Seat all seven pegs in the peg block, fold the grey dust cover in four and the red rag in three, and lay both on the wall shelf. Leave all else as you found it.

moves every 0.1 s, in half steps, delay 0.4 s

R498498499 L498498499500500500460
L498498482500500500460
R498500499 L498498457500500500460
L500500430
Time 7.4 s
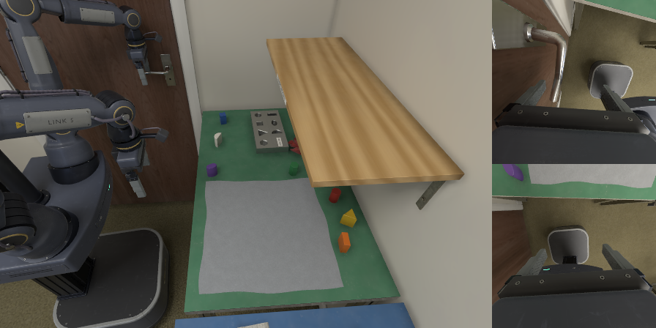C545 R429638371500600500518500402110e382550315 L394631510500600500518500402110e338551459

L503502392496498501460
L497492488502500500500 B500500500
L498492484500500500514 B500500500
hold
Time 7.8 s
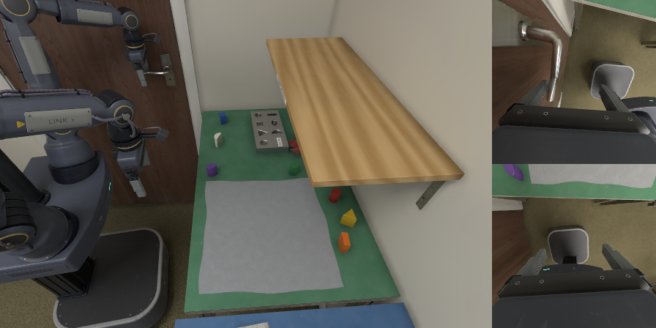C545 R429638372500600499518499402110e382550316 L394632508501600505517504402095e335550457

hold
hold
L500498498
L500500498
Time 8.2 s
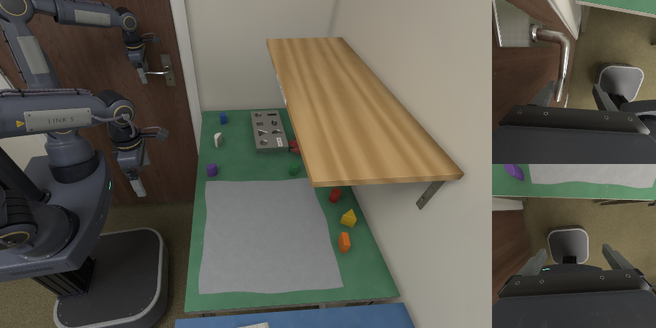C545 R429638371500600500518500402110e382550315 L394631509501600508515507401086e334550457

L498490500500498500508
L497472503
L499448502
L500430498
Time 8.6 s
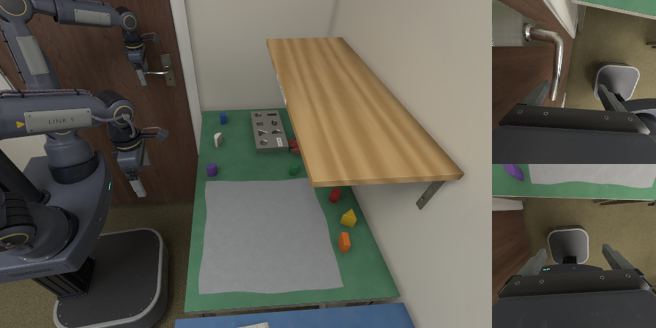C545 R429638371500600500518500402110e382550316 L394631508501600506516506401096e335550457

L507434480498500500500
L524458453
L539486431498500500500
L545510415496498501500
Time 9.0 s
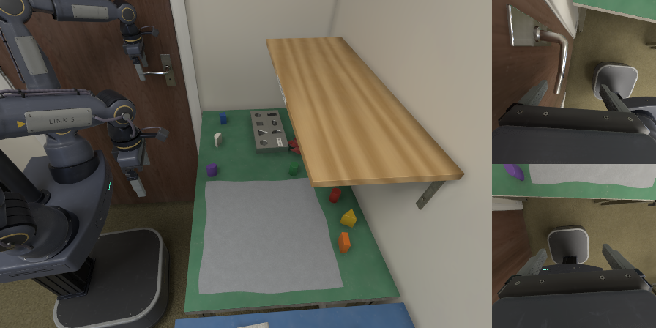C545 R429638371500600500518500402110e382550316 L394621509501600506517506402104e333550456

L550530408
L551544412496500499500
L550558416496500499500
L545570421496498501500
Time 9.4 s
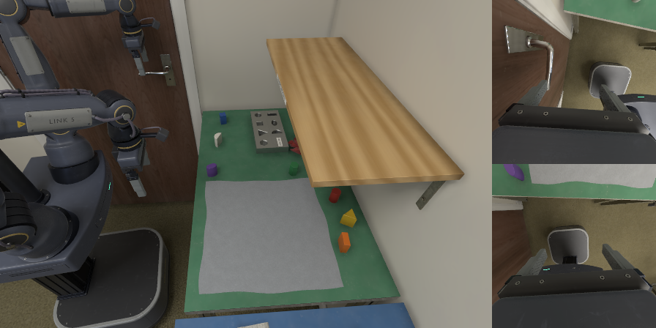C545 R429638371500600500518500402110e382550316 L402617495500600504517504402104e333550456

L540574425496498499500
L540578427496500499500
L535568438
L526554453498498499500
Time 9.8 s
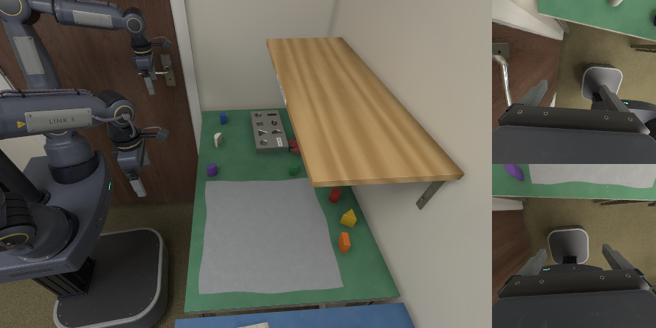C545 R429638371500600500518500402110e382550316 L413629477499600502518502402104e339551460

L515534470498498499500
hold
L499500496
hold
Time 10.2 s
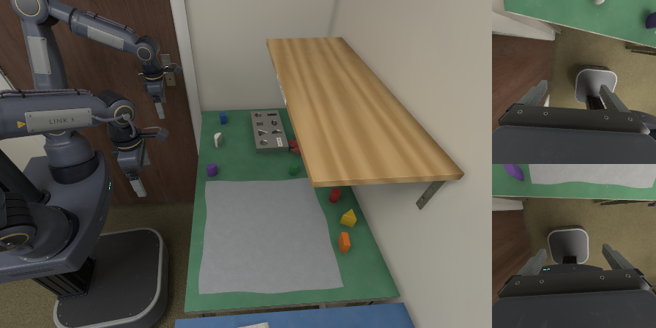C545 R429638371500600500518500402110e382550316 L421645464500600500519500402104e350553464

hold
hold
hold
hold
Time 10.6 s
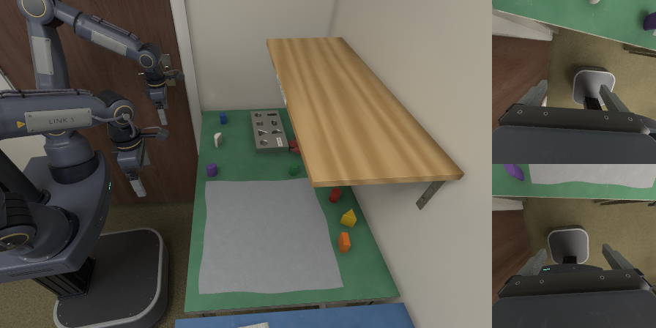C545 R429638371500600500518500402110e382550316 L422647462500600499519499402104e351553464

hold
B503500499
L498498499 B512499497
B525497494
L504500499 B537496491
B548495488
B554495486
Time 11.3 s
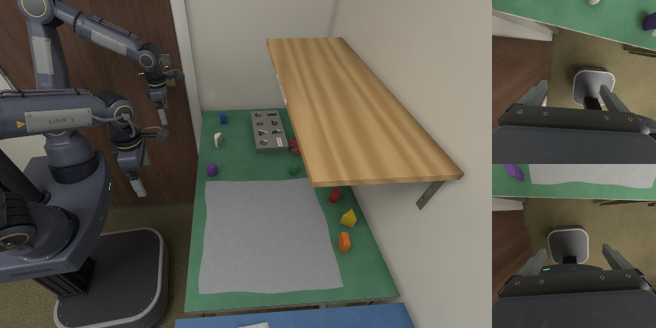C545 R431637371500600500518500402110e384550316 L423646462500600499519499402104e354553464

B559494485
B562493485
B561493485
B559494485
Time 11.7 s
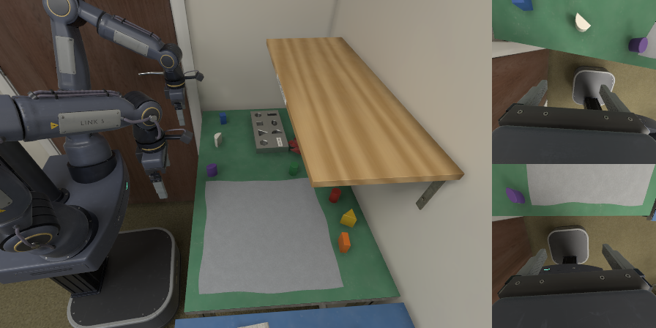C545 R451638369500600500514500401110e402550316 L446646460500600499516499401104e377553465

B552495487
B542496489
B531497492
B519498495
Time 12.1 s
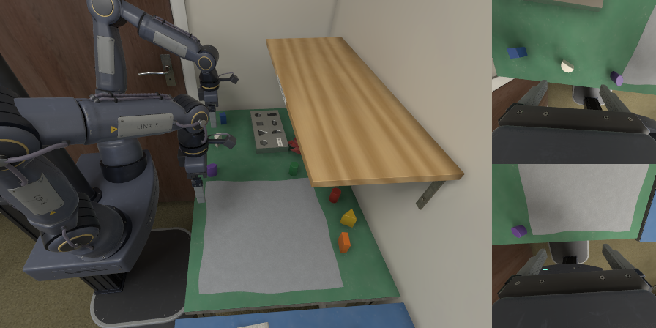C545 R478638366500600500510500400110e426550314 L478647457500600499511499401104e408553465

hold
hold
hold
hold
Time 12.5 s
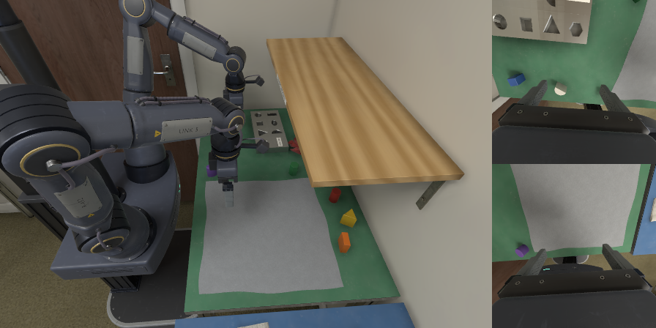C545 R492638363499600500507500400110e438549313 L494647454500600499508499400104e424553464

hold
hold
hold
L497500503500500500460
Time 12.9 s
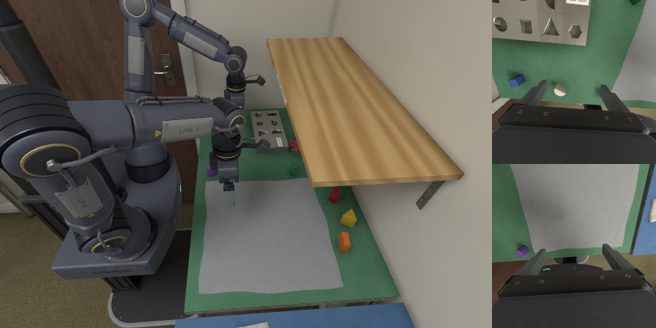C545 R491638363500600500507500400110e439550313 L494646454500600499508499400104e424553464

L490508519500498500460
L481518542500494500460
L470528565500492500460
L464536581502490500460
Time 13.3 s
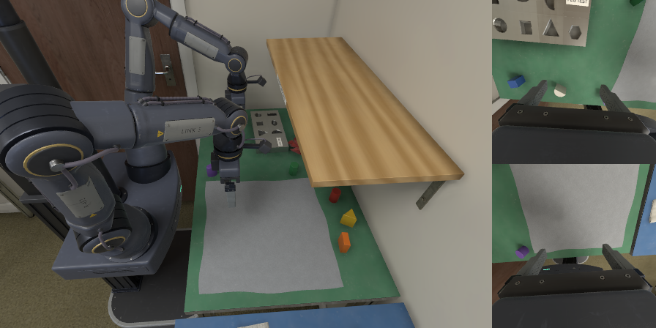C545 R492638363500600500507500400110e439550313 L494647454500600499508499400104e424553464

L461538587502488500473
L461538587500488500500
L461538587500490500500
L460540590502490500500
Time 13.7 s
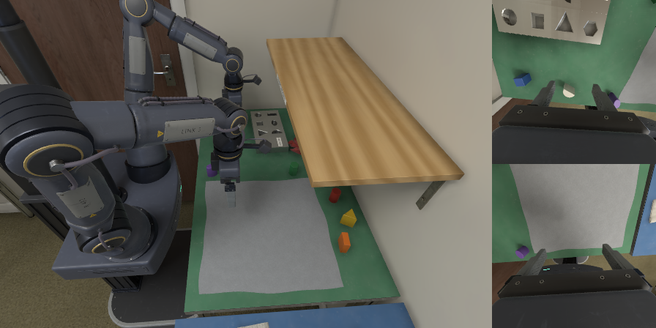C545 R492638363500600500507500400110e439550313 L488653468500600499514499401061e422553465

L462540589502488500500
L464536583502488500500
L470532565502492500500
L481524542502494500500
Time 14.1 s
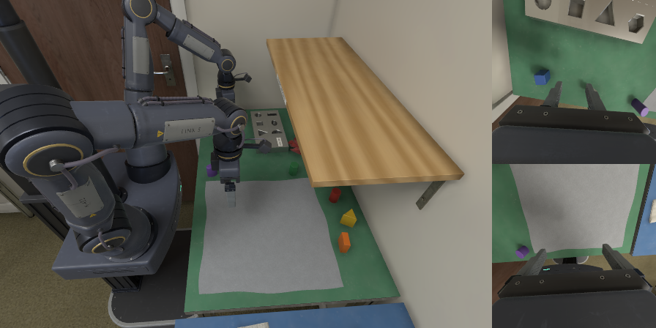C545 R492638363500600500507500400110e439550313 L480662487500600499522499403046e422554468

L490512519
L495502505
hold
hold
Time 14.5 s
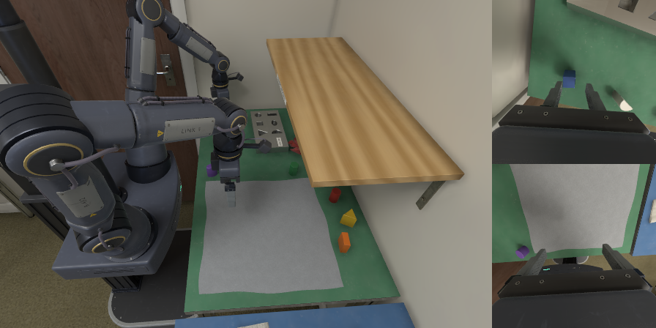C545 R492638363500600500507500400110e439550313 L474669502500600500529500404046e425557472

hold
hold
L499498496
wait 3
L500514498
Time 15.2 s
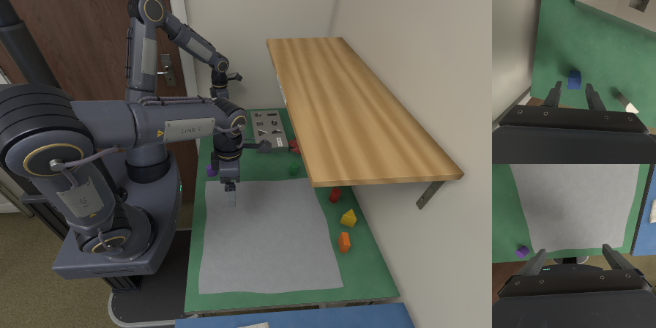C545 R492638363500600500507500400110e439550313 L474670503500600500530500404046e425557472

L500530500
L498534500
L498526500
L500514498
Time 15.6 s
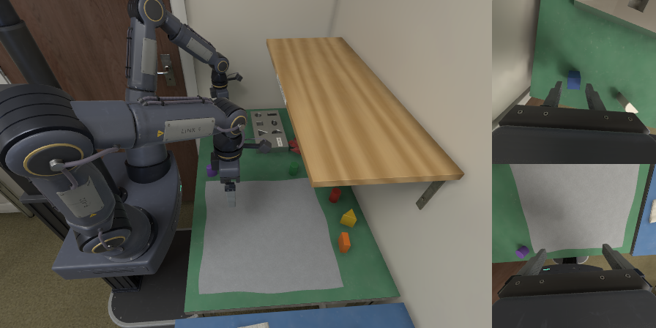C545 R492638363500600500507500400110e439550313 L474671503500600500529500404046e425558473

L500502498500500500500
hold
hold
L498498499500500500460
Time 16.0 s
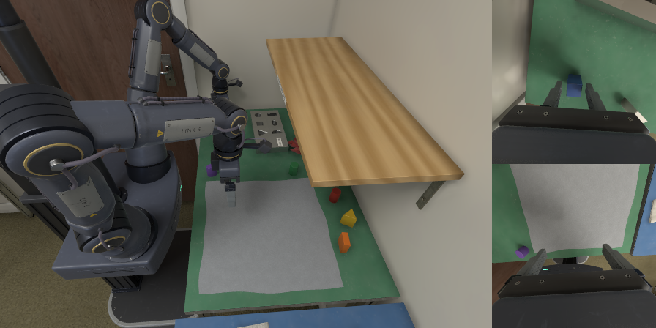C545 R492638363500600500507500400110e439550313 L474677503500600500530500404046e429560475

L498498499500500500460
L500498498500500500460
hold
L500498498500500500461
L498498499
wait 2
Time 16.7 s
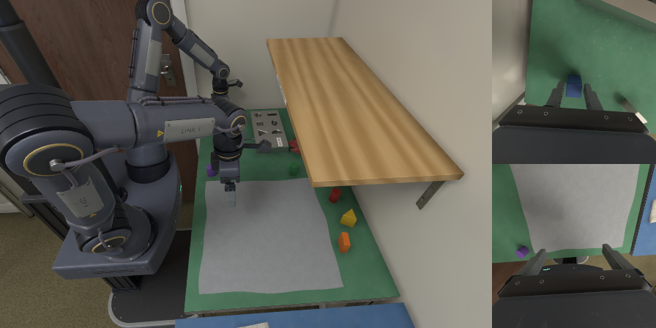C545 R492638363500600500507500400110e439550313 L474677503500600500529500404027e429560476

L498484499500502498500
L498462499500504498500
L515450494500506500500
L546454487500510500500
L571468481500512500500
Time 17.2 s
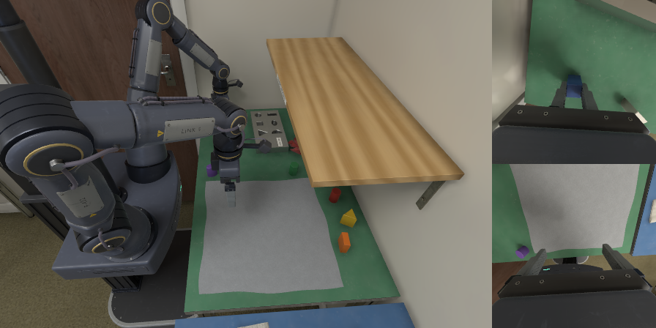C545 R492638363500600500507500400110e439550313 L474676503500600500529500404026e428560475

L585486476500512500500
L590496474500510500500
L592498472500510500500
L594498471500510500500
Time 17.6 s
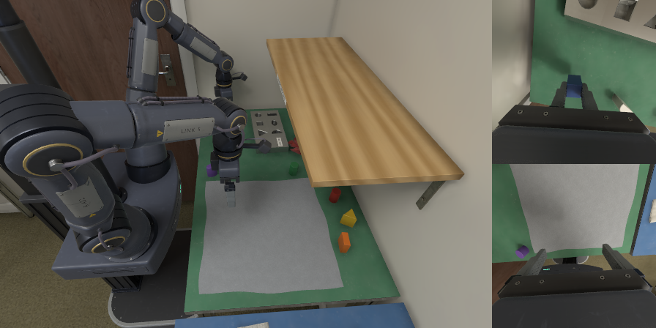C545 R492638363500600500507500400110e439550313 L483667500500600499522499403026e429559473

L590498474501510498500
L577502477501510498500
L554506483e537528508
L531506491500504500500e522520507
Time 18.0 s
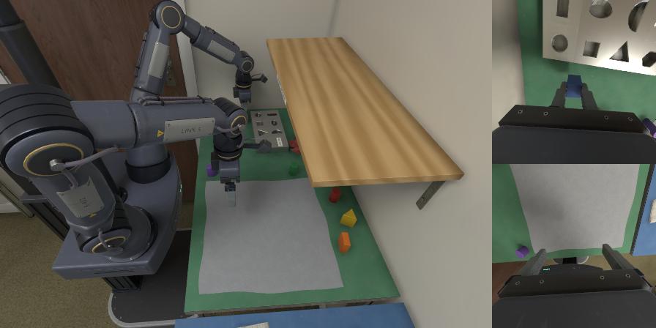C545 R492638363500600500507500400110e439550313 L504667495499600499514499401026e442565475

hold
hold
L498496499500500498500
hold
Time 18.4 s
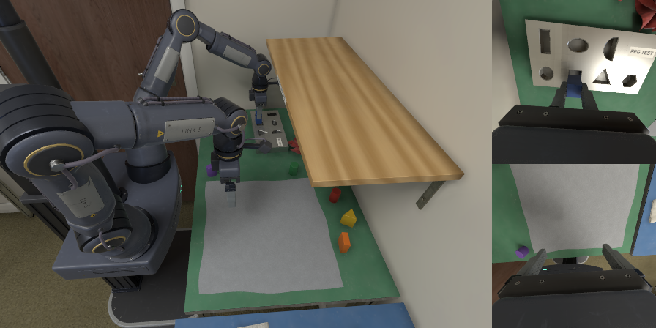C545 R492638363500600500507500400110e439550313 L517668492499600500509500400026e451570476

hold
L500500498
L501502496
L503504495
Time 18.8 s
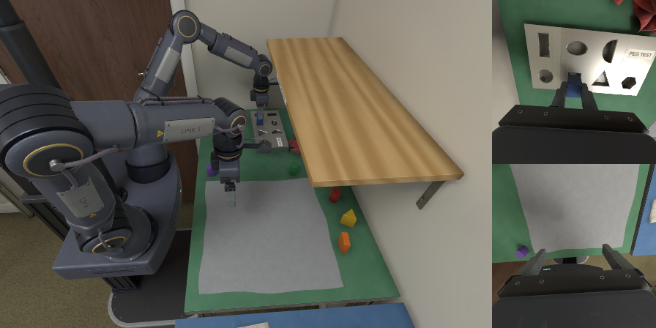C545 R492638363500600500507500400110e439550313 L517668491500600499509499400026e450570476

L501506496
L498508499
L498510499
L498510499
L499512496
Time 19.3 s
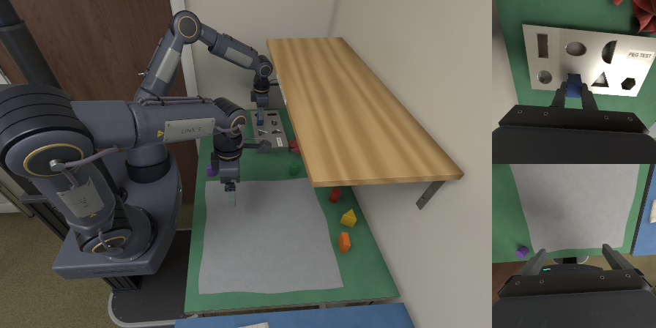C545 R492638363500600500507500400110e439550313 L518669491500600499509499400026e451571476

L499516496
L499514496
L499508496500500500500
L499508496
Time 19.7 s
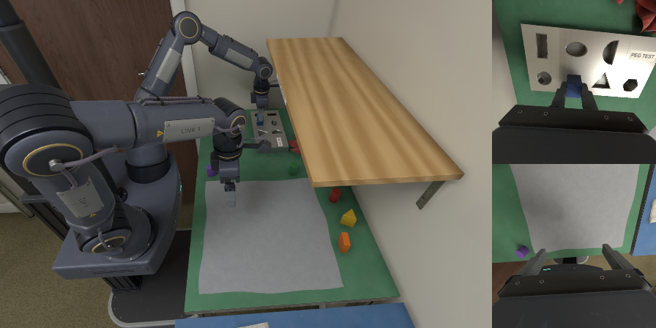C545 R491638363500600500507500400110e439550313 L517670491500600500509500400026e452572476

L499508496
L499508496
L499508496
hold
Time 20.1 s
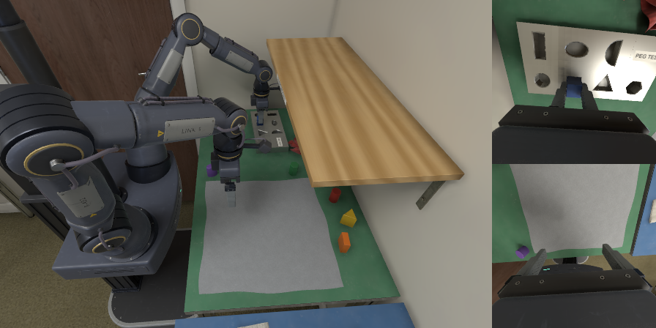C545 R492638363500600500507500400110e439550313 L518674491500600500509500400026e453573476

hold
L500498498500500500500
hold
hold
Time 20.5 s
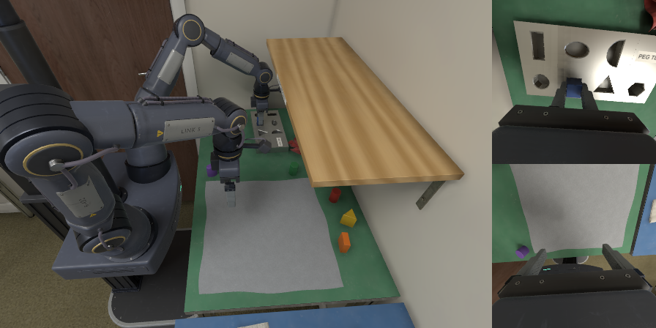C545 R492638363500600500507500400110e439550313 L518675491500600500509500400026e454573477

hold
L498498499
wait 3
L498498499500500500512
hold
hold
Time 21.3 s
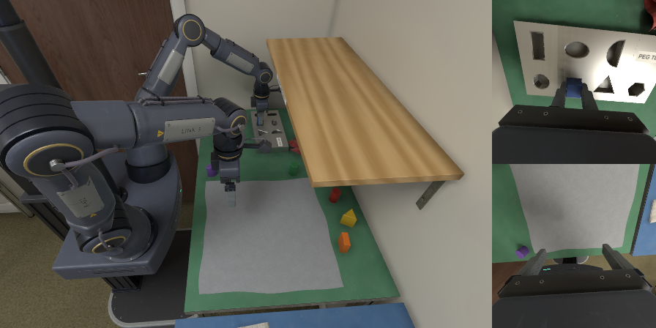C545 R492638363500600500507500400110e439550313 L518675491500600500509500400026e454573477

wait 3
L500494498
L500482498
L499470496
L499466496
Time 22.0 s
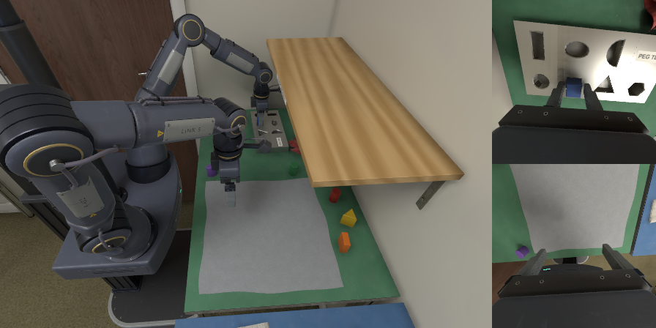C545 R492638363500600500507500400110e439550313 L517675491499600500509500400038e454573477

L500472498
L498486500
L498494500
hold
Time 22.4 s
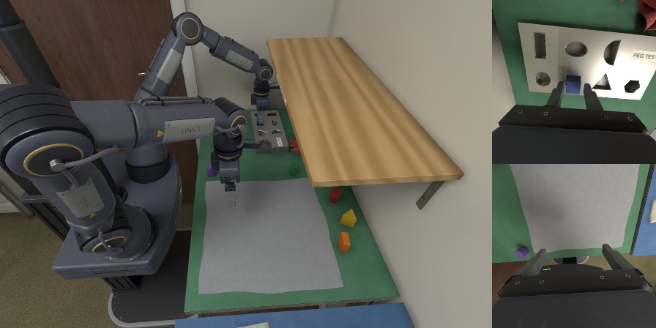C545 R492638363500600500507500400110e439550313 L518670491500600500509500400038e452571476

hold
hold
hold
hold
hold
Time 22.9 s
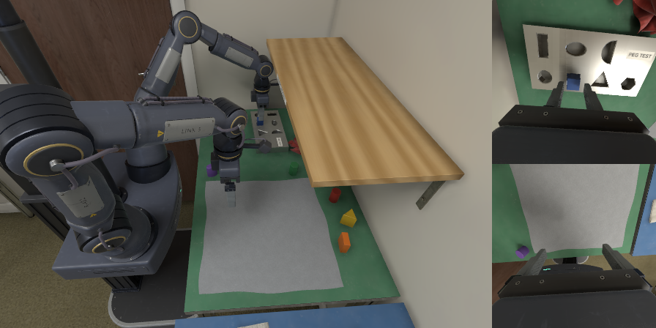C545 R492638363500600500507500400110e439550313 L518668491499600500509500400038e451571475

hold
Le493510520
Le484518537
L496500501e483522539
Le486524536
Le487528538
Le487530538
Le487532538
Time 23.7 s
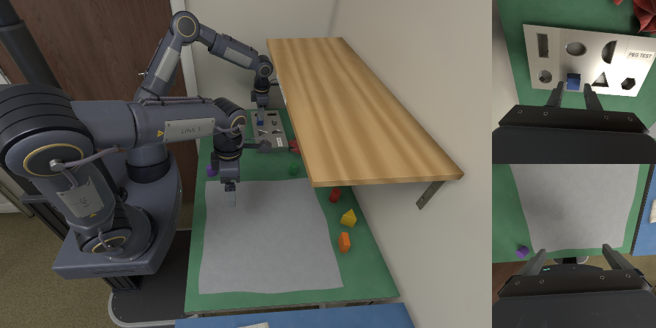C545 R492638363500600500507500400110e439550313 L517668491499600500509500400038e449573481

L500498498e488536538
L500498498e488538536
Le488542536
Le490548535
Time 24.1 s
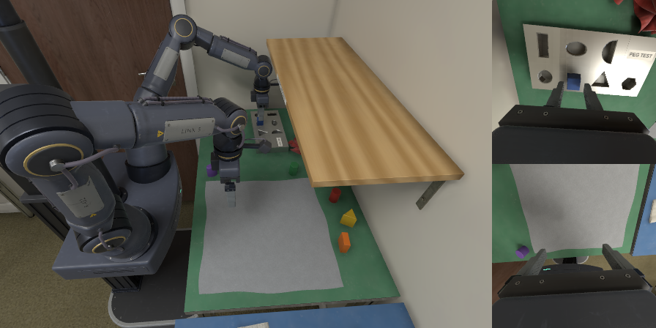C545 R492638363500600500507500400110e439550313 L517668491499600500509500400038e445580490

Le492552535
Le493554532
Le495560532
Le496560528
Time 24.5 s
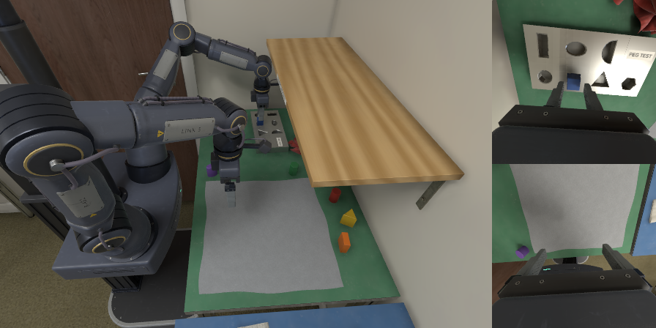C545 R492638363500600500507500400110e439550313 L517668491499600500509500400038e442589497

Le499558523
hold
hold
L498498499500500500500
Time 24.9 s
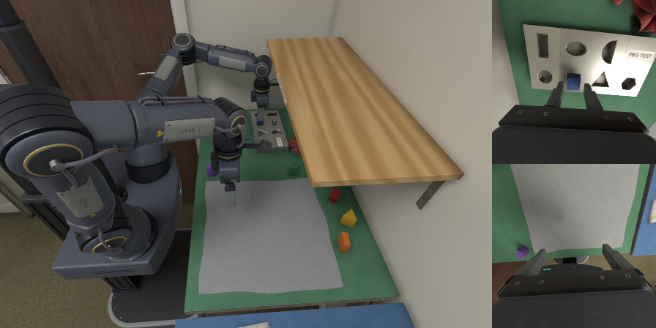C545 R492638363500600500507500400110e439550313 L518668491500600500509500400038e441601504

hold
hold
L478498487500486500500
L454498472500470500500e465486508
L433498461500458498500e449478510
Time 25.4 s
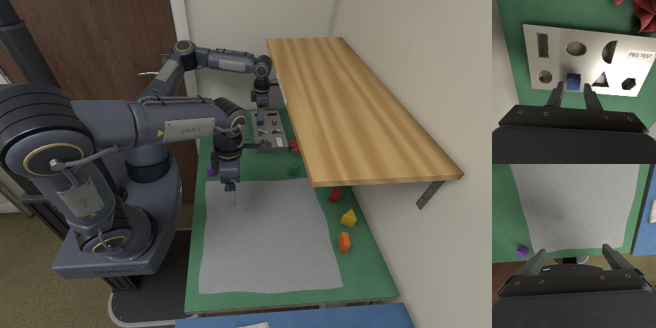C545 R492638363500600500507500400110e439549313 L517668491499600500509500400038e441605506

L418500452500448498500e439464504
L414500449500444500500e440456498
L411498447500442500500e440452492
L411498447500442500500e441452487
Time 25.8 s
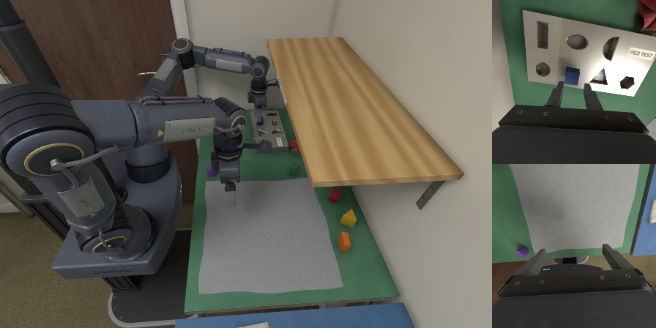C545 R492638363500600500507500400110e439549313 L511669487500600500524500403038e434602507

L412498449498444500500e444452482
L414498451498444500500e445448476
L418500452500446500500e450448471
L437502462500456500500
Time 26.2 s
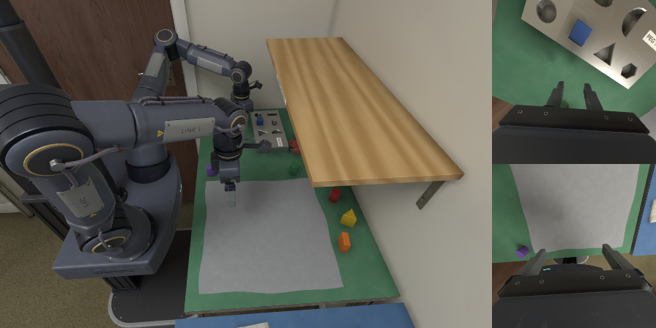C545 R492638363500600500507500400110e439550313 L492669476501600501562500422038e420591506

L455504474498468500500
L476504487498482500500
hold
hold
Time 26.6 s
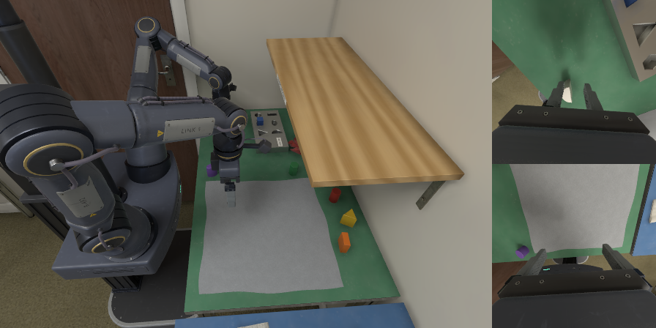C545 R492638363500600500507500400110e439550313 L474669466501600501588500453038e409580499

L500498498
L500500498
L500514498
L500530498500502500500
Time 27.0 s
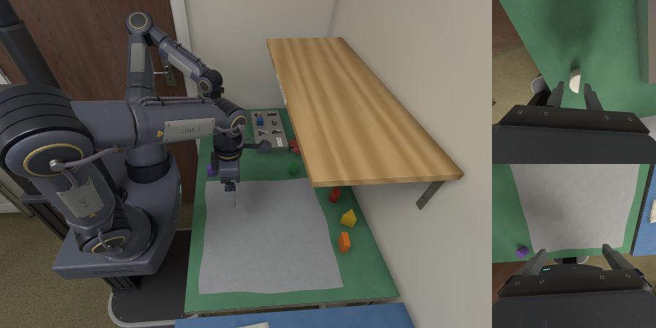C545 R492638363500600500507500400110e439550313 L470670464500600500593500464038e408579498

L500532500
L500526500e516522515
L498514499500500500500
hold
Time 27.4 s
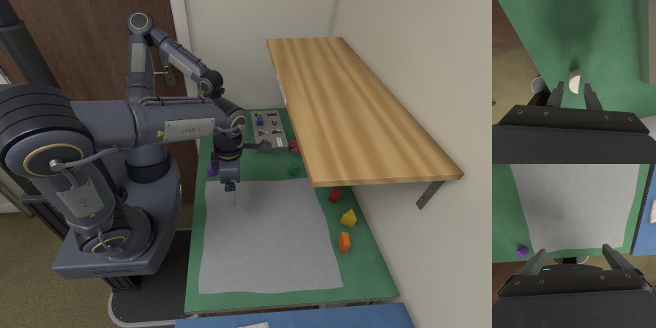C545 R492638363500600500507500400110e439550313 L471672464500600500593500463038e410580499

hold
hold
L500498498500500500462
hold
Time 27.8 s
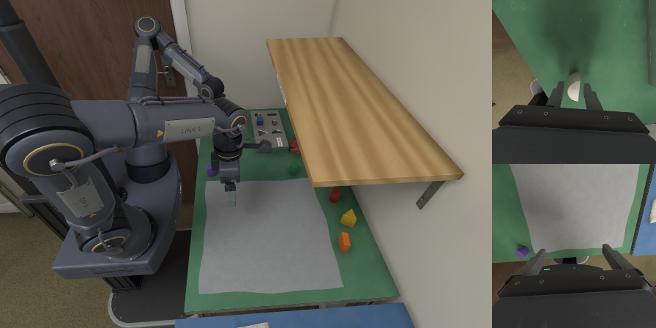C545 R492638363500600500507500400110e439549313 L471677464500600500593500463038e412583502

hold
hold
hold
hold
hold
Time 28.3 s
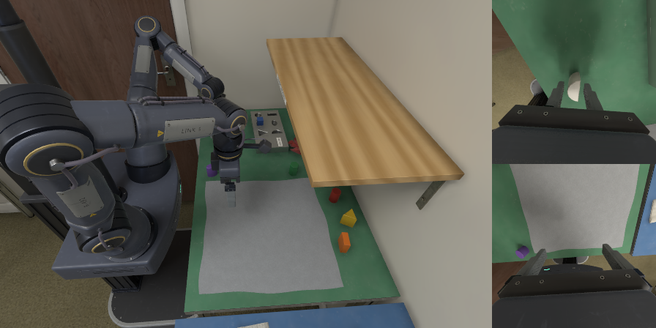C545 R492638363500600500507500400110e439549313 L471677464500600500593500463038e412583502

hold
L498486499500506500500
L498462499500514500500
L515450503500526500500
L543452508500536500500e518510506
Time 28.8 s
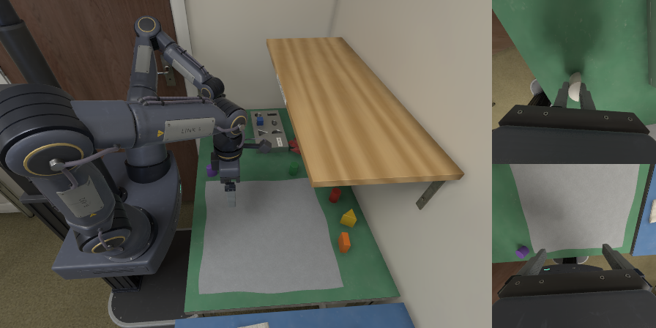C545 R492638363500600500507500400110e439549313 L471677464500600500593500463021e412583502

L571466512500542500500e550534519
L586486514500542500500e571542520
L594496516502540500500e580546516
L596498516502540500500e580546509
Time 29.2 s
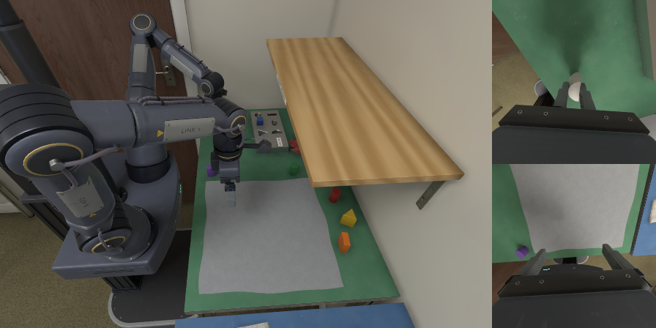C545 R491638363500600500507500400110e439549313 L473669464500600500586500449021e412582501

L594498516501540498500e579544502
L594498516500540498500e575542496
L596498516500540498500e578542490
L596498516501540498500e578542483
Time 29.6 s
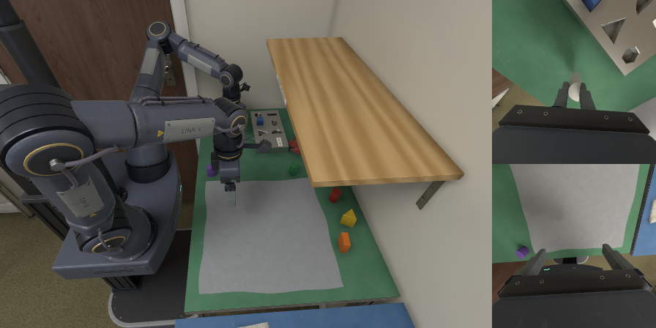C545 R492638363500600500507500400110e439550313 L493666468499600500566500425021e429592504

L594498514502538500500e575540478
L594498516502538500500e577536469
L579502514501534498500
L556504509501526498500
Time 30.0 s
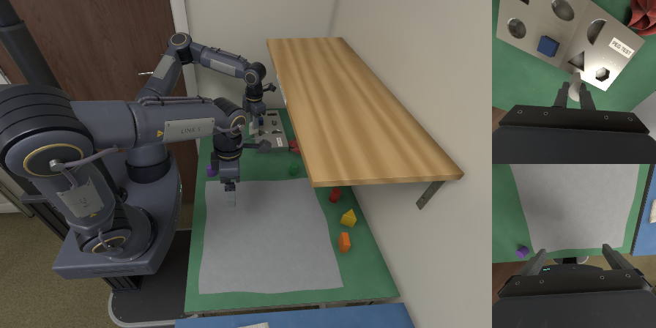C545 R492638363500600500507500400110e439550313 L514666472499600499540500408021e445601502

L530504505501516498500
hold
hold
L498498500500500500500
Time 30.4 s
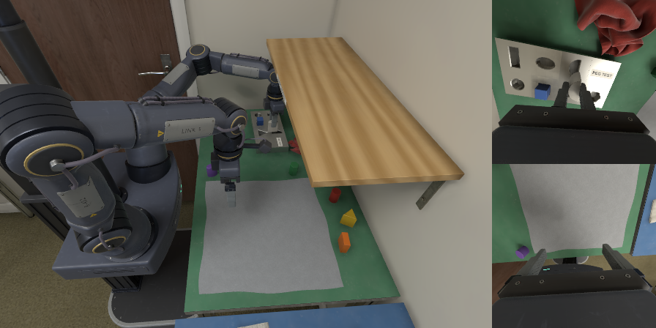C545 R492638363500600500507500400110e439550313 L533667475499600500514500401021e459608496

hold
hold
L498498499
L498502499
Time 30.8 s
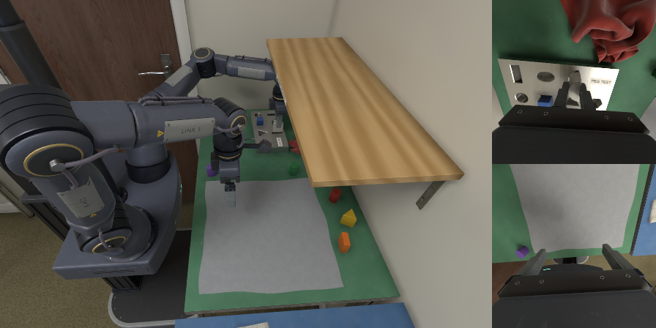C545 R492638363500600500507500400110e439550313 L536668476500600500509500400021e460608496

L498506499500498500500
L498508499
L498508500
L498508500
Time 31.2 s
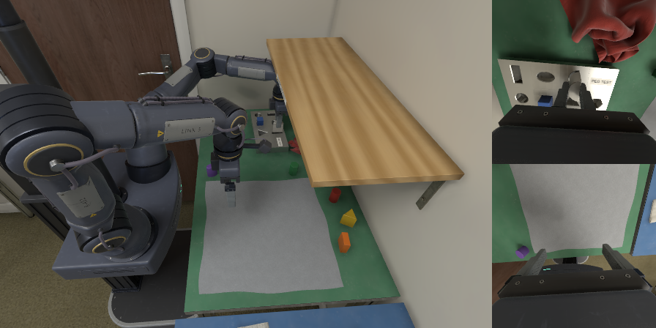C545 R492638363500600500507500400110e439550313 L536668476500600500509500400021e460608496

L498508499
L499510496
L499508496
L499508496
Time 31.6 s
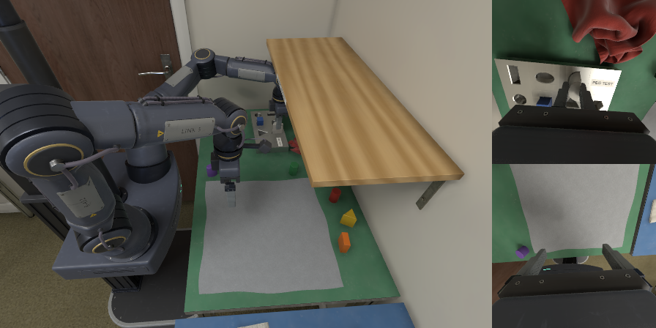C545 R492638363500600500507500400110e439550313 L536670476499600500510500400021e460609496

L497508497
L497510497
L499510496e500512502
L499508496e500512502
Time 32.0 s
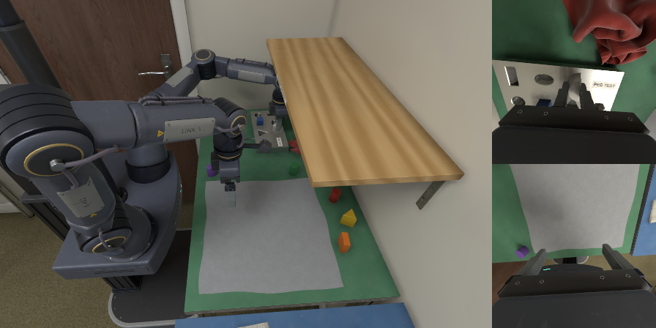C545 R492638363500600500507500400110e439550313 L536673476499600501510501400021e461610496

L499504496e500510502
hold
hold
hold
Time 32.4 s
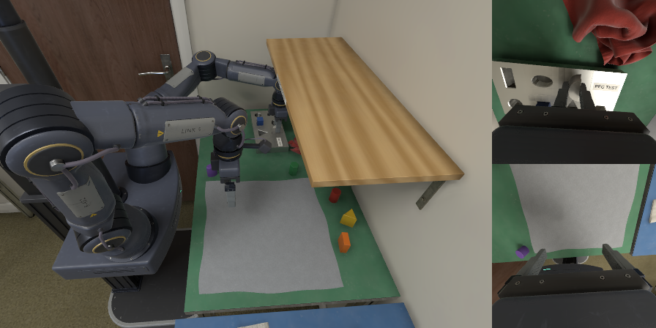C545 R492638363500600500507500400110e439550313 L536675476499600500510501400021e461612496

hold
L500498498500500500500
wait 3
L498498499
hold
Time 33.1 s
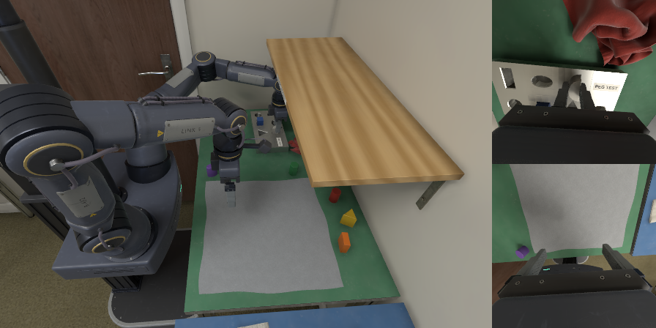C545 R492638363500600500507500400110e439550313 L536675476499600500510501400021e461612496

hold
hold
L498498499500500500521
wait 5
L500492498
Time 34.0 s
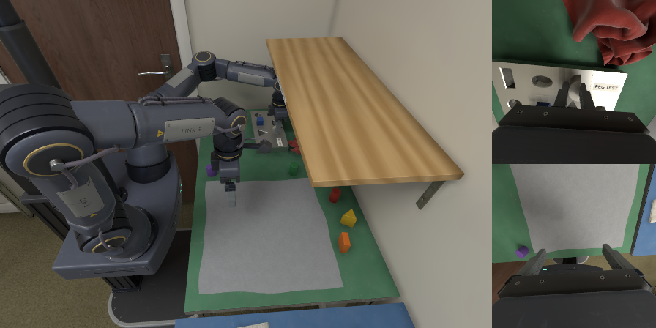C545 R492638363500600500507500400110e439549313 L536675476500600500509500400021e460612497

L497472495500496500500
L487456487500494500500
L458468463500492500500
L430488441500490500500e461478520
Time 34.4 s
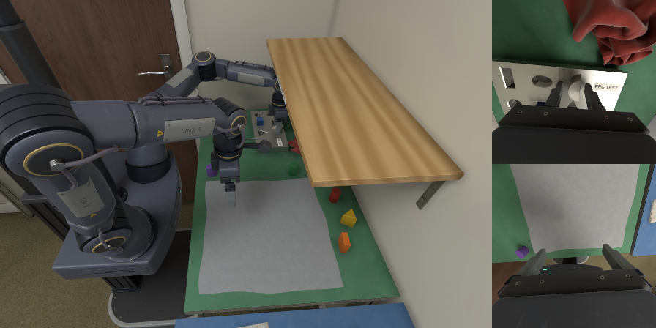C545 R492638363500600500507500400110e439549313 L536675476500600500510500400042e460612497

L418500431498492500500e460482520
L415502428498492500500e464480515
L417500427500490500500e468478512
L419500429500490500500e477476506
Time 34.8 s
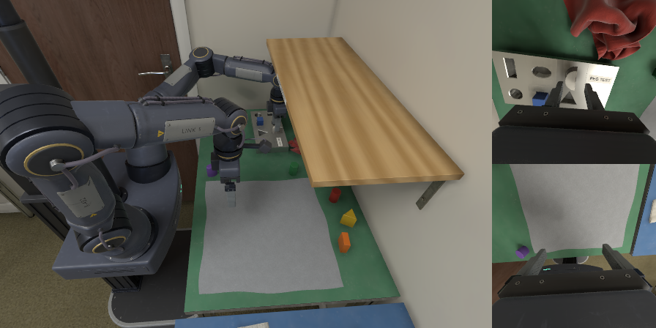C545 R492638363500600500507500400110e439550313 L530669471500600500515500401042e455606498

L417500429498490500500e482476500
L417498427498490500500e485476497
L419498429498490500500e492478494
L417498427500492500500e500478490
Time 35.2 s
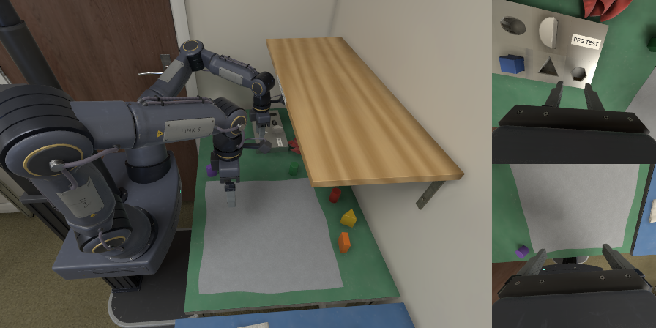C545 R492638363500600500507500400110e439549313 L512669455500600500521500402042e448601501

L417498429500492500500e505476485
L419498429498490500500e512476481
L420498431498490500500e519478477
L424500432498492500500e528480471
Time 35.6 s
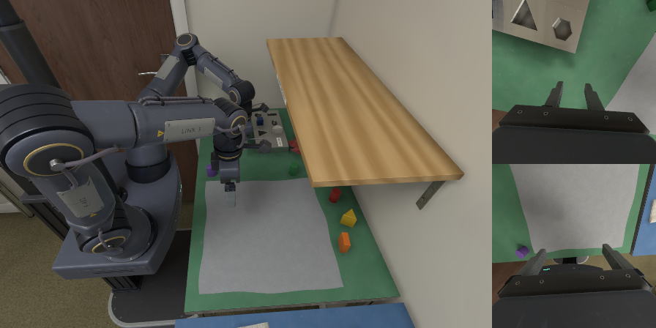C545 R492638363500600500507500400110e439549313 L494669440500600500529500404042e446595499

L442504448498494500500e526486473
L459506465499494502500e523492478
L479504482e514498488
L494500493500500500500e505502497
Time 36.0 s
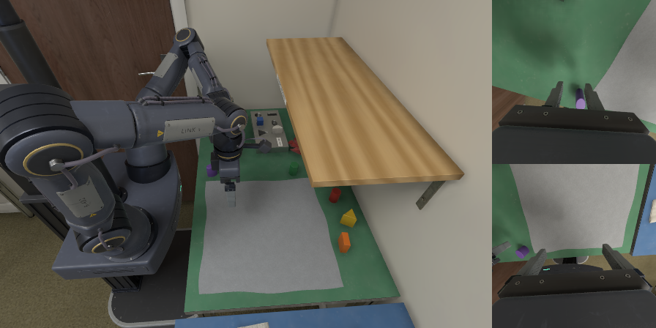C545 R492638363500600500507500400110e439549313 L476669424501600500535500406042e450590494

hold
hold
L498514500
L498530500
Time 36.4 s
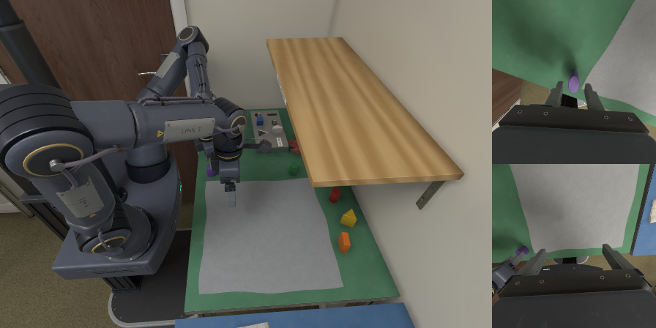C545 R492638363500600500507500400110e439550313 L469670418500600500539500408042e453588491

L500530500
L500524500
L498514500
L498502500500500500500
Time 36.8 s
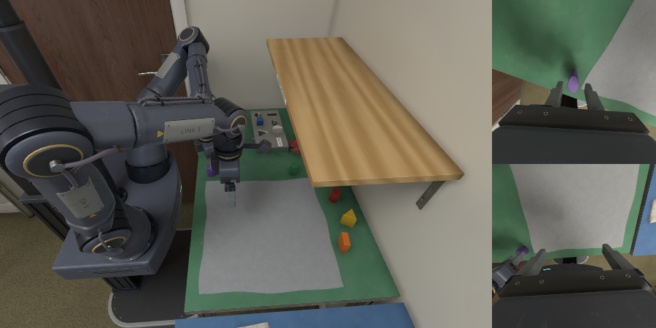C545 R492638363500600500507500400110e439550313 L469673418500600500538500408042e455590491

hold
hold
L498500499500500500460
L498500499500500500460
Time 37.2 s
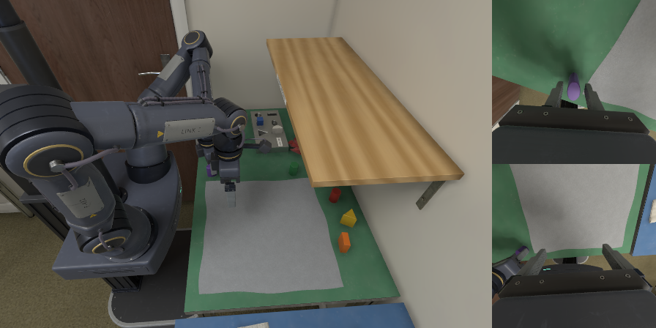C545 R492638363500600500507500400110e439550313 L469677418500600500538500408042e456592491

L498498500500500500460
L498498500500500500467
hold
hold
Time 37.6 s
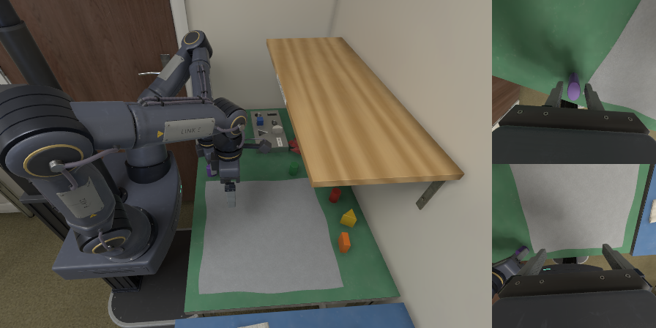C545 R492638363500600500507500400110e439550313 L469677418500600500538500408033e456592491

L500494498500502500500
L500472500500514500500e491494504
L503448505500528500500e474488512
L523448527500542500500e461498526
L545464551500552500500e457518537
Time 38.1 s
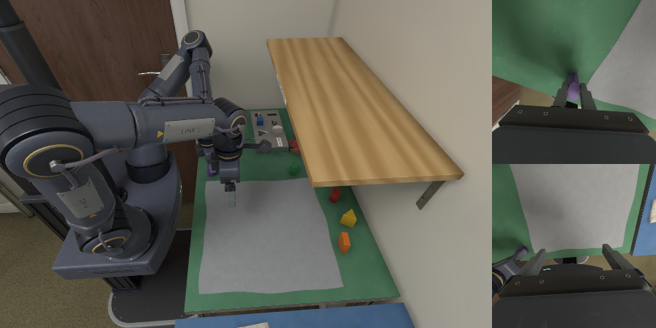C545 R492638363500600500507500400110e439550313 L469677418500600500538500407023e456591491

L560482570502554500500e463534542
L569494580502554500500e468542539
L571498582502554500500e476540530
L571500580501554498500e483538525
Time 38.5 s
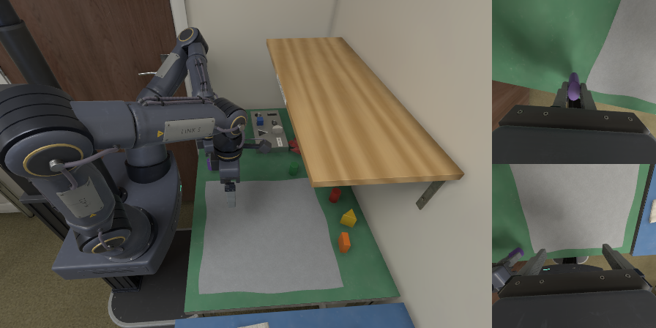C545 R492638363500600500507500400110e439549313 L473668422500600499514499401023e448592496

L572500579501554498500e490536519
L571500580502552500500e499534513
L573500583502554500500e504532509
L571498580501554498500e509528504
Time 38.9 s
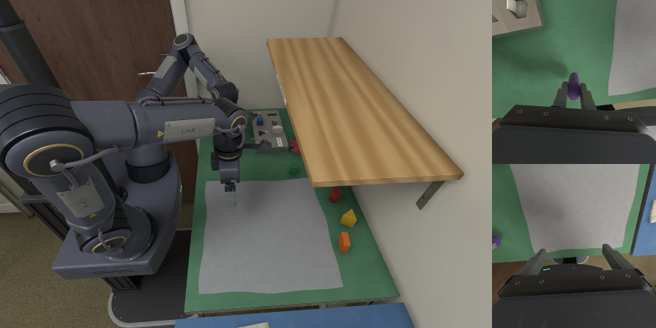C545 R492638363500600500507500400110e439549313 L488666440499600499473499404023e442601504

L570498578501554498500e515526501
L572500579502554500500e522524497
L572500579502554500500e531520491
L572498579501554498500e534522488
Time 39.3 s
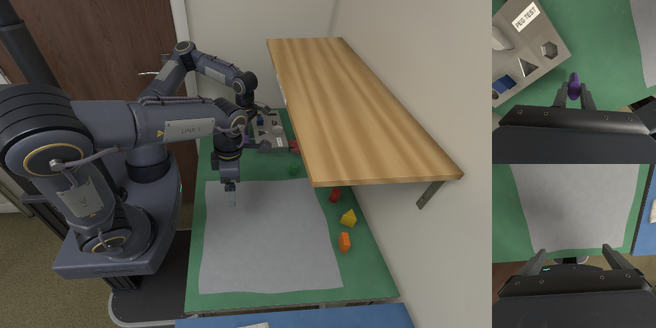C545 R492638363500600500507500400110e439550313 L504666458499600499437499422023e443608506

L572498577501554498500e541518482
L570500576501552498500e544518479
L553504557501542498500
L536506539501532498500
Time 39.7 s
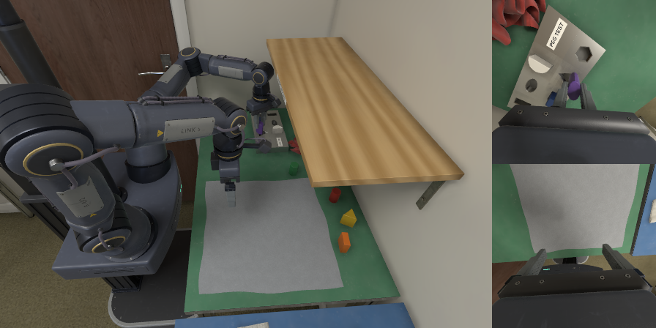C545 R492638363500600500507500400110e439550313 L520667476499600499412499453023e448613504

L519504518504518499500
hold
hold
L500496498
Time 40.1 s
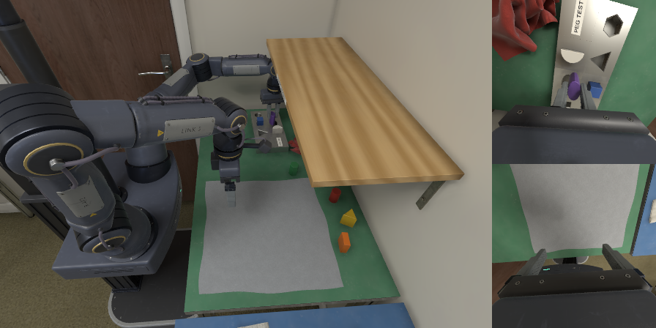C545 R492638363500600500507500400110e439549313 L533668491499600499401499486023e456616501

hold
hold
L497500497498500499500
L497502497498502499500
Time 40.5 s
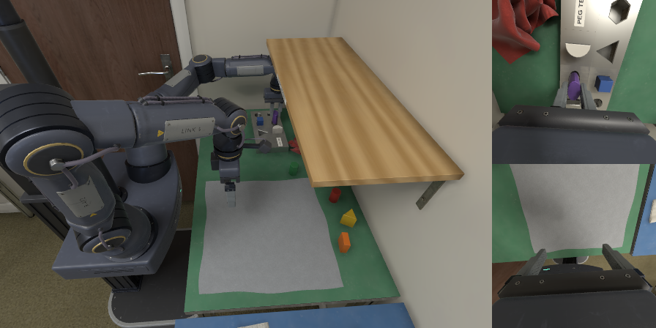C545 R492638363500600500507500400110e439549313 L535668493500600500400500491023e457616500

L498504499
L498506499
L498508499
L500508498
L500510498
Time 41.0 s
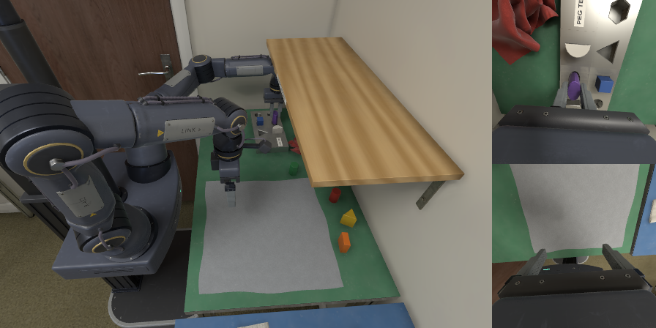C545 R492638363500600500507500400110e439549313 L534669493500600499400500492023e457617500

L499510496
L499510496
L500508498
L500508498
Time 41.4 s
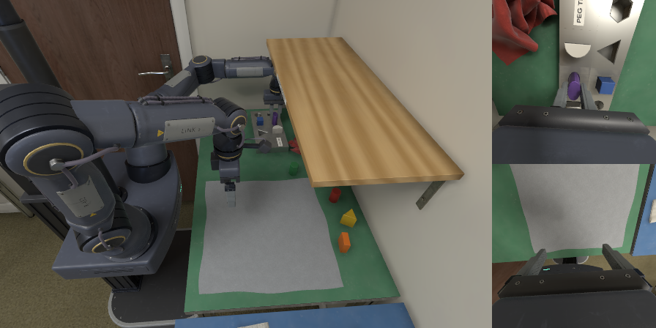C545 R492638363500600500507500400110e439549313 L534671493500600499400500492023e456618501

L500508498
L499508496
L499508496
hold
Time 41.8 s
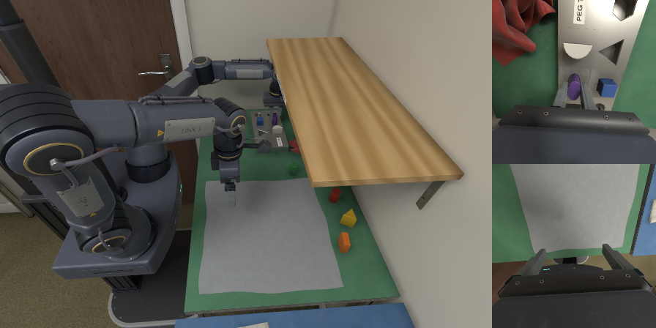C545 R492638363500600500507500400110e439549313 L534674493500600499400500492023e456619501

hold
L500498498500500500500
hold
hold
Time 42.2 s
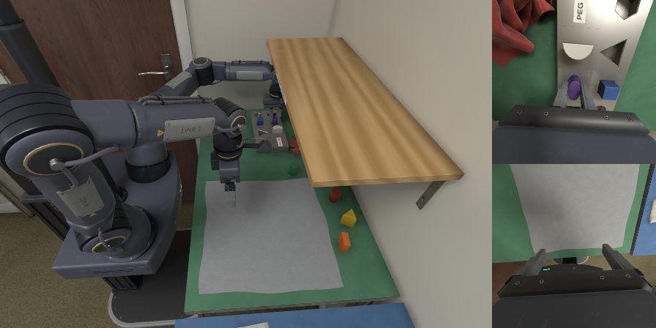C545 R492638363500600500507500400110e439549313 L534675493500600500400500492023e456619501

hold
L498498499500500500500
hold
hold
hold
L498498499500500500525
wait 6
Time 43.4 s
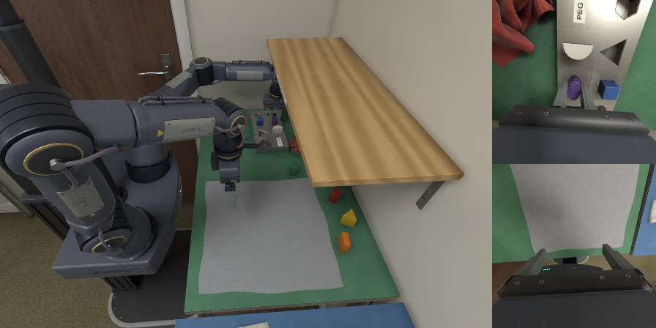C545 R492638363500600500507500400110e439549313 L534675493499600500400499492023e457619501

L499482496500496498500
L501460494500492498500
L505458468500486498500
L511476427500480500500e522492482
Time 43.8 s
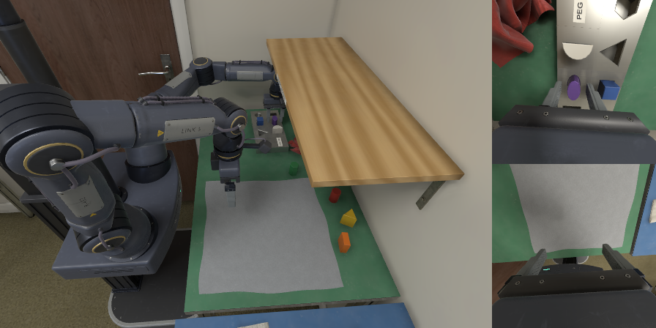C545 R492638363500600500507500400110e439549313 L534675493499600500400499492048e457619501

L515490402500478500500e533500476
L516496397500480500500e538498470
L516498397500480500500e538502468
L516500395500480500500e543502463
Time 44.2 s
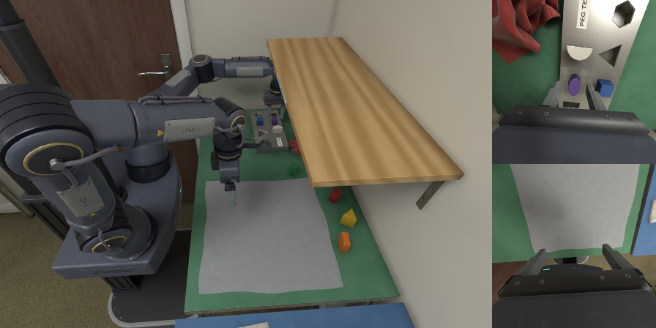C545 R492638363500600500507500400110e439549313 L535669488501600499401500484048e459616499

L516500397500480500500e544502459
L517500399500480500500e543502455
L517500399500480500500e544506450
L516500397500480500500
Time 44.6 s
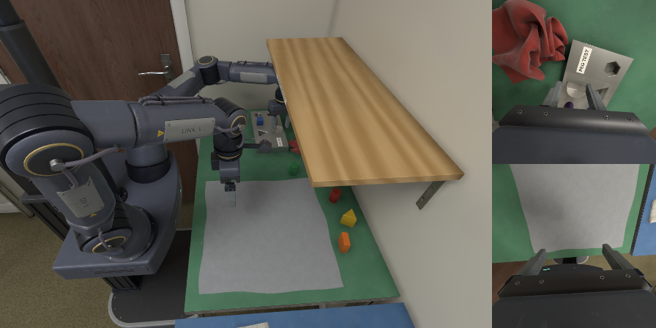C545 R492638363500600500507500400110e439549313 L539668465500600499405500468048e467616492

L515500398500480500500
L515498400500480498500e541502439
L513502417500482498500e533508447
L510506440498486500500e525508457
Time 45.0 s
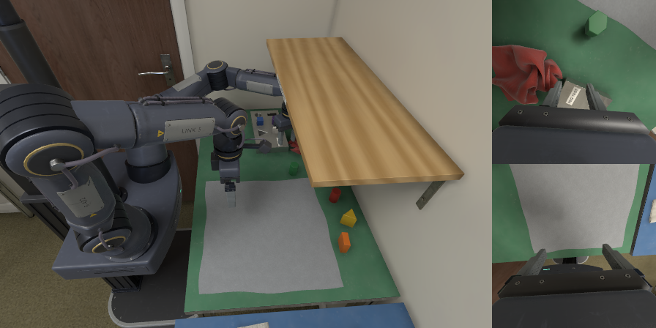C545 R492638363500600500507500400110e439549313 L544669443500600500411500454048e477616481

L504506466498492500500e513506476
hold
hold
L498498500
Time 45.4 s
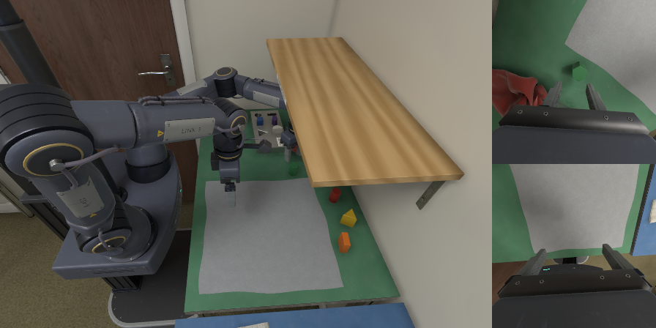C545 R492638363500600500507500400110e439549313 L547670423501600500419501442048e485617469

hold
L498508500
L498522500502502500500
L500528502
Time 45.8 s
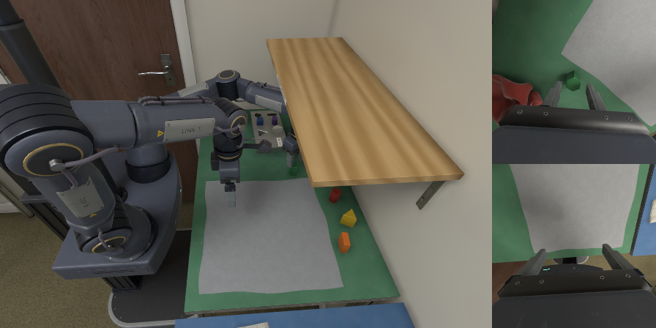C545 R492638363500600500507500400110e439549313 L548670420500600499420500440048e485617468

L500526502500502500500
L499518502500502500500
hold
hold
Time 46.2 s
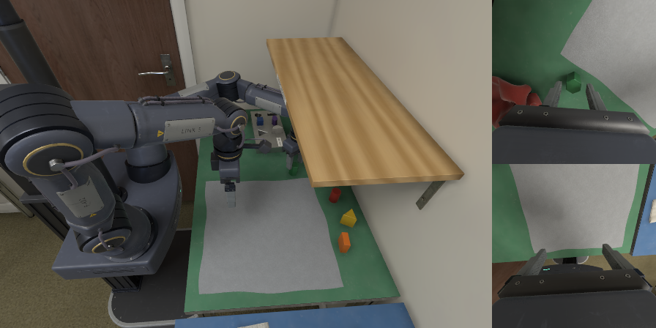C545 R492638363500600500507500400110e439549313 L548674420500600500419500441048e486619468

L498498499500500500460
L500498498500500500460
L500498500500500500460
L498498500500500500460
L498498500500500500469
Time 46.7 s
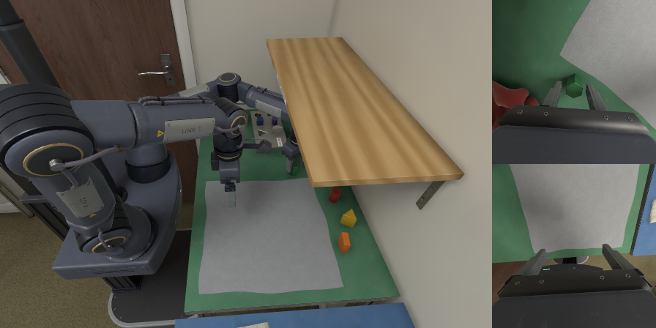C545 R492638363500600500507500400110e439549313 L548677420500600500419500441048e486620468

hold
L498498499
L498482499500496500500
L498458499500490500500e499486496
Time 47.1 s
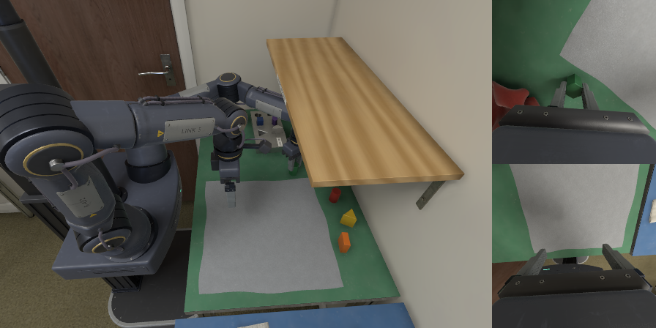C545 R492638363500600500507500400110e439549313 L548677421500600500419500442029e486620468

L485448516500484500500e489482515
L467452543500476500500
L450468565500472500500
L440486576500474500500
L437498581500476500500e439494578
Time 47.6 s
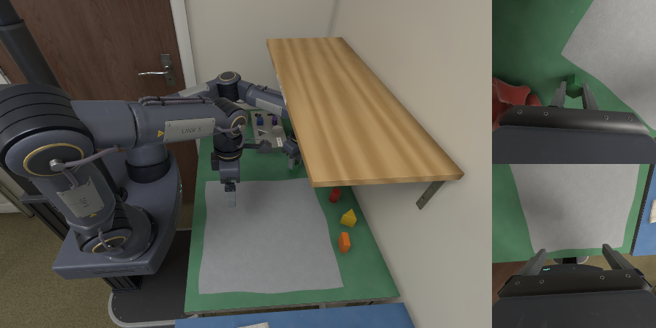C545 R492638363500600500507500400110e439549313 L548671421500600500422500437029e485617469

L439500578500476502500e437498571
L437500581500474502500e431492566
L437498579500476502500e428490560
L449502564500480500500
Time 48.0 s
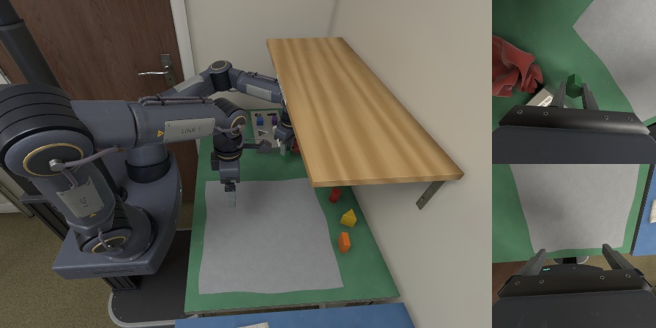C545 R492638363500600500507500400110e439549313 L537666435501600500436501423029e473613485

L464506546500484500500
L481506523500490500500
L492502508
hold
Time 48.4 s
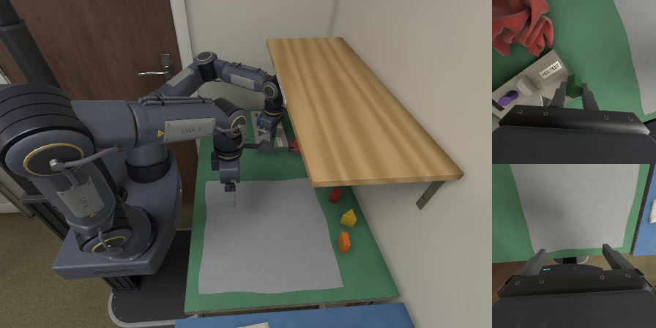C545 R492638363500600500507500400110e439549313 L523666453500600500451500413029e458611498

hold
hold
hold
L500500498
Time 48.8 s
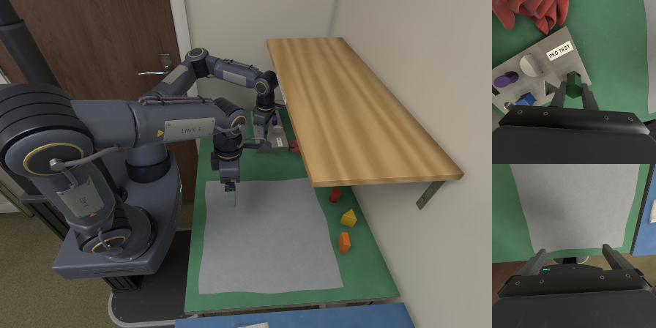C545 R492638363500600500507500400110e439549313 L520668457500600500457500410029e454610500

L503502497500498500500
L503504497
L501506498
L498510499
L498510500
L498510500
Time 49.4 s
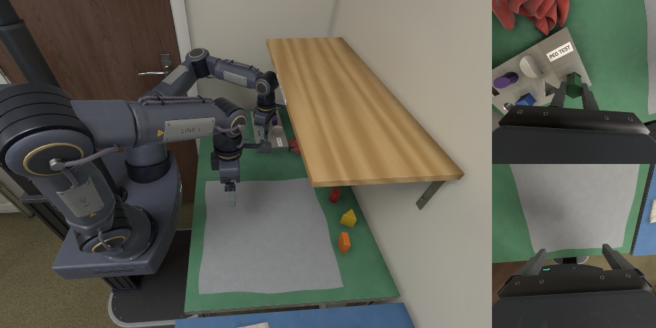C545 R492638363500600500507500400110e439549313 L521668457500600500457500410029e455611500

L500510498
L498508499
L498508499e502514501
L500510498
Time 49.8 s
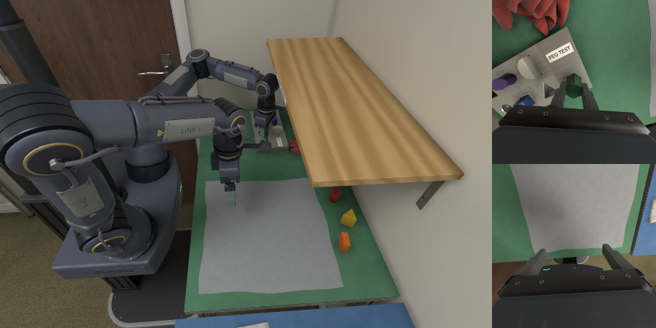C545 R492638363500600500507500400110e439549313 L521671457500600500457500410029e455612500

L500508498
L500508498
L498508499
L498506499
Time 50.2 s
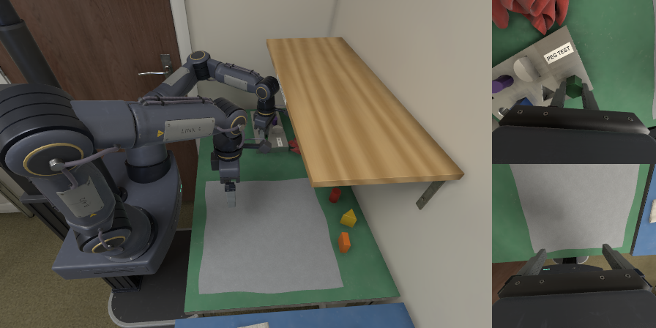C545 R492638363500600500507500400110e439549313 L521673457500600500457500410029e455614501

hold
hold
L498498499
hold
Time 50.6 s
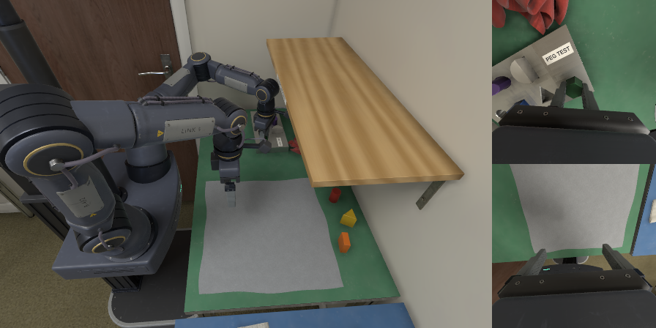C545 R492638363500600500507500400110e439549313 L521675457500600500457500410029e455614501

hold
hold
L500498498500500500520
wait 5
L498496500
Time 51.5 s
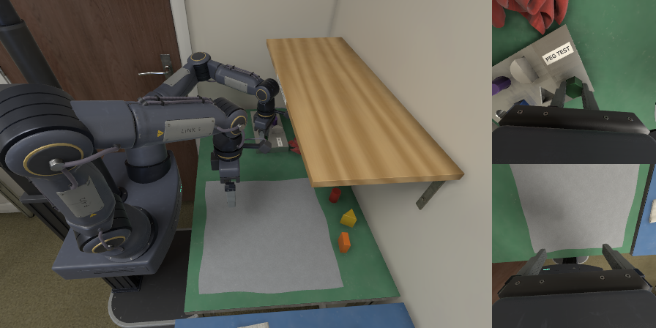C545 R492638363500600500507500400110e439549313 L521675457500600500457500410029e456614501

L501478496499498496500
L507458488496496493500
L530466462493494489500e519492485
L556484433492494485500e546512470
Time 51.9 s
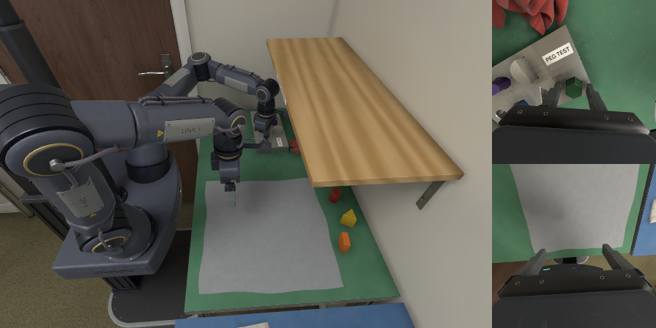C545 R492638363500600500507500400110e439549313 L521675457500600500457500410049e455614501

L569498418494494485500e560518459
L572500413494492483500e561514453
L570500413494492483500e558512449
L570500413494494483500e555512446
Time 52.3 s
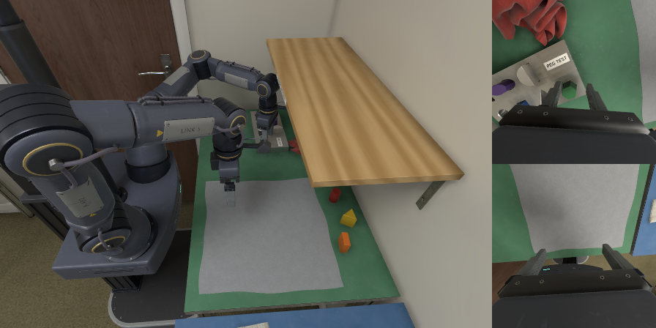C545 R492638363500600500507500400110e439549313 L528669449508600496461500408049e460613497

L570498415494494483500e552510442
L572498415494494483500e553514436
L569496418494494483500e548514435
L568498416494494483500e547514429
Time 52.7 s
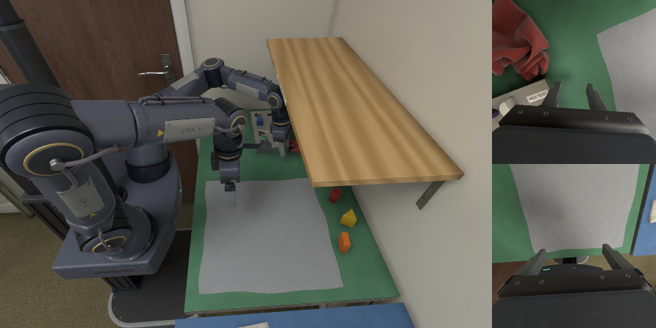C545 R492638363500600500507500400110e439549313 L544669431520598492466500406049e473616486

L571496417496492482500e543514424
L571496417496492482500
L569496418496494482500
L567496420496494482500
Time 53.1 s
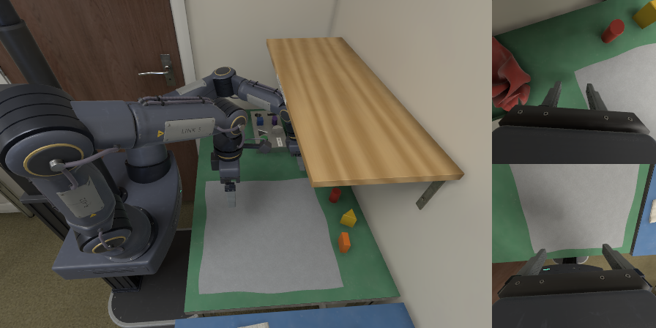C545 R492638363500600500507500400110e439549313 L560669412532594489470499405049e484618472

L553500438497494486500
L539504456497496488500
L520502481
hold
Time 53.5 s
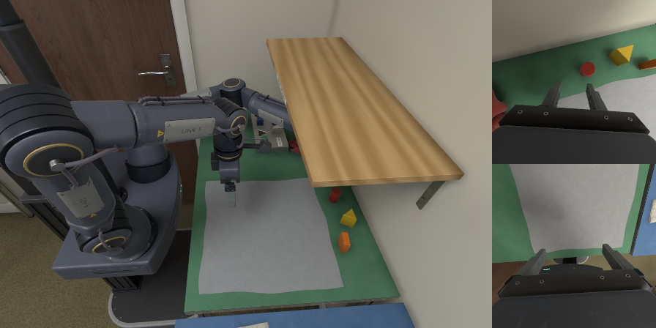C545 R492638363500600500507500400110e439549313 L575668394544589489475500403049e491620453

hold
hold
hold
L498516500e502518500
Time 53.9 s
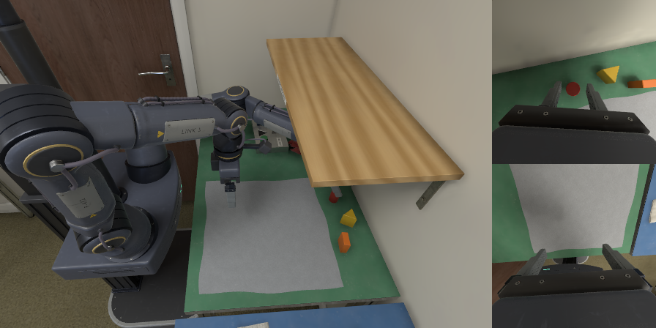C545 R492638363500600500507500400110e439549313 L581669388548587489477500403049e493621446

L498532500
L500534500
L498526500500500498500
L499514502
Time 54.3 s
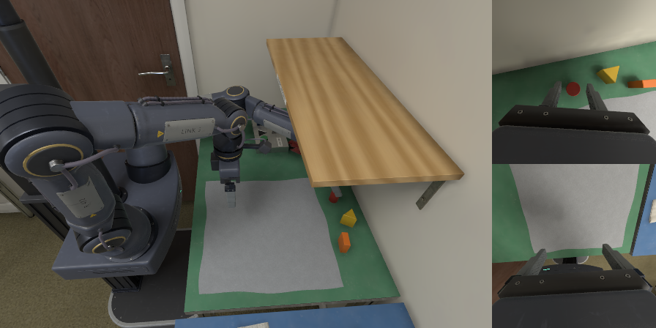C545 R492638363500600500507500400110e439549313 L581671388548587488477500403049e493622446

hold
hold
hold
L498498500500500500460
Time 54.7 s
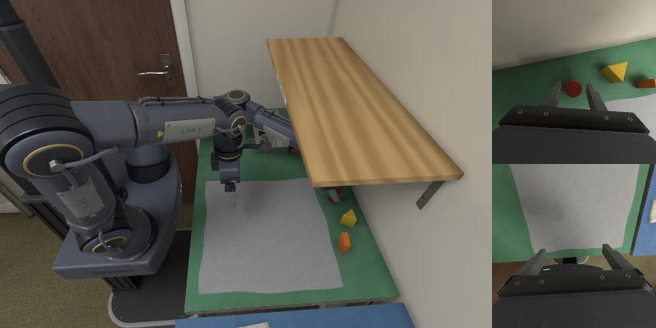C545 R492638363500600500507500400110e439549313 L581677388549586488477500403049e493625447

L498498500500500500460
L498498500500500500460
hold
hold
L498498500500500500461
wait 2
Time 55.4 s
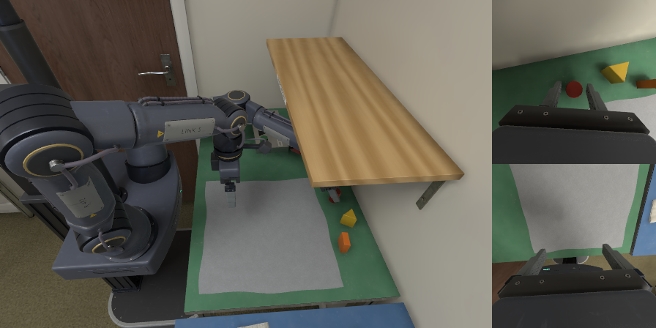C545 R492638363500600500507500400110e439549313 L581677388549587488477500403039e493625447

L498484500500496500500
L498456500500492500500
L492430510500486500500
L484418528500480500500e491456514
L471432552500478500500e485462541
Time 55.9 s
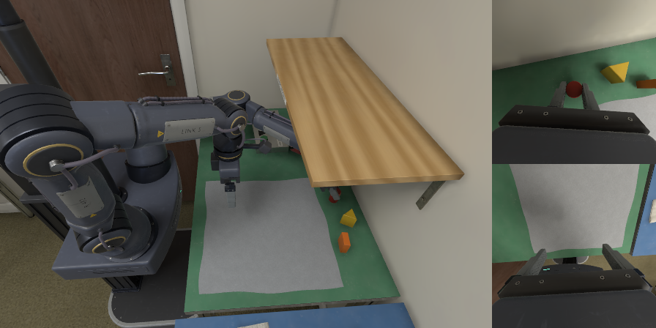C545 R492638363500600500507500400110e439549313 L581677388549587488477500403030e493625446

L457466578500478500500e478476571
L450488598500478500500e470484589
L448498601500480500500e464486589
L446500601500480500500e457486586
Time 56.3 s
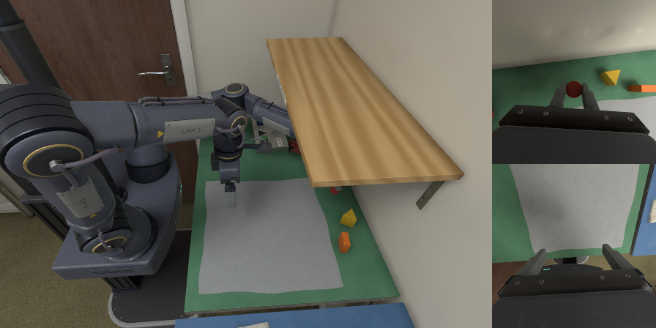C545 R492638363500600500507500400110e439549313 L579662392550586494489500401030e491615450

L446500599500480502500e453486579
L446500599500480502500e450486574
L446500599500480500500e445486571
L446500599500480500500e442486565
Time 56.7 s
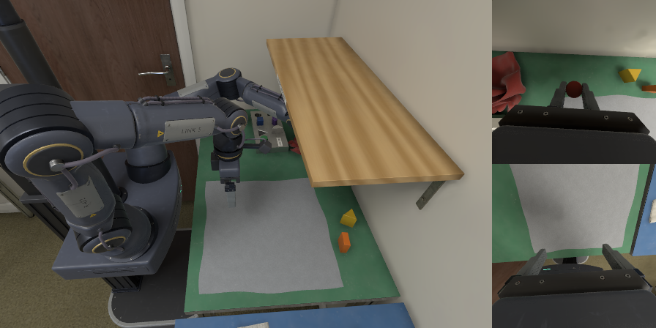C545 R492638363500600500507500400110e439549313 L568659413551586503506500400030e483612470

L446498599500480502500e440486560
L446498599500480502500e437488556
L447498597500480500500e434486551
L447500597500480500500e431486547
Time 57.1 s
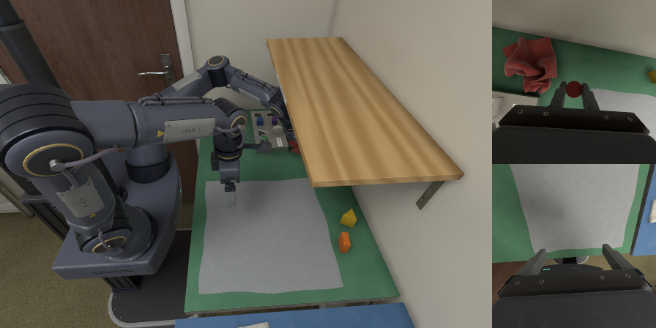C545 R492638363500600500507500400110e439550313 L557659435550586510521500402030e470608486

L445498597500480500500e430486542
L445498597500478500500e427486538
L445500597500478502500e429488531
L448498599502480501500e428488527
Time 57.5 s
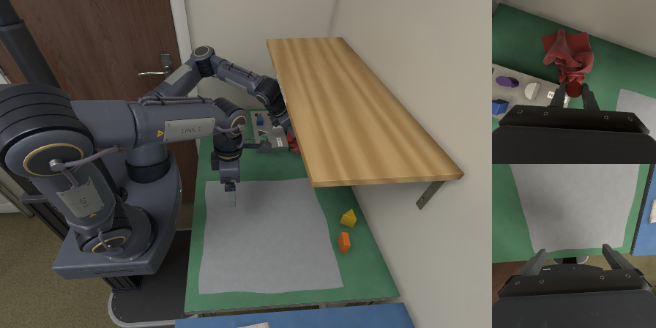C545 R492638363500600500507500400110e439549313 L545659457547586518536500407030e455605498

L447498597502480500500e429490523
L445498596500480500500e429490519
L445498597500480500500e432494516
L451504588500480500500
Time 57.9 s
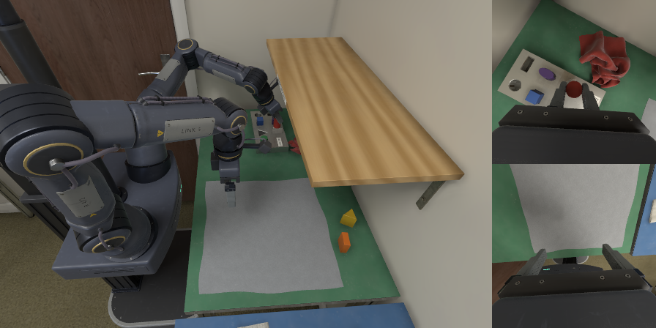C545 R492638363500600500507500400110e439550313 L533660479543587525550500413030e439602505

L458516574502482500500
L472528546502484500500
L486536518500488500500
L497532503500492500500e510522506
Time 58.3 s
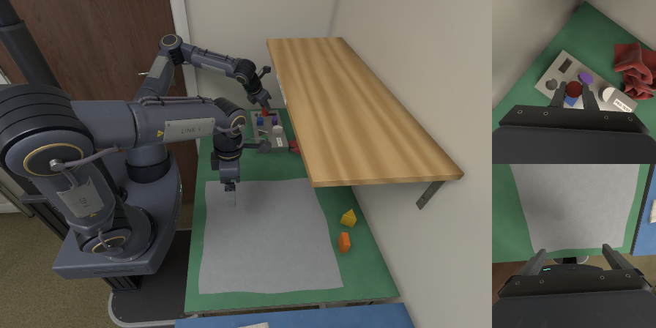C545 R492638363500600500507500400110e439549313 L521660501539587531563500422030e424600509

hold
hold
L497496497
hold
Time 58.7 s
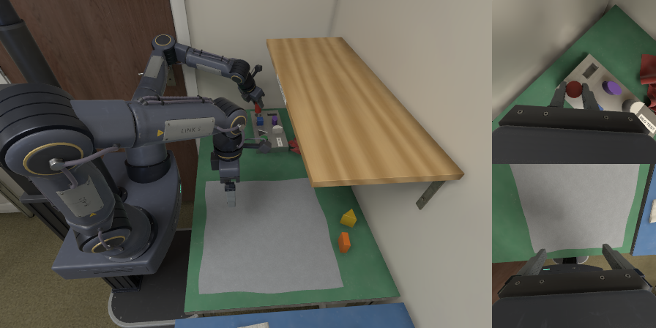C545 R492638363500600500507500400110e439549313 L516667509535587535571500429030e422603510

L500500498
L500502498500502500500
L499504496
L497506497
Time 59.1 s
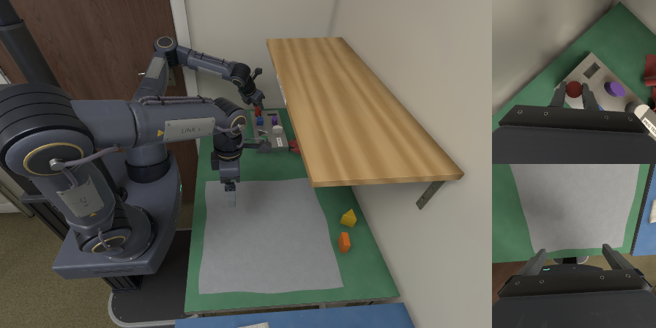C545 R492638363500600500507500400110e439549313 L517668509535587536571500430030e422604510

L500508498
L500508498
L498508499
L497508497
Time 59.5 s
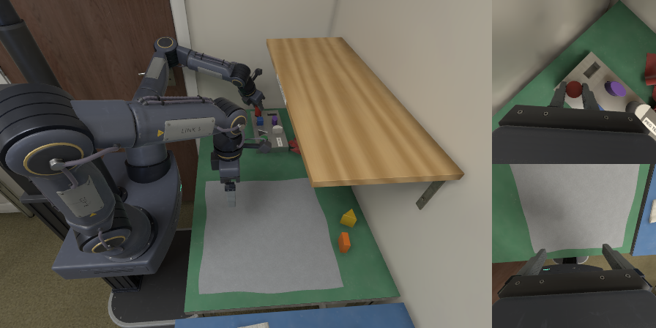C545 R492638363500600500507500400110e439549313 L517669509535587535571500429030e422604511

L498508499
L500508498
L500508498
L498508499
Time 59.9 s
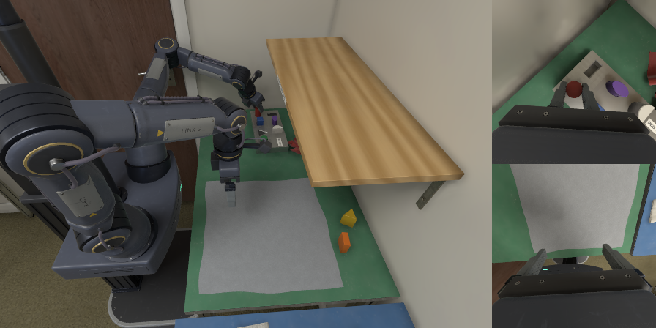C545 R492638363500600500507500400110e439549313 L517671509536587535571500429030e422605511

L497508497
L498508499
L500506498
hold
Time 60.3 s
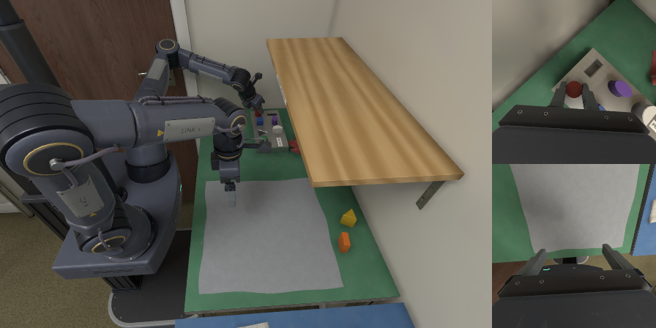C545 R492638363500600500507500400110e439549313 L517674509535587535571500429030e423606511

hold
L500498498
hold
hold
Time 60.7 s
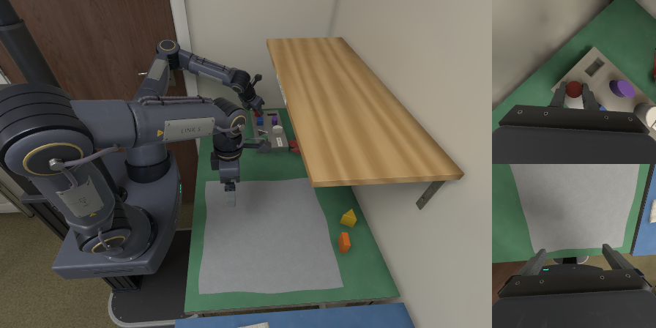C545 R492638363500600500507500400110e439549313 L517675509536586535571500429030e423607511

hold
L500498498500500500530
hold
hold
hold
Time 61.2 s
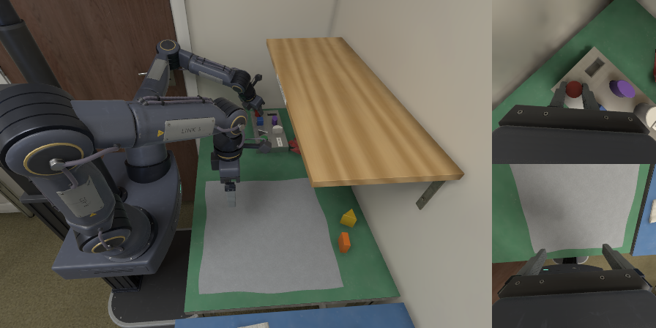C545 R492638363500600500507500400110e439549313 L517675509535587535571500429030e423607511

hold
L498498499
L498496499
R493498481 L499478496502504500500
R489496462 L500456492502508500500
R484486440 L511458460501510498500e507484494
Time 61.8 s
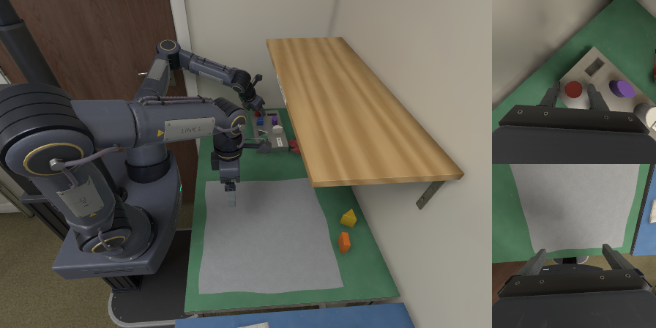C545 R492638363500600500507500400110e439549313 L517675509535587535571500429060e423607511

R478474425 L526476422501514498500e537494491
R477466423 L536490401501516498500e555502489
R480464427 L537498397503514497500e566504484
R485470444 L535502397501514498500e568508482
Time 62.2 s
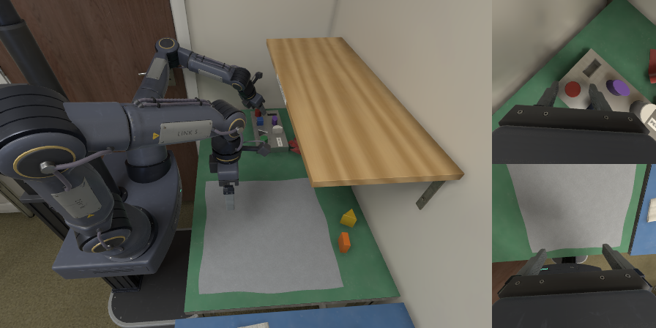C545 R490637358500600500507500400110e434549309 L517669508537586535568500427060e423603510

R488478460 L536502395501516498500e569510479
R492488477 L536502395501514498500e574512474
L537500397501514498500e575510468
L535500397501514498500e574512464
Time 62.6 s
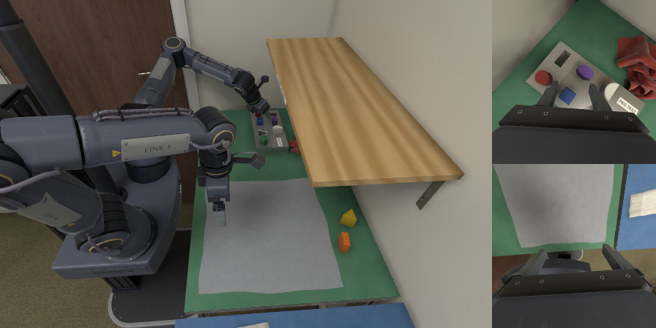C545 R486630342500600500507500400110e421550302 L525668486542585532559500420060e436604507

L536498395501516498500e574514458
L537498397501516498500e573514452
L535496399501514496500e568514449
L535498397501514496500e567512443
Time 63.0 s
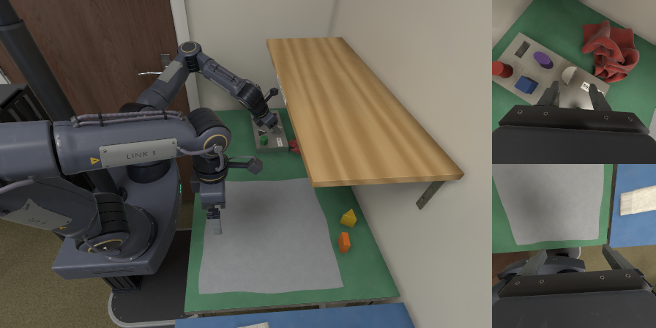C545 R485628338500600500507500400110e419550301 L534668464547584528550500413060e453607500

L535498397501514498500e564512439
L537498397500516498500e560514434
L535498397499516496500e554516434
L535496397501514496500e551514428
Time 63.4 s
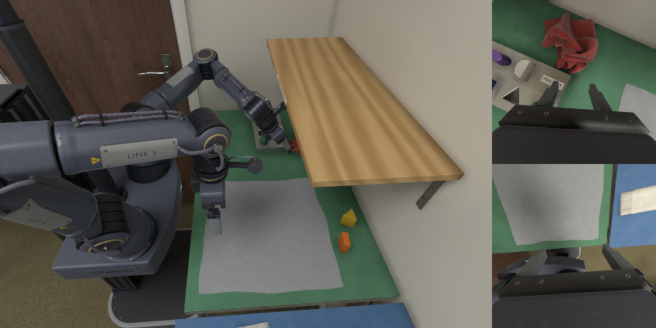C545 R485628338500600500507500400110e419550301 L542668441552583523540501408060e469609488

L535496397501514496500e546510425
L534498395499516496500e542510420
L533498399499514496500e537514421
L535498397501514498500e533518416
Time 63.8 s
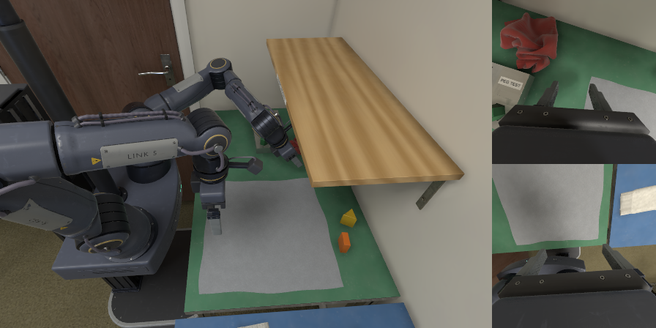C545 R485628338500600500507500400110e419550301 L551668418555581517529500404060e481612473

L535498399501516498500e527514415
L535496397499516496500e522512412
L533496399499514494500e516516414
L534496395499516496500e512516405
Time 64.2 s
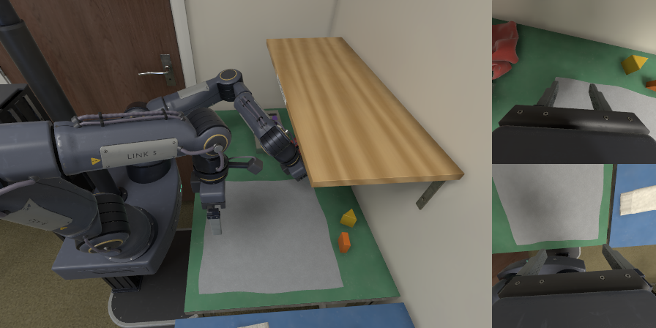C545 R485628338500600500507500400110e419550301 L559668395559580512519500402060e490615455

L536498395499516496500e505518402
L537496397499514496500e498518396
L535496399499514496500e489518394
L526500420499512496500
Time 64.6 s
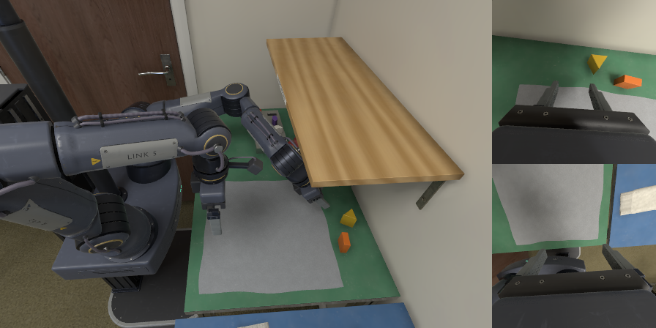C545 R485628338500600500507500400110e419550301 L567668372561579505507501400060e494618435

L519504442499510496500
L510502473499506496500
L502498491
hold
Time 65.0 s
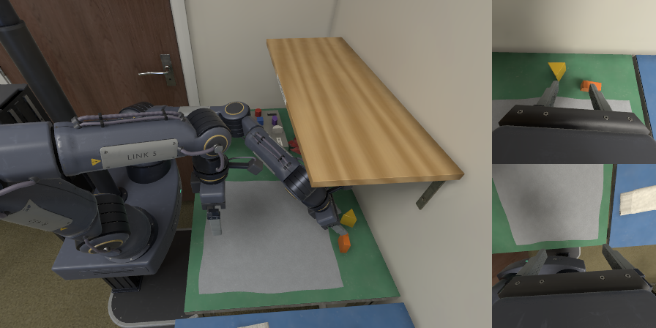C545 R485628338500600500507500400110e419550301 L575668349563578498497501400060e492622412

L499498502
hold
hold
R497498503
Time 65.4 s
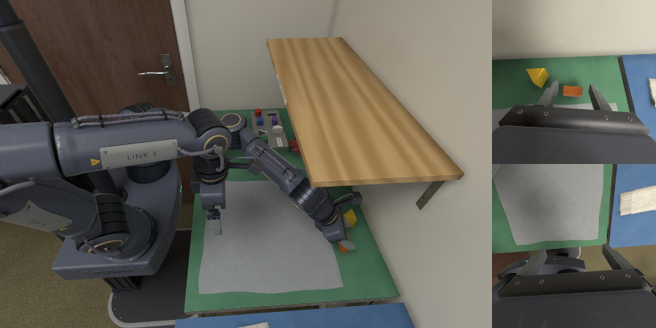C545 R485628338500600500507500400110e419550301 L577669344564577496493501400060e491623408

L499496504
R497498503
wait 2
L498516500
L498532500
L499534502498502500500
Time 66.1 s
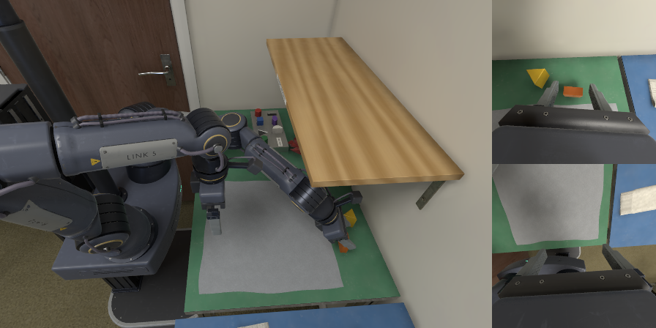C545 R485628338500600500507500400110e419550301 L578669344564577496493500400060e491623408

L499526502
L499514502
hold
hold
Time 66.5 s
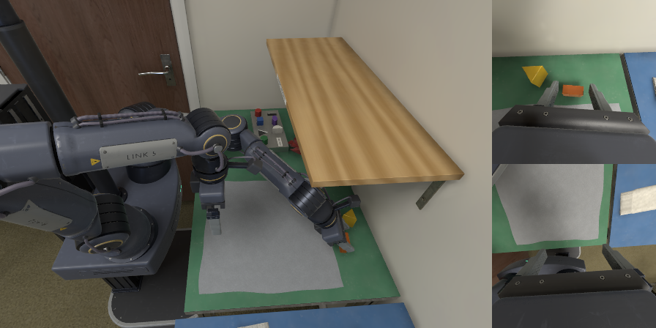C545 R485628338500600500507500400110e419550301 L578674344564577495493500400060e492625408

hold
L498498500500500500460
L498498500500500500460
L496498501500500500460
hold
L499498502500500500460
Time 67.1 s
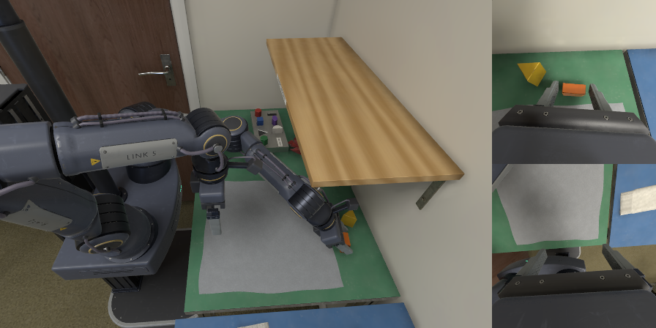C545 R485628338500600500507500400110e419550301 L578676344564577495492500400060e492626408

L499498502500500500460
L499498502500500500490
L499498502500500498490
L499482502500496498490
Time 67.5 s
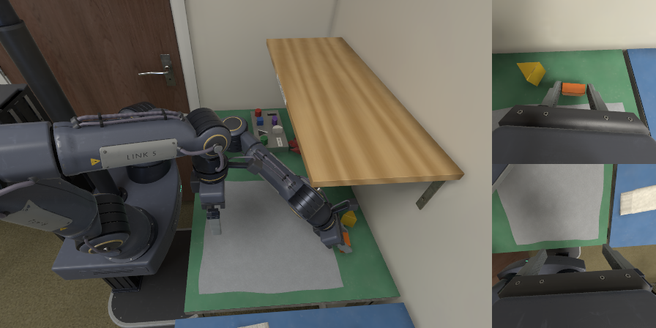C545 R485628338500600500507500400110e419550301 L578676344564577495492500400041e492626408

L499456504500490500500
L495432514500482500500e495470481
L491416531500472500500e494464491
L485428557500468500500
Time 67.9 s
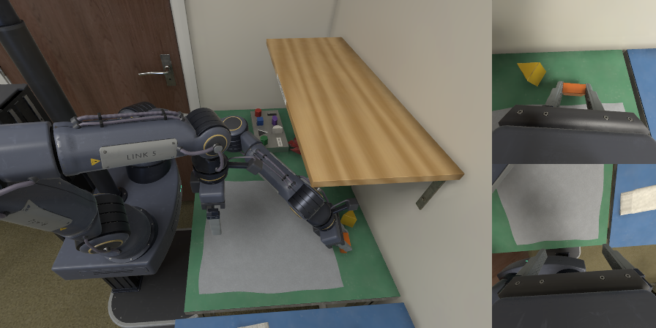C545 R485628338500600500507500400110e419550301 L578675344564577496493500400041e492625408

L478460588500468500500
L475490609500470500500
L472498616500470500500e512486592
L470500614500472502500e506492587
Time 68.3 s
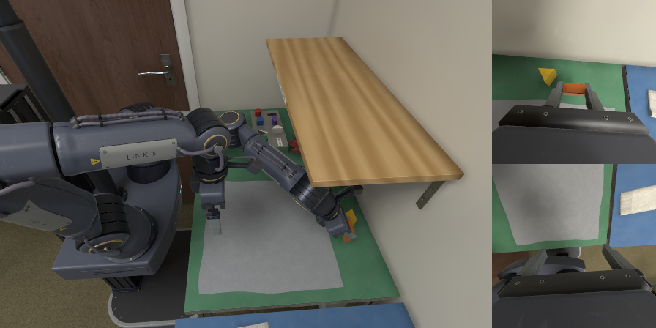C545 R485628338500600500507500400110e419550301 L576660350564577507512500401041e491617408

L471500612500472502500e501490580
L469500612500472500500e497492581
L469502612500472500500
L471502612500472500500
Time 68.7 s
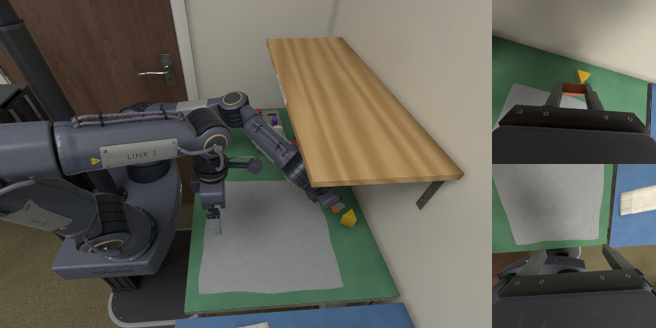C545 R485628338500600500507500400110e419550301 L570658374561577521533500406041e493613428

L471500610500472502500e486492569
L470500614500470502500e482494570
L469500610500470500500e479494567
L469498610500472500500e477494565
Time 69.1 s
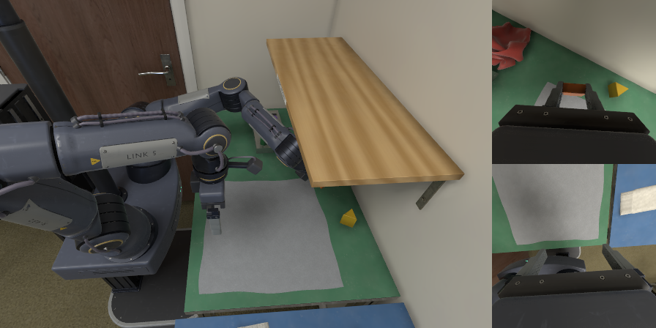C545 R485628338500600500507500400110e419550301 L564659398555576533553499415041e491610446

L470498608500472500500e474492562
L470500608500472500500e472490556
L468498608502472501500e468494557
L468498608500472502500e468498555
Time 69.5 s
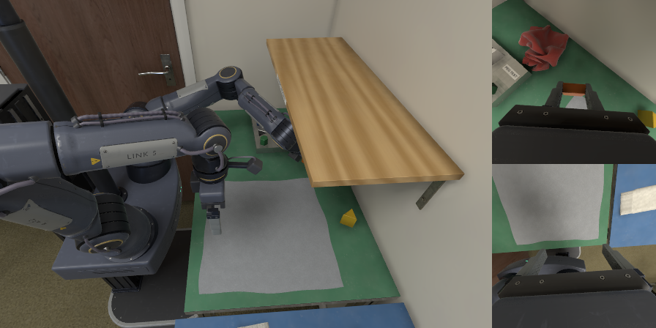C545 R485628338500600500507500400110e419550301 L558658423546577545570499429041e486609461

L468498608500472500500e466496554
L468498608500472500500e463492550
L469498604500472500500e465496543
L470498606502472500500e465498541
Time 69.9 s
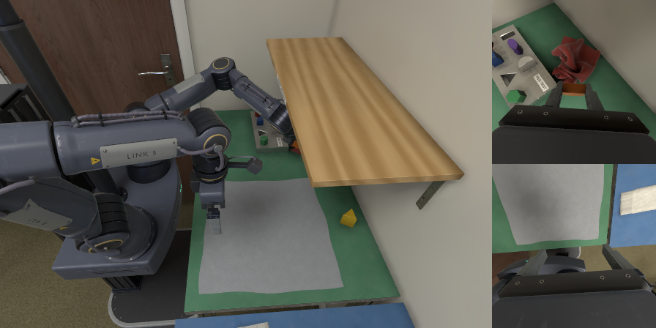C545 R485628338500600500507500400110e419550301 L551659447535577554584500445041e479607474

L468498606502472500500e464496539
L468498606500472500500e465496535
L468498606500472500500e467498533
L468498606500472500500e468502530
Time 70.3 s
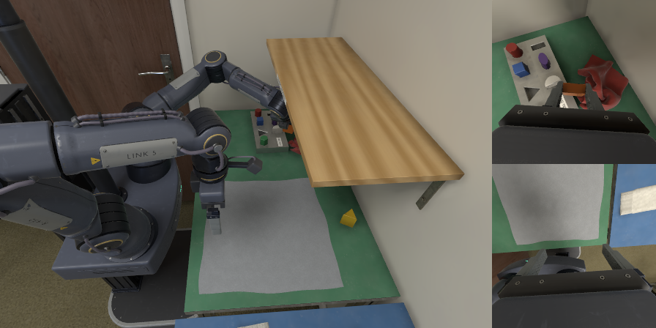C545 R485628338500600500507500400110e419550301 L545659471523577560593500464041e471606485

L469498602500472500500e471502525
L471506593502472500500e478508520
R498498499 L477516575502474500500
L483528549500478500500
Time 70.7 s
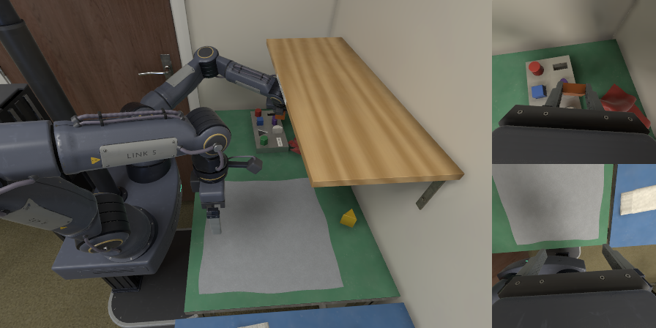C545 R485628338500600500507500400110e419550301 L538659494509577563599500485041e463605493

L490536519500486500500
L495532503502490500500
L498512499
L497500497500500500500
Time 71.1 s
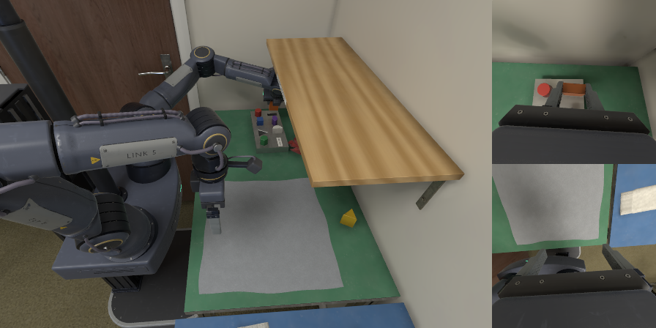C545 R485628338500600500507500400110e419550301 L533662511497577564600500505041e460608496

hold
L500498498
L500500498
L501504496498500500500
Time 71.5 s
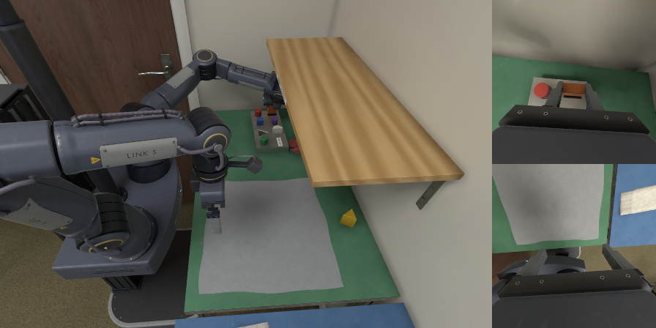C545 R485628338500600500507500400110e419550301 L532667512494576564600500509041e461610495

L501506494
L499508496
L500508498
L498508499
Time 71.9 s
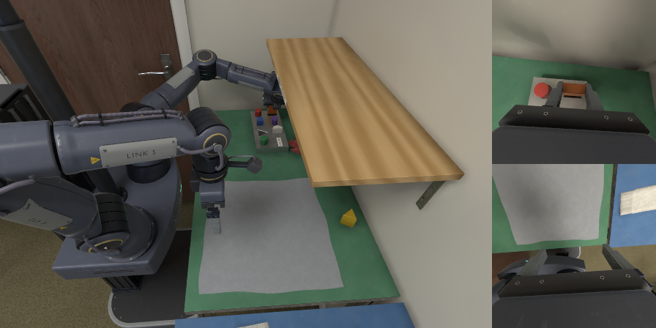C545 R485628338500600500507500400110e419550301 L533667512494577564600500509041e462610495

L498508499
L498508499
L500508498e500512502
L500508498e500512502
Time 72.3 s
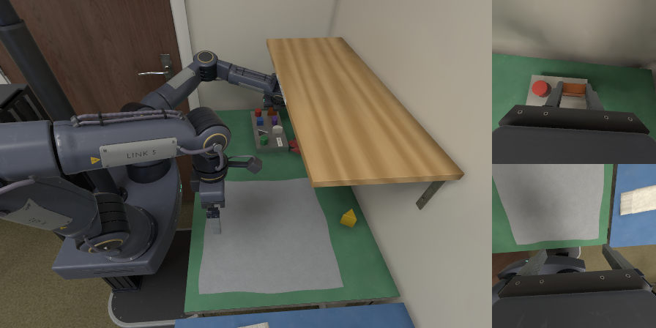C545 R485628338500600500507500400110e419550301 L533670511494577564600501509041e462611495

L498510500500500498500e500508502
L498508499e500508502
L498508499
L498508499
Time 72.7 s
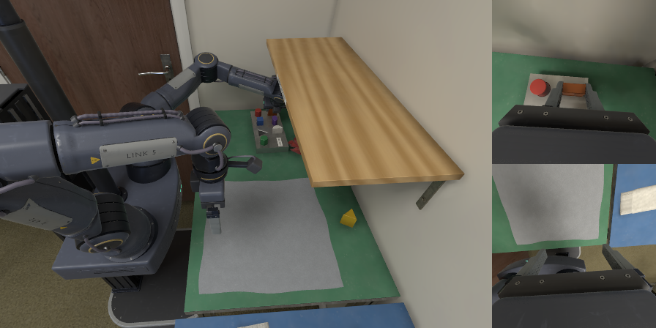C545 R485628338500600500507500400110e419550301 L533672511494577564600501509041e462613496

L498506499
hold
hold
L498498499
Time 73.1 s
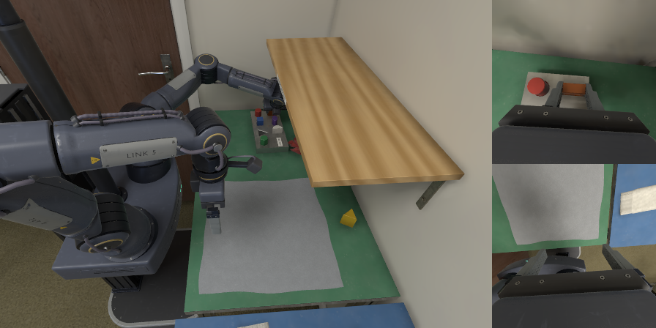C545 R485628338500600500507500400110e419550301 L533674511495577564600500509041e462615496

hold
hold
hold
L498498499500500500513
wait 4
L500498500
L500488500500504500500
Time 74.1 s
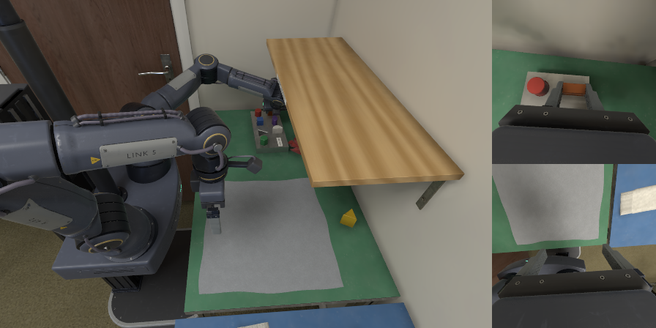C545 R485628338500600500507500400110e419550301 L533674511495577564600500509042e462615496

L501466498500514500500
L508454482500526500500
L524466445500536500500e497480497
L537484413500542500500e512492489
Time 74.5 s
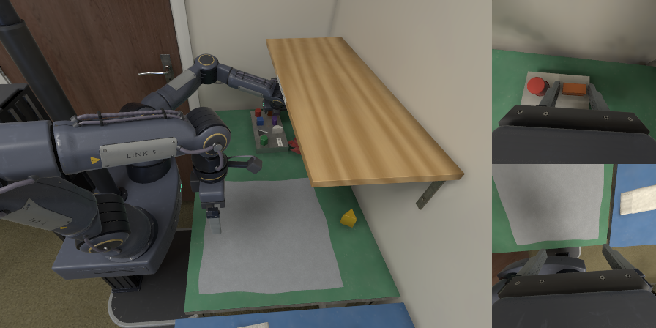C545 R485628338500600500507500400110e419550301 L533674511495577564600500508054e462614496

L541494398500544500500e522498482
L541500396500542500500e529502477
L541502396500540500500e531504474
L541502396500540500500e532506472
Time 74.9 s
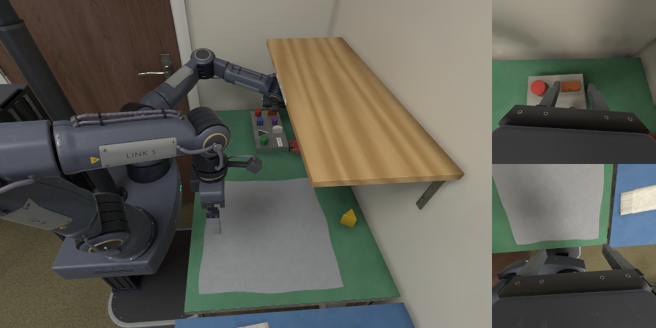C545 R485628338500600500507500400110e419550301 L537667503509577563599500487054e461609496

L540500394500542500500e530506472
L539500396500542500500e528506473
L539498396500542500500e531506468
L540498394500542500500e533510465
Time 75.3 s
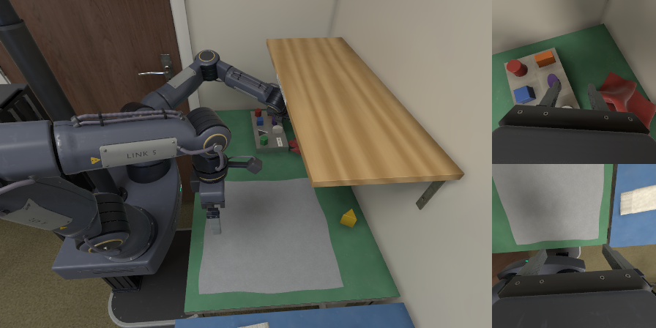C545 R485628338500600500507500400110e419550301 L546667481528577557590500456054e467610490

L538500394500540498500e532510463
L537498397500540498500e532512461
L536498395500540500500
L538498392498542500500
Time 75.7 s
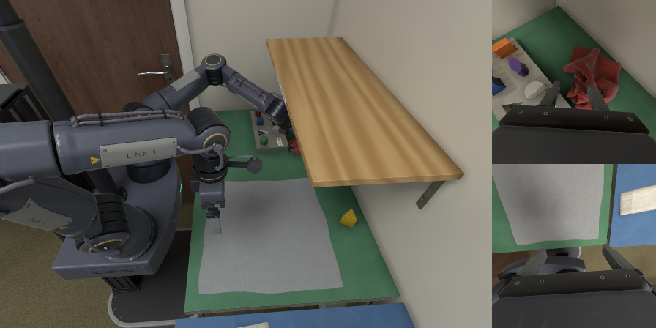C545 R485628338500600500507500400110e419550301 L555667457545577546571501430054e474611483

L538498392498542500500e529512456
L536498395500542500500e528516454
L535498391500542498500e529518450
L534498393500540498500e527518448
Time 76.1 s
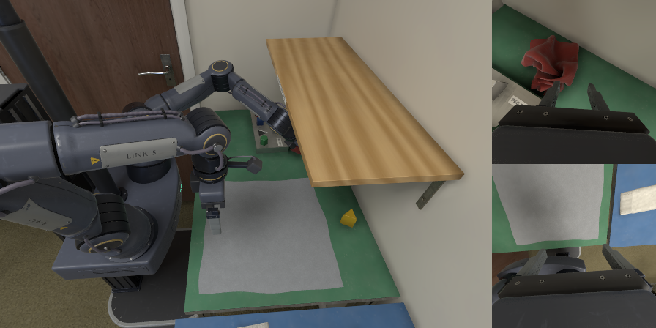C545 R485628338500600500507500400110e418550301 L564668434556577530546501411054e481613474

L534498395500540500500e526522444
L534498395500542500500e525524441
L532498394500542498500
L532498392498542499500
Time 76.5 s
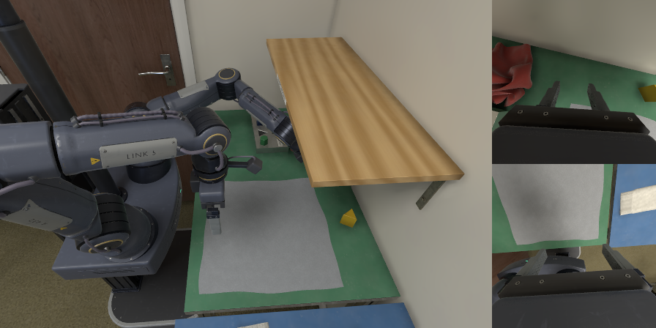C545 R485628338500600500507500400110e418550301 L573668410563577511516501401054e488617463

L532496394498540499500
L529498405500538498500e513528425
L520502429500530500500
L513506458500520500500
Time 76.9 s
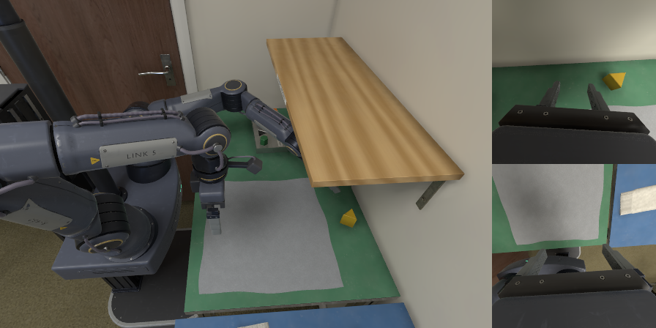C545 R485628338500600500507500400110e419550301 L581668386563577491484501401054e493621448

L504502483
hold
hold
L500514502
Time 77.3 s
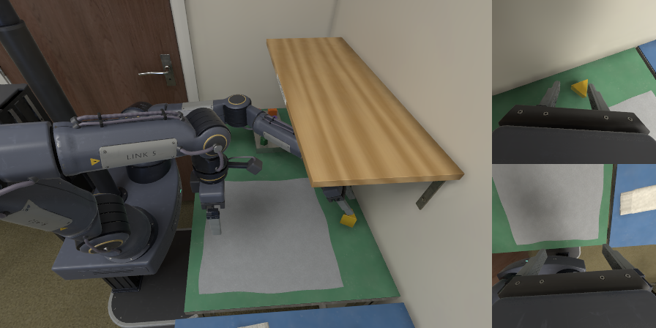C545 R485628338500600500507500400110e418550301 L587668367558577475460500408054e495625434

L500530500500502498500
L498534500
L498526500498500500500
L498514500
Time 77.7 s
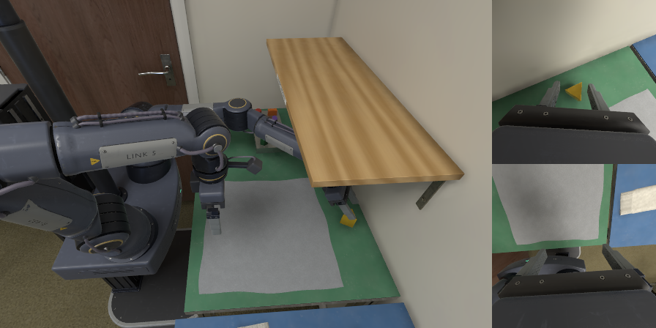C545 R485628338500600500507500400110e418550301 L587669366558577473458500409054e495626434

hold
hold
hold
L499498502500500500460
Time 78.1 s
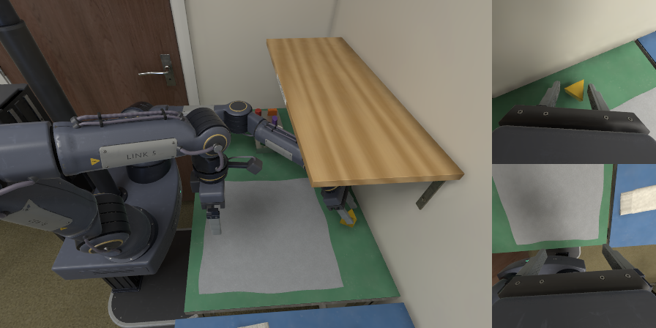C545 R485628338500600500507500400110e418550301 L588676366558577472457500410054e495629434

L499498502500500500460
L498498500500500498460
hold
L498498500500500500460
L498498500500500500464
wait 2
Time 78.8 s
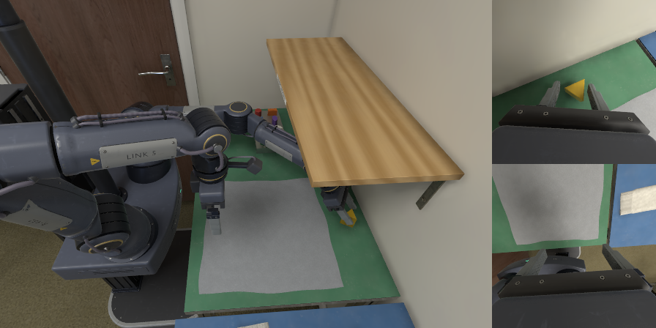C545 R485628338500600500507500400110e418550301 L588676366558576472457500410041e495629435

L499484502500498500500
L499458502500492500500
L494432510500486500500e498466500
L487416522500480500500e496458511
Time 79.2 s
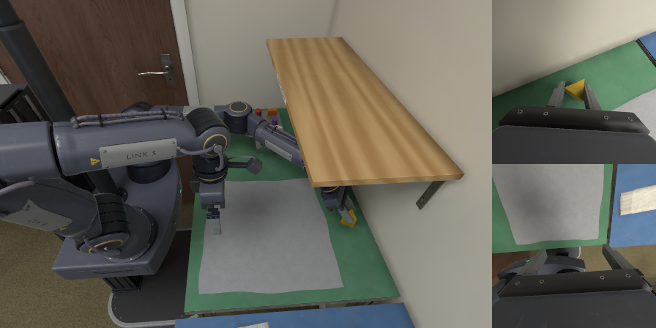C545 R485628338500600500507500400110e418550301 L588676366558576472457500410035e495629434

L474426545500476500500
L458458572500476500500
L448488591500478500500
L442498594500480500500e477482594
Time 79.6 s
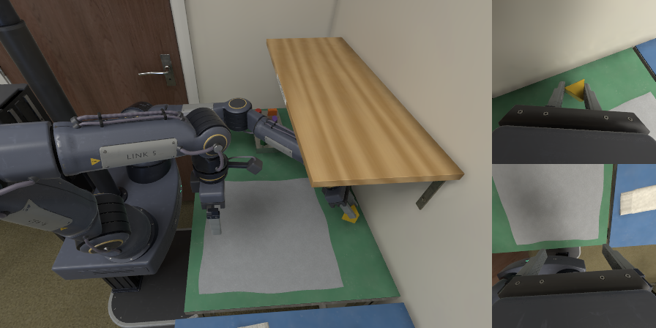C545 R485628338500600500507500400110e418550301 L587666367560576477464500407035e494622435

L442500592500480502500e472486587
L444500592500480502500e468484580
L444500592500478502500e463482577
L442500592500478500500e458478574
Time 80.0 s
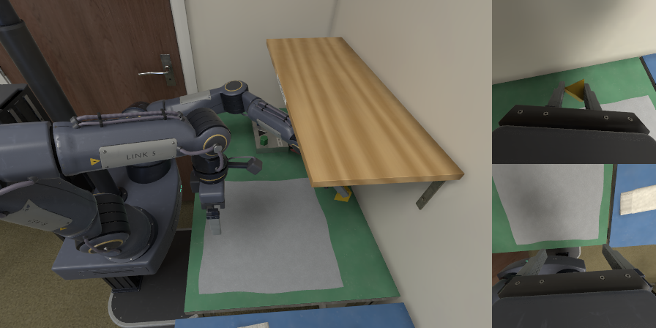C545 R485628338500600500507500400110e418550301 L578658383564576488481500402035e490614454

L440502595500480500500e454480573
L442502594500480502500e452484567
L442500594500478502500e449484564
L440500593500478500500e445482561
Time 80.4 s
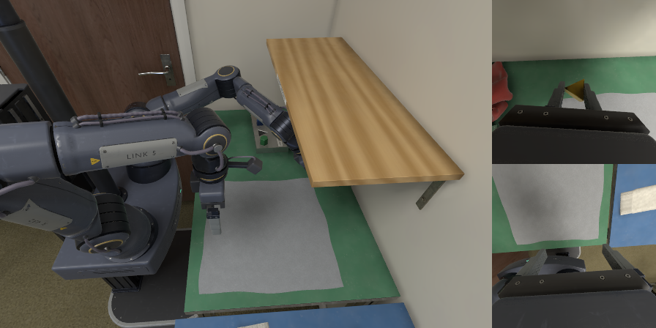C545 R485628338500600500507500400110e418550301 L565658403565576498497500400035e482610471

L441500590500480500500e441482555
L442500594500478502500e437480554
L440498595500478502500e434480549
L440498593500480500500e429480546
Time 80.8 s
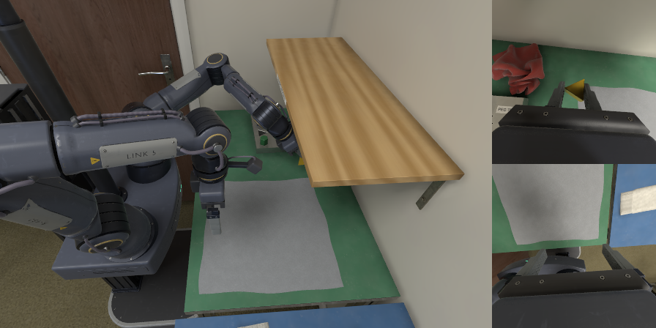C545 R485628338500600500507500400110e419550301 L553658424564576509513500401035e470606485

L441500590500480500500e428482542
L443498590500478500500e428482536
L443498590500478500500e425482530
L441498590500480500500e418482528
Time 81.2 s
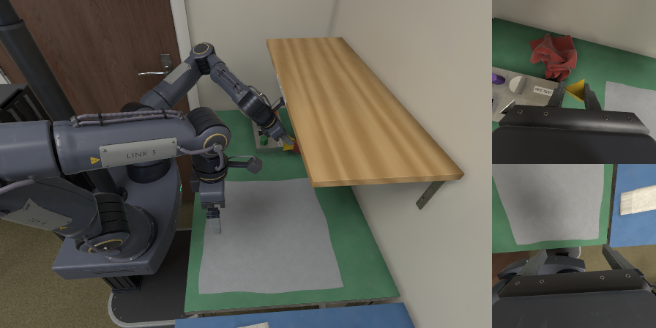C545 R485628338500600500507500400110e419550301 L540658444562576519529500404035e455601497

L445506581500480500500e431488521
L459520561500482500500
L475530541502484500500
L486538520502488501500
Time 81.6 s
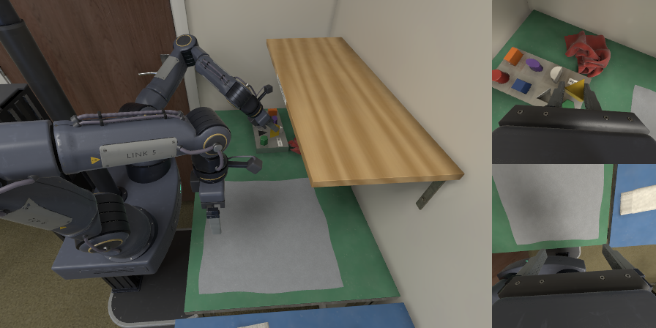C545 R485628338500600500507500400110e419550301 L527658465558576528544500410035e437597504

L495530503500492500500
hold
hold
hold
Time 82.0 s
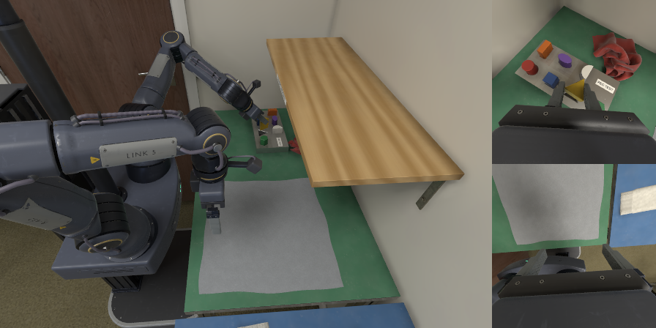C545 R485628338500600500507500400110e419550301 L519663477554576536555500417035e432598506

hold
hold
hold
L499498496
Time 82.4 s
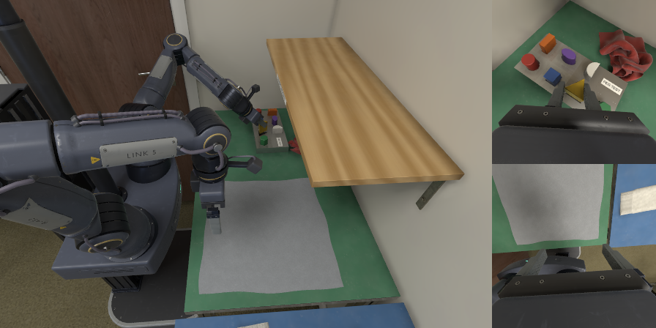C545 R485628338500600500507500400110e419550301 L519666477553576537557500418035e433600507

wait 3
L498502500
L500506500
L500508500
L500508498
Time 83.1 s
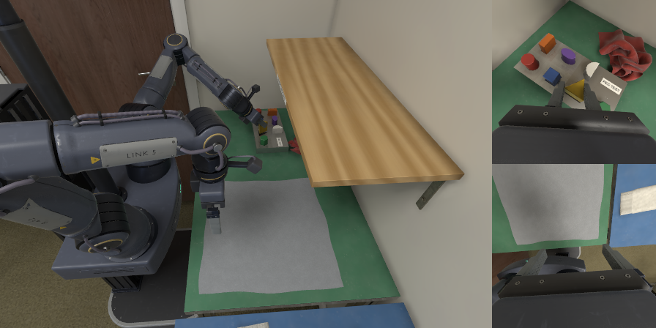C545 R485628338500600500507500400110e419550301 L519666477553576537557500418035e434600506

L500508498
L498508499
L498508499
L498510500
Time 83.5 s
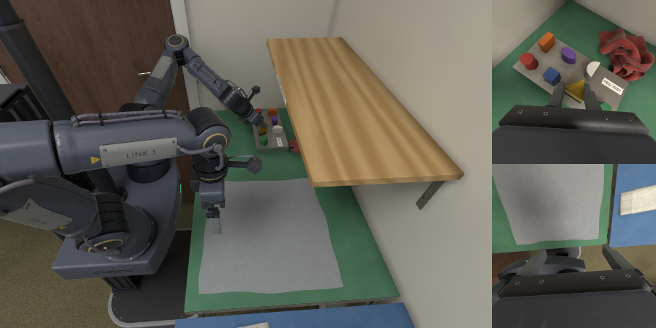C545 R485628338500600500507500400110e419550301 L520668477553576537557500418035e434601507

L500510500
L500508500
L500508500
L498510500
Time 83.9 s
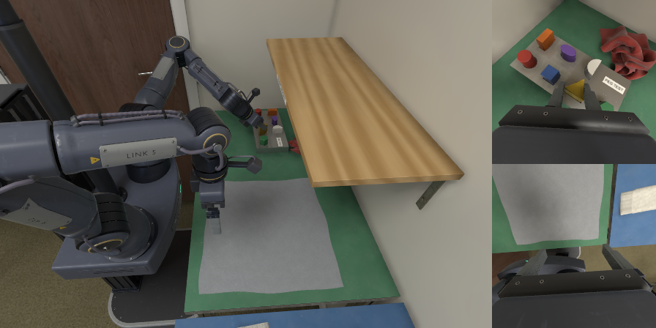C545 R485628338500600500507500400110e419550301 L519671477553576537557500418035e435602507

L498510500e503516503
L498510500
L498506500
L498504500
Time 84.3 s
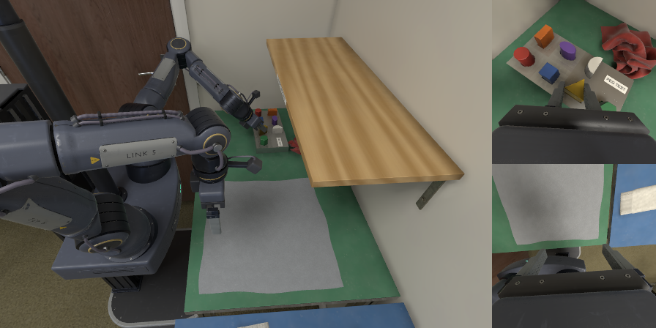C545 R485628338500600500507500400110e419550301 L520673477553576537557500418035e436604507

hold
hold
L498498500500500500500
hold
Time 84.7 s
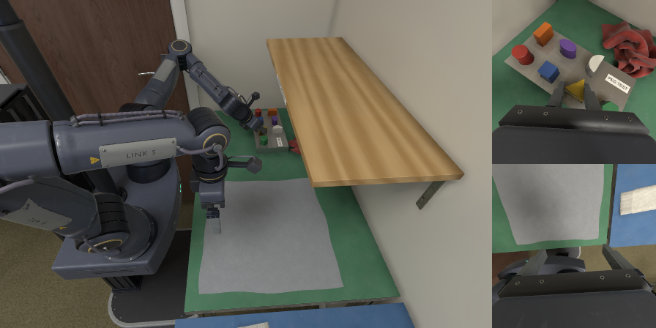C545 R485628338500600500507500400110e419550301 L520674477553576537557499418035e436606508

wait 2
R498498499500498498460 L500498500500500500512
R498500500500498500460
R498500500500500500460
hold
R498498499500500500460
R498498499500500500460
R498500499500500500460
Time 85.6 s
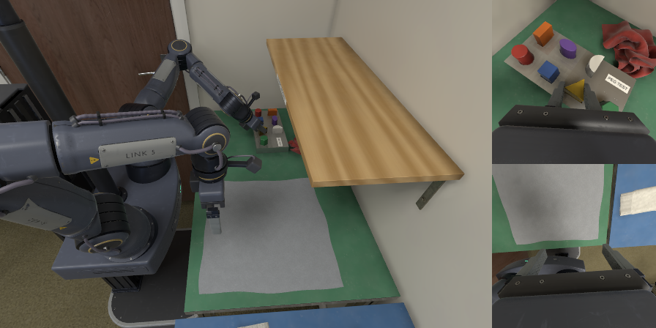C545 R485628339500600500508500400110e419550301 L520674477553576536557499418042e436606508

R498500499500500500465
hold
hold
R500502500502498500500 L498496499500504502500
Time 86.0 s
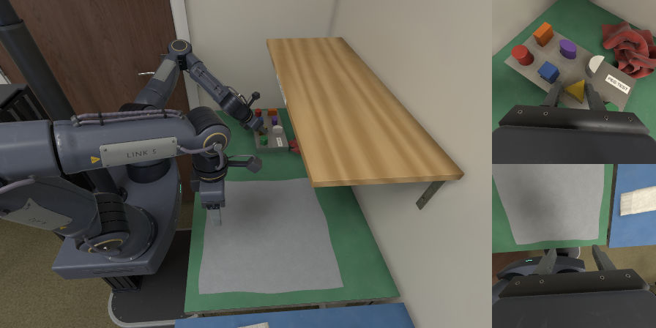C545 R485628338500600500508500400065e419550301 L520674477553576537557499418047e436606508

R511518502502484500500 L497480495496520509500
R521534503500470500500 L497464488493536514500
R530548505500458498500 L492464475492548518500e458466498
R538560505500450498500 L484474459491554523500e469480499
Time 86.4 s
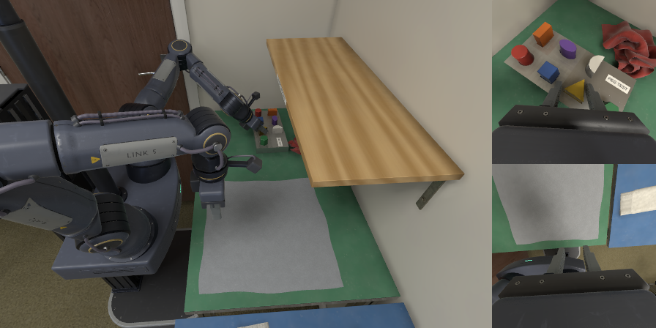C545 R485628338500600500508500400035e419550301 L520674477553576536557500418047e435605508

R540564505500446500500 L478486444493556524500e490494500
R540562505500446500500 L473496432498556525500e508504500
R541562507500446498500 L471500429500556525500e522510499
R541562507500446498500 L467502430502558526500e532512496
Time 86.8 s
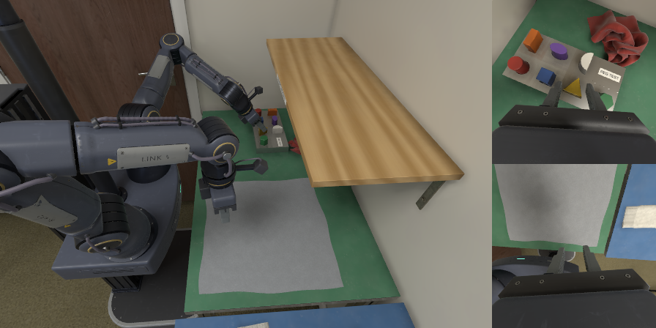C545 R490637340500600500533500406035e428549305 L518668473551584517531501405047e427598508

R539562507502448500500 L468502434506558525500e543510492
R534558504502452500500 L468500436508556523500e549508488
R521546501500460498500 L469498438509554522500e555506483
R506534501500472498500 L469496440511554522500e562502475
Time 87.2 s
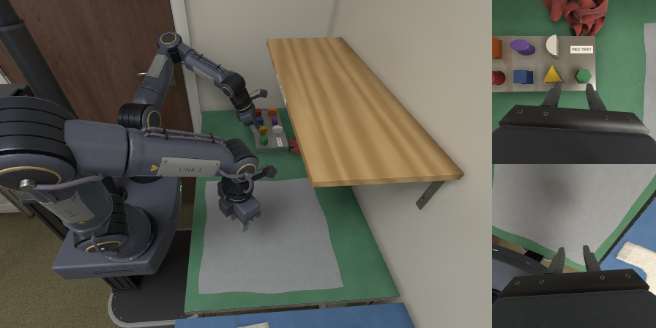C545 R500651341500600500568500427035e443551310 L513667458537593496488500401047e431599507

R500518500500486500500 L469492440515556521500e565498470
L470488443517554519500e565494464
L476488452516546515500e556494466
L481488465513534509500
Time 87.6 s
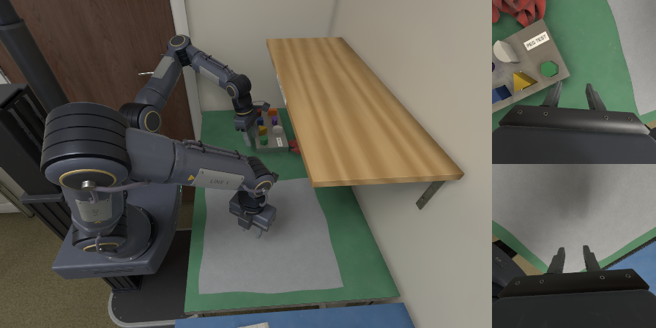C545 R506663342500600500588500453035e454555312 L506668445516598491448501414047e443600503

L489492482505518505500
hold
L498498500500500500500
hold
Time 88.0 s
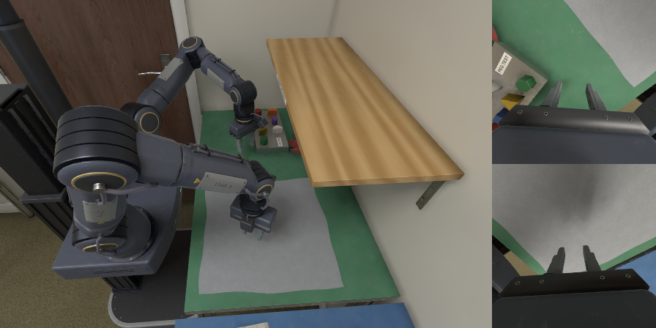C545 R507664342500600500590500457035e454556312 L501665433502600499420501440047e455599496

hold
hold
R498498499
R499498496
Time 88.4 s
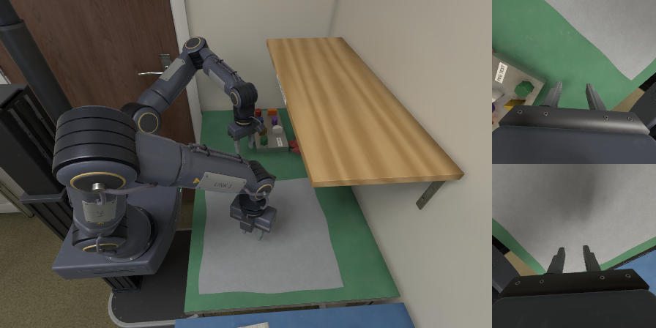C545 R506664342500600500590500457035e454556312 L500665432500600501417500444047e455599495

hold
hold
hold
B500495500
B499482500
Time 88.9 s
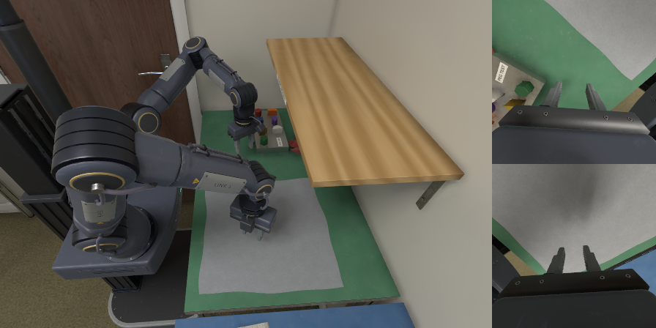C545 R507664342500600500590500457035e454556312 L500665432500600501417500444047e455599495

B499467499
B499455499
R499500494502500500500 B498452499
B498455499
R496498501 B499467499
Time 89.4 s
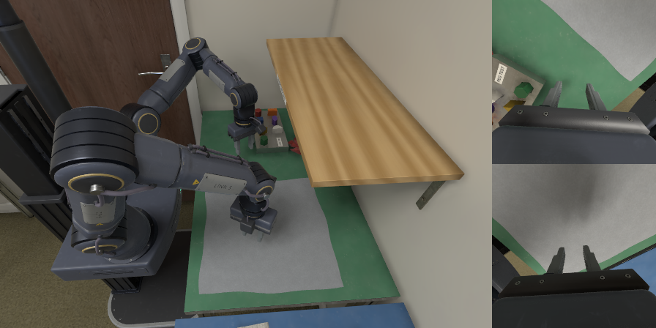C545 R507664338500600500590500457035e454556304 L500665428500600500417500444047e456599488

B500482500
L499502506
hold
hold
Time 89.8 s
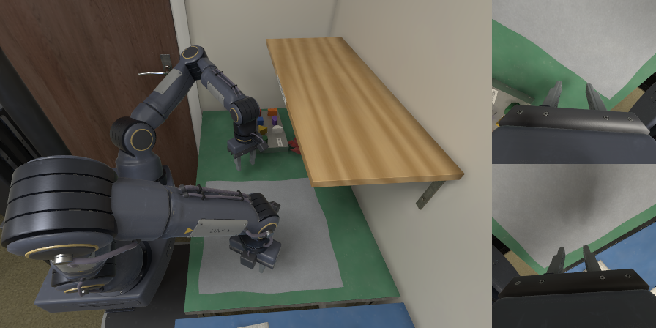C545 R507664316500600501590500456035e455555285 L501664406500600501417501444047e457599469

hold
R501500498500498500500 L501500498500502500489
R520506499499490496500 L519506504503510495500
R543514500496480491500 L543512508506520490500
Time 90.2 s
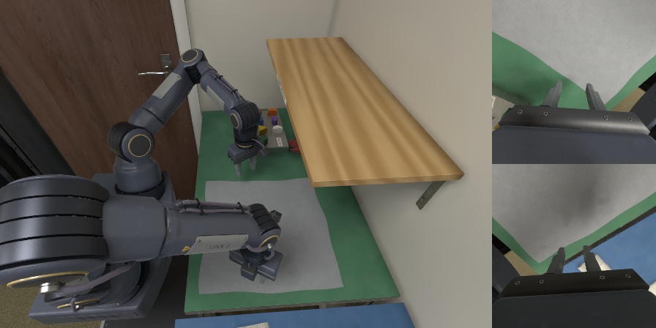C545 R507664314500600500590500457035e455555284 L502665404500600500417500444047e457599468

R568522500494468485500 L568518510507532486500e527524492
R585526502495460481500 L583524513506540484500e531534491
R593528502495458481500 L591526511506542482500e529534491
R596526504497460480500 L593524511506538480500e526532490
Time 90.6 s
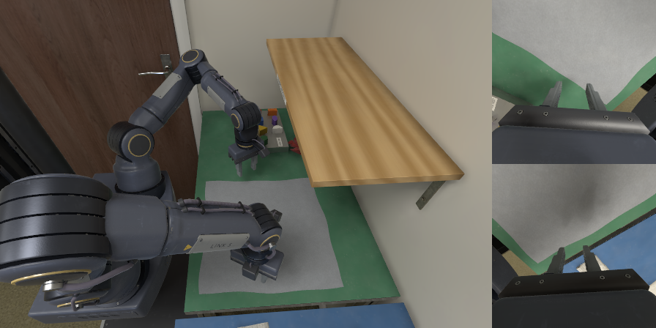C545 R511665314502600500592498462035e458557285 L505666405503600502414503449047e459600467

R592522505499470486500 L591520509503530485500e528534487
R592520505500476490500 L591520509502524489500e533538482
R594518506501484494500 L595518508501516494500e539534472
R590516505500492498500 L590514507501508498500e546532460
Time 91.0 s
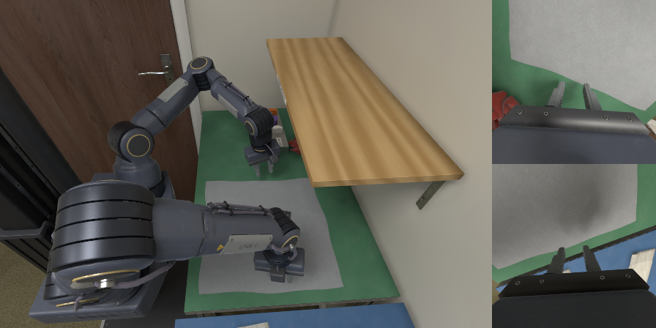C545 R530671315515599499598485490035e470564286 L524672407515599504404515476036e465607464

R588514506500496500500 L588512506500504500500
R583512503500498502500 L581512505499502502500
R563508504500500502500 L561508504500500502500
R540504503 L539504501
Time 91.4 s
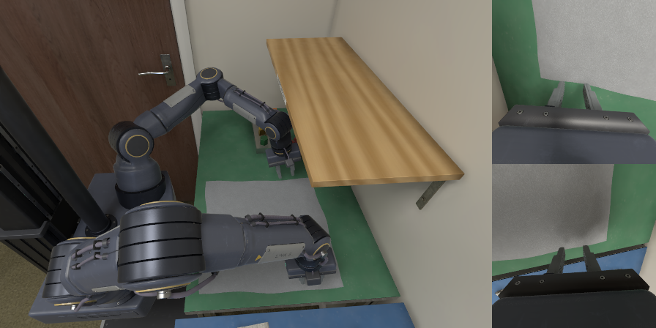C545 R551676316521598501598479506035e482575288 L544676410521598502403521491036e474615458

R516500500500500500500 L518500500500500500500
L504498499
hold
hold
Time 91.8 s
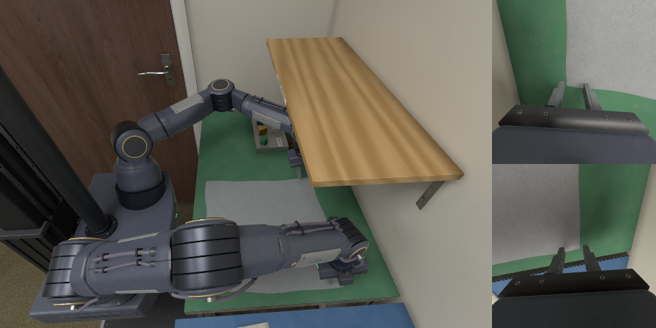C545 R567679317519598501598481507035e490586291 L560679411519598502402519493036e481618449

hold
hold
R500510500498502517497 L500510500500500516496
R500522502497502532500 L500520502497500532500
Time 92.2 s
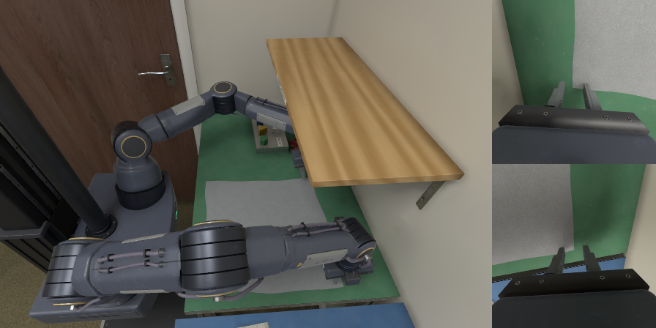C545 R568679317519598502598481507035e491587291 L562679411519598501402519493036e482618449

R499526504499500529500 L500524500497500530500
R497520503498500519500 L496520501498500519500
R496514501500500508500 L496514499500500508500
R496514499 L498512499
R498508499
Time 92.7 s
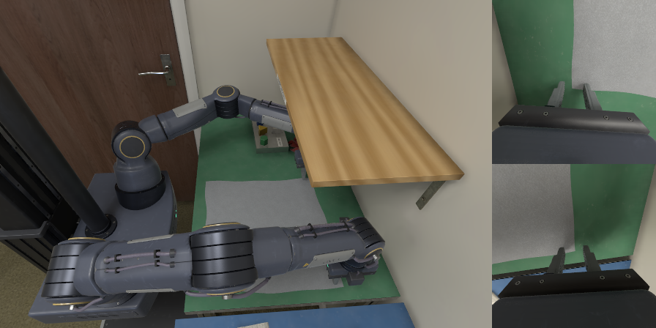C545 R569682317504600500600496507035e496598295 L562682411504600500400504493032e487622440

L498506500
hold
hold
R491506498500500500468 L492506500500500500468e496508507
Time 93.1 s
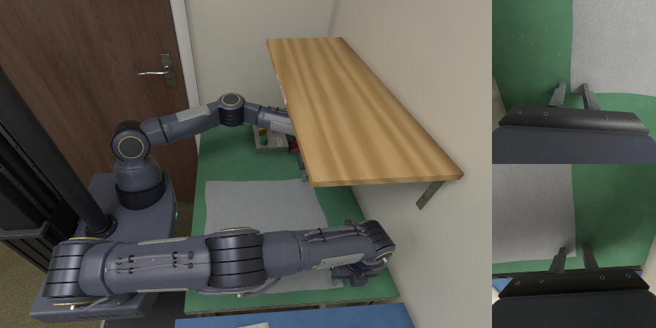C545 R569685318498600500600502507032e498601297 L562685411498600500400498493032e489623437

R483504498 L485504499e493506514
R479504497 L479504499e492506518
R481504496 L479504499
R489504498 L489504498
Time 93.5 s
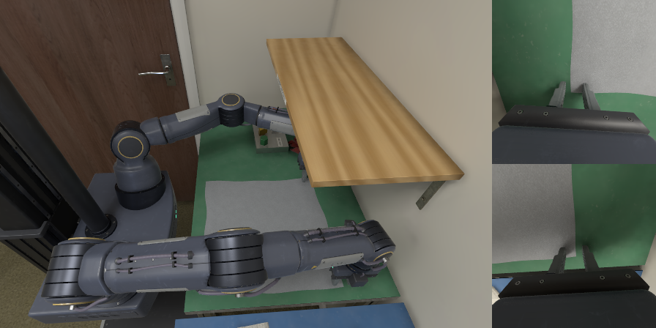C545 R568685318498600500600502507031e498601296 L562685411498600499400498493031e489623437

L494504499
L494504499
hold
hold
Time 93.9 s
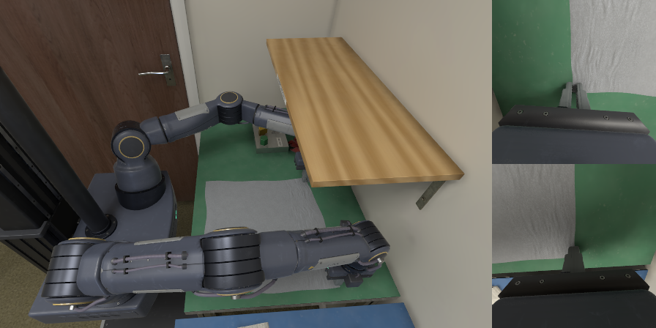C545 R566685318498600500600502507000e496598295 L559685411498600500400498493001e487623441

R502506500498500500532 L504504501502500500531
R508504500498500499500 L513502501501500498500
R512492499 L515494501
R508480498 L511480502501498498500
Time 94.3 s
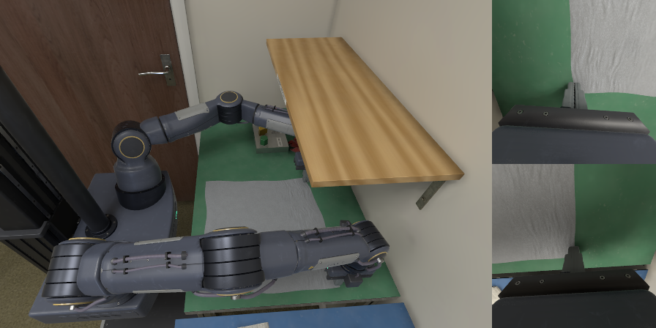C545 R566685318499600500600501507000e496598295 L559685411498600500400498493001e487623441

R502470500 L502470500
R498468500 L498468499500500498500
R498480500 L498480500
hold
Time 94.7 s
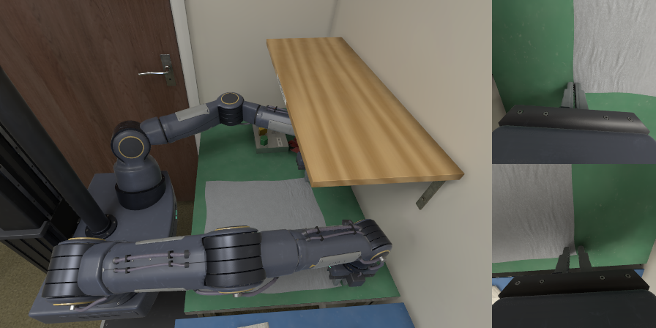C545 R568683317499600499600501507030e497599296 L561683411499600500400499493017e488622438

hold
hold
hold
hold
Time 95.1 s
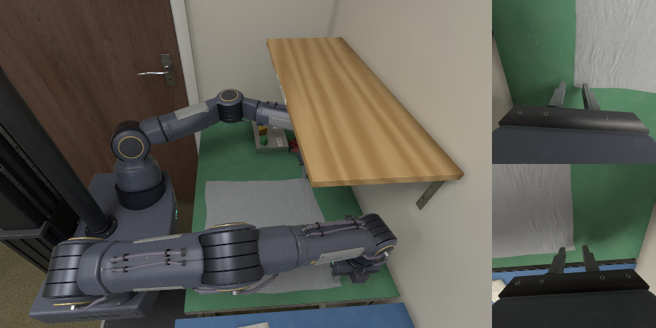C545 R568679318499600499600501507032e496597296 L562679411500600500400500493032e488620438

hold
L496500501
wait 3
R494512501502500500497 L491510498500500502497
R491524504502500501500 L486522495499500504500
R490524502 L489522496
R494516501500500502500 L493516498500500502500
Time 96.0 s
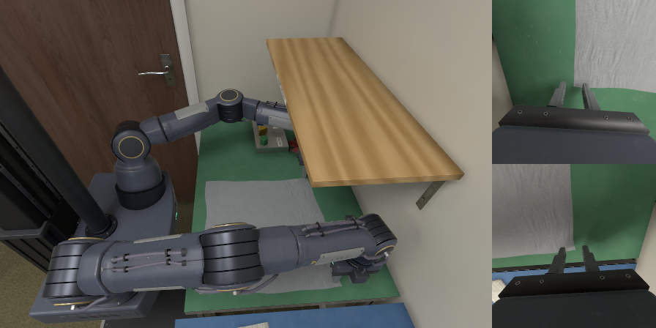C545 R568679318499600499600501507032e496597296 L561679411500600500400500493032e488620439

R496512499 L496512499
R498510499 L498510499
R498506499 L498506499
hold
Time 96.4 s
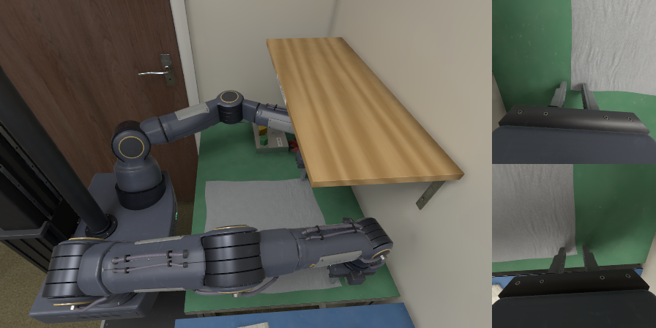C545 R566684318498600500600502507029e497599296 L560684411498600500400498492029e488622439

hold
R489506498500500500471 L487504499500500500471e498512509
R479506497 L477504497
R470506497 L471504499
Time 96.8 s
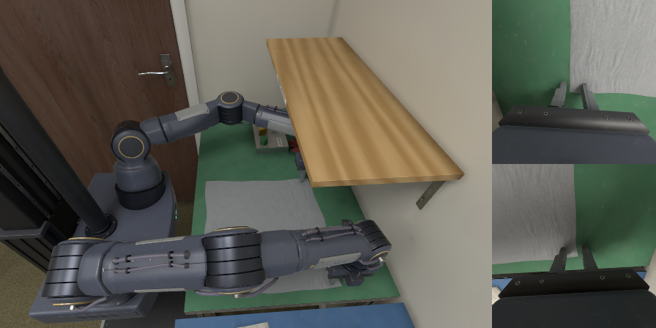C545 R566685318498600500600502507029e497599296 L559685411497600500400497492029e488622439

R467506498 L471504499
R468506497 L471506499
R470506497 L471506499
R470508497 L471506499
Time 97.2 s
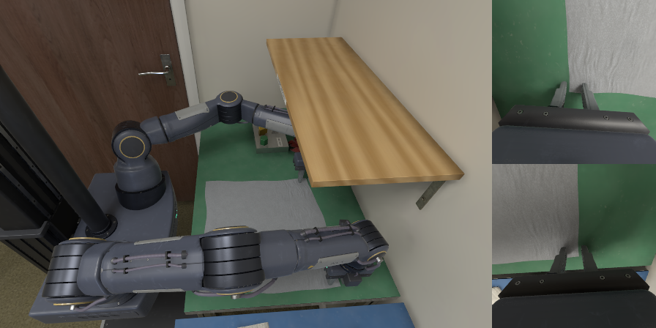C545 R564685318498600500600502507023e496596294 L556685410498600500400498492021e486623443

R470508497 L471506499
R476508495 L477506499
hold
hold
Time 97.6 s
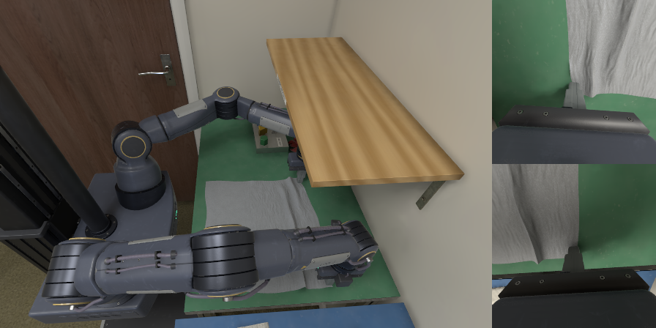C545 R559685318499600501600501507000e493591292 L551685410498600500400498492000e483622447

R491508498
R493508498499500502538 L496506501500500502538
R504508499 L507506502
R516508498 L519506502
R527508500 L530508503
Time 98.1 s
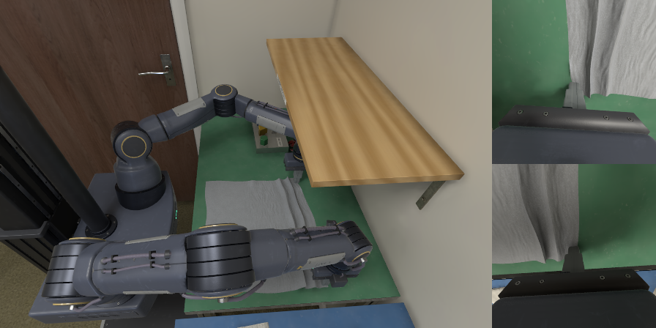C545 R557685318499600501600501507000e492590291 L549685410498600500400498492000e482621449

R531510501 L532508503
R529510499498498500500 L530508503
R527508500 L528506504
R527498500 L525496502
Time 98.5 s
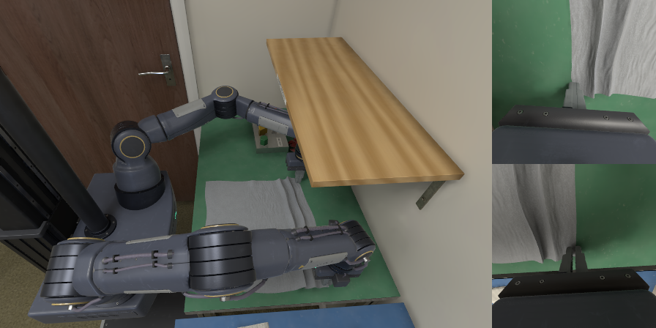C545 R560685318498600500600502507020e494593293 L553685410497600500400497492009e484622445

R520484499 L521484501501500496500e509504486
R508470500500500498500 L508470500e501492496
R499464502501500496500 L498466500e498486499
R496478501 L496476499
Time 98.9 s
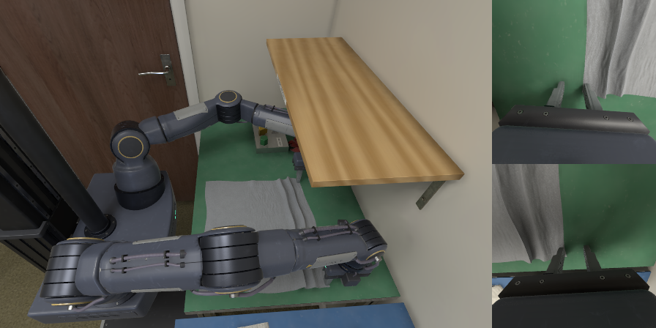C545 R566685318497600499600503508038e497599296 L559685411497600500400497492038e488623439

hold
hold
hold
R479498499498500500497 L479498497500500500497
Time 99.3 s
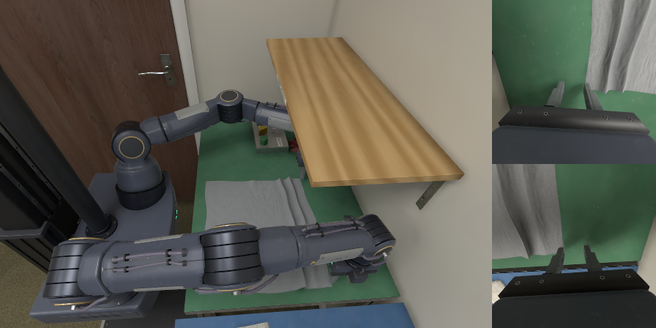C545 R567679318499600500600501508038e496596296 L560679411499600500400499492038e488621439

R462500497499500502500 L460500495
R460508497500498502500 L456510498498498500500
R468518497 L465520498499498502500
R484520500 L479522497
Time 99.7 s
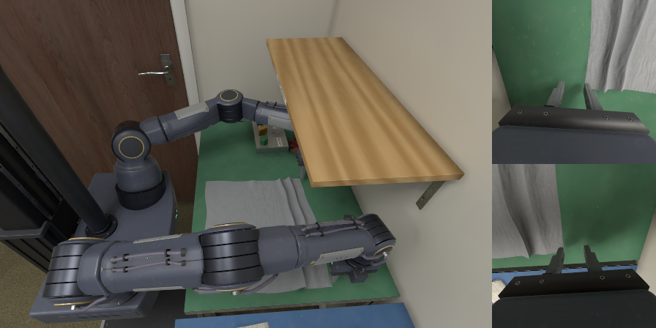C545 R566680318499600499600502508038e495595295 L559679410499600500400499492038e487620441

R494518499 L491518498
R498516499 L498516499
R498512499 L498512500
L498506500
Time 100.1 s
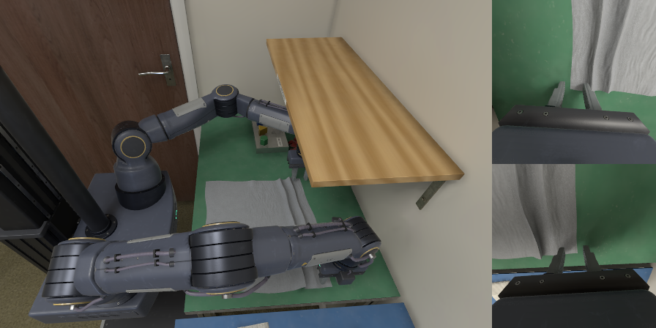C545 R559683318498600499600502509035e493592293 L551683410498600500400498491035e483620447

hold
hold
R496506499500500500497 L496506501500500500497
R494506499 L494506499
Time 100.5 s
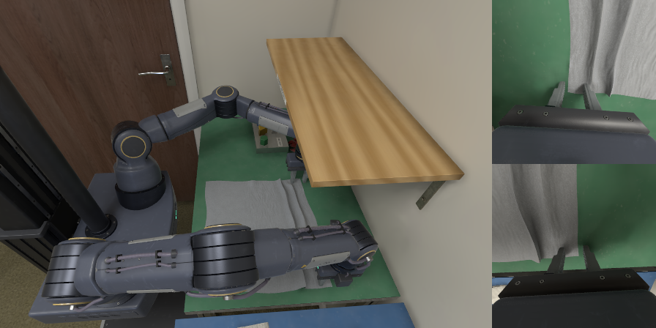C545 R559685318498600499600502509035e494593293 L551685410498600500400498491035e483621447

R491506498500500502500 L492506500
R489506498 L490506500
R487504499 L487506499
R487504499498500500497 L487506499500500502497
R487504499 L487506499
R489506498500500502497 L490506500500500502497
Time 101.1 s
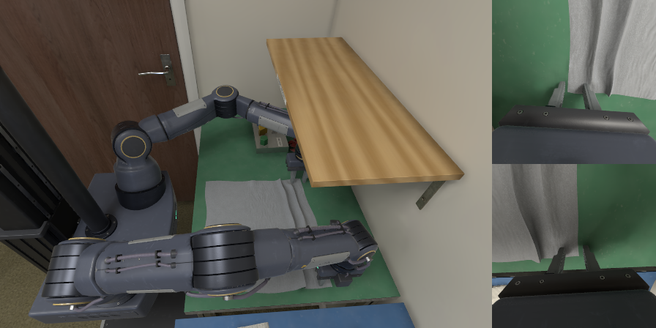C545 R559685318497600500600503509032e494592293 L551685410498600499400498492032e483621448

R487506499 L487506499e497510505
R489506498500500502497 L489506498500500500497e499510504
R487506497 L487506499e499508504
R489506496500500500497 L489506498500500502497
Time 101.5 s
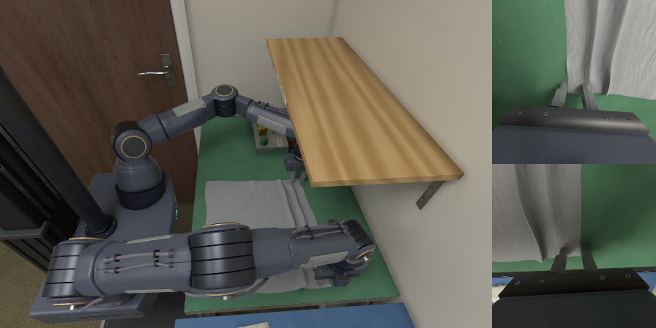C545 R557685317497600499600503509025e493591292 L549685409497600500400497491025e483621448

R487506497 L487506499
R489506496499500502497 L490506500500500502497
hold
R493506498500500502497 L494506499500500500497
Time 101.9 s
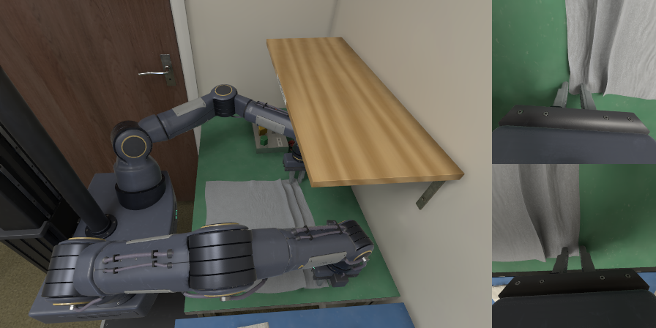C545 R556685317497600500600503509020e493590292 L548685409497600500400497491019e482622449

hold
R497506497498500500497 L496506501500500502497
hold
R497506497500500500497
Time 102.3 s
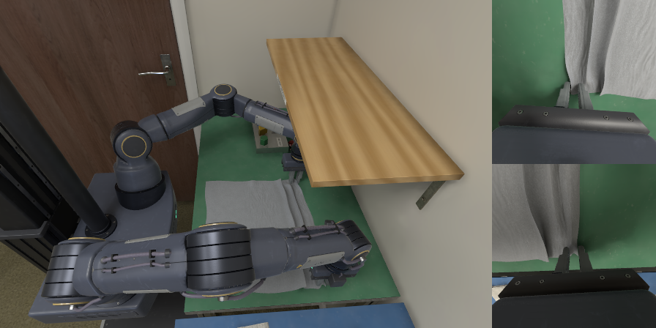C545 R555685317496600499600504509014e492590292 L547685409497600500400497491012e481621450

hold
R501506498500500500497
L498506500500500500495
L498506500500500500495
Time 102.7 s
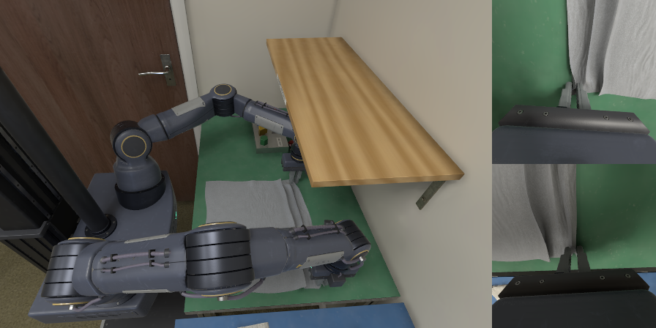C545 R555685317496600499600504508007e492590292 L547685409497600500400497491009e482621450

R493498498500500492500 L490500500501500496500
R479486497501500479500 L475488500502500483500
R460468497501500471500 L459474502502500473500
R448454496502500467500 L447460500502500467500e441462562
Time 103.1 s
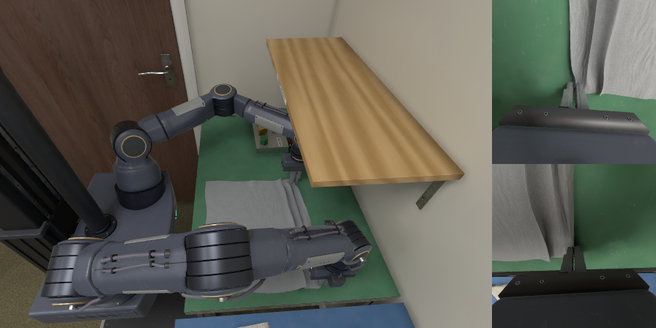C545 R555685317496600500600504508002e493590292 L547685409497600499400497491004e482621450

R440456498503500470500 L438456498503502470500e439464556
R427462497503500479500 L430462498503502479500e445464544
R419468497502500489500 L423468498502500489500e451468534
R410474495 L413472496
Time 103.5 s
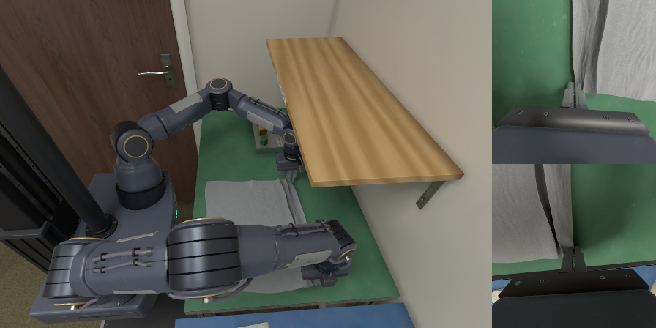C545 R549680317512599501599488509002e482575288 L541681409511599501401511491002e473615460

R406480496499500504500 L406476496499500504500
R406486496498502509500 L406484496499502506500e458474520
R404492496498502509500 L404492496500502508500e460482520
R400500495498500509500 L401500497500500510500e461488520
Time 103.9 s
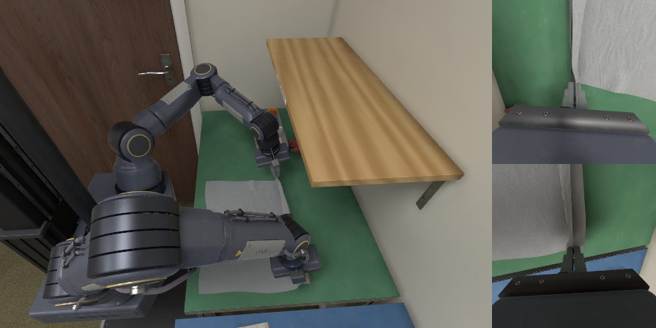C545 R533673317526597503596474508002e466561285 L525673408525597502404525492002e461607468

R400510495500500510500 L401508497500500510500
R403518497500500510500 L404518496498500511500
R411524497498500511500 L410524495498500511500e474498512
R415528496498502511500 L417526495500502510500e480506513
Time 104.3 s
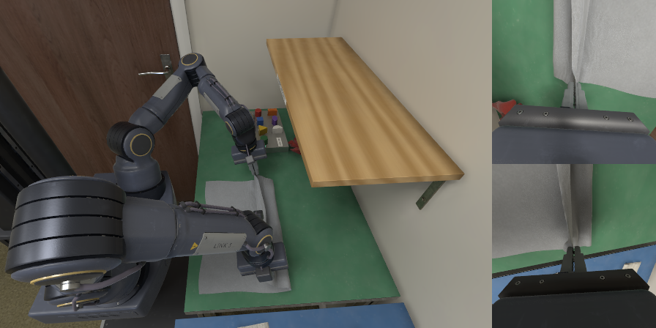C545 R512670316521598501597479507002e454555283 L505670407521598501402521493002e451603473

R423530498500502510500 L425528497500502510500e486510510
R434532497498500511500 L436532497499500513500
R444532497498500511500 L446532497499500513500
R456528498500500510500 L458526498500500508500
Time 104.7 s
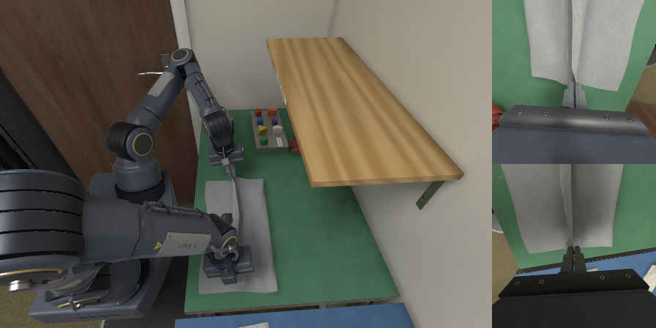C545 R492674315514599501599486507002e449553283 L485675406514599501401514493002e445602476

R468520497500500508500 L468520497499500506500
R485508497 L483510498
R496502499
hold
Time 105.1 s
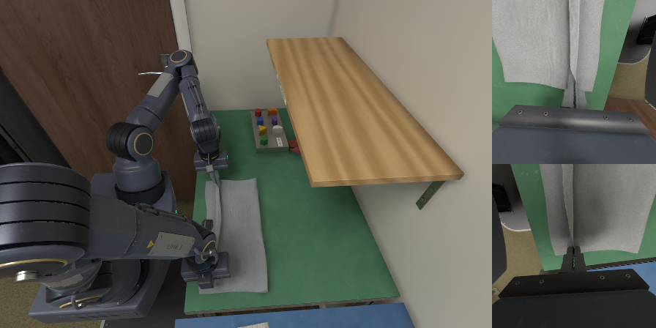C545 R478681314506600500600494507002e452554285 L472681406506600500400506494002e444604477

hold
hold
hold
hold
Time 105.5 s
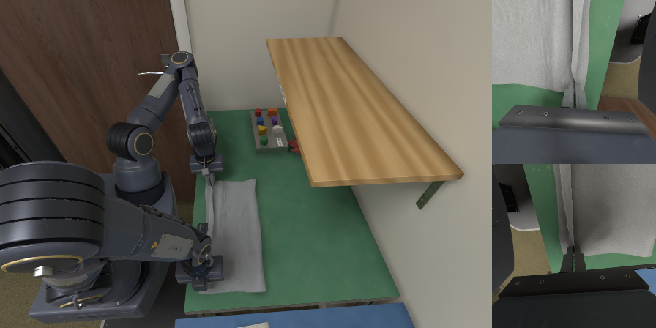C545 R475683314504600500600496507002e453554286 L469683405504600500400504494002e444605477

R510478500501500498500 L508478500501500498500e496490499
R522452499501500494500 L521454501501500494500e487476497
R535432500500500490500 L534432504502500489500e478464495
R546422501501500485500 L547420505501498487500e477458491
R558418501502500481500 L557418505502498483500e480462493
R566420501501500479500 L565420507503500479500e484468492
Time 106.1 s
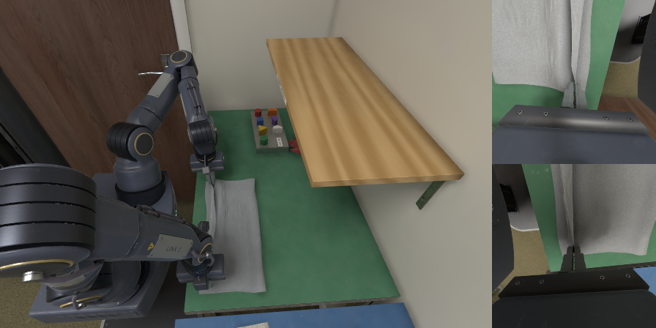C545 R478678314506600501600494507002e448553283 L472678406506600500400506494002e442602477

R572428501501500477500 L572428507503500477500e492476492
R577436502502500475500 L578436508502500475500e500482492
R581446501502500475500 L582446507502500475500e508488492
R579462502501500479500 L578462508501500479500e515496492
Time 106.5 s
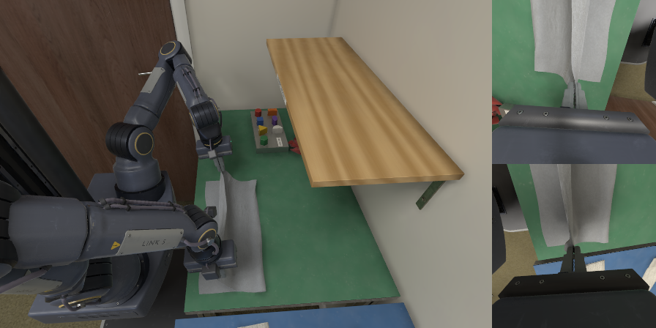C545 R491661315519598501598481507002e434550278 L484661407519598502402519493002e438594475

R579474502499500480500 L578472508501500479500e519502493
R579478502499500480500 L578478508503498479500e525506492
R564484499500500484500 L563486507503498485500
R545490498502502489500 L545490506502500489500
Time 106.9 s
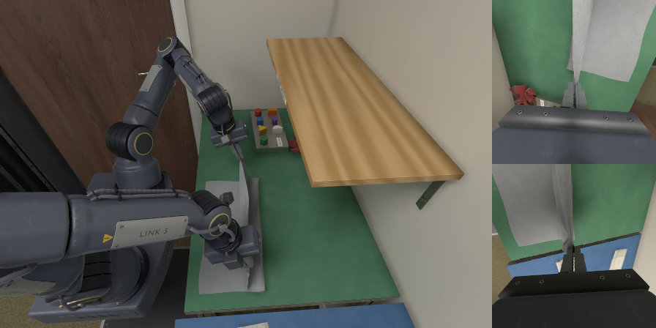C545 R508649316535594503593465507002e434550278 L501649408535594502406535494002e440591473

R522496497501502494500 L522494505
R507500496
L499500502
hold
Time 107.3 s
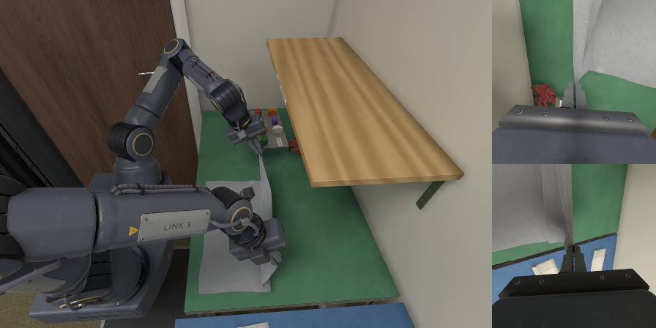C545 R522645317546589504589454506002e439551280 L516646410545589503411545494002e444592472

hold
hold
hold
hold
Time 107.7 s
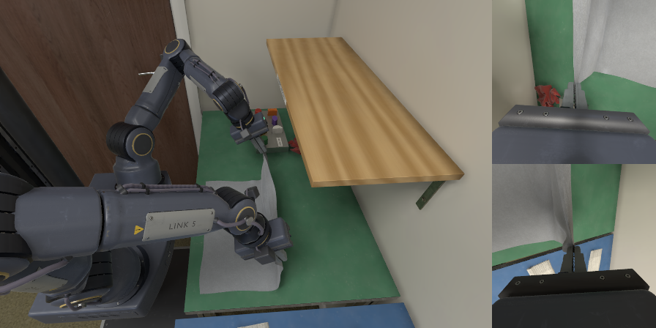C545 R524645317547588504588453506002e440551280 L517645410546589503412546494002e444592472

hold
hold
hold
hold
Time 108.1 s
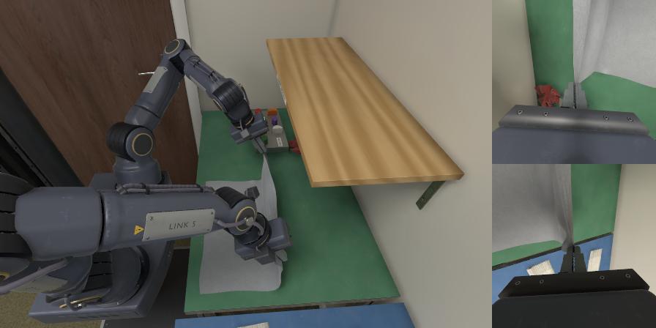C545 R524645317547588504588453506002e440551280 L517645410546589503412546494002e444592472

hold
hold
R493502498510494498500 L496502501492506494500
R491502498521486493500 L494502501481512488500
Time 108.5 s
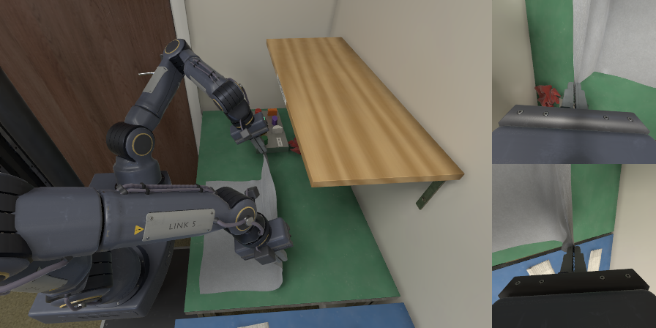C545 R524645317547588504588453506002e440551280 L517645410546589503412546494002e444592472

R489502498529482491500 L492502500474516488500
R490502500531482493500 L491502498472518486500e453572544
R493500498527484493500 L493500498474516488500e461568534
R495500497521488495500 L494500499479512491500
R497500497513494495500 L496500499488506495500
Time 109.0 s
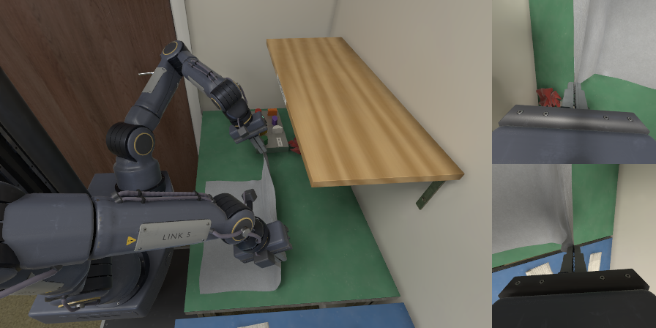C545 R523645317549586517586449507002e436551276 L516645410551586491414551495002e437599478

hold
hold
hold
hold
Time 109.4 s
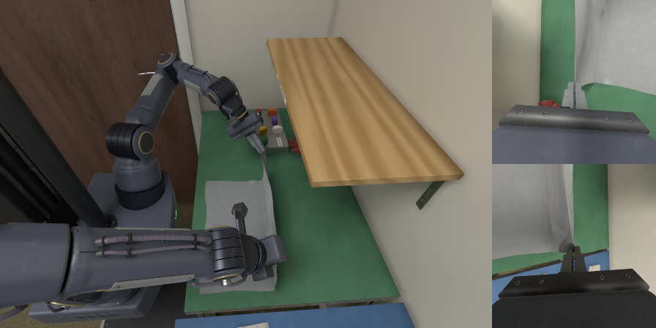C545 R522645317550579536583445506002e434553271 L515645409555578472418556494002e431610483

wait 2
R474510496500500502500 L475508498499502502500
R449520494501500504500 L450518496497502503500e467518510
R426528493503498505500 L427528495495502505500e452526514
R412538494504498507500 L412538494496502507500e438526515
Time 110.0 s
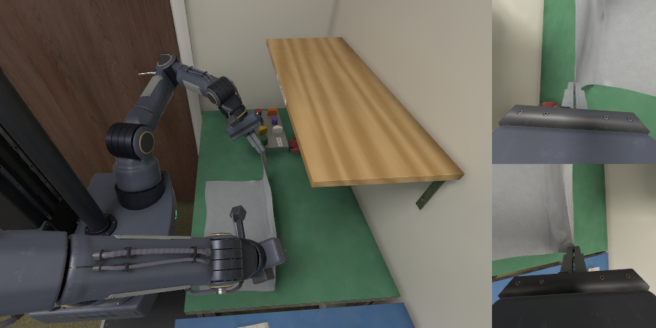C545 R522645317550578538582444506002e434553270 L515645409556578471418557494002e431610483

R408550493503500512500 L407550491496502511500e437526513
R412560492501500514500 L409560491495502515500
R420568492500500518500 L418566493496502519500
R422572492499500521500 L422572494499500521500
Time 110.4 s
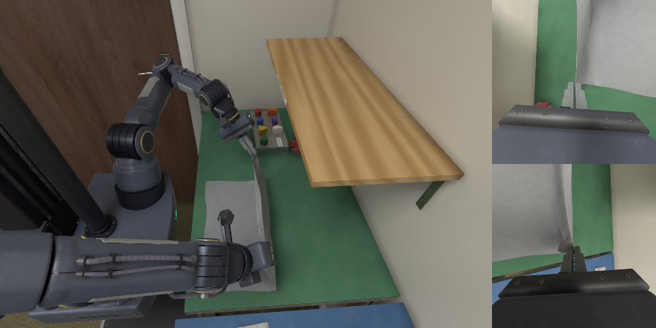C545 R510649317548579540584446506002e427551271 L504649408553579468416554494002e420615486

R432568492499500521500 L435568495499500521500
R443562493498500519500 L443560495498500519500e482526500
R450556496498500519500 L450556496500500518500
R454550497498500517500 L454550497500500518500
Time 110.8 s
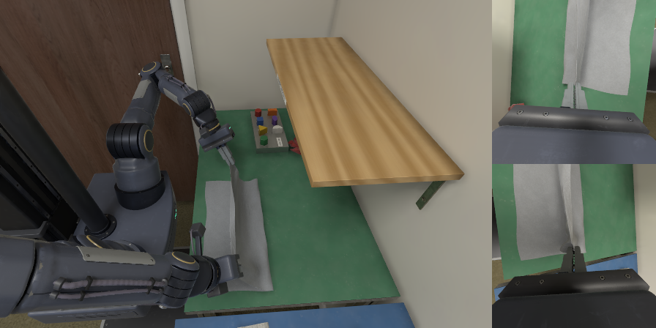C545 R492663316538583540590456506002e429552269 L486663407543583465410544494002e410620487

R462542495497500515500 L462540497499500515500
R470534497499500513500 L470532497498500511500
R483518498 L485518499499500506500
L496504499
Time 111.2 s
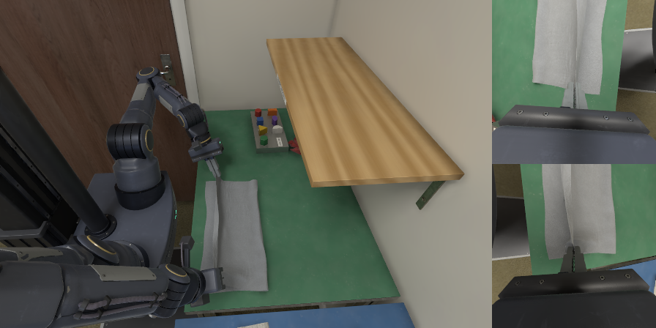C545 R480676315526588540595469506002e439557265 L474676406531588465405531493002e406624487

hold
hold
hold
hold
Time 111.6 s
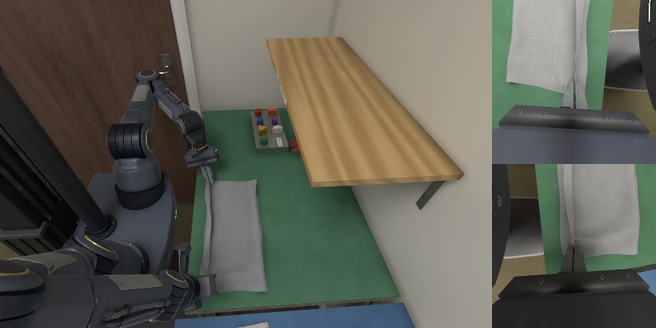C545 R475682314520590539597476506002e444559263 L469682405525590464403524493002e405626487

R489494496498498507500 L488496501500500508500
R479490497499498513500 L478492501499500515500
R477494497500500510500 L475496500500500510500
R479504497 L479504499
R487504497 L487506499
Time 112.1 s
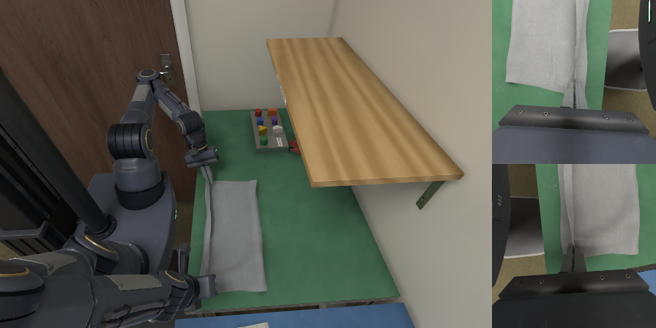C545 R475682314519590539597477507002e444558265 L469682405524590464403523493002e406625487

L494502499e498510499
hold
hold
R518484500498500499500 L519482502502500500500
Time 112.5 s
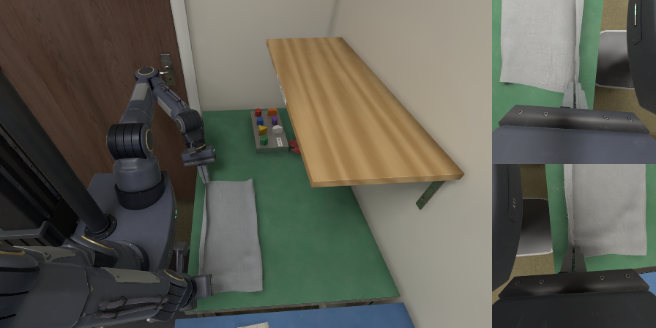C545 R471682314513591539598483507002e442557266 L464682405519591464402518493002e404623487

R539464501495502495500 L540464503503500497500
R560446502492502494500 L561448504507500494500
R573436503494502491500 L573436505508498492500
R583434505493504487500 L581432505509498487500e563460489
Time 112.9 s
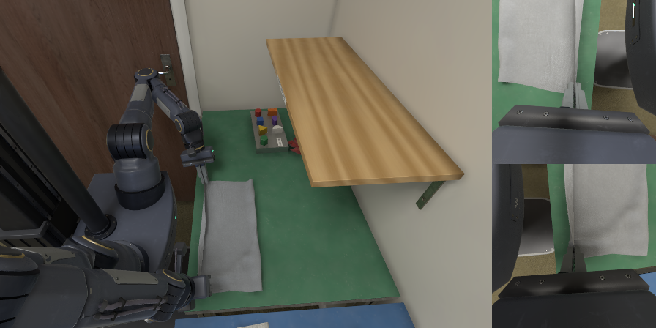C545 R471681314513591539598483507002e441556268 L465682405519591464402517493002e406623487

R583438503491504481500 L583436505510496483500
R590438505490504476500 L590438505511496477500
R594446504491504471500 L594444504514496472500
R598462505491506471500 L598460507514494472500e553474481
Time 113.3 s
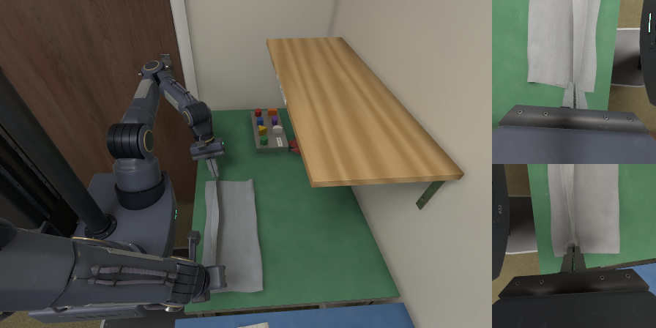C545 R485669315519592534597477507002e434551274 L479669406524592469403523493002e419614486

R602478506490506474500 L603476508514494474500e559486482
R602502506489506480500 L603502508514494480500e567498480
R598522505488506486500 L598524507514494488500e574508476
R593538502488506495500 L594540506512494497500e578518473
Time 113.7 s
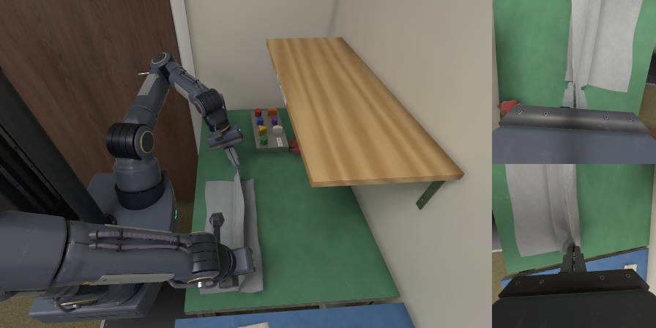C545 R506657316537589526591460506002e435550277 L499657408540589478408540493002e430606482

R589548503488506503500 L588548506512494505500e582522466
R585554502487506513500 L583554505512494514500e587528459
R581556501487506522500 L581558505511494522500e589530450
R570556502488506528500 L571558506509496531500e587532442
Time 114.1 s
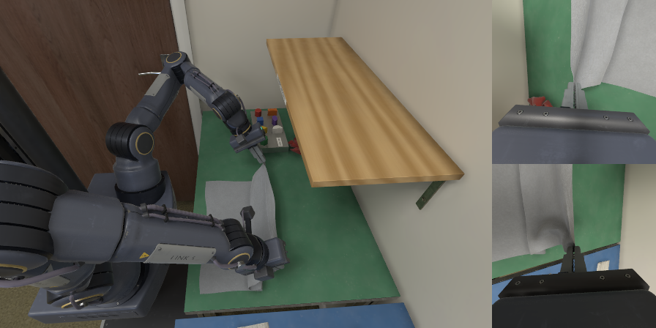C545 R528659318549585517586449506002e452553288 L522659409551586489414550494002e446607477

R566554503489504531500 L567556506508496535500e585536434
R558544502491502533500 L557546505505496536500e574534433
R548538501494502534500 L546538503502498534500e566532431
R537530499496502534500 L538530503500500533500e561530428
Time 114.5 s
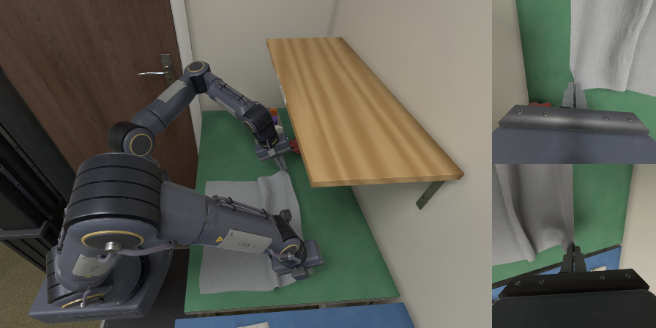C545 R547671319538592507592461507002e473565297 L541671411539592498408539494002e466613466

R527522500498500525500 L528522504500500527500e545528438
R514510499499500515500 L513512503499498515500e524518463
Le511504485
hold
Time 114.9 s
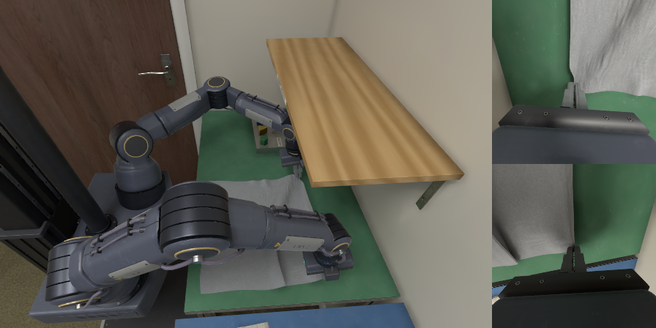C545 R560681320513599500599487507002e489584300 L553681412512599500401512494002e481620451

hold
hold
R500498500500500498532 L498500500502500500532
hold
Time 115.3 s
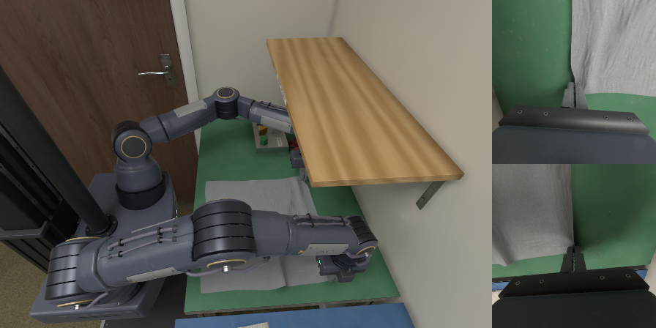C545 R562684320503600500600497507002e493589301 L556683412502600499400502493002e484622446

R498498499 L498498500
hold
hold
hold
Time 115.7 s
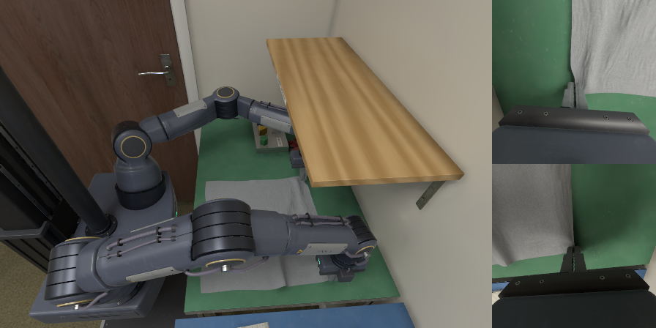C545 R563683320504600500600496507002e493589301 L556683412503600500400503493002e484622446

hold
hold
R500498500 L502498500
R513500501500500502500 L513502501
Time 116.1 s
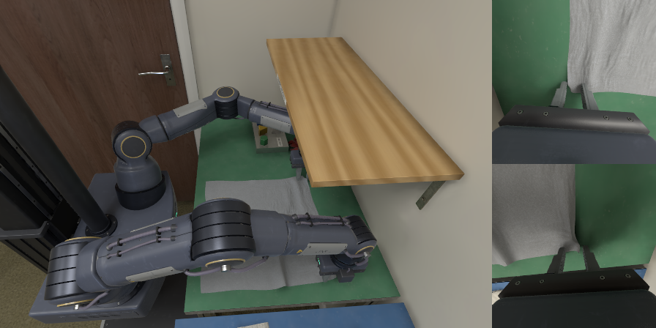C545 R563683320504600500600496507034e493589301 L556683412503600500400503493034e484622446

R527502502 L527504502
R544502504501500496500 L544502502501500496500
R544494504502500491500 L544494502502500491500
R521478501500500498500 L521478501501500498500
R496466499499500504500 L494468499499500506500
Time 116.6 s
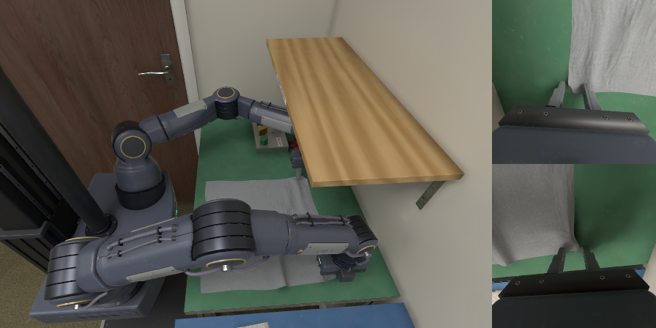C545 R565684320503600500600497507034e495593302 L558684412503600500400503493034e486623443

R477474499499500506500 L477474497499502506500
R473488498499500506500 L473486498499500504500e493500514
R481494498 L482494500
L494498499500500502500
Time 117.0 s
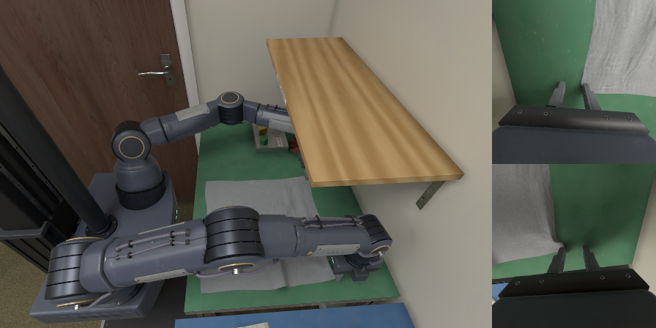C545 R572681321504600500600496507034e496596304 L565681413504600501400504493034e488621438

hold
hold
R474498496500500500510 L472498496500500500510
R447496494 L443496495
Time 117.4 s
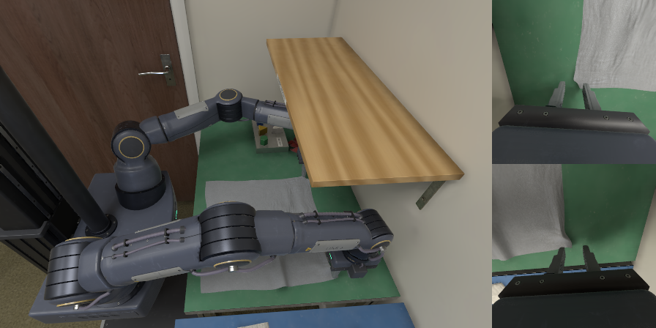C545 R568678320501600500600499507034e495593303 L561679413501600500400501493034e487621440

R420492492 L419492495e460492565
R403492488e453428483 L402492493
R394492486500500502500e446430482 L393492491
R392494487e448440482 L391492491
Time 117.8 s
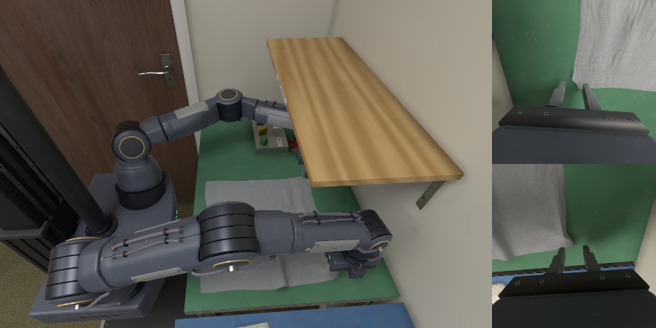C545 R564679320501600500600499507034e492588301 L557679412500600501400500493034e484619446

R399498489 L397496490
R405502490 L403500490499500502500
R428514491 L424512492
R445526495 L441524496e477508522
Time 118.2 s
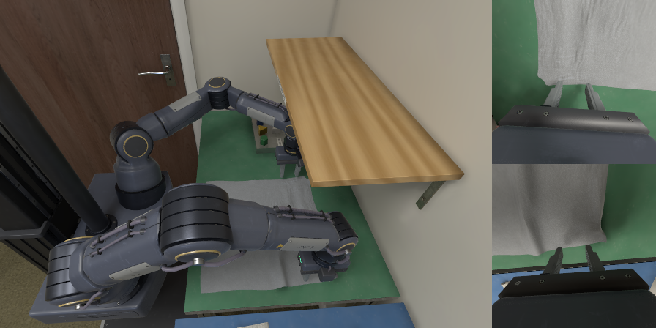C545 R543677317501600500600499507044e480572297 L536677411501600501400501493044e473616460

R464530496500500502500 L462528497e489516513
R477526497 L475526498e492514510
R487522497 L487524499e499514504
R494518499 L496518499
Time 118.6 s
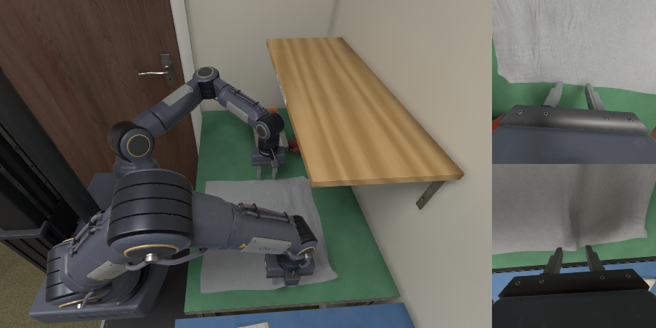C545 R525679315501600500600499507044e473565294 L517679409500600500400501493044e464614467

R498510500 L498508499
hold
hold
R498506500500500500497 L498506499500500500497
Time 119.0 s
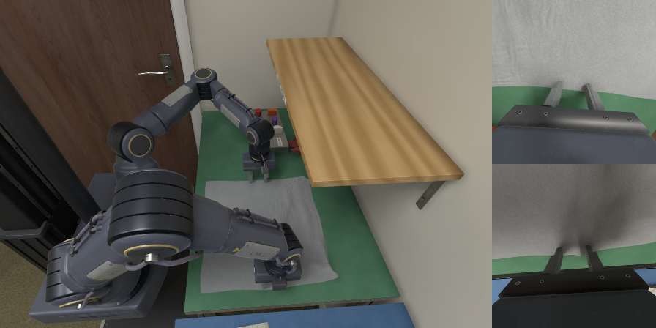C545 R521685315500600500600500507044e474566295 L513685409500600500400500493044e464616468

hold
L498504499500500502500
R498504500500500502496 L498504499500500502508
hold
R498506499500500500497 L496504499500500500497
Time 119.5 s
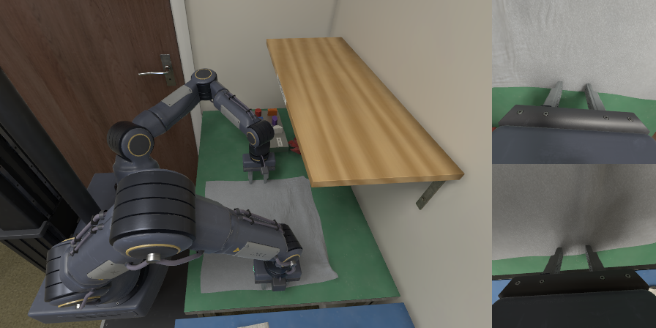C545 R521685315500600500600500507044e474566295 L513685409500600500400500493044e464616468

hold
R496504499500498502497
L498504499500500502497
R496506499500500500497
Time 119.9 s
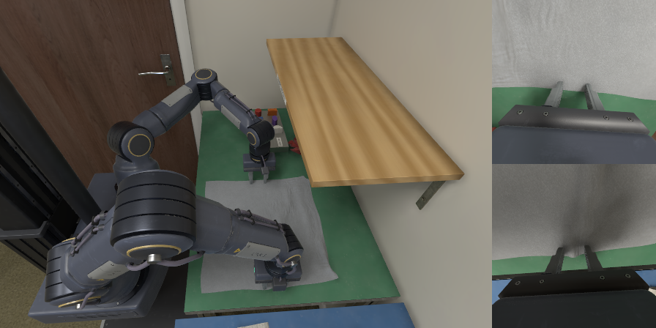C545 R521685315500600500600500507038e475566295 L513685409500600500400500493042e464616468

L498506499500500500497
R496504499500500502497
L498504499499500502497
R498504499500500500497
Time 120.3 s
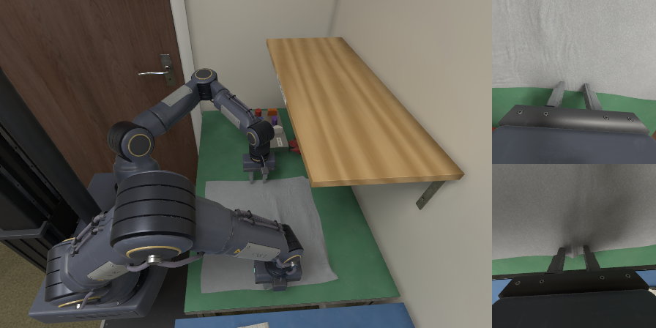C545 R521685315500600500600500507033e474566295 L513685409500600500400500493037e464616468

L498506499500502500497
R498504499498500500497
L496504499500500502497
R498504500500500502497
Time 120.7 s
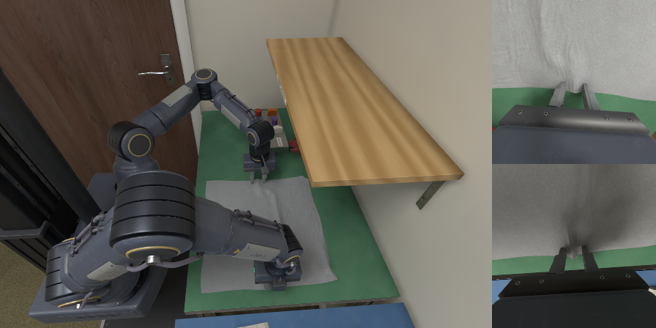C545 R521685315500600501600500507028e474566294 L513685409499600500400499493032e464616468

L498506500500500500497
R498504499500500500497
L496504501500500502497
R496504499500500500497
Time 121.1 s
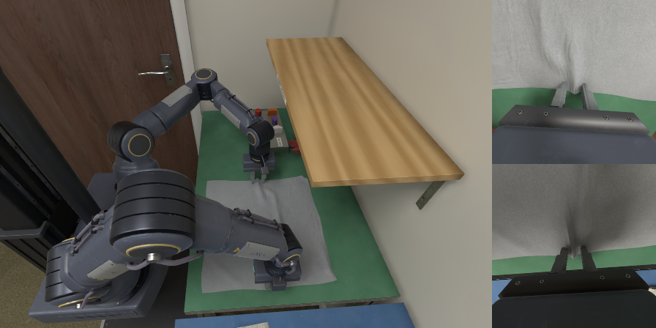C545 R521685315500600500600500507023e475566295 L513685408500600500400500493027e464616468

L498506500500500500497
R498504499500500502497
L498504499500500502497
R498504499498500500497
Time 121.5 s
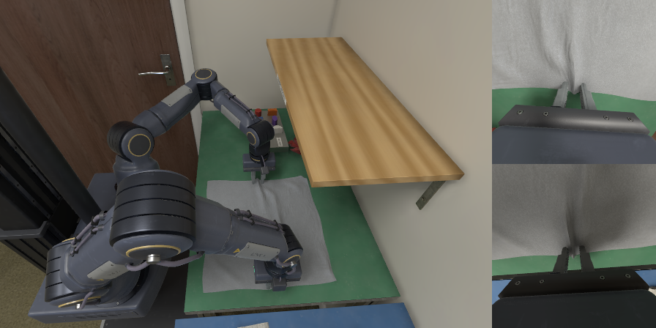C545 R521685315500600500600500507018e474566295 L513685408500600500400500493023e464616468

L498506500500500500497
R496504499500500500497
L496504501500500502497
R498504499500498502497
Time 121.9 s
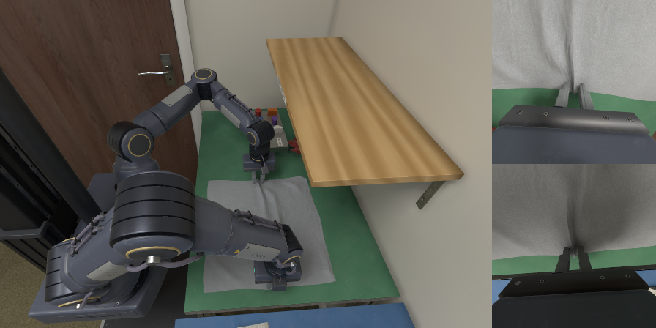C545 R521685315500600500600500507013e475566295 L513685408499600500400499493018e464616468

L498506500500500500497
R498504500500500500497
L496504499500500502497
hold
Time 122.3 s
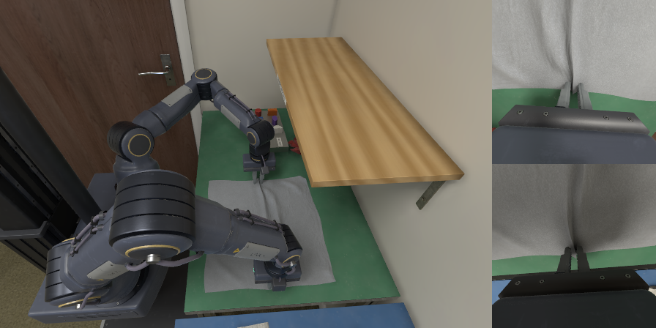C545 R521685315500600500600500507006e474566294 L513685408500600500400500493013e464616468

L498506500500500500497
hold
R498504500500500500508
R496500499500500500490 L498500500
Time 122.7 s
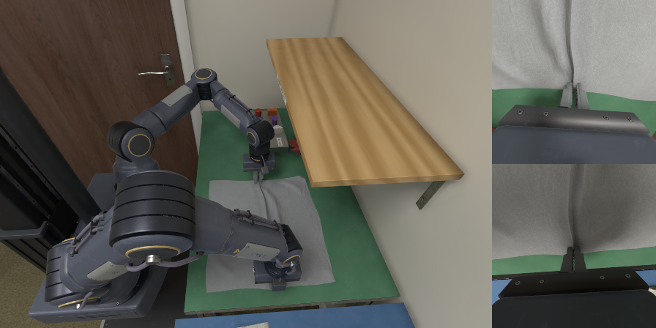C545 R521685315500600500600500507002e474566294 L513685408500600500400499493007e464616468

R487480499501500496500 L490478500501502496500
R477450497500500490500 L480450501502502491500e478468509
R462422497499500488500 L467422498502500489500e468456512
R450408496500500492500 L456406498502500491500e460444512
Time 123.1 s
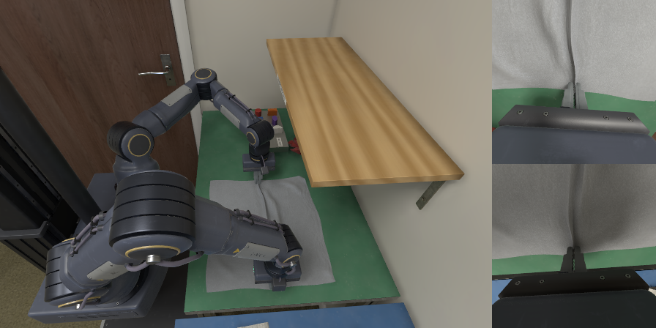C545 R521685315500600500600500507002e474566294 L513685408500600499400500493002e463616468

R441406494 L446404497e459442508
R435408493499500504500 L437408495501500504500e458444506
R429414494498500511500 L429414494498500511500e461450501
R424416493499500515500 L423418496499500515500e461454499
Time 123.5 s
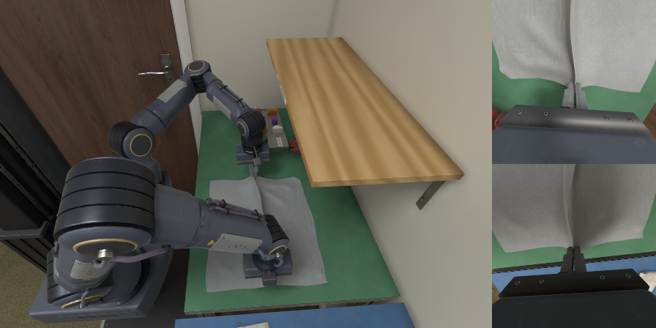C545 R513670314507600500599493507002e459556291 L506670408507600501400507493002e456606471

R416422493500500518500 L417424495498500519500e463460499
R408430493499500523500 L410430493499500523500e465464498
R402440493499500529500 L402440493498500527500e455454492
R396448494498500533500 L395448492497500532500e448448488
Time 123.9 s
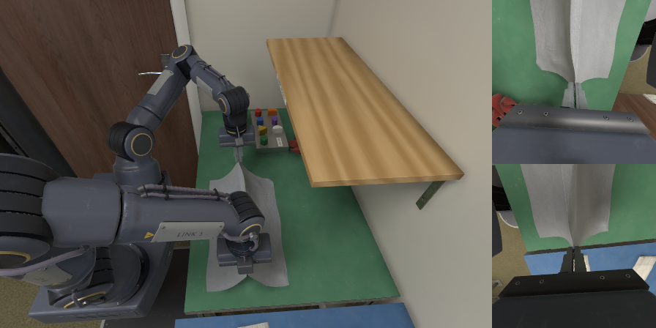C545 R498650313502600500600498507002e438550283 L491650408501600501400501493002e447594472

R400462493498500533500 L402462493498500533500e461466493
R410474493498500533500 L410476495498500533500e468474493
R425488495497500532500 L425488495497500532500e469472489
R441496496498500527500 L441494496498500527500e480480493
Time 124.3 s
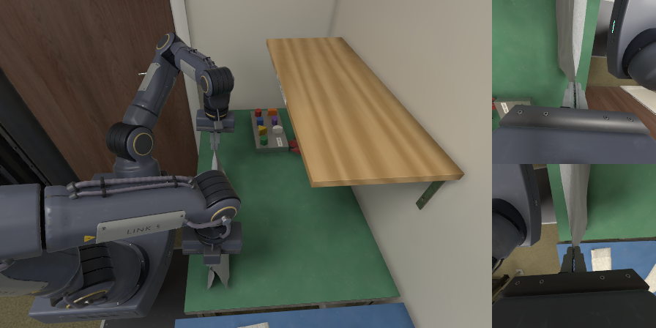C545 R477637312483598499598517507002e425549276 L470637406482598500402482494002e436584470

R467498498500500516500 L467498498498500517500
R487498499499500506500
hold
R500500500
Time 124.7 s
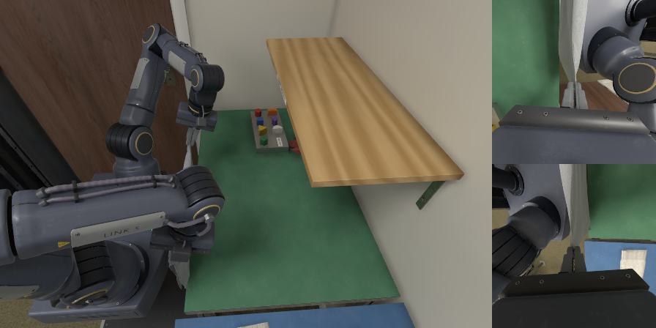C545 R461634310462592497592538506002e421550274 L454634405461592498408461494002e430579468

hold
hold
hold
hold
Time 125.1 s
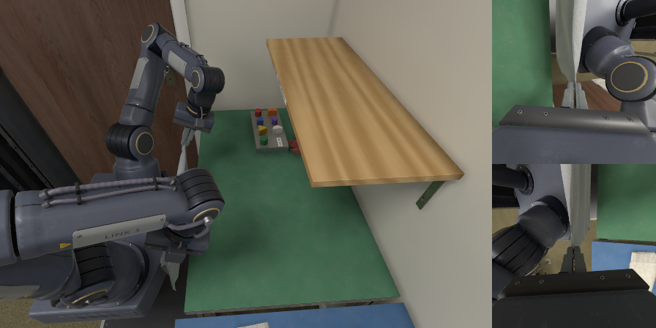C545 R460633310459591497591541506002e422550274 L453634405459591498409459494002e430579469

hold
hold
hold
hold
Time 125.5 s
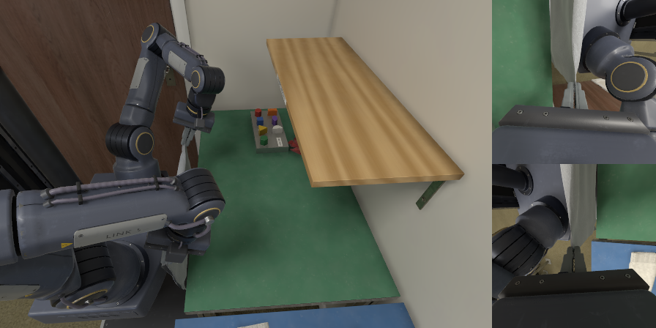C545 R460633310459591497591541506002e422550274 L453634405459591498409459494002e430579469

hold
hold
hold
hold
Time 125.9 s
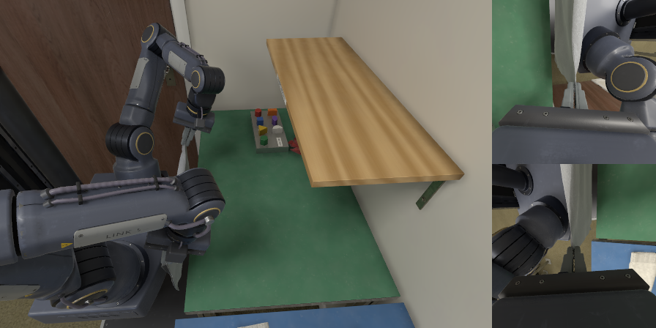C545 R460633310459591497591541506002e422550274 L453634405459591498409459494002e430579469

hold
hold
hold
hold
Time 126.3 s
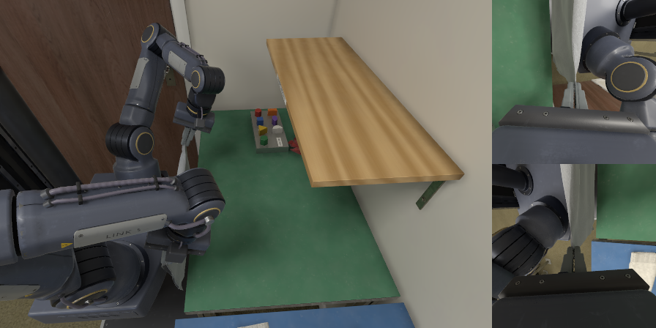C545 R460633310459591497591541506002e422550274 L453634405459591498409459494002e430579469

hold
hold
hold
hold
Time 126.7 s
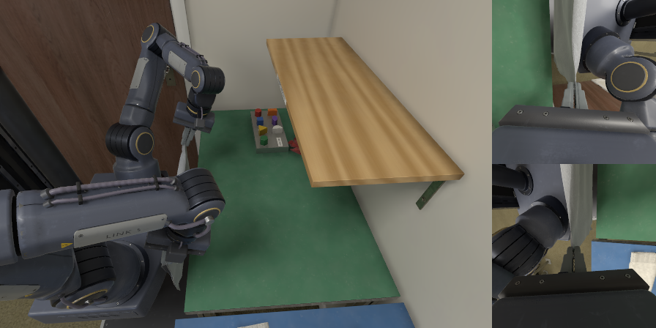C545 R460633310459591497591541506002e422550274 L453634405459591498409459494002e430579469

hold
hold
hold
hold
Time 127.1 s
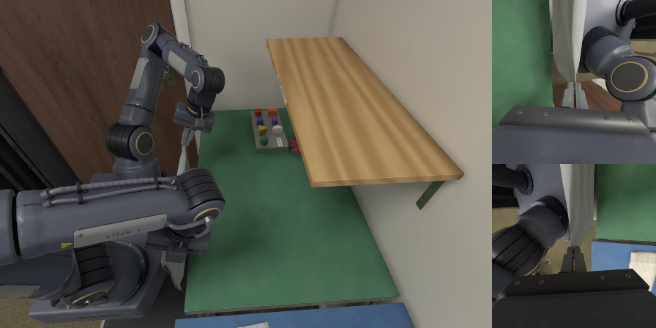C545 R460633310459591497591541506002e422550274 L453634405459591498409459494002e430579469

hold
R522506499500500498500 L523504501501498498500
R551516500501500496500 L550514504501498494500
R573534503501500494500 L573534505500498492500
R579552504500500492500 L580552506500500492500
R579564504502498489500 L578564506500500490500e558540502
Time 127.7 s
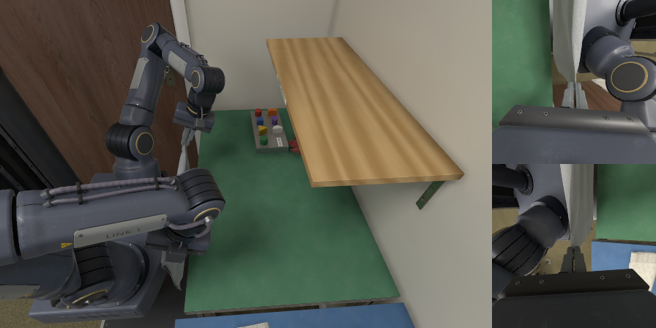C545 R460634310459591497591541506002e423550275 L453634405459591498409459494002e431579468

R579572504501500487500 L578572506501500487500e557548505
R575574505501500487500 L575574505501500487500e554548501
R571574504502500489500 L571572504502500489500e551546498
R573576503500500490500 L573574505502500491500e552550496
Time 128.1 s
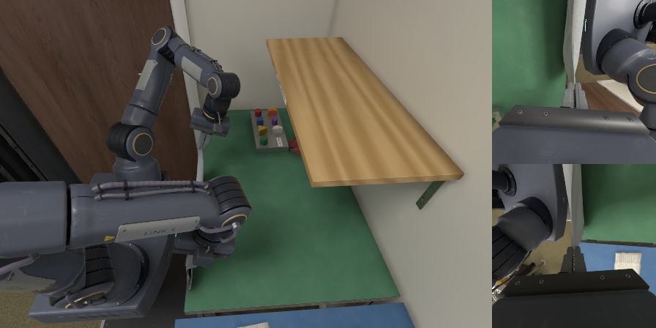C545 R476643311464593497593537507002e439550282 L469642406464593497407464493002e443585468

R573572503500500492500 L573572505500500492500e550552492
R571570504 L571572504499500496500e551554488
R569568504500500500500 L569568504500500500500e553554481
R561560504499500506500 L560558502501500504500e550550478
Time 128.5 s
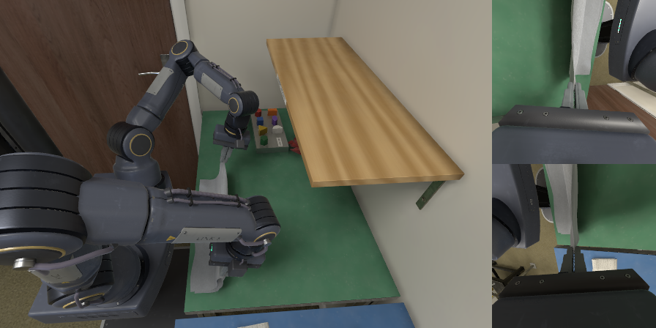C545 R493659312470596498595530507002e457555290 L486659408471596498405470493002e455596468

R550548502500500510500 L550548502500500510500
R540536503499500513500 L542536502499500513500
R529526501498500511500 L529524501498500511500
R515514501499500506500 L514512499
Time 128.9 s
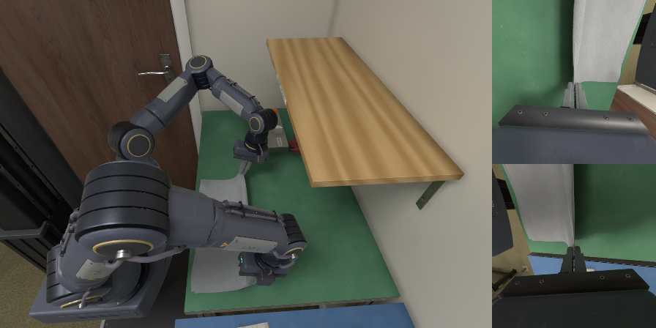C545 R509675313471596498595529507002e474566295 L502675409471596498405471493002e466608464

hold
L498498500
hold
hold
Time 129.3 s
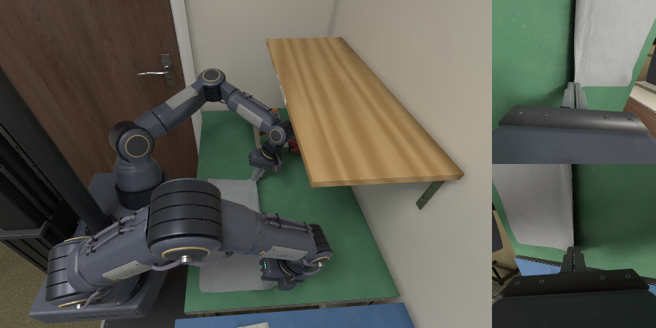C545 R517683314463593497593537507002e483575298 L510682409462593497408462493002e473614460

hold
L500498498
hold
hold
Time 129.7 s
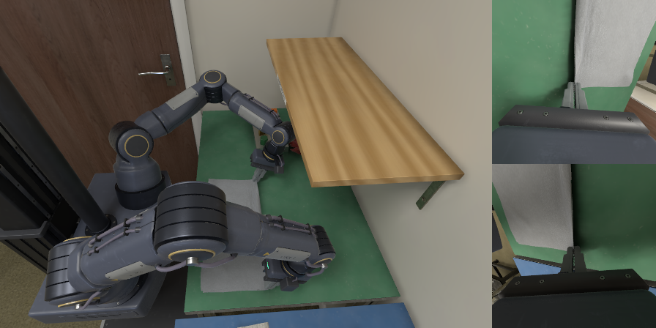C545 R517683314463593497592537507002e483575298 L511682409463593497407463493002e472614460

hold
R504498499501500479528 L502498500503500479528
R510498500504500456500 L511500502504500458500e464476529
R525498500505500443500 L527500502503500446500e458476533
R544500502504502441500 L544500504502500442500e465480525
R540488503503502462500 L539486501503500462500e482484511
R523472503501498485500 L523472501501498485500
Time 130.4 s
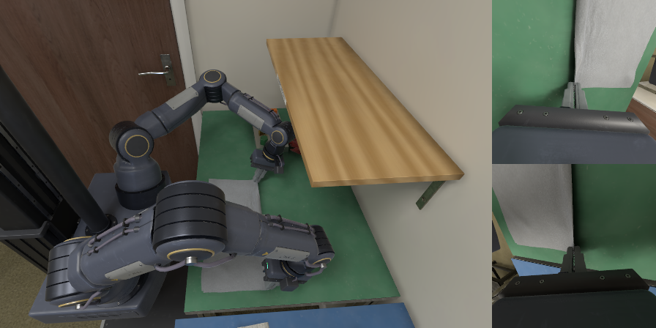C545 R518683314473596498596527507002e478570297 L511682409473596499404473493002e469611463

R503460514500490500500 L500468500500490500500
R483456531499478506500 L475470500499480506500
R466456554498466509500 L453470501498468509500
R456462574498458509500 L438472500498460509500
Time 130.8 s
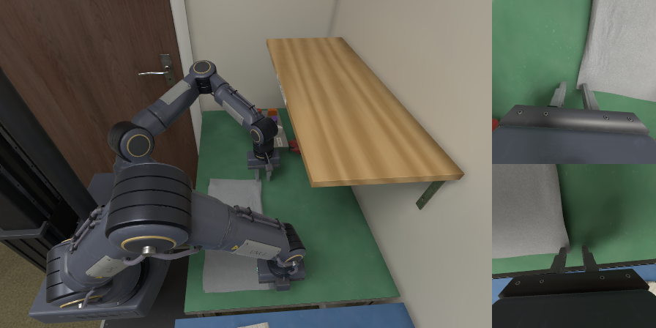C545 R526681315506600501600494507030e472564296 L519681410506600501400506492030e464607466

R455472589499452504500e489488531 L428480499499458504500e463470515
R460484592498452500500 L423490498500458502500e459472516
R470492596500450500500 L419494499500458502500e456468513
R479496600500448502500 L419496497500458500500e451466512
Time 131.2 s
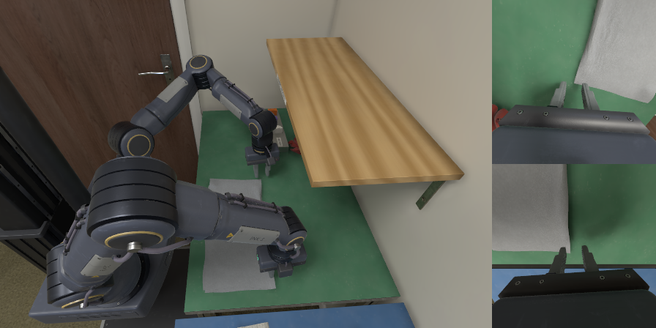C545 R521672324501600501596499526030e468561297 L513674410501600500403501474030e459600467

R489500599500450500500 L425496497498458500500
R494504604502448500500 L430498498498456500500
R498506601502448500500 L438500498500454502500
R500508601500448500500 L448504496500456502500e472474496
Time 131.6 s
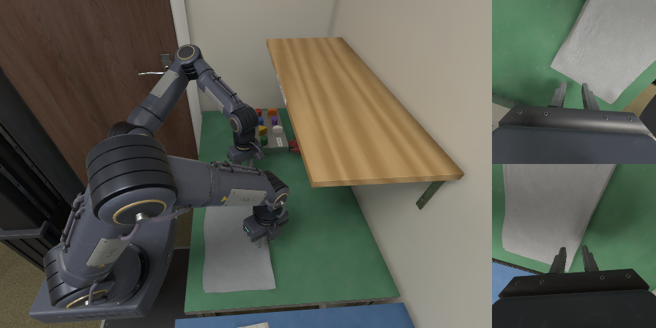C545 R514669344500600500580500560030e468561306 L496672410500600501417500445030e449593470

R500508603500448500500 L458508496500456500500e479482497
R498508603502448500500 L465510498500454500500e485484495
R495512600502454500500 L470510497500454500500
R493518598502462500500 L474512496500456500500
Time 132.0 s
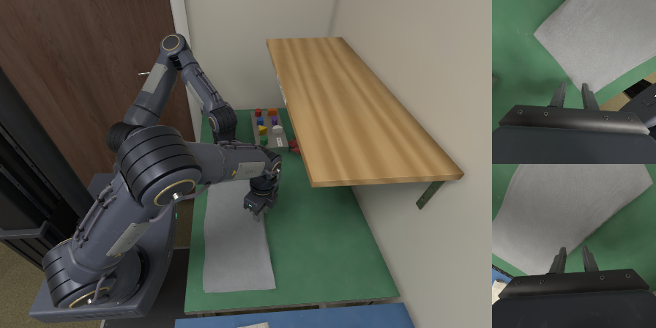C545 R513670367500600500551500586030e474568318 L482672409500600500440500420030e440585469

R490522595502470500500 L476512495498456500500
R490522587502478500500 L479512497500458500500
R490520568500484500500 L481510498500466500500e499498496
R494514543500490498500 L487506497500476500500
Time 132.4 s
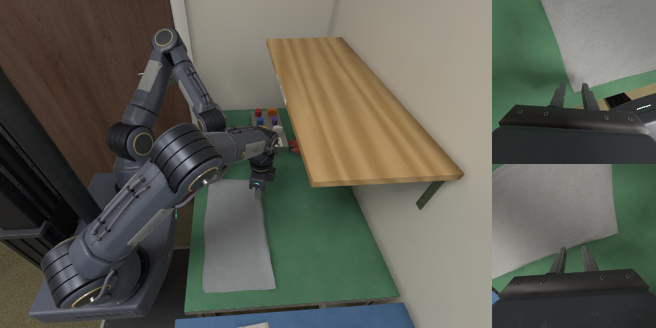C545 R512673390499600500516501599030e479578332 L475675409500600500470500405030e437581468

R497506521
L497500497500496500500
R500496498502500500500 L498498499
L498498499
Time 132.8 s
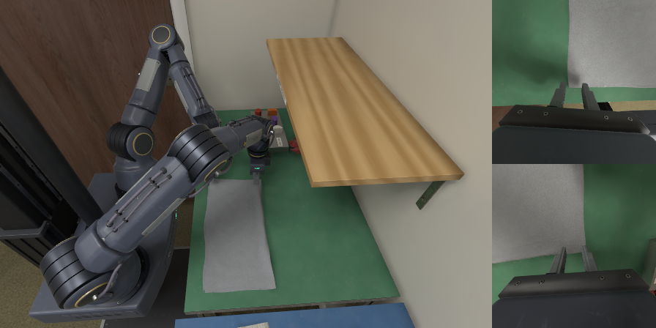C545 R511677407499600499500501600030e479587344 L471678409500600500498500400030e436579467

R497498497
hold
R502506500498500500506 L506504499498498500509
R508520500494498499500 L517514502494492499500
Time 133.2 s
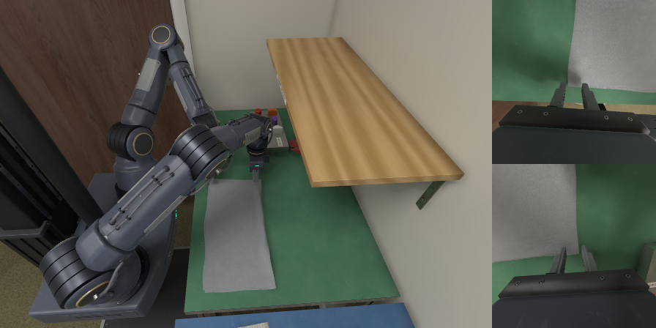C545 R511678409500600500499500600030e479587345 L470678409500600500502500400030e436579466

R510528500494496499500 L519522502494492499500
R508526500496498499500 L508526500
R505520497 L501524498
R500514498 L499518496
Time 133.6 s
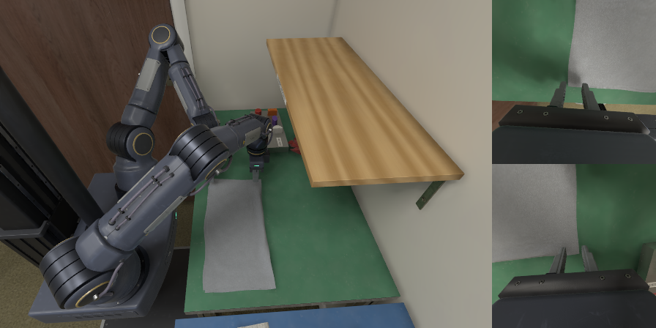C545 R511679409500600499498501600030e479590346 L471679409500600498503498400030e437581468

R498510499500500500500 L497512497
hold
L498506499
hold
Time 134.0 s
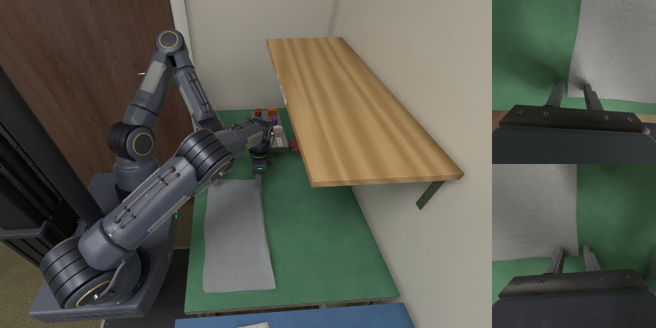C545 R513685409500600496497504600036e480593348 L473684409500600496506496400039e441585469

hold
R497506497498500500497 L497506497498498500497
R499506494
L499506494
R498506492 L498506492
R498506490 L498506490498500500497
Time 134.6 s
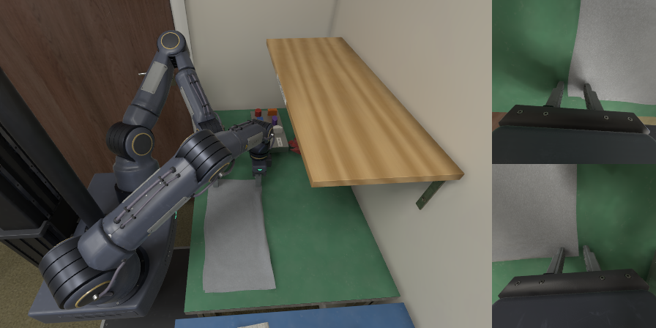C545 R513685409500600496497504600036e480594348 L473685409500600496506496400039e441585469

R497506488498500500497 L498506490
R499506488 L498506490498500499497
R500506490498500500497 L498506490
R499506488 L498506490498502500497
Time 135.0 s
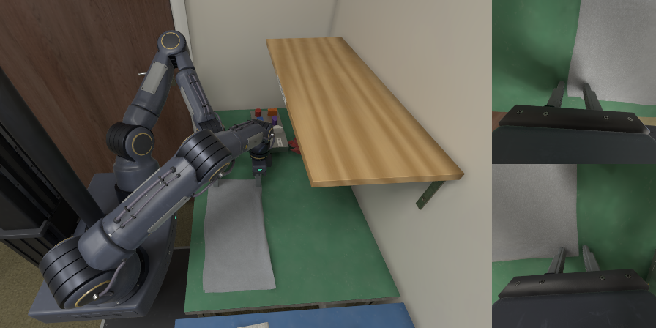C545 R513685409500600496497504600033e480593348 L474685409500600496507496400035e441585469

R498506490498500500497
R500506490 L498506492498500500497
R498506490498500499497 L498506492e507512504
R499506488 L498506492500500500497e509512504
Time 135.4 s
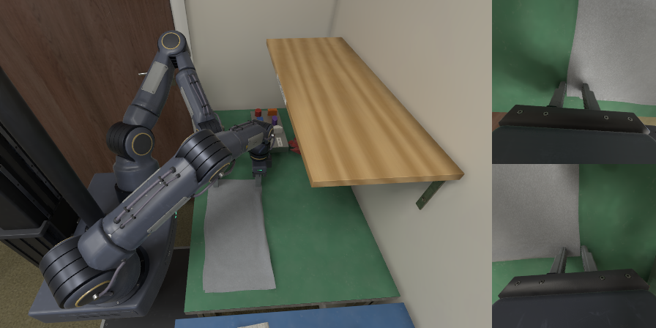C545 R513685408500600496497504600027e480593347 L474685408500600496507496400029e442585468

R498506490498500500497 L498506490
L497506495500500500497
hold
L498506499500500500497
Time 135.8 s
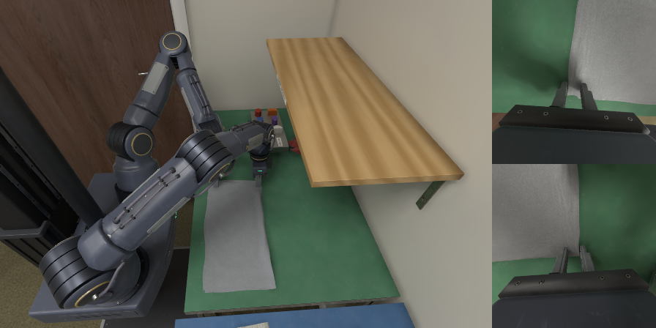C545 R513685407500600495497505600022e480592347 L474685407500600495507495400022e443586469

hold
L496506499500500500497
hold
R498506492 L497504497
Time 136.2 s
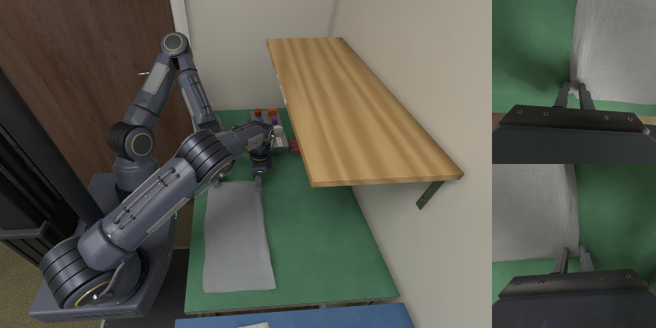C545 R513685407500600495497505600021e480592347 L474685406500600495507495400017e443586468

R500506490 L497504495
R499508488
R499508488 L496504493
R499506488 L498504490
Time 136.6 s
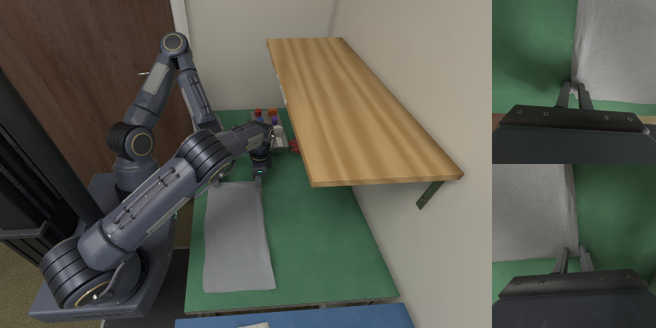C545 R513685407500600495497505600021e480592347 L474685406500600495507494400016e443586469

R499506488 L498504490498500500500
R499508488
L496504493498500500497
L496504493500500500496
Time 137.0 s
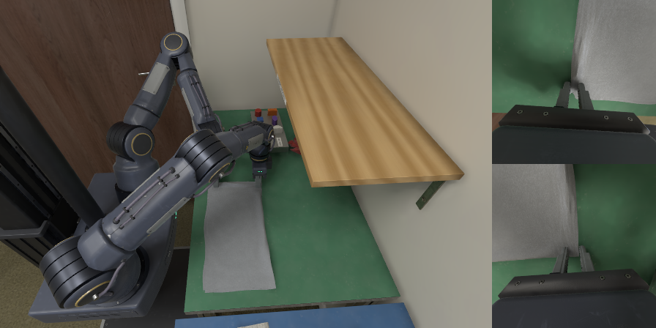C545 R513685407500600495497505600021e480592346 L474685406500600495507495400016e444586468

L496504493500500500508
L497504495
hold
L497504495498500500497
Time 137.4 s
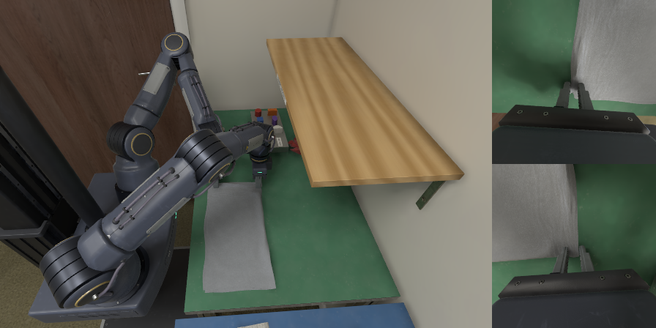C545 R513685406500600495497505600021e481592346 L474685405500600495507495400015e444586468

hold
R500506490498500499497
R500506490498500499496
R500508492498500500508
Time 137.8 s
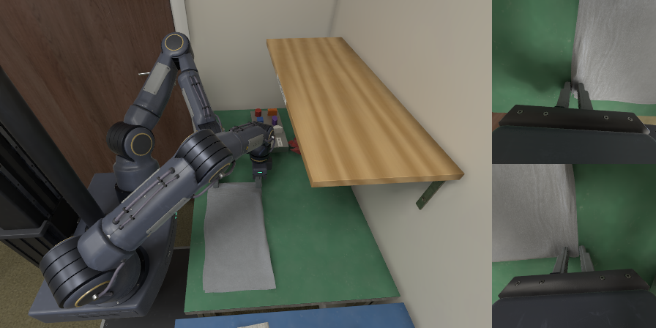C545 R513685406500600495497505600021e481592346 L474685405500600495507495400014e444586468

hold
R500508492498500499508
hold
R498508492498500500500
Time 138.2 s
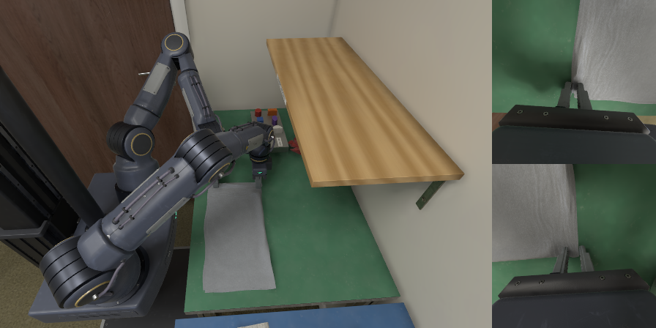C545 R513685406500600495497505600021e480592346 L474685405500600495507495400012e444586468

R500508492498500500507 L499504494500500500497
R500508490 L498504490
R501508485498500500507 L497504488
R500508484 L497504488
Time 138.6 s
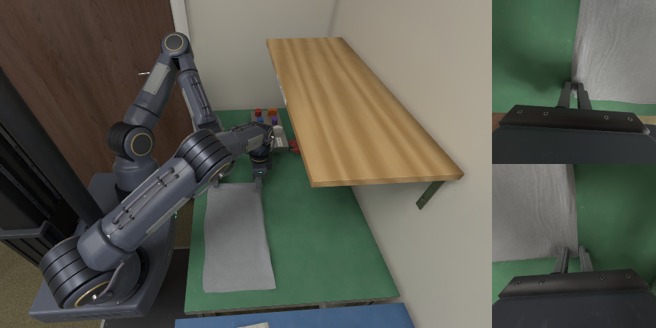C545 R513685406500600495497505600019e480592346 L474685405500600495507495400012e444586468

R500508484498500499507 L497504488498500500497
R500508484 L497504488
R501508485498500499507 L498504490498502500497
R501508487498500500507
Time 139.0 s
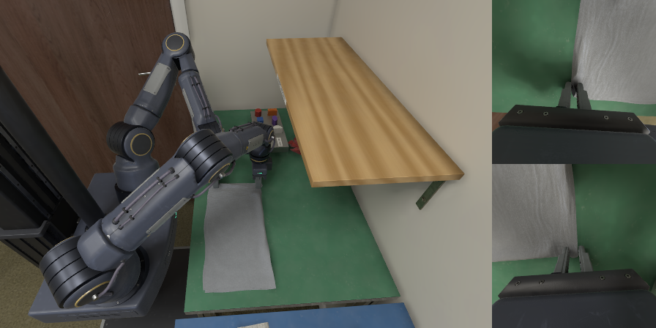C545 R513685405499600495497505600017e481591345 L474685404500600495507495400009e445586467

R500508492500500500507
R501508494500500500507 L497504495498500500507
R501508494500500498507
R501508496500500498507
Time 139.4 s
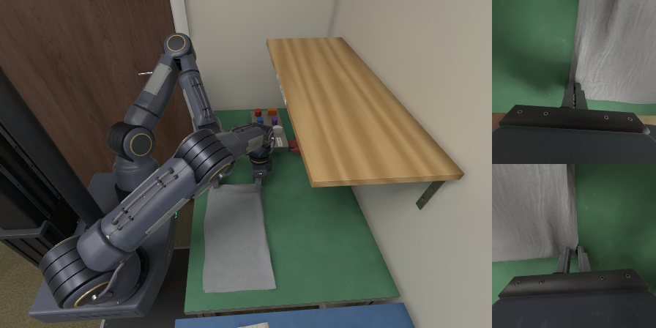C545 R513685403500600494497506600013e481591345 L474685403500600494506494400002e446586467

R501508496500500500507
hold
R499508496500500498507
hold
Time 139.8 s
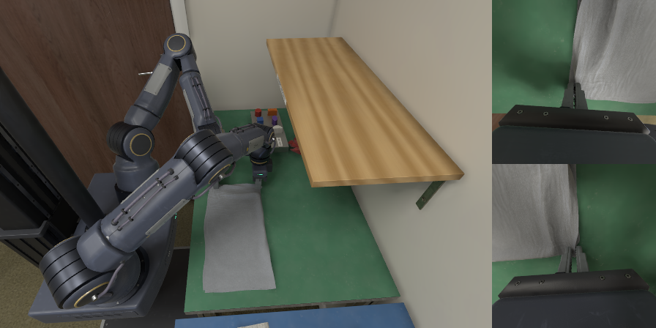C545 R513685403500600494497506600008e481590344 L474684402500600494506494400002e446586467

R499508496500500500507
hold
hold
L497498505504498501538
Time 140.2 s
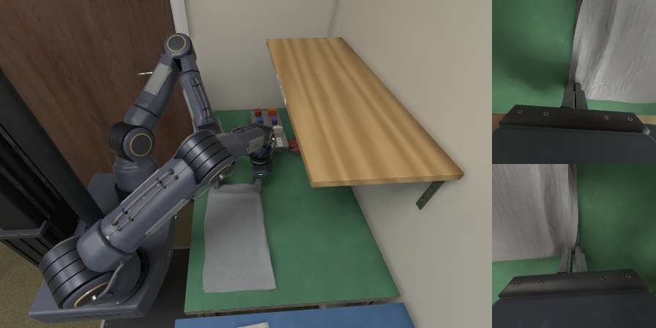C545 R513685403500600494497506600006e481590345 L474684402500600494506494400002e446586467

L496492511506498501500
L501482514506500501500
R499508496500500498507 L508474515506500501500e487486497
L514476509504500501500e493492498
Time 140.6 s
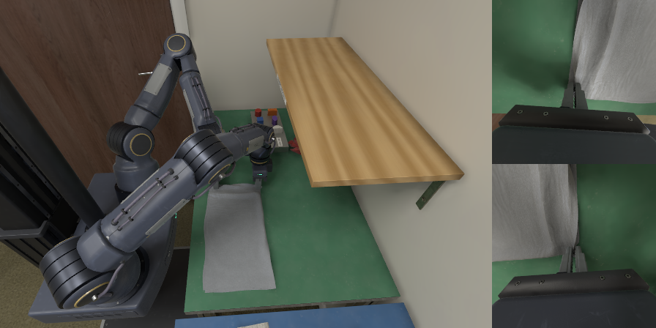C545 R513685403500600494497506600005e481590344 L474684402500600494507494400002e446586467

L515480503e498496499
L510488498
R499508496
R499508496500500500507
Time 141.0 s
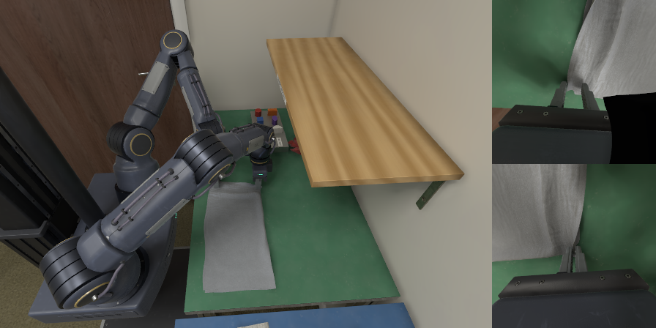C545 R513685403500600494497506600005e481590345 L475680406500600499507499400040e444583466

hold
hold
hold
hold
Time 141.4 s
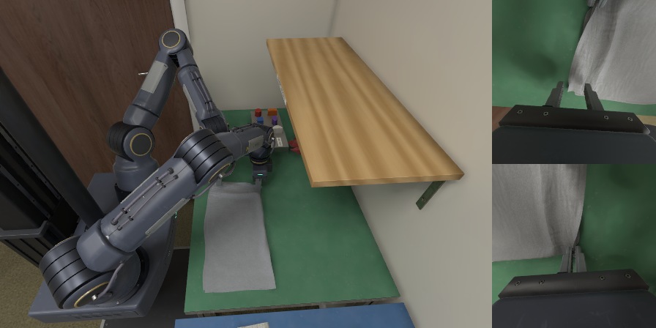C545 R513685403500600494497506600004e481590345 L477679406499600499507500400040e444583466

hold
hold
L498500499
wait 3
L503516495498504499500
L505532495493510498500
L503530495
L499520496
hold
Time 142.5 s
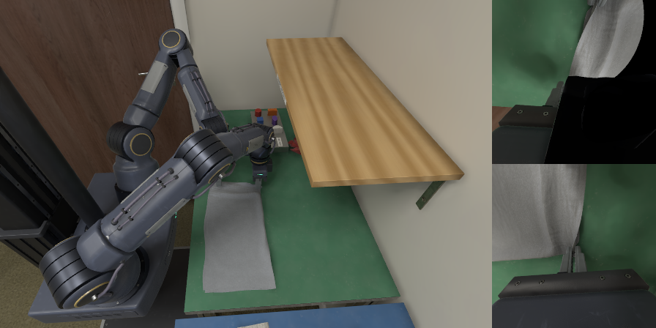C545 R513685403500600494497506600004e481590345 L477680406500600499506499400040e445584466

R499508496500500500507 L500504498
hold
hold
hold
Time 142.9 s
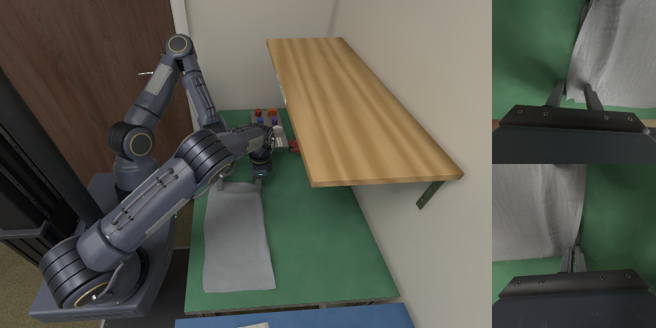C545 R513685403500600494497506600004e481590345 L478685405500600497503497400040e447587467

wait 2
L499504496498500500497
hold
L499504494
L498504492498502499500
L500504492496502499497
L500504490
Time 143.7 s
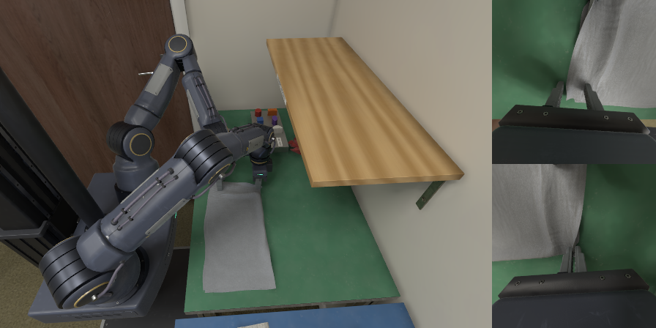C545 R513685403500600494497506600004e481590345 L478685405500600496503496400040e447587467

L500504490498500499497
L500504490496500499500
L500504490496500499497
L500504490
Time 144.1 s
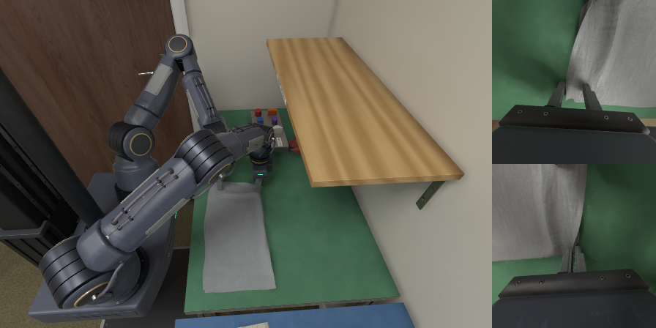C545 R513685403500600494497506600004e481590345 L478685405500600496502496400036e447587467

L499504488496500499497
L499504488
L499504488496500499497
L499504488
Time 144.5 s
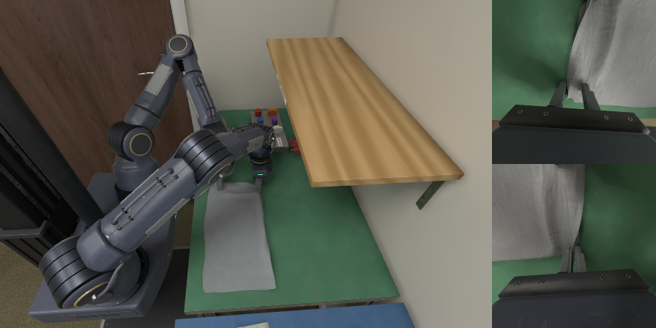C545 R513685403500600494497506600004e481590345 L478685404500600496502496400031e447587467

L500504490496498499497
hold
L498504492496500501497
hold
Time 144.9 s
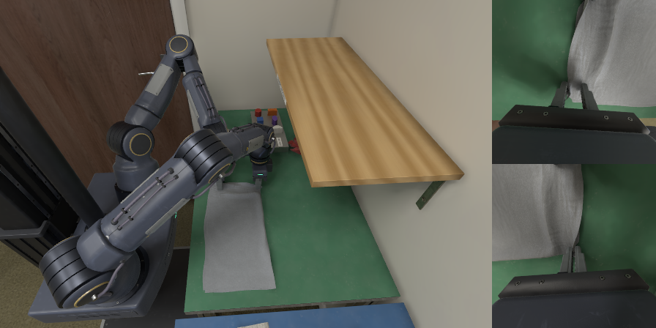C545 R513685403500600494497506600004e481590345 L478685404500600495502495400027e448588467

L498504492496500499497
Le499512506
hold
hold
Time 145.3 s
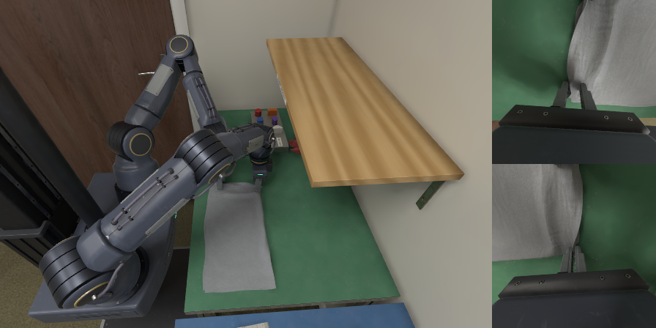C545 R513685403500600494497506600004e481590345 L478685403500600495502495400023e448588467

L498504490496500499497
L499504488
L499504486496500499497
L499504486
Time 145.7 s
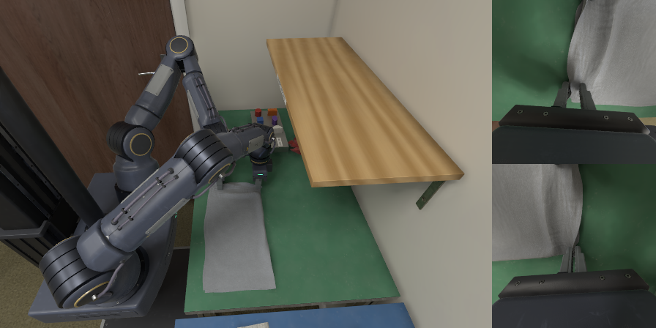C545 R513685403500600494497506600004e481590345 L478685403500600494502494400021e448588468

L499504488496498501497
hold
L498504492496500499497
hold
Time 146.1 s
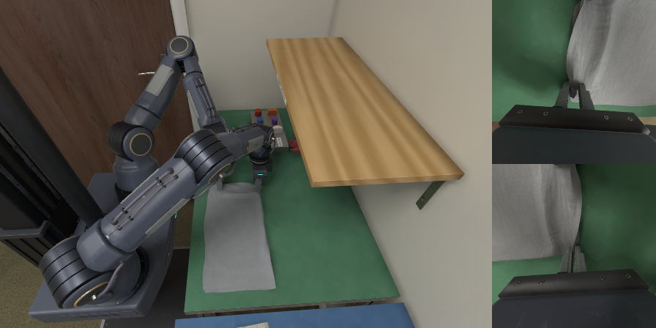C545 R513685403500600494497506600004e481590345 L478685402501600493502493400018e448588468

L499504494498500500497
hold
hold
hold
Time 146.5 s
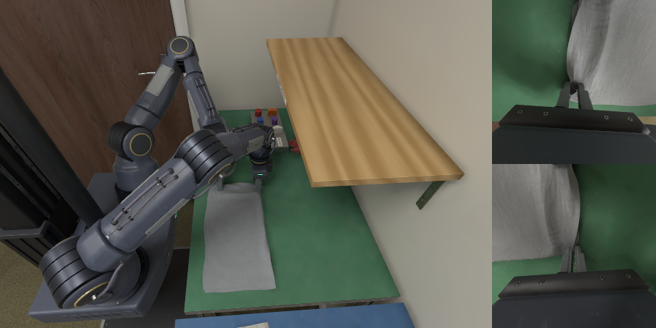C545 R513685403500600494497506600004e481590345 L478685402500600492502492400014e448589468

R499508496500500500490 L498504492494500499494
R499506496 L499504488489500498494
L499504488
L499504488494500499500
L498504490
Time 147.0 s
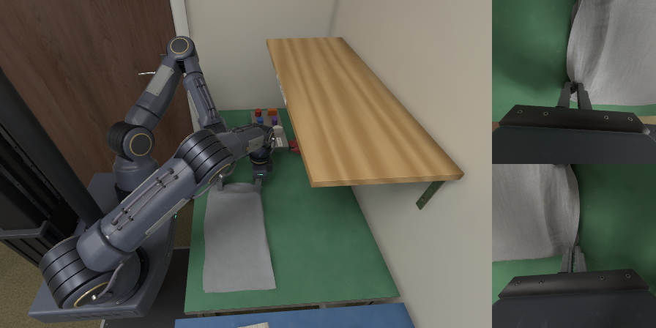C545 R513685403500600494497506600004e481590345 L478685401500600491502491400006e448589468

hold
hold
hold
hold
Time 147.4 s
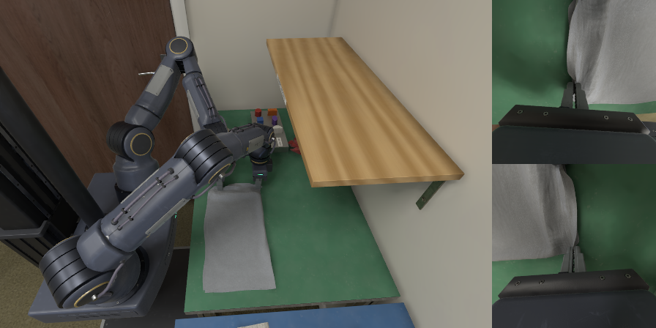C545 R513685403500600494497506600002e481590344 L478685400501599487502487401004e446590469

R498486484510498500500 L497484486515496501500
R499466471520496499500 L498464474532494503500e559466438
R500450459525496500500 L500450459535494502495e570464424
R499446451525496502500 L499446451532494503500e565470421
R500446447523498501500 L500448447525498502500e559478420
R502448442521500501500 L502450442521500501500e555484421
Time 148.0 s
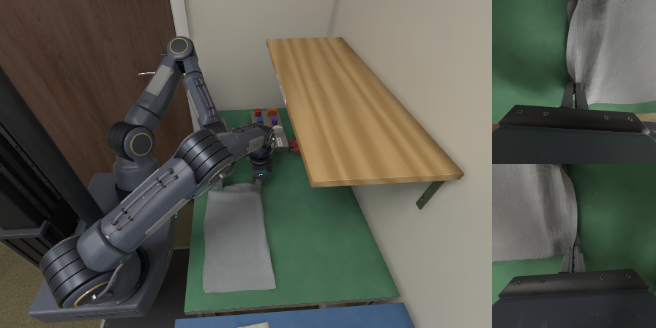C545 R513683401500600499495501600001e481585338 L478682399500600494504494400003e453586463

R500458451517500502500 L501460452516500500500
R500474467511500502500 L500474467511500502500
R500486484 L498486482
L499496494502500500500
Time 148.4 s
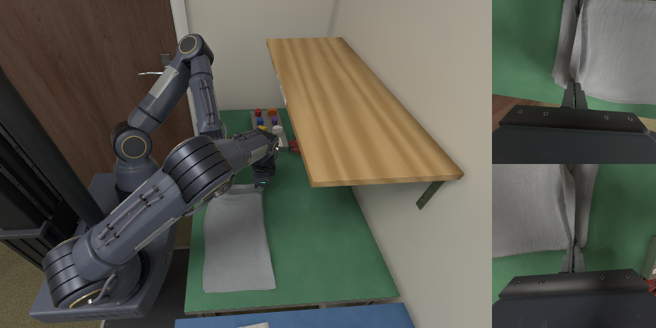C545 R514671390500599517493483598001e481574317 L479671388499599517507517402002e466580445

hold
L498500500
R499500502 L497502503
R496510519498500499500 L496512519496500499500
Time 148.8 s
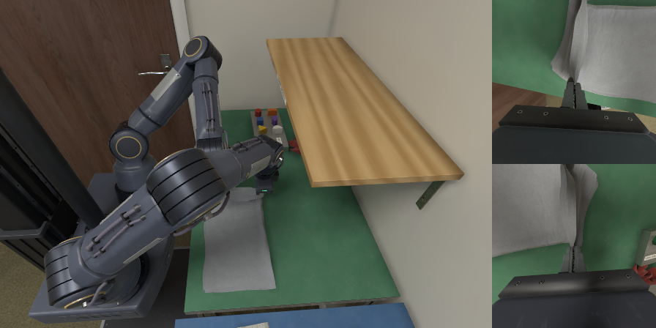C545 R514666384499597523494477597001e480572311 L479666382498597523507523403002e469579439

R495522538492498500500 L497524540492500500500
R494536559485498499500 L496536561485500499500e454514573
R494546571479500499500 L494546571479500499500e437520589
R494548569477500497500 L494550569475500498500e428522587
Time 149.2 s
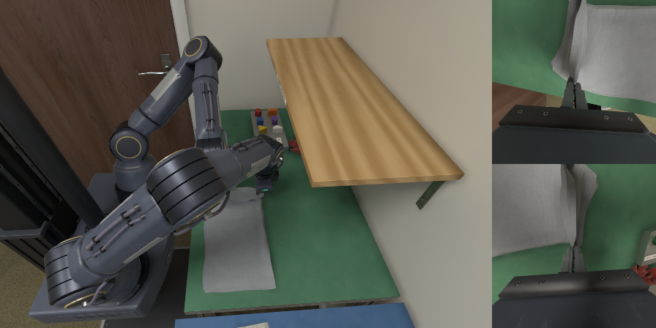C545 R514667385499597523494477597001e481573313 L479666382498597523507523403002e468579441

R493548557474500496500 L496548559474500496500e426524579
R495540540477500497500 L496540542477500497500
R496526526481500498500 L496526526481500498500
R498512511489500498500 L496512511489500498500
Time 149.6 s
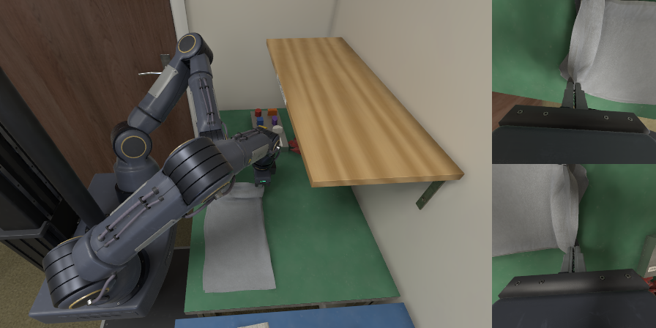C545 R513675399498599510493490599001e482582333 L478675396498599510507510401002e455582458

hold
L500500498
hold
hold
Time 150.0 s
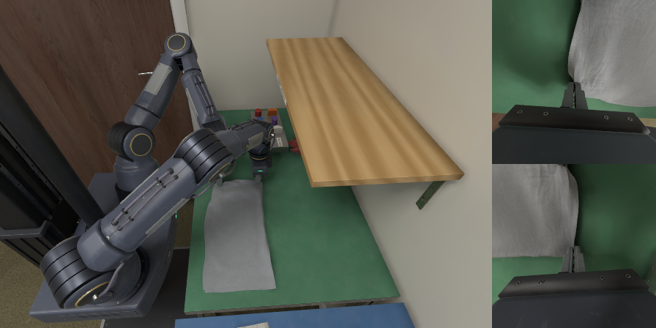C545 R512683407500600494493506600001e480592347 L477683404500600494507494400002e444587468

R498498499500500500540 L498498499500500500540
R498498499500500500540 L498498499500500500540
R498500499500500500540 L498500499500500500540
R498500499500500500540 L498500499500500500540
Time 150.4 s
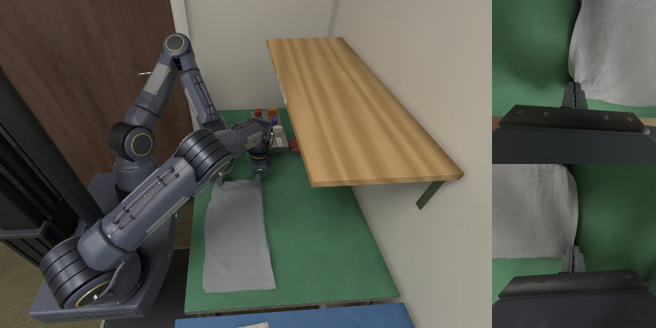C545 R512683407500600494493506600001e480592347 L478683404501600493507493400002e444587468

R500498498500500500536 L498500499500500500532
L500498498
hold
hold
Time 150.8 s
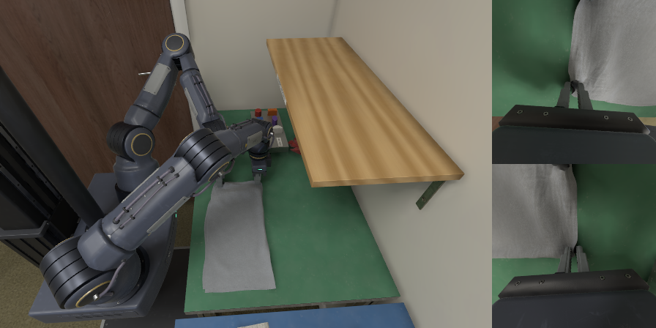C545 R512683407500600493493507600024e480592347 L477683405501600493507493400028e444587468

R497498505504500499500 L497498505504500501500
R496496519513500501500 L497496521513498501500
R496484526516500500500 L498484525517498502500
R496458511508500500500 L496460509508500500500
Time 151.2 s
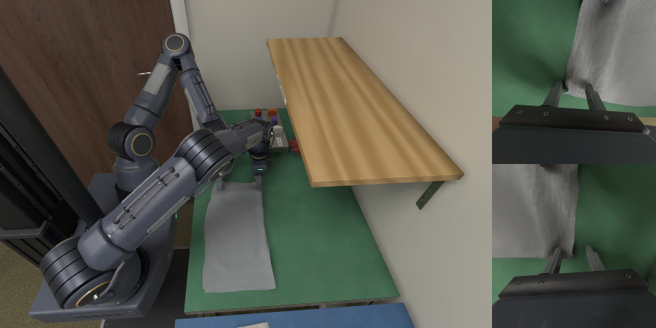C545 R512683407500600493493507600046e480592347 L478683405501600493507493400046e444587468

R497446480498498500500 L493448481498500500500e477472491
R500460438 L490462443e522490480
R502482407 L491480410e567502463
R504492396 L488492398e585508451
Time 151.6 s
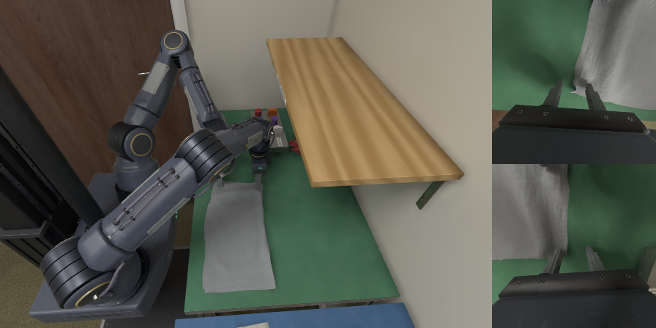C545 R512679411500600501493499600046e480590345 L477679408500600501508501400046e442581466

R500496395 L485498397e588510440
R498502398e494460432 L484502399e588514430
R498510398 L483508401e586516422
R497514402 L483514405e579518417
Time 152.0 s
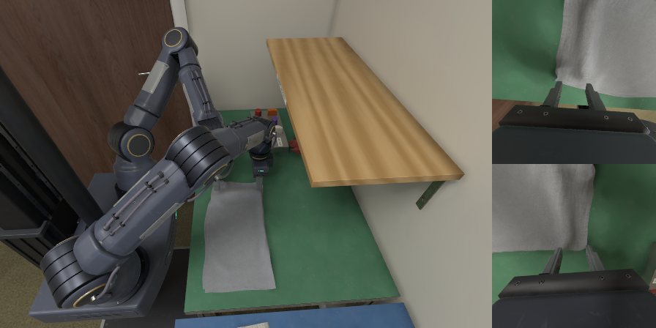C545 R513674394500600500492500600046e480579332 L475674392499600500508500400046e453581458

R497514412 L484516415e563520419
R496512433 L487512435e544516436
R497506460 L491506461e524510463
R498502484 L496502482
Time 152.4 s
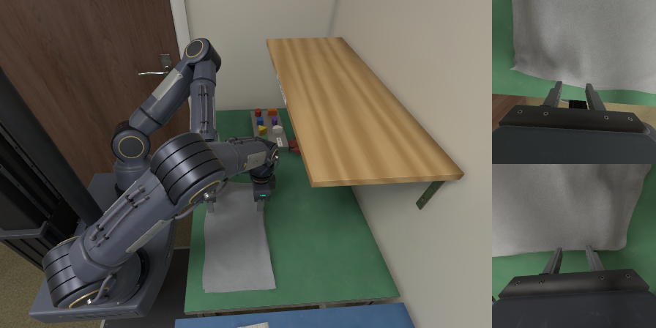C545 R513676372500600500492500600046e479572317 L472676371499600500508500400046e472584441

hold
R498498500
hold
hold
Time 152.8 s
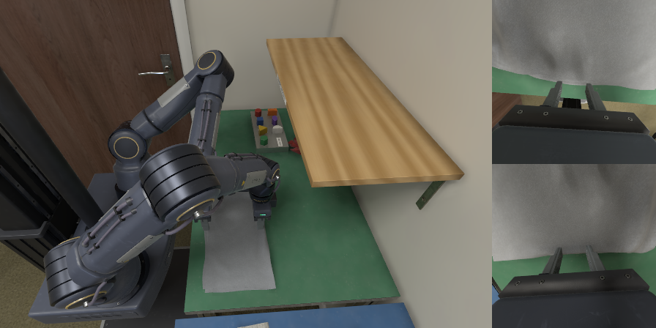C545 R513678361500600500492500600046e478570311 L471678361499600500508500400046e479586431

hold
R499498502 L498498500
hold
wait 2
R502514500 L502514501501500487500
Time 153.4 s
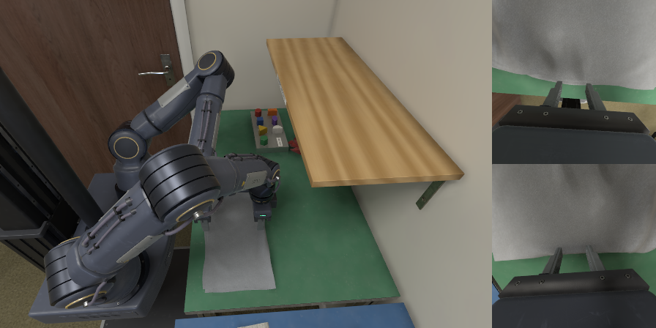C545 R513677362500600500492500600046e478570311 L471678361499600500508500400046e478586431

R504528499500502498500 L507528502501502479500
R504530499 L506526501502502481500
R500522500 L504520499501500487500
R500518500 L500516498
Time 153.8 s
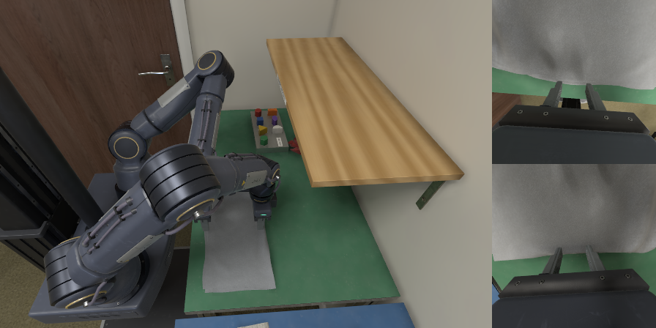C545 R513678362500600500492500600046e479571311 L471678361500600500508500400046e478585430

R500516498 L500514498
R500506500
L500504500
hold
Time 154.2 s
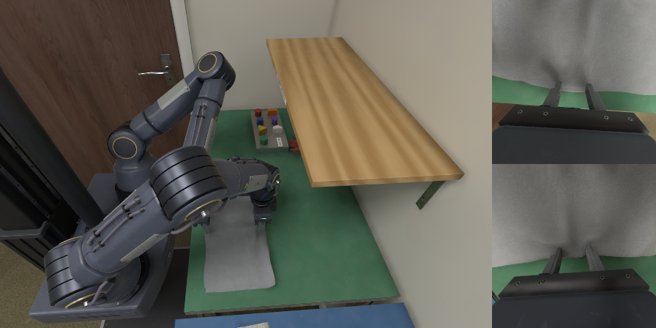C545 R513684362500600500493501600046e481574313 L472684361512599501507500400046e480585425

hold
R500504498502500500497 L500504500500500500497
L500504500500500500508
hold
R498506500500500500496
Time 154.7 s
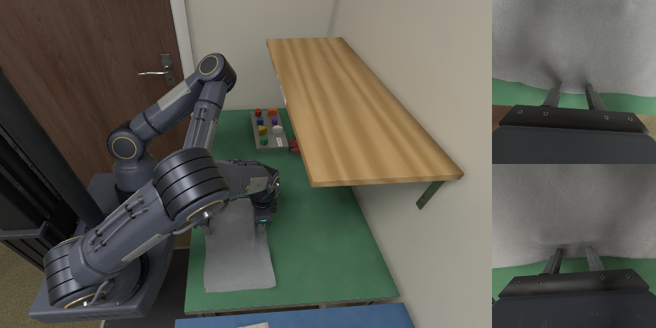C545 R513685362500600500493500600046e481574313 L472684361512599501507500400046e480585425

R498504500 L500504500500500500497
R498504500500500500497
hold
R498504500502500500497 L500504500500500498496
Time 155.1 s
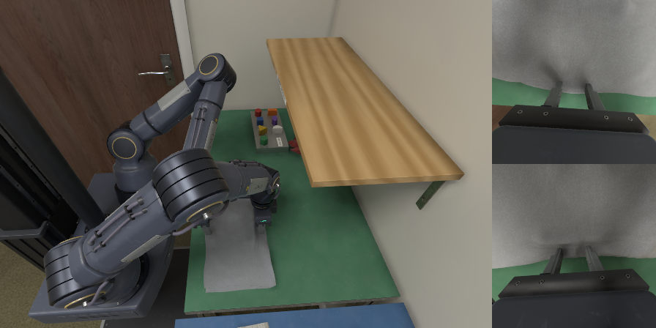C545 R514685362500600500493500600042e481574313 L472684361512599501507500400044e480586425

hold
R498504500500500500497 L500504500500500500497
hold
R498504500500500500497 L500504500500500500497
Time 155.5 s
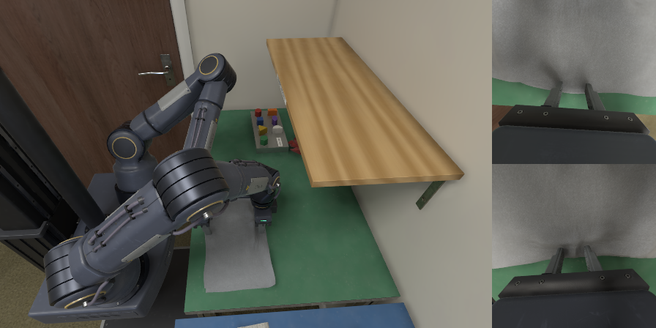C545 R514685362500600500493500600037e481574313 L472684361512599501507500400041e480585425

hold
R498504499502500500497 L500504500500500500497
hold
R498504499500500500497 L500504500500500500497
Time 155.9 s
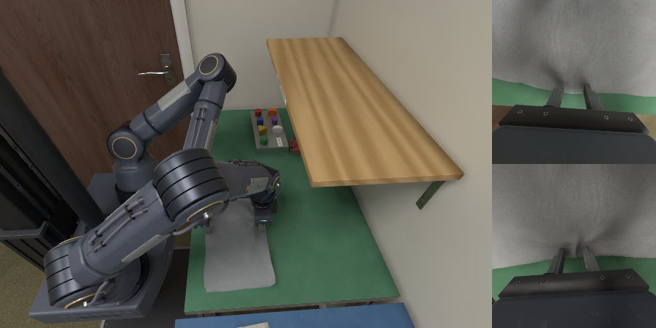C545 R514685362500600500493500600032e481574313 L472684361512599501507500400036e480586425

hold
R498504500500500500497 L500504500500500498497
hold
R498504500500500500497 L498504500500498500497
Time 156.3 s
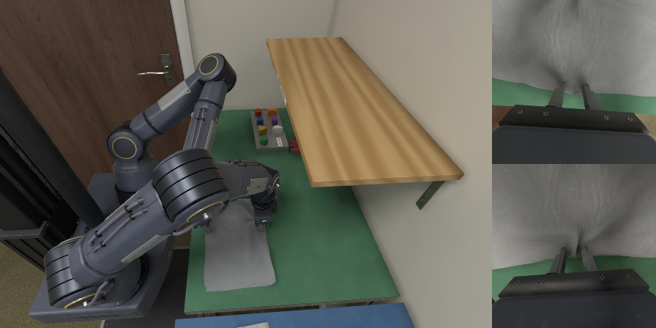C545 R514685362501600501493500600026e481574313 L472684361512599501507500400031e480586425

hold
R496504501500500500497 L498504500500500500497
hold
R498504499502500500497 L500504500500500500497
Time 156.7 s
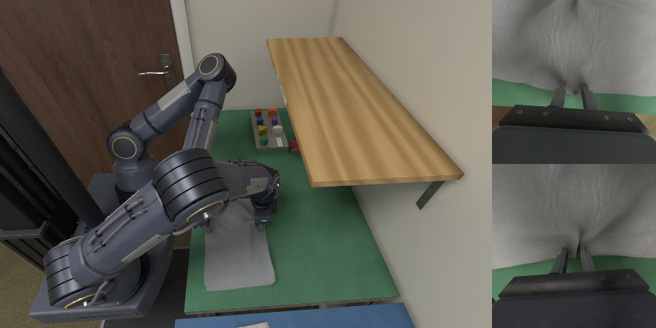C545 R514685362501600500493500600021e481574313 L472684361513599501507500400027e480585425

hold
R498504499500500500497 L498504500500500500497
hold
R496504501500500500497 L499504502500500500497
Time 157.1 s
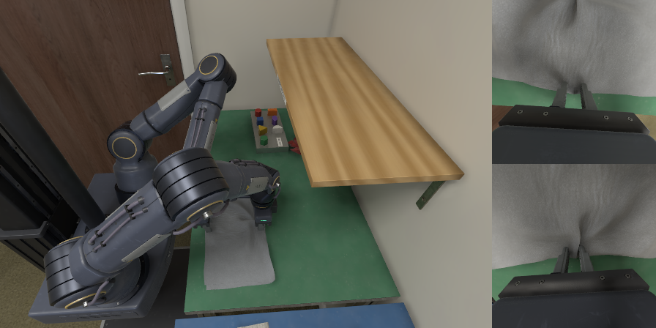C545 R514685362501600500493500600016e481574313 L472684361513599501507500400022e480585425

hold
R496504501500500500497 L498504500500500500497
hold
L498504500500500500497
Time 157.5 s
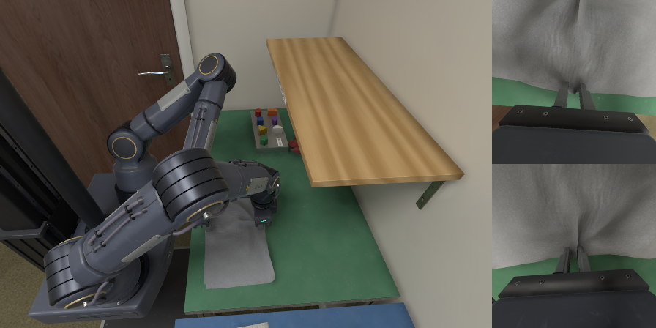C545 R514685362501600500494500600012e481574313 L472684361513599501507500400018e480585425

hold
hold
hold
hold
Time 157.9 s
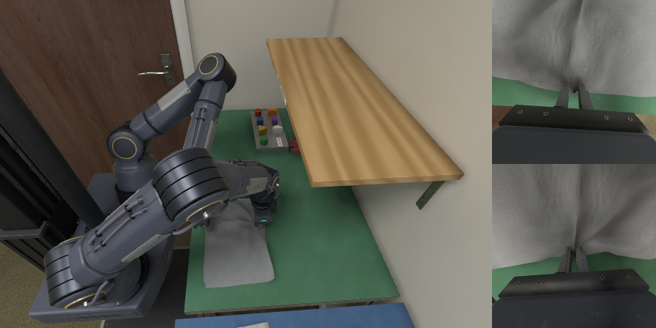C545 R514685362501600500494500600009e481574313 L472684361513599501507500400015e480585425

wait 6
L496504501500500500493
L494504501500500500493
L494504501500500500493
L494504501500500502493
R498504500
hold
hold
hold
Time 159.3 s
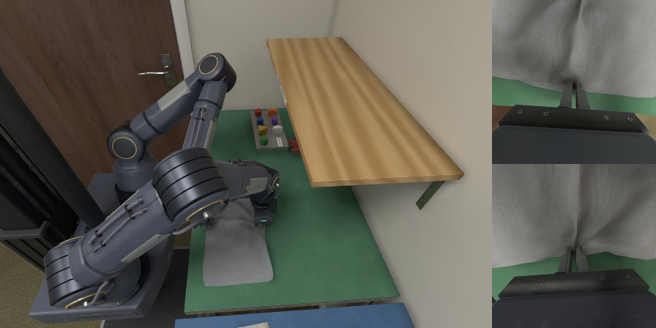C545 R514685362501600500494500600009e481574313 L472684361513599500507499400004e480585425

hold
L494502501
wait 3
R498500500 L494498501
R498492500 L494492501e499502506
R498480500502498500495 L496480501e494496510
R498474500 L496474501500500500495e488488509
R498480499500500500500 L496480499
R500492500
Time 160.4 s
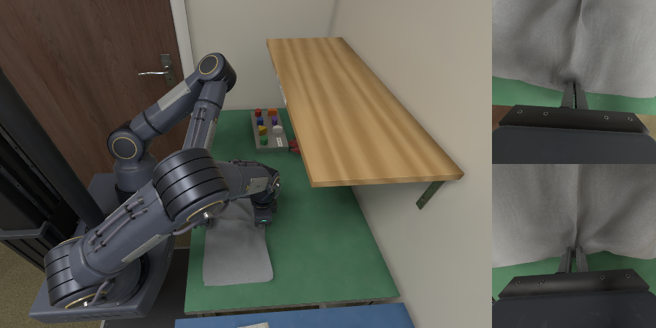C545 R514684362500600500494500600008e481573313 L472684361513599501507500400003e480585425

L500500500
hold
hold
hold
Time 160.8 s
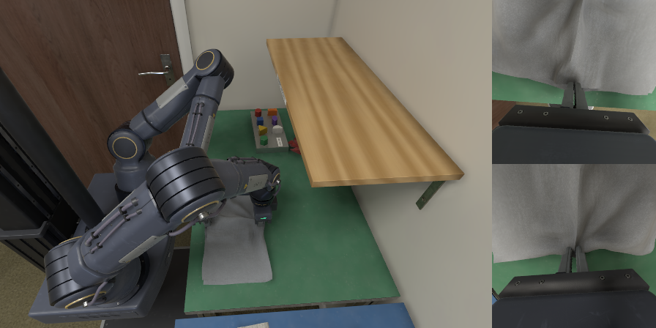C545 R513680362500600501493499600002e480572311 L471680361513599501507500400002e478583427

hold
R499474502 L497478497500500502500
R497446503 L497454495
R492420494500504500500 L494432493500504502500e472472519
R488410482498514500500 L491420496501512504500e467472526
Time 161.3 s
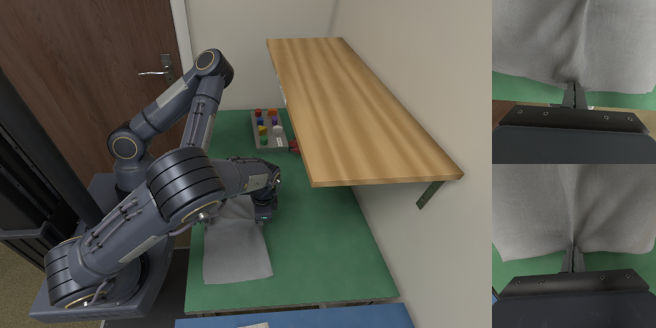C545 R514681362500600501493499600002e480572311 L472680361513599501507500400002e478583427

R482408467498528500500 L488414501501524506500e461474534
R475410455498538500500 L482410504501534506500e460480538
R466422444498542500500 L479416505499542504500e467490541
R461428439494548501500 L479422505495550505500e475500541
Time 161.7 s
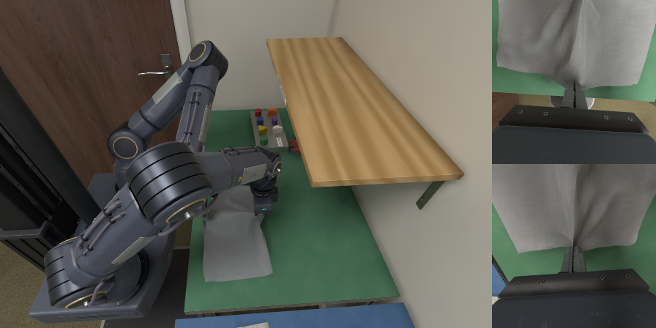C545 R512665361500600500498500600002e473565307 L471666360511599500503500400002e472577431

R451432434493552504500 L480430503493554506500e487512538
R444440431491554504500 L482442500493552506500e499522531
R440446428489556507500 L483448498493552506500e511530522
R436450431488556509500 L483454498492552508500
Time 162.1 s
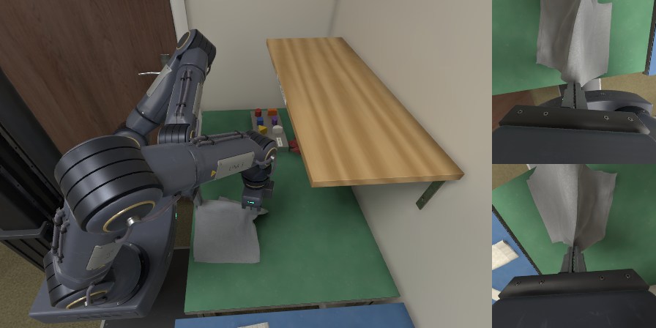C545 R506647349500600498530502595002e459555297 L467648361506600496472498404002e464574440

R435460435488554511500 L485460495492552510500
R435468442488550511500 L486464491492552510500
R435476452491544513500 L485472489492546510500e537536491
R436482458493542514500 L485478489493544512500e540538486
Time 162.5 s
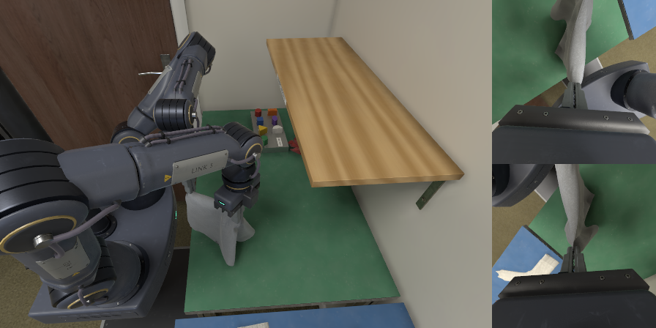C545 R493635334493599492565510575002e443550288 L463636361498599489437490423002e465580445

R435486460493542514500 L487484487493544514500e540538478
R435488462493540514500 L486488485493542514500e539536472
R435488462494540516500 L486488485494542516500e540536468
R436490466496538517500 L487490487495540515500e536532463
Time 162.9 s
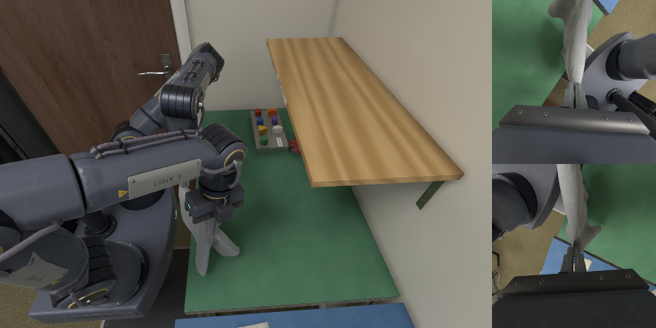C545 R479629323481598490586521546002e432549281 L460629359485598486415480452002e473587444

R444492472497532515500 L489492490499536513500
R458494479498524511500 L492494492500526510500e514506474
R476496487498514507500 L493496496499516506500e505498488
R491498496499504502500 L496498501
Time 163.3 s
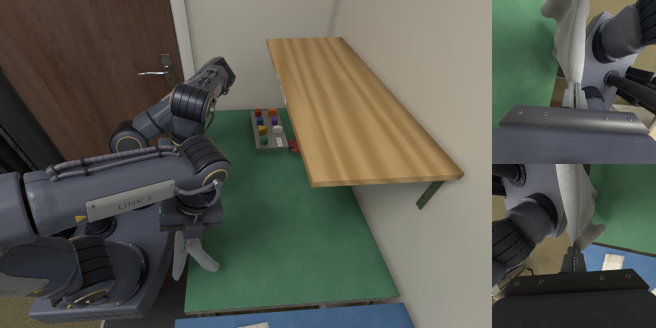C545 R465627315468594494593533517002e422550275 L458627356469594488407467482002e481595437

hold
hold
hold
hold
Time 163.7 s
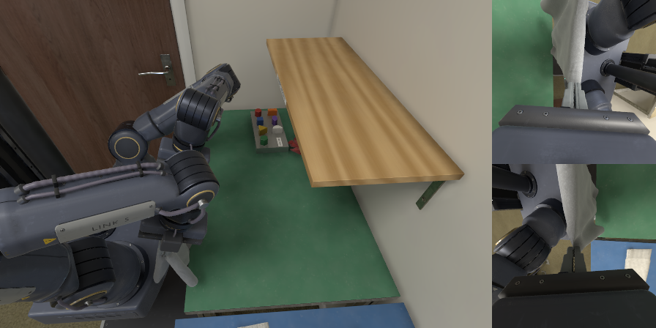C545 R460626312462593498592538506002e418550273 L457626354463593492407463494002e483595433

hold
hold
hold
hold
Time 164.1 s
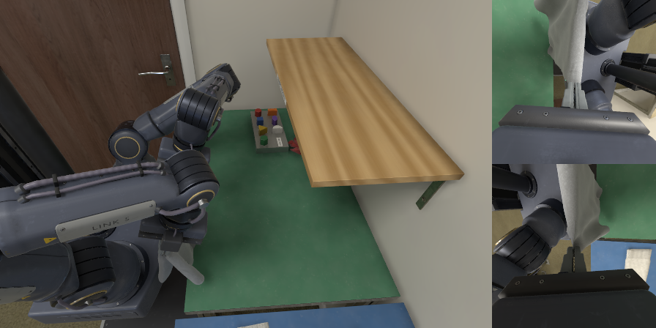C545 R460626312462593498592538507002e418550273 L457626355464593492407463494002e483596433

hold
hold
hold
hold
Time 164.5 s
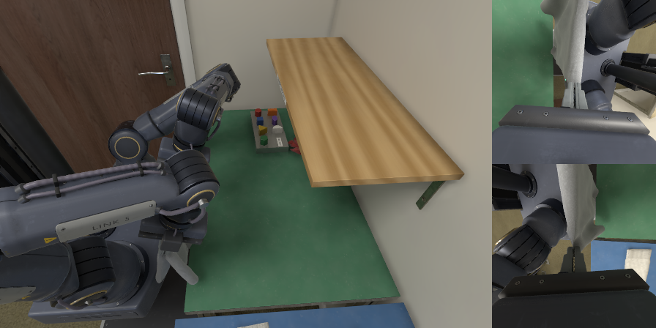C545 R460626312463593497592538507002e418550273 L457626355464593492407463494002e483595433

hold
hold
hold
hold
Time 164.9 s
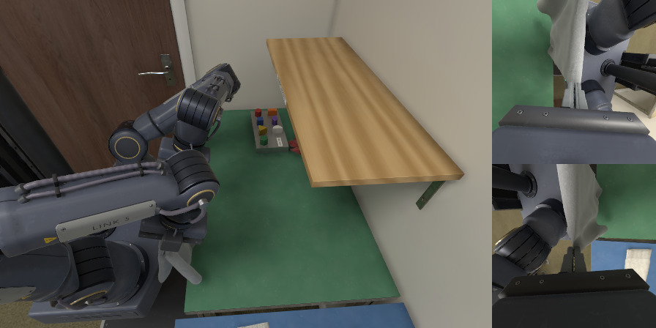C545 R460626312463593497592538507002e418550273 L457626355464593492407463494002e483595433

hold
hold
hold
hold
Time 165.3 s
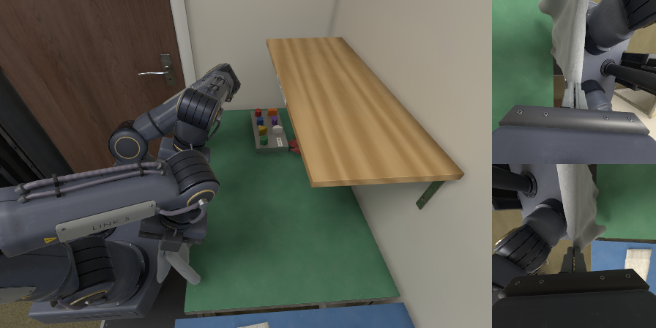C545 R460626312463593497592538507002e418550273 L457626355464593492407463494002e483595433

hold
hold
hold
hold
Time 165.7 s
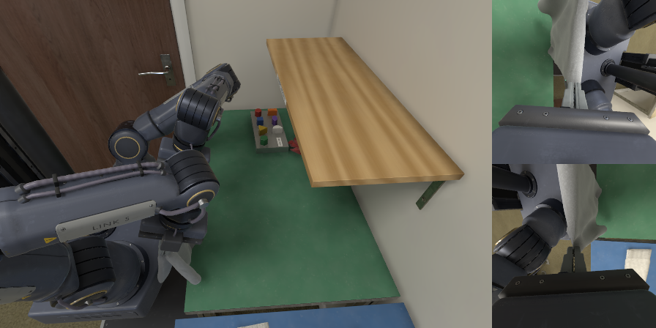C545 R460626312463593497592538507002e418550273 L457626355464593492407463494002e483595433

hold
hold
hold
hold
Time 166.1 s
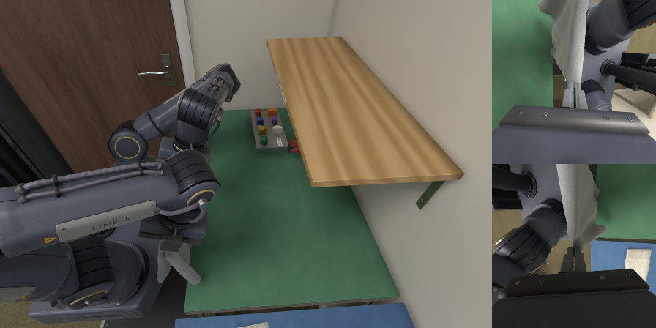C545 R460626312463593497592538507002e418550273 L457626355464593492407463494002e483595433

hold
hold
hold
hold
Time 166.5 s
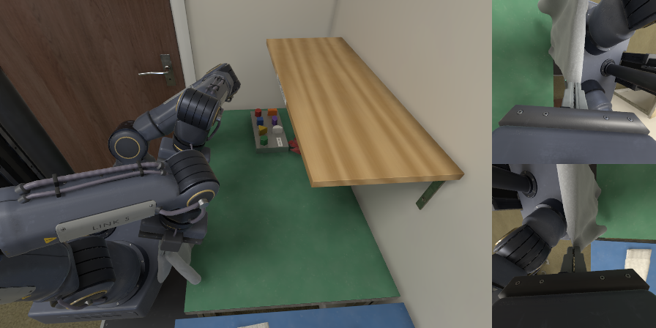C545 R460626312463593497592538507002e418550273 L457626355464593492407463494002e483595433

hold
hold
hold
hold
R506524501 L505524503504500501500
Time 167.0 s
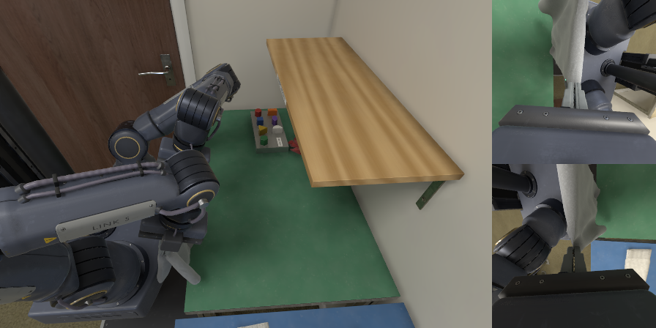C545 R460626312463593497592538507002e418550273 L457626355464593492407463494002e483595433

R516546500 L515546503509502502500
R537550501 L536550504e502508501
R554540503 L553542506504502499500e499502504
R567532505 L566532509504500499500e499502504
R573528505499500496500 L572526507501500498500e496494501
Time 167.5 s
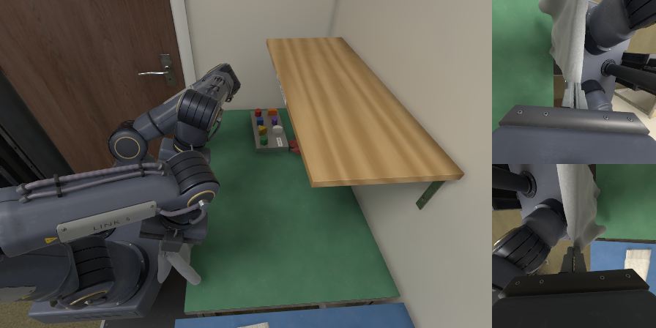C545 R461629312463593498592538507002e422550274 L458629355463593494407463493002e484597433

R573538505498500492500 L574536507501500494500e500504502
R569550504500500492500 L569550506502500491500e508518500
R566560503500498490500 L567560506502500489500e512528499
R566562503500500490500 L565564505502502489500
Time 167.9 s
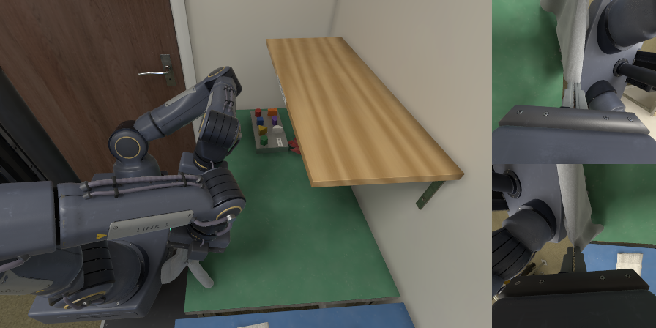C545 R474638313462593497592538507002e436550281 L470638356462593497408462493002e484597434

R567562505500500490500 L565564507500500490500
R566564503500500490500 L565562507500500492500
R563562504 L563562505501500494500e514538490
R563562504501500496500 L563562505e516542488
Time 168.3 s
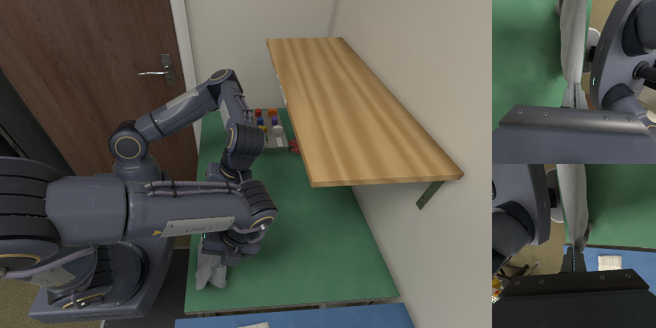C545 R489649314468595497594532507002e450552286 L486649357468595498406468493002e486603433

R563562504 L563562505e515540486
R560562502500500500500 L561562504e516540480
R556558501499500504500 L555560505501500504500
R548550501498500509500 L548550505500500510500
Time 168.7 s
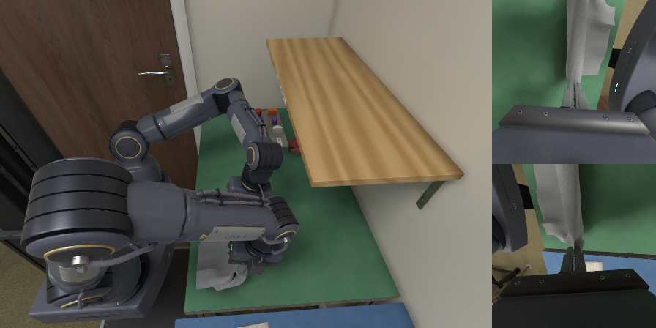C545 R503663315472596498596528507002e465560291 L500663358472596498404472493002e489611432

R540540503499500513500 L540540505499500513500
R529532501499500513500 L530532503499500513500
R515518501 L515518503
hold
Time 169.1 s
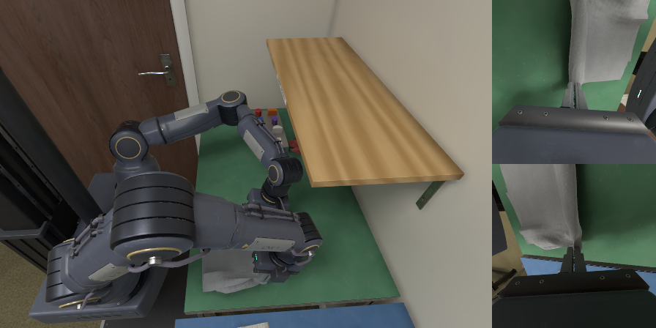C545 R516676316470595498595530507002e479571296 L513676359469595498405469493002e492619427

hold
hold
R512488499500500492500 L511486504502502493500
R523478501501502485500 L522476505503502485500
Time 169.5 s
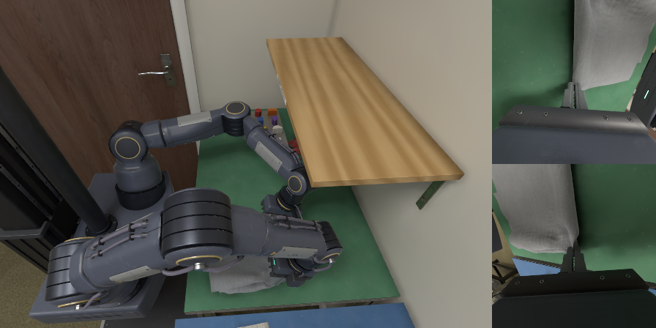C545 R521681316463593497592538507002e485578297 L518682359462593497408462493002e493622424

R531484501500502484500 L530484503502502483500
R533498500501500485500 L532500505501502485500e501498496
R531510501500500490500 L530512505502500489500e502508493
R525516500500500492500 L524516505501500494500e504510491
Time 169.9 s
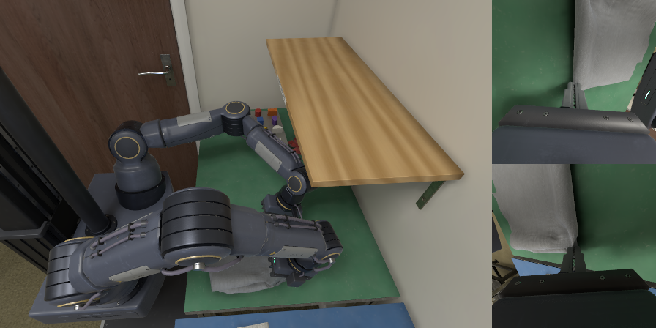C545 R523680316466594498594534507002e484576297 L520680359466594498406466493002e493620424

R512512499 L513510501e502510493
hold
hold
hold
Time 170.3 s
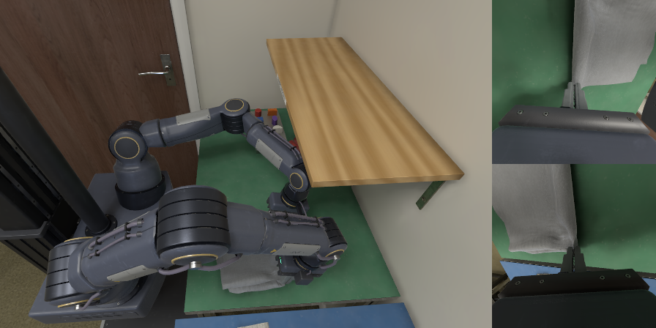C545 R530681317474597498596526507002e485577298 L527681360475597499403475493002e493620422

R506478501500500484500 L502478501502500483500
R510452500500500467500 L509452502503500468500
R510430500501500454500 L509430504502500456500
R513420501502500450500 L511422502502500450500e475434533
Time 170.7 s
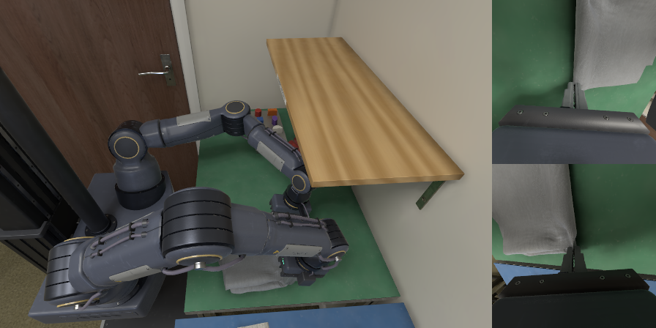C545 R531681317475597499597525507002e485578298 L528681360475597499403475494002e494621422

R513414501502500450500 L513414501504500450500e473434525
R513414501501500454500 L511414502503500454500e473436517
R511414502502500456500 L509412502502500456500e471438515
R506416501503500462500 L507414502503500460500e472446511
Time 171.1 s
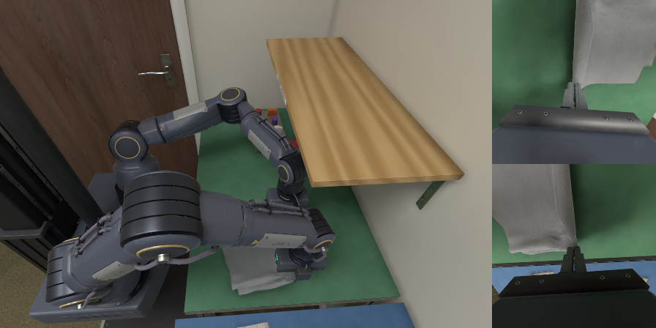C545 R534668317506600500600494507002e471563294 L530668360505600500400505493002e489608429

R506416499502500465500 L506416501502500465500e473450507
R506418499500500467500 L504420499503500468500e474454504
R502434501500500475500 L502434501502500475500
R500454500502500481500 L500452502502498481500
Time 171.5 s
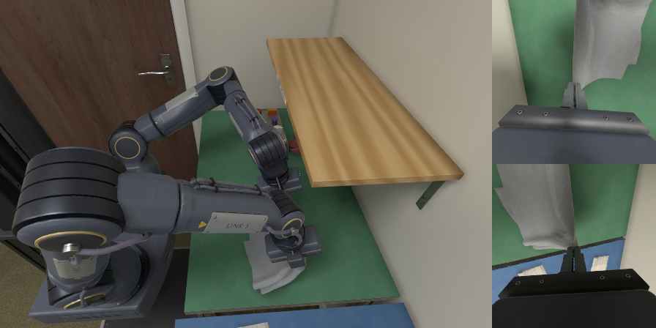C545 R536649318538593503592462506002e453553291 L533649361538592503408538494002e483595432

R500476500 L500474502
R498492499 L498492500501500498500
hold
L498500500
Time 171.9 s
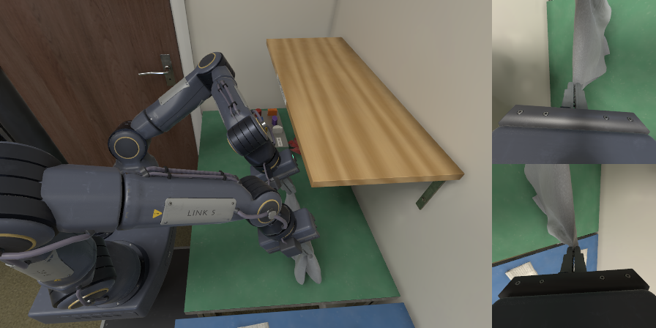C545 R537635318555583504583445506002e441549287 L534635361555583504417555494002e478586433

hold
hold
hold
hold
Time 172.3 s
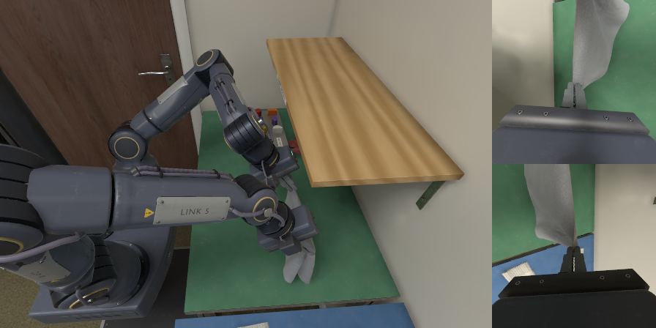C545 R537634317556583504583444506002e441549287 L534634361556583504417556494002e478585433

hold
hold
hold
hold
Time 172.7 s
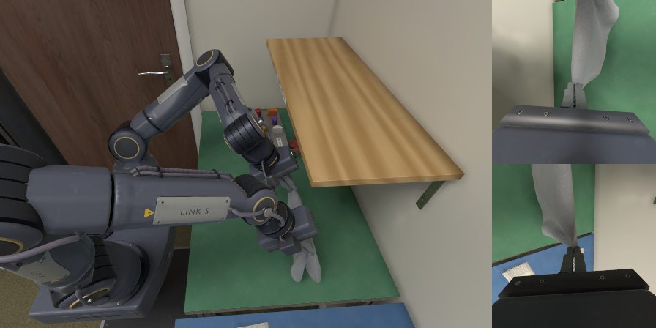C545 R537634317556583504583444506002e441549287 L534634360556583504417556494002e478586432

hold
hold
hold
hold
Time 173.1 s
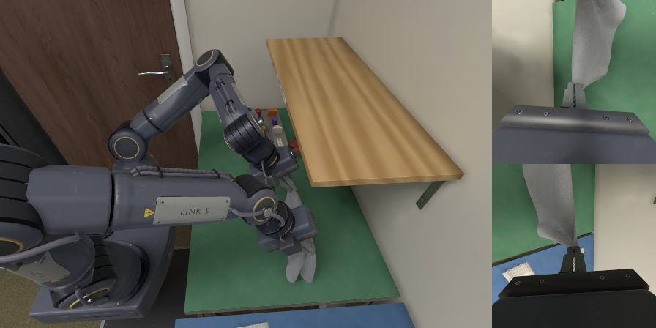C545 R537634317556583504583444506002e441549287 L534634360556583504417556494002e478586432

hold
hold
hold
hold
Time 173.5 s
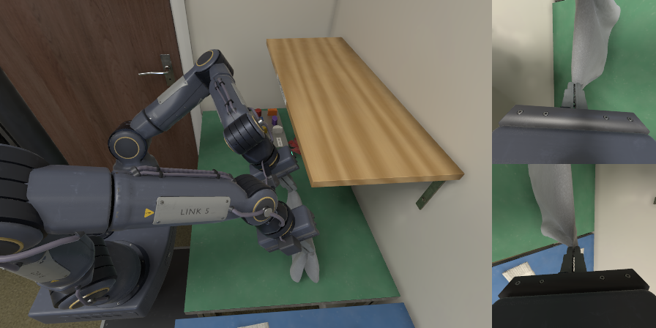C545 R537634317556583504583444506002e441549287 L534634360556583504417556494002e478586432

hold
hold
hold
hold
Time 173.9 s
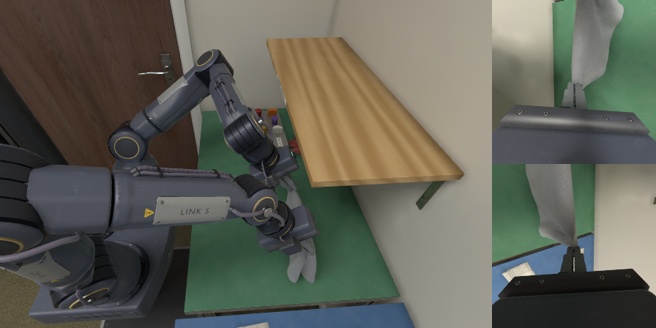C545 R537634317556583504583444506002e441549287 L534634360556583504417556494002e478586432

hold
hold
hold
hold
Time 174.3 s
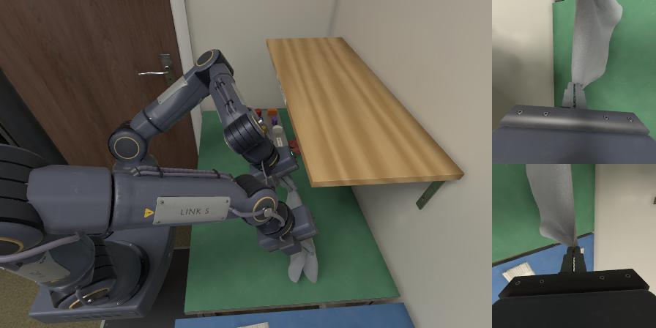C545 R537634317556583504583444506002e441549287 L534634360556583504417556494002e478586432

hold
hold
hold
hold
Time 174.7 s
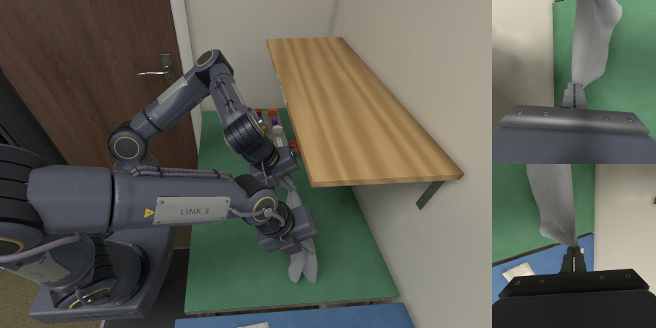C545 R537634317556583504583444506002e441549287 L534634360556583504417556494002e478586432

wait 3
R492520500 L492520500
R481540498499500502500 L482540500499500502500
R461538499499500506500 L463538499498500507500e506516509
R444524497500500508500 L443526495498500509500
R433514494498500511500 L431516496500500510500
R427512495498500511500 L427512497501500512500
R427522497499500513500 L429522496499500513500e500502502
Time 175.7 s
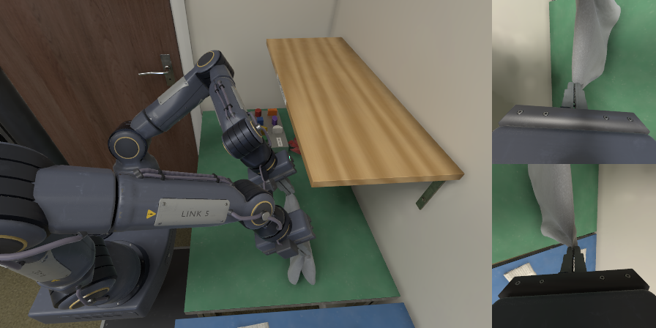C545 R534640317555584504584445506002e441549288 L531640360555584504417555494002e478588434

R429536494499500515500 L431536496499500515500e506512501
R431550496497500515500 L431550496500500516500e510516498
R433554495497502515500 L431554496499500515500e514518497
R433558495500500516500 L431558496499500515500e518522496
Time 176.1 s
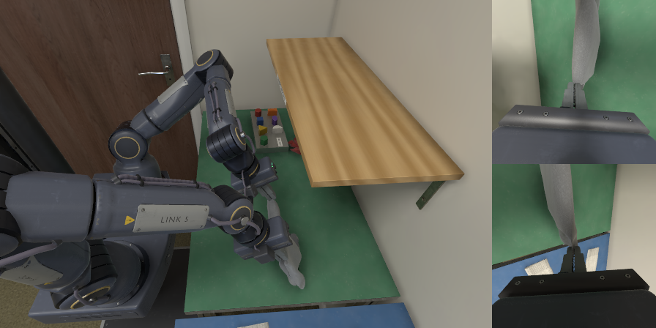C545 R520644316548588503587452506002e434548283 L517644359548588503413548494002e477586434

R433558495500500516500 L434558497500500516500
R433556495499500515500 L433556495500500516500
R433556495499500513500 L433554495499500515500
R433556495499500513500 L434556497499500513500e519530485
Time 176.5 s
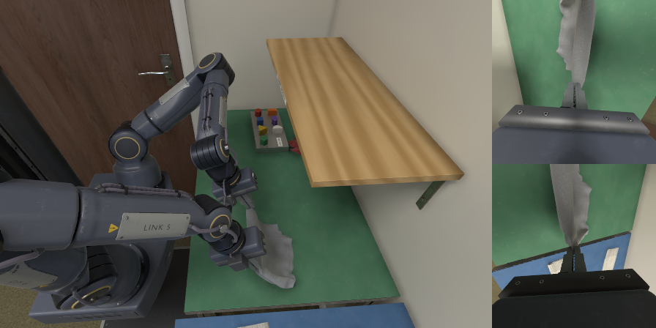C545 R505655315538593502592462506002e434548283 L502655358538592503408538493002e480590434

R436554497498500511500e525500535 L436554497498500511500e522534482
R446546497498500509500e527498543 L446546497500500508500
R452540497499500506500 L452540497499500506500
R458536498 L458536498499500504500
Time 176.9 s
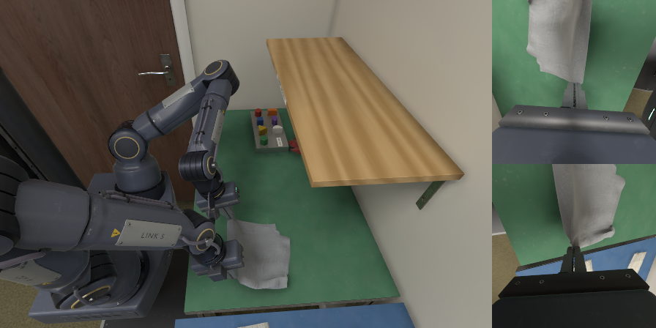C545 R491668314528596502596472507002e437549286 L487668357528596502404528493002e484595431

R467528498499500502500 L467528498
R479516499499500502500 L482516500500500502500
L492504502
hold
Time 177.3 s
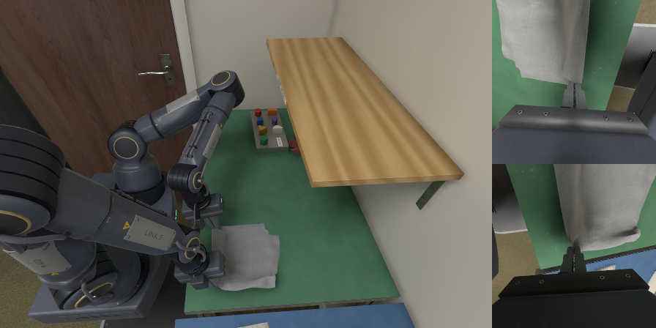C545 R479678313522597501597478507002e443548297 L476678356522597501403522493002e488600426

hold
hold
hold
hold
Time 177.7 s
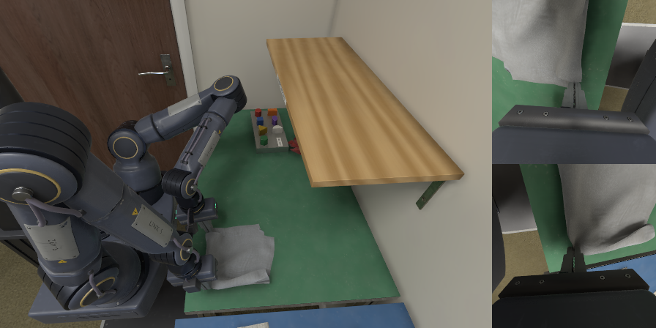C545 R476681313521598501597479507002e444549302 L473681356521598501403521493002e488601424

hold
L498500500500500500513
hold
hold
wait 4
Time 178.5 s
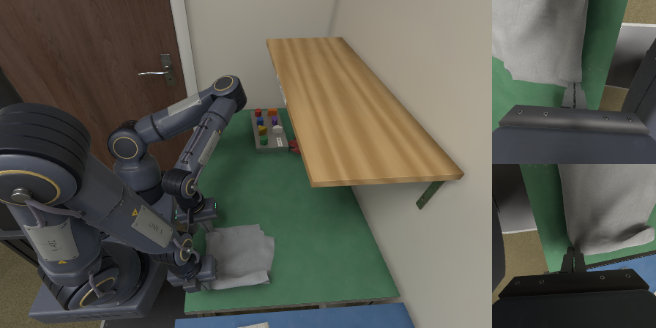C545 R476681313521598501597479507002e444549302 L473681356522598501403522493002e488601424

hold
L498496500500500502500
L499478502500500508500
L502462501500500516500
R498500500 L523466492498500519500e493506530
L551478482498500517500e502520516
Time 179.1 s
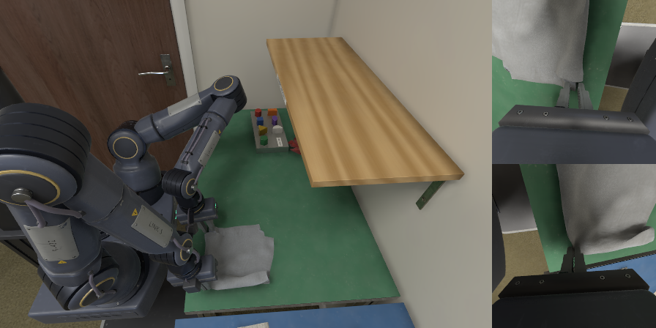C545 R476681313521598501597479507002e444549302 L473681356521598501402521493015e488601425

L573492470499500515500e512528497
L584502463499500513500e518532479
L573512468500500510500e517532477
L551516480499500506500
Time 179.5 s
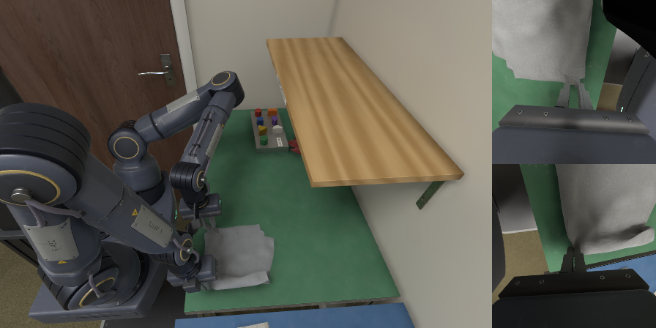C545 R476681313521598501597479507002e444549302 L477675355510600501401510493015e487602430

L530522489
L515524494
L509526496
L507524496
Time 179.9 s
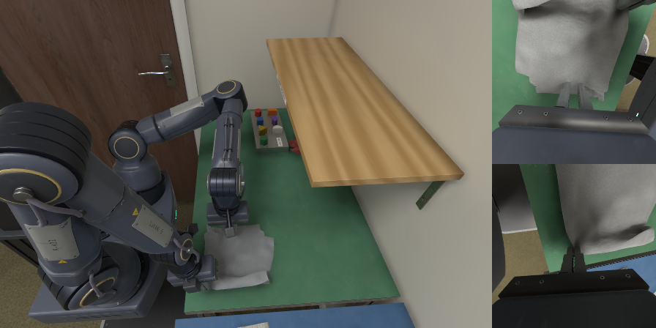C545 R476681313521598501598479507002e444549301 L493676349500600500400500493015e490608425

L503514497
L500504500
hold
hold
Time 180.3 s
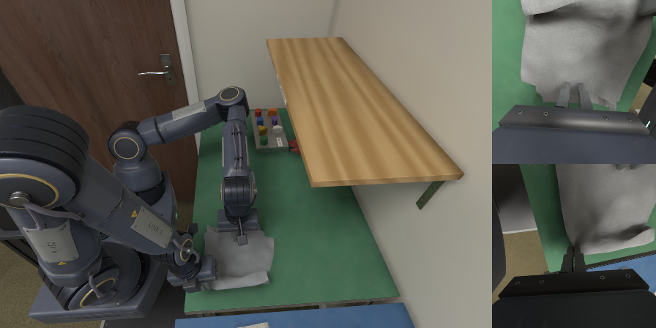C545 R476681313521598501597479507002e444549301 L497682347499600500400499493015e491611424

hold
L498500500
L495500503
L491500506
L488500509
L486502510
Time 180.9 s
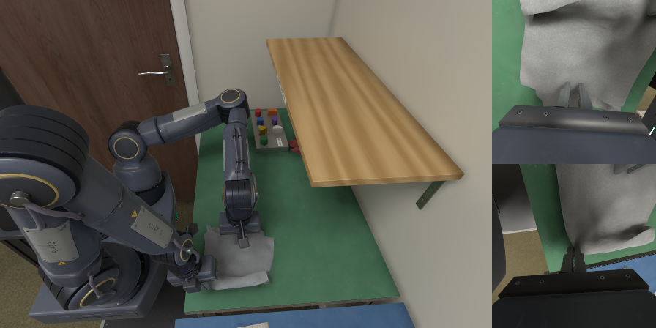C545 R476681313521598501597479507002e444549301 L497683347500600500400500493015e492612424

L486502510
L486500512
L486500512
L486500510
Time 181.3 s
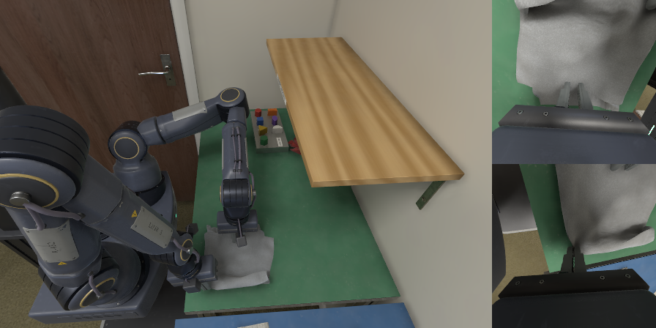C545 R476681313521598501597479507002e444549301 L495684349500600500400500493015e491611425

L486502510
L486502510
L488502509
hold
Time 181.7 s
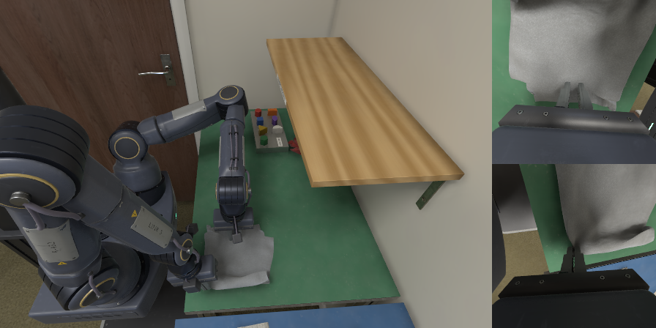C545 R476681313521598501597479507002e444549301 L493684351500600500400500493015e490610428

hold
hold
L495502503
L491502504
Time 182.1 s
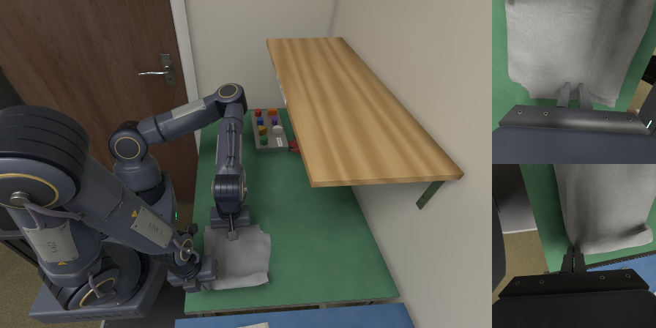C545 R476681313521598501597479507002e444549301 L491684352500600500400500493015e490610429

L487500507
L485502508
L487502507
L487502507
L485502506
L485502506
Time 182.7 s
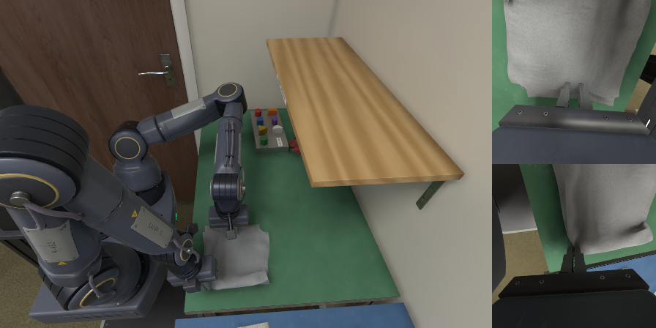C545 R476681313521598501597479507002e444549301 L489684354500600500400500493015e489609430

L489502505
L493502504
hold
hold
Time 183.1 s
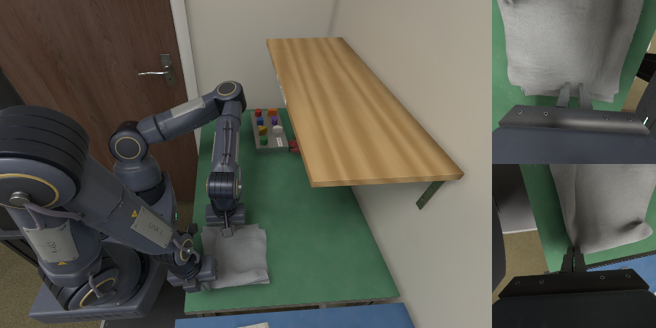C545 R476681313521598501597479507002e444549301 L487684355500600500400500493015e489609431

R498500500500500500524
hold
hold
hold
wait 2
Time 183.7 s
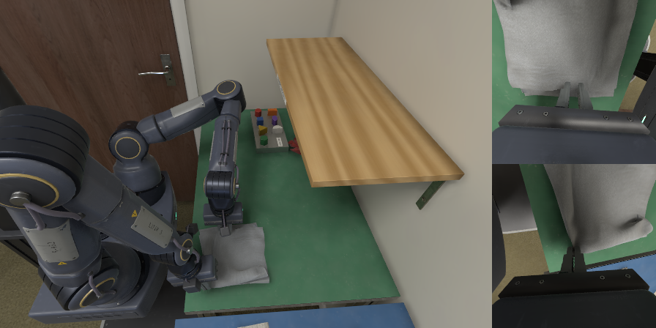C545 R476681313521598501598479507002e444549301 L486684355500600500400500493015e488608431

hold
hold
R498498500 L499498502500498500500
R498484499501500506500 L499482504500490502500
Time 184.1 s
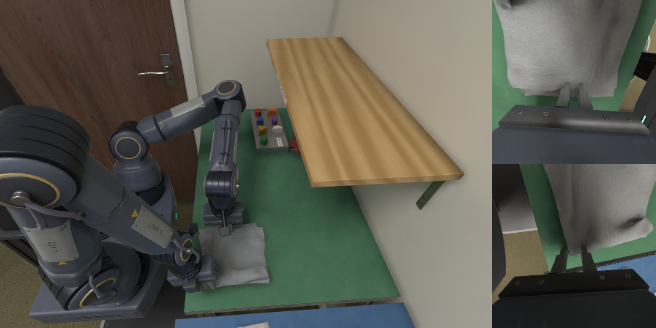C545 R476681313521598501598479507026e444549301 L486684355500600500400500493015e488608431

R498468499500500510500 L499462504500482502500
R505460495499494513500 L504448509500470500500
R514462497499482515500 L509442522498460499500e476466530
R538468495499464513500 L523442544495442497500e462464554
R562476491498444509500 L534448564493424496500e445460571
R575482488498432507500 L535454576490414494500e432456576
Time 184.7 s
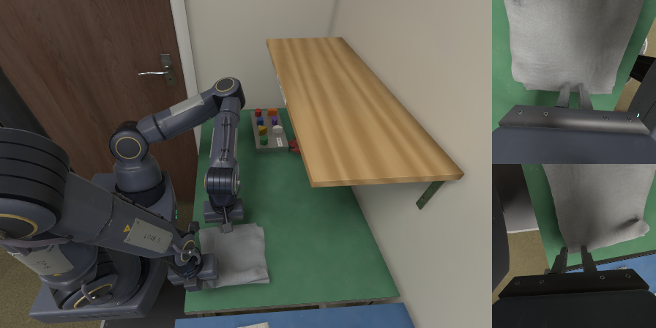C545 R476677313516599501598484507026e439549286 L486679356499600500401499483015e486603433

R577484488497430505500 L529462577490414492500e426454569
R579484485497430503500 L523470581491412490500e420454560
R579484485497430503500 L516480583493412487500e417454549
R579484485495430503500 L509486582496414484500e418450536
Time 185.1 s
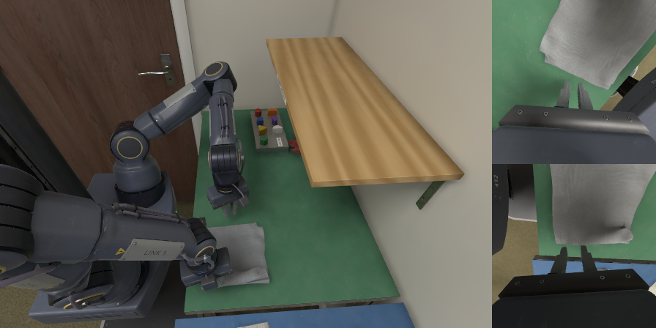C545 R486670311507600503592493538026e443551282 L492667367503600496421500439015e475594447

R577484486494432501500 L505492579498418482500e425450520
R567486486496442501500 L502494569501430485500e438458509
R547490491498458500500 L500496549502450489500e461472501
R527494493498476500500 L501496529501470494500e479484499
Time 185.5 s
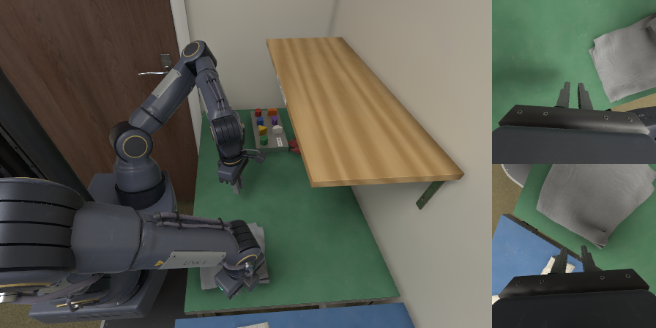C545 R504667308501600503560497580026e453556280 L497661385515599496476499403015e456584458

R510498498498490499500
R500500500500498498500
hold
hold
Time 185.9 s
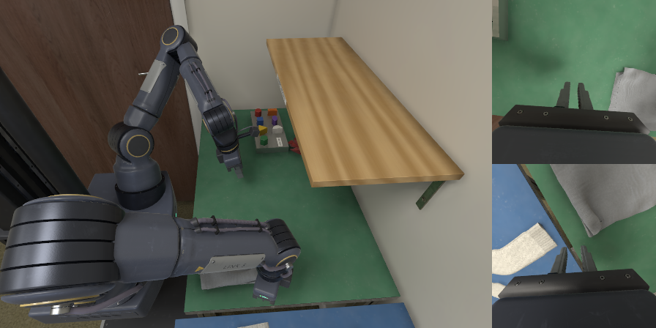C545 R517665306499600501526500597026e460559280 L497660398525597505522499403015e446577459

B500506500
B500519500
B500535500
B500546500
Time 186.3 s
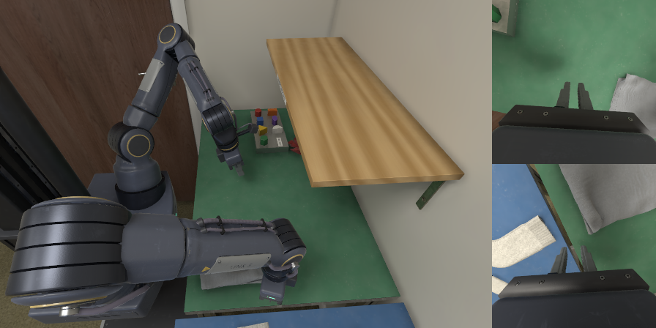C545 R518665306500600500524500597026e460559280 L497660399525597506524499403015e446577459

B500552500
B500551500
B500545500
B500534500
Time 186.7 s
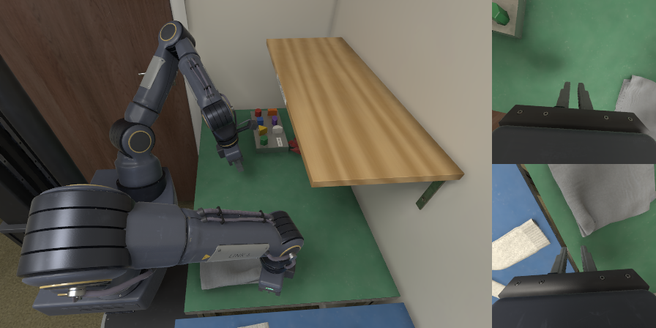C545 R517665316500600500524500597026e459559293 L497660409525597506524500403015e445577473

B500517500
R498500492
hold
hold
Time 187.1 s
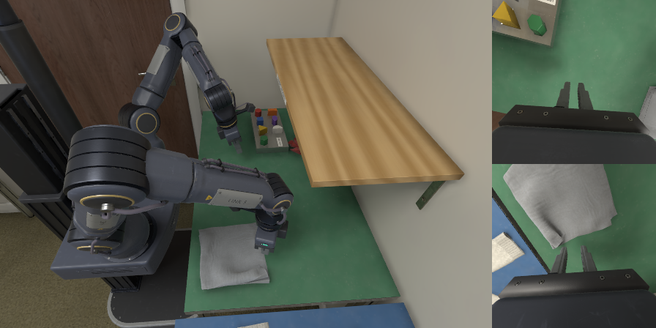C545 R516665338500600500524500597026e458559313 L495660431525597505524499403015e444577492

hold
hold
hold
hold
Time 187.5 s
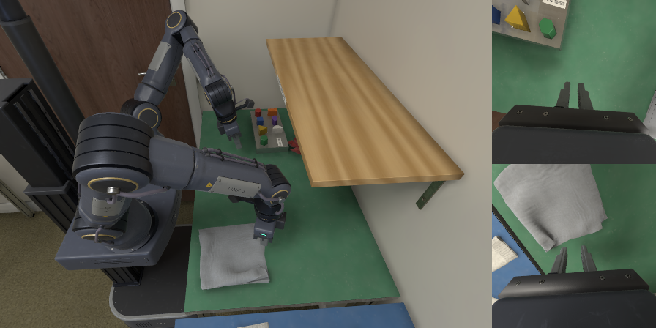C545 R516665339500600500524500597026e458559314 L495660432525597506524499403015e444577493

L526502504502494493521
L556504509505486486500
L583506513506478480500e547518482
L601508519508474475500e559526480
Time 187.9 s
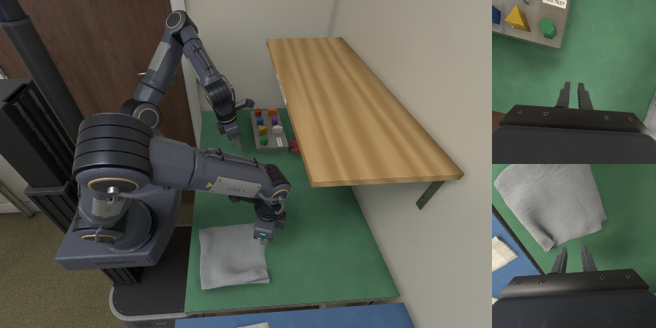C545 R515665340500600500524500597026e458559314 L495660433525597506524499403015e444577494

L606510520510472475500e563528471
L601508519513474476500e562528467
L574504515510480483500
L546502510505488488500
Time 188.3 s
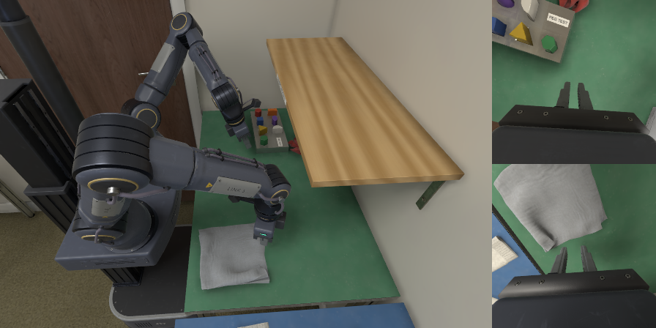C545 R516665340500600500524500597026e458559314 L509662435534593513536500407020e453580490

L522500505502494493500
hold
hold
hold
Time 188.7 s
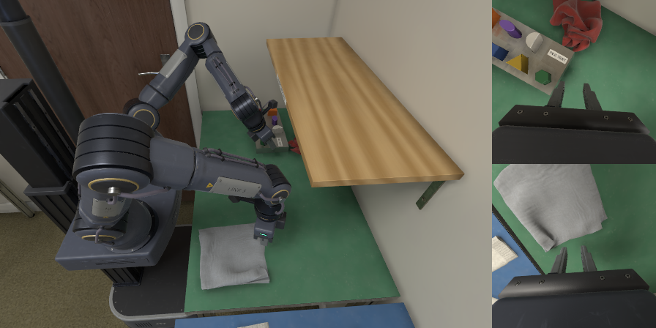C545 R516665340500600500524500597026e458559314 L528664439543586527552501414036e463585484

L517498519501498498500
L536500539501496498500
L551502558501494498500
L563502575501492498500e502524518
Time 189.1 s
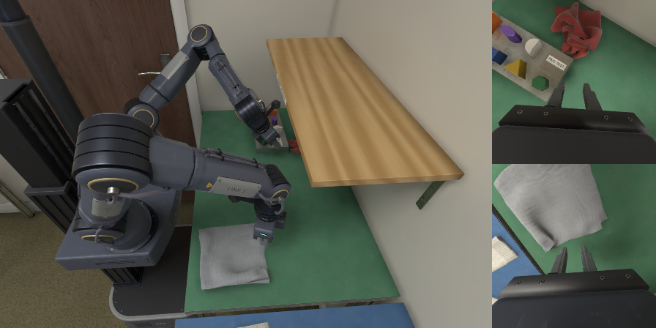C545 R515665340500600500524500597026e458559314 L530664440545585528553500415036e464585484

L569502582501490496500e507530519
L568500578501492496500e511530512
L568500578503492495500e515530505
L570502578503492495500e519534502
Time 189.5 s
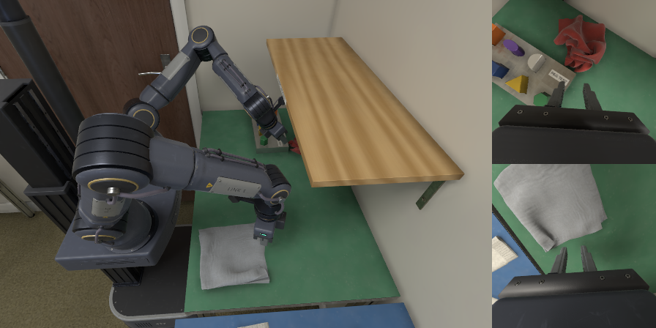C545 R516665340500600500524500597026e458559314 L541664452545584531557500418036e464588487

L571500580503492497500e522536499
L571502580501492498500e527540493
L567514574497492503500e536552487
L563526565490494511500
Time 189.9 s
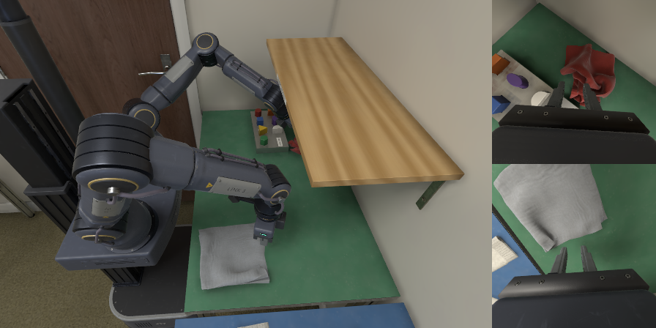C545 R515665340500600500524500597026e458559314 L557665470545582535562500422036e467595488

L548528546489498513500
L527526526488500511500
L513514509493502506500
L502502501499500502500
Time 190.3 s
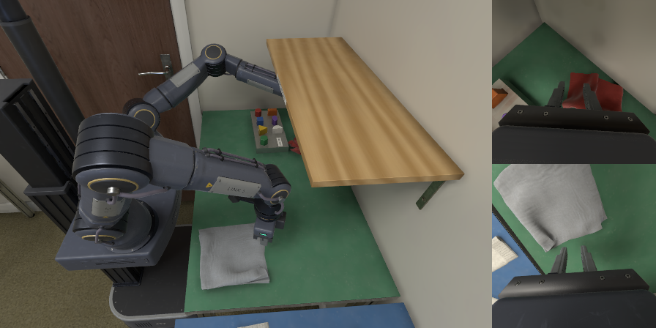C545 R516665340500600500524500597026e458559314 L572668486539585535567500426036e474606486

L500496498500500500500
hold
L498502499
L498514499
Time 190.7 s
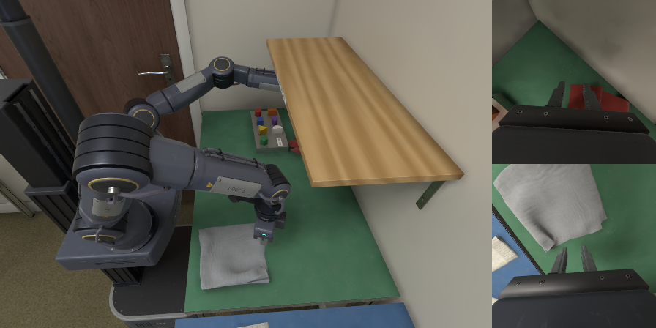C545 R516665340500600500524500597026e458559314 L576672490534589530567500425036e479612482

L500528498498500499500
L500538500498502499500
L500538500498502499500
L500530500
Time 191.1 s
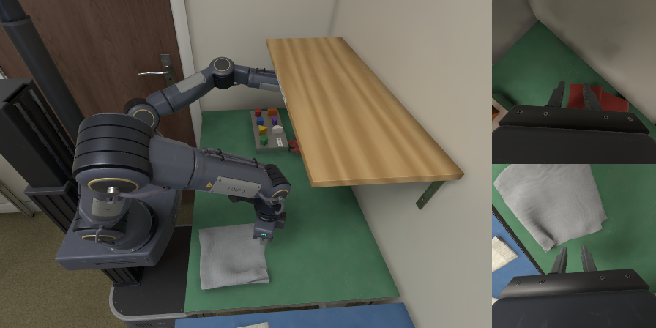C545 R515665340500600500524500597026e458559314 L576674490534589530566500425036e479612482

L498522500
L498516500
L498510500
L498506499
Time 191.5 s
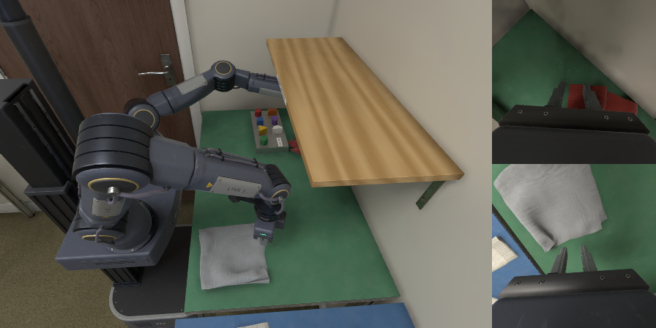C545 R516665340500600500524500597026e458559314 L577682490535589528566498425036e479616483

hold
L498506499500500500500
hold
hold
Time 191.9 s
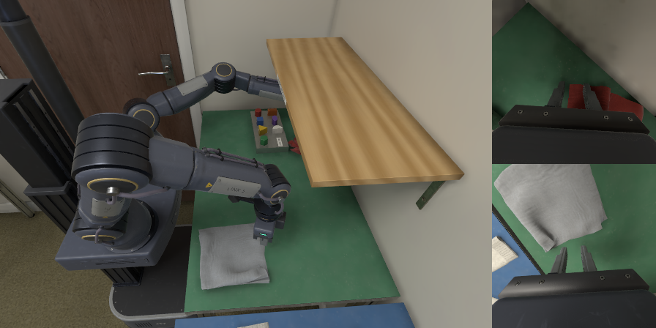C545 R515665340500600500524500597026e458559314 L577684490536589528566498425035e479617483

L500506498500500502497
L501506496
L502506493
L504506493
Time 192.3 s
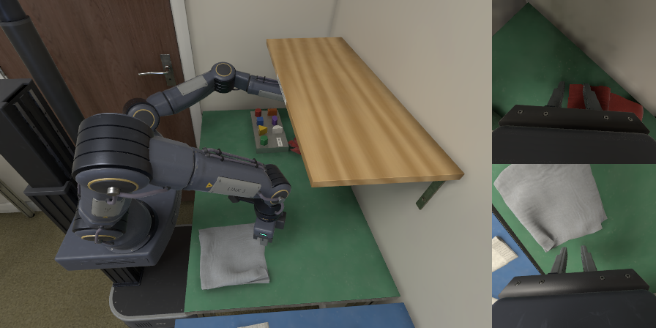C545 R515665340500600500524500597026e458559314 L577684490536589528566497425035e479617483

L502506493500502500497
L504506493
L502506493498500499497
L504506491
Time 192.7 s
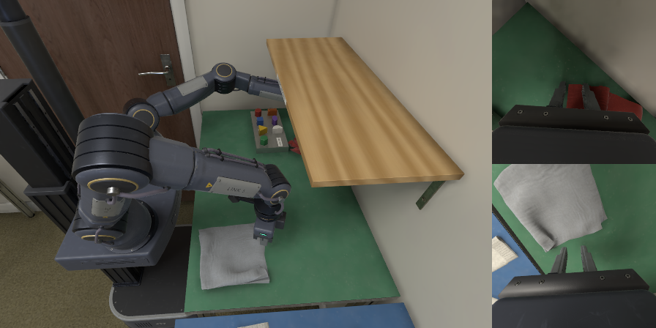C545 R515665340500600500524500597026e458559314 L577684490535589529566498425032e480618482

L504506493500500500497
L504506491e506514492
L504506491500500500497
L504506491
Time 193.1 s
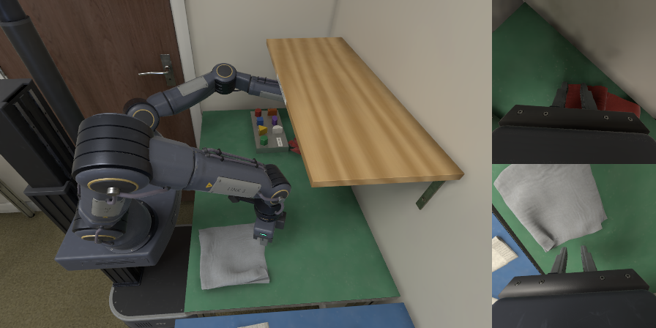C545 R515665340500600500524500597026e458559314 L578684489536589528566497425025e480618482

L504506491498502500497
L504506491
L502506493498500500497
hold
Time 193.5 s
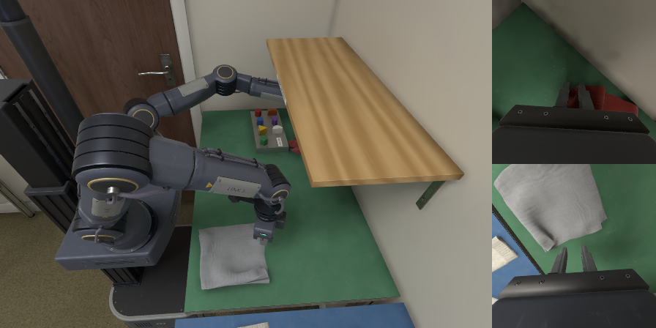C545 R515665340500600500524500597026e458559314 L579684488536589529566497425017e481619481

L499506496500500500497
hold
L498506499500500500497
hold
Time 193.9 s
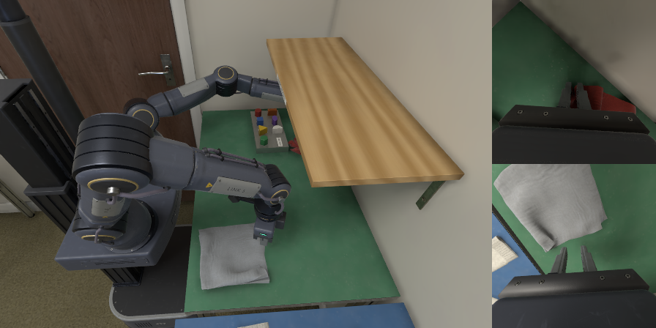C545 R515665340500600500524500597026e458559314 L579684488536589528566497425010e481619480

L498508499
hold
hold
hold
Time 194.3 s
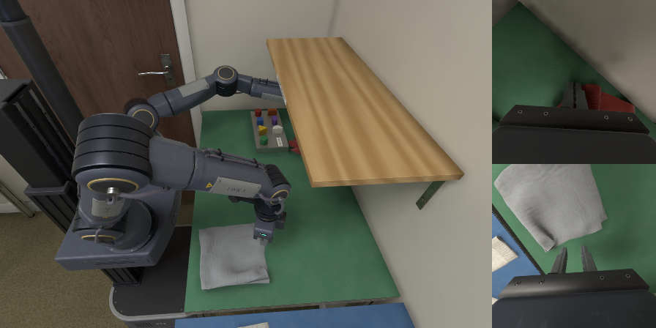C545 R515665340500600500524500597026e458559314 L580684487537589528566497425003e481619480

hold
L498506499
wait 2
R500498500500500500512 L491484488505500497500
R503500497 L486464477512500491500
R503500495 L483448465514500488500
R503500495 L479448454512502491500
R503500497 L474458434511506493500e493462496
R503500497 L469472415507510494500e494470493
R505500497 L466482403503514497500e499472486
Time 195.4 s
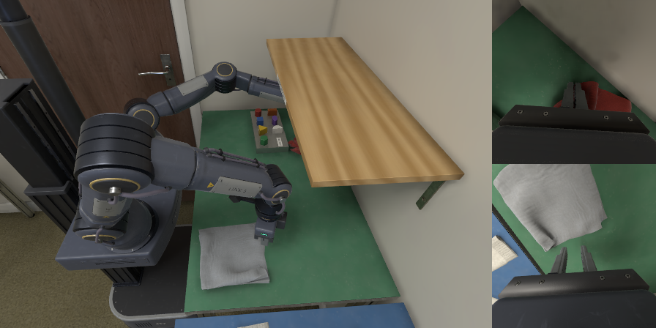C545 R516665340500600500524500597028e458560314 L578679484540585533566498425003e479611482

R503500497 L464486402502516500500e500474484
R503500497 L457486399500516500500e500474484
R503500497 L455486406500514498500e499476486
R505500497 L449484409501516498500e498476484
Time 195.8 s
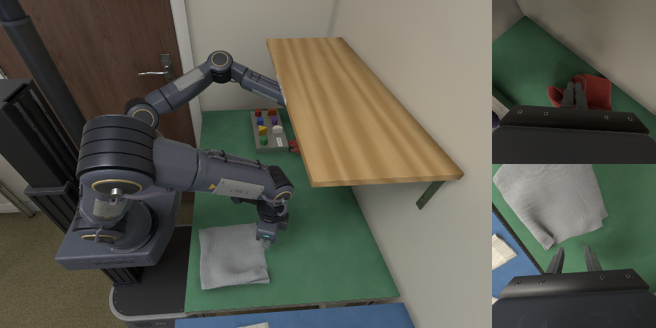C545 R517665339500600500524500597038e459560314 L573671468547581536561500421003e477603480

R505500497 L444484411501516498500e498476484
R503500497 L442484413501516498500e498478484
R504500499 L438482414501516498500e499476480
R502502501 L437482416501514498500e500478475
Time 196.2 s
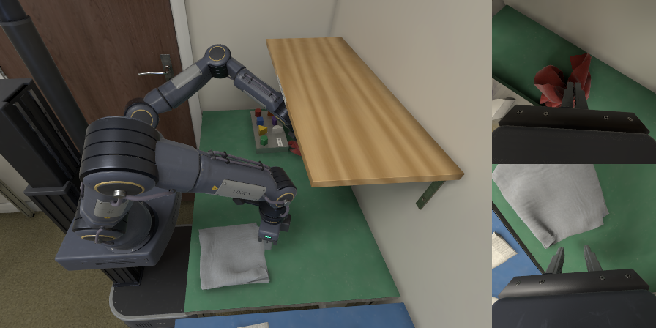C545 R519665338500600500524500597038e460561314 L563668446552580531551500414003e476597477

R503502503 L436482421500508500500e505480470
R503500503 L425484429498492507500e511484460
R503500503 L417486438495474512500e515488451
R503500503 L416490450492458516500e516494449
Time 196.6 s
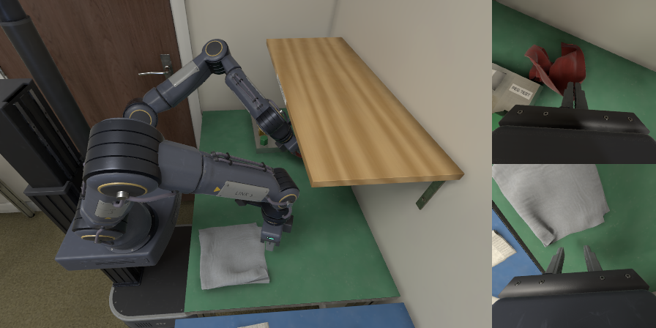C545 R520665338500600500524500597038e461561314 L551665427557578525540500409003e476591473

R504500507 L415492461486448520500e514496454
R505504521 L414494469484446520500e509498467
R507508539 L413496473482444519500e506500480
R511510561 L411502480478444518500e502502500
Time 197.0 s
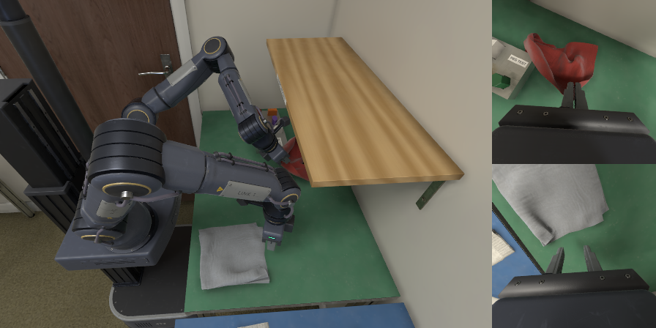C545 R521666339500600500524500597038e462562314 L534662412550582529550500414003e478588463

R511512580 L407508489475446516500e496502519
R511514590 L401514497471448515500e485498541
R511516588 L401520505468450514500e475498559
R508516586 L402526513466454512500e467500576
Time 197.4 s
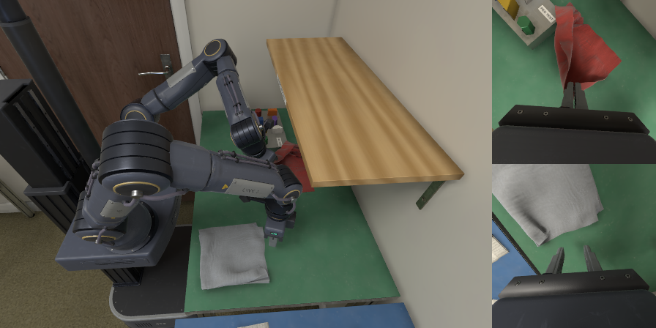C545 R523667345500600500524500597038e466564318 L516660405525591533581499441003e479588459

R508514584 L407528516465458508500e458500582
R508510566 L427522513472466505500
R504506544 L451514510482476502500e464488539
R501502522 L474506504490488502500e478488518
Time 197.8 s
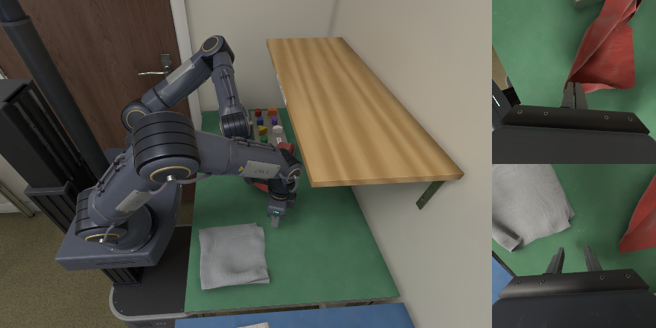C545 R525671364499600500524500597038e473568329 L494664405505598518597499476002e474587471

hold
hold
hold
hold
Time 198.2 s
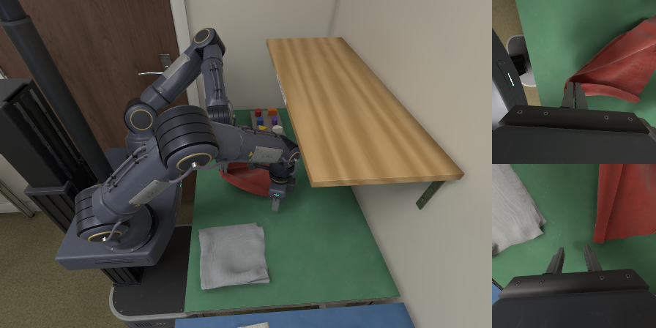C545 R527673377500600500524500597038e477571336 L480669407500600500600500498002e467585480

hold
hold
R497500497
hold
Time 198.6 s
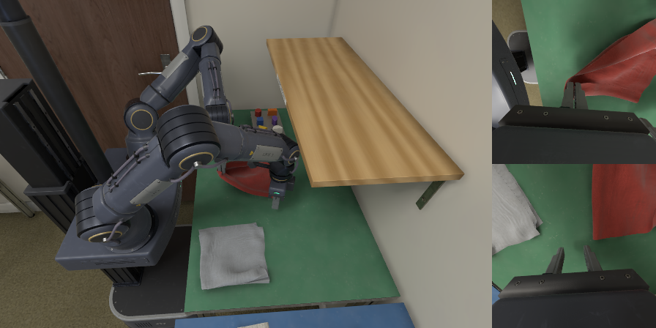C545 R527673377500600500524500597038e477570336 L480669408499600500600501498002e467585480

R500498498
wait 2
R496502519502498500494
R493508541504496499500
R493512557505496497500
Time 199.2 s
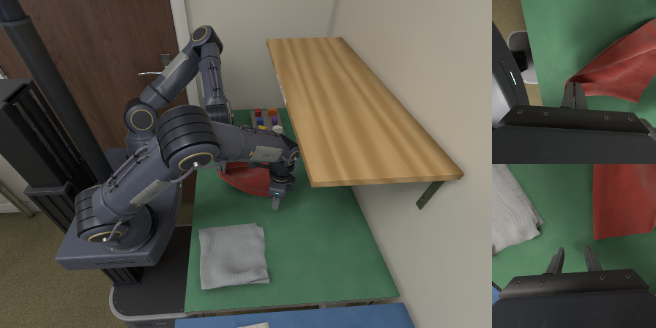C545 R527673377500600500524500597038e477570336 L480669408499600500600501498002e467585480

R495516563505496497500
R493528549
R495536524502498500500
R498534509
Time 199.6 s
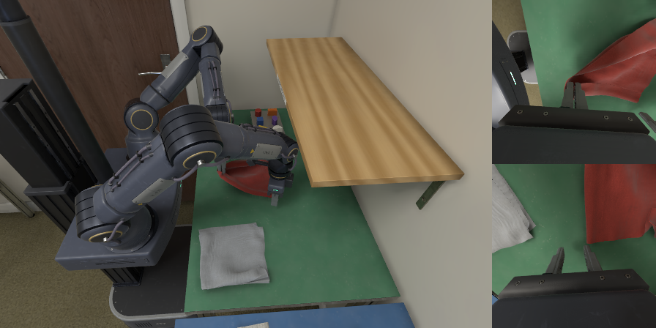C545 R526675384501600502522498597038e478572339 L480669408499600500600501498002e467585480

R498526500502500500500
R498518499
R498514499
R498508500
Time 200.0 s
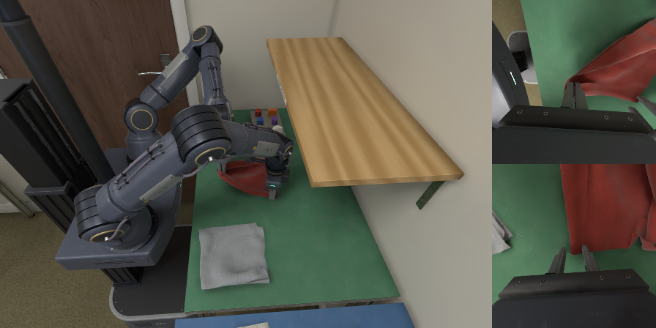C545 R526682392501600504520496598032e481576344 L480669408499600500600501498002e467585480

hold
hold
R499506502500500500497
R499506504
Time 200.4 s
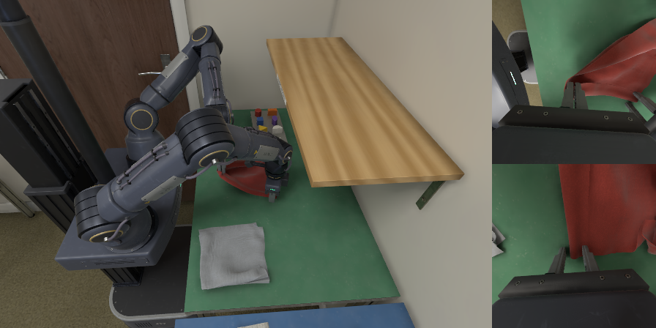C545 R526685392501600505521495598031e482577344 L480669407499600500600501498002e467584480

R499506506
R500506508
R499506506500500500497
R499506506
R499506506500500500497
R500506508
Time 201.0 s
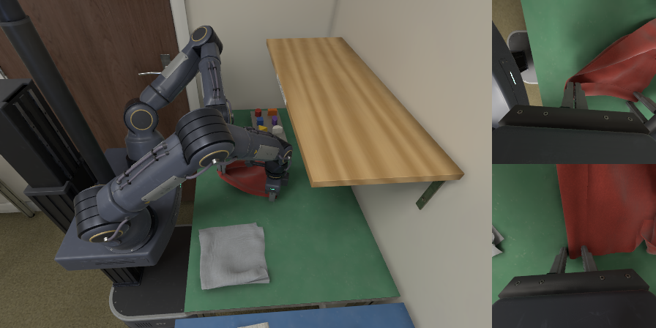C545 R526685392502600505521495598028e482578345 L480669407499600500600501498002e467585480

R499506506500500500497
R500506508
R498506507500500500497
R498506509
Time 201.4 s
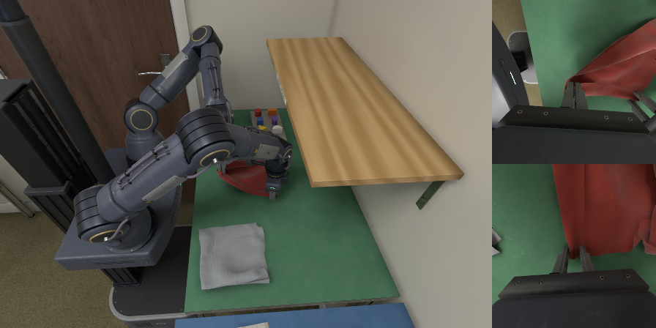C545 R526685393502600505521495598021e483578346 L480669407499600500600501498002e467585480

R497506505500498502497
hold
R496506501500500500497
hold
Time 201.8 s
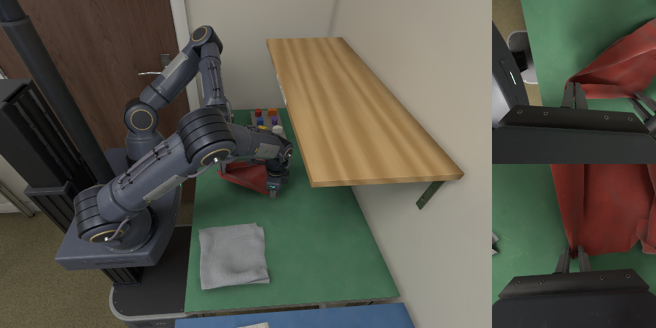C545 R527685395502600505521495598015e483578346 L480669407499600500600501498002e467585480

R496506499500500500497
hold
hold
hold
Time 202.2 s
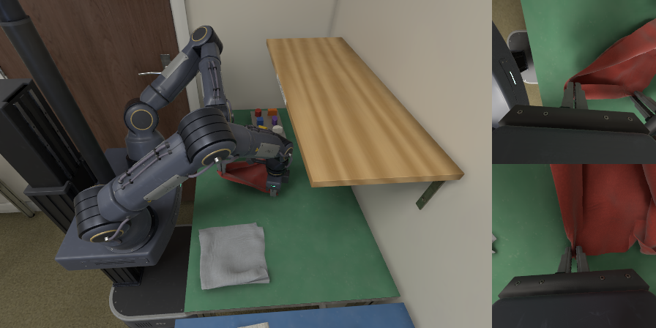C545 R527685395502600505521495598009e483578347 L480669408499600500600501498002e467585480

hold
Le489476488
Le478452477
Le472446470
Le474452469
Le477460471
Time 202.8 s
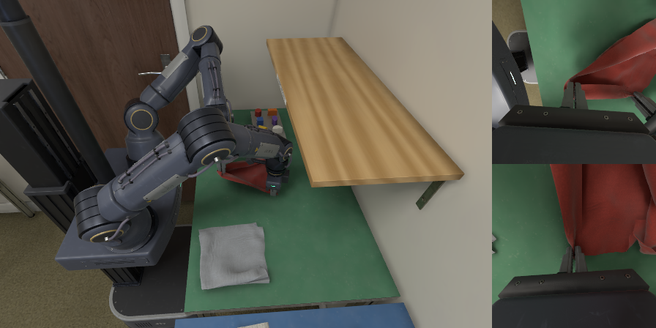C545 R527685395502600505521494598004e483578346 L480669408499600500600501498002e466582479

hold
hold
hold
hold
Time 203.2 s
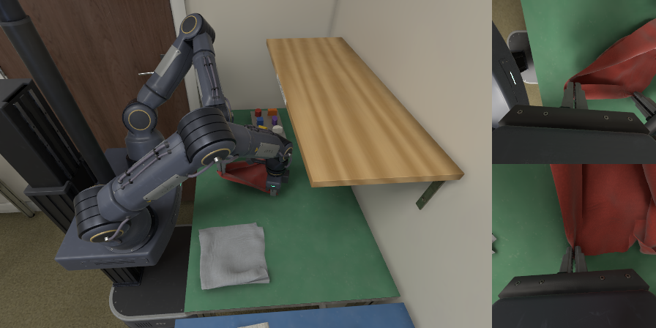C545 R527685395502600505521494598004e483578347 L480669407499600500600501498002e460572473

hold
Re516518480
Re523526466
Re523528466
Re521530468
hold
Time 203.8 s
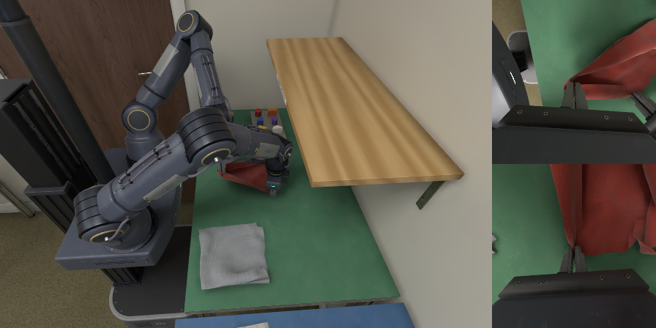C545 R527685395502600505521494598004e484579345 L480669408499600500600501498002e460571472

Re510514489
hold
hold
R495504495500502502500 L499500502500500498500
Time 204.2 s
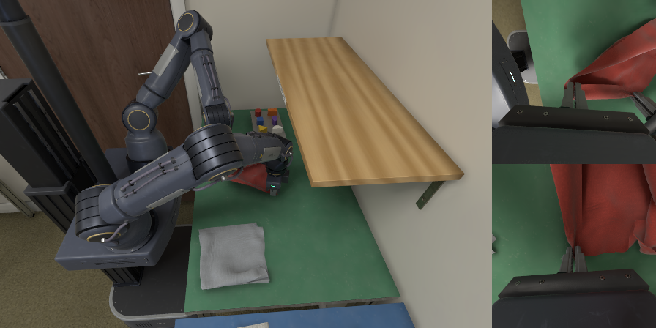C545 R527685395502600505521494598004e487584338 L480669407499600500600501498002e459571472

R484490485500516502500 L494496516501498494500
R473474472500532502500 L489492531500496492500
R465456467502542500500 L487480540502496489500
R461448464502546500500 L488466544501494487500
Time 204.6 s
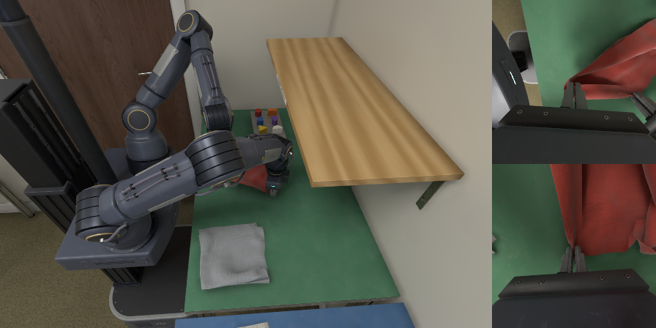C545 R527685395502600505521494598004e488584337 L480669408500600500600500498002e459571472

R453444466504548499500 L492448543500494484500
R443440468505550497500 L495432538500494484500
R435436470507550494500 L495424532501496485500
R430432474509552494500 L494420528501496487500
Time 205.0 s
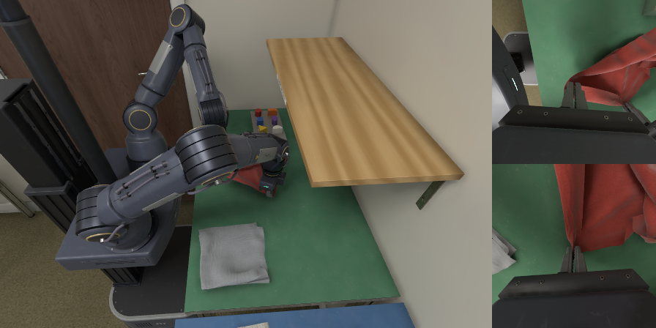C545 R521678389503600506545493589003e480574332 L479666415507600500600493501003e446564476

R428430474506552492500 L489418521502496489500
R428430474504550491500 L483418516502496491500
R428426474504546491500 L482416511502498493500
R433426477502540493500 L479418505501498496500
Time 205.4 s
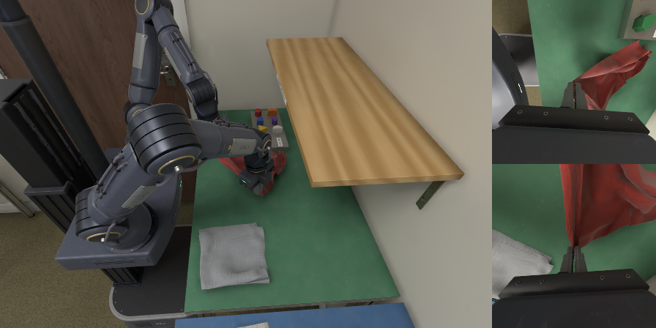C545 R508665383509599509574487566003e462559325 L478651423518598500598482504003e418553472

R438422480501536494500 L476418504
R440418483501528496500 L476420502501500498500
R443410487501522496500 L474418502501500498500
R448408490499516496500 L472418503
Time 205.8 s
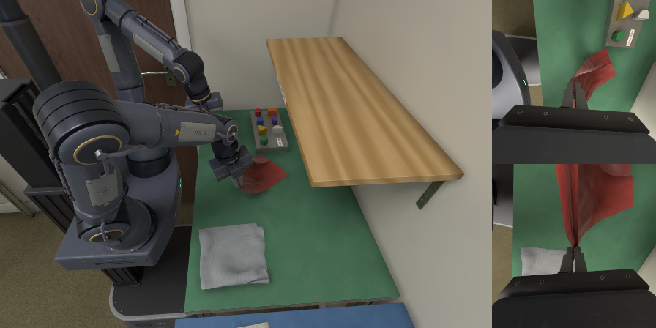C545 R493649377519598508592479534003e438550318 L474633426525597502597475506003e391549455

R453408493498510499500 L474418502502498500500
R453406495498508500500 L474420502
R454408497498506499500 L474428502502498500500
R454412497498506499500 L471438501
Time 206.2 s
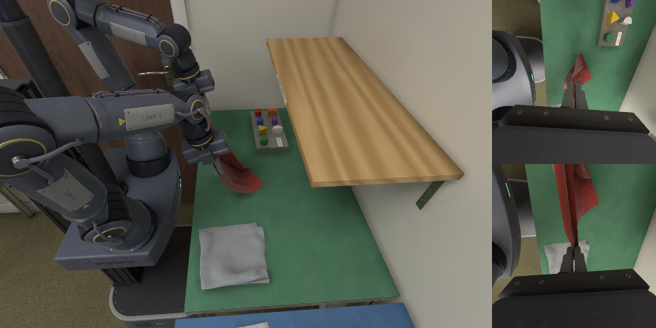C545 R480630374525597506596474514003e421550309 L469615425527596501596473506002e378552449

R452430497 L467456500
R454456497500502500500 L463478499
R456482498 L465494500
R462498497498500500500 L471502499500500500500
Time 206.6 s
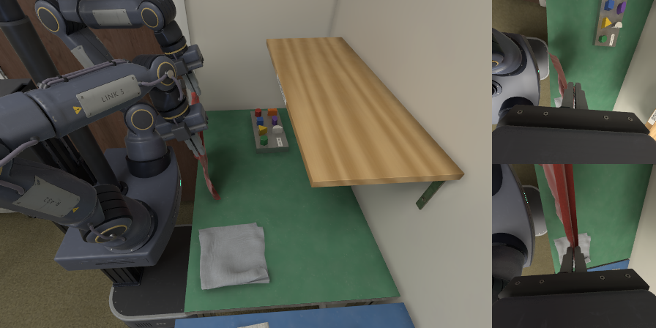C545 R469610373527596504596473509003e412551304 L463598425528596502596472507002e373554447

R477502499 L484502500
hold
hold
hold
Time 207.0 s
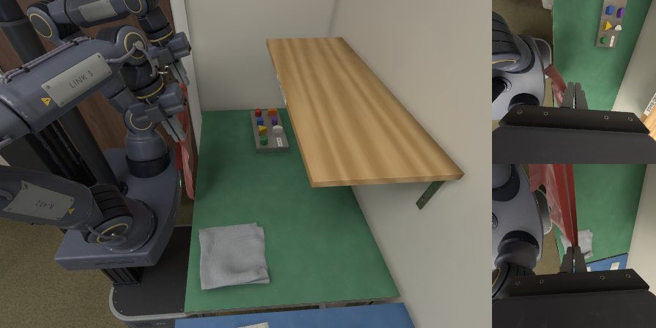C545 R460602373527596503596472507003e408553301 L456594425528596502596472507002e366557445

R500500498
hold
R500500500
hold
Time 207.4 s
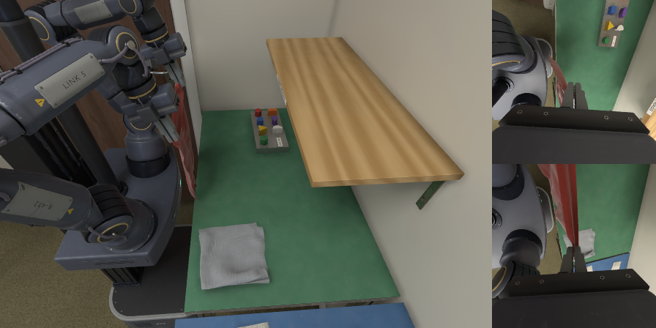C545 R458602373527596503596473507003e409553301 L454594425527596502596472507002e366557445

hold
hold
hold
hold
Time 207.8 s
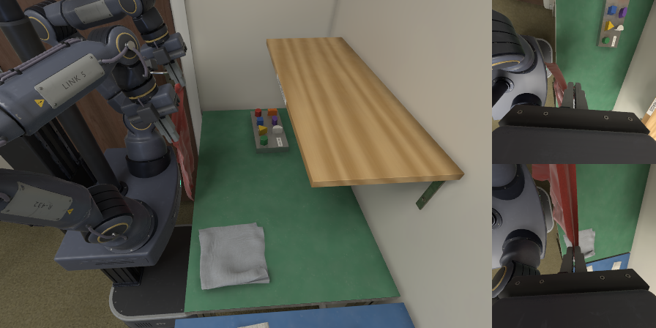C545 R458602372527596503596473507003e408553301 L454594425528596502596472507002e366557445

hold
hold
hold
hold
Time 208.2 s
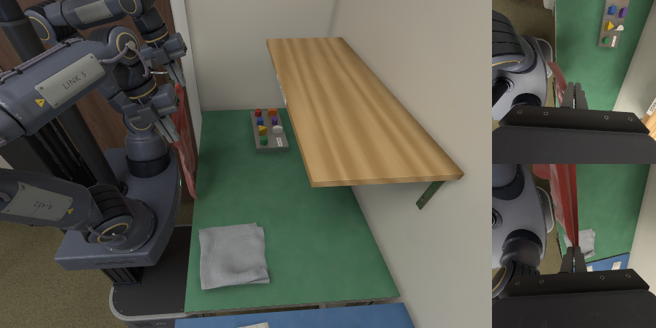C545 R458602373527596503596473507003e408553301 L454594425528596502596472507002e366557445

hold
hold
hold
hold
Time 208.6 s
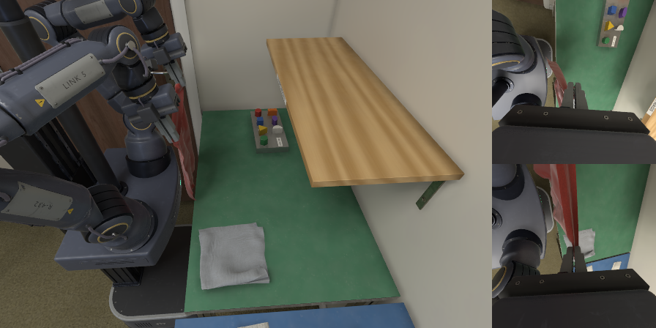C545 R458602373527596503596473507003e408553301 L454594425528596502596472507002e366557445

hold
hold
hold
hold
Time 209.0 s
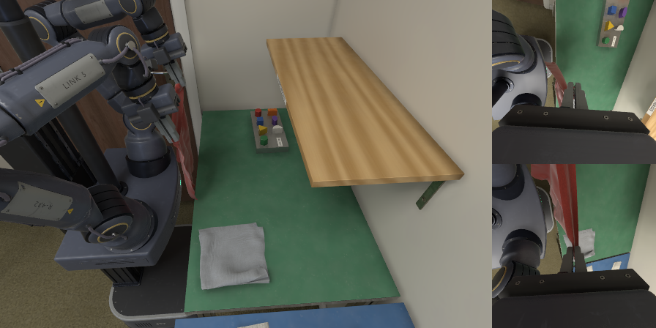C545 R458602373527596503596473507003e408553301 L454594425528596502596472507002e366557445

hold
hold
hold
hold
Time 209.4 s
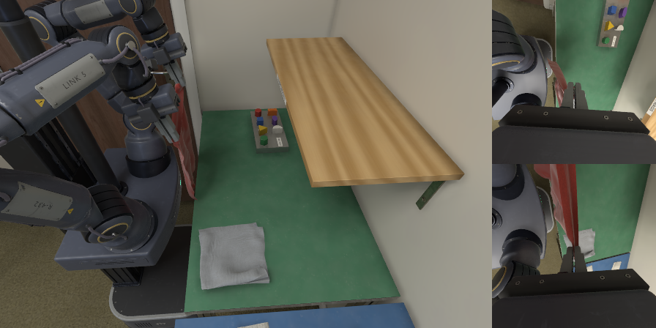C545 R458602373527596503596473507003e408553301 L454594425528596502596472507002e366557445

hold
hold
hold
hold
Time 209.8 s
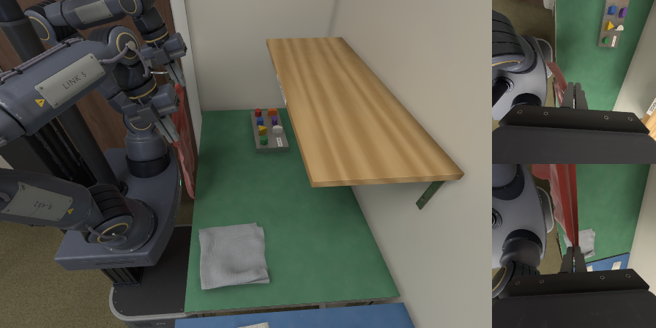C545 R458602373527596503596473507003e408553301 L454594425528596502596472507002e366557445

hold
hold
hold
R516518500 L519520502500500498500
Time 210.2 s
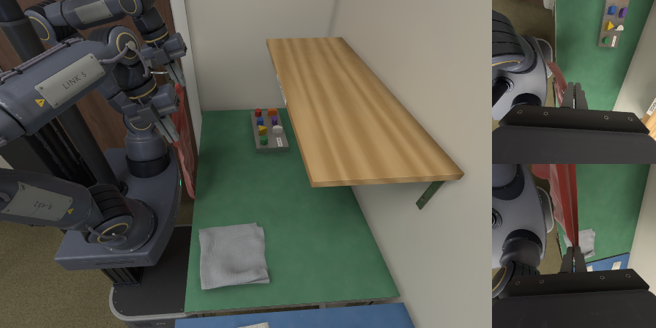C545 R458602373527596503596473507003e408553301 L454594425528596502596472507002e366557445

R535538502500500498500 L540542503
R554556503 L559560504501500498500
R567566505500502498500 L571572506
R571574506499502496500 L578578506499500496500
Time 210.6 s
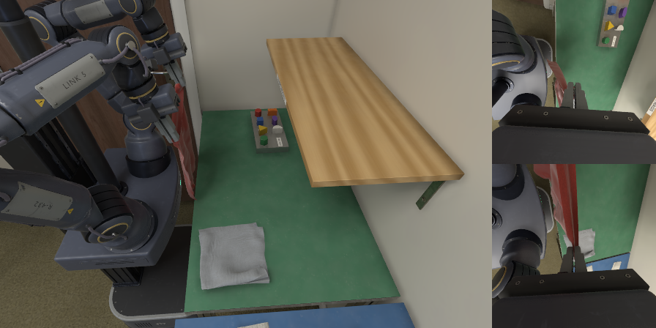C545 R458603373527596503596473507003e409553301 L455594425528596502596472507002e367557446

R569574504501500496500 L578578506499500496500
R569574504 L576580507501500496500
R567572505499500496500 L573578505
R565572505499500496500 L571576506
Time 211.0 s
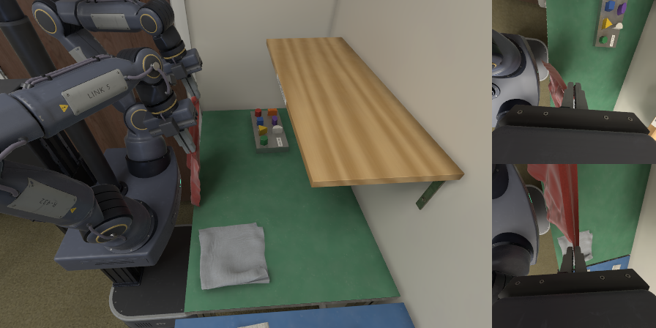C545 R471616373528596502596472506003e416550306 L468608426529596502596471507002e379551448

R563570505 L569572506499500496500e642532612
R563572504501500498500 L571574506499500494500e640546594
R562574502501500496500 L572578501e630550561
R564576501 L572582501501498496500e623554540
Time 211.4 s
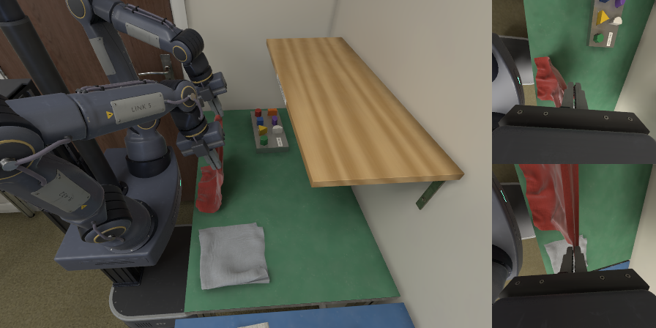C545 R486632375530595502595470507003e429549314 L485626427530595503595470506002e404549463

R564576503501500496500 L573582503501498496500e609554525
R567574505 L573578505e598554514
R567570505 L573574505e590556507
R571562504500500500500 L575568505e583558503
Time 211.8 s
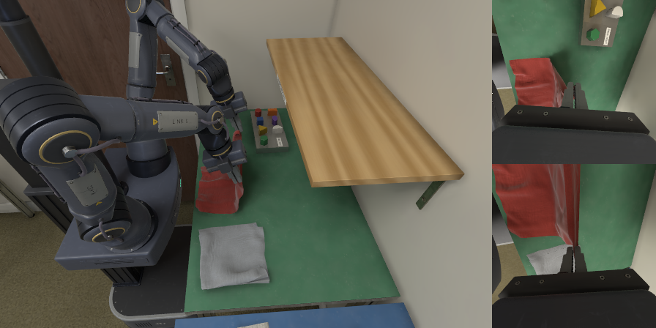C545 R500649376532595502595468507003e445551322 L500643428532595502595468506002e433560479

R571554504499500502500 L576558507500500502500
R571544504499500504500 L574550507501500504500
R571538504501500504500 L576546507501500504500
R571532504501502506500 L575540505499500506500
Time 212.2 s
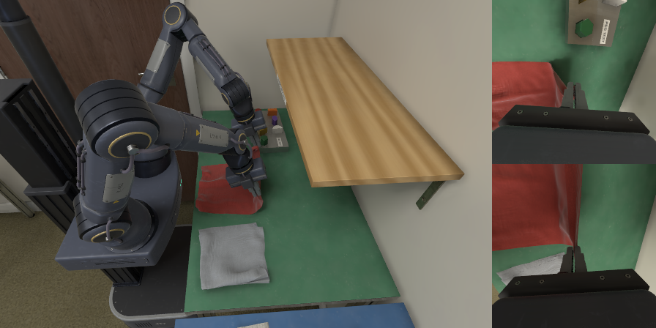C545 R515665377532595503594468507003e461558330 L517661429533595502594467507002e454573481

R571528504500502508500 L573538505499498506500e556564486
R562524502499500506500 L563534505499498506500
R544516502499500504500 L546524503501500504500
R523508501 L525510502
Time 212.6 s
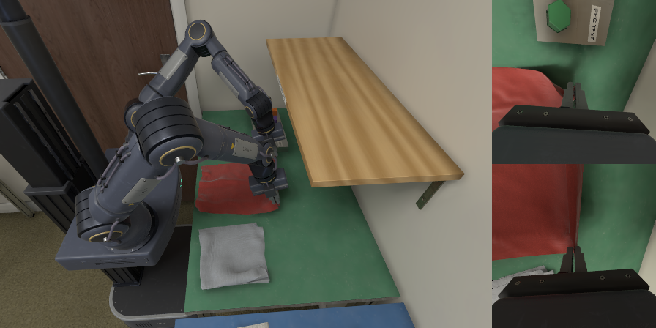C545 R530675378529596502596471507003e475569333 L534672431529596502595471506002e468585479

L509502502
R500498498 L500498500
L498498499500500500500
hold
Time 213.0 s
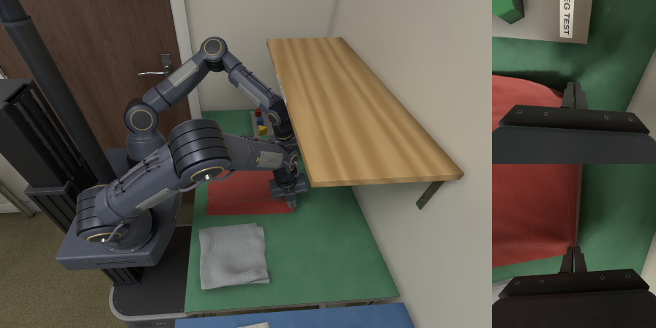C545 R543680379524597502597476507003e482577334 L546679431524597502597476507002e475594477

L498498500
R500500500499500506500 L498500500
R502506500498500519500 L500502500499500504500
R502514500499500529500 L502508500499500506500
R502514501499498531500 L501508498499500506500
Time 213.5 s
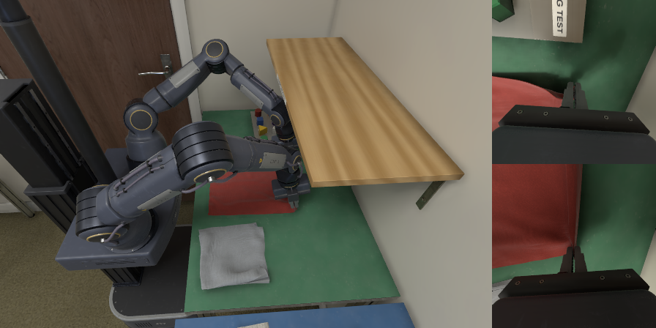C545 R543680379524597502597476506003e482577334 L547679431524597502597475507002e475594476

R500512500499498523500 L500508498499498506500
R498514500499500513500 L500506498499498506500
R498512500 L500504498501500504500
L500502498500500502500
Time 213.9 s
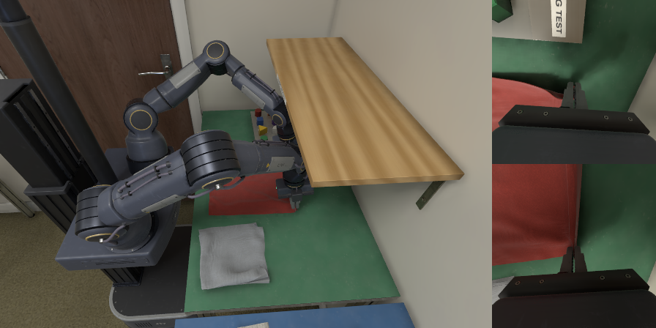C545 R544682379508600501599492507003e488585334 L547681432521598501597479507002e477596476

hold
hold
hold
R510502500500500498540
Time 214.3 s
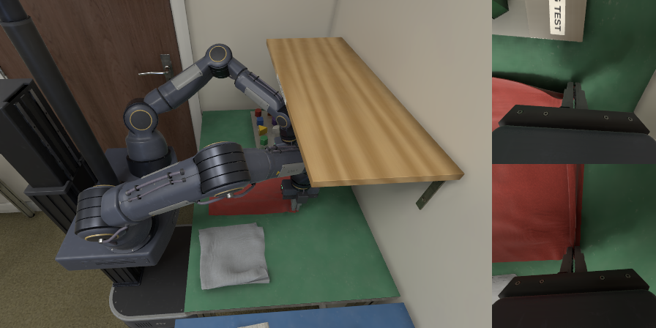C545 R544685379500600500600500507003e490589335 L548682431517598501598482507002e478598475

R521502501500500498540
R527504500500500500540
R523502501500500500540
R512502499500500498528
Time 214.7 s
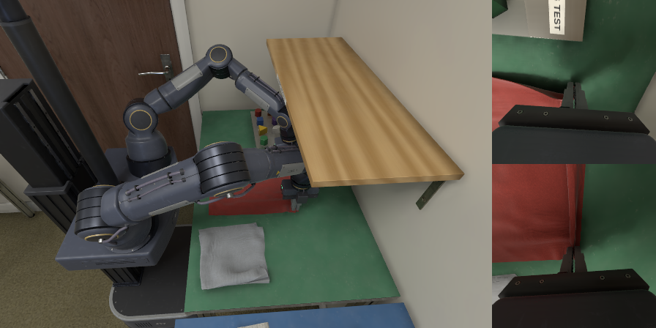C545 R545685379500600500600500507003e490589336 L548682431517598501598483507002e478598475

hold
hold
hold
hold
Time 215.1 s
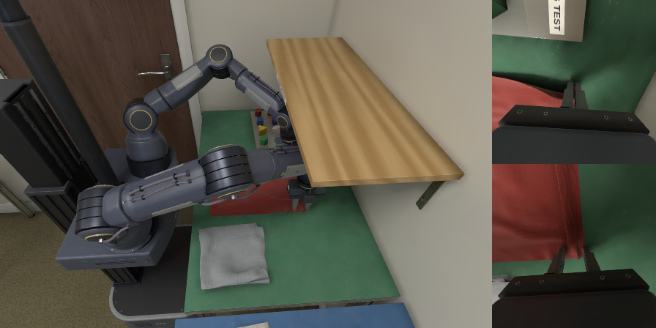C545 R550685379500600500600500507047e492593337 L548682431517598501598483507002e478598475

R504492499500500500490
R511484502500498500490
R520486506500494500484
R526494506500492502500
R517506504501494504500
R504514501499498504500
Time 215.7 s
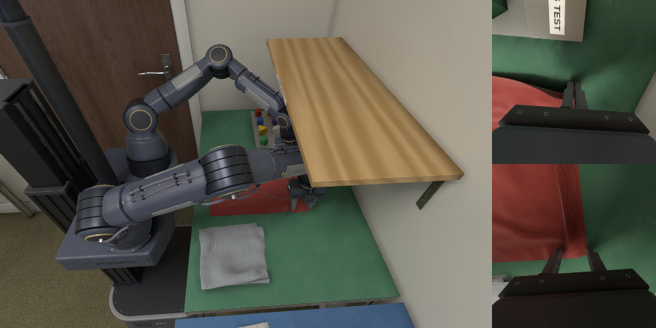C545 R551684379500600500600500507047e492593338 L548682431517598501598483507002e478598475

R500516498
R500512498
R498510499500500498497
hold
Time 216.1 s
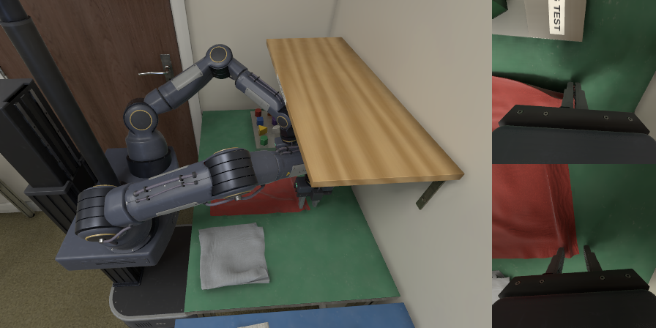C545 R555684381497600500599503512031e495598340 L548682431517598501598483507002e478598475

hold
hold
R498510499500500500497
R496510499500500500496
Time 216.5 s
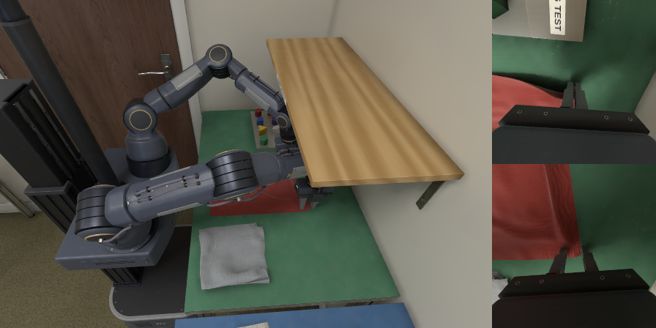C545 R555685381497600499599503512029e495599341 L547682431517598501598483507002e478598475

R495510497
R493510498
R491510498500500500497
R491510498
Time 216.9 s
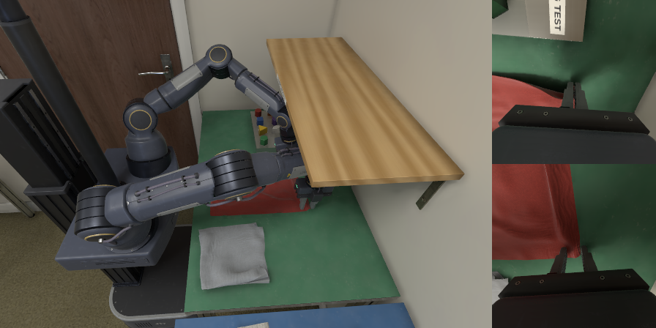C545 R555685380496600499599504512026e495599341 L548682431517598501598483507002e478598475

R491510498500500500497
R489510498
R491510498500500500497
R489510496
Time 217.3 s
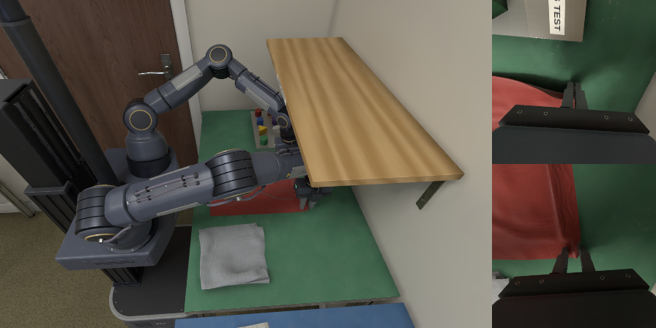C545 R554685380496600499599504512022e495598340 L548682431517598501598483507002e478598475

R489510498500500500497
R489510496500500502500
R489510496500500502497
hold
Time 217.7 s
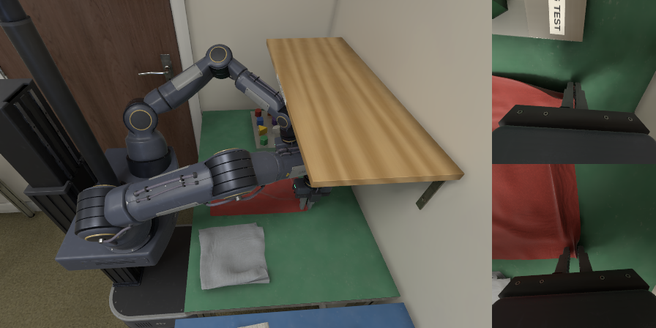C545 R553685380497600499599503512015e494597340 L548682431517598501598483507002e478598475

R491510498500500502497
hold
hold
R479490499500502490500 L485480497500500498500
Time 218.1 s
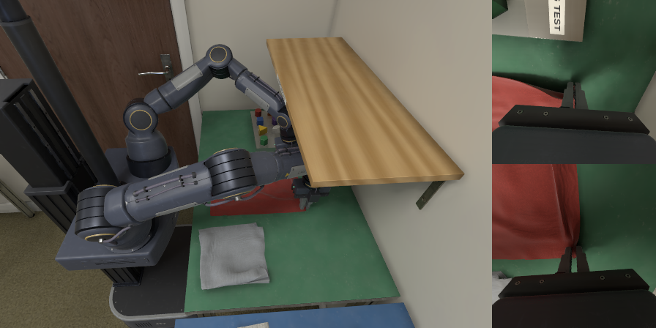C545 R552685380497600500599503512009e494597339 L548682431517598501598483507002e478598475

R467466498501504479500 L470460495501500496500
R458444498504506472500 L455450494501500496500e471462515
R452442499504506474500 L447454492e467464518
R434448497502504481500 L431462494500500498500e459456518
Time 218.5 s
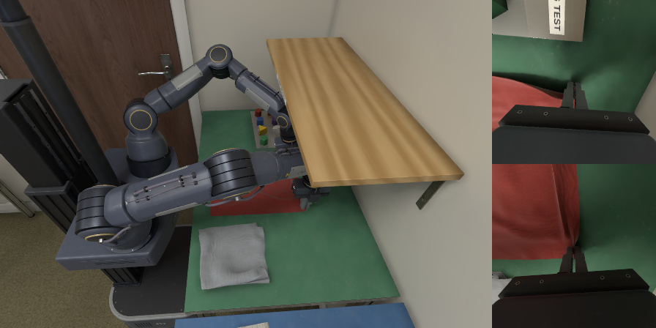C545 R551684380499600500599501511003e493594338 L547681431518598501598482507002e477596475

R415458496499502488500 L414470494e453450518
R404476494 L408484495500500502500e457458517
R400494495500500502500 L410500495e464470513
R408516495501500506500 L422520494499500506500
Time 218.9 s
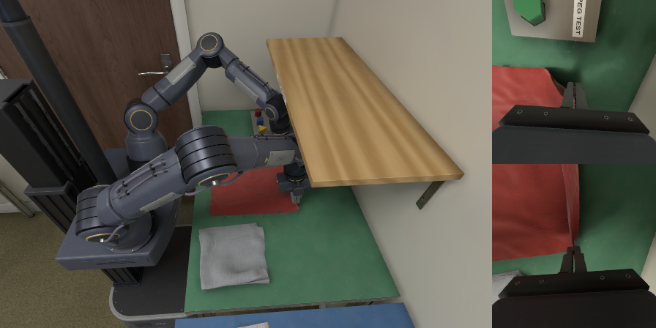C545 R540673380518598502598482507003e480574333 L535671430520598501598480507002e469586479

R417532495500500508500 L429532496500500508500
R433542495498500509500 L444538497500500508500
R452546497498500511500 L458540496498500509500
R465544498500500510500 L468540497498500509500
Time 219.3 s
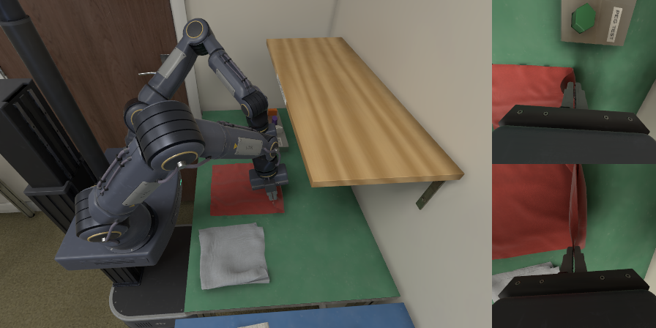C545 R519671379519598502598481507003e469564331 L516671428519598502598481507002e460579482

R472538496500500508500 L477534499500500508500e515522505
R483522498 L485518497e511516504
hold
hold
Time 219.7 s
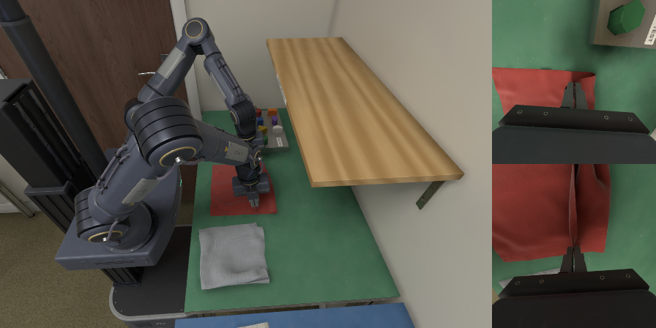C545 R508681378512599501599488507003e471565333 L506680428512599501599488507002e461580482

hold
R500500498
hold
R500498498500500500537
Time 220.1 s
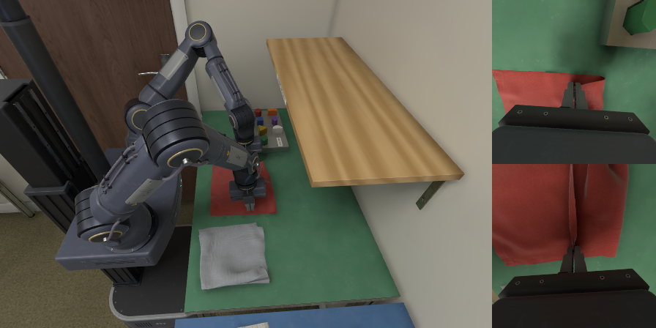C545 R506684378510600501599490507003e472566334 L505682428510599501599490507002e462582483

R498498500
hold
hold
hold
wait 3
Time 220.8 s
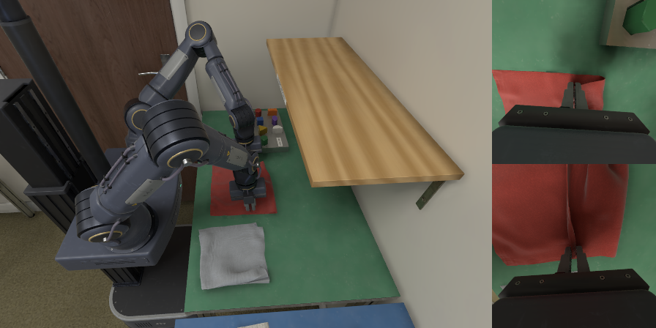C545 R506684378510600501599490507024e473567334 L505682428510599501599490507002e462582483

R491498498500500508500 L502496500
R474496496499500523500 L511490502
R458496496499500529500 L516484500
R444498497498500525500 L516482500
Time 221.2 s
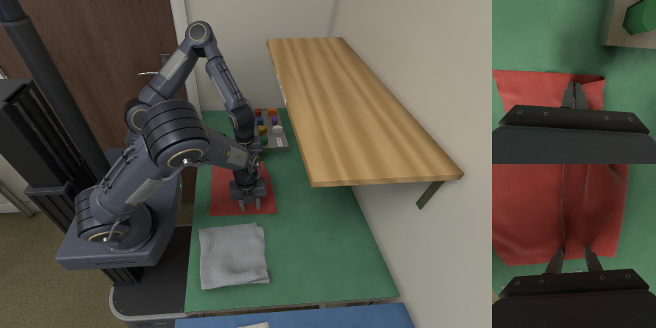C545 R506684378510600501599490507040e473567334 L505682428510599501599490507002e462582483

R431494496500500516500 L515482503
R424486493 L517486502
R422480492501500496500 L515496501499500502500
R420476492501498485500 L508510500499500504500
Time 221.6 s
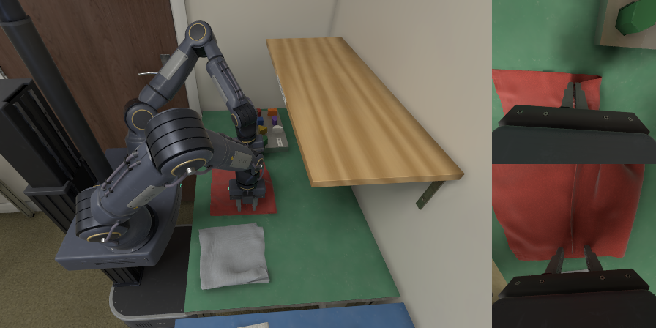C545 R500683377494600500600506507040e475569330 L507680428510599501599490507002e462582482

R432476492500498484500 L502520501499500506500
R449482494500500490500 L500522502
R470490497501500494500 L500516502501500504500
R489496498 L500506500
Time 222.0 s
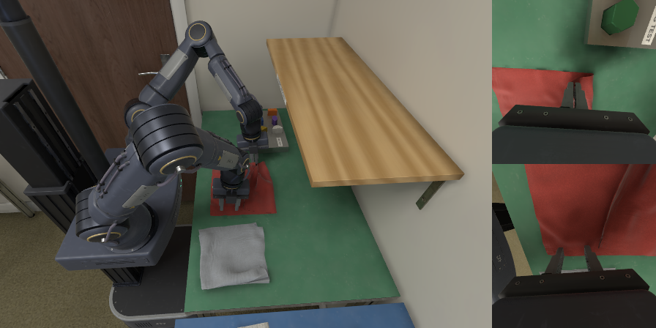C545 R483680376492600500599508507040e465561329 L511678428509600500599491507002e464583482

hold
hold
hold
L498498499500500500535
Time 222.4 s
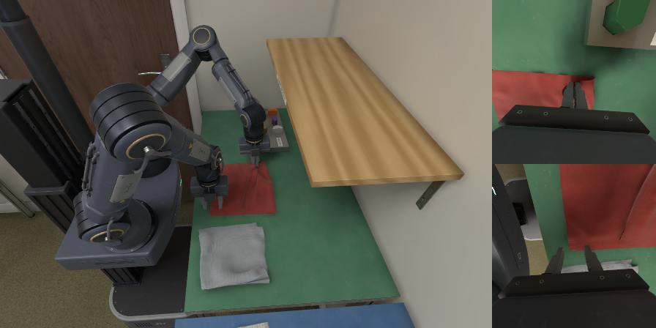C545 R474677375500600500600500508040e458557329 L511683429505600500600495507002e466586482

hold
hold
hold
hold
hold
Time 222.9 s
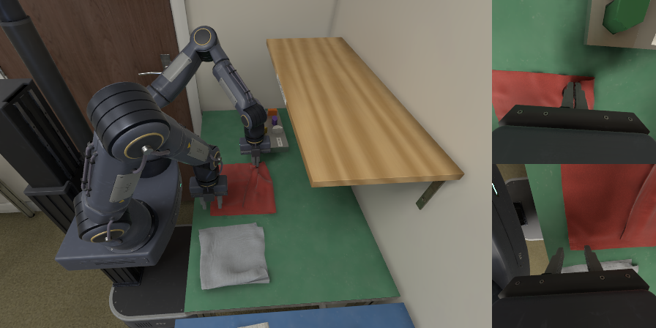C545 R474677375500600500600500508040e458557329 L511683429505600500600495507005e466585482

hold
hold
L499496502500500502500
L496492509499498504500
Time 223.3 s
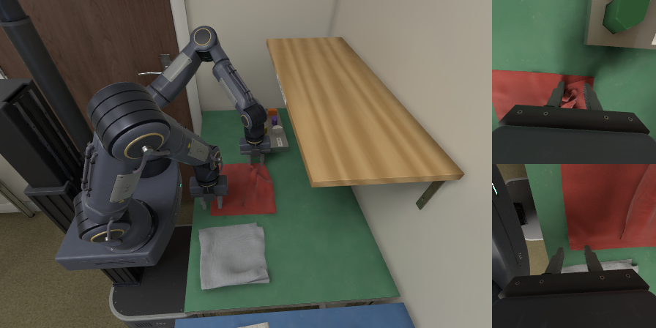C545 R474677375500600500600500508040e458557329 L511683429505600500600495507037e466585482

L493488512498498507500
L491484514499500506500e491502514
L487478513
L480470513500500502500
L480468511
L484474510
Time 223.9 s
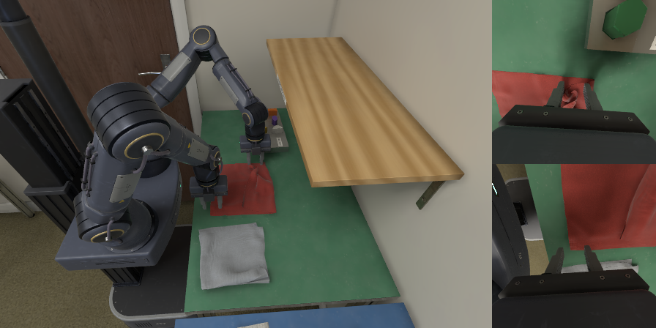C545 R474677375500600500600500508040e459557329 L511681431501600500600499507037e464585484

L487482507
hold
hold
hold
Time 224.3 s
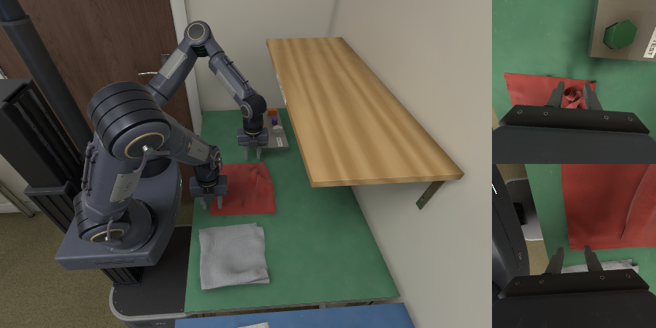C545 R474677375500600500600500508040e459557329 L507675434500600500600500507037e459581486

hold
L515502486500506500463
L533506474500510502500
L543510465500514502500
L543514463500514502500e548538476
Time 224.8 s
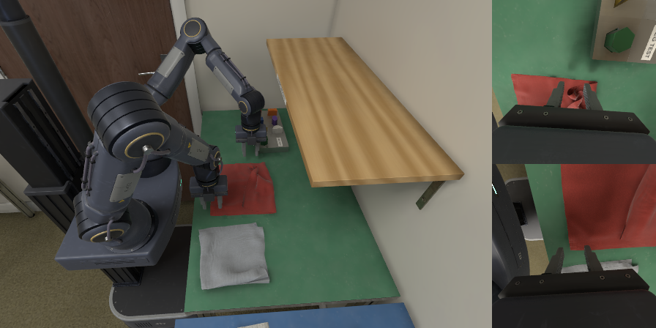C545 R474677375500600500600500508040e459557329 L506673434500600500600500507037e458580486

L532520472500510502500
L521526483500506500500
L510528491
L503528495
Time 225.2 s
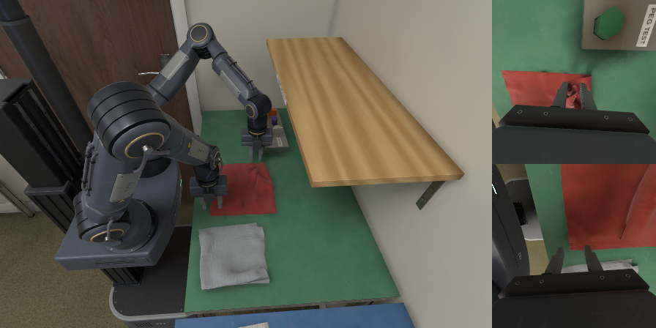C545 R474677375500600500600500508040e459557329 L514675429498600500600502499009e467587481

L500524498
L498516499
L498508500
L498502500
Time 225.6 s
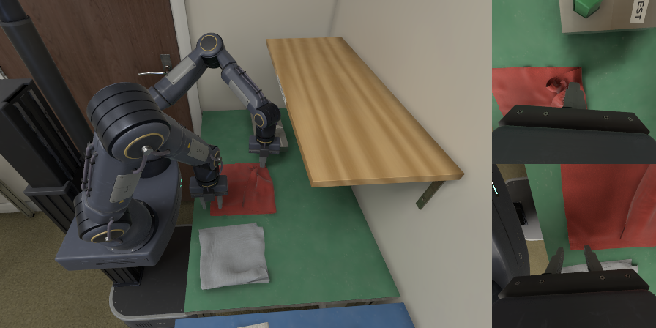C545 R474677375500600500600500508040e458557329 L518681425498600500600502495000e472591479

hold
hold
L492500500500500500540
L484500502500500500540
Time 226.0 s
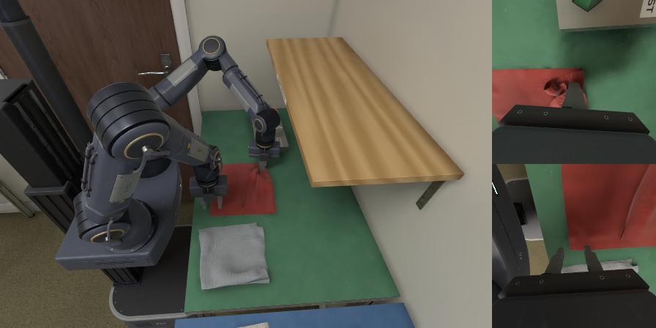C545 R474677375500600500600500508040e458557329 L518684425498600500600502495000e473592479

L478500501500500500540
L476500502500500500540e494500510
L478500501500500500540
L482500500500500500540
L482502500500500500540
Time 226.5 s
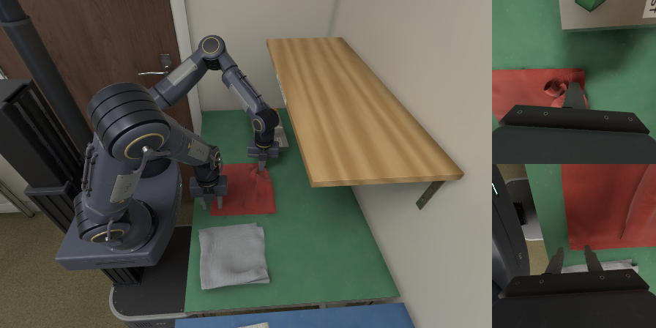C545 R474677375500600500600500508040e458557329 L516684425498600500600502495000e472591479

L482502500500500500538
hold
L498502500
hold
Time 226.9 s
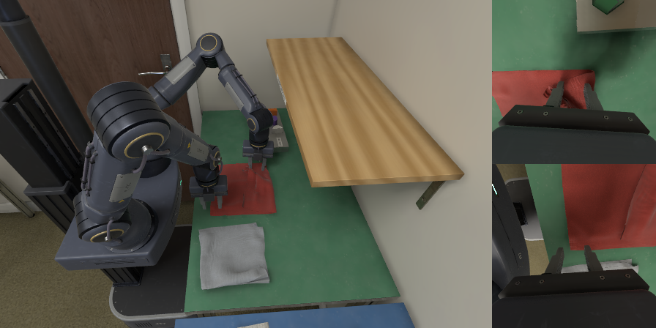C545 R474677375500600500600500508040e459557329 L511684426498600500600502495053e470590481

hold
L499484506500504500500
L495466514500510498500
L488464511500532498500
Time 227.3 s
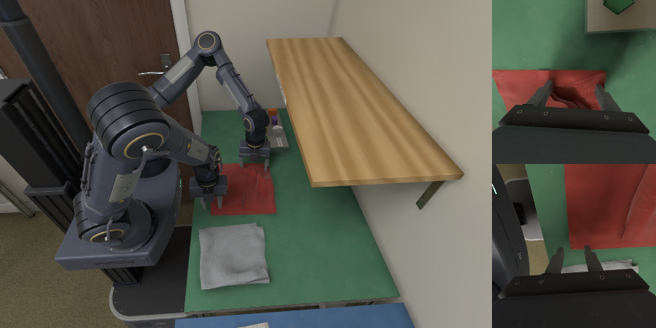C545 R474677375500600500600500508040e459557329 L509684425498600500600502495083e469589481

L481472505500558498500e482496519
L479482499500574498500e488508519
L477488499500580500500e492508516
L477490499500584500500e494508516
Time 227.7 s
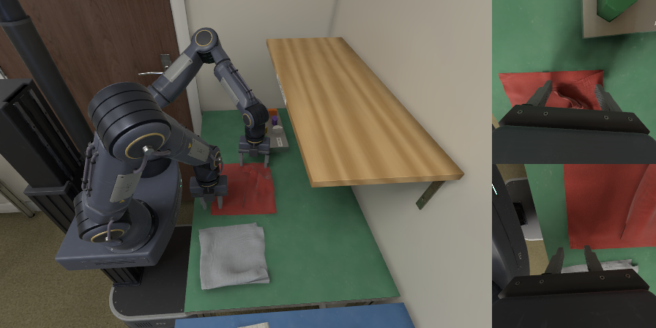C545 R474677375500600500600500508040e459557329 L508679428499600500598501483084e465586483

L477490497502584500500e494510516
L477490497502580500500e495512514
L479490497500578500500e495510514
L483494498500560500500e496508511
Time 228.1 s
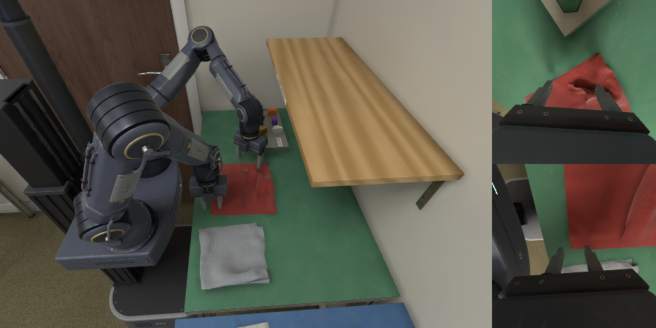C545 R474677375500600500600500508040e459557329 L504676428500600500571500430084e463587487

L487496499500538502500
L492496500500520502500
hold
hold
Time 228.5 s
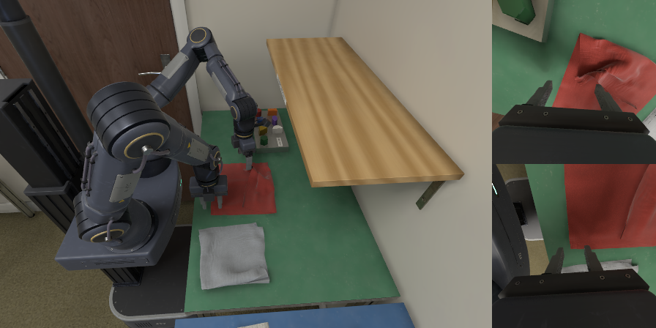C545 R474677375500600500600500508040e459557329 L500674427501600500524500403084e461589490

L500500498
L500500498500500500460
L498498499500500500460
L498498500500500500460
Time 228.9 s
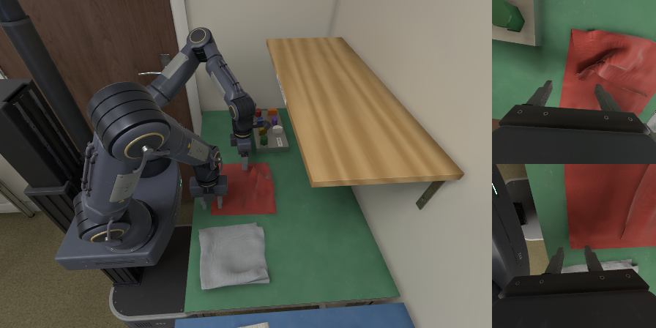C545 R474677375500600500600500508040e459557329 L499674427500600500515500401084e461589490

hold
hold
L498500499500498498460
hold
L498498499500500500500
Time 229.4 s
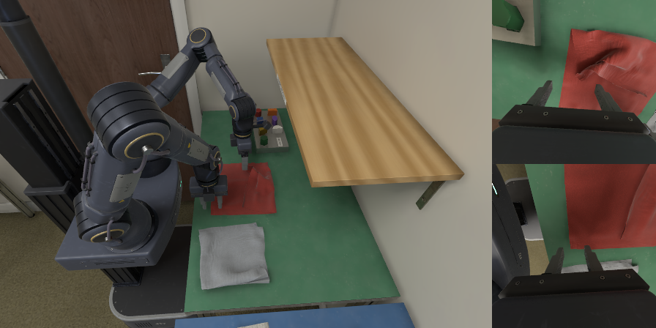C545 R474677375500600500600500508040e459557329 L499674427499600500515500401077e461589490

hold
hold
L502500500
L511508495500496500500
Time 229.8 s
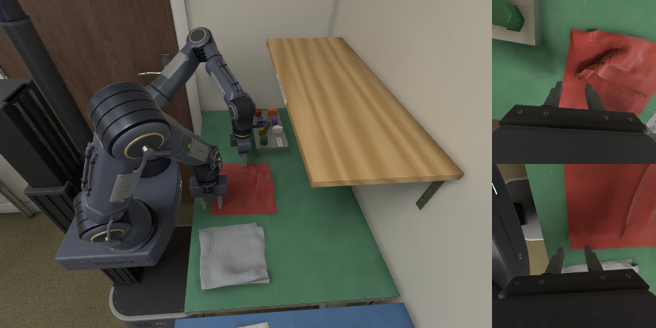C545 R474677375500600500600500508040e459557329 L499674427500600500516500401034e461589491

L519516491500492500500
L519520491500492498500
L515520494500494498500
L507520496
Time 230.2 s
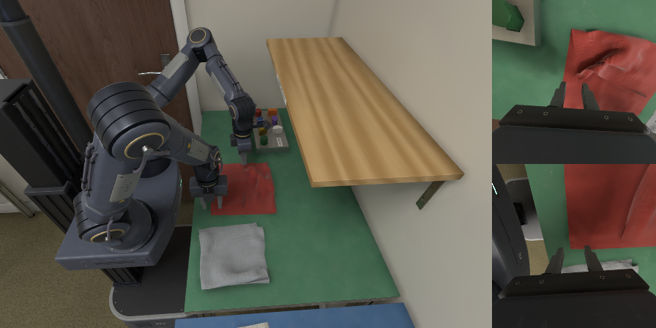C545 R474677375500600500600500508040e459557329 L499675427500600500516500401030e462590490

L501522498
L498520499
L498518499e509516502
hold
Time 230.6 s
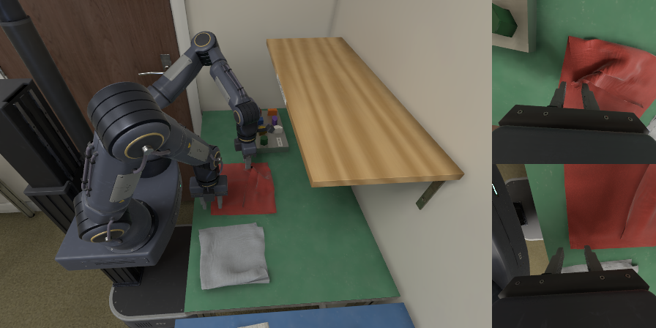C545 R474677375500600500600500508040e459557329 L503679426500600500521500402030e466593488

hold
hold
hold
hold
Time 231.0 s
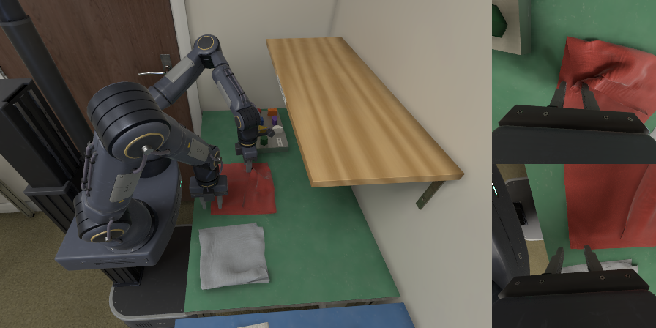C545 R474677375500600500600500508040e459557329 L503684425500600500521500402030e467596489

L500500498500500500497
L499502496
L499502494
L499500494502500500496
L501498494
L501498496500500500500
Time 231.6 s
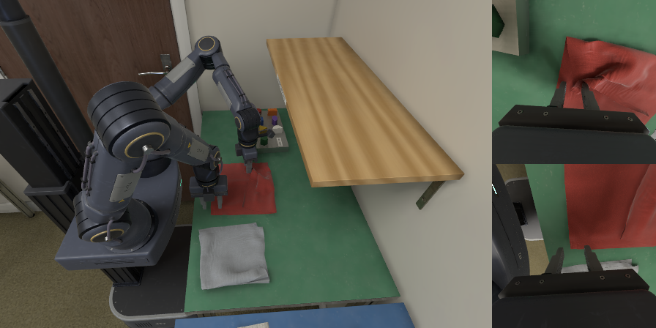C545 R474677375500600500600500508040e459557329 L504684425500600500521499402030e468596488

L499500496
L499500496500500500497
L499498494
L499498494500500500497
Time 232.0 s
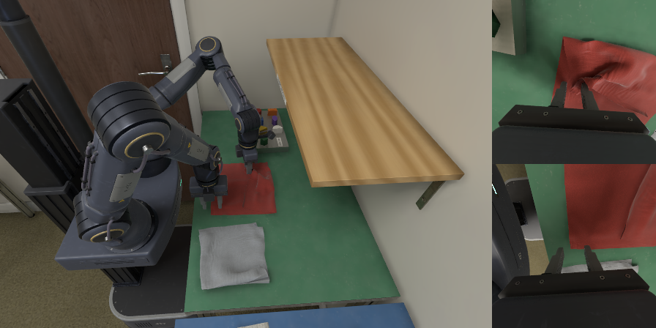C545 R474677375500600500600500508040e459557329 L504684424500600500521500402026e469596487

hold
L499500496500500500497
hold
L500498498500500500497
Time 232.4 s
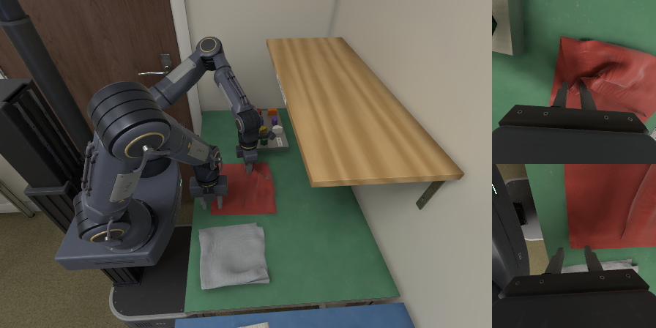C545 R474677375500600500600500508040e459557329 L504684423500600500521500402020e469596487

hold
L498500500500500500497
hold
L498500499500500500497
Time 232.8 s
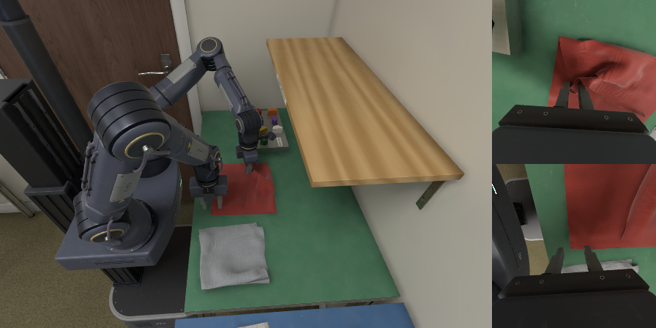C545 R474677375500600500600500508040e459557329 L504684423500600500521500402014e469596486

hold
L497500497500500500497
hold
hold
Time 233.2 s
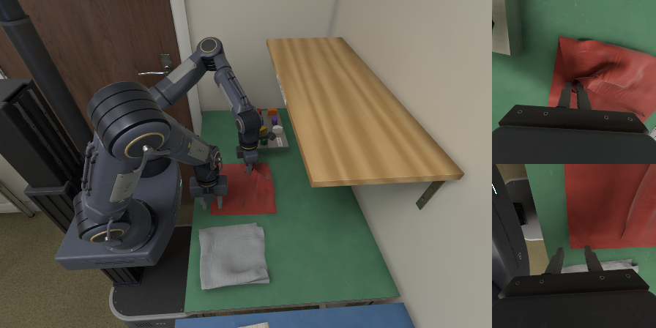C545 R474677375500600500600500508040e459557329 L504684423500600500521500402006e469596486

hold
L497490503500520500500
L493482506500540500500e490500511
L492476510500552498500e485500516
L490472511501560498500e485500516
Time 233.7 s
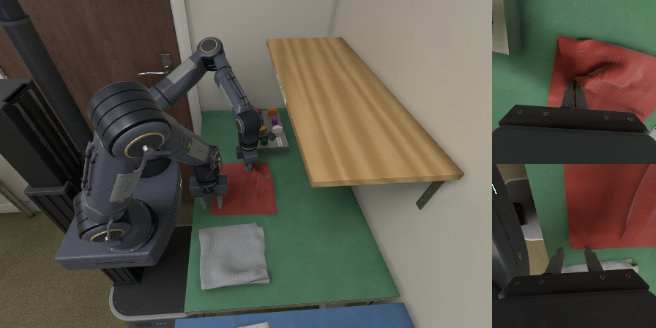C545 R474677375500600500600500508040e459557329 L504684422500600500521500402002e470596486

L490476511502564500500
L490484511500566500500
L490492509500564500500
L490498509500564500500e495516515
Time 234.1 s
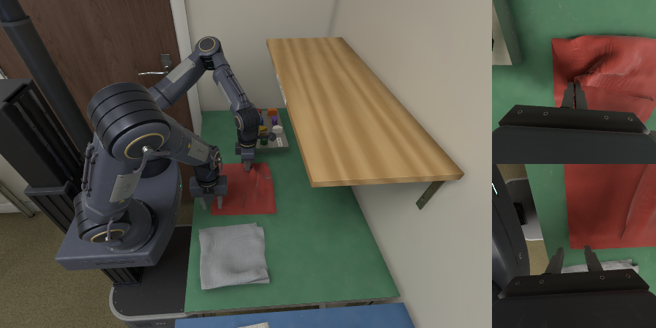C545 R474677375500600500600500508040e458557329 L503680424501600499490499400002e467595489

L490502509500566500500e496520517
L488504509500566500500e494516516
L488504509502564500500e495516514
L490504509502562500500e495516514
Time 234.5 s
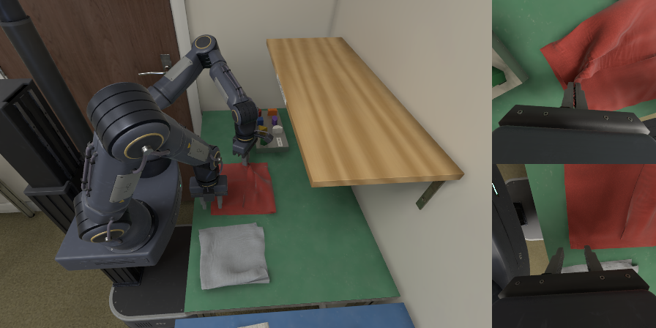C545 R474677375500600500600500508040e459557329 L501677426501600500444500417002e464597493

L491502506500550500500e495512512
L493502506500538500500
L495500503500520500500
hold
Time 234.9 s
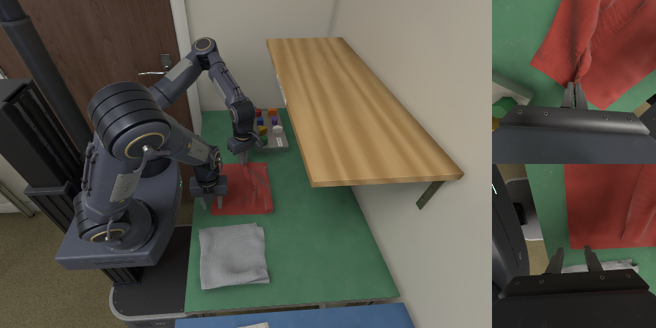C545 R474677375500600500600500508040e459557329 L499678428500600500411500454002e463600496

hold
hold
hold
hold
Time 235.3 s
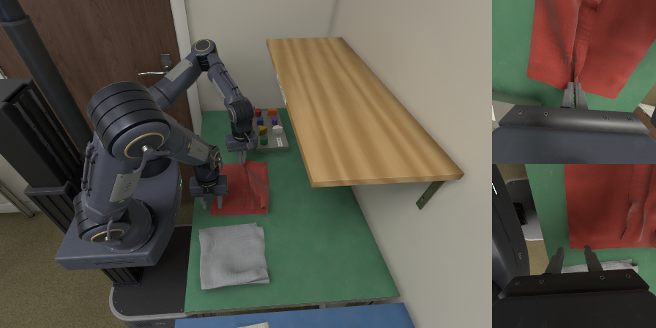C545 R474677375500600500600500508040e459557329 L498679430500600499403500476002e462601497

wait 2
R522494513
R550488527500502500500
R575488538 L500498500
R589492545
R595500545
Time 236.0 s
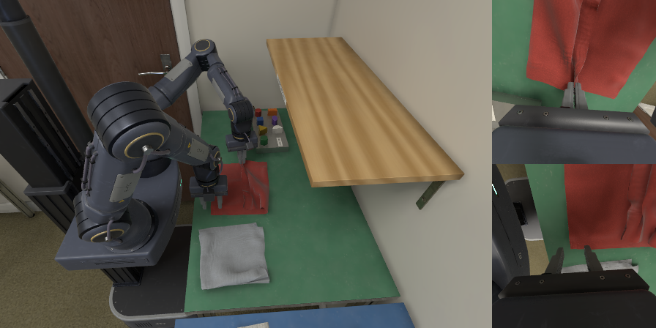C545 R476677376500600500600500508040e459557329 L498679429500600499403500476002e462601497

R595506543
R578514535
R557522525
R532530515
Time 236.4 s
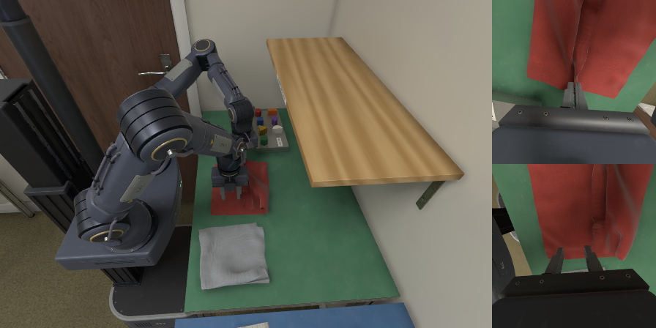C545 R495675386499600500600501507040e469563334 L498679430500600499403500476002e462601497

R510532506
R500528500501500496500
R498520499
hold
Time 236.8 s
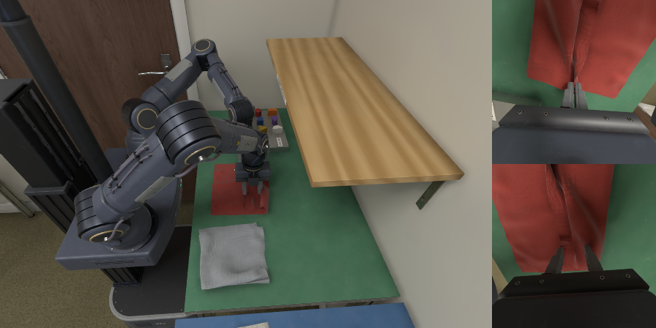C545 R508680392499600500600501507040e478571340 L498679430500600499403500476002e462601497

hold
hold
hold
R506504499500502500540
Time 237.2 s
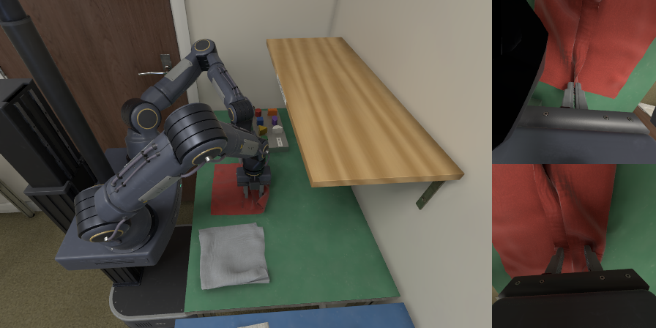C545 R508684392501600500600499507040e479573341 L498679430500600499403500476002e462601497

R512504499500502500540
R518504500500500500540
R520504499500500500540
R520504499500500500540
R514504499500500500533
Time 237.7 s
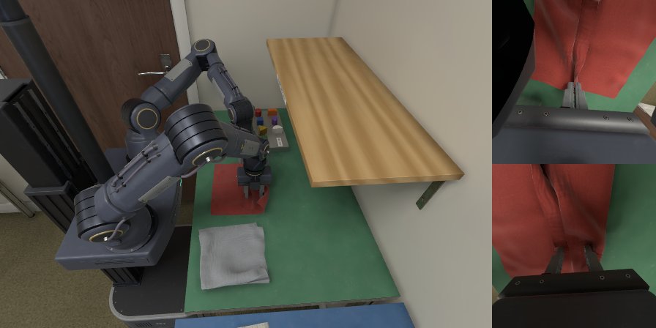C545 R509684392500600500600500506040e480574342 L498679430500600499403500476002e462601497

R506504499
hold
hold
hold
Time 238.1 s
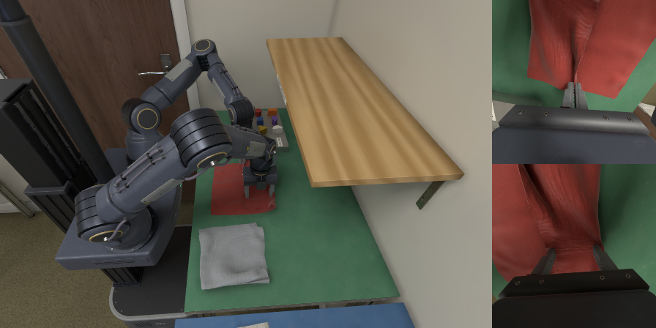C545 R514685393500600500600500507085e481576342 L498679430500600499403500476002e462601497

hold
L514492499500504500500
L529486501502506500500
L535482502502506500500
L535482502500508500500
L535486502500508500500e513510493
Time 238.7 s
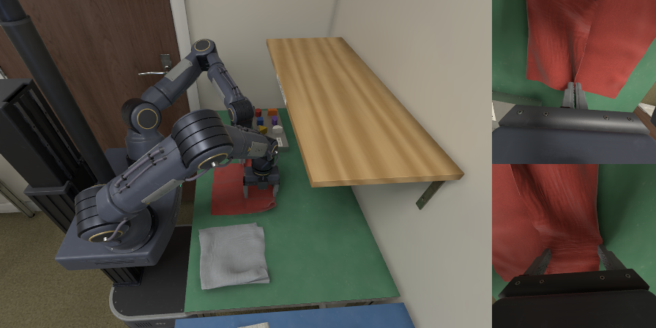C545 R515685393500600500600500507092e482576342 L499678430500600499403500477002e462601497

L533490502501508498500e514510490
L515504503501508498500e509512496
L496520501500508500500
L486526501
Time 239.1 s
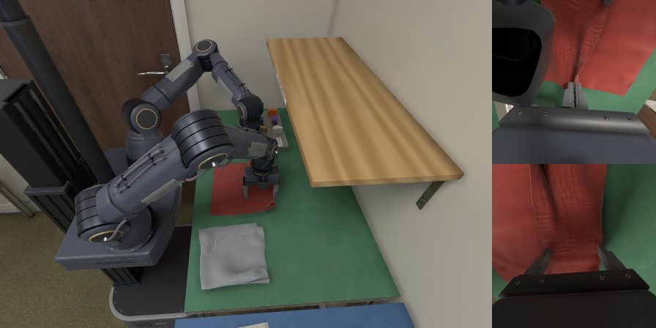C545 R515685393500600500600500507092e482576342 L507675430500600500402500482002e465602495

L484524500500504500500
L484524500500504500500
L487520499500504500500
L491510498
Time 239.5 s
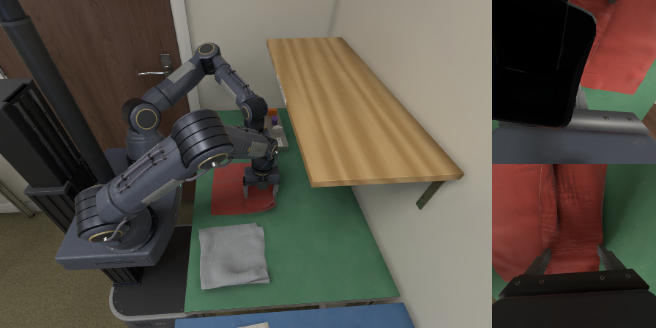C545 R515685393500600500600500507092e482576342 L508678431500600500401500487002e466604495

L496502499
hold
hold
L498498499500500500538
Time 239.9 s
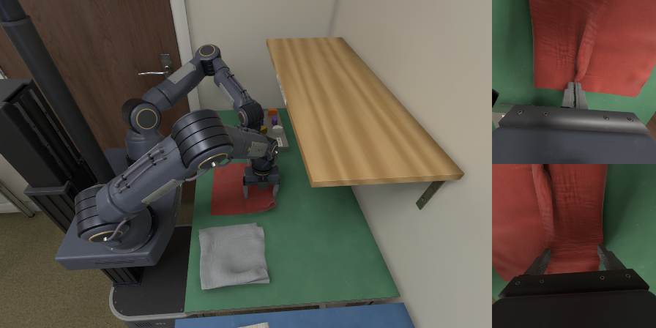C545 R515685393500600500600500507092e482576342 L506683431500600500401500490002e466606495

hold
hold
hold
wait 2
R496500499 L498500499
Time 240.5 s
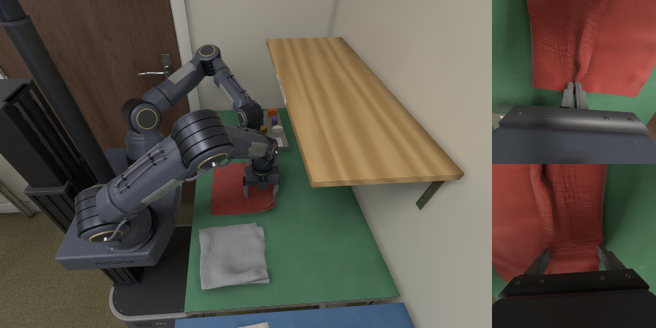C545 R515685393500600500600500507092e482576342 L506683431500600500401500490018e466606496

R496484499 L487502499500500502500
R493466496 L475504498499500504500
R474462488 L458502496498500511500e496508507
R450472479 L445500495498500517500
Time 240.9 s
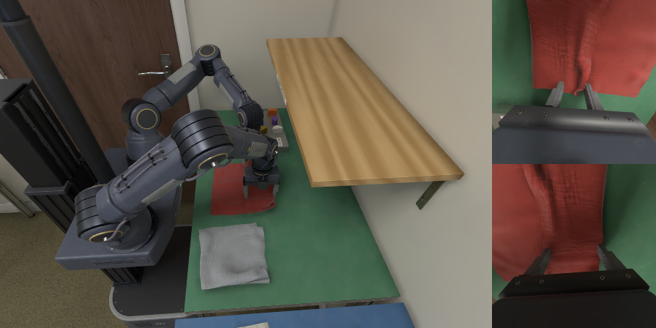C545 R515684393500600500600500507092e482576342 L506683431500600500401500490040e466606496

R425484471e467464473 L441496496499500515500
R411494464500502498500e462464472 L441492496500502508500
R404500459e457464475 L433486495500504500500
R402500462500502500500 L427480495500506492500
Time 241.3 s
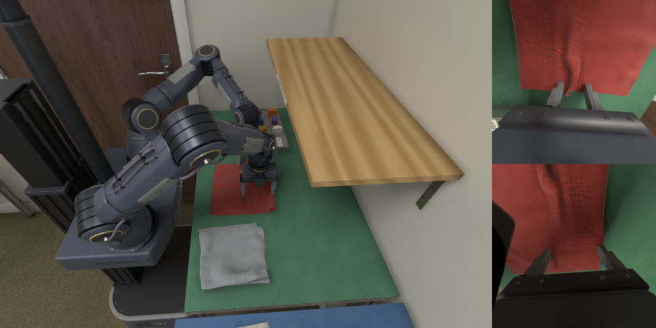C545 R509678390500600500600500507092e476570338 L497684430492600499401492490040e464606497

R407498463500504502500 L429476494501506487500e466466512
R413498465 L437476493501506485500e467468510
R436500474 L454484497502506489500
R459500483 L470490497501504494500
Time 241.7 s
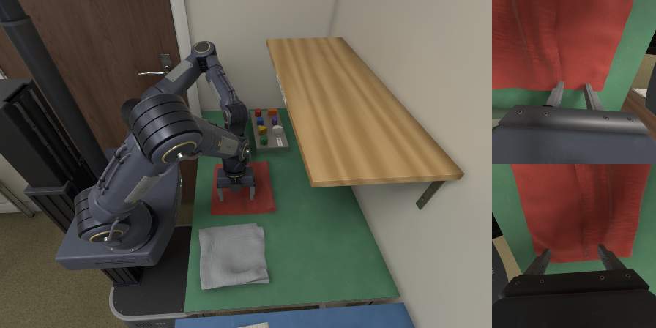C545 R489677382501600500600499505092e467562333 L483681430492600499401492492040e459601500

R479500491 L485496497
L494498499
hold
hold
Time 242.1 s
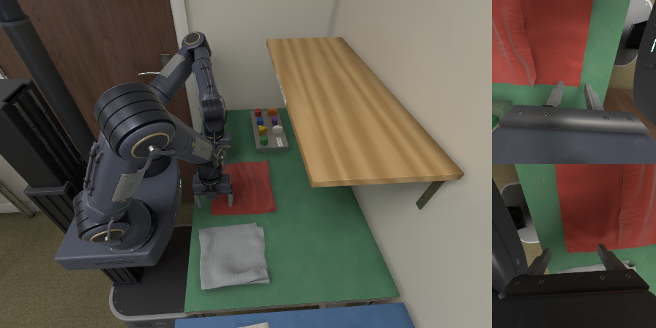C545 R474677376500600500600500504092e460557330 L473677429500600500400500496040e453595501

R500506500500500500460 L500506498500500500491
R500514500500500500460 L500514498
R502516500500500500460 L500518498
R501516498 L500518498
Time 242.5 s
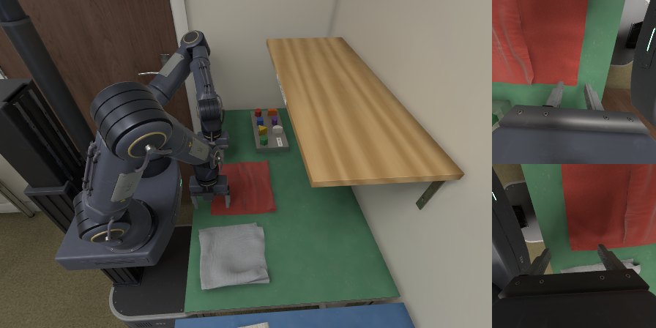C545 R474677376500600500600500504092e459557330 L472677429500600500400500496040e453595501

R500520498501500496460 L500520498501500498500
R498520499501500494460 L498520499501500496500
R498518500499500496470 L498518499499500496500
R498516500500500498500 L498516500
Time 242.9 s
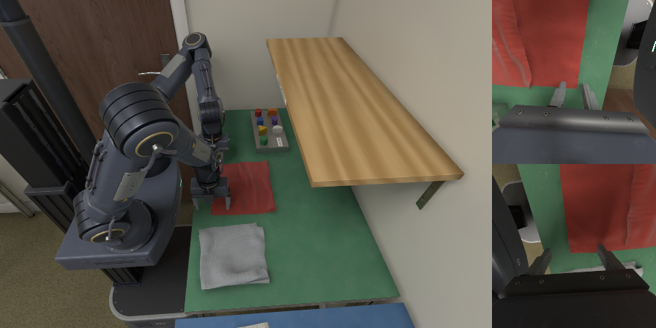C545 R474681376500600500600500504075e462559332 L472681429500600500400500496031e455597501

L498508500
hold
hold
hold
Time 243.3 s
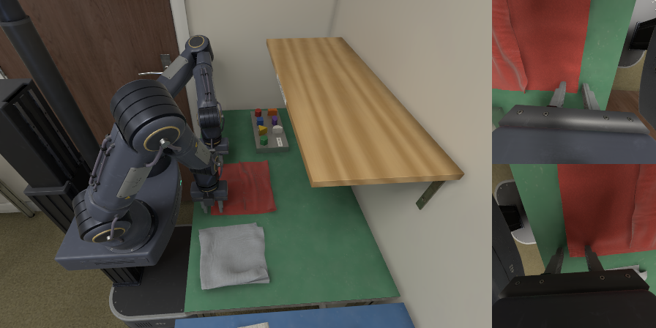C545 R474685376503600500600497504031e463559336 L472685429502600500400502496031e457599500

hold
R500504498500500500497 L500504500500500500497
R501504498 L502504500
R504504499 L504504499e504512501
R506504499 L506504501
R506504499500500500497 L504504501500500500497
R506504499 L506504501
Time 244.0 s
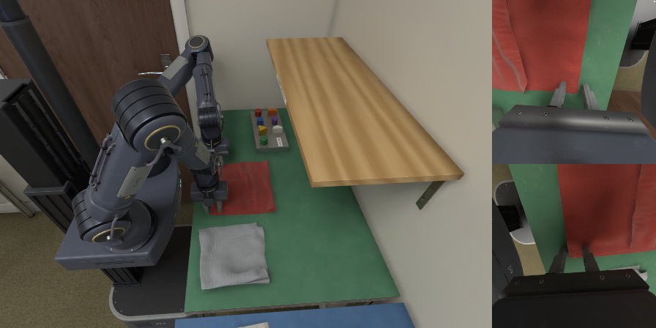C545 R474685376503600500600497504031e464559336 L472685429503600500400503496031e457599500

R506504499500500498497 L506504501500500500497
R508504498 L508504500
R506504499502500500497 L506504501500500500497
R508504498 L508504500
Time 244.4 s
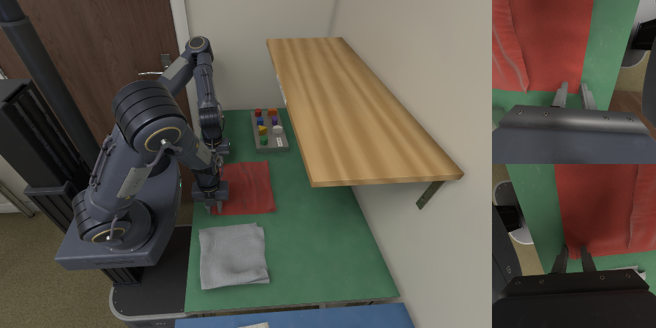C545 R475685376503600500600497504025e464560336 L473685429503600500400503496024e457600501

R506504499500500500497 L506504501502498500497
R508504498 L508504500
R506504499500500498497 L506504501500500498497
R508504498 L506504501
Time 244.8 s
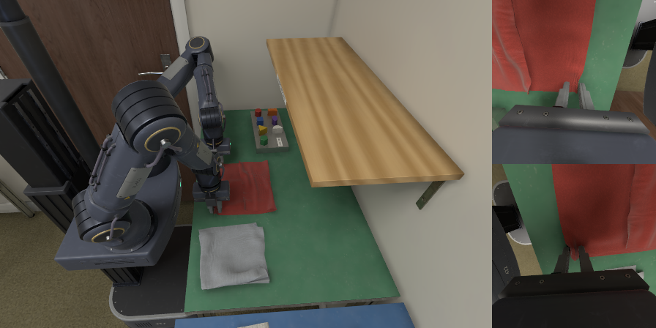C545 R476685376504600500600496504017e464560336 L474685429503600500400503497018e457600501

R504506499500500500497 L504504499500500500497
hold
R500506498500500500497 L500504500500500500497
hold
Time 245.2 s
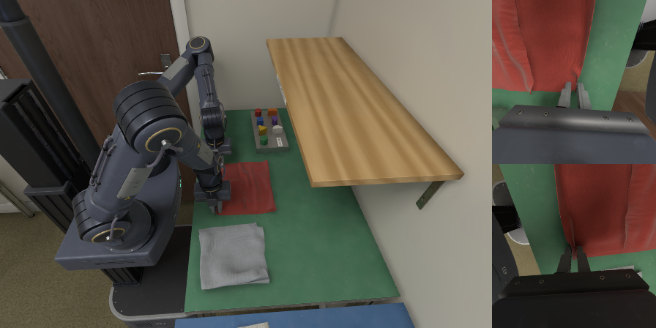C545 R477685376504600500600496504010e464560336 L475685429504600500400504496011e457600500

hold
hold
hold
R520488499500500502500 L517488502500498502500
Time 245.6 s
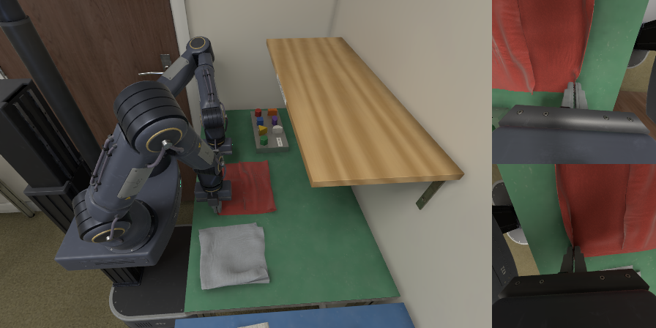C545 R478685376504600500600496504002e464560336 L476685428504600500400504496002e457600500

R542470502501500504500 L538472503501498504500
R556458503501498506500 L552458502501498504500e503492495
R564452503501496504500 L558452502499498504500e506496492
R578454506501496504500 L573454503499496502500e512496489
R588464508 L583464505e522500480
R590492507500498500500 L583492503500498500500e532516480
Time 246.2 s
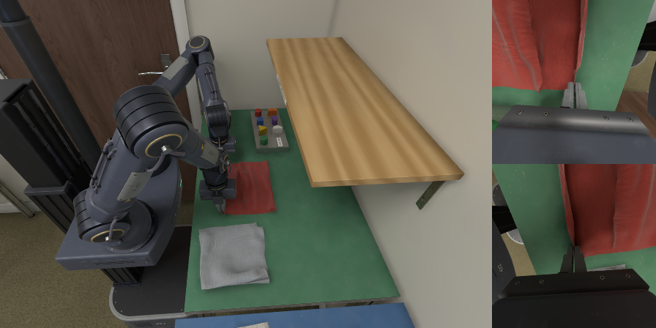C545 R484681377502600500600498504002e465561330 L482681429502600500400502495002e457599500

R584518507500496498500 L579518504500496500500e539532480
R573536505 L569534504e537536483
R561540504500498498500 L554540503502498500500e533534484
R546536501 L541536500501498498500e525528486
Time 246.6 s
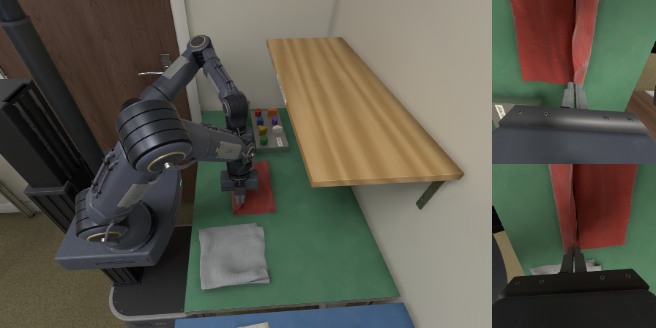C545 R502672378500600501600500507002e470565328 L498672430500600500400500493002e462599496

R533528500 L531528501e518524489
R516516500 L516514500
R504504501
R500498500500498500500
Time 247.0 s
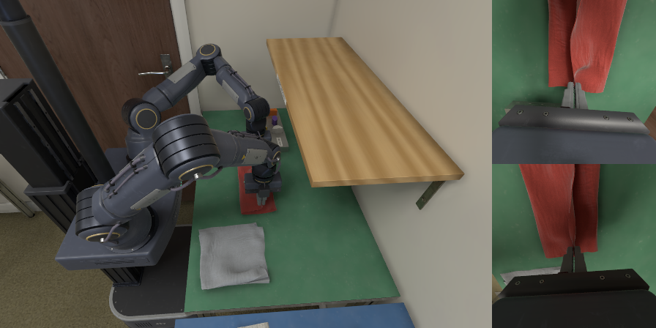C545 R517680380500600500600500509002e480574331 L513680431499600500400499491002e469607493

hold
R498500499
R498500499500500500540 L498498499500500500540
R498500499500500500540 L498498499500500500540
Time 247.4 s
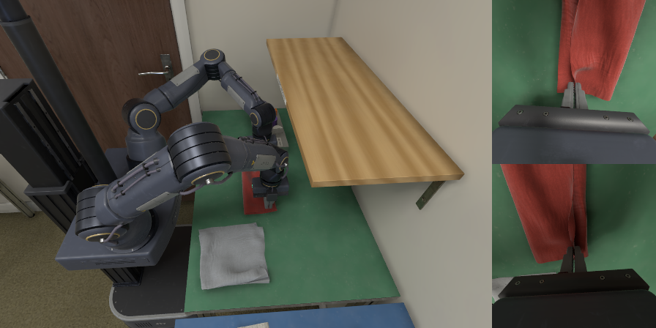C545 R521683380500600500600500509002e481576332 L516683431500600500400500491002e470608492

R498498499500500500540 L498500499500500500540
R498498499500500500540 L498500500500500500540
R498498500500500500533 L498498500500500500531
R498500500
L500498498
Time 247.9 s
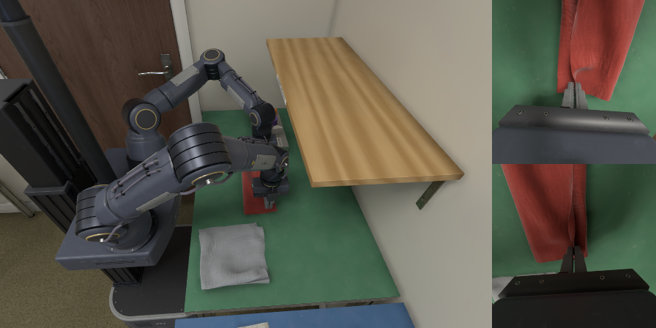C545 R521683380500600500600500509004e481576332 L516683431500600500400500491006e470608492

hold
R500498500 L502500500
R515498501501500496500 L515500501499500496500
R533500500502500491500 L531500501500500492500
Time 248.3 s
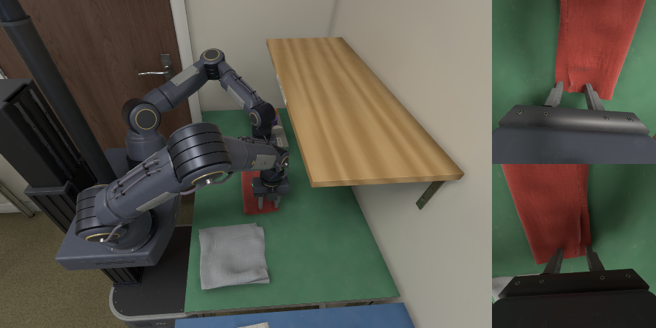C545 R521683380500600500600500509043e481576332 L516683431500600500400500491044e470608492

R552500502502500483500 L548500501503500485500
R558496502501500479500 L556496503503500479500e508504492
R544480504502500483500 L546482501500500484500e503502497
R519464502502500491500 L523466501500500490500e499488496
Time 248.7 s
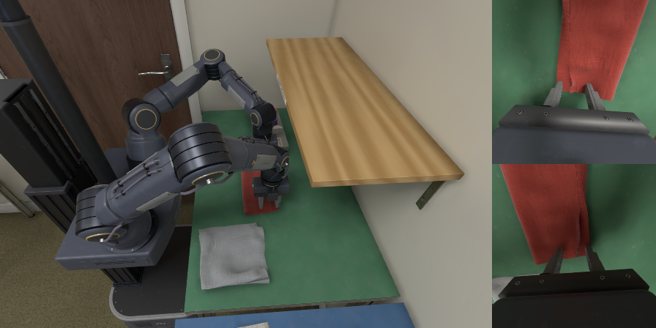C545 R524683380502600500600498509043e482577332 L519683431502600500400502491044e470608492

R483454496500502498500 L489454496501500498500e490472500
R445458495499502504500 L455454494501500504500e481470509
R417476495500502510500 L426472493500502508500e477478516
R402500495499504515500 L409498489499504515500e479490517
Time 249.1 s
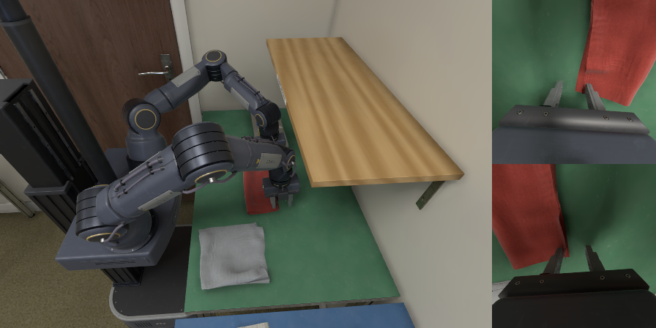C545 R534680381514599502599486509043e481576333 L529681432514599501401514491044e471607490

R402510493499504515500 L405510488498504517500e481492515
R412508492499504513500 L413510490499504515500e483496514
R433506495498502511500 L434506491500502510500
R456504496500502508500 L459504493499502506500
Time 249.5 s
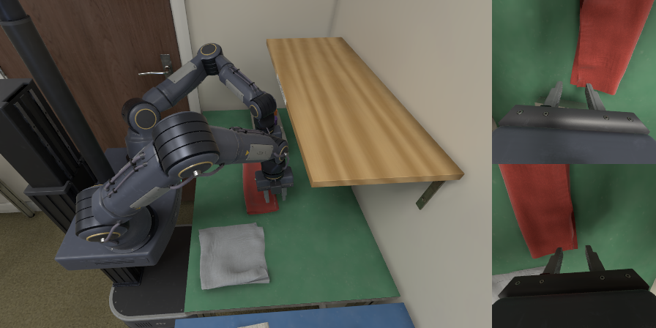C545 R521674380509600501599491508043e474568330 L518674431510599501401510492044e466602493

R479502497 L481502496
L494500499499500502500
hold
hold
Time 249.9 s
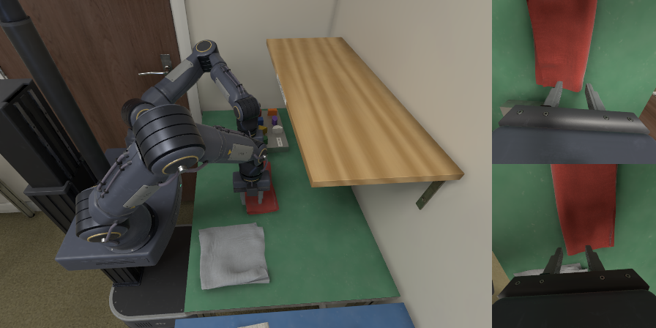C545 R504676379501600500600499505043e471565329 L502676429501600500400501494044e463601495

R508512498498496500500 L503514497502498500497
R518526498498494499500 L509528496501496498500
R516534496499496494500 L507534496500496492500
R504532499502498489500 L501530498501498487500e505516503
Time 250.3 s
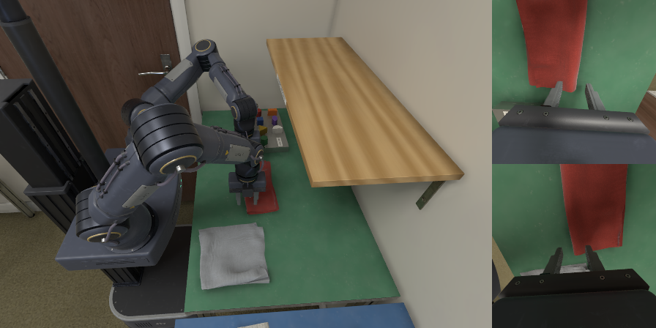C545 R503676379500600501600500505043e471565329 L500676429500600499400500494044e463601496

R498524500 L498524499
R498518499 L498516499
R500510498500500498500 L498508500
L498504500
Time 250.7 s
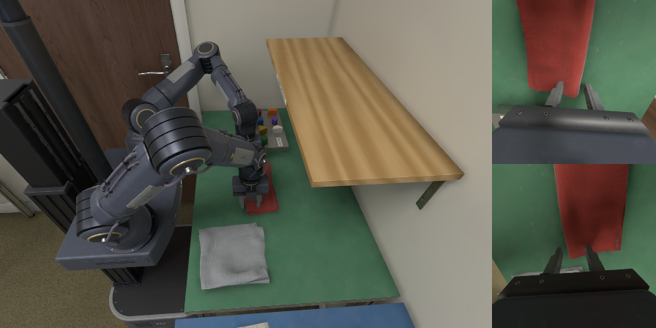C545 R506682378502600500600498508043e474568332 L502682428503600500400503492041e465604495

hold
hold
R501504498500500500497 L500504500500500500497
R504504499 L502504500
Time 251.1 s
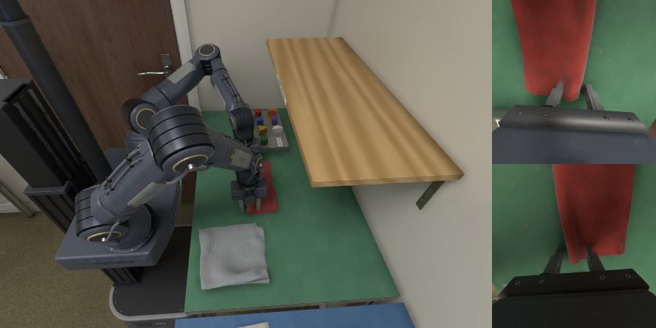C545 R506685378506600500599494508043e475568333 L502685428506600501401506492041e466605495

L504504501
R504504499500500500497 L506504501
R506504499 L506504501500500498497
R504504499500500500497 L504504501
R504504499 L504504501500500500497
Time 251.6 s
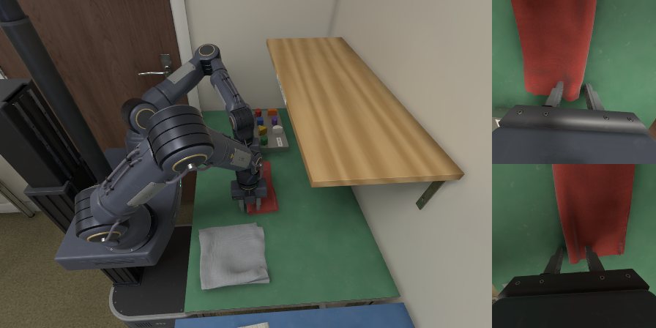C545 R506685378506600500600494508040e475569333 L502685428505600501400506492042e466605495

R504504499500500500497 L506504501
R506504499 L504504501500500500497
R504504499502500500497 L504504501
R504504499 L504504501500500500497
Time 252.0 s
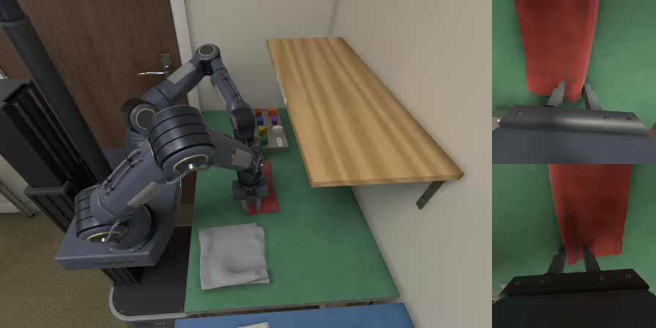C545 R507685378506600500599494508033e475569333 L503685428506600500401506492033e466605495

R504504499500500500497 L504504501
R506504499 L504504501500500500497
R504504499500500502497 L504504501
R504504499 L504504501502500500497
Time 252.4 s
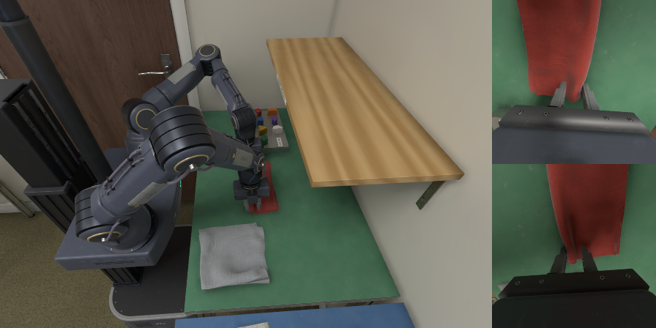C545 R508685379507600500599493508027e475569333 L504685428507600500401507492027e466605495

R504504499500500500497
R506504499 L504504501500500500497
R506504499500500500497
L502504501500500500497
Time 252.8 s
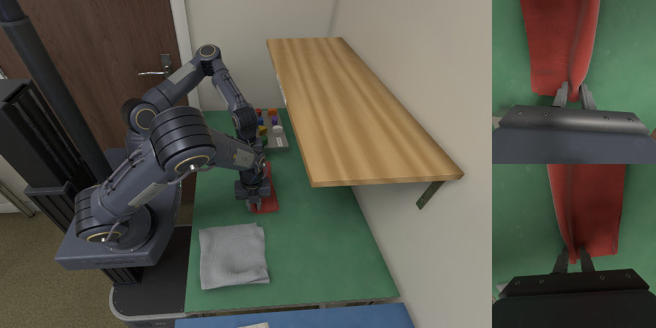C545 R509684379506600500599494509021e476570333 L505684428507600501401507492020e467605494

R501506498502502500497
L500504500500500500497
R498506499500500500497
L498504500500500500497
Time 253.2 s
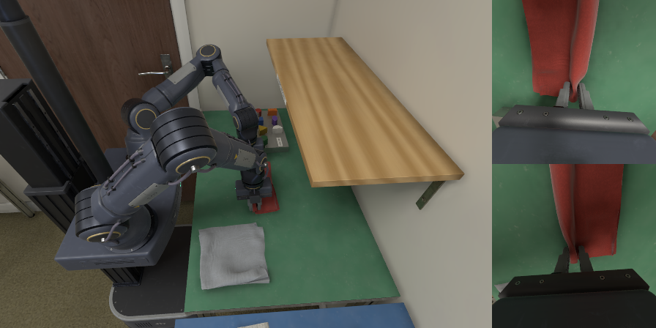C545 R510684379506600500599494509017e476570333 L506684428507600501401507492014e467605494

hold
hold
R500506498500500500494 L500504500500500500495
R501506498500500500494 L500506500500500500495
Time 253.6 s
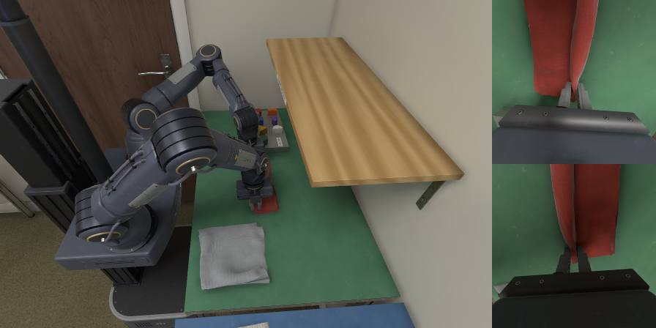C545 R510684379507600500599493508013e476570333 L506684428508600501401508492009e467605494

R501506498500500502495 L502506501
R501506498500500502495 L504506501
R501506498498500500495
hold
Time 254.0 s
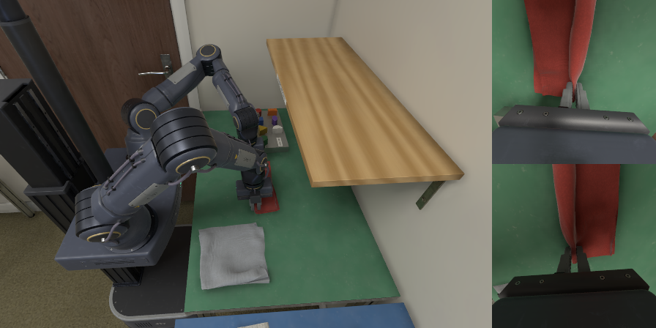C545 R510684379507600500599493508010e476570333 L506684428508600501401508492006e467605494

R501506498500500500500
hold
hold
R501498498e504496501 L502498501e501502504
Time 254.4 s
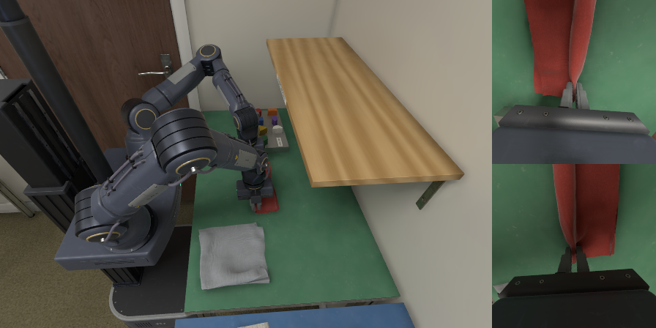C545 R510684379507600500599493508009e476570333 L506684428507600501401508492006e467605494

R501482498e504480501 L502484501e501488504
R500466498e502464501 L502466501e500468502
R498450499e498456499 L498452500e498454500
R496446499e497454497 L496446499e498452500
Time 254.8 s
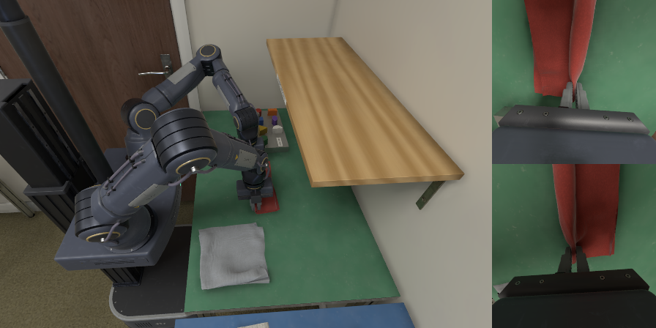C545 R510684379507600500599493508008e476570333 L506684428507600501401508492006e467605494

R498450499e500456498 L498450499e500454500
R498456499e502460501 L498456500e500458500
R498458500e502460501 L498458500e500460500
R498460500e502462501 L498458499e502460500
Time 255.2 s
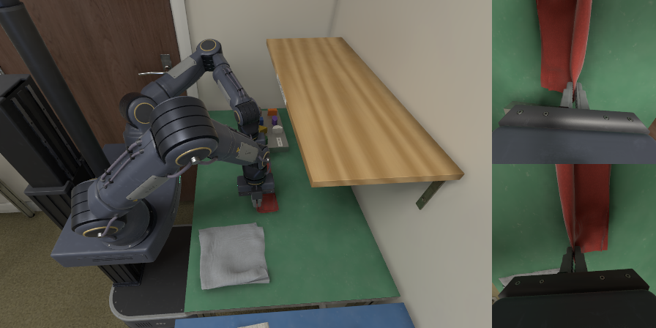C545 R511676379507600500599493508004e476560332 L507676428508600501401508492005e467596494

R498460499e502462501 L498460499e502462500
R500466498e505464503 L500466498e504466499
R498478499e507474504 L498480500e504476499
L498492500
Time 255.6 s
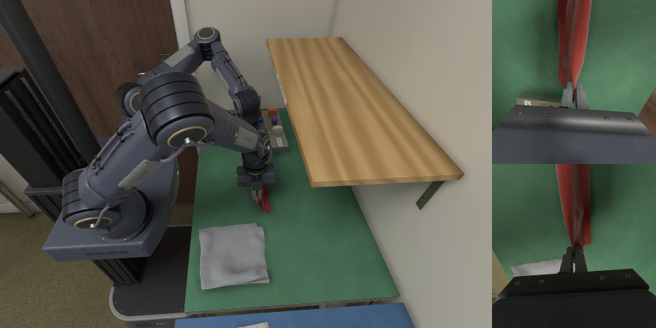C545 R511666379507600500599493508004e476551332 L507666429508600501401508492005e466586494

L498498499
hold
hold
hold
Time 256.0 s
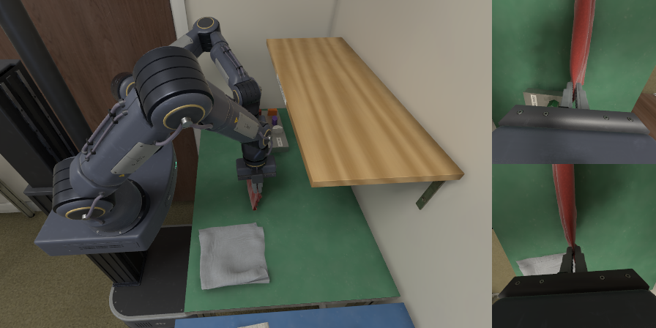C545 R511660379507600500599493508004e477545333 L507660429508600501401508492005e467581494

hold
hold
hold
hold
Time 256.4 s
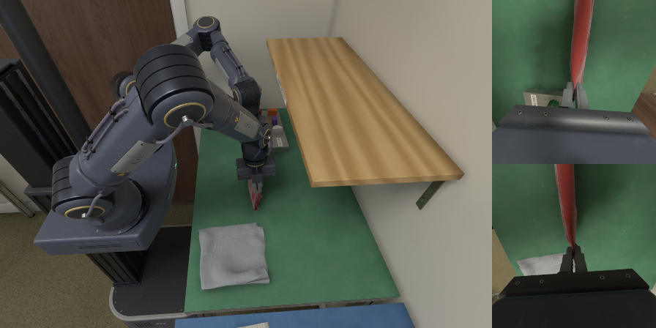C545 R511660379507600500599493508004e476545333 L507660428508600501401508492005e467581494

hold
R498496500 L498494500
R494476508501500496500 L494474508499500496500
R488450517502500491500 L487450515500500492500
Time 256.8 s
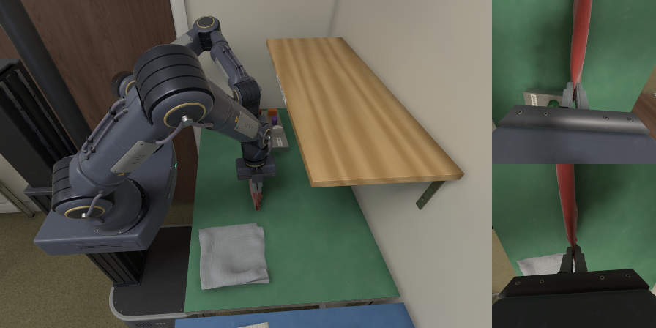C545 R511660379507600500599493508004e476545333 L507660428508600501401508492005e467581494

R481426525501500485500 L483426523501502487500e452452522
R480410529500502484500 L480410529501502485500e436444524
R479402532502502483500 L479404532501500485500e425440522
R481402533502500483500 L481402531502500483500e422442517
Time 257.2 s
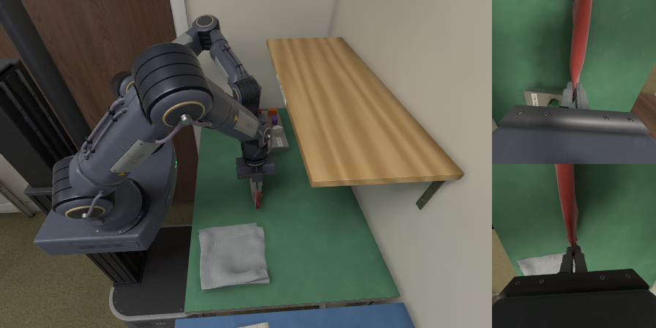C545 R510657380509600501599491508004e473542333 L506656430510600501401510492005e463576496

R485400532502500483500 L487400530502500483500e419446513
R491400533502500483500 L493400530500500484500e420454509
R497400532502502481500 L499400529502500481500e425462506
R501400531502502481500 L503398530502500481500e433472506
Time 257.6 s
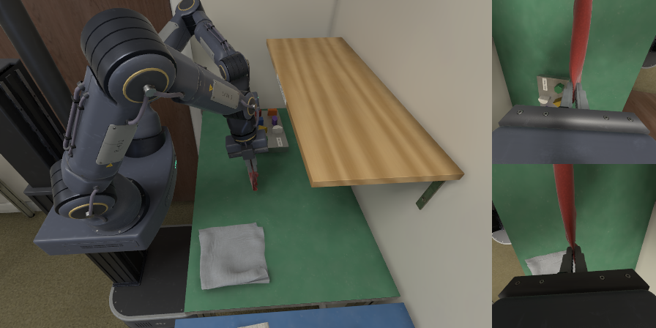C545 R506637387521598502597479507004e459532332 L502637436521598501403521493005e447563501

R507400529500500482500 L509398531502500481500e444482505
R514398532501500479500 L516398531501500479500e453488503
R516398531501500479500 L518400531502500481500e464494505
R517396529502500481500 L518396531502500481500e474496502
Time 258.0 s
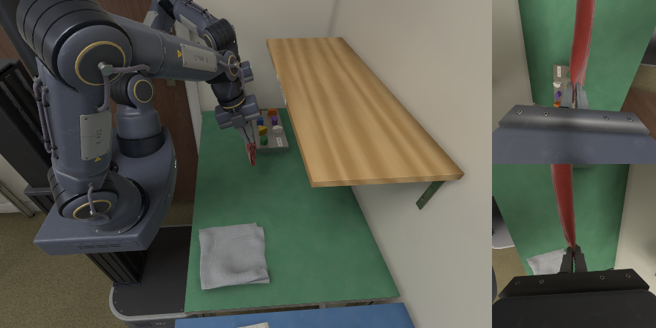C545 R505615394534594503594466506003e449527330 L501615443534594502406534493005e430555502

R519398528502500481500 L519398528501500479500
R522400530501500479500 L523398529503500479500
R534406529502500481500 L536404528504500481500
R549414525502500483500 L549414525502500483500
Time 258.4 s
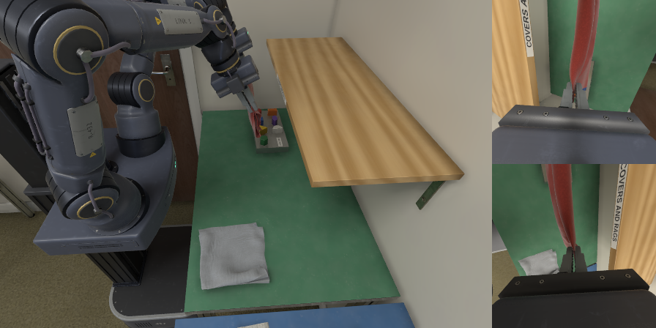C545 R508592401548588503588452506003e444525331 L504592450547588503412547494005e422553503

R573434520501500487500 L571434522501500485500
R588456516500500490500 L589454518500500490500e554488477
R599478511 L601476511e574498476
R602492506 L602492504e585508476
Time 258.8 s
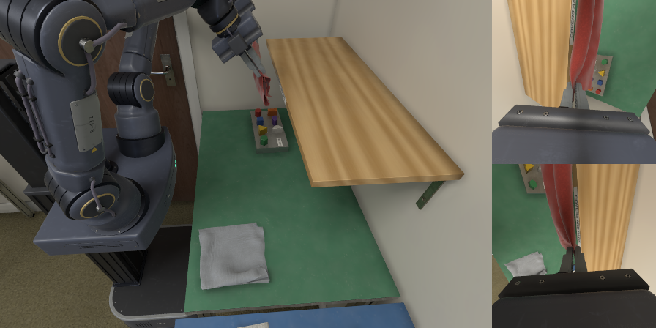C545 R515571408559580504580440505003e445525336 L511571457559581504419559495005e421550501

R604498504 L601498502e589518475
R601500502 L602502504e591524468
R600502505 L602506504e592528462
R589510503500500500500 L591512501502498500500e583528460
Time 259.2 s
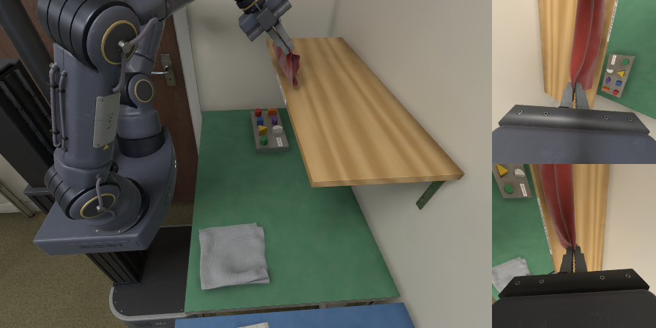C545 R535563412563577504577436506003e456530346 L531563461563578503422563495005e436549496

R545532499501500506500 L547534499501498506500
R497552497501500512500 L499556496499500513500
R466554496499500515500 L466560494499500515500
R452554495500500516500 L452558495500500516500
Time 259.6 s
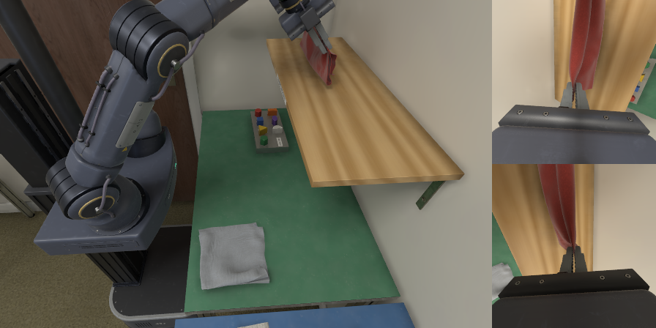C545 R558564414563577504577437506003e469543359 L554564463563578504422563495005e456555488

R447552494500500518500 L447552494498500519500
R447542492498500519500 L447542492498500519500e488510517
R449532494498500517500 L451532493498500517500
R458524496499500513500 L457526494497500515500
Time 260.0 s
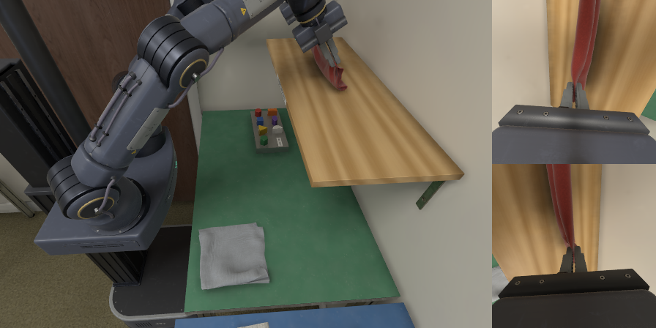C545 R557575414555583504583445506003e470542356 L554575463555583504417555494005e454557491

R474512496500500508500 L474512496
L491502496
hold
hold
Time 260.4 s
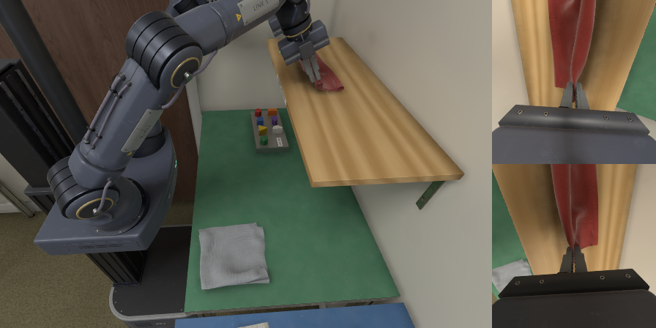C545 R546584413544590503589456507003e469540352 L543584462544590503411544493005e451558494

hold
hold
hold
L497498497
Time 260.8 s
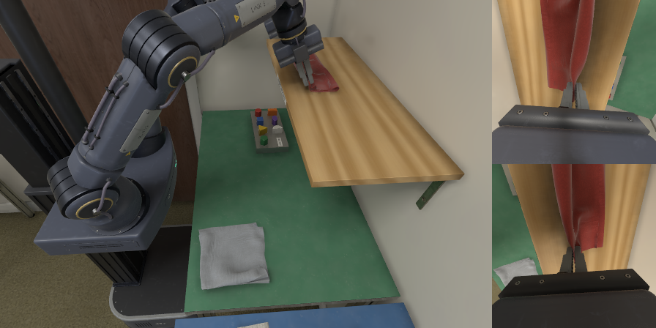C545 R545585413542591503591458507003e469540352 L541585462542591502410542493005e451558494

hold
hold
hold
R497500497502500500530 L497498497500500500529
hold
R497498497
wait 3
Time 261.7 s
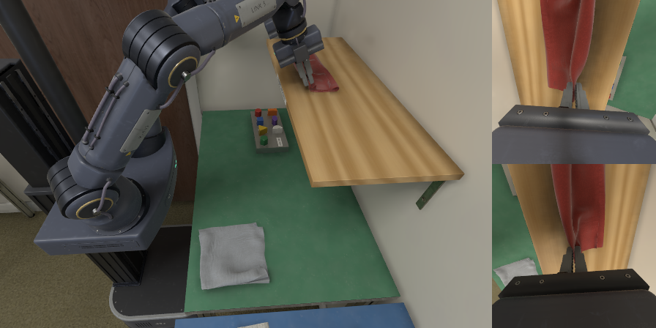C545 R545586413542591503590458506003e469540351 L541585462542591502410542493007e451558494

hold
hold
R487498497 L485496497
R466496494 L464494496502500501500
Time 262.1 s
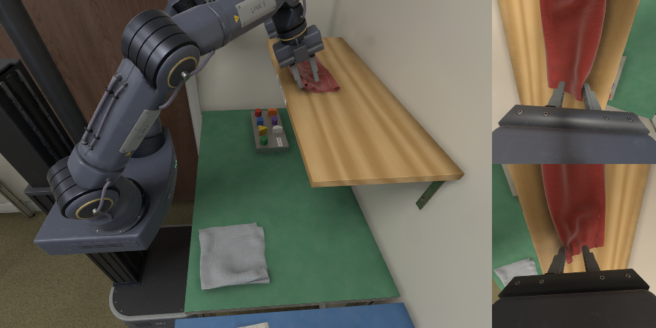C545 R545585413542591504591458506033e469540351 L541585462542591502410542493034e451558494

R441492494500500500500 L443492493503500503500
R424488492499500506500 L424490492501500506500e456484515
R411488490499500513500 L412488492498500511500e452484516
R399488491498500517500 L400488493498502517500e445480511
R410488493499500515500 L409488491500502516500e452482505
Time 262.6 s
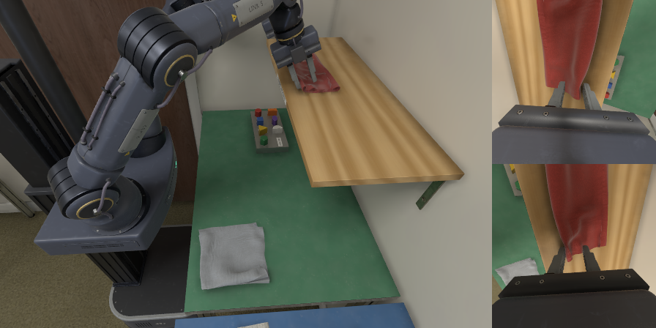C545 R540585412542591503591458506033e465536348 L536585461541591503409541494034e445555496

R433490494500500510500 L435490493501500512500
R460494495500500508500 L462494495500500508500
L485498497
L495498497
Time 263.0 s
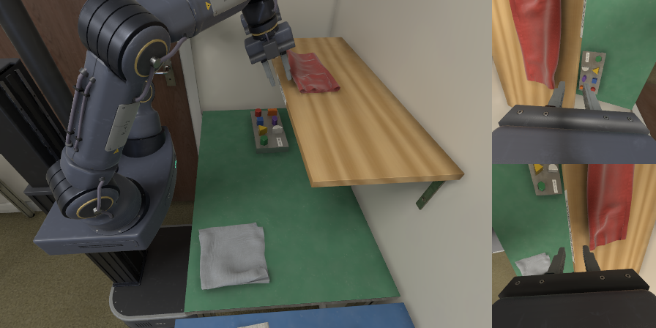C545 R520583411534594503594466507033e457531342 L517583460533594502406533494034e433551498

R497500497
hold
hold
R490514484499498504511 L489516480499498504511
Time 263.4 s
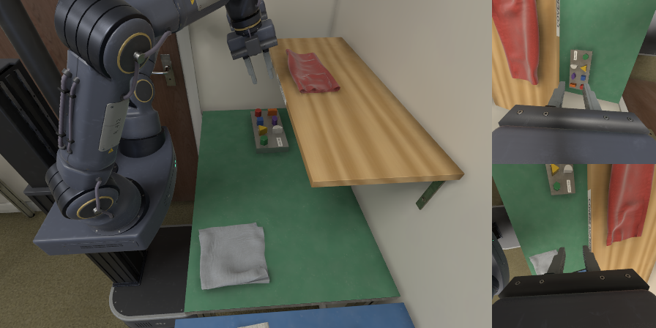C545 R513582410529596503595470506033e456530341 L510582459529596502404529494034e431550498

R480534468498498509500 L478534460498496509500
R470550452499496513500 L469550440499494513500
R461562439500494516500 L462560427498494517500e532502488
R459566434498494519500 L461566423498494519500e542508488
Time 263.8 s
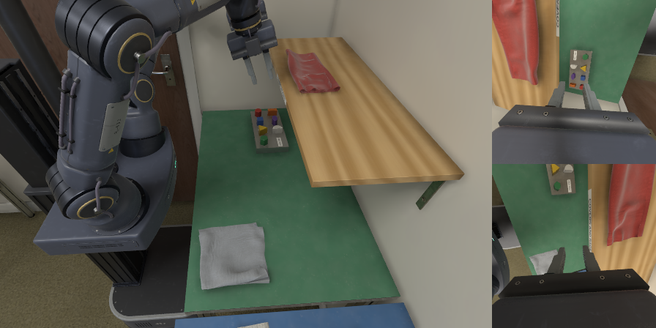C545 R513582410529596502595471507033e456530340 L510582459528596502404529494034e431550498

R460566438498494519500 L461566425498494519500e546508485
R459568442498494517500 L460566427498494517500e546508485
R459570442497496515500 L459568425497496513500e547512482
R461570441497496513500 L460568427496496511500e549516482
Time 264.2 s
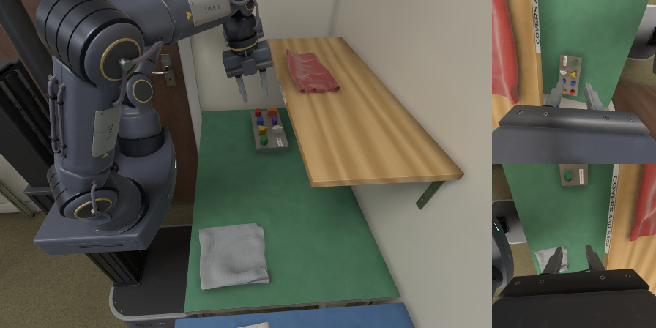C545 R506595399518598502598481510044e453529331 L503594445518598502402518489045e437550496

R464570443498496511500 L461566431498496509500e551516480
R464572445499498506500 L461570433498498507500
R462574445499498504500 L461572433498498507500
R465572449499498504500 L462570435
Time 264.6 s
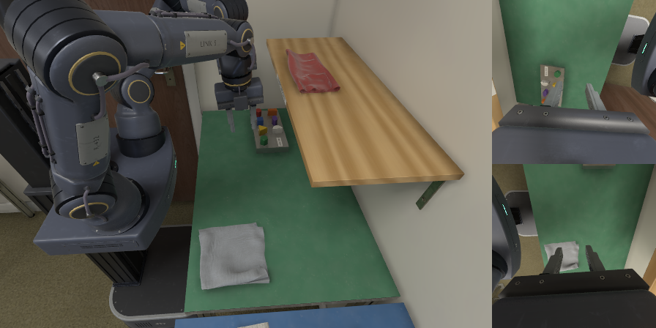C545 R498610386506600501599494514044e451529323 L495610429506600501401506485045e447552492

R466574451 L462572435e561526461
R466576451 L462576435
R466574453 L463574439
R466576453 L463572441
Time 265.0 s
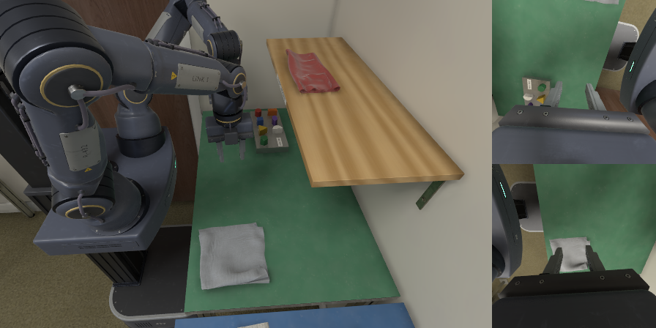C545 R490627374501600500599499517044e450529319 L487626415500600500402500483045e459556485

R466578453 L461576439e560538434
R466578455 L461576441e557544431
R469578458 L463578447e553546428
R468578462e557528521 L464582453e546548427
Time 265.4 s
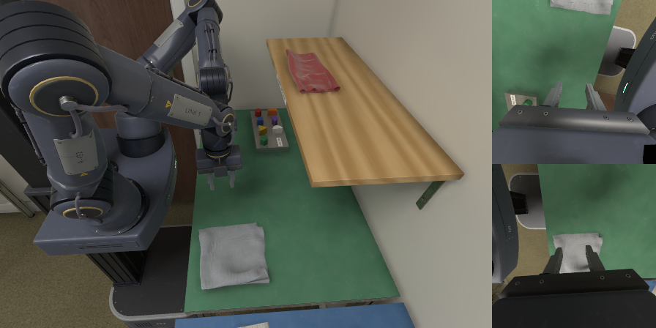C545 R483644363500600500599500517044e452530317 L479643401500600500402500483045e473562473

R470576468 L468582460e539550431
R475560475 L475564471e527544448
R484536485 L481542482
R492516494 L490520492
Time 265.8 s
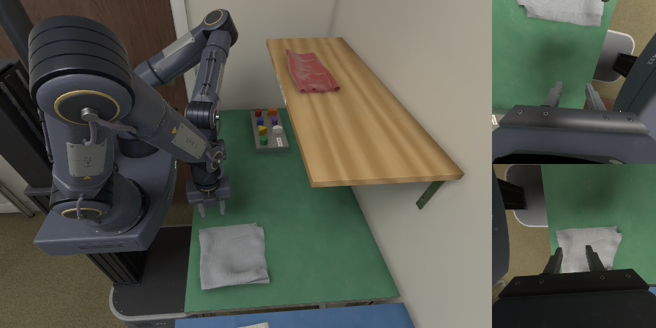C545 R476662353500600500599500517044e462535320 L471660388500600500401500483045e485572456

hold
hold
hold
hold
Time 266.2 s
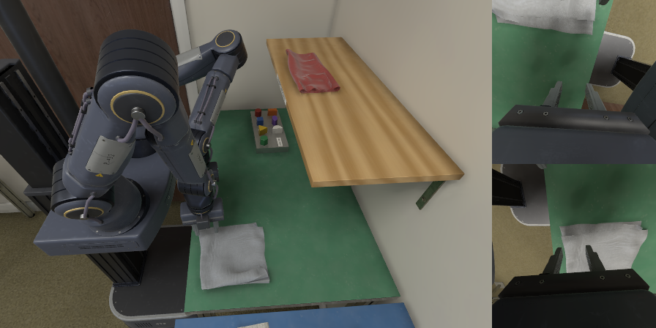C545 R472673349500600500599500517044e469539328 L466673383500600500401500483045e489579448

hold
R499500502 L500498502
R499500504 L501498504
hold
L498500500
hold
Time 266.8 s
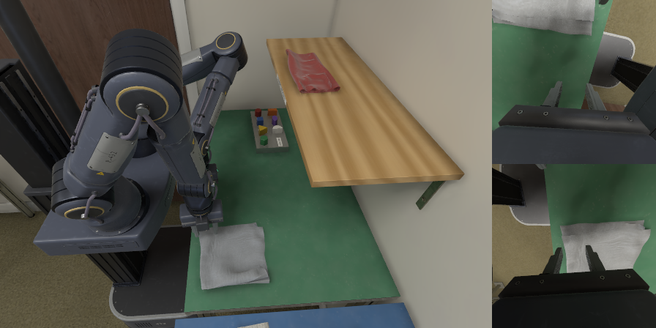C545 R472673349500600500599500517044e469539328 L466673383500600500401500483045e489579448

B500499500
B500491500
B500476501
B500462501
B500451501
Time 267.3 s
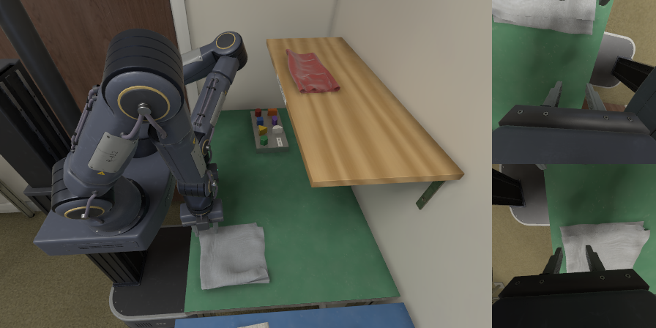C545 R472673349500600500599500517044e469539329 L466673383500600500401500483045e489579448

B501448501
B501451501
B500460501
B500474501
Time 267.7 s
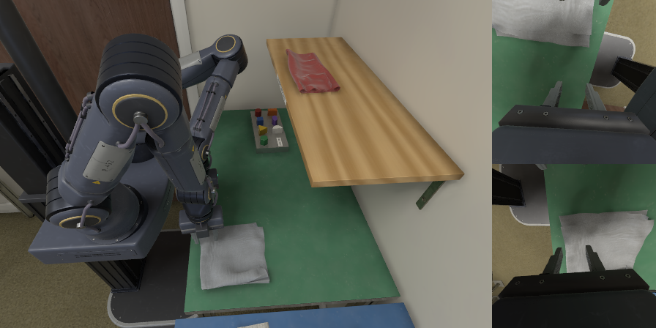C545 R473673337500600500599500517044e470539313 L467673371500600500402500483045e490579433

hold
hold
hold
hold
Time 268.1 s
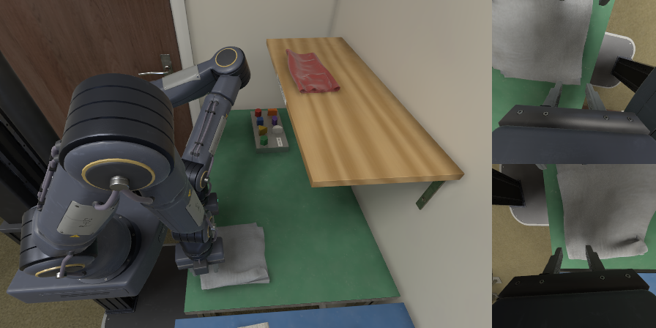C545 R475674317500600501599500517044e472539296 L469673351500600500402500482045e491579416

hold
hold
hold
R498502500 L498502500
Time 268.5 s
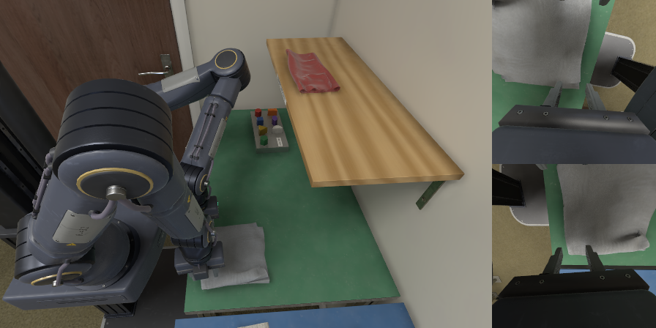C545 R475673317500600500598500517044e472539297 L469673351500600500402500482045e491579416

R496518499500498500500 L498518499500498500500
R493534496500496500500e532524546 L499534496
R492532494499498496500e533530527 L500532498501498496500
R495526497501500494500e531530501 L498524499501500494500
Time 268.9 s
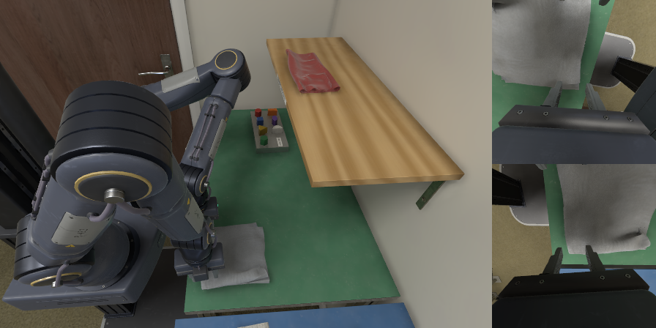C545 R475673317500600500599500517044e472539297 L469673350500600500402500482045e491579416

R496522501502500491500e532534470 L496520499500500492500
R499520502502500491500e531540449 L498520500500500492500
R500518502e527536457 L498520500501500496500
R500518500e521530474 L498518500501500498500
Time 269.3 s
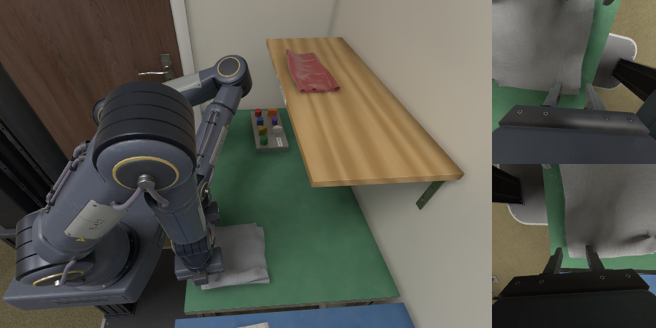C545 R474680316502600500598498519044e479545302 L469680350502600501402502481045e493583412

R499510502500500498500e512518491 L499510502
Re507510496
hold
hold
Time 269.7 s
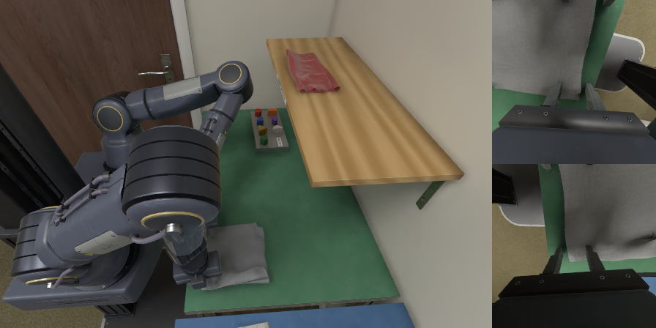C545 R474684316506600501598494519044e485552294 L469684350506600501402506481045e494585409

R500506502501500498497 L500504502500500498497
R502506501 L503504503
hold
R505506503 L507504502501498498497
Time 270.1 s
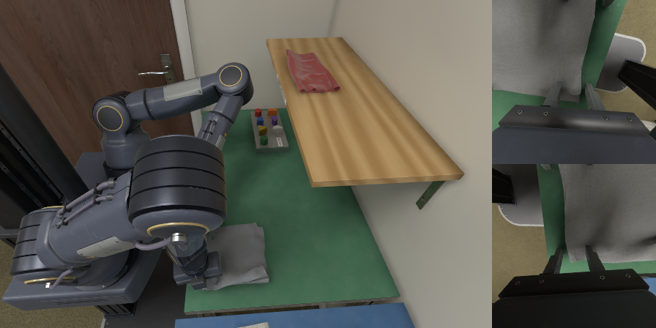C545 R474684316506600501598494519044e485552294 L469684350506600501402506481045e494585409

R507504502 L507504504
R511504504501500496497 L509504504501500498497
L511504504
R511504504501500496497 L511504502501500496497
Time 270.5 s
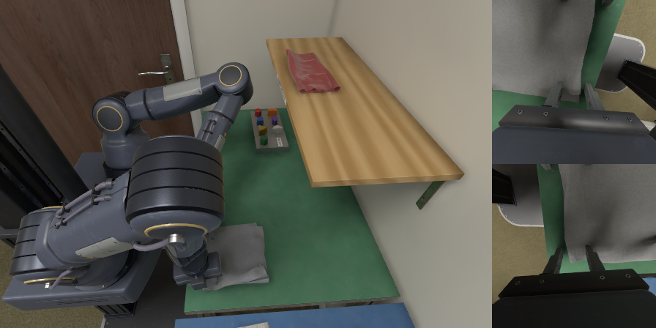C545 R474684316506600501598494519041e484552294 L469685350506600501402506481040e494585409

R513504503 L511504504
R515504505 L509504502499500496497
R515504505501500496497 L511504504
R517504504 L511504504501498498497
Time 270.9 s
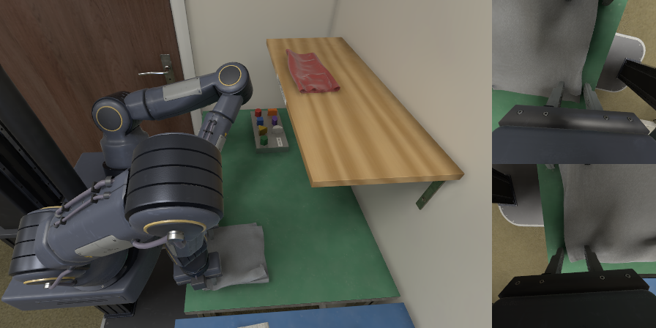C545 R474684316505600501598494519038e484552294 L470685350506600502402506481035e494585410

R515504505501500494497 L511504504
R515504505 L511504502499500496497
R513504503501500496497 L511504504499500496500
R514504505 L509504502501500498497
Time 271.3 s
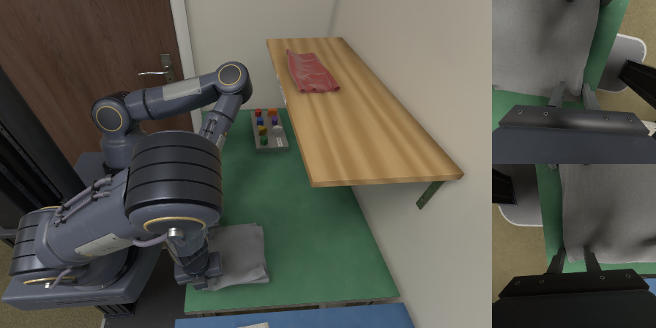C545 R475685316505600501598495519036e484551295 L470685350506600501402507481032e494585410

R514504505501500496497 L511504502
R515504505 L509504502500500498497
R513504503501500496497 L509504502
L507504502500500498497
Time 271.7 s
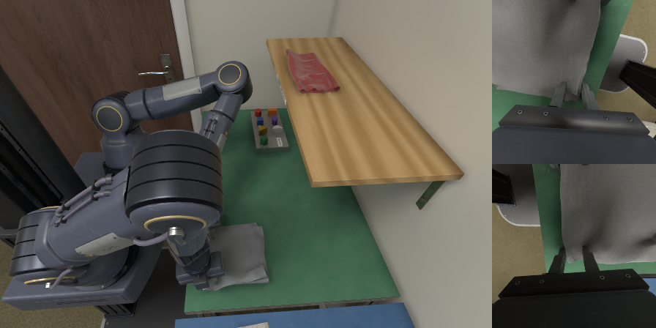C545 R476684316506600501598494519031e484551295 L471685350507600501402507481027e493585410

R509504504501500496497
L502504501500498498497
R507504502500500498497 L502504501
L500504502500500500497
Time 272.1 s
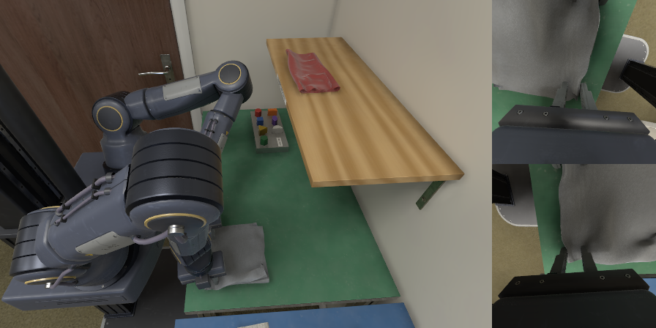C545 R477685316507600501598493519027e484551295 L472685350508600501402508481022e493584411

R507504502501500498497
L498504500500500502497
hold
L499504502500500500497
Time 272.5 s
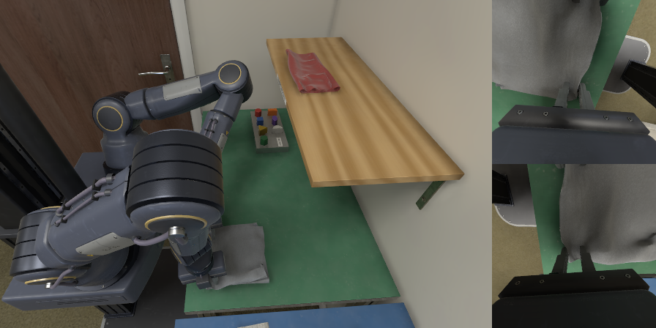C545 R477685316507600501598493519023e484551296 L473684351509600501402509481016e493584411

hold
L499504502500500500497
hold
hold
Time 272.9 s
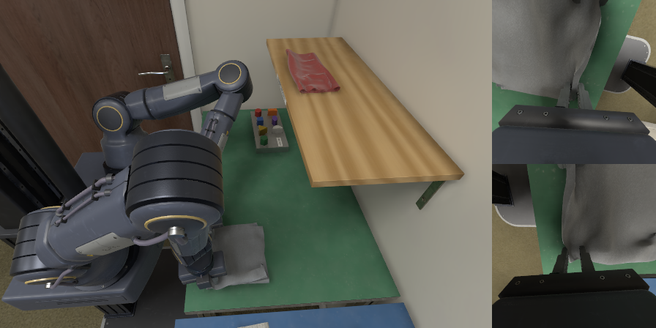C545 R477685316507600502598493519021e484551295 L473684350508600502402508481012e493584410

hold
R507504502500500498490 L500504502500500502495
R509504502500500498490 L500504502500500502495
R509504502500500498490
R511504502501500498491 L503504503
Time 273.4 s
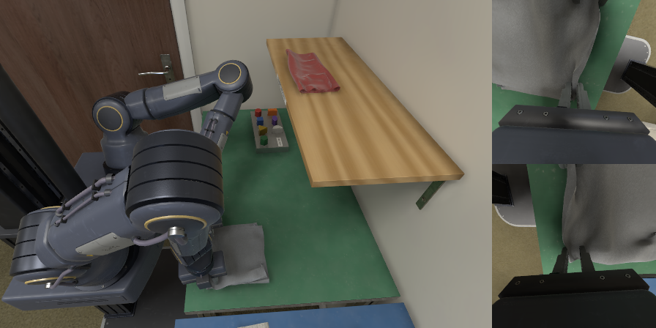C545 R477685316507600502598493519021e484551295 L473684350509600501402509481010e493584410

R509504502501500498493
R509504502500500498493 L505504505501500498490
hold
L503504503500498500500
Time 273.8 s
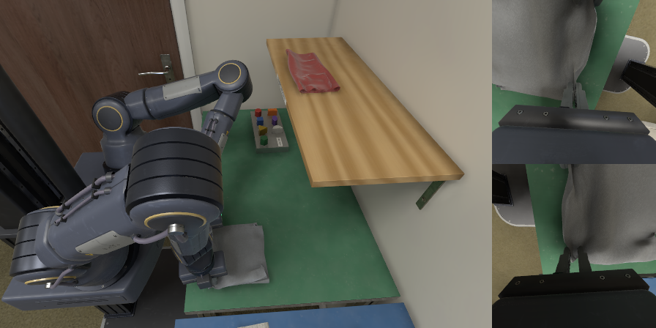C545 R478685317507600501598493519014e484551295 L473684350508600501402508481004e493584411

hold
hold
hold
hold
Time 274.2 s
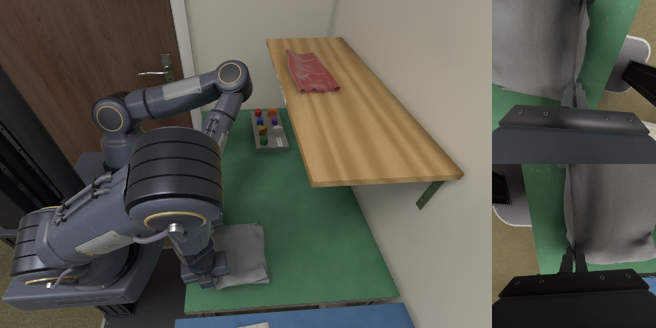C545 R479684317508600501598492519005e484551296 L473684350508600501402508481003e493584411

R507484502499502504500e480472546 L512484505500502500500
R514466505499502506500e451444604 L520464507500504502500
R514462507499502504500 L516460508499502504500
R514464507500502502500 L510466506499502504500
R516464506500502500500 L511468504501502504500
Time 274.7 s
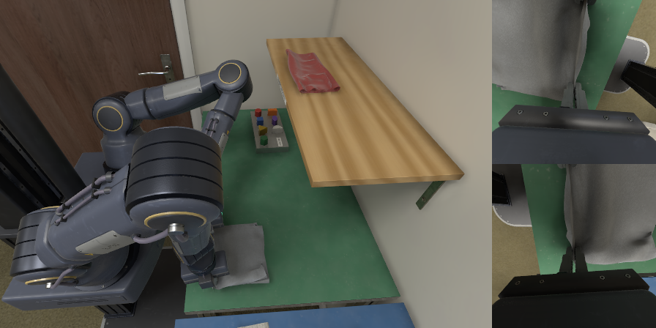C545 R479683316506600501598494519004e482549300 L475683351508600501402508481003e493583412

R513468503500502502500 L513470503500502502500e494492520
R513462503499504502500 L515462505500504502500e492486525
R520444506498504500500 L522444507e483468531
R523428511500504498500 L526428512500504498500e475458533
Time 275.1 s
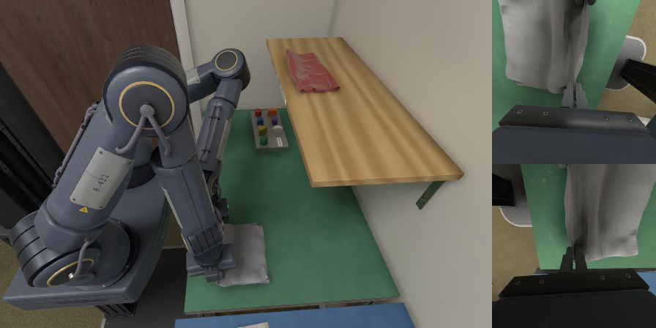C545 R483675318504600501598496517004e468540330 L478675352504600501402505483003e491578417

R524418515501504494500 L528420516501506494500e471454532
R527410518501504487500 L531412519504504489500e464446531
R525410519502506483500 L530410522503504485500e459444528
R526410521502506481500 L530408522502504481500e456444529
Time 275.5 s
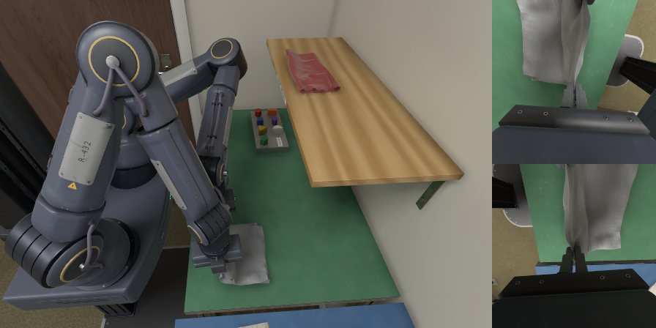C545 R488663320504600501599496514004e453537342 L483663354504600500401504486003e487571423

R526408523502504481500 L528408522504504481500e453446528
R526410521502504481500 L528410522504504481500e451452526
R525412519502504481500 L527412520502504481500e451456526
R523424517500504484500 L525424519503504485500e456464523
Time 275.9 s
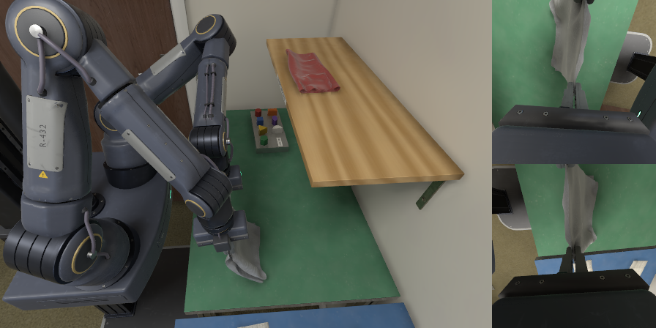C545 R493643324515599502598485510004e432531345 L490643358515599502402515489003e478559431

R515446513502502489500 L517444512502504489500e468476514
R508470506501500494500 L510468506501502494500e483488508
R504484501 L505486503501500496500
R500496500
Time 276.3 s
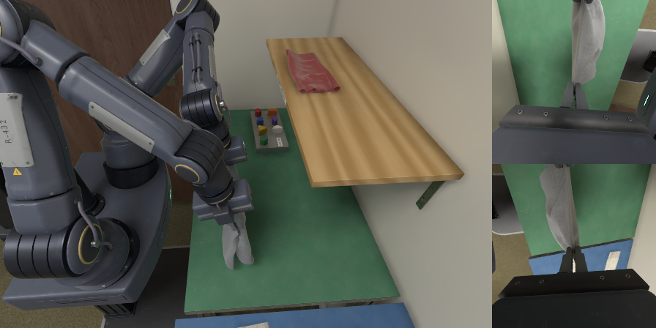C545 R499625329528596502596472507004e416531346 L496625363528596502404528493003e467549436

hold
hold
hold
hold
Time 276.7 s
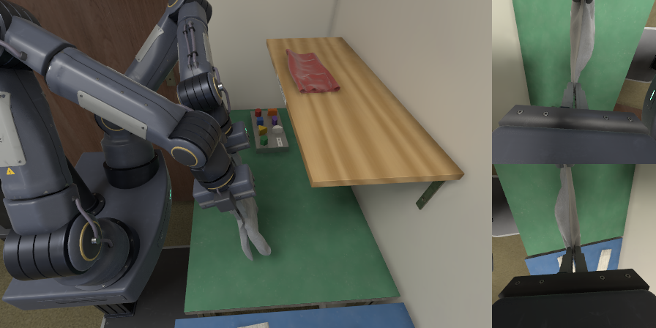C545 R500620330531595502595469507004e414531346 L498621364531595503405531493003e465547437

R497500497 L495500497
hold
R497500497
hold
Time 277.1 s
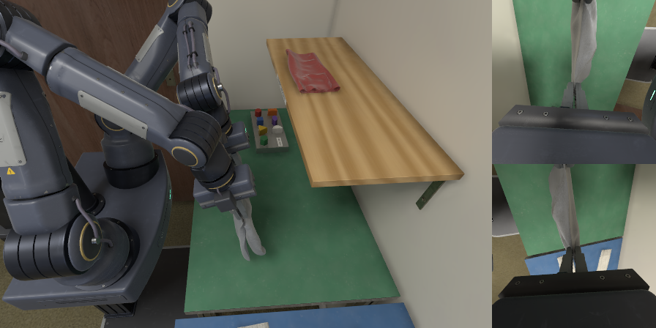C545 R500621330531595502595469507004e414531346 L498621364531595503405531493003e465547437

hold
hold
hold
hold
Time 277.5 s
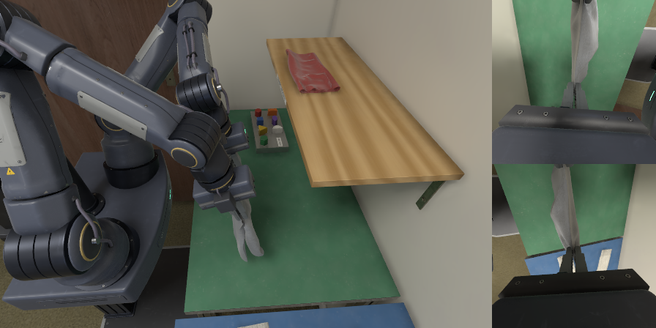C545 R500621329531595503595469507004e414531345 L498621364531595503405531493003e465547437

hold
hold
hold
hold
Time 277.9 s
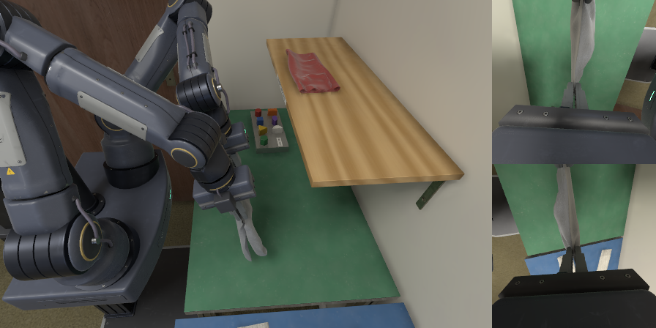C545 R500621329531595503595469507004e414531345 L498621364531595503405531493003e465547437

hold
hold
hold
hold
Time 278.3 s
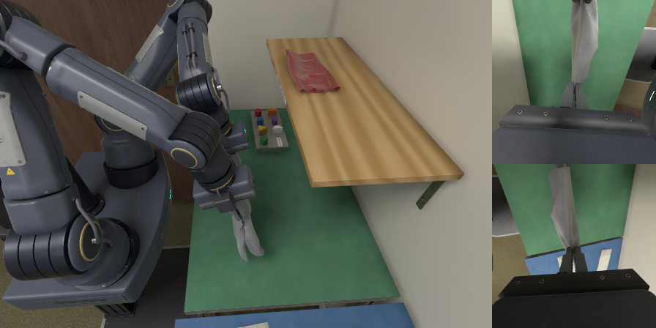C545 R500621329531595503595469507004e414531345 L498621364531595503405531493003e465547437

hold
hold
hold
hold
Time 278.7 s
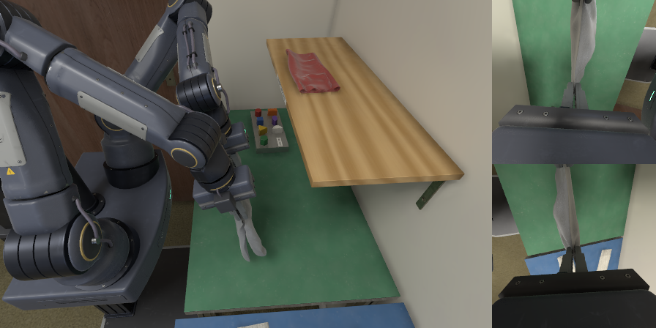C545 R500621329531595502595469507004e414531345 L498621364531595503405531493003e465547437

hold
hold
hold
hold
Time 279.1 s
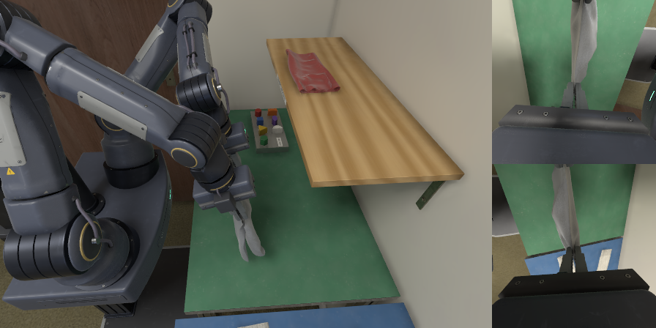C545 R500621329531595503595469507004e414531345 L498621364531595503405531493003e465547437

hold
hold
Re500510516
Re501524539
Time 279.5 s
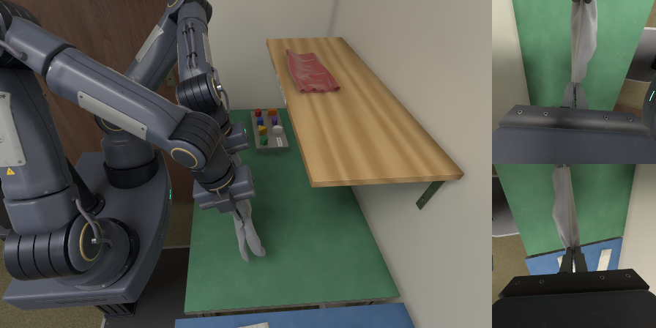C545 R500621329531595503595469507004e414531345 L498621364531595503405531493003e465547437

Re504532550
Re505538554
Re507542556
Re511546555
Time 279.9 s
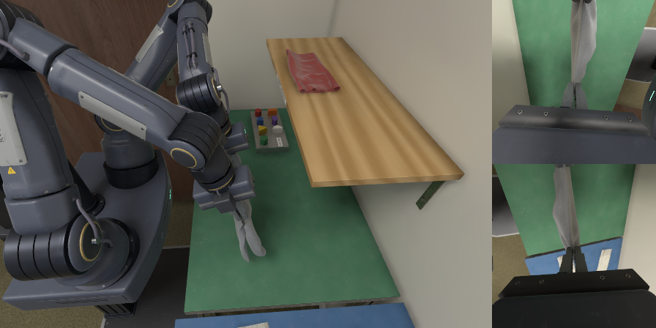C545 R500621329531595502595469507004e414533350 L498621364531595503405531493003e465547437

R498492500e507542546 L500492500500500498500
R503470505501500494500e492526525 L505468505501500494500
R509442510502502489500e483524523 L509440512502500489500
R514416515501502485500e482534529 L514416517501502485500
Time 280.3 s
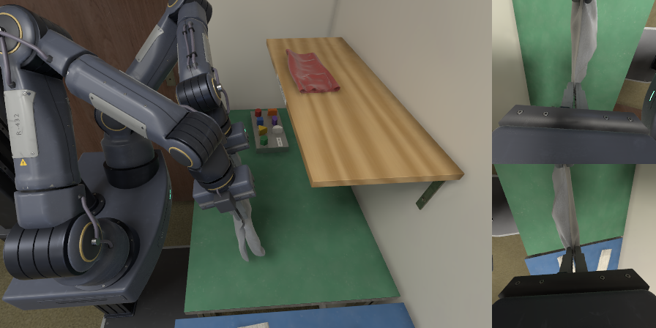C545 R500621329531595502595469507004e415543362 L498621364531595503405531493003e465547437

R519402520502500481500e484534527 L517402521502500481500
R520392524501500479500e488526519 L520392522501500479500
R519392520501500479500e495516514 L520392522502500481500
R519396520502500481500e499508506 L519396520502500481500
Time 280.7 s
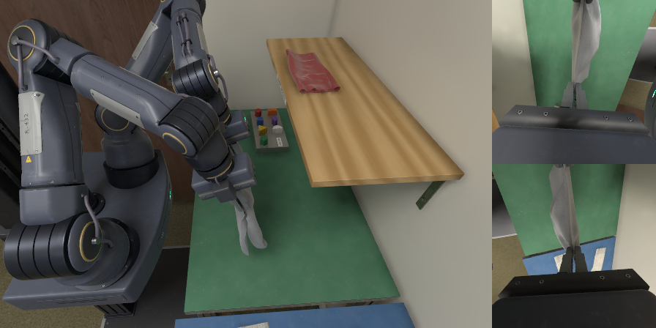C545 R502609332537593503593462506004e412549368 L500609366538593503408538494003e458543439

R520394522502500481500e500498498 L521394520503500479500
R519394520501500479500 L519394520503500479500
R521390520501500479500e507492496 L520390522501500479500e463484501
R524394521501500479500e509484487 L522392522501500479500e473490500
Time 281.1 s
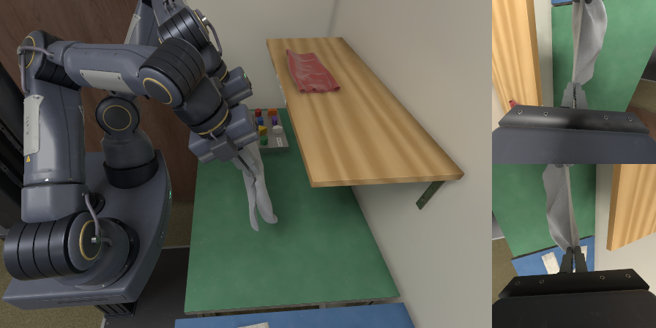C545 R507585337551586504586449506004e410554371 L505586371551586503414551494003e446537442

R530400524504500481500 L533398525501500479500
R543406527504500481500 L545406524502500481500
R560416529502500481500 L560416529502500481500
R581438530500500484500 L579438530502498483500
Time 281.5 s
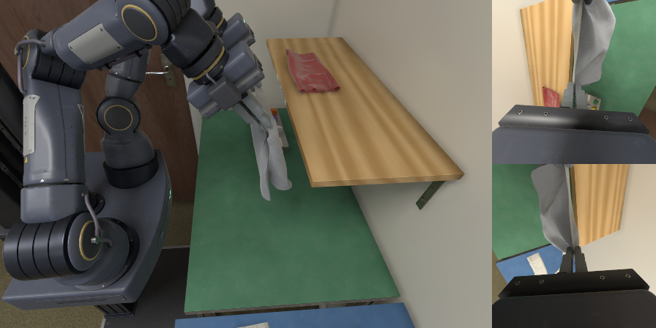C545 R512562342564577504577436505004e411551369 L510562377563577504423564495003e438533442

R593460529501500487500 L591460529501498487500e552518494
R602476523502500491500 L602474523502500489500e565526488
R603486518502500493500 L603486518e568526482
R603494510 L603494510501500496500e569528471
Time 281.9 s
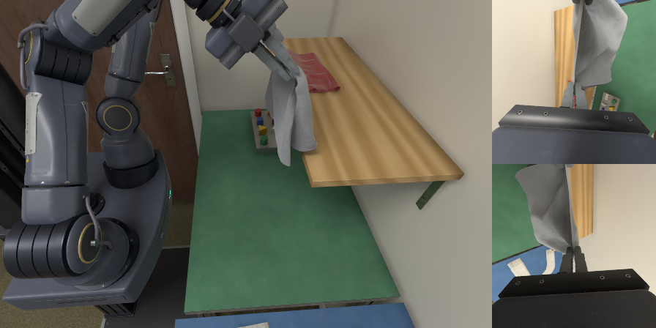C545 R525544349573568505568427505004e421547366 L523544383573568505432573495003e440533440

R602502506 L602500506e567530463
R604506504501498498500 L602504504e567532455
R602506504 L600502505e565534445
R594504504 L591502503e557532437
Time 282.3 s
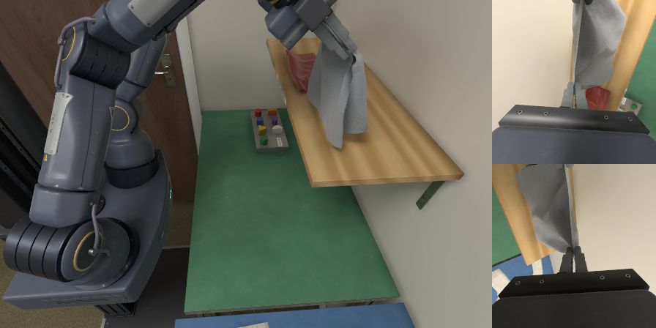C545 R549541354576565505565424504004e440547362 L546541388576565505435576496003e455539436

R583504503 L581502501e549532431
R570514502 L570514502
R553534500 L554532501
R529548501 L528544504
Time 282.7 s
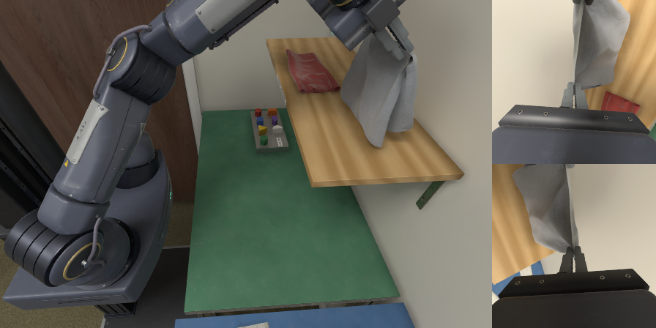C545 R571542356576565505565424504004e462549352 L569542390576565505435576496003e469546424

R498554500500500500500 L496554501500500500500
R469558501499500504500 L469558501499500504500
R454560497498500511500 L454560497498500511500
R447560492499500515500 L445558495497500515500e486504546
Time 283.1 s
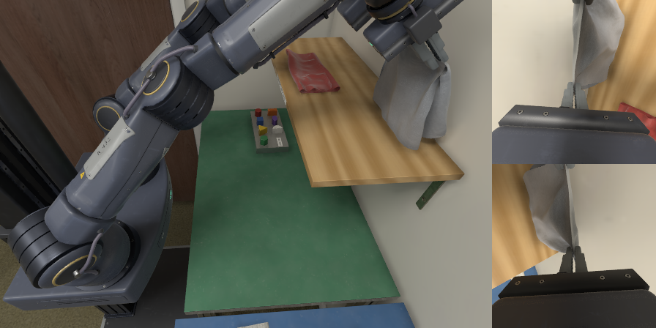C545 R584549356576565506565424504004e473554345 L581549390576565506435576496003e476552417

R442558491498500517500 L443556493498500517500e487506542
R441554494498500519500 L441554494498500519500
R441552494499502521500 L441552494499500521500
R438554492497502523500 L437554495500500525500
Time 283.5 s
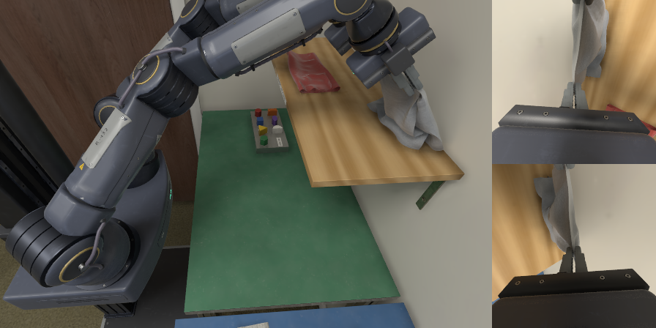C545 R576562356572569506569428504004e463556358 L573562390572569505431572495003e473552430

R437550495498500525500 L437552495498500525500
R437548495498500525500 L437546495497500523500e494506520
R441540494498500519500 L441538494500500518500
R449528494498500511500 L450528496501500512500
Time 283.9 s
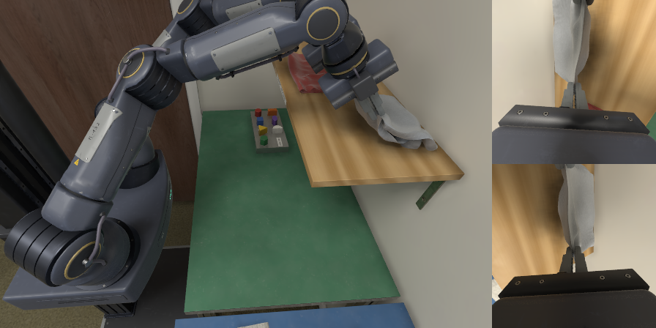C545 R563574355560580504579439505004e455557364 L560574389560580504420560494003e469551436

R455522494500500508500 L456522496500500508500
R468514495 L468514495
hold
hold
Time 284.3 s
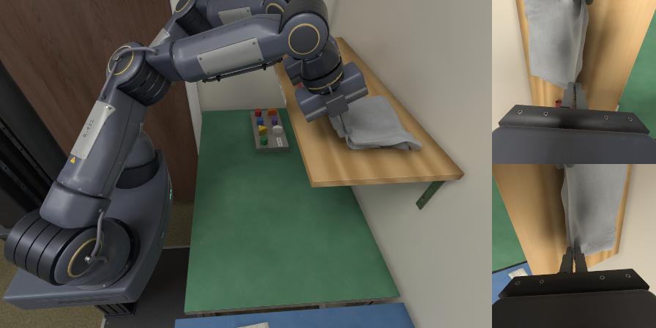C545 R550583354549587503587451506004e449557367 L548583388549587504413549494003e467551441

hold
hold
hold
L497496497
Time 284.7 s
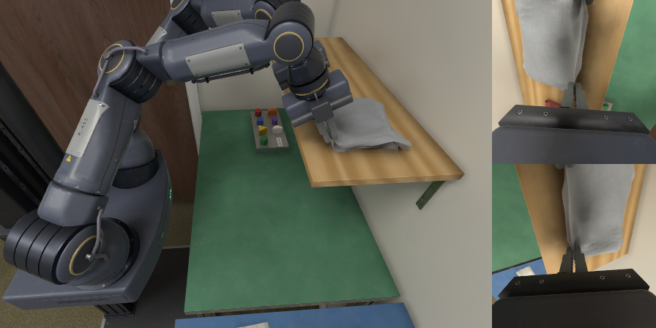C545 R547585354547588503588453506004e446557369 L544585388547588504412547494003e465551442

R497496497
hold
R498498499
hold
R498500499500500500530 L498498499500500500531
hold
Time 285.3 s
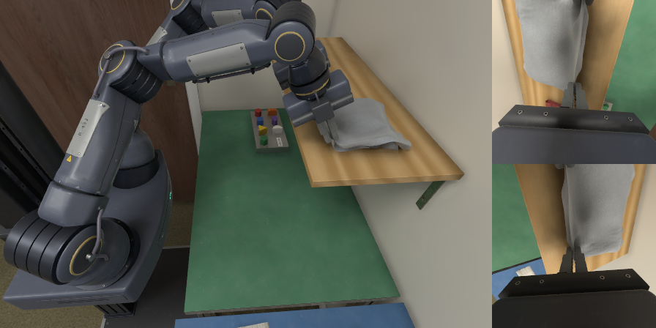C545 R547585354547588503588453506004e446557368 L544585388547588504412547494003e465551442

hold
hold
hold
hold
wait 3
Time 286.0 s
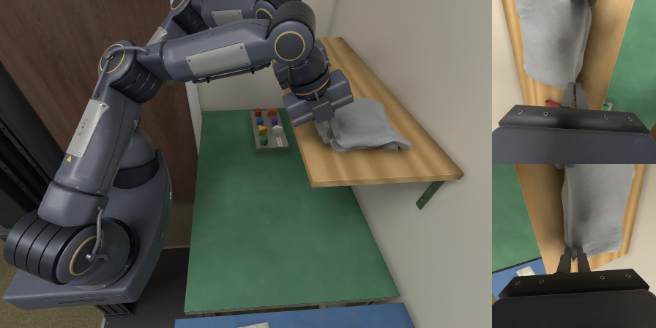C545 R547585354547588503588453506025e446557369 L544585388547588504412547494003e465551442

hold
R493498498 L493500498
R474496496 L474498496
R453494495 L453494495499500502500e479492515
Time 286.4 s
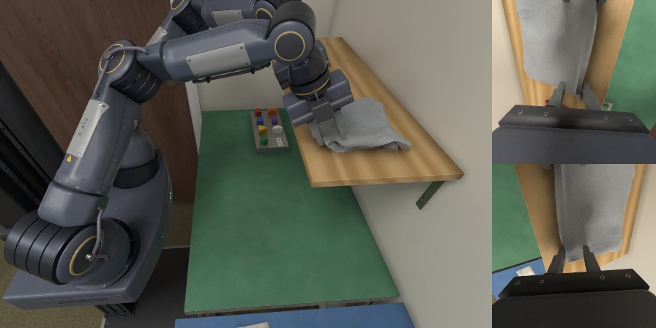C545 R547585354547588503588453506034e446557369 L544585388547588504412547494034e465551442

R435490495499500504500 L435490495499502506500e473488517
R424490493498500511500e457496510 L425490495500500510500e469484516
R414490492499500515500 L412488492499500515500e466480512
R409488491500500516500 L409488491498500517500e465480510
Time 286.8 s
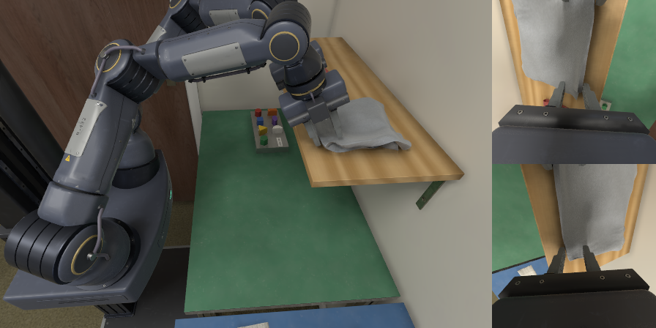C545 R542585353547588503588453506034e441556370 L539585387546588503412547494034e462549444

R426488493499500515500 L426490493499500515500e473486507
R455494494498500509500 L453494495500500508500e484492504
R481498496499500504500 L479498497499500504500
hold
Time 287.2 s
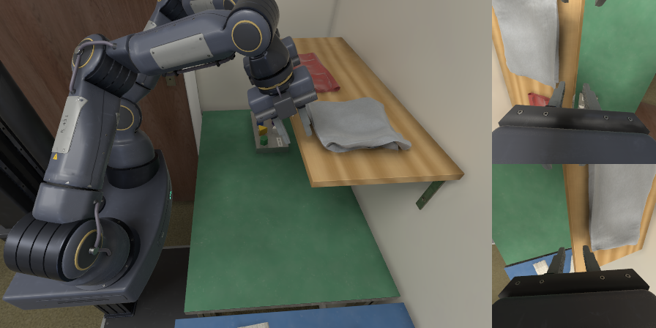C545 R523582352538592503592462506034e430554371 L521582386538593502408538494034e454545447

hold
hold
L520494497500500500466
L545492498
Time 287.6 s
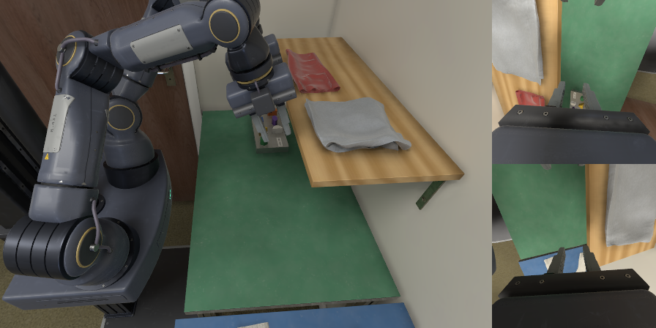C545 R518582352534594502594465506034e427554371 L515582386534594502406534494034e452544447

L569490496502500500500
L583488494
L589488495e563528456
L594490498e564532450
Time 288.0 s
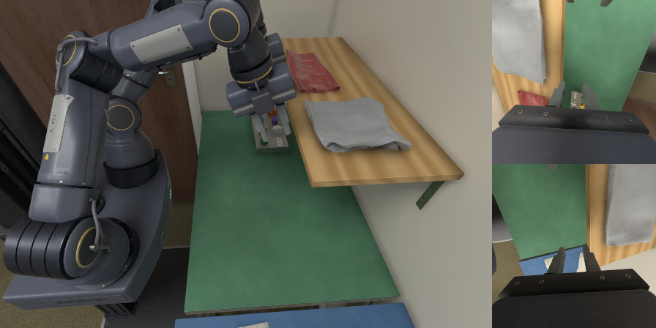C545 R518582352534594502594466507034e427553371 L520581386534594502406534493030e455545446

L594498498e559530445
L592504497e557530439
L579510495
L565514497
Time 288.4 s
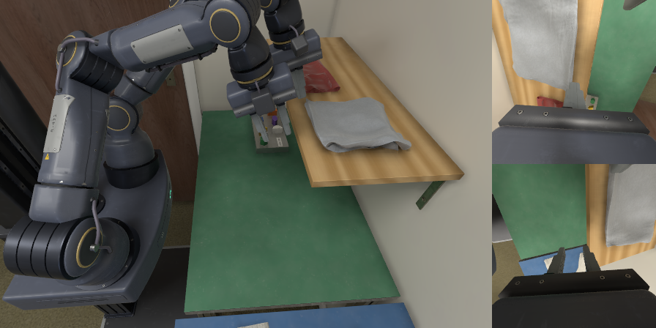C545 R518582352534594502594466507034e427554371 L540579386533594502406533494000e468550436

L541516498
L518520498
L508522498
L504522499
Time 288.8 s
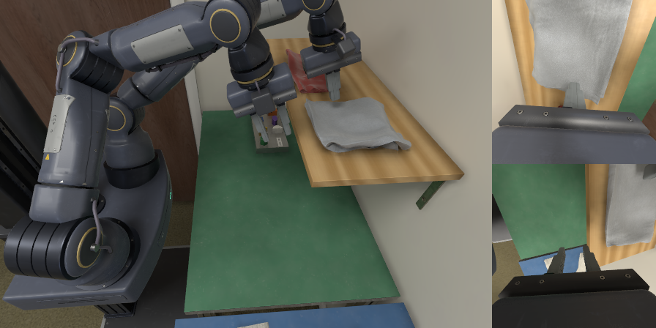C545 R518582352534594502594466507034e427554371 L558582386533594502406533494000e478556424

L500512500
hold
L497498497500500500500
hold
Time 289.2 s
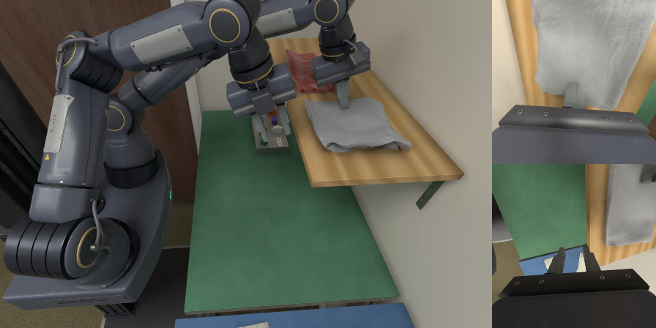C545 R518582352534594502594466507034e427554371 L561587386534594502406534494000e480559424

hold
hold
hold
L498500499
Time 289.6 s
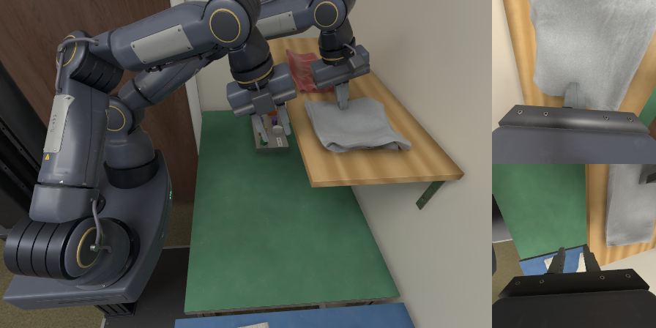C545 R518582352534594502594466507034e427554371 L562587386534594502406534494000e480559424

hold
L492500500
L485500499
L484500500
L484500500
L486500501
L486500501
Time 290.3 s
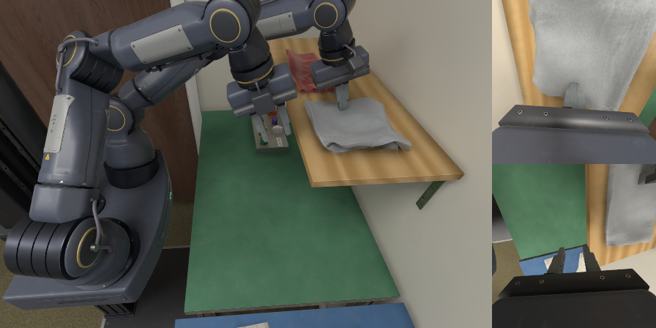C545 R518582352534594503594466507034e427554371 L561588386534594503406534494000e479558426

L484500500
L484500500
hold
hold
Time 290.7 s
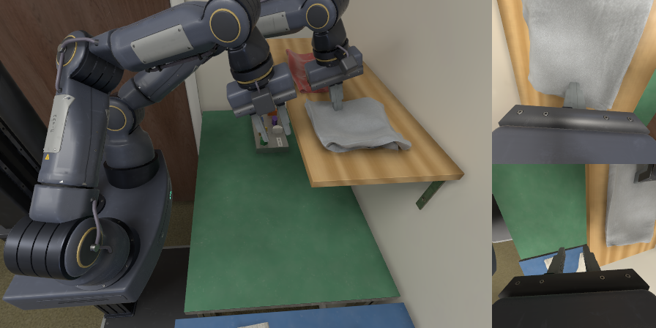C545 R518582352534594503594466507034e427554371 L558588386534594502406534494000e478557429

hold
L498500499
L498502499
L498504499
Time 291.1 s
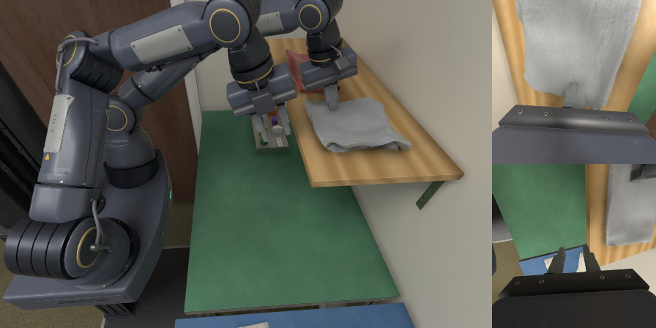C545 R518582352534594502594466507034e427554371 L556588386534594502406534494000e477557430

hold
hold
L498500499
hold
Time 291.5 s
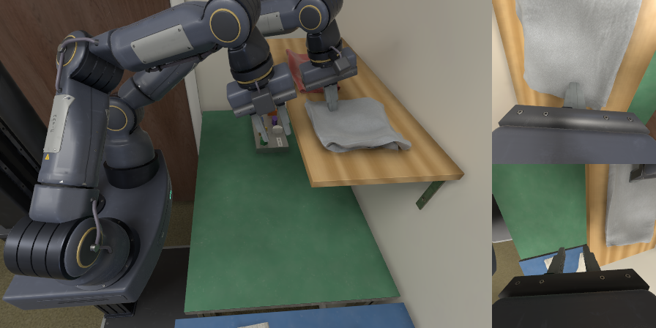C545 R518582352534594502594466507034e427553371 L556589386534594502406534494000e477557430

hold
L496500499
L490500500
L485500499
L484500500
L484500500
L484500500
L484500502
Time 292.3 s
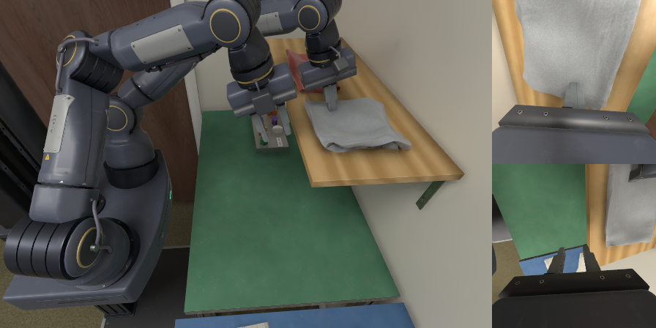C545 R518582352534594502594466507034e427554371 L555589387534594502406534493000e476556432

L484500502
L487500499
hold
hold
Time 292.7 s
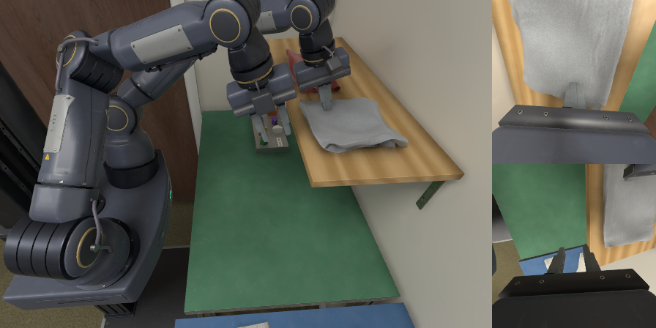C545 R518582352534594503594466507034e427554371 L552589387534594502406534494000e474555434

hold
L496480501
L493460504
L488450509
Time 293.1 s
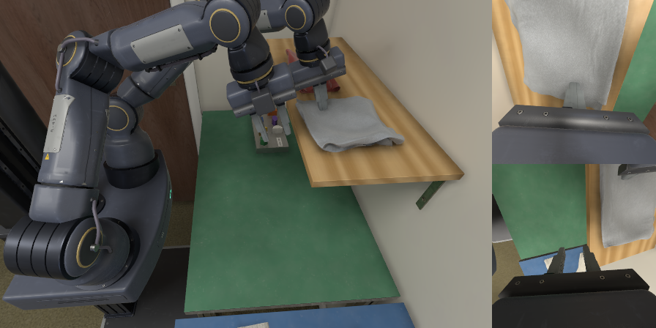C545 R518582352534594502594466507034e427554371 L550589387534594502406534494000e473555435

L482452519
L469466542
L454482567e454486556
L444492577e442488567
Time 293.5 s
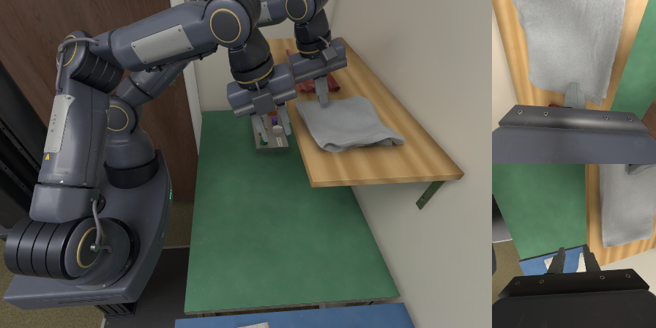C545 R518582352534594502594466507034e427554371 L549582389534594502406534494000e471552434

L438496577e431486566
L425502565
L417510549
L411514534
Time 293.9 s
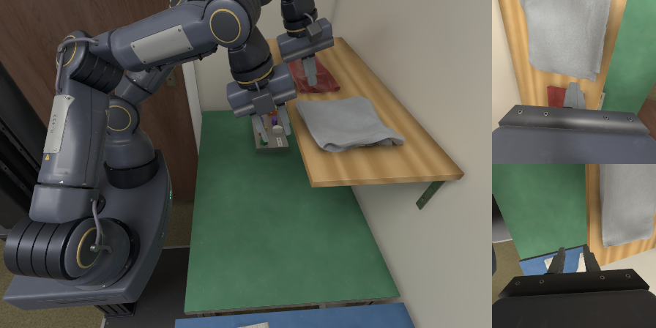C545 R518582352534594503594466507034e427554371 L540577402534594502406534493000e461549444

L411516521e408478526
L429512513
L452510507
L476504502
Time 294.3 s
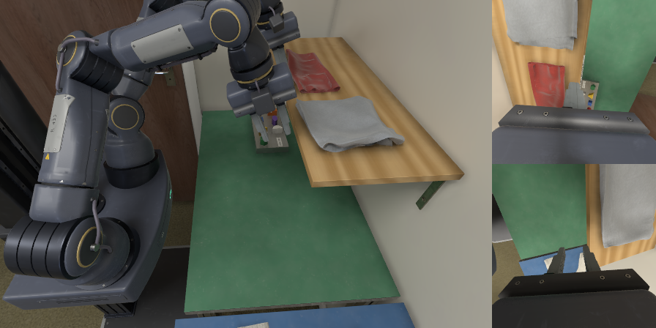C545 R518582352534594502594466507034e427554371 L523579414534594502406535494000e440543455

hold
hold
hold
L498498499500500500540
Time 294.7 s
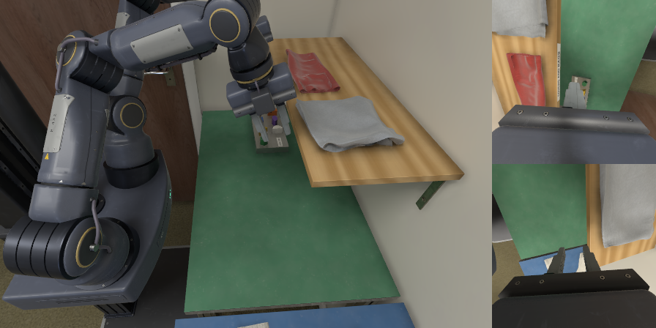C545 R518582352534594502594466507034e427553371 L512582416534594502406534494000e428541457

hold
hold
hold
hold
hold
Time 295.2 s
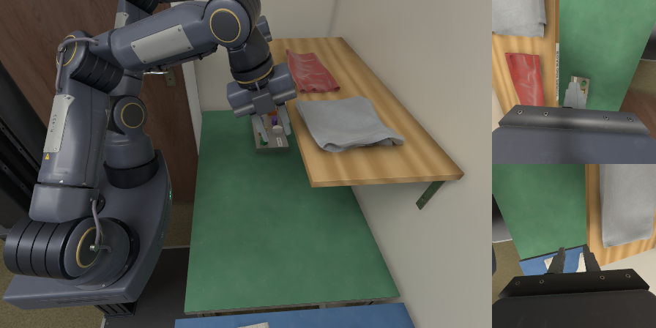C545 R518582352534594502594466507034e427554371 L512582416534594502406534494000e428541457

hold
hold
hold
hold
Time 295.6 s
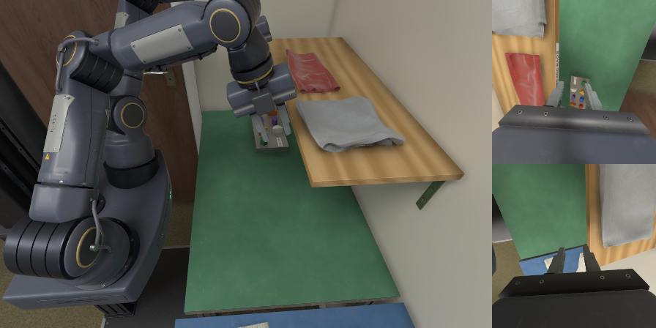C545 R518582352534594502594466507034e427554371 L512582416534594502406534494040e428541457

hold
hold
hold
hold
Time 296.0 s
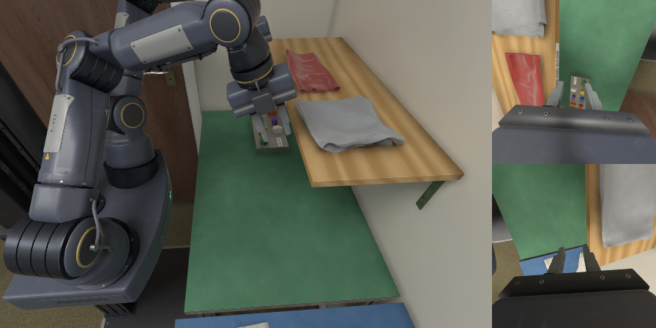C545 R518582352534594502594466507034e427554371 L512582416534594502406534494040e428541457

hold
hold
hold
hold
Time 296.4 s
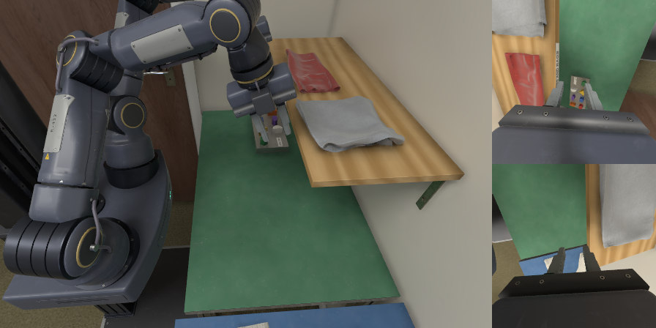C545 R518582352534594502594466507034e427553371 L512582416534594502406534494040e428541457

done
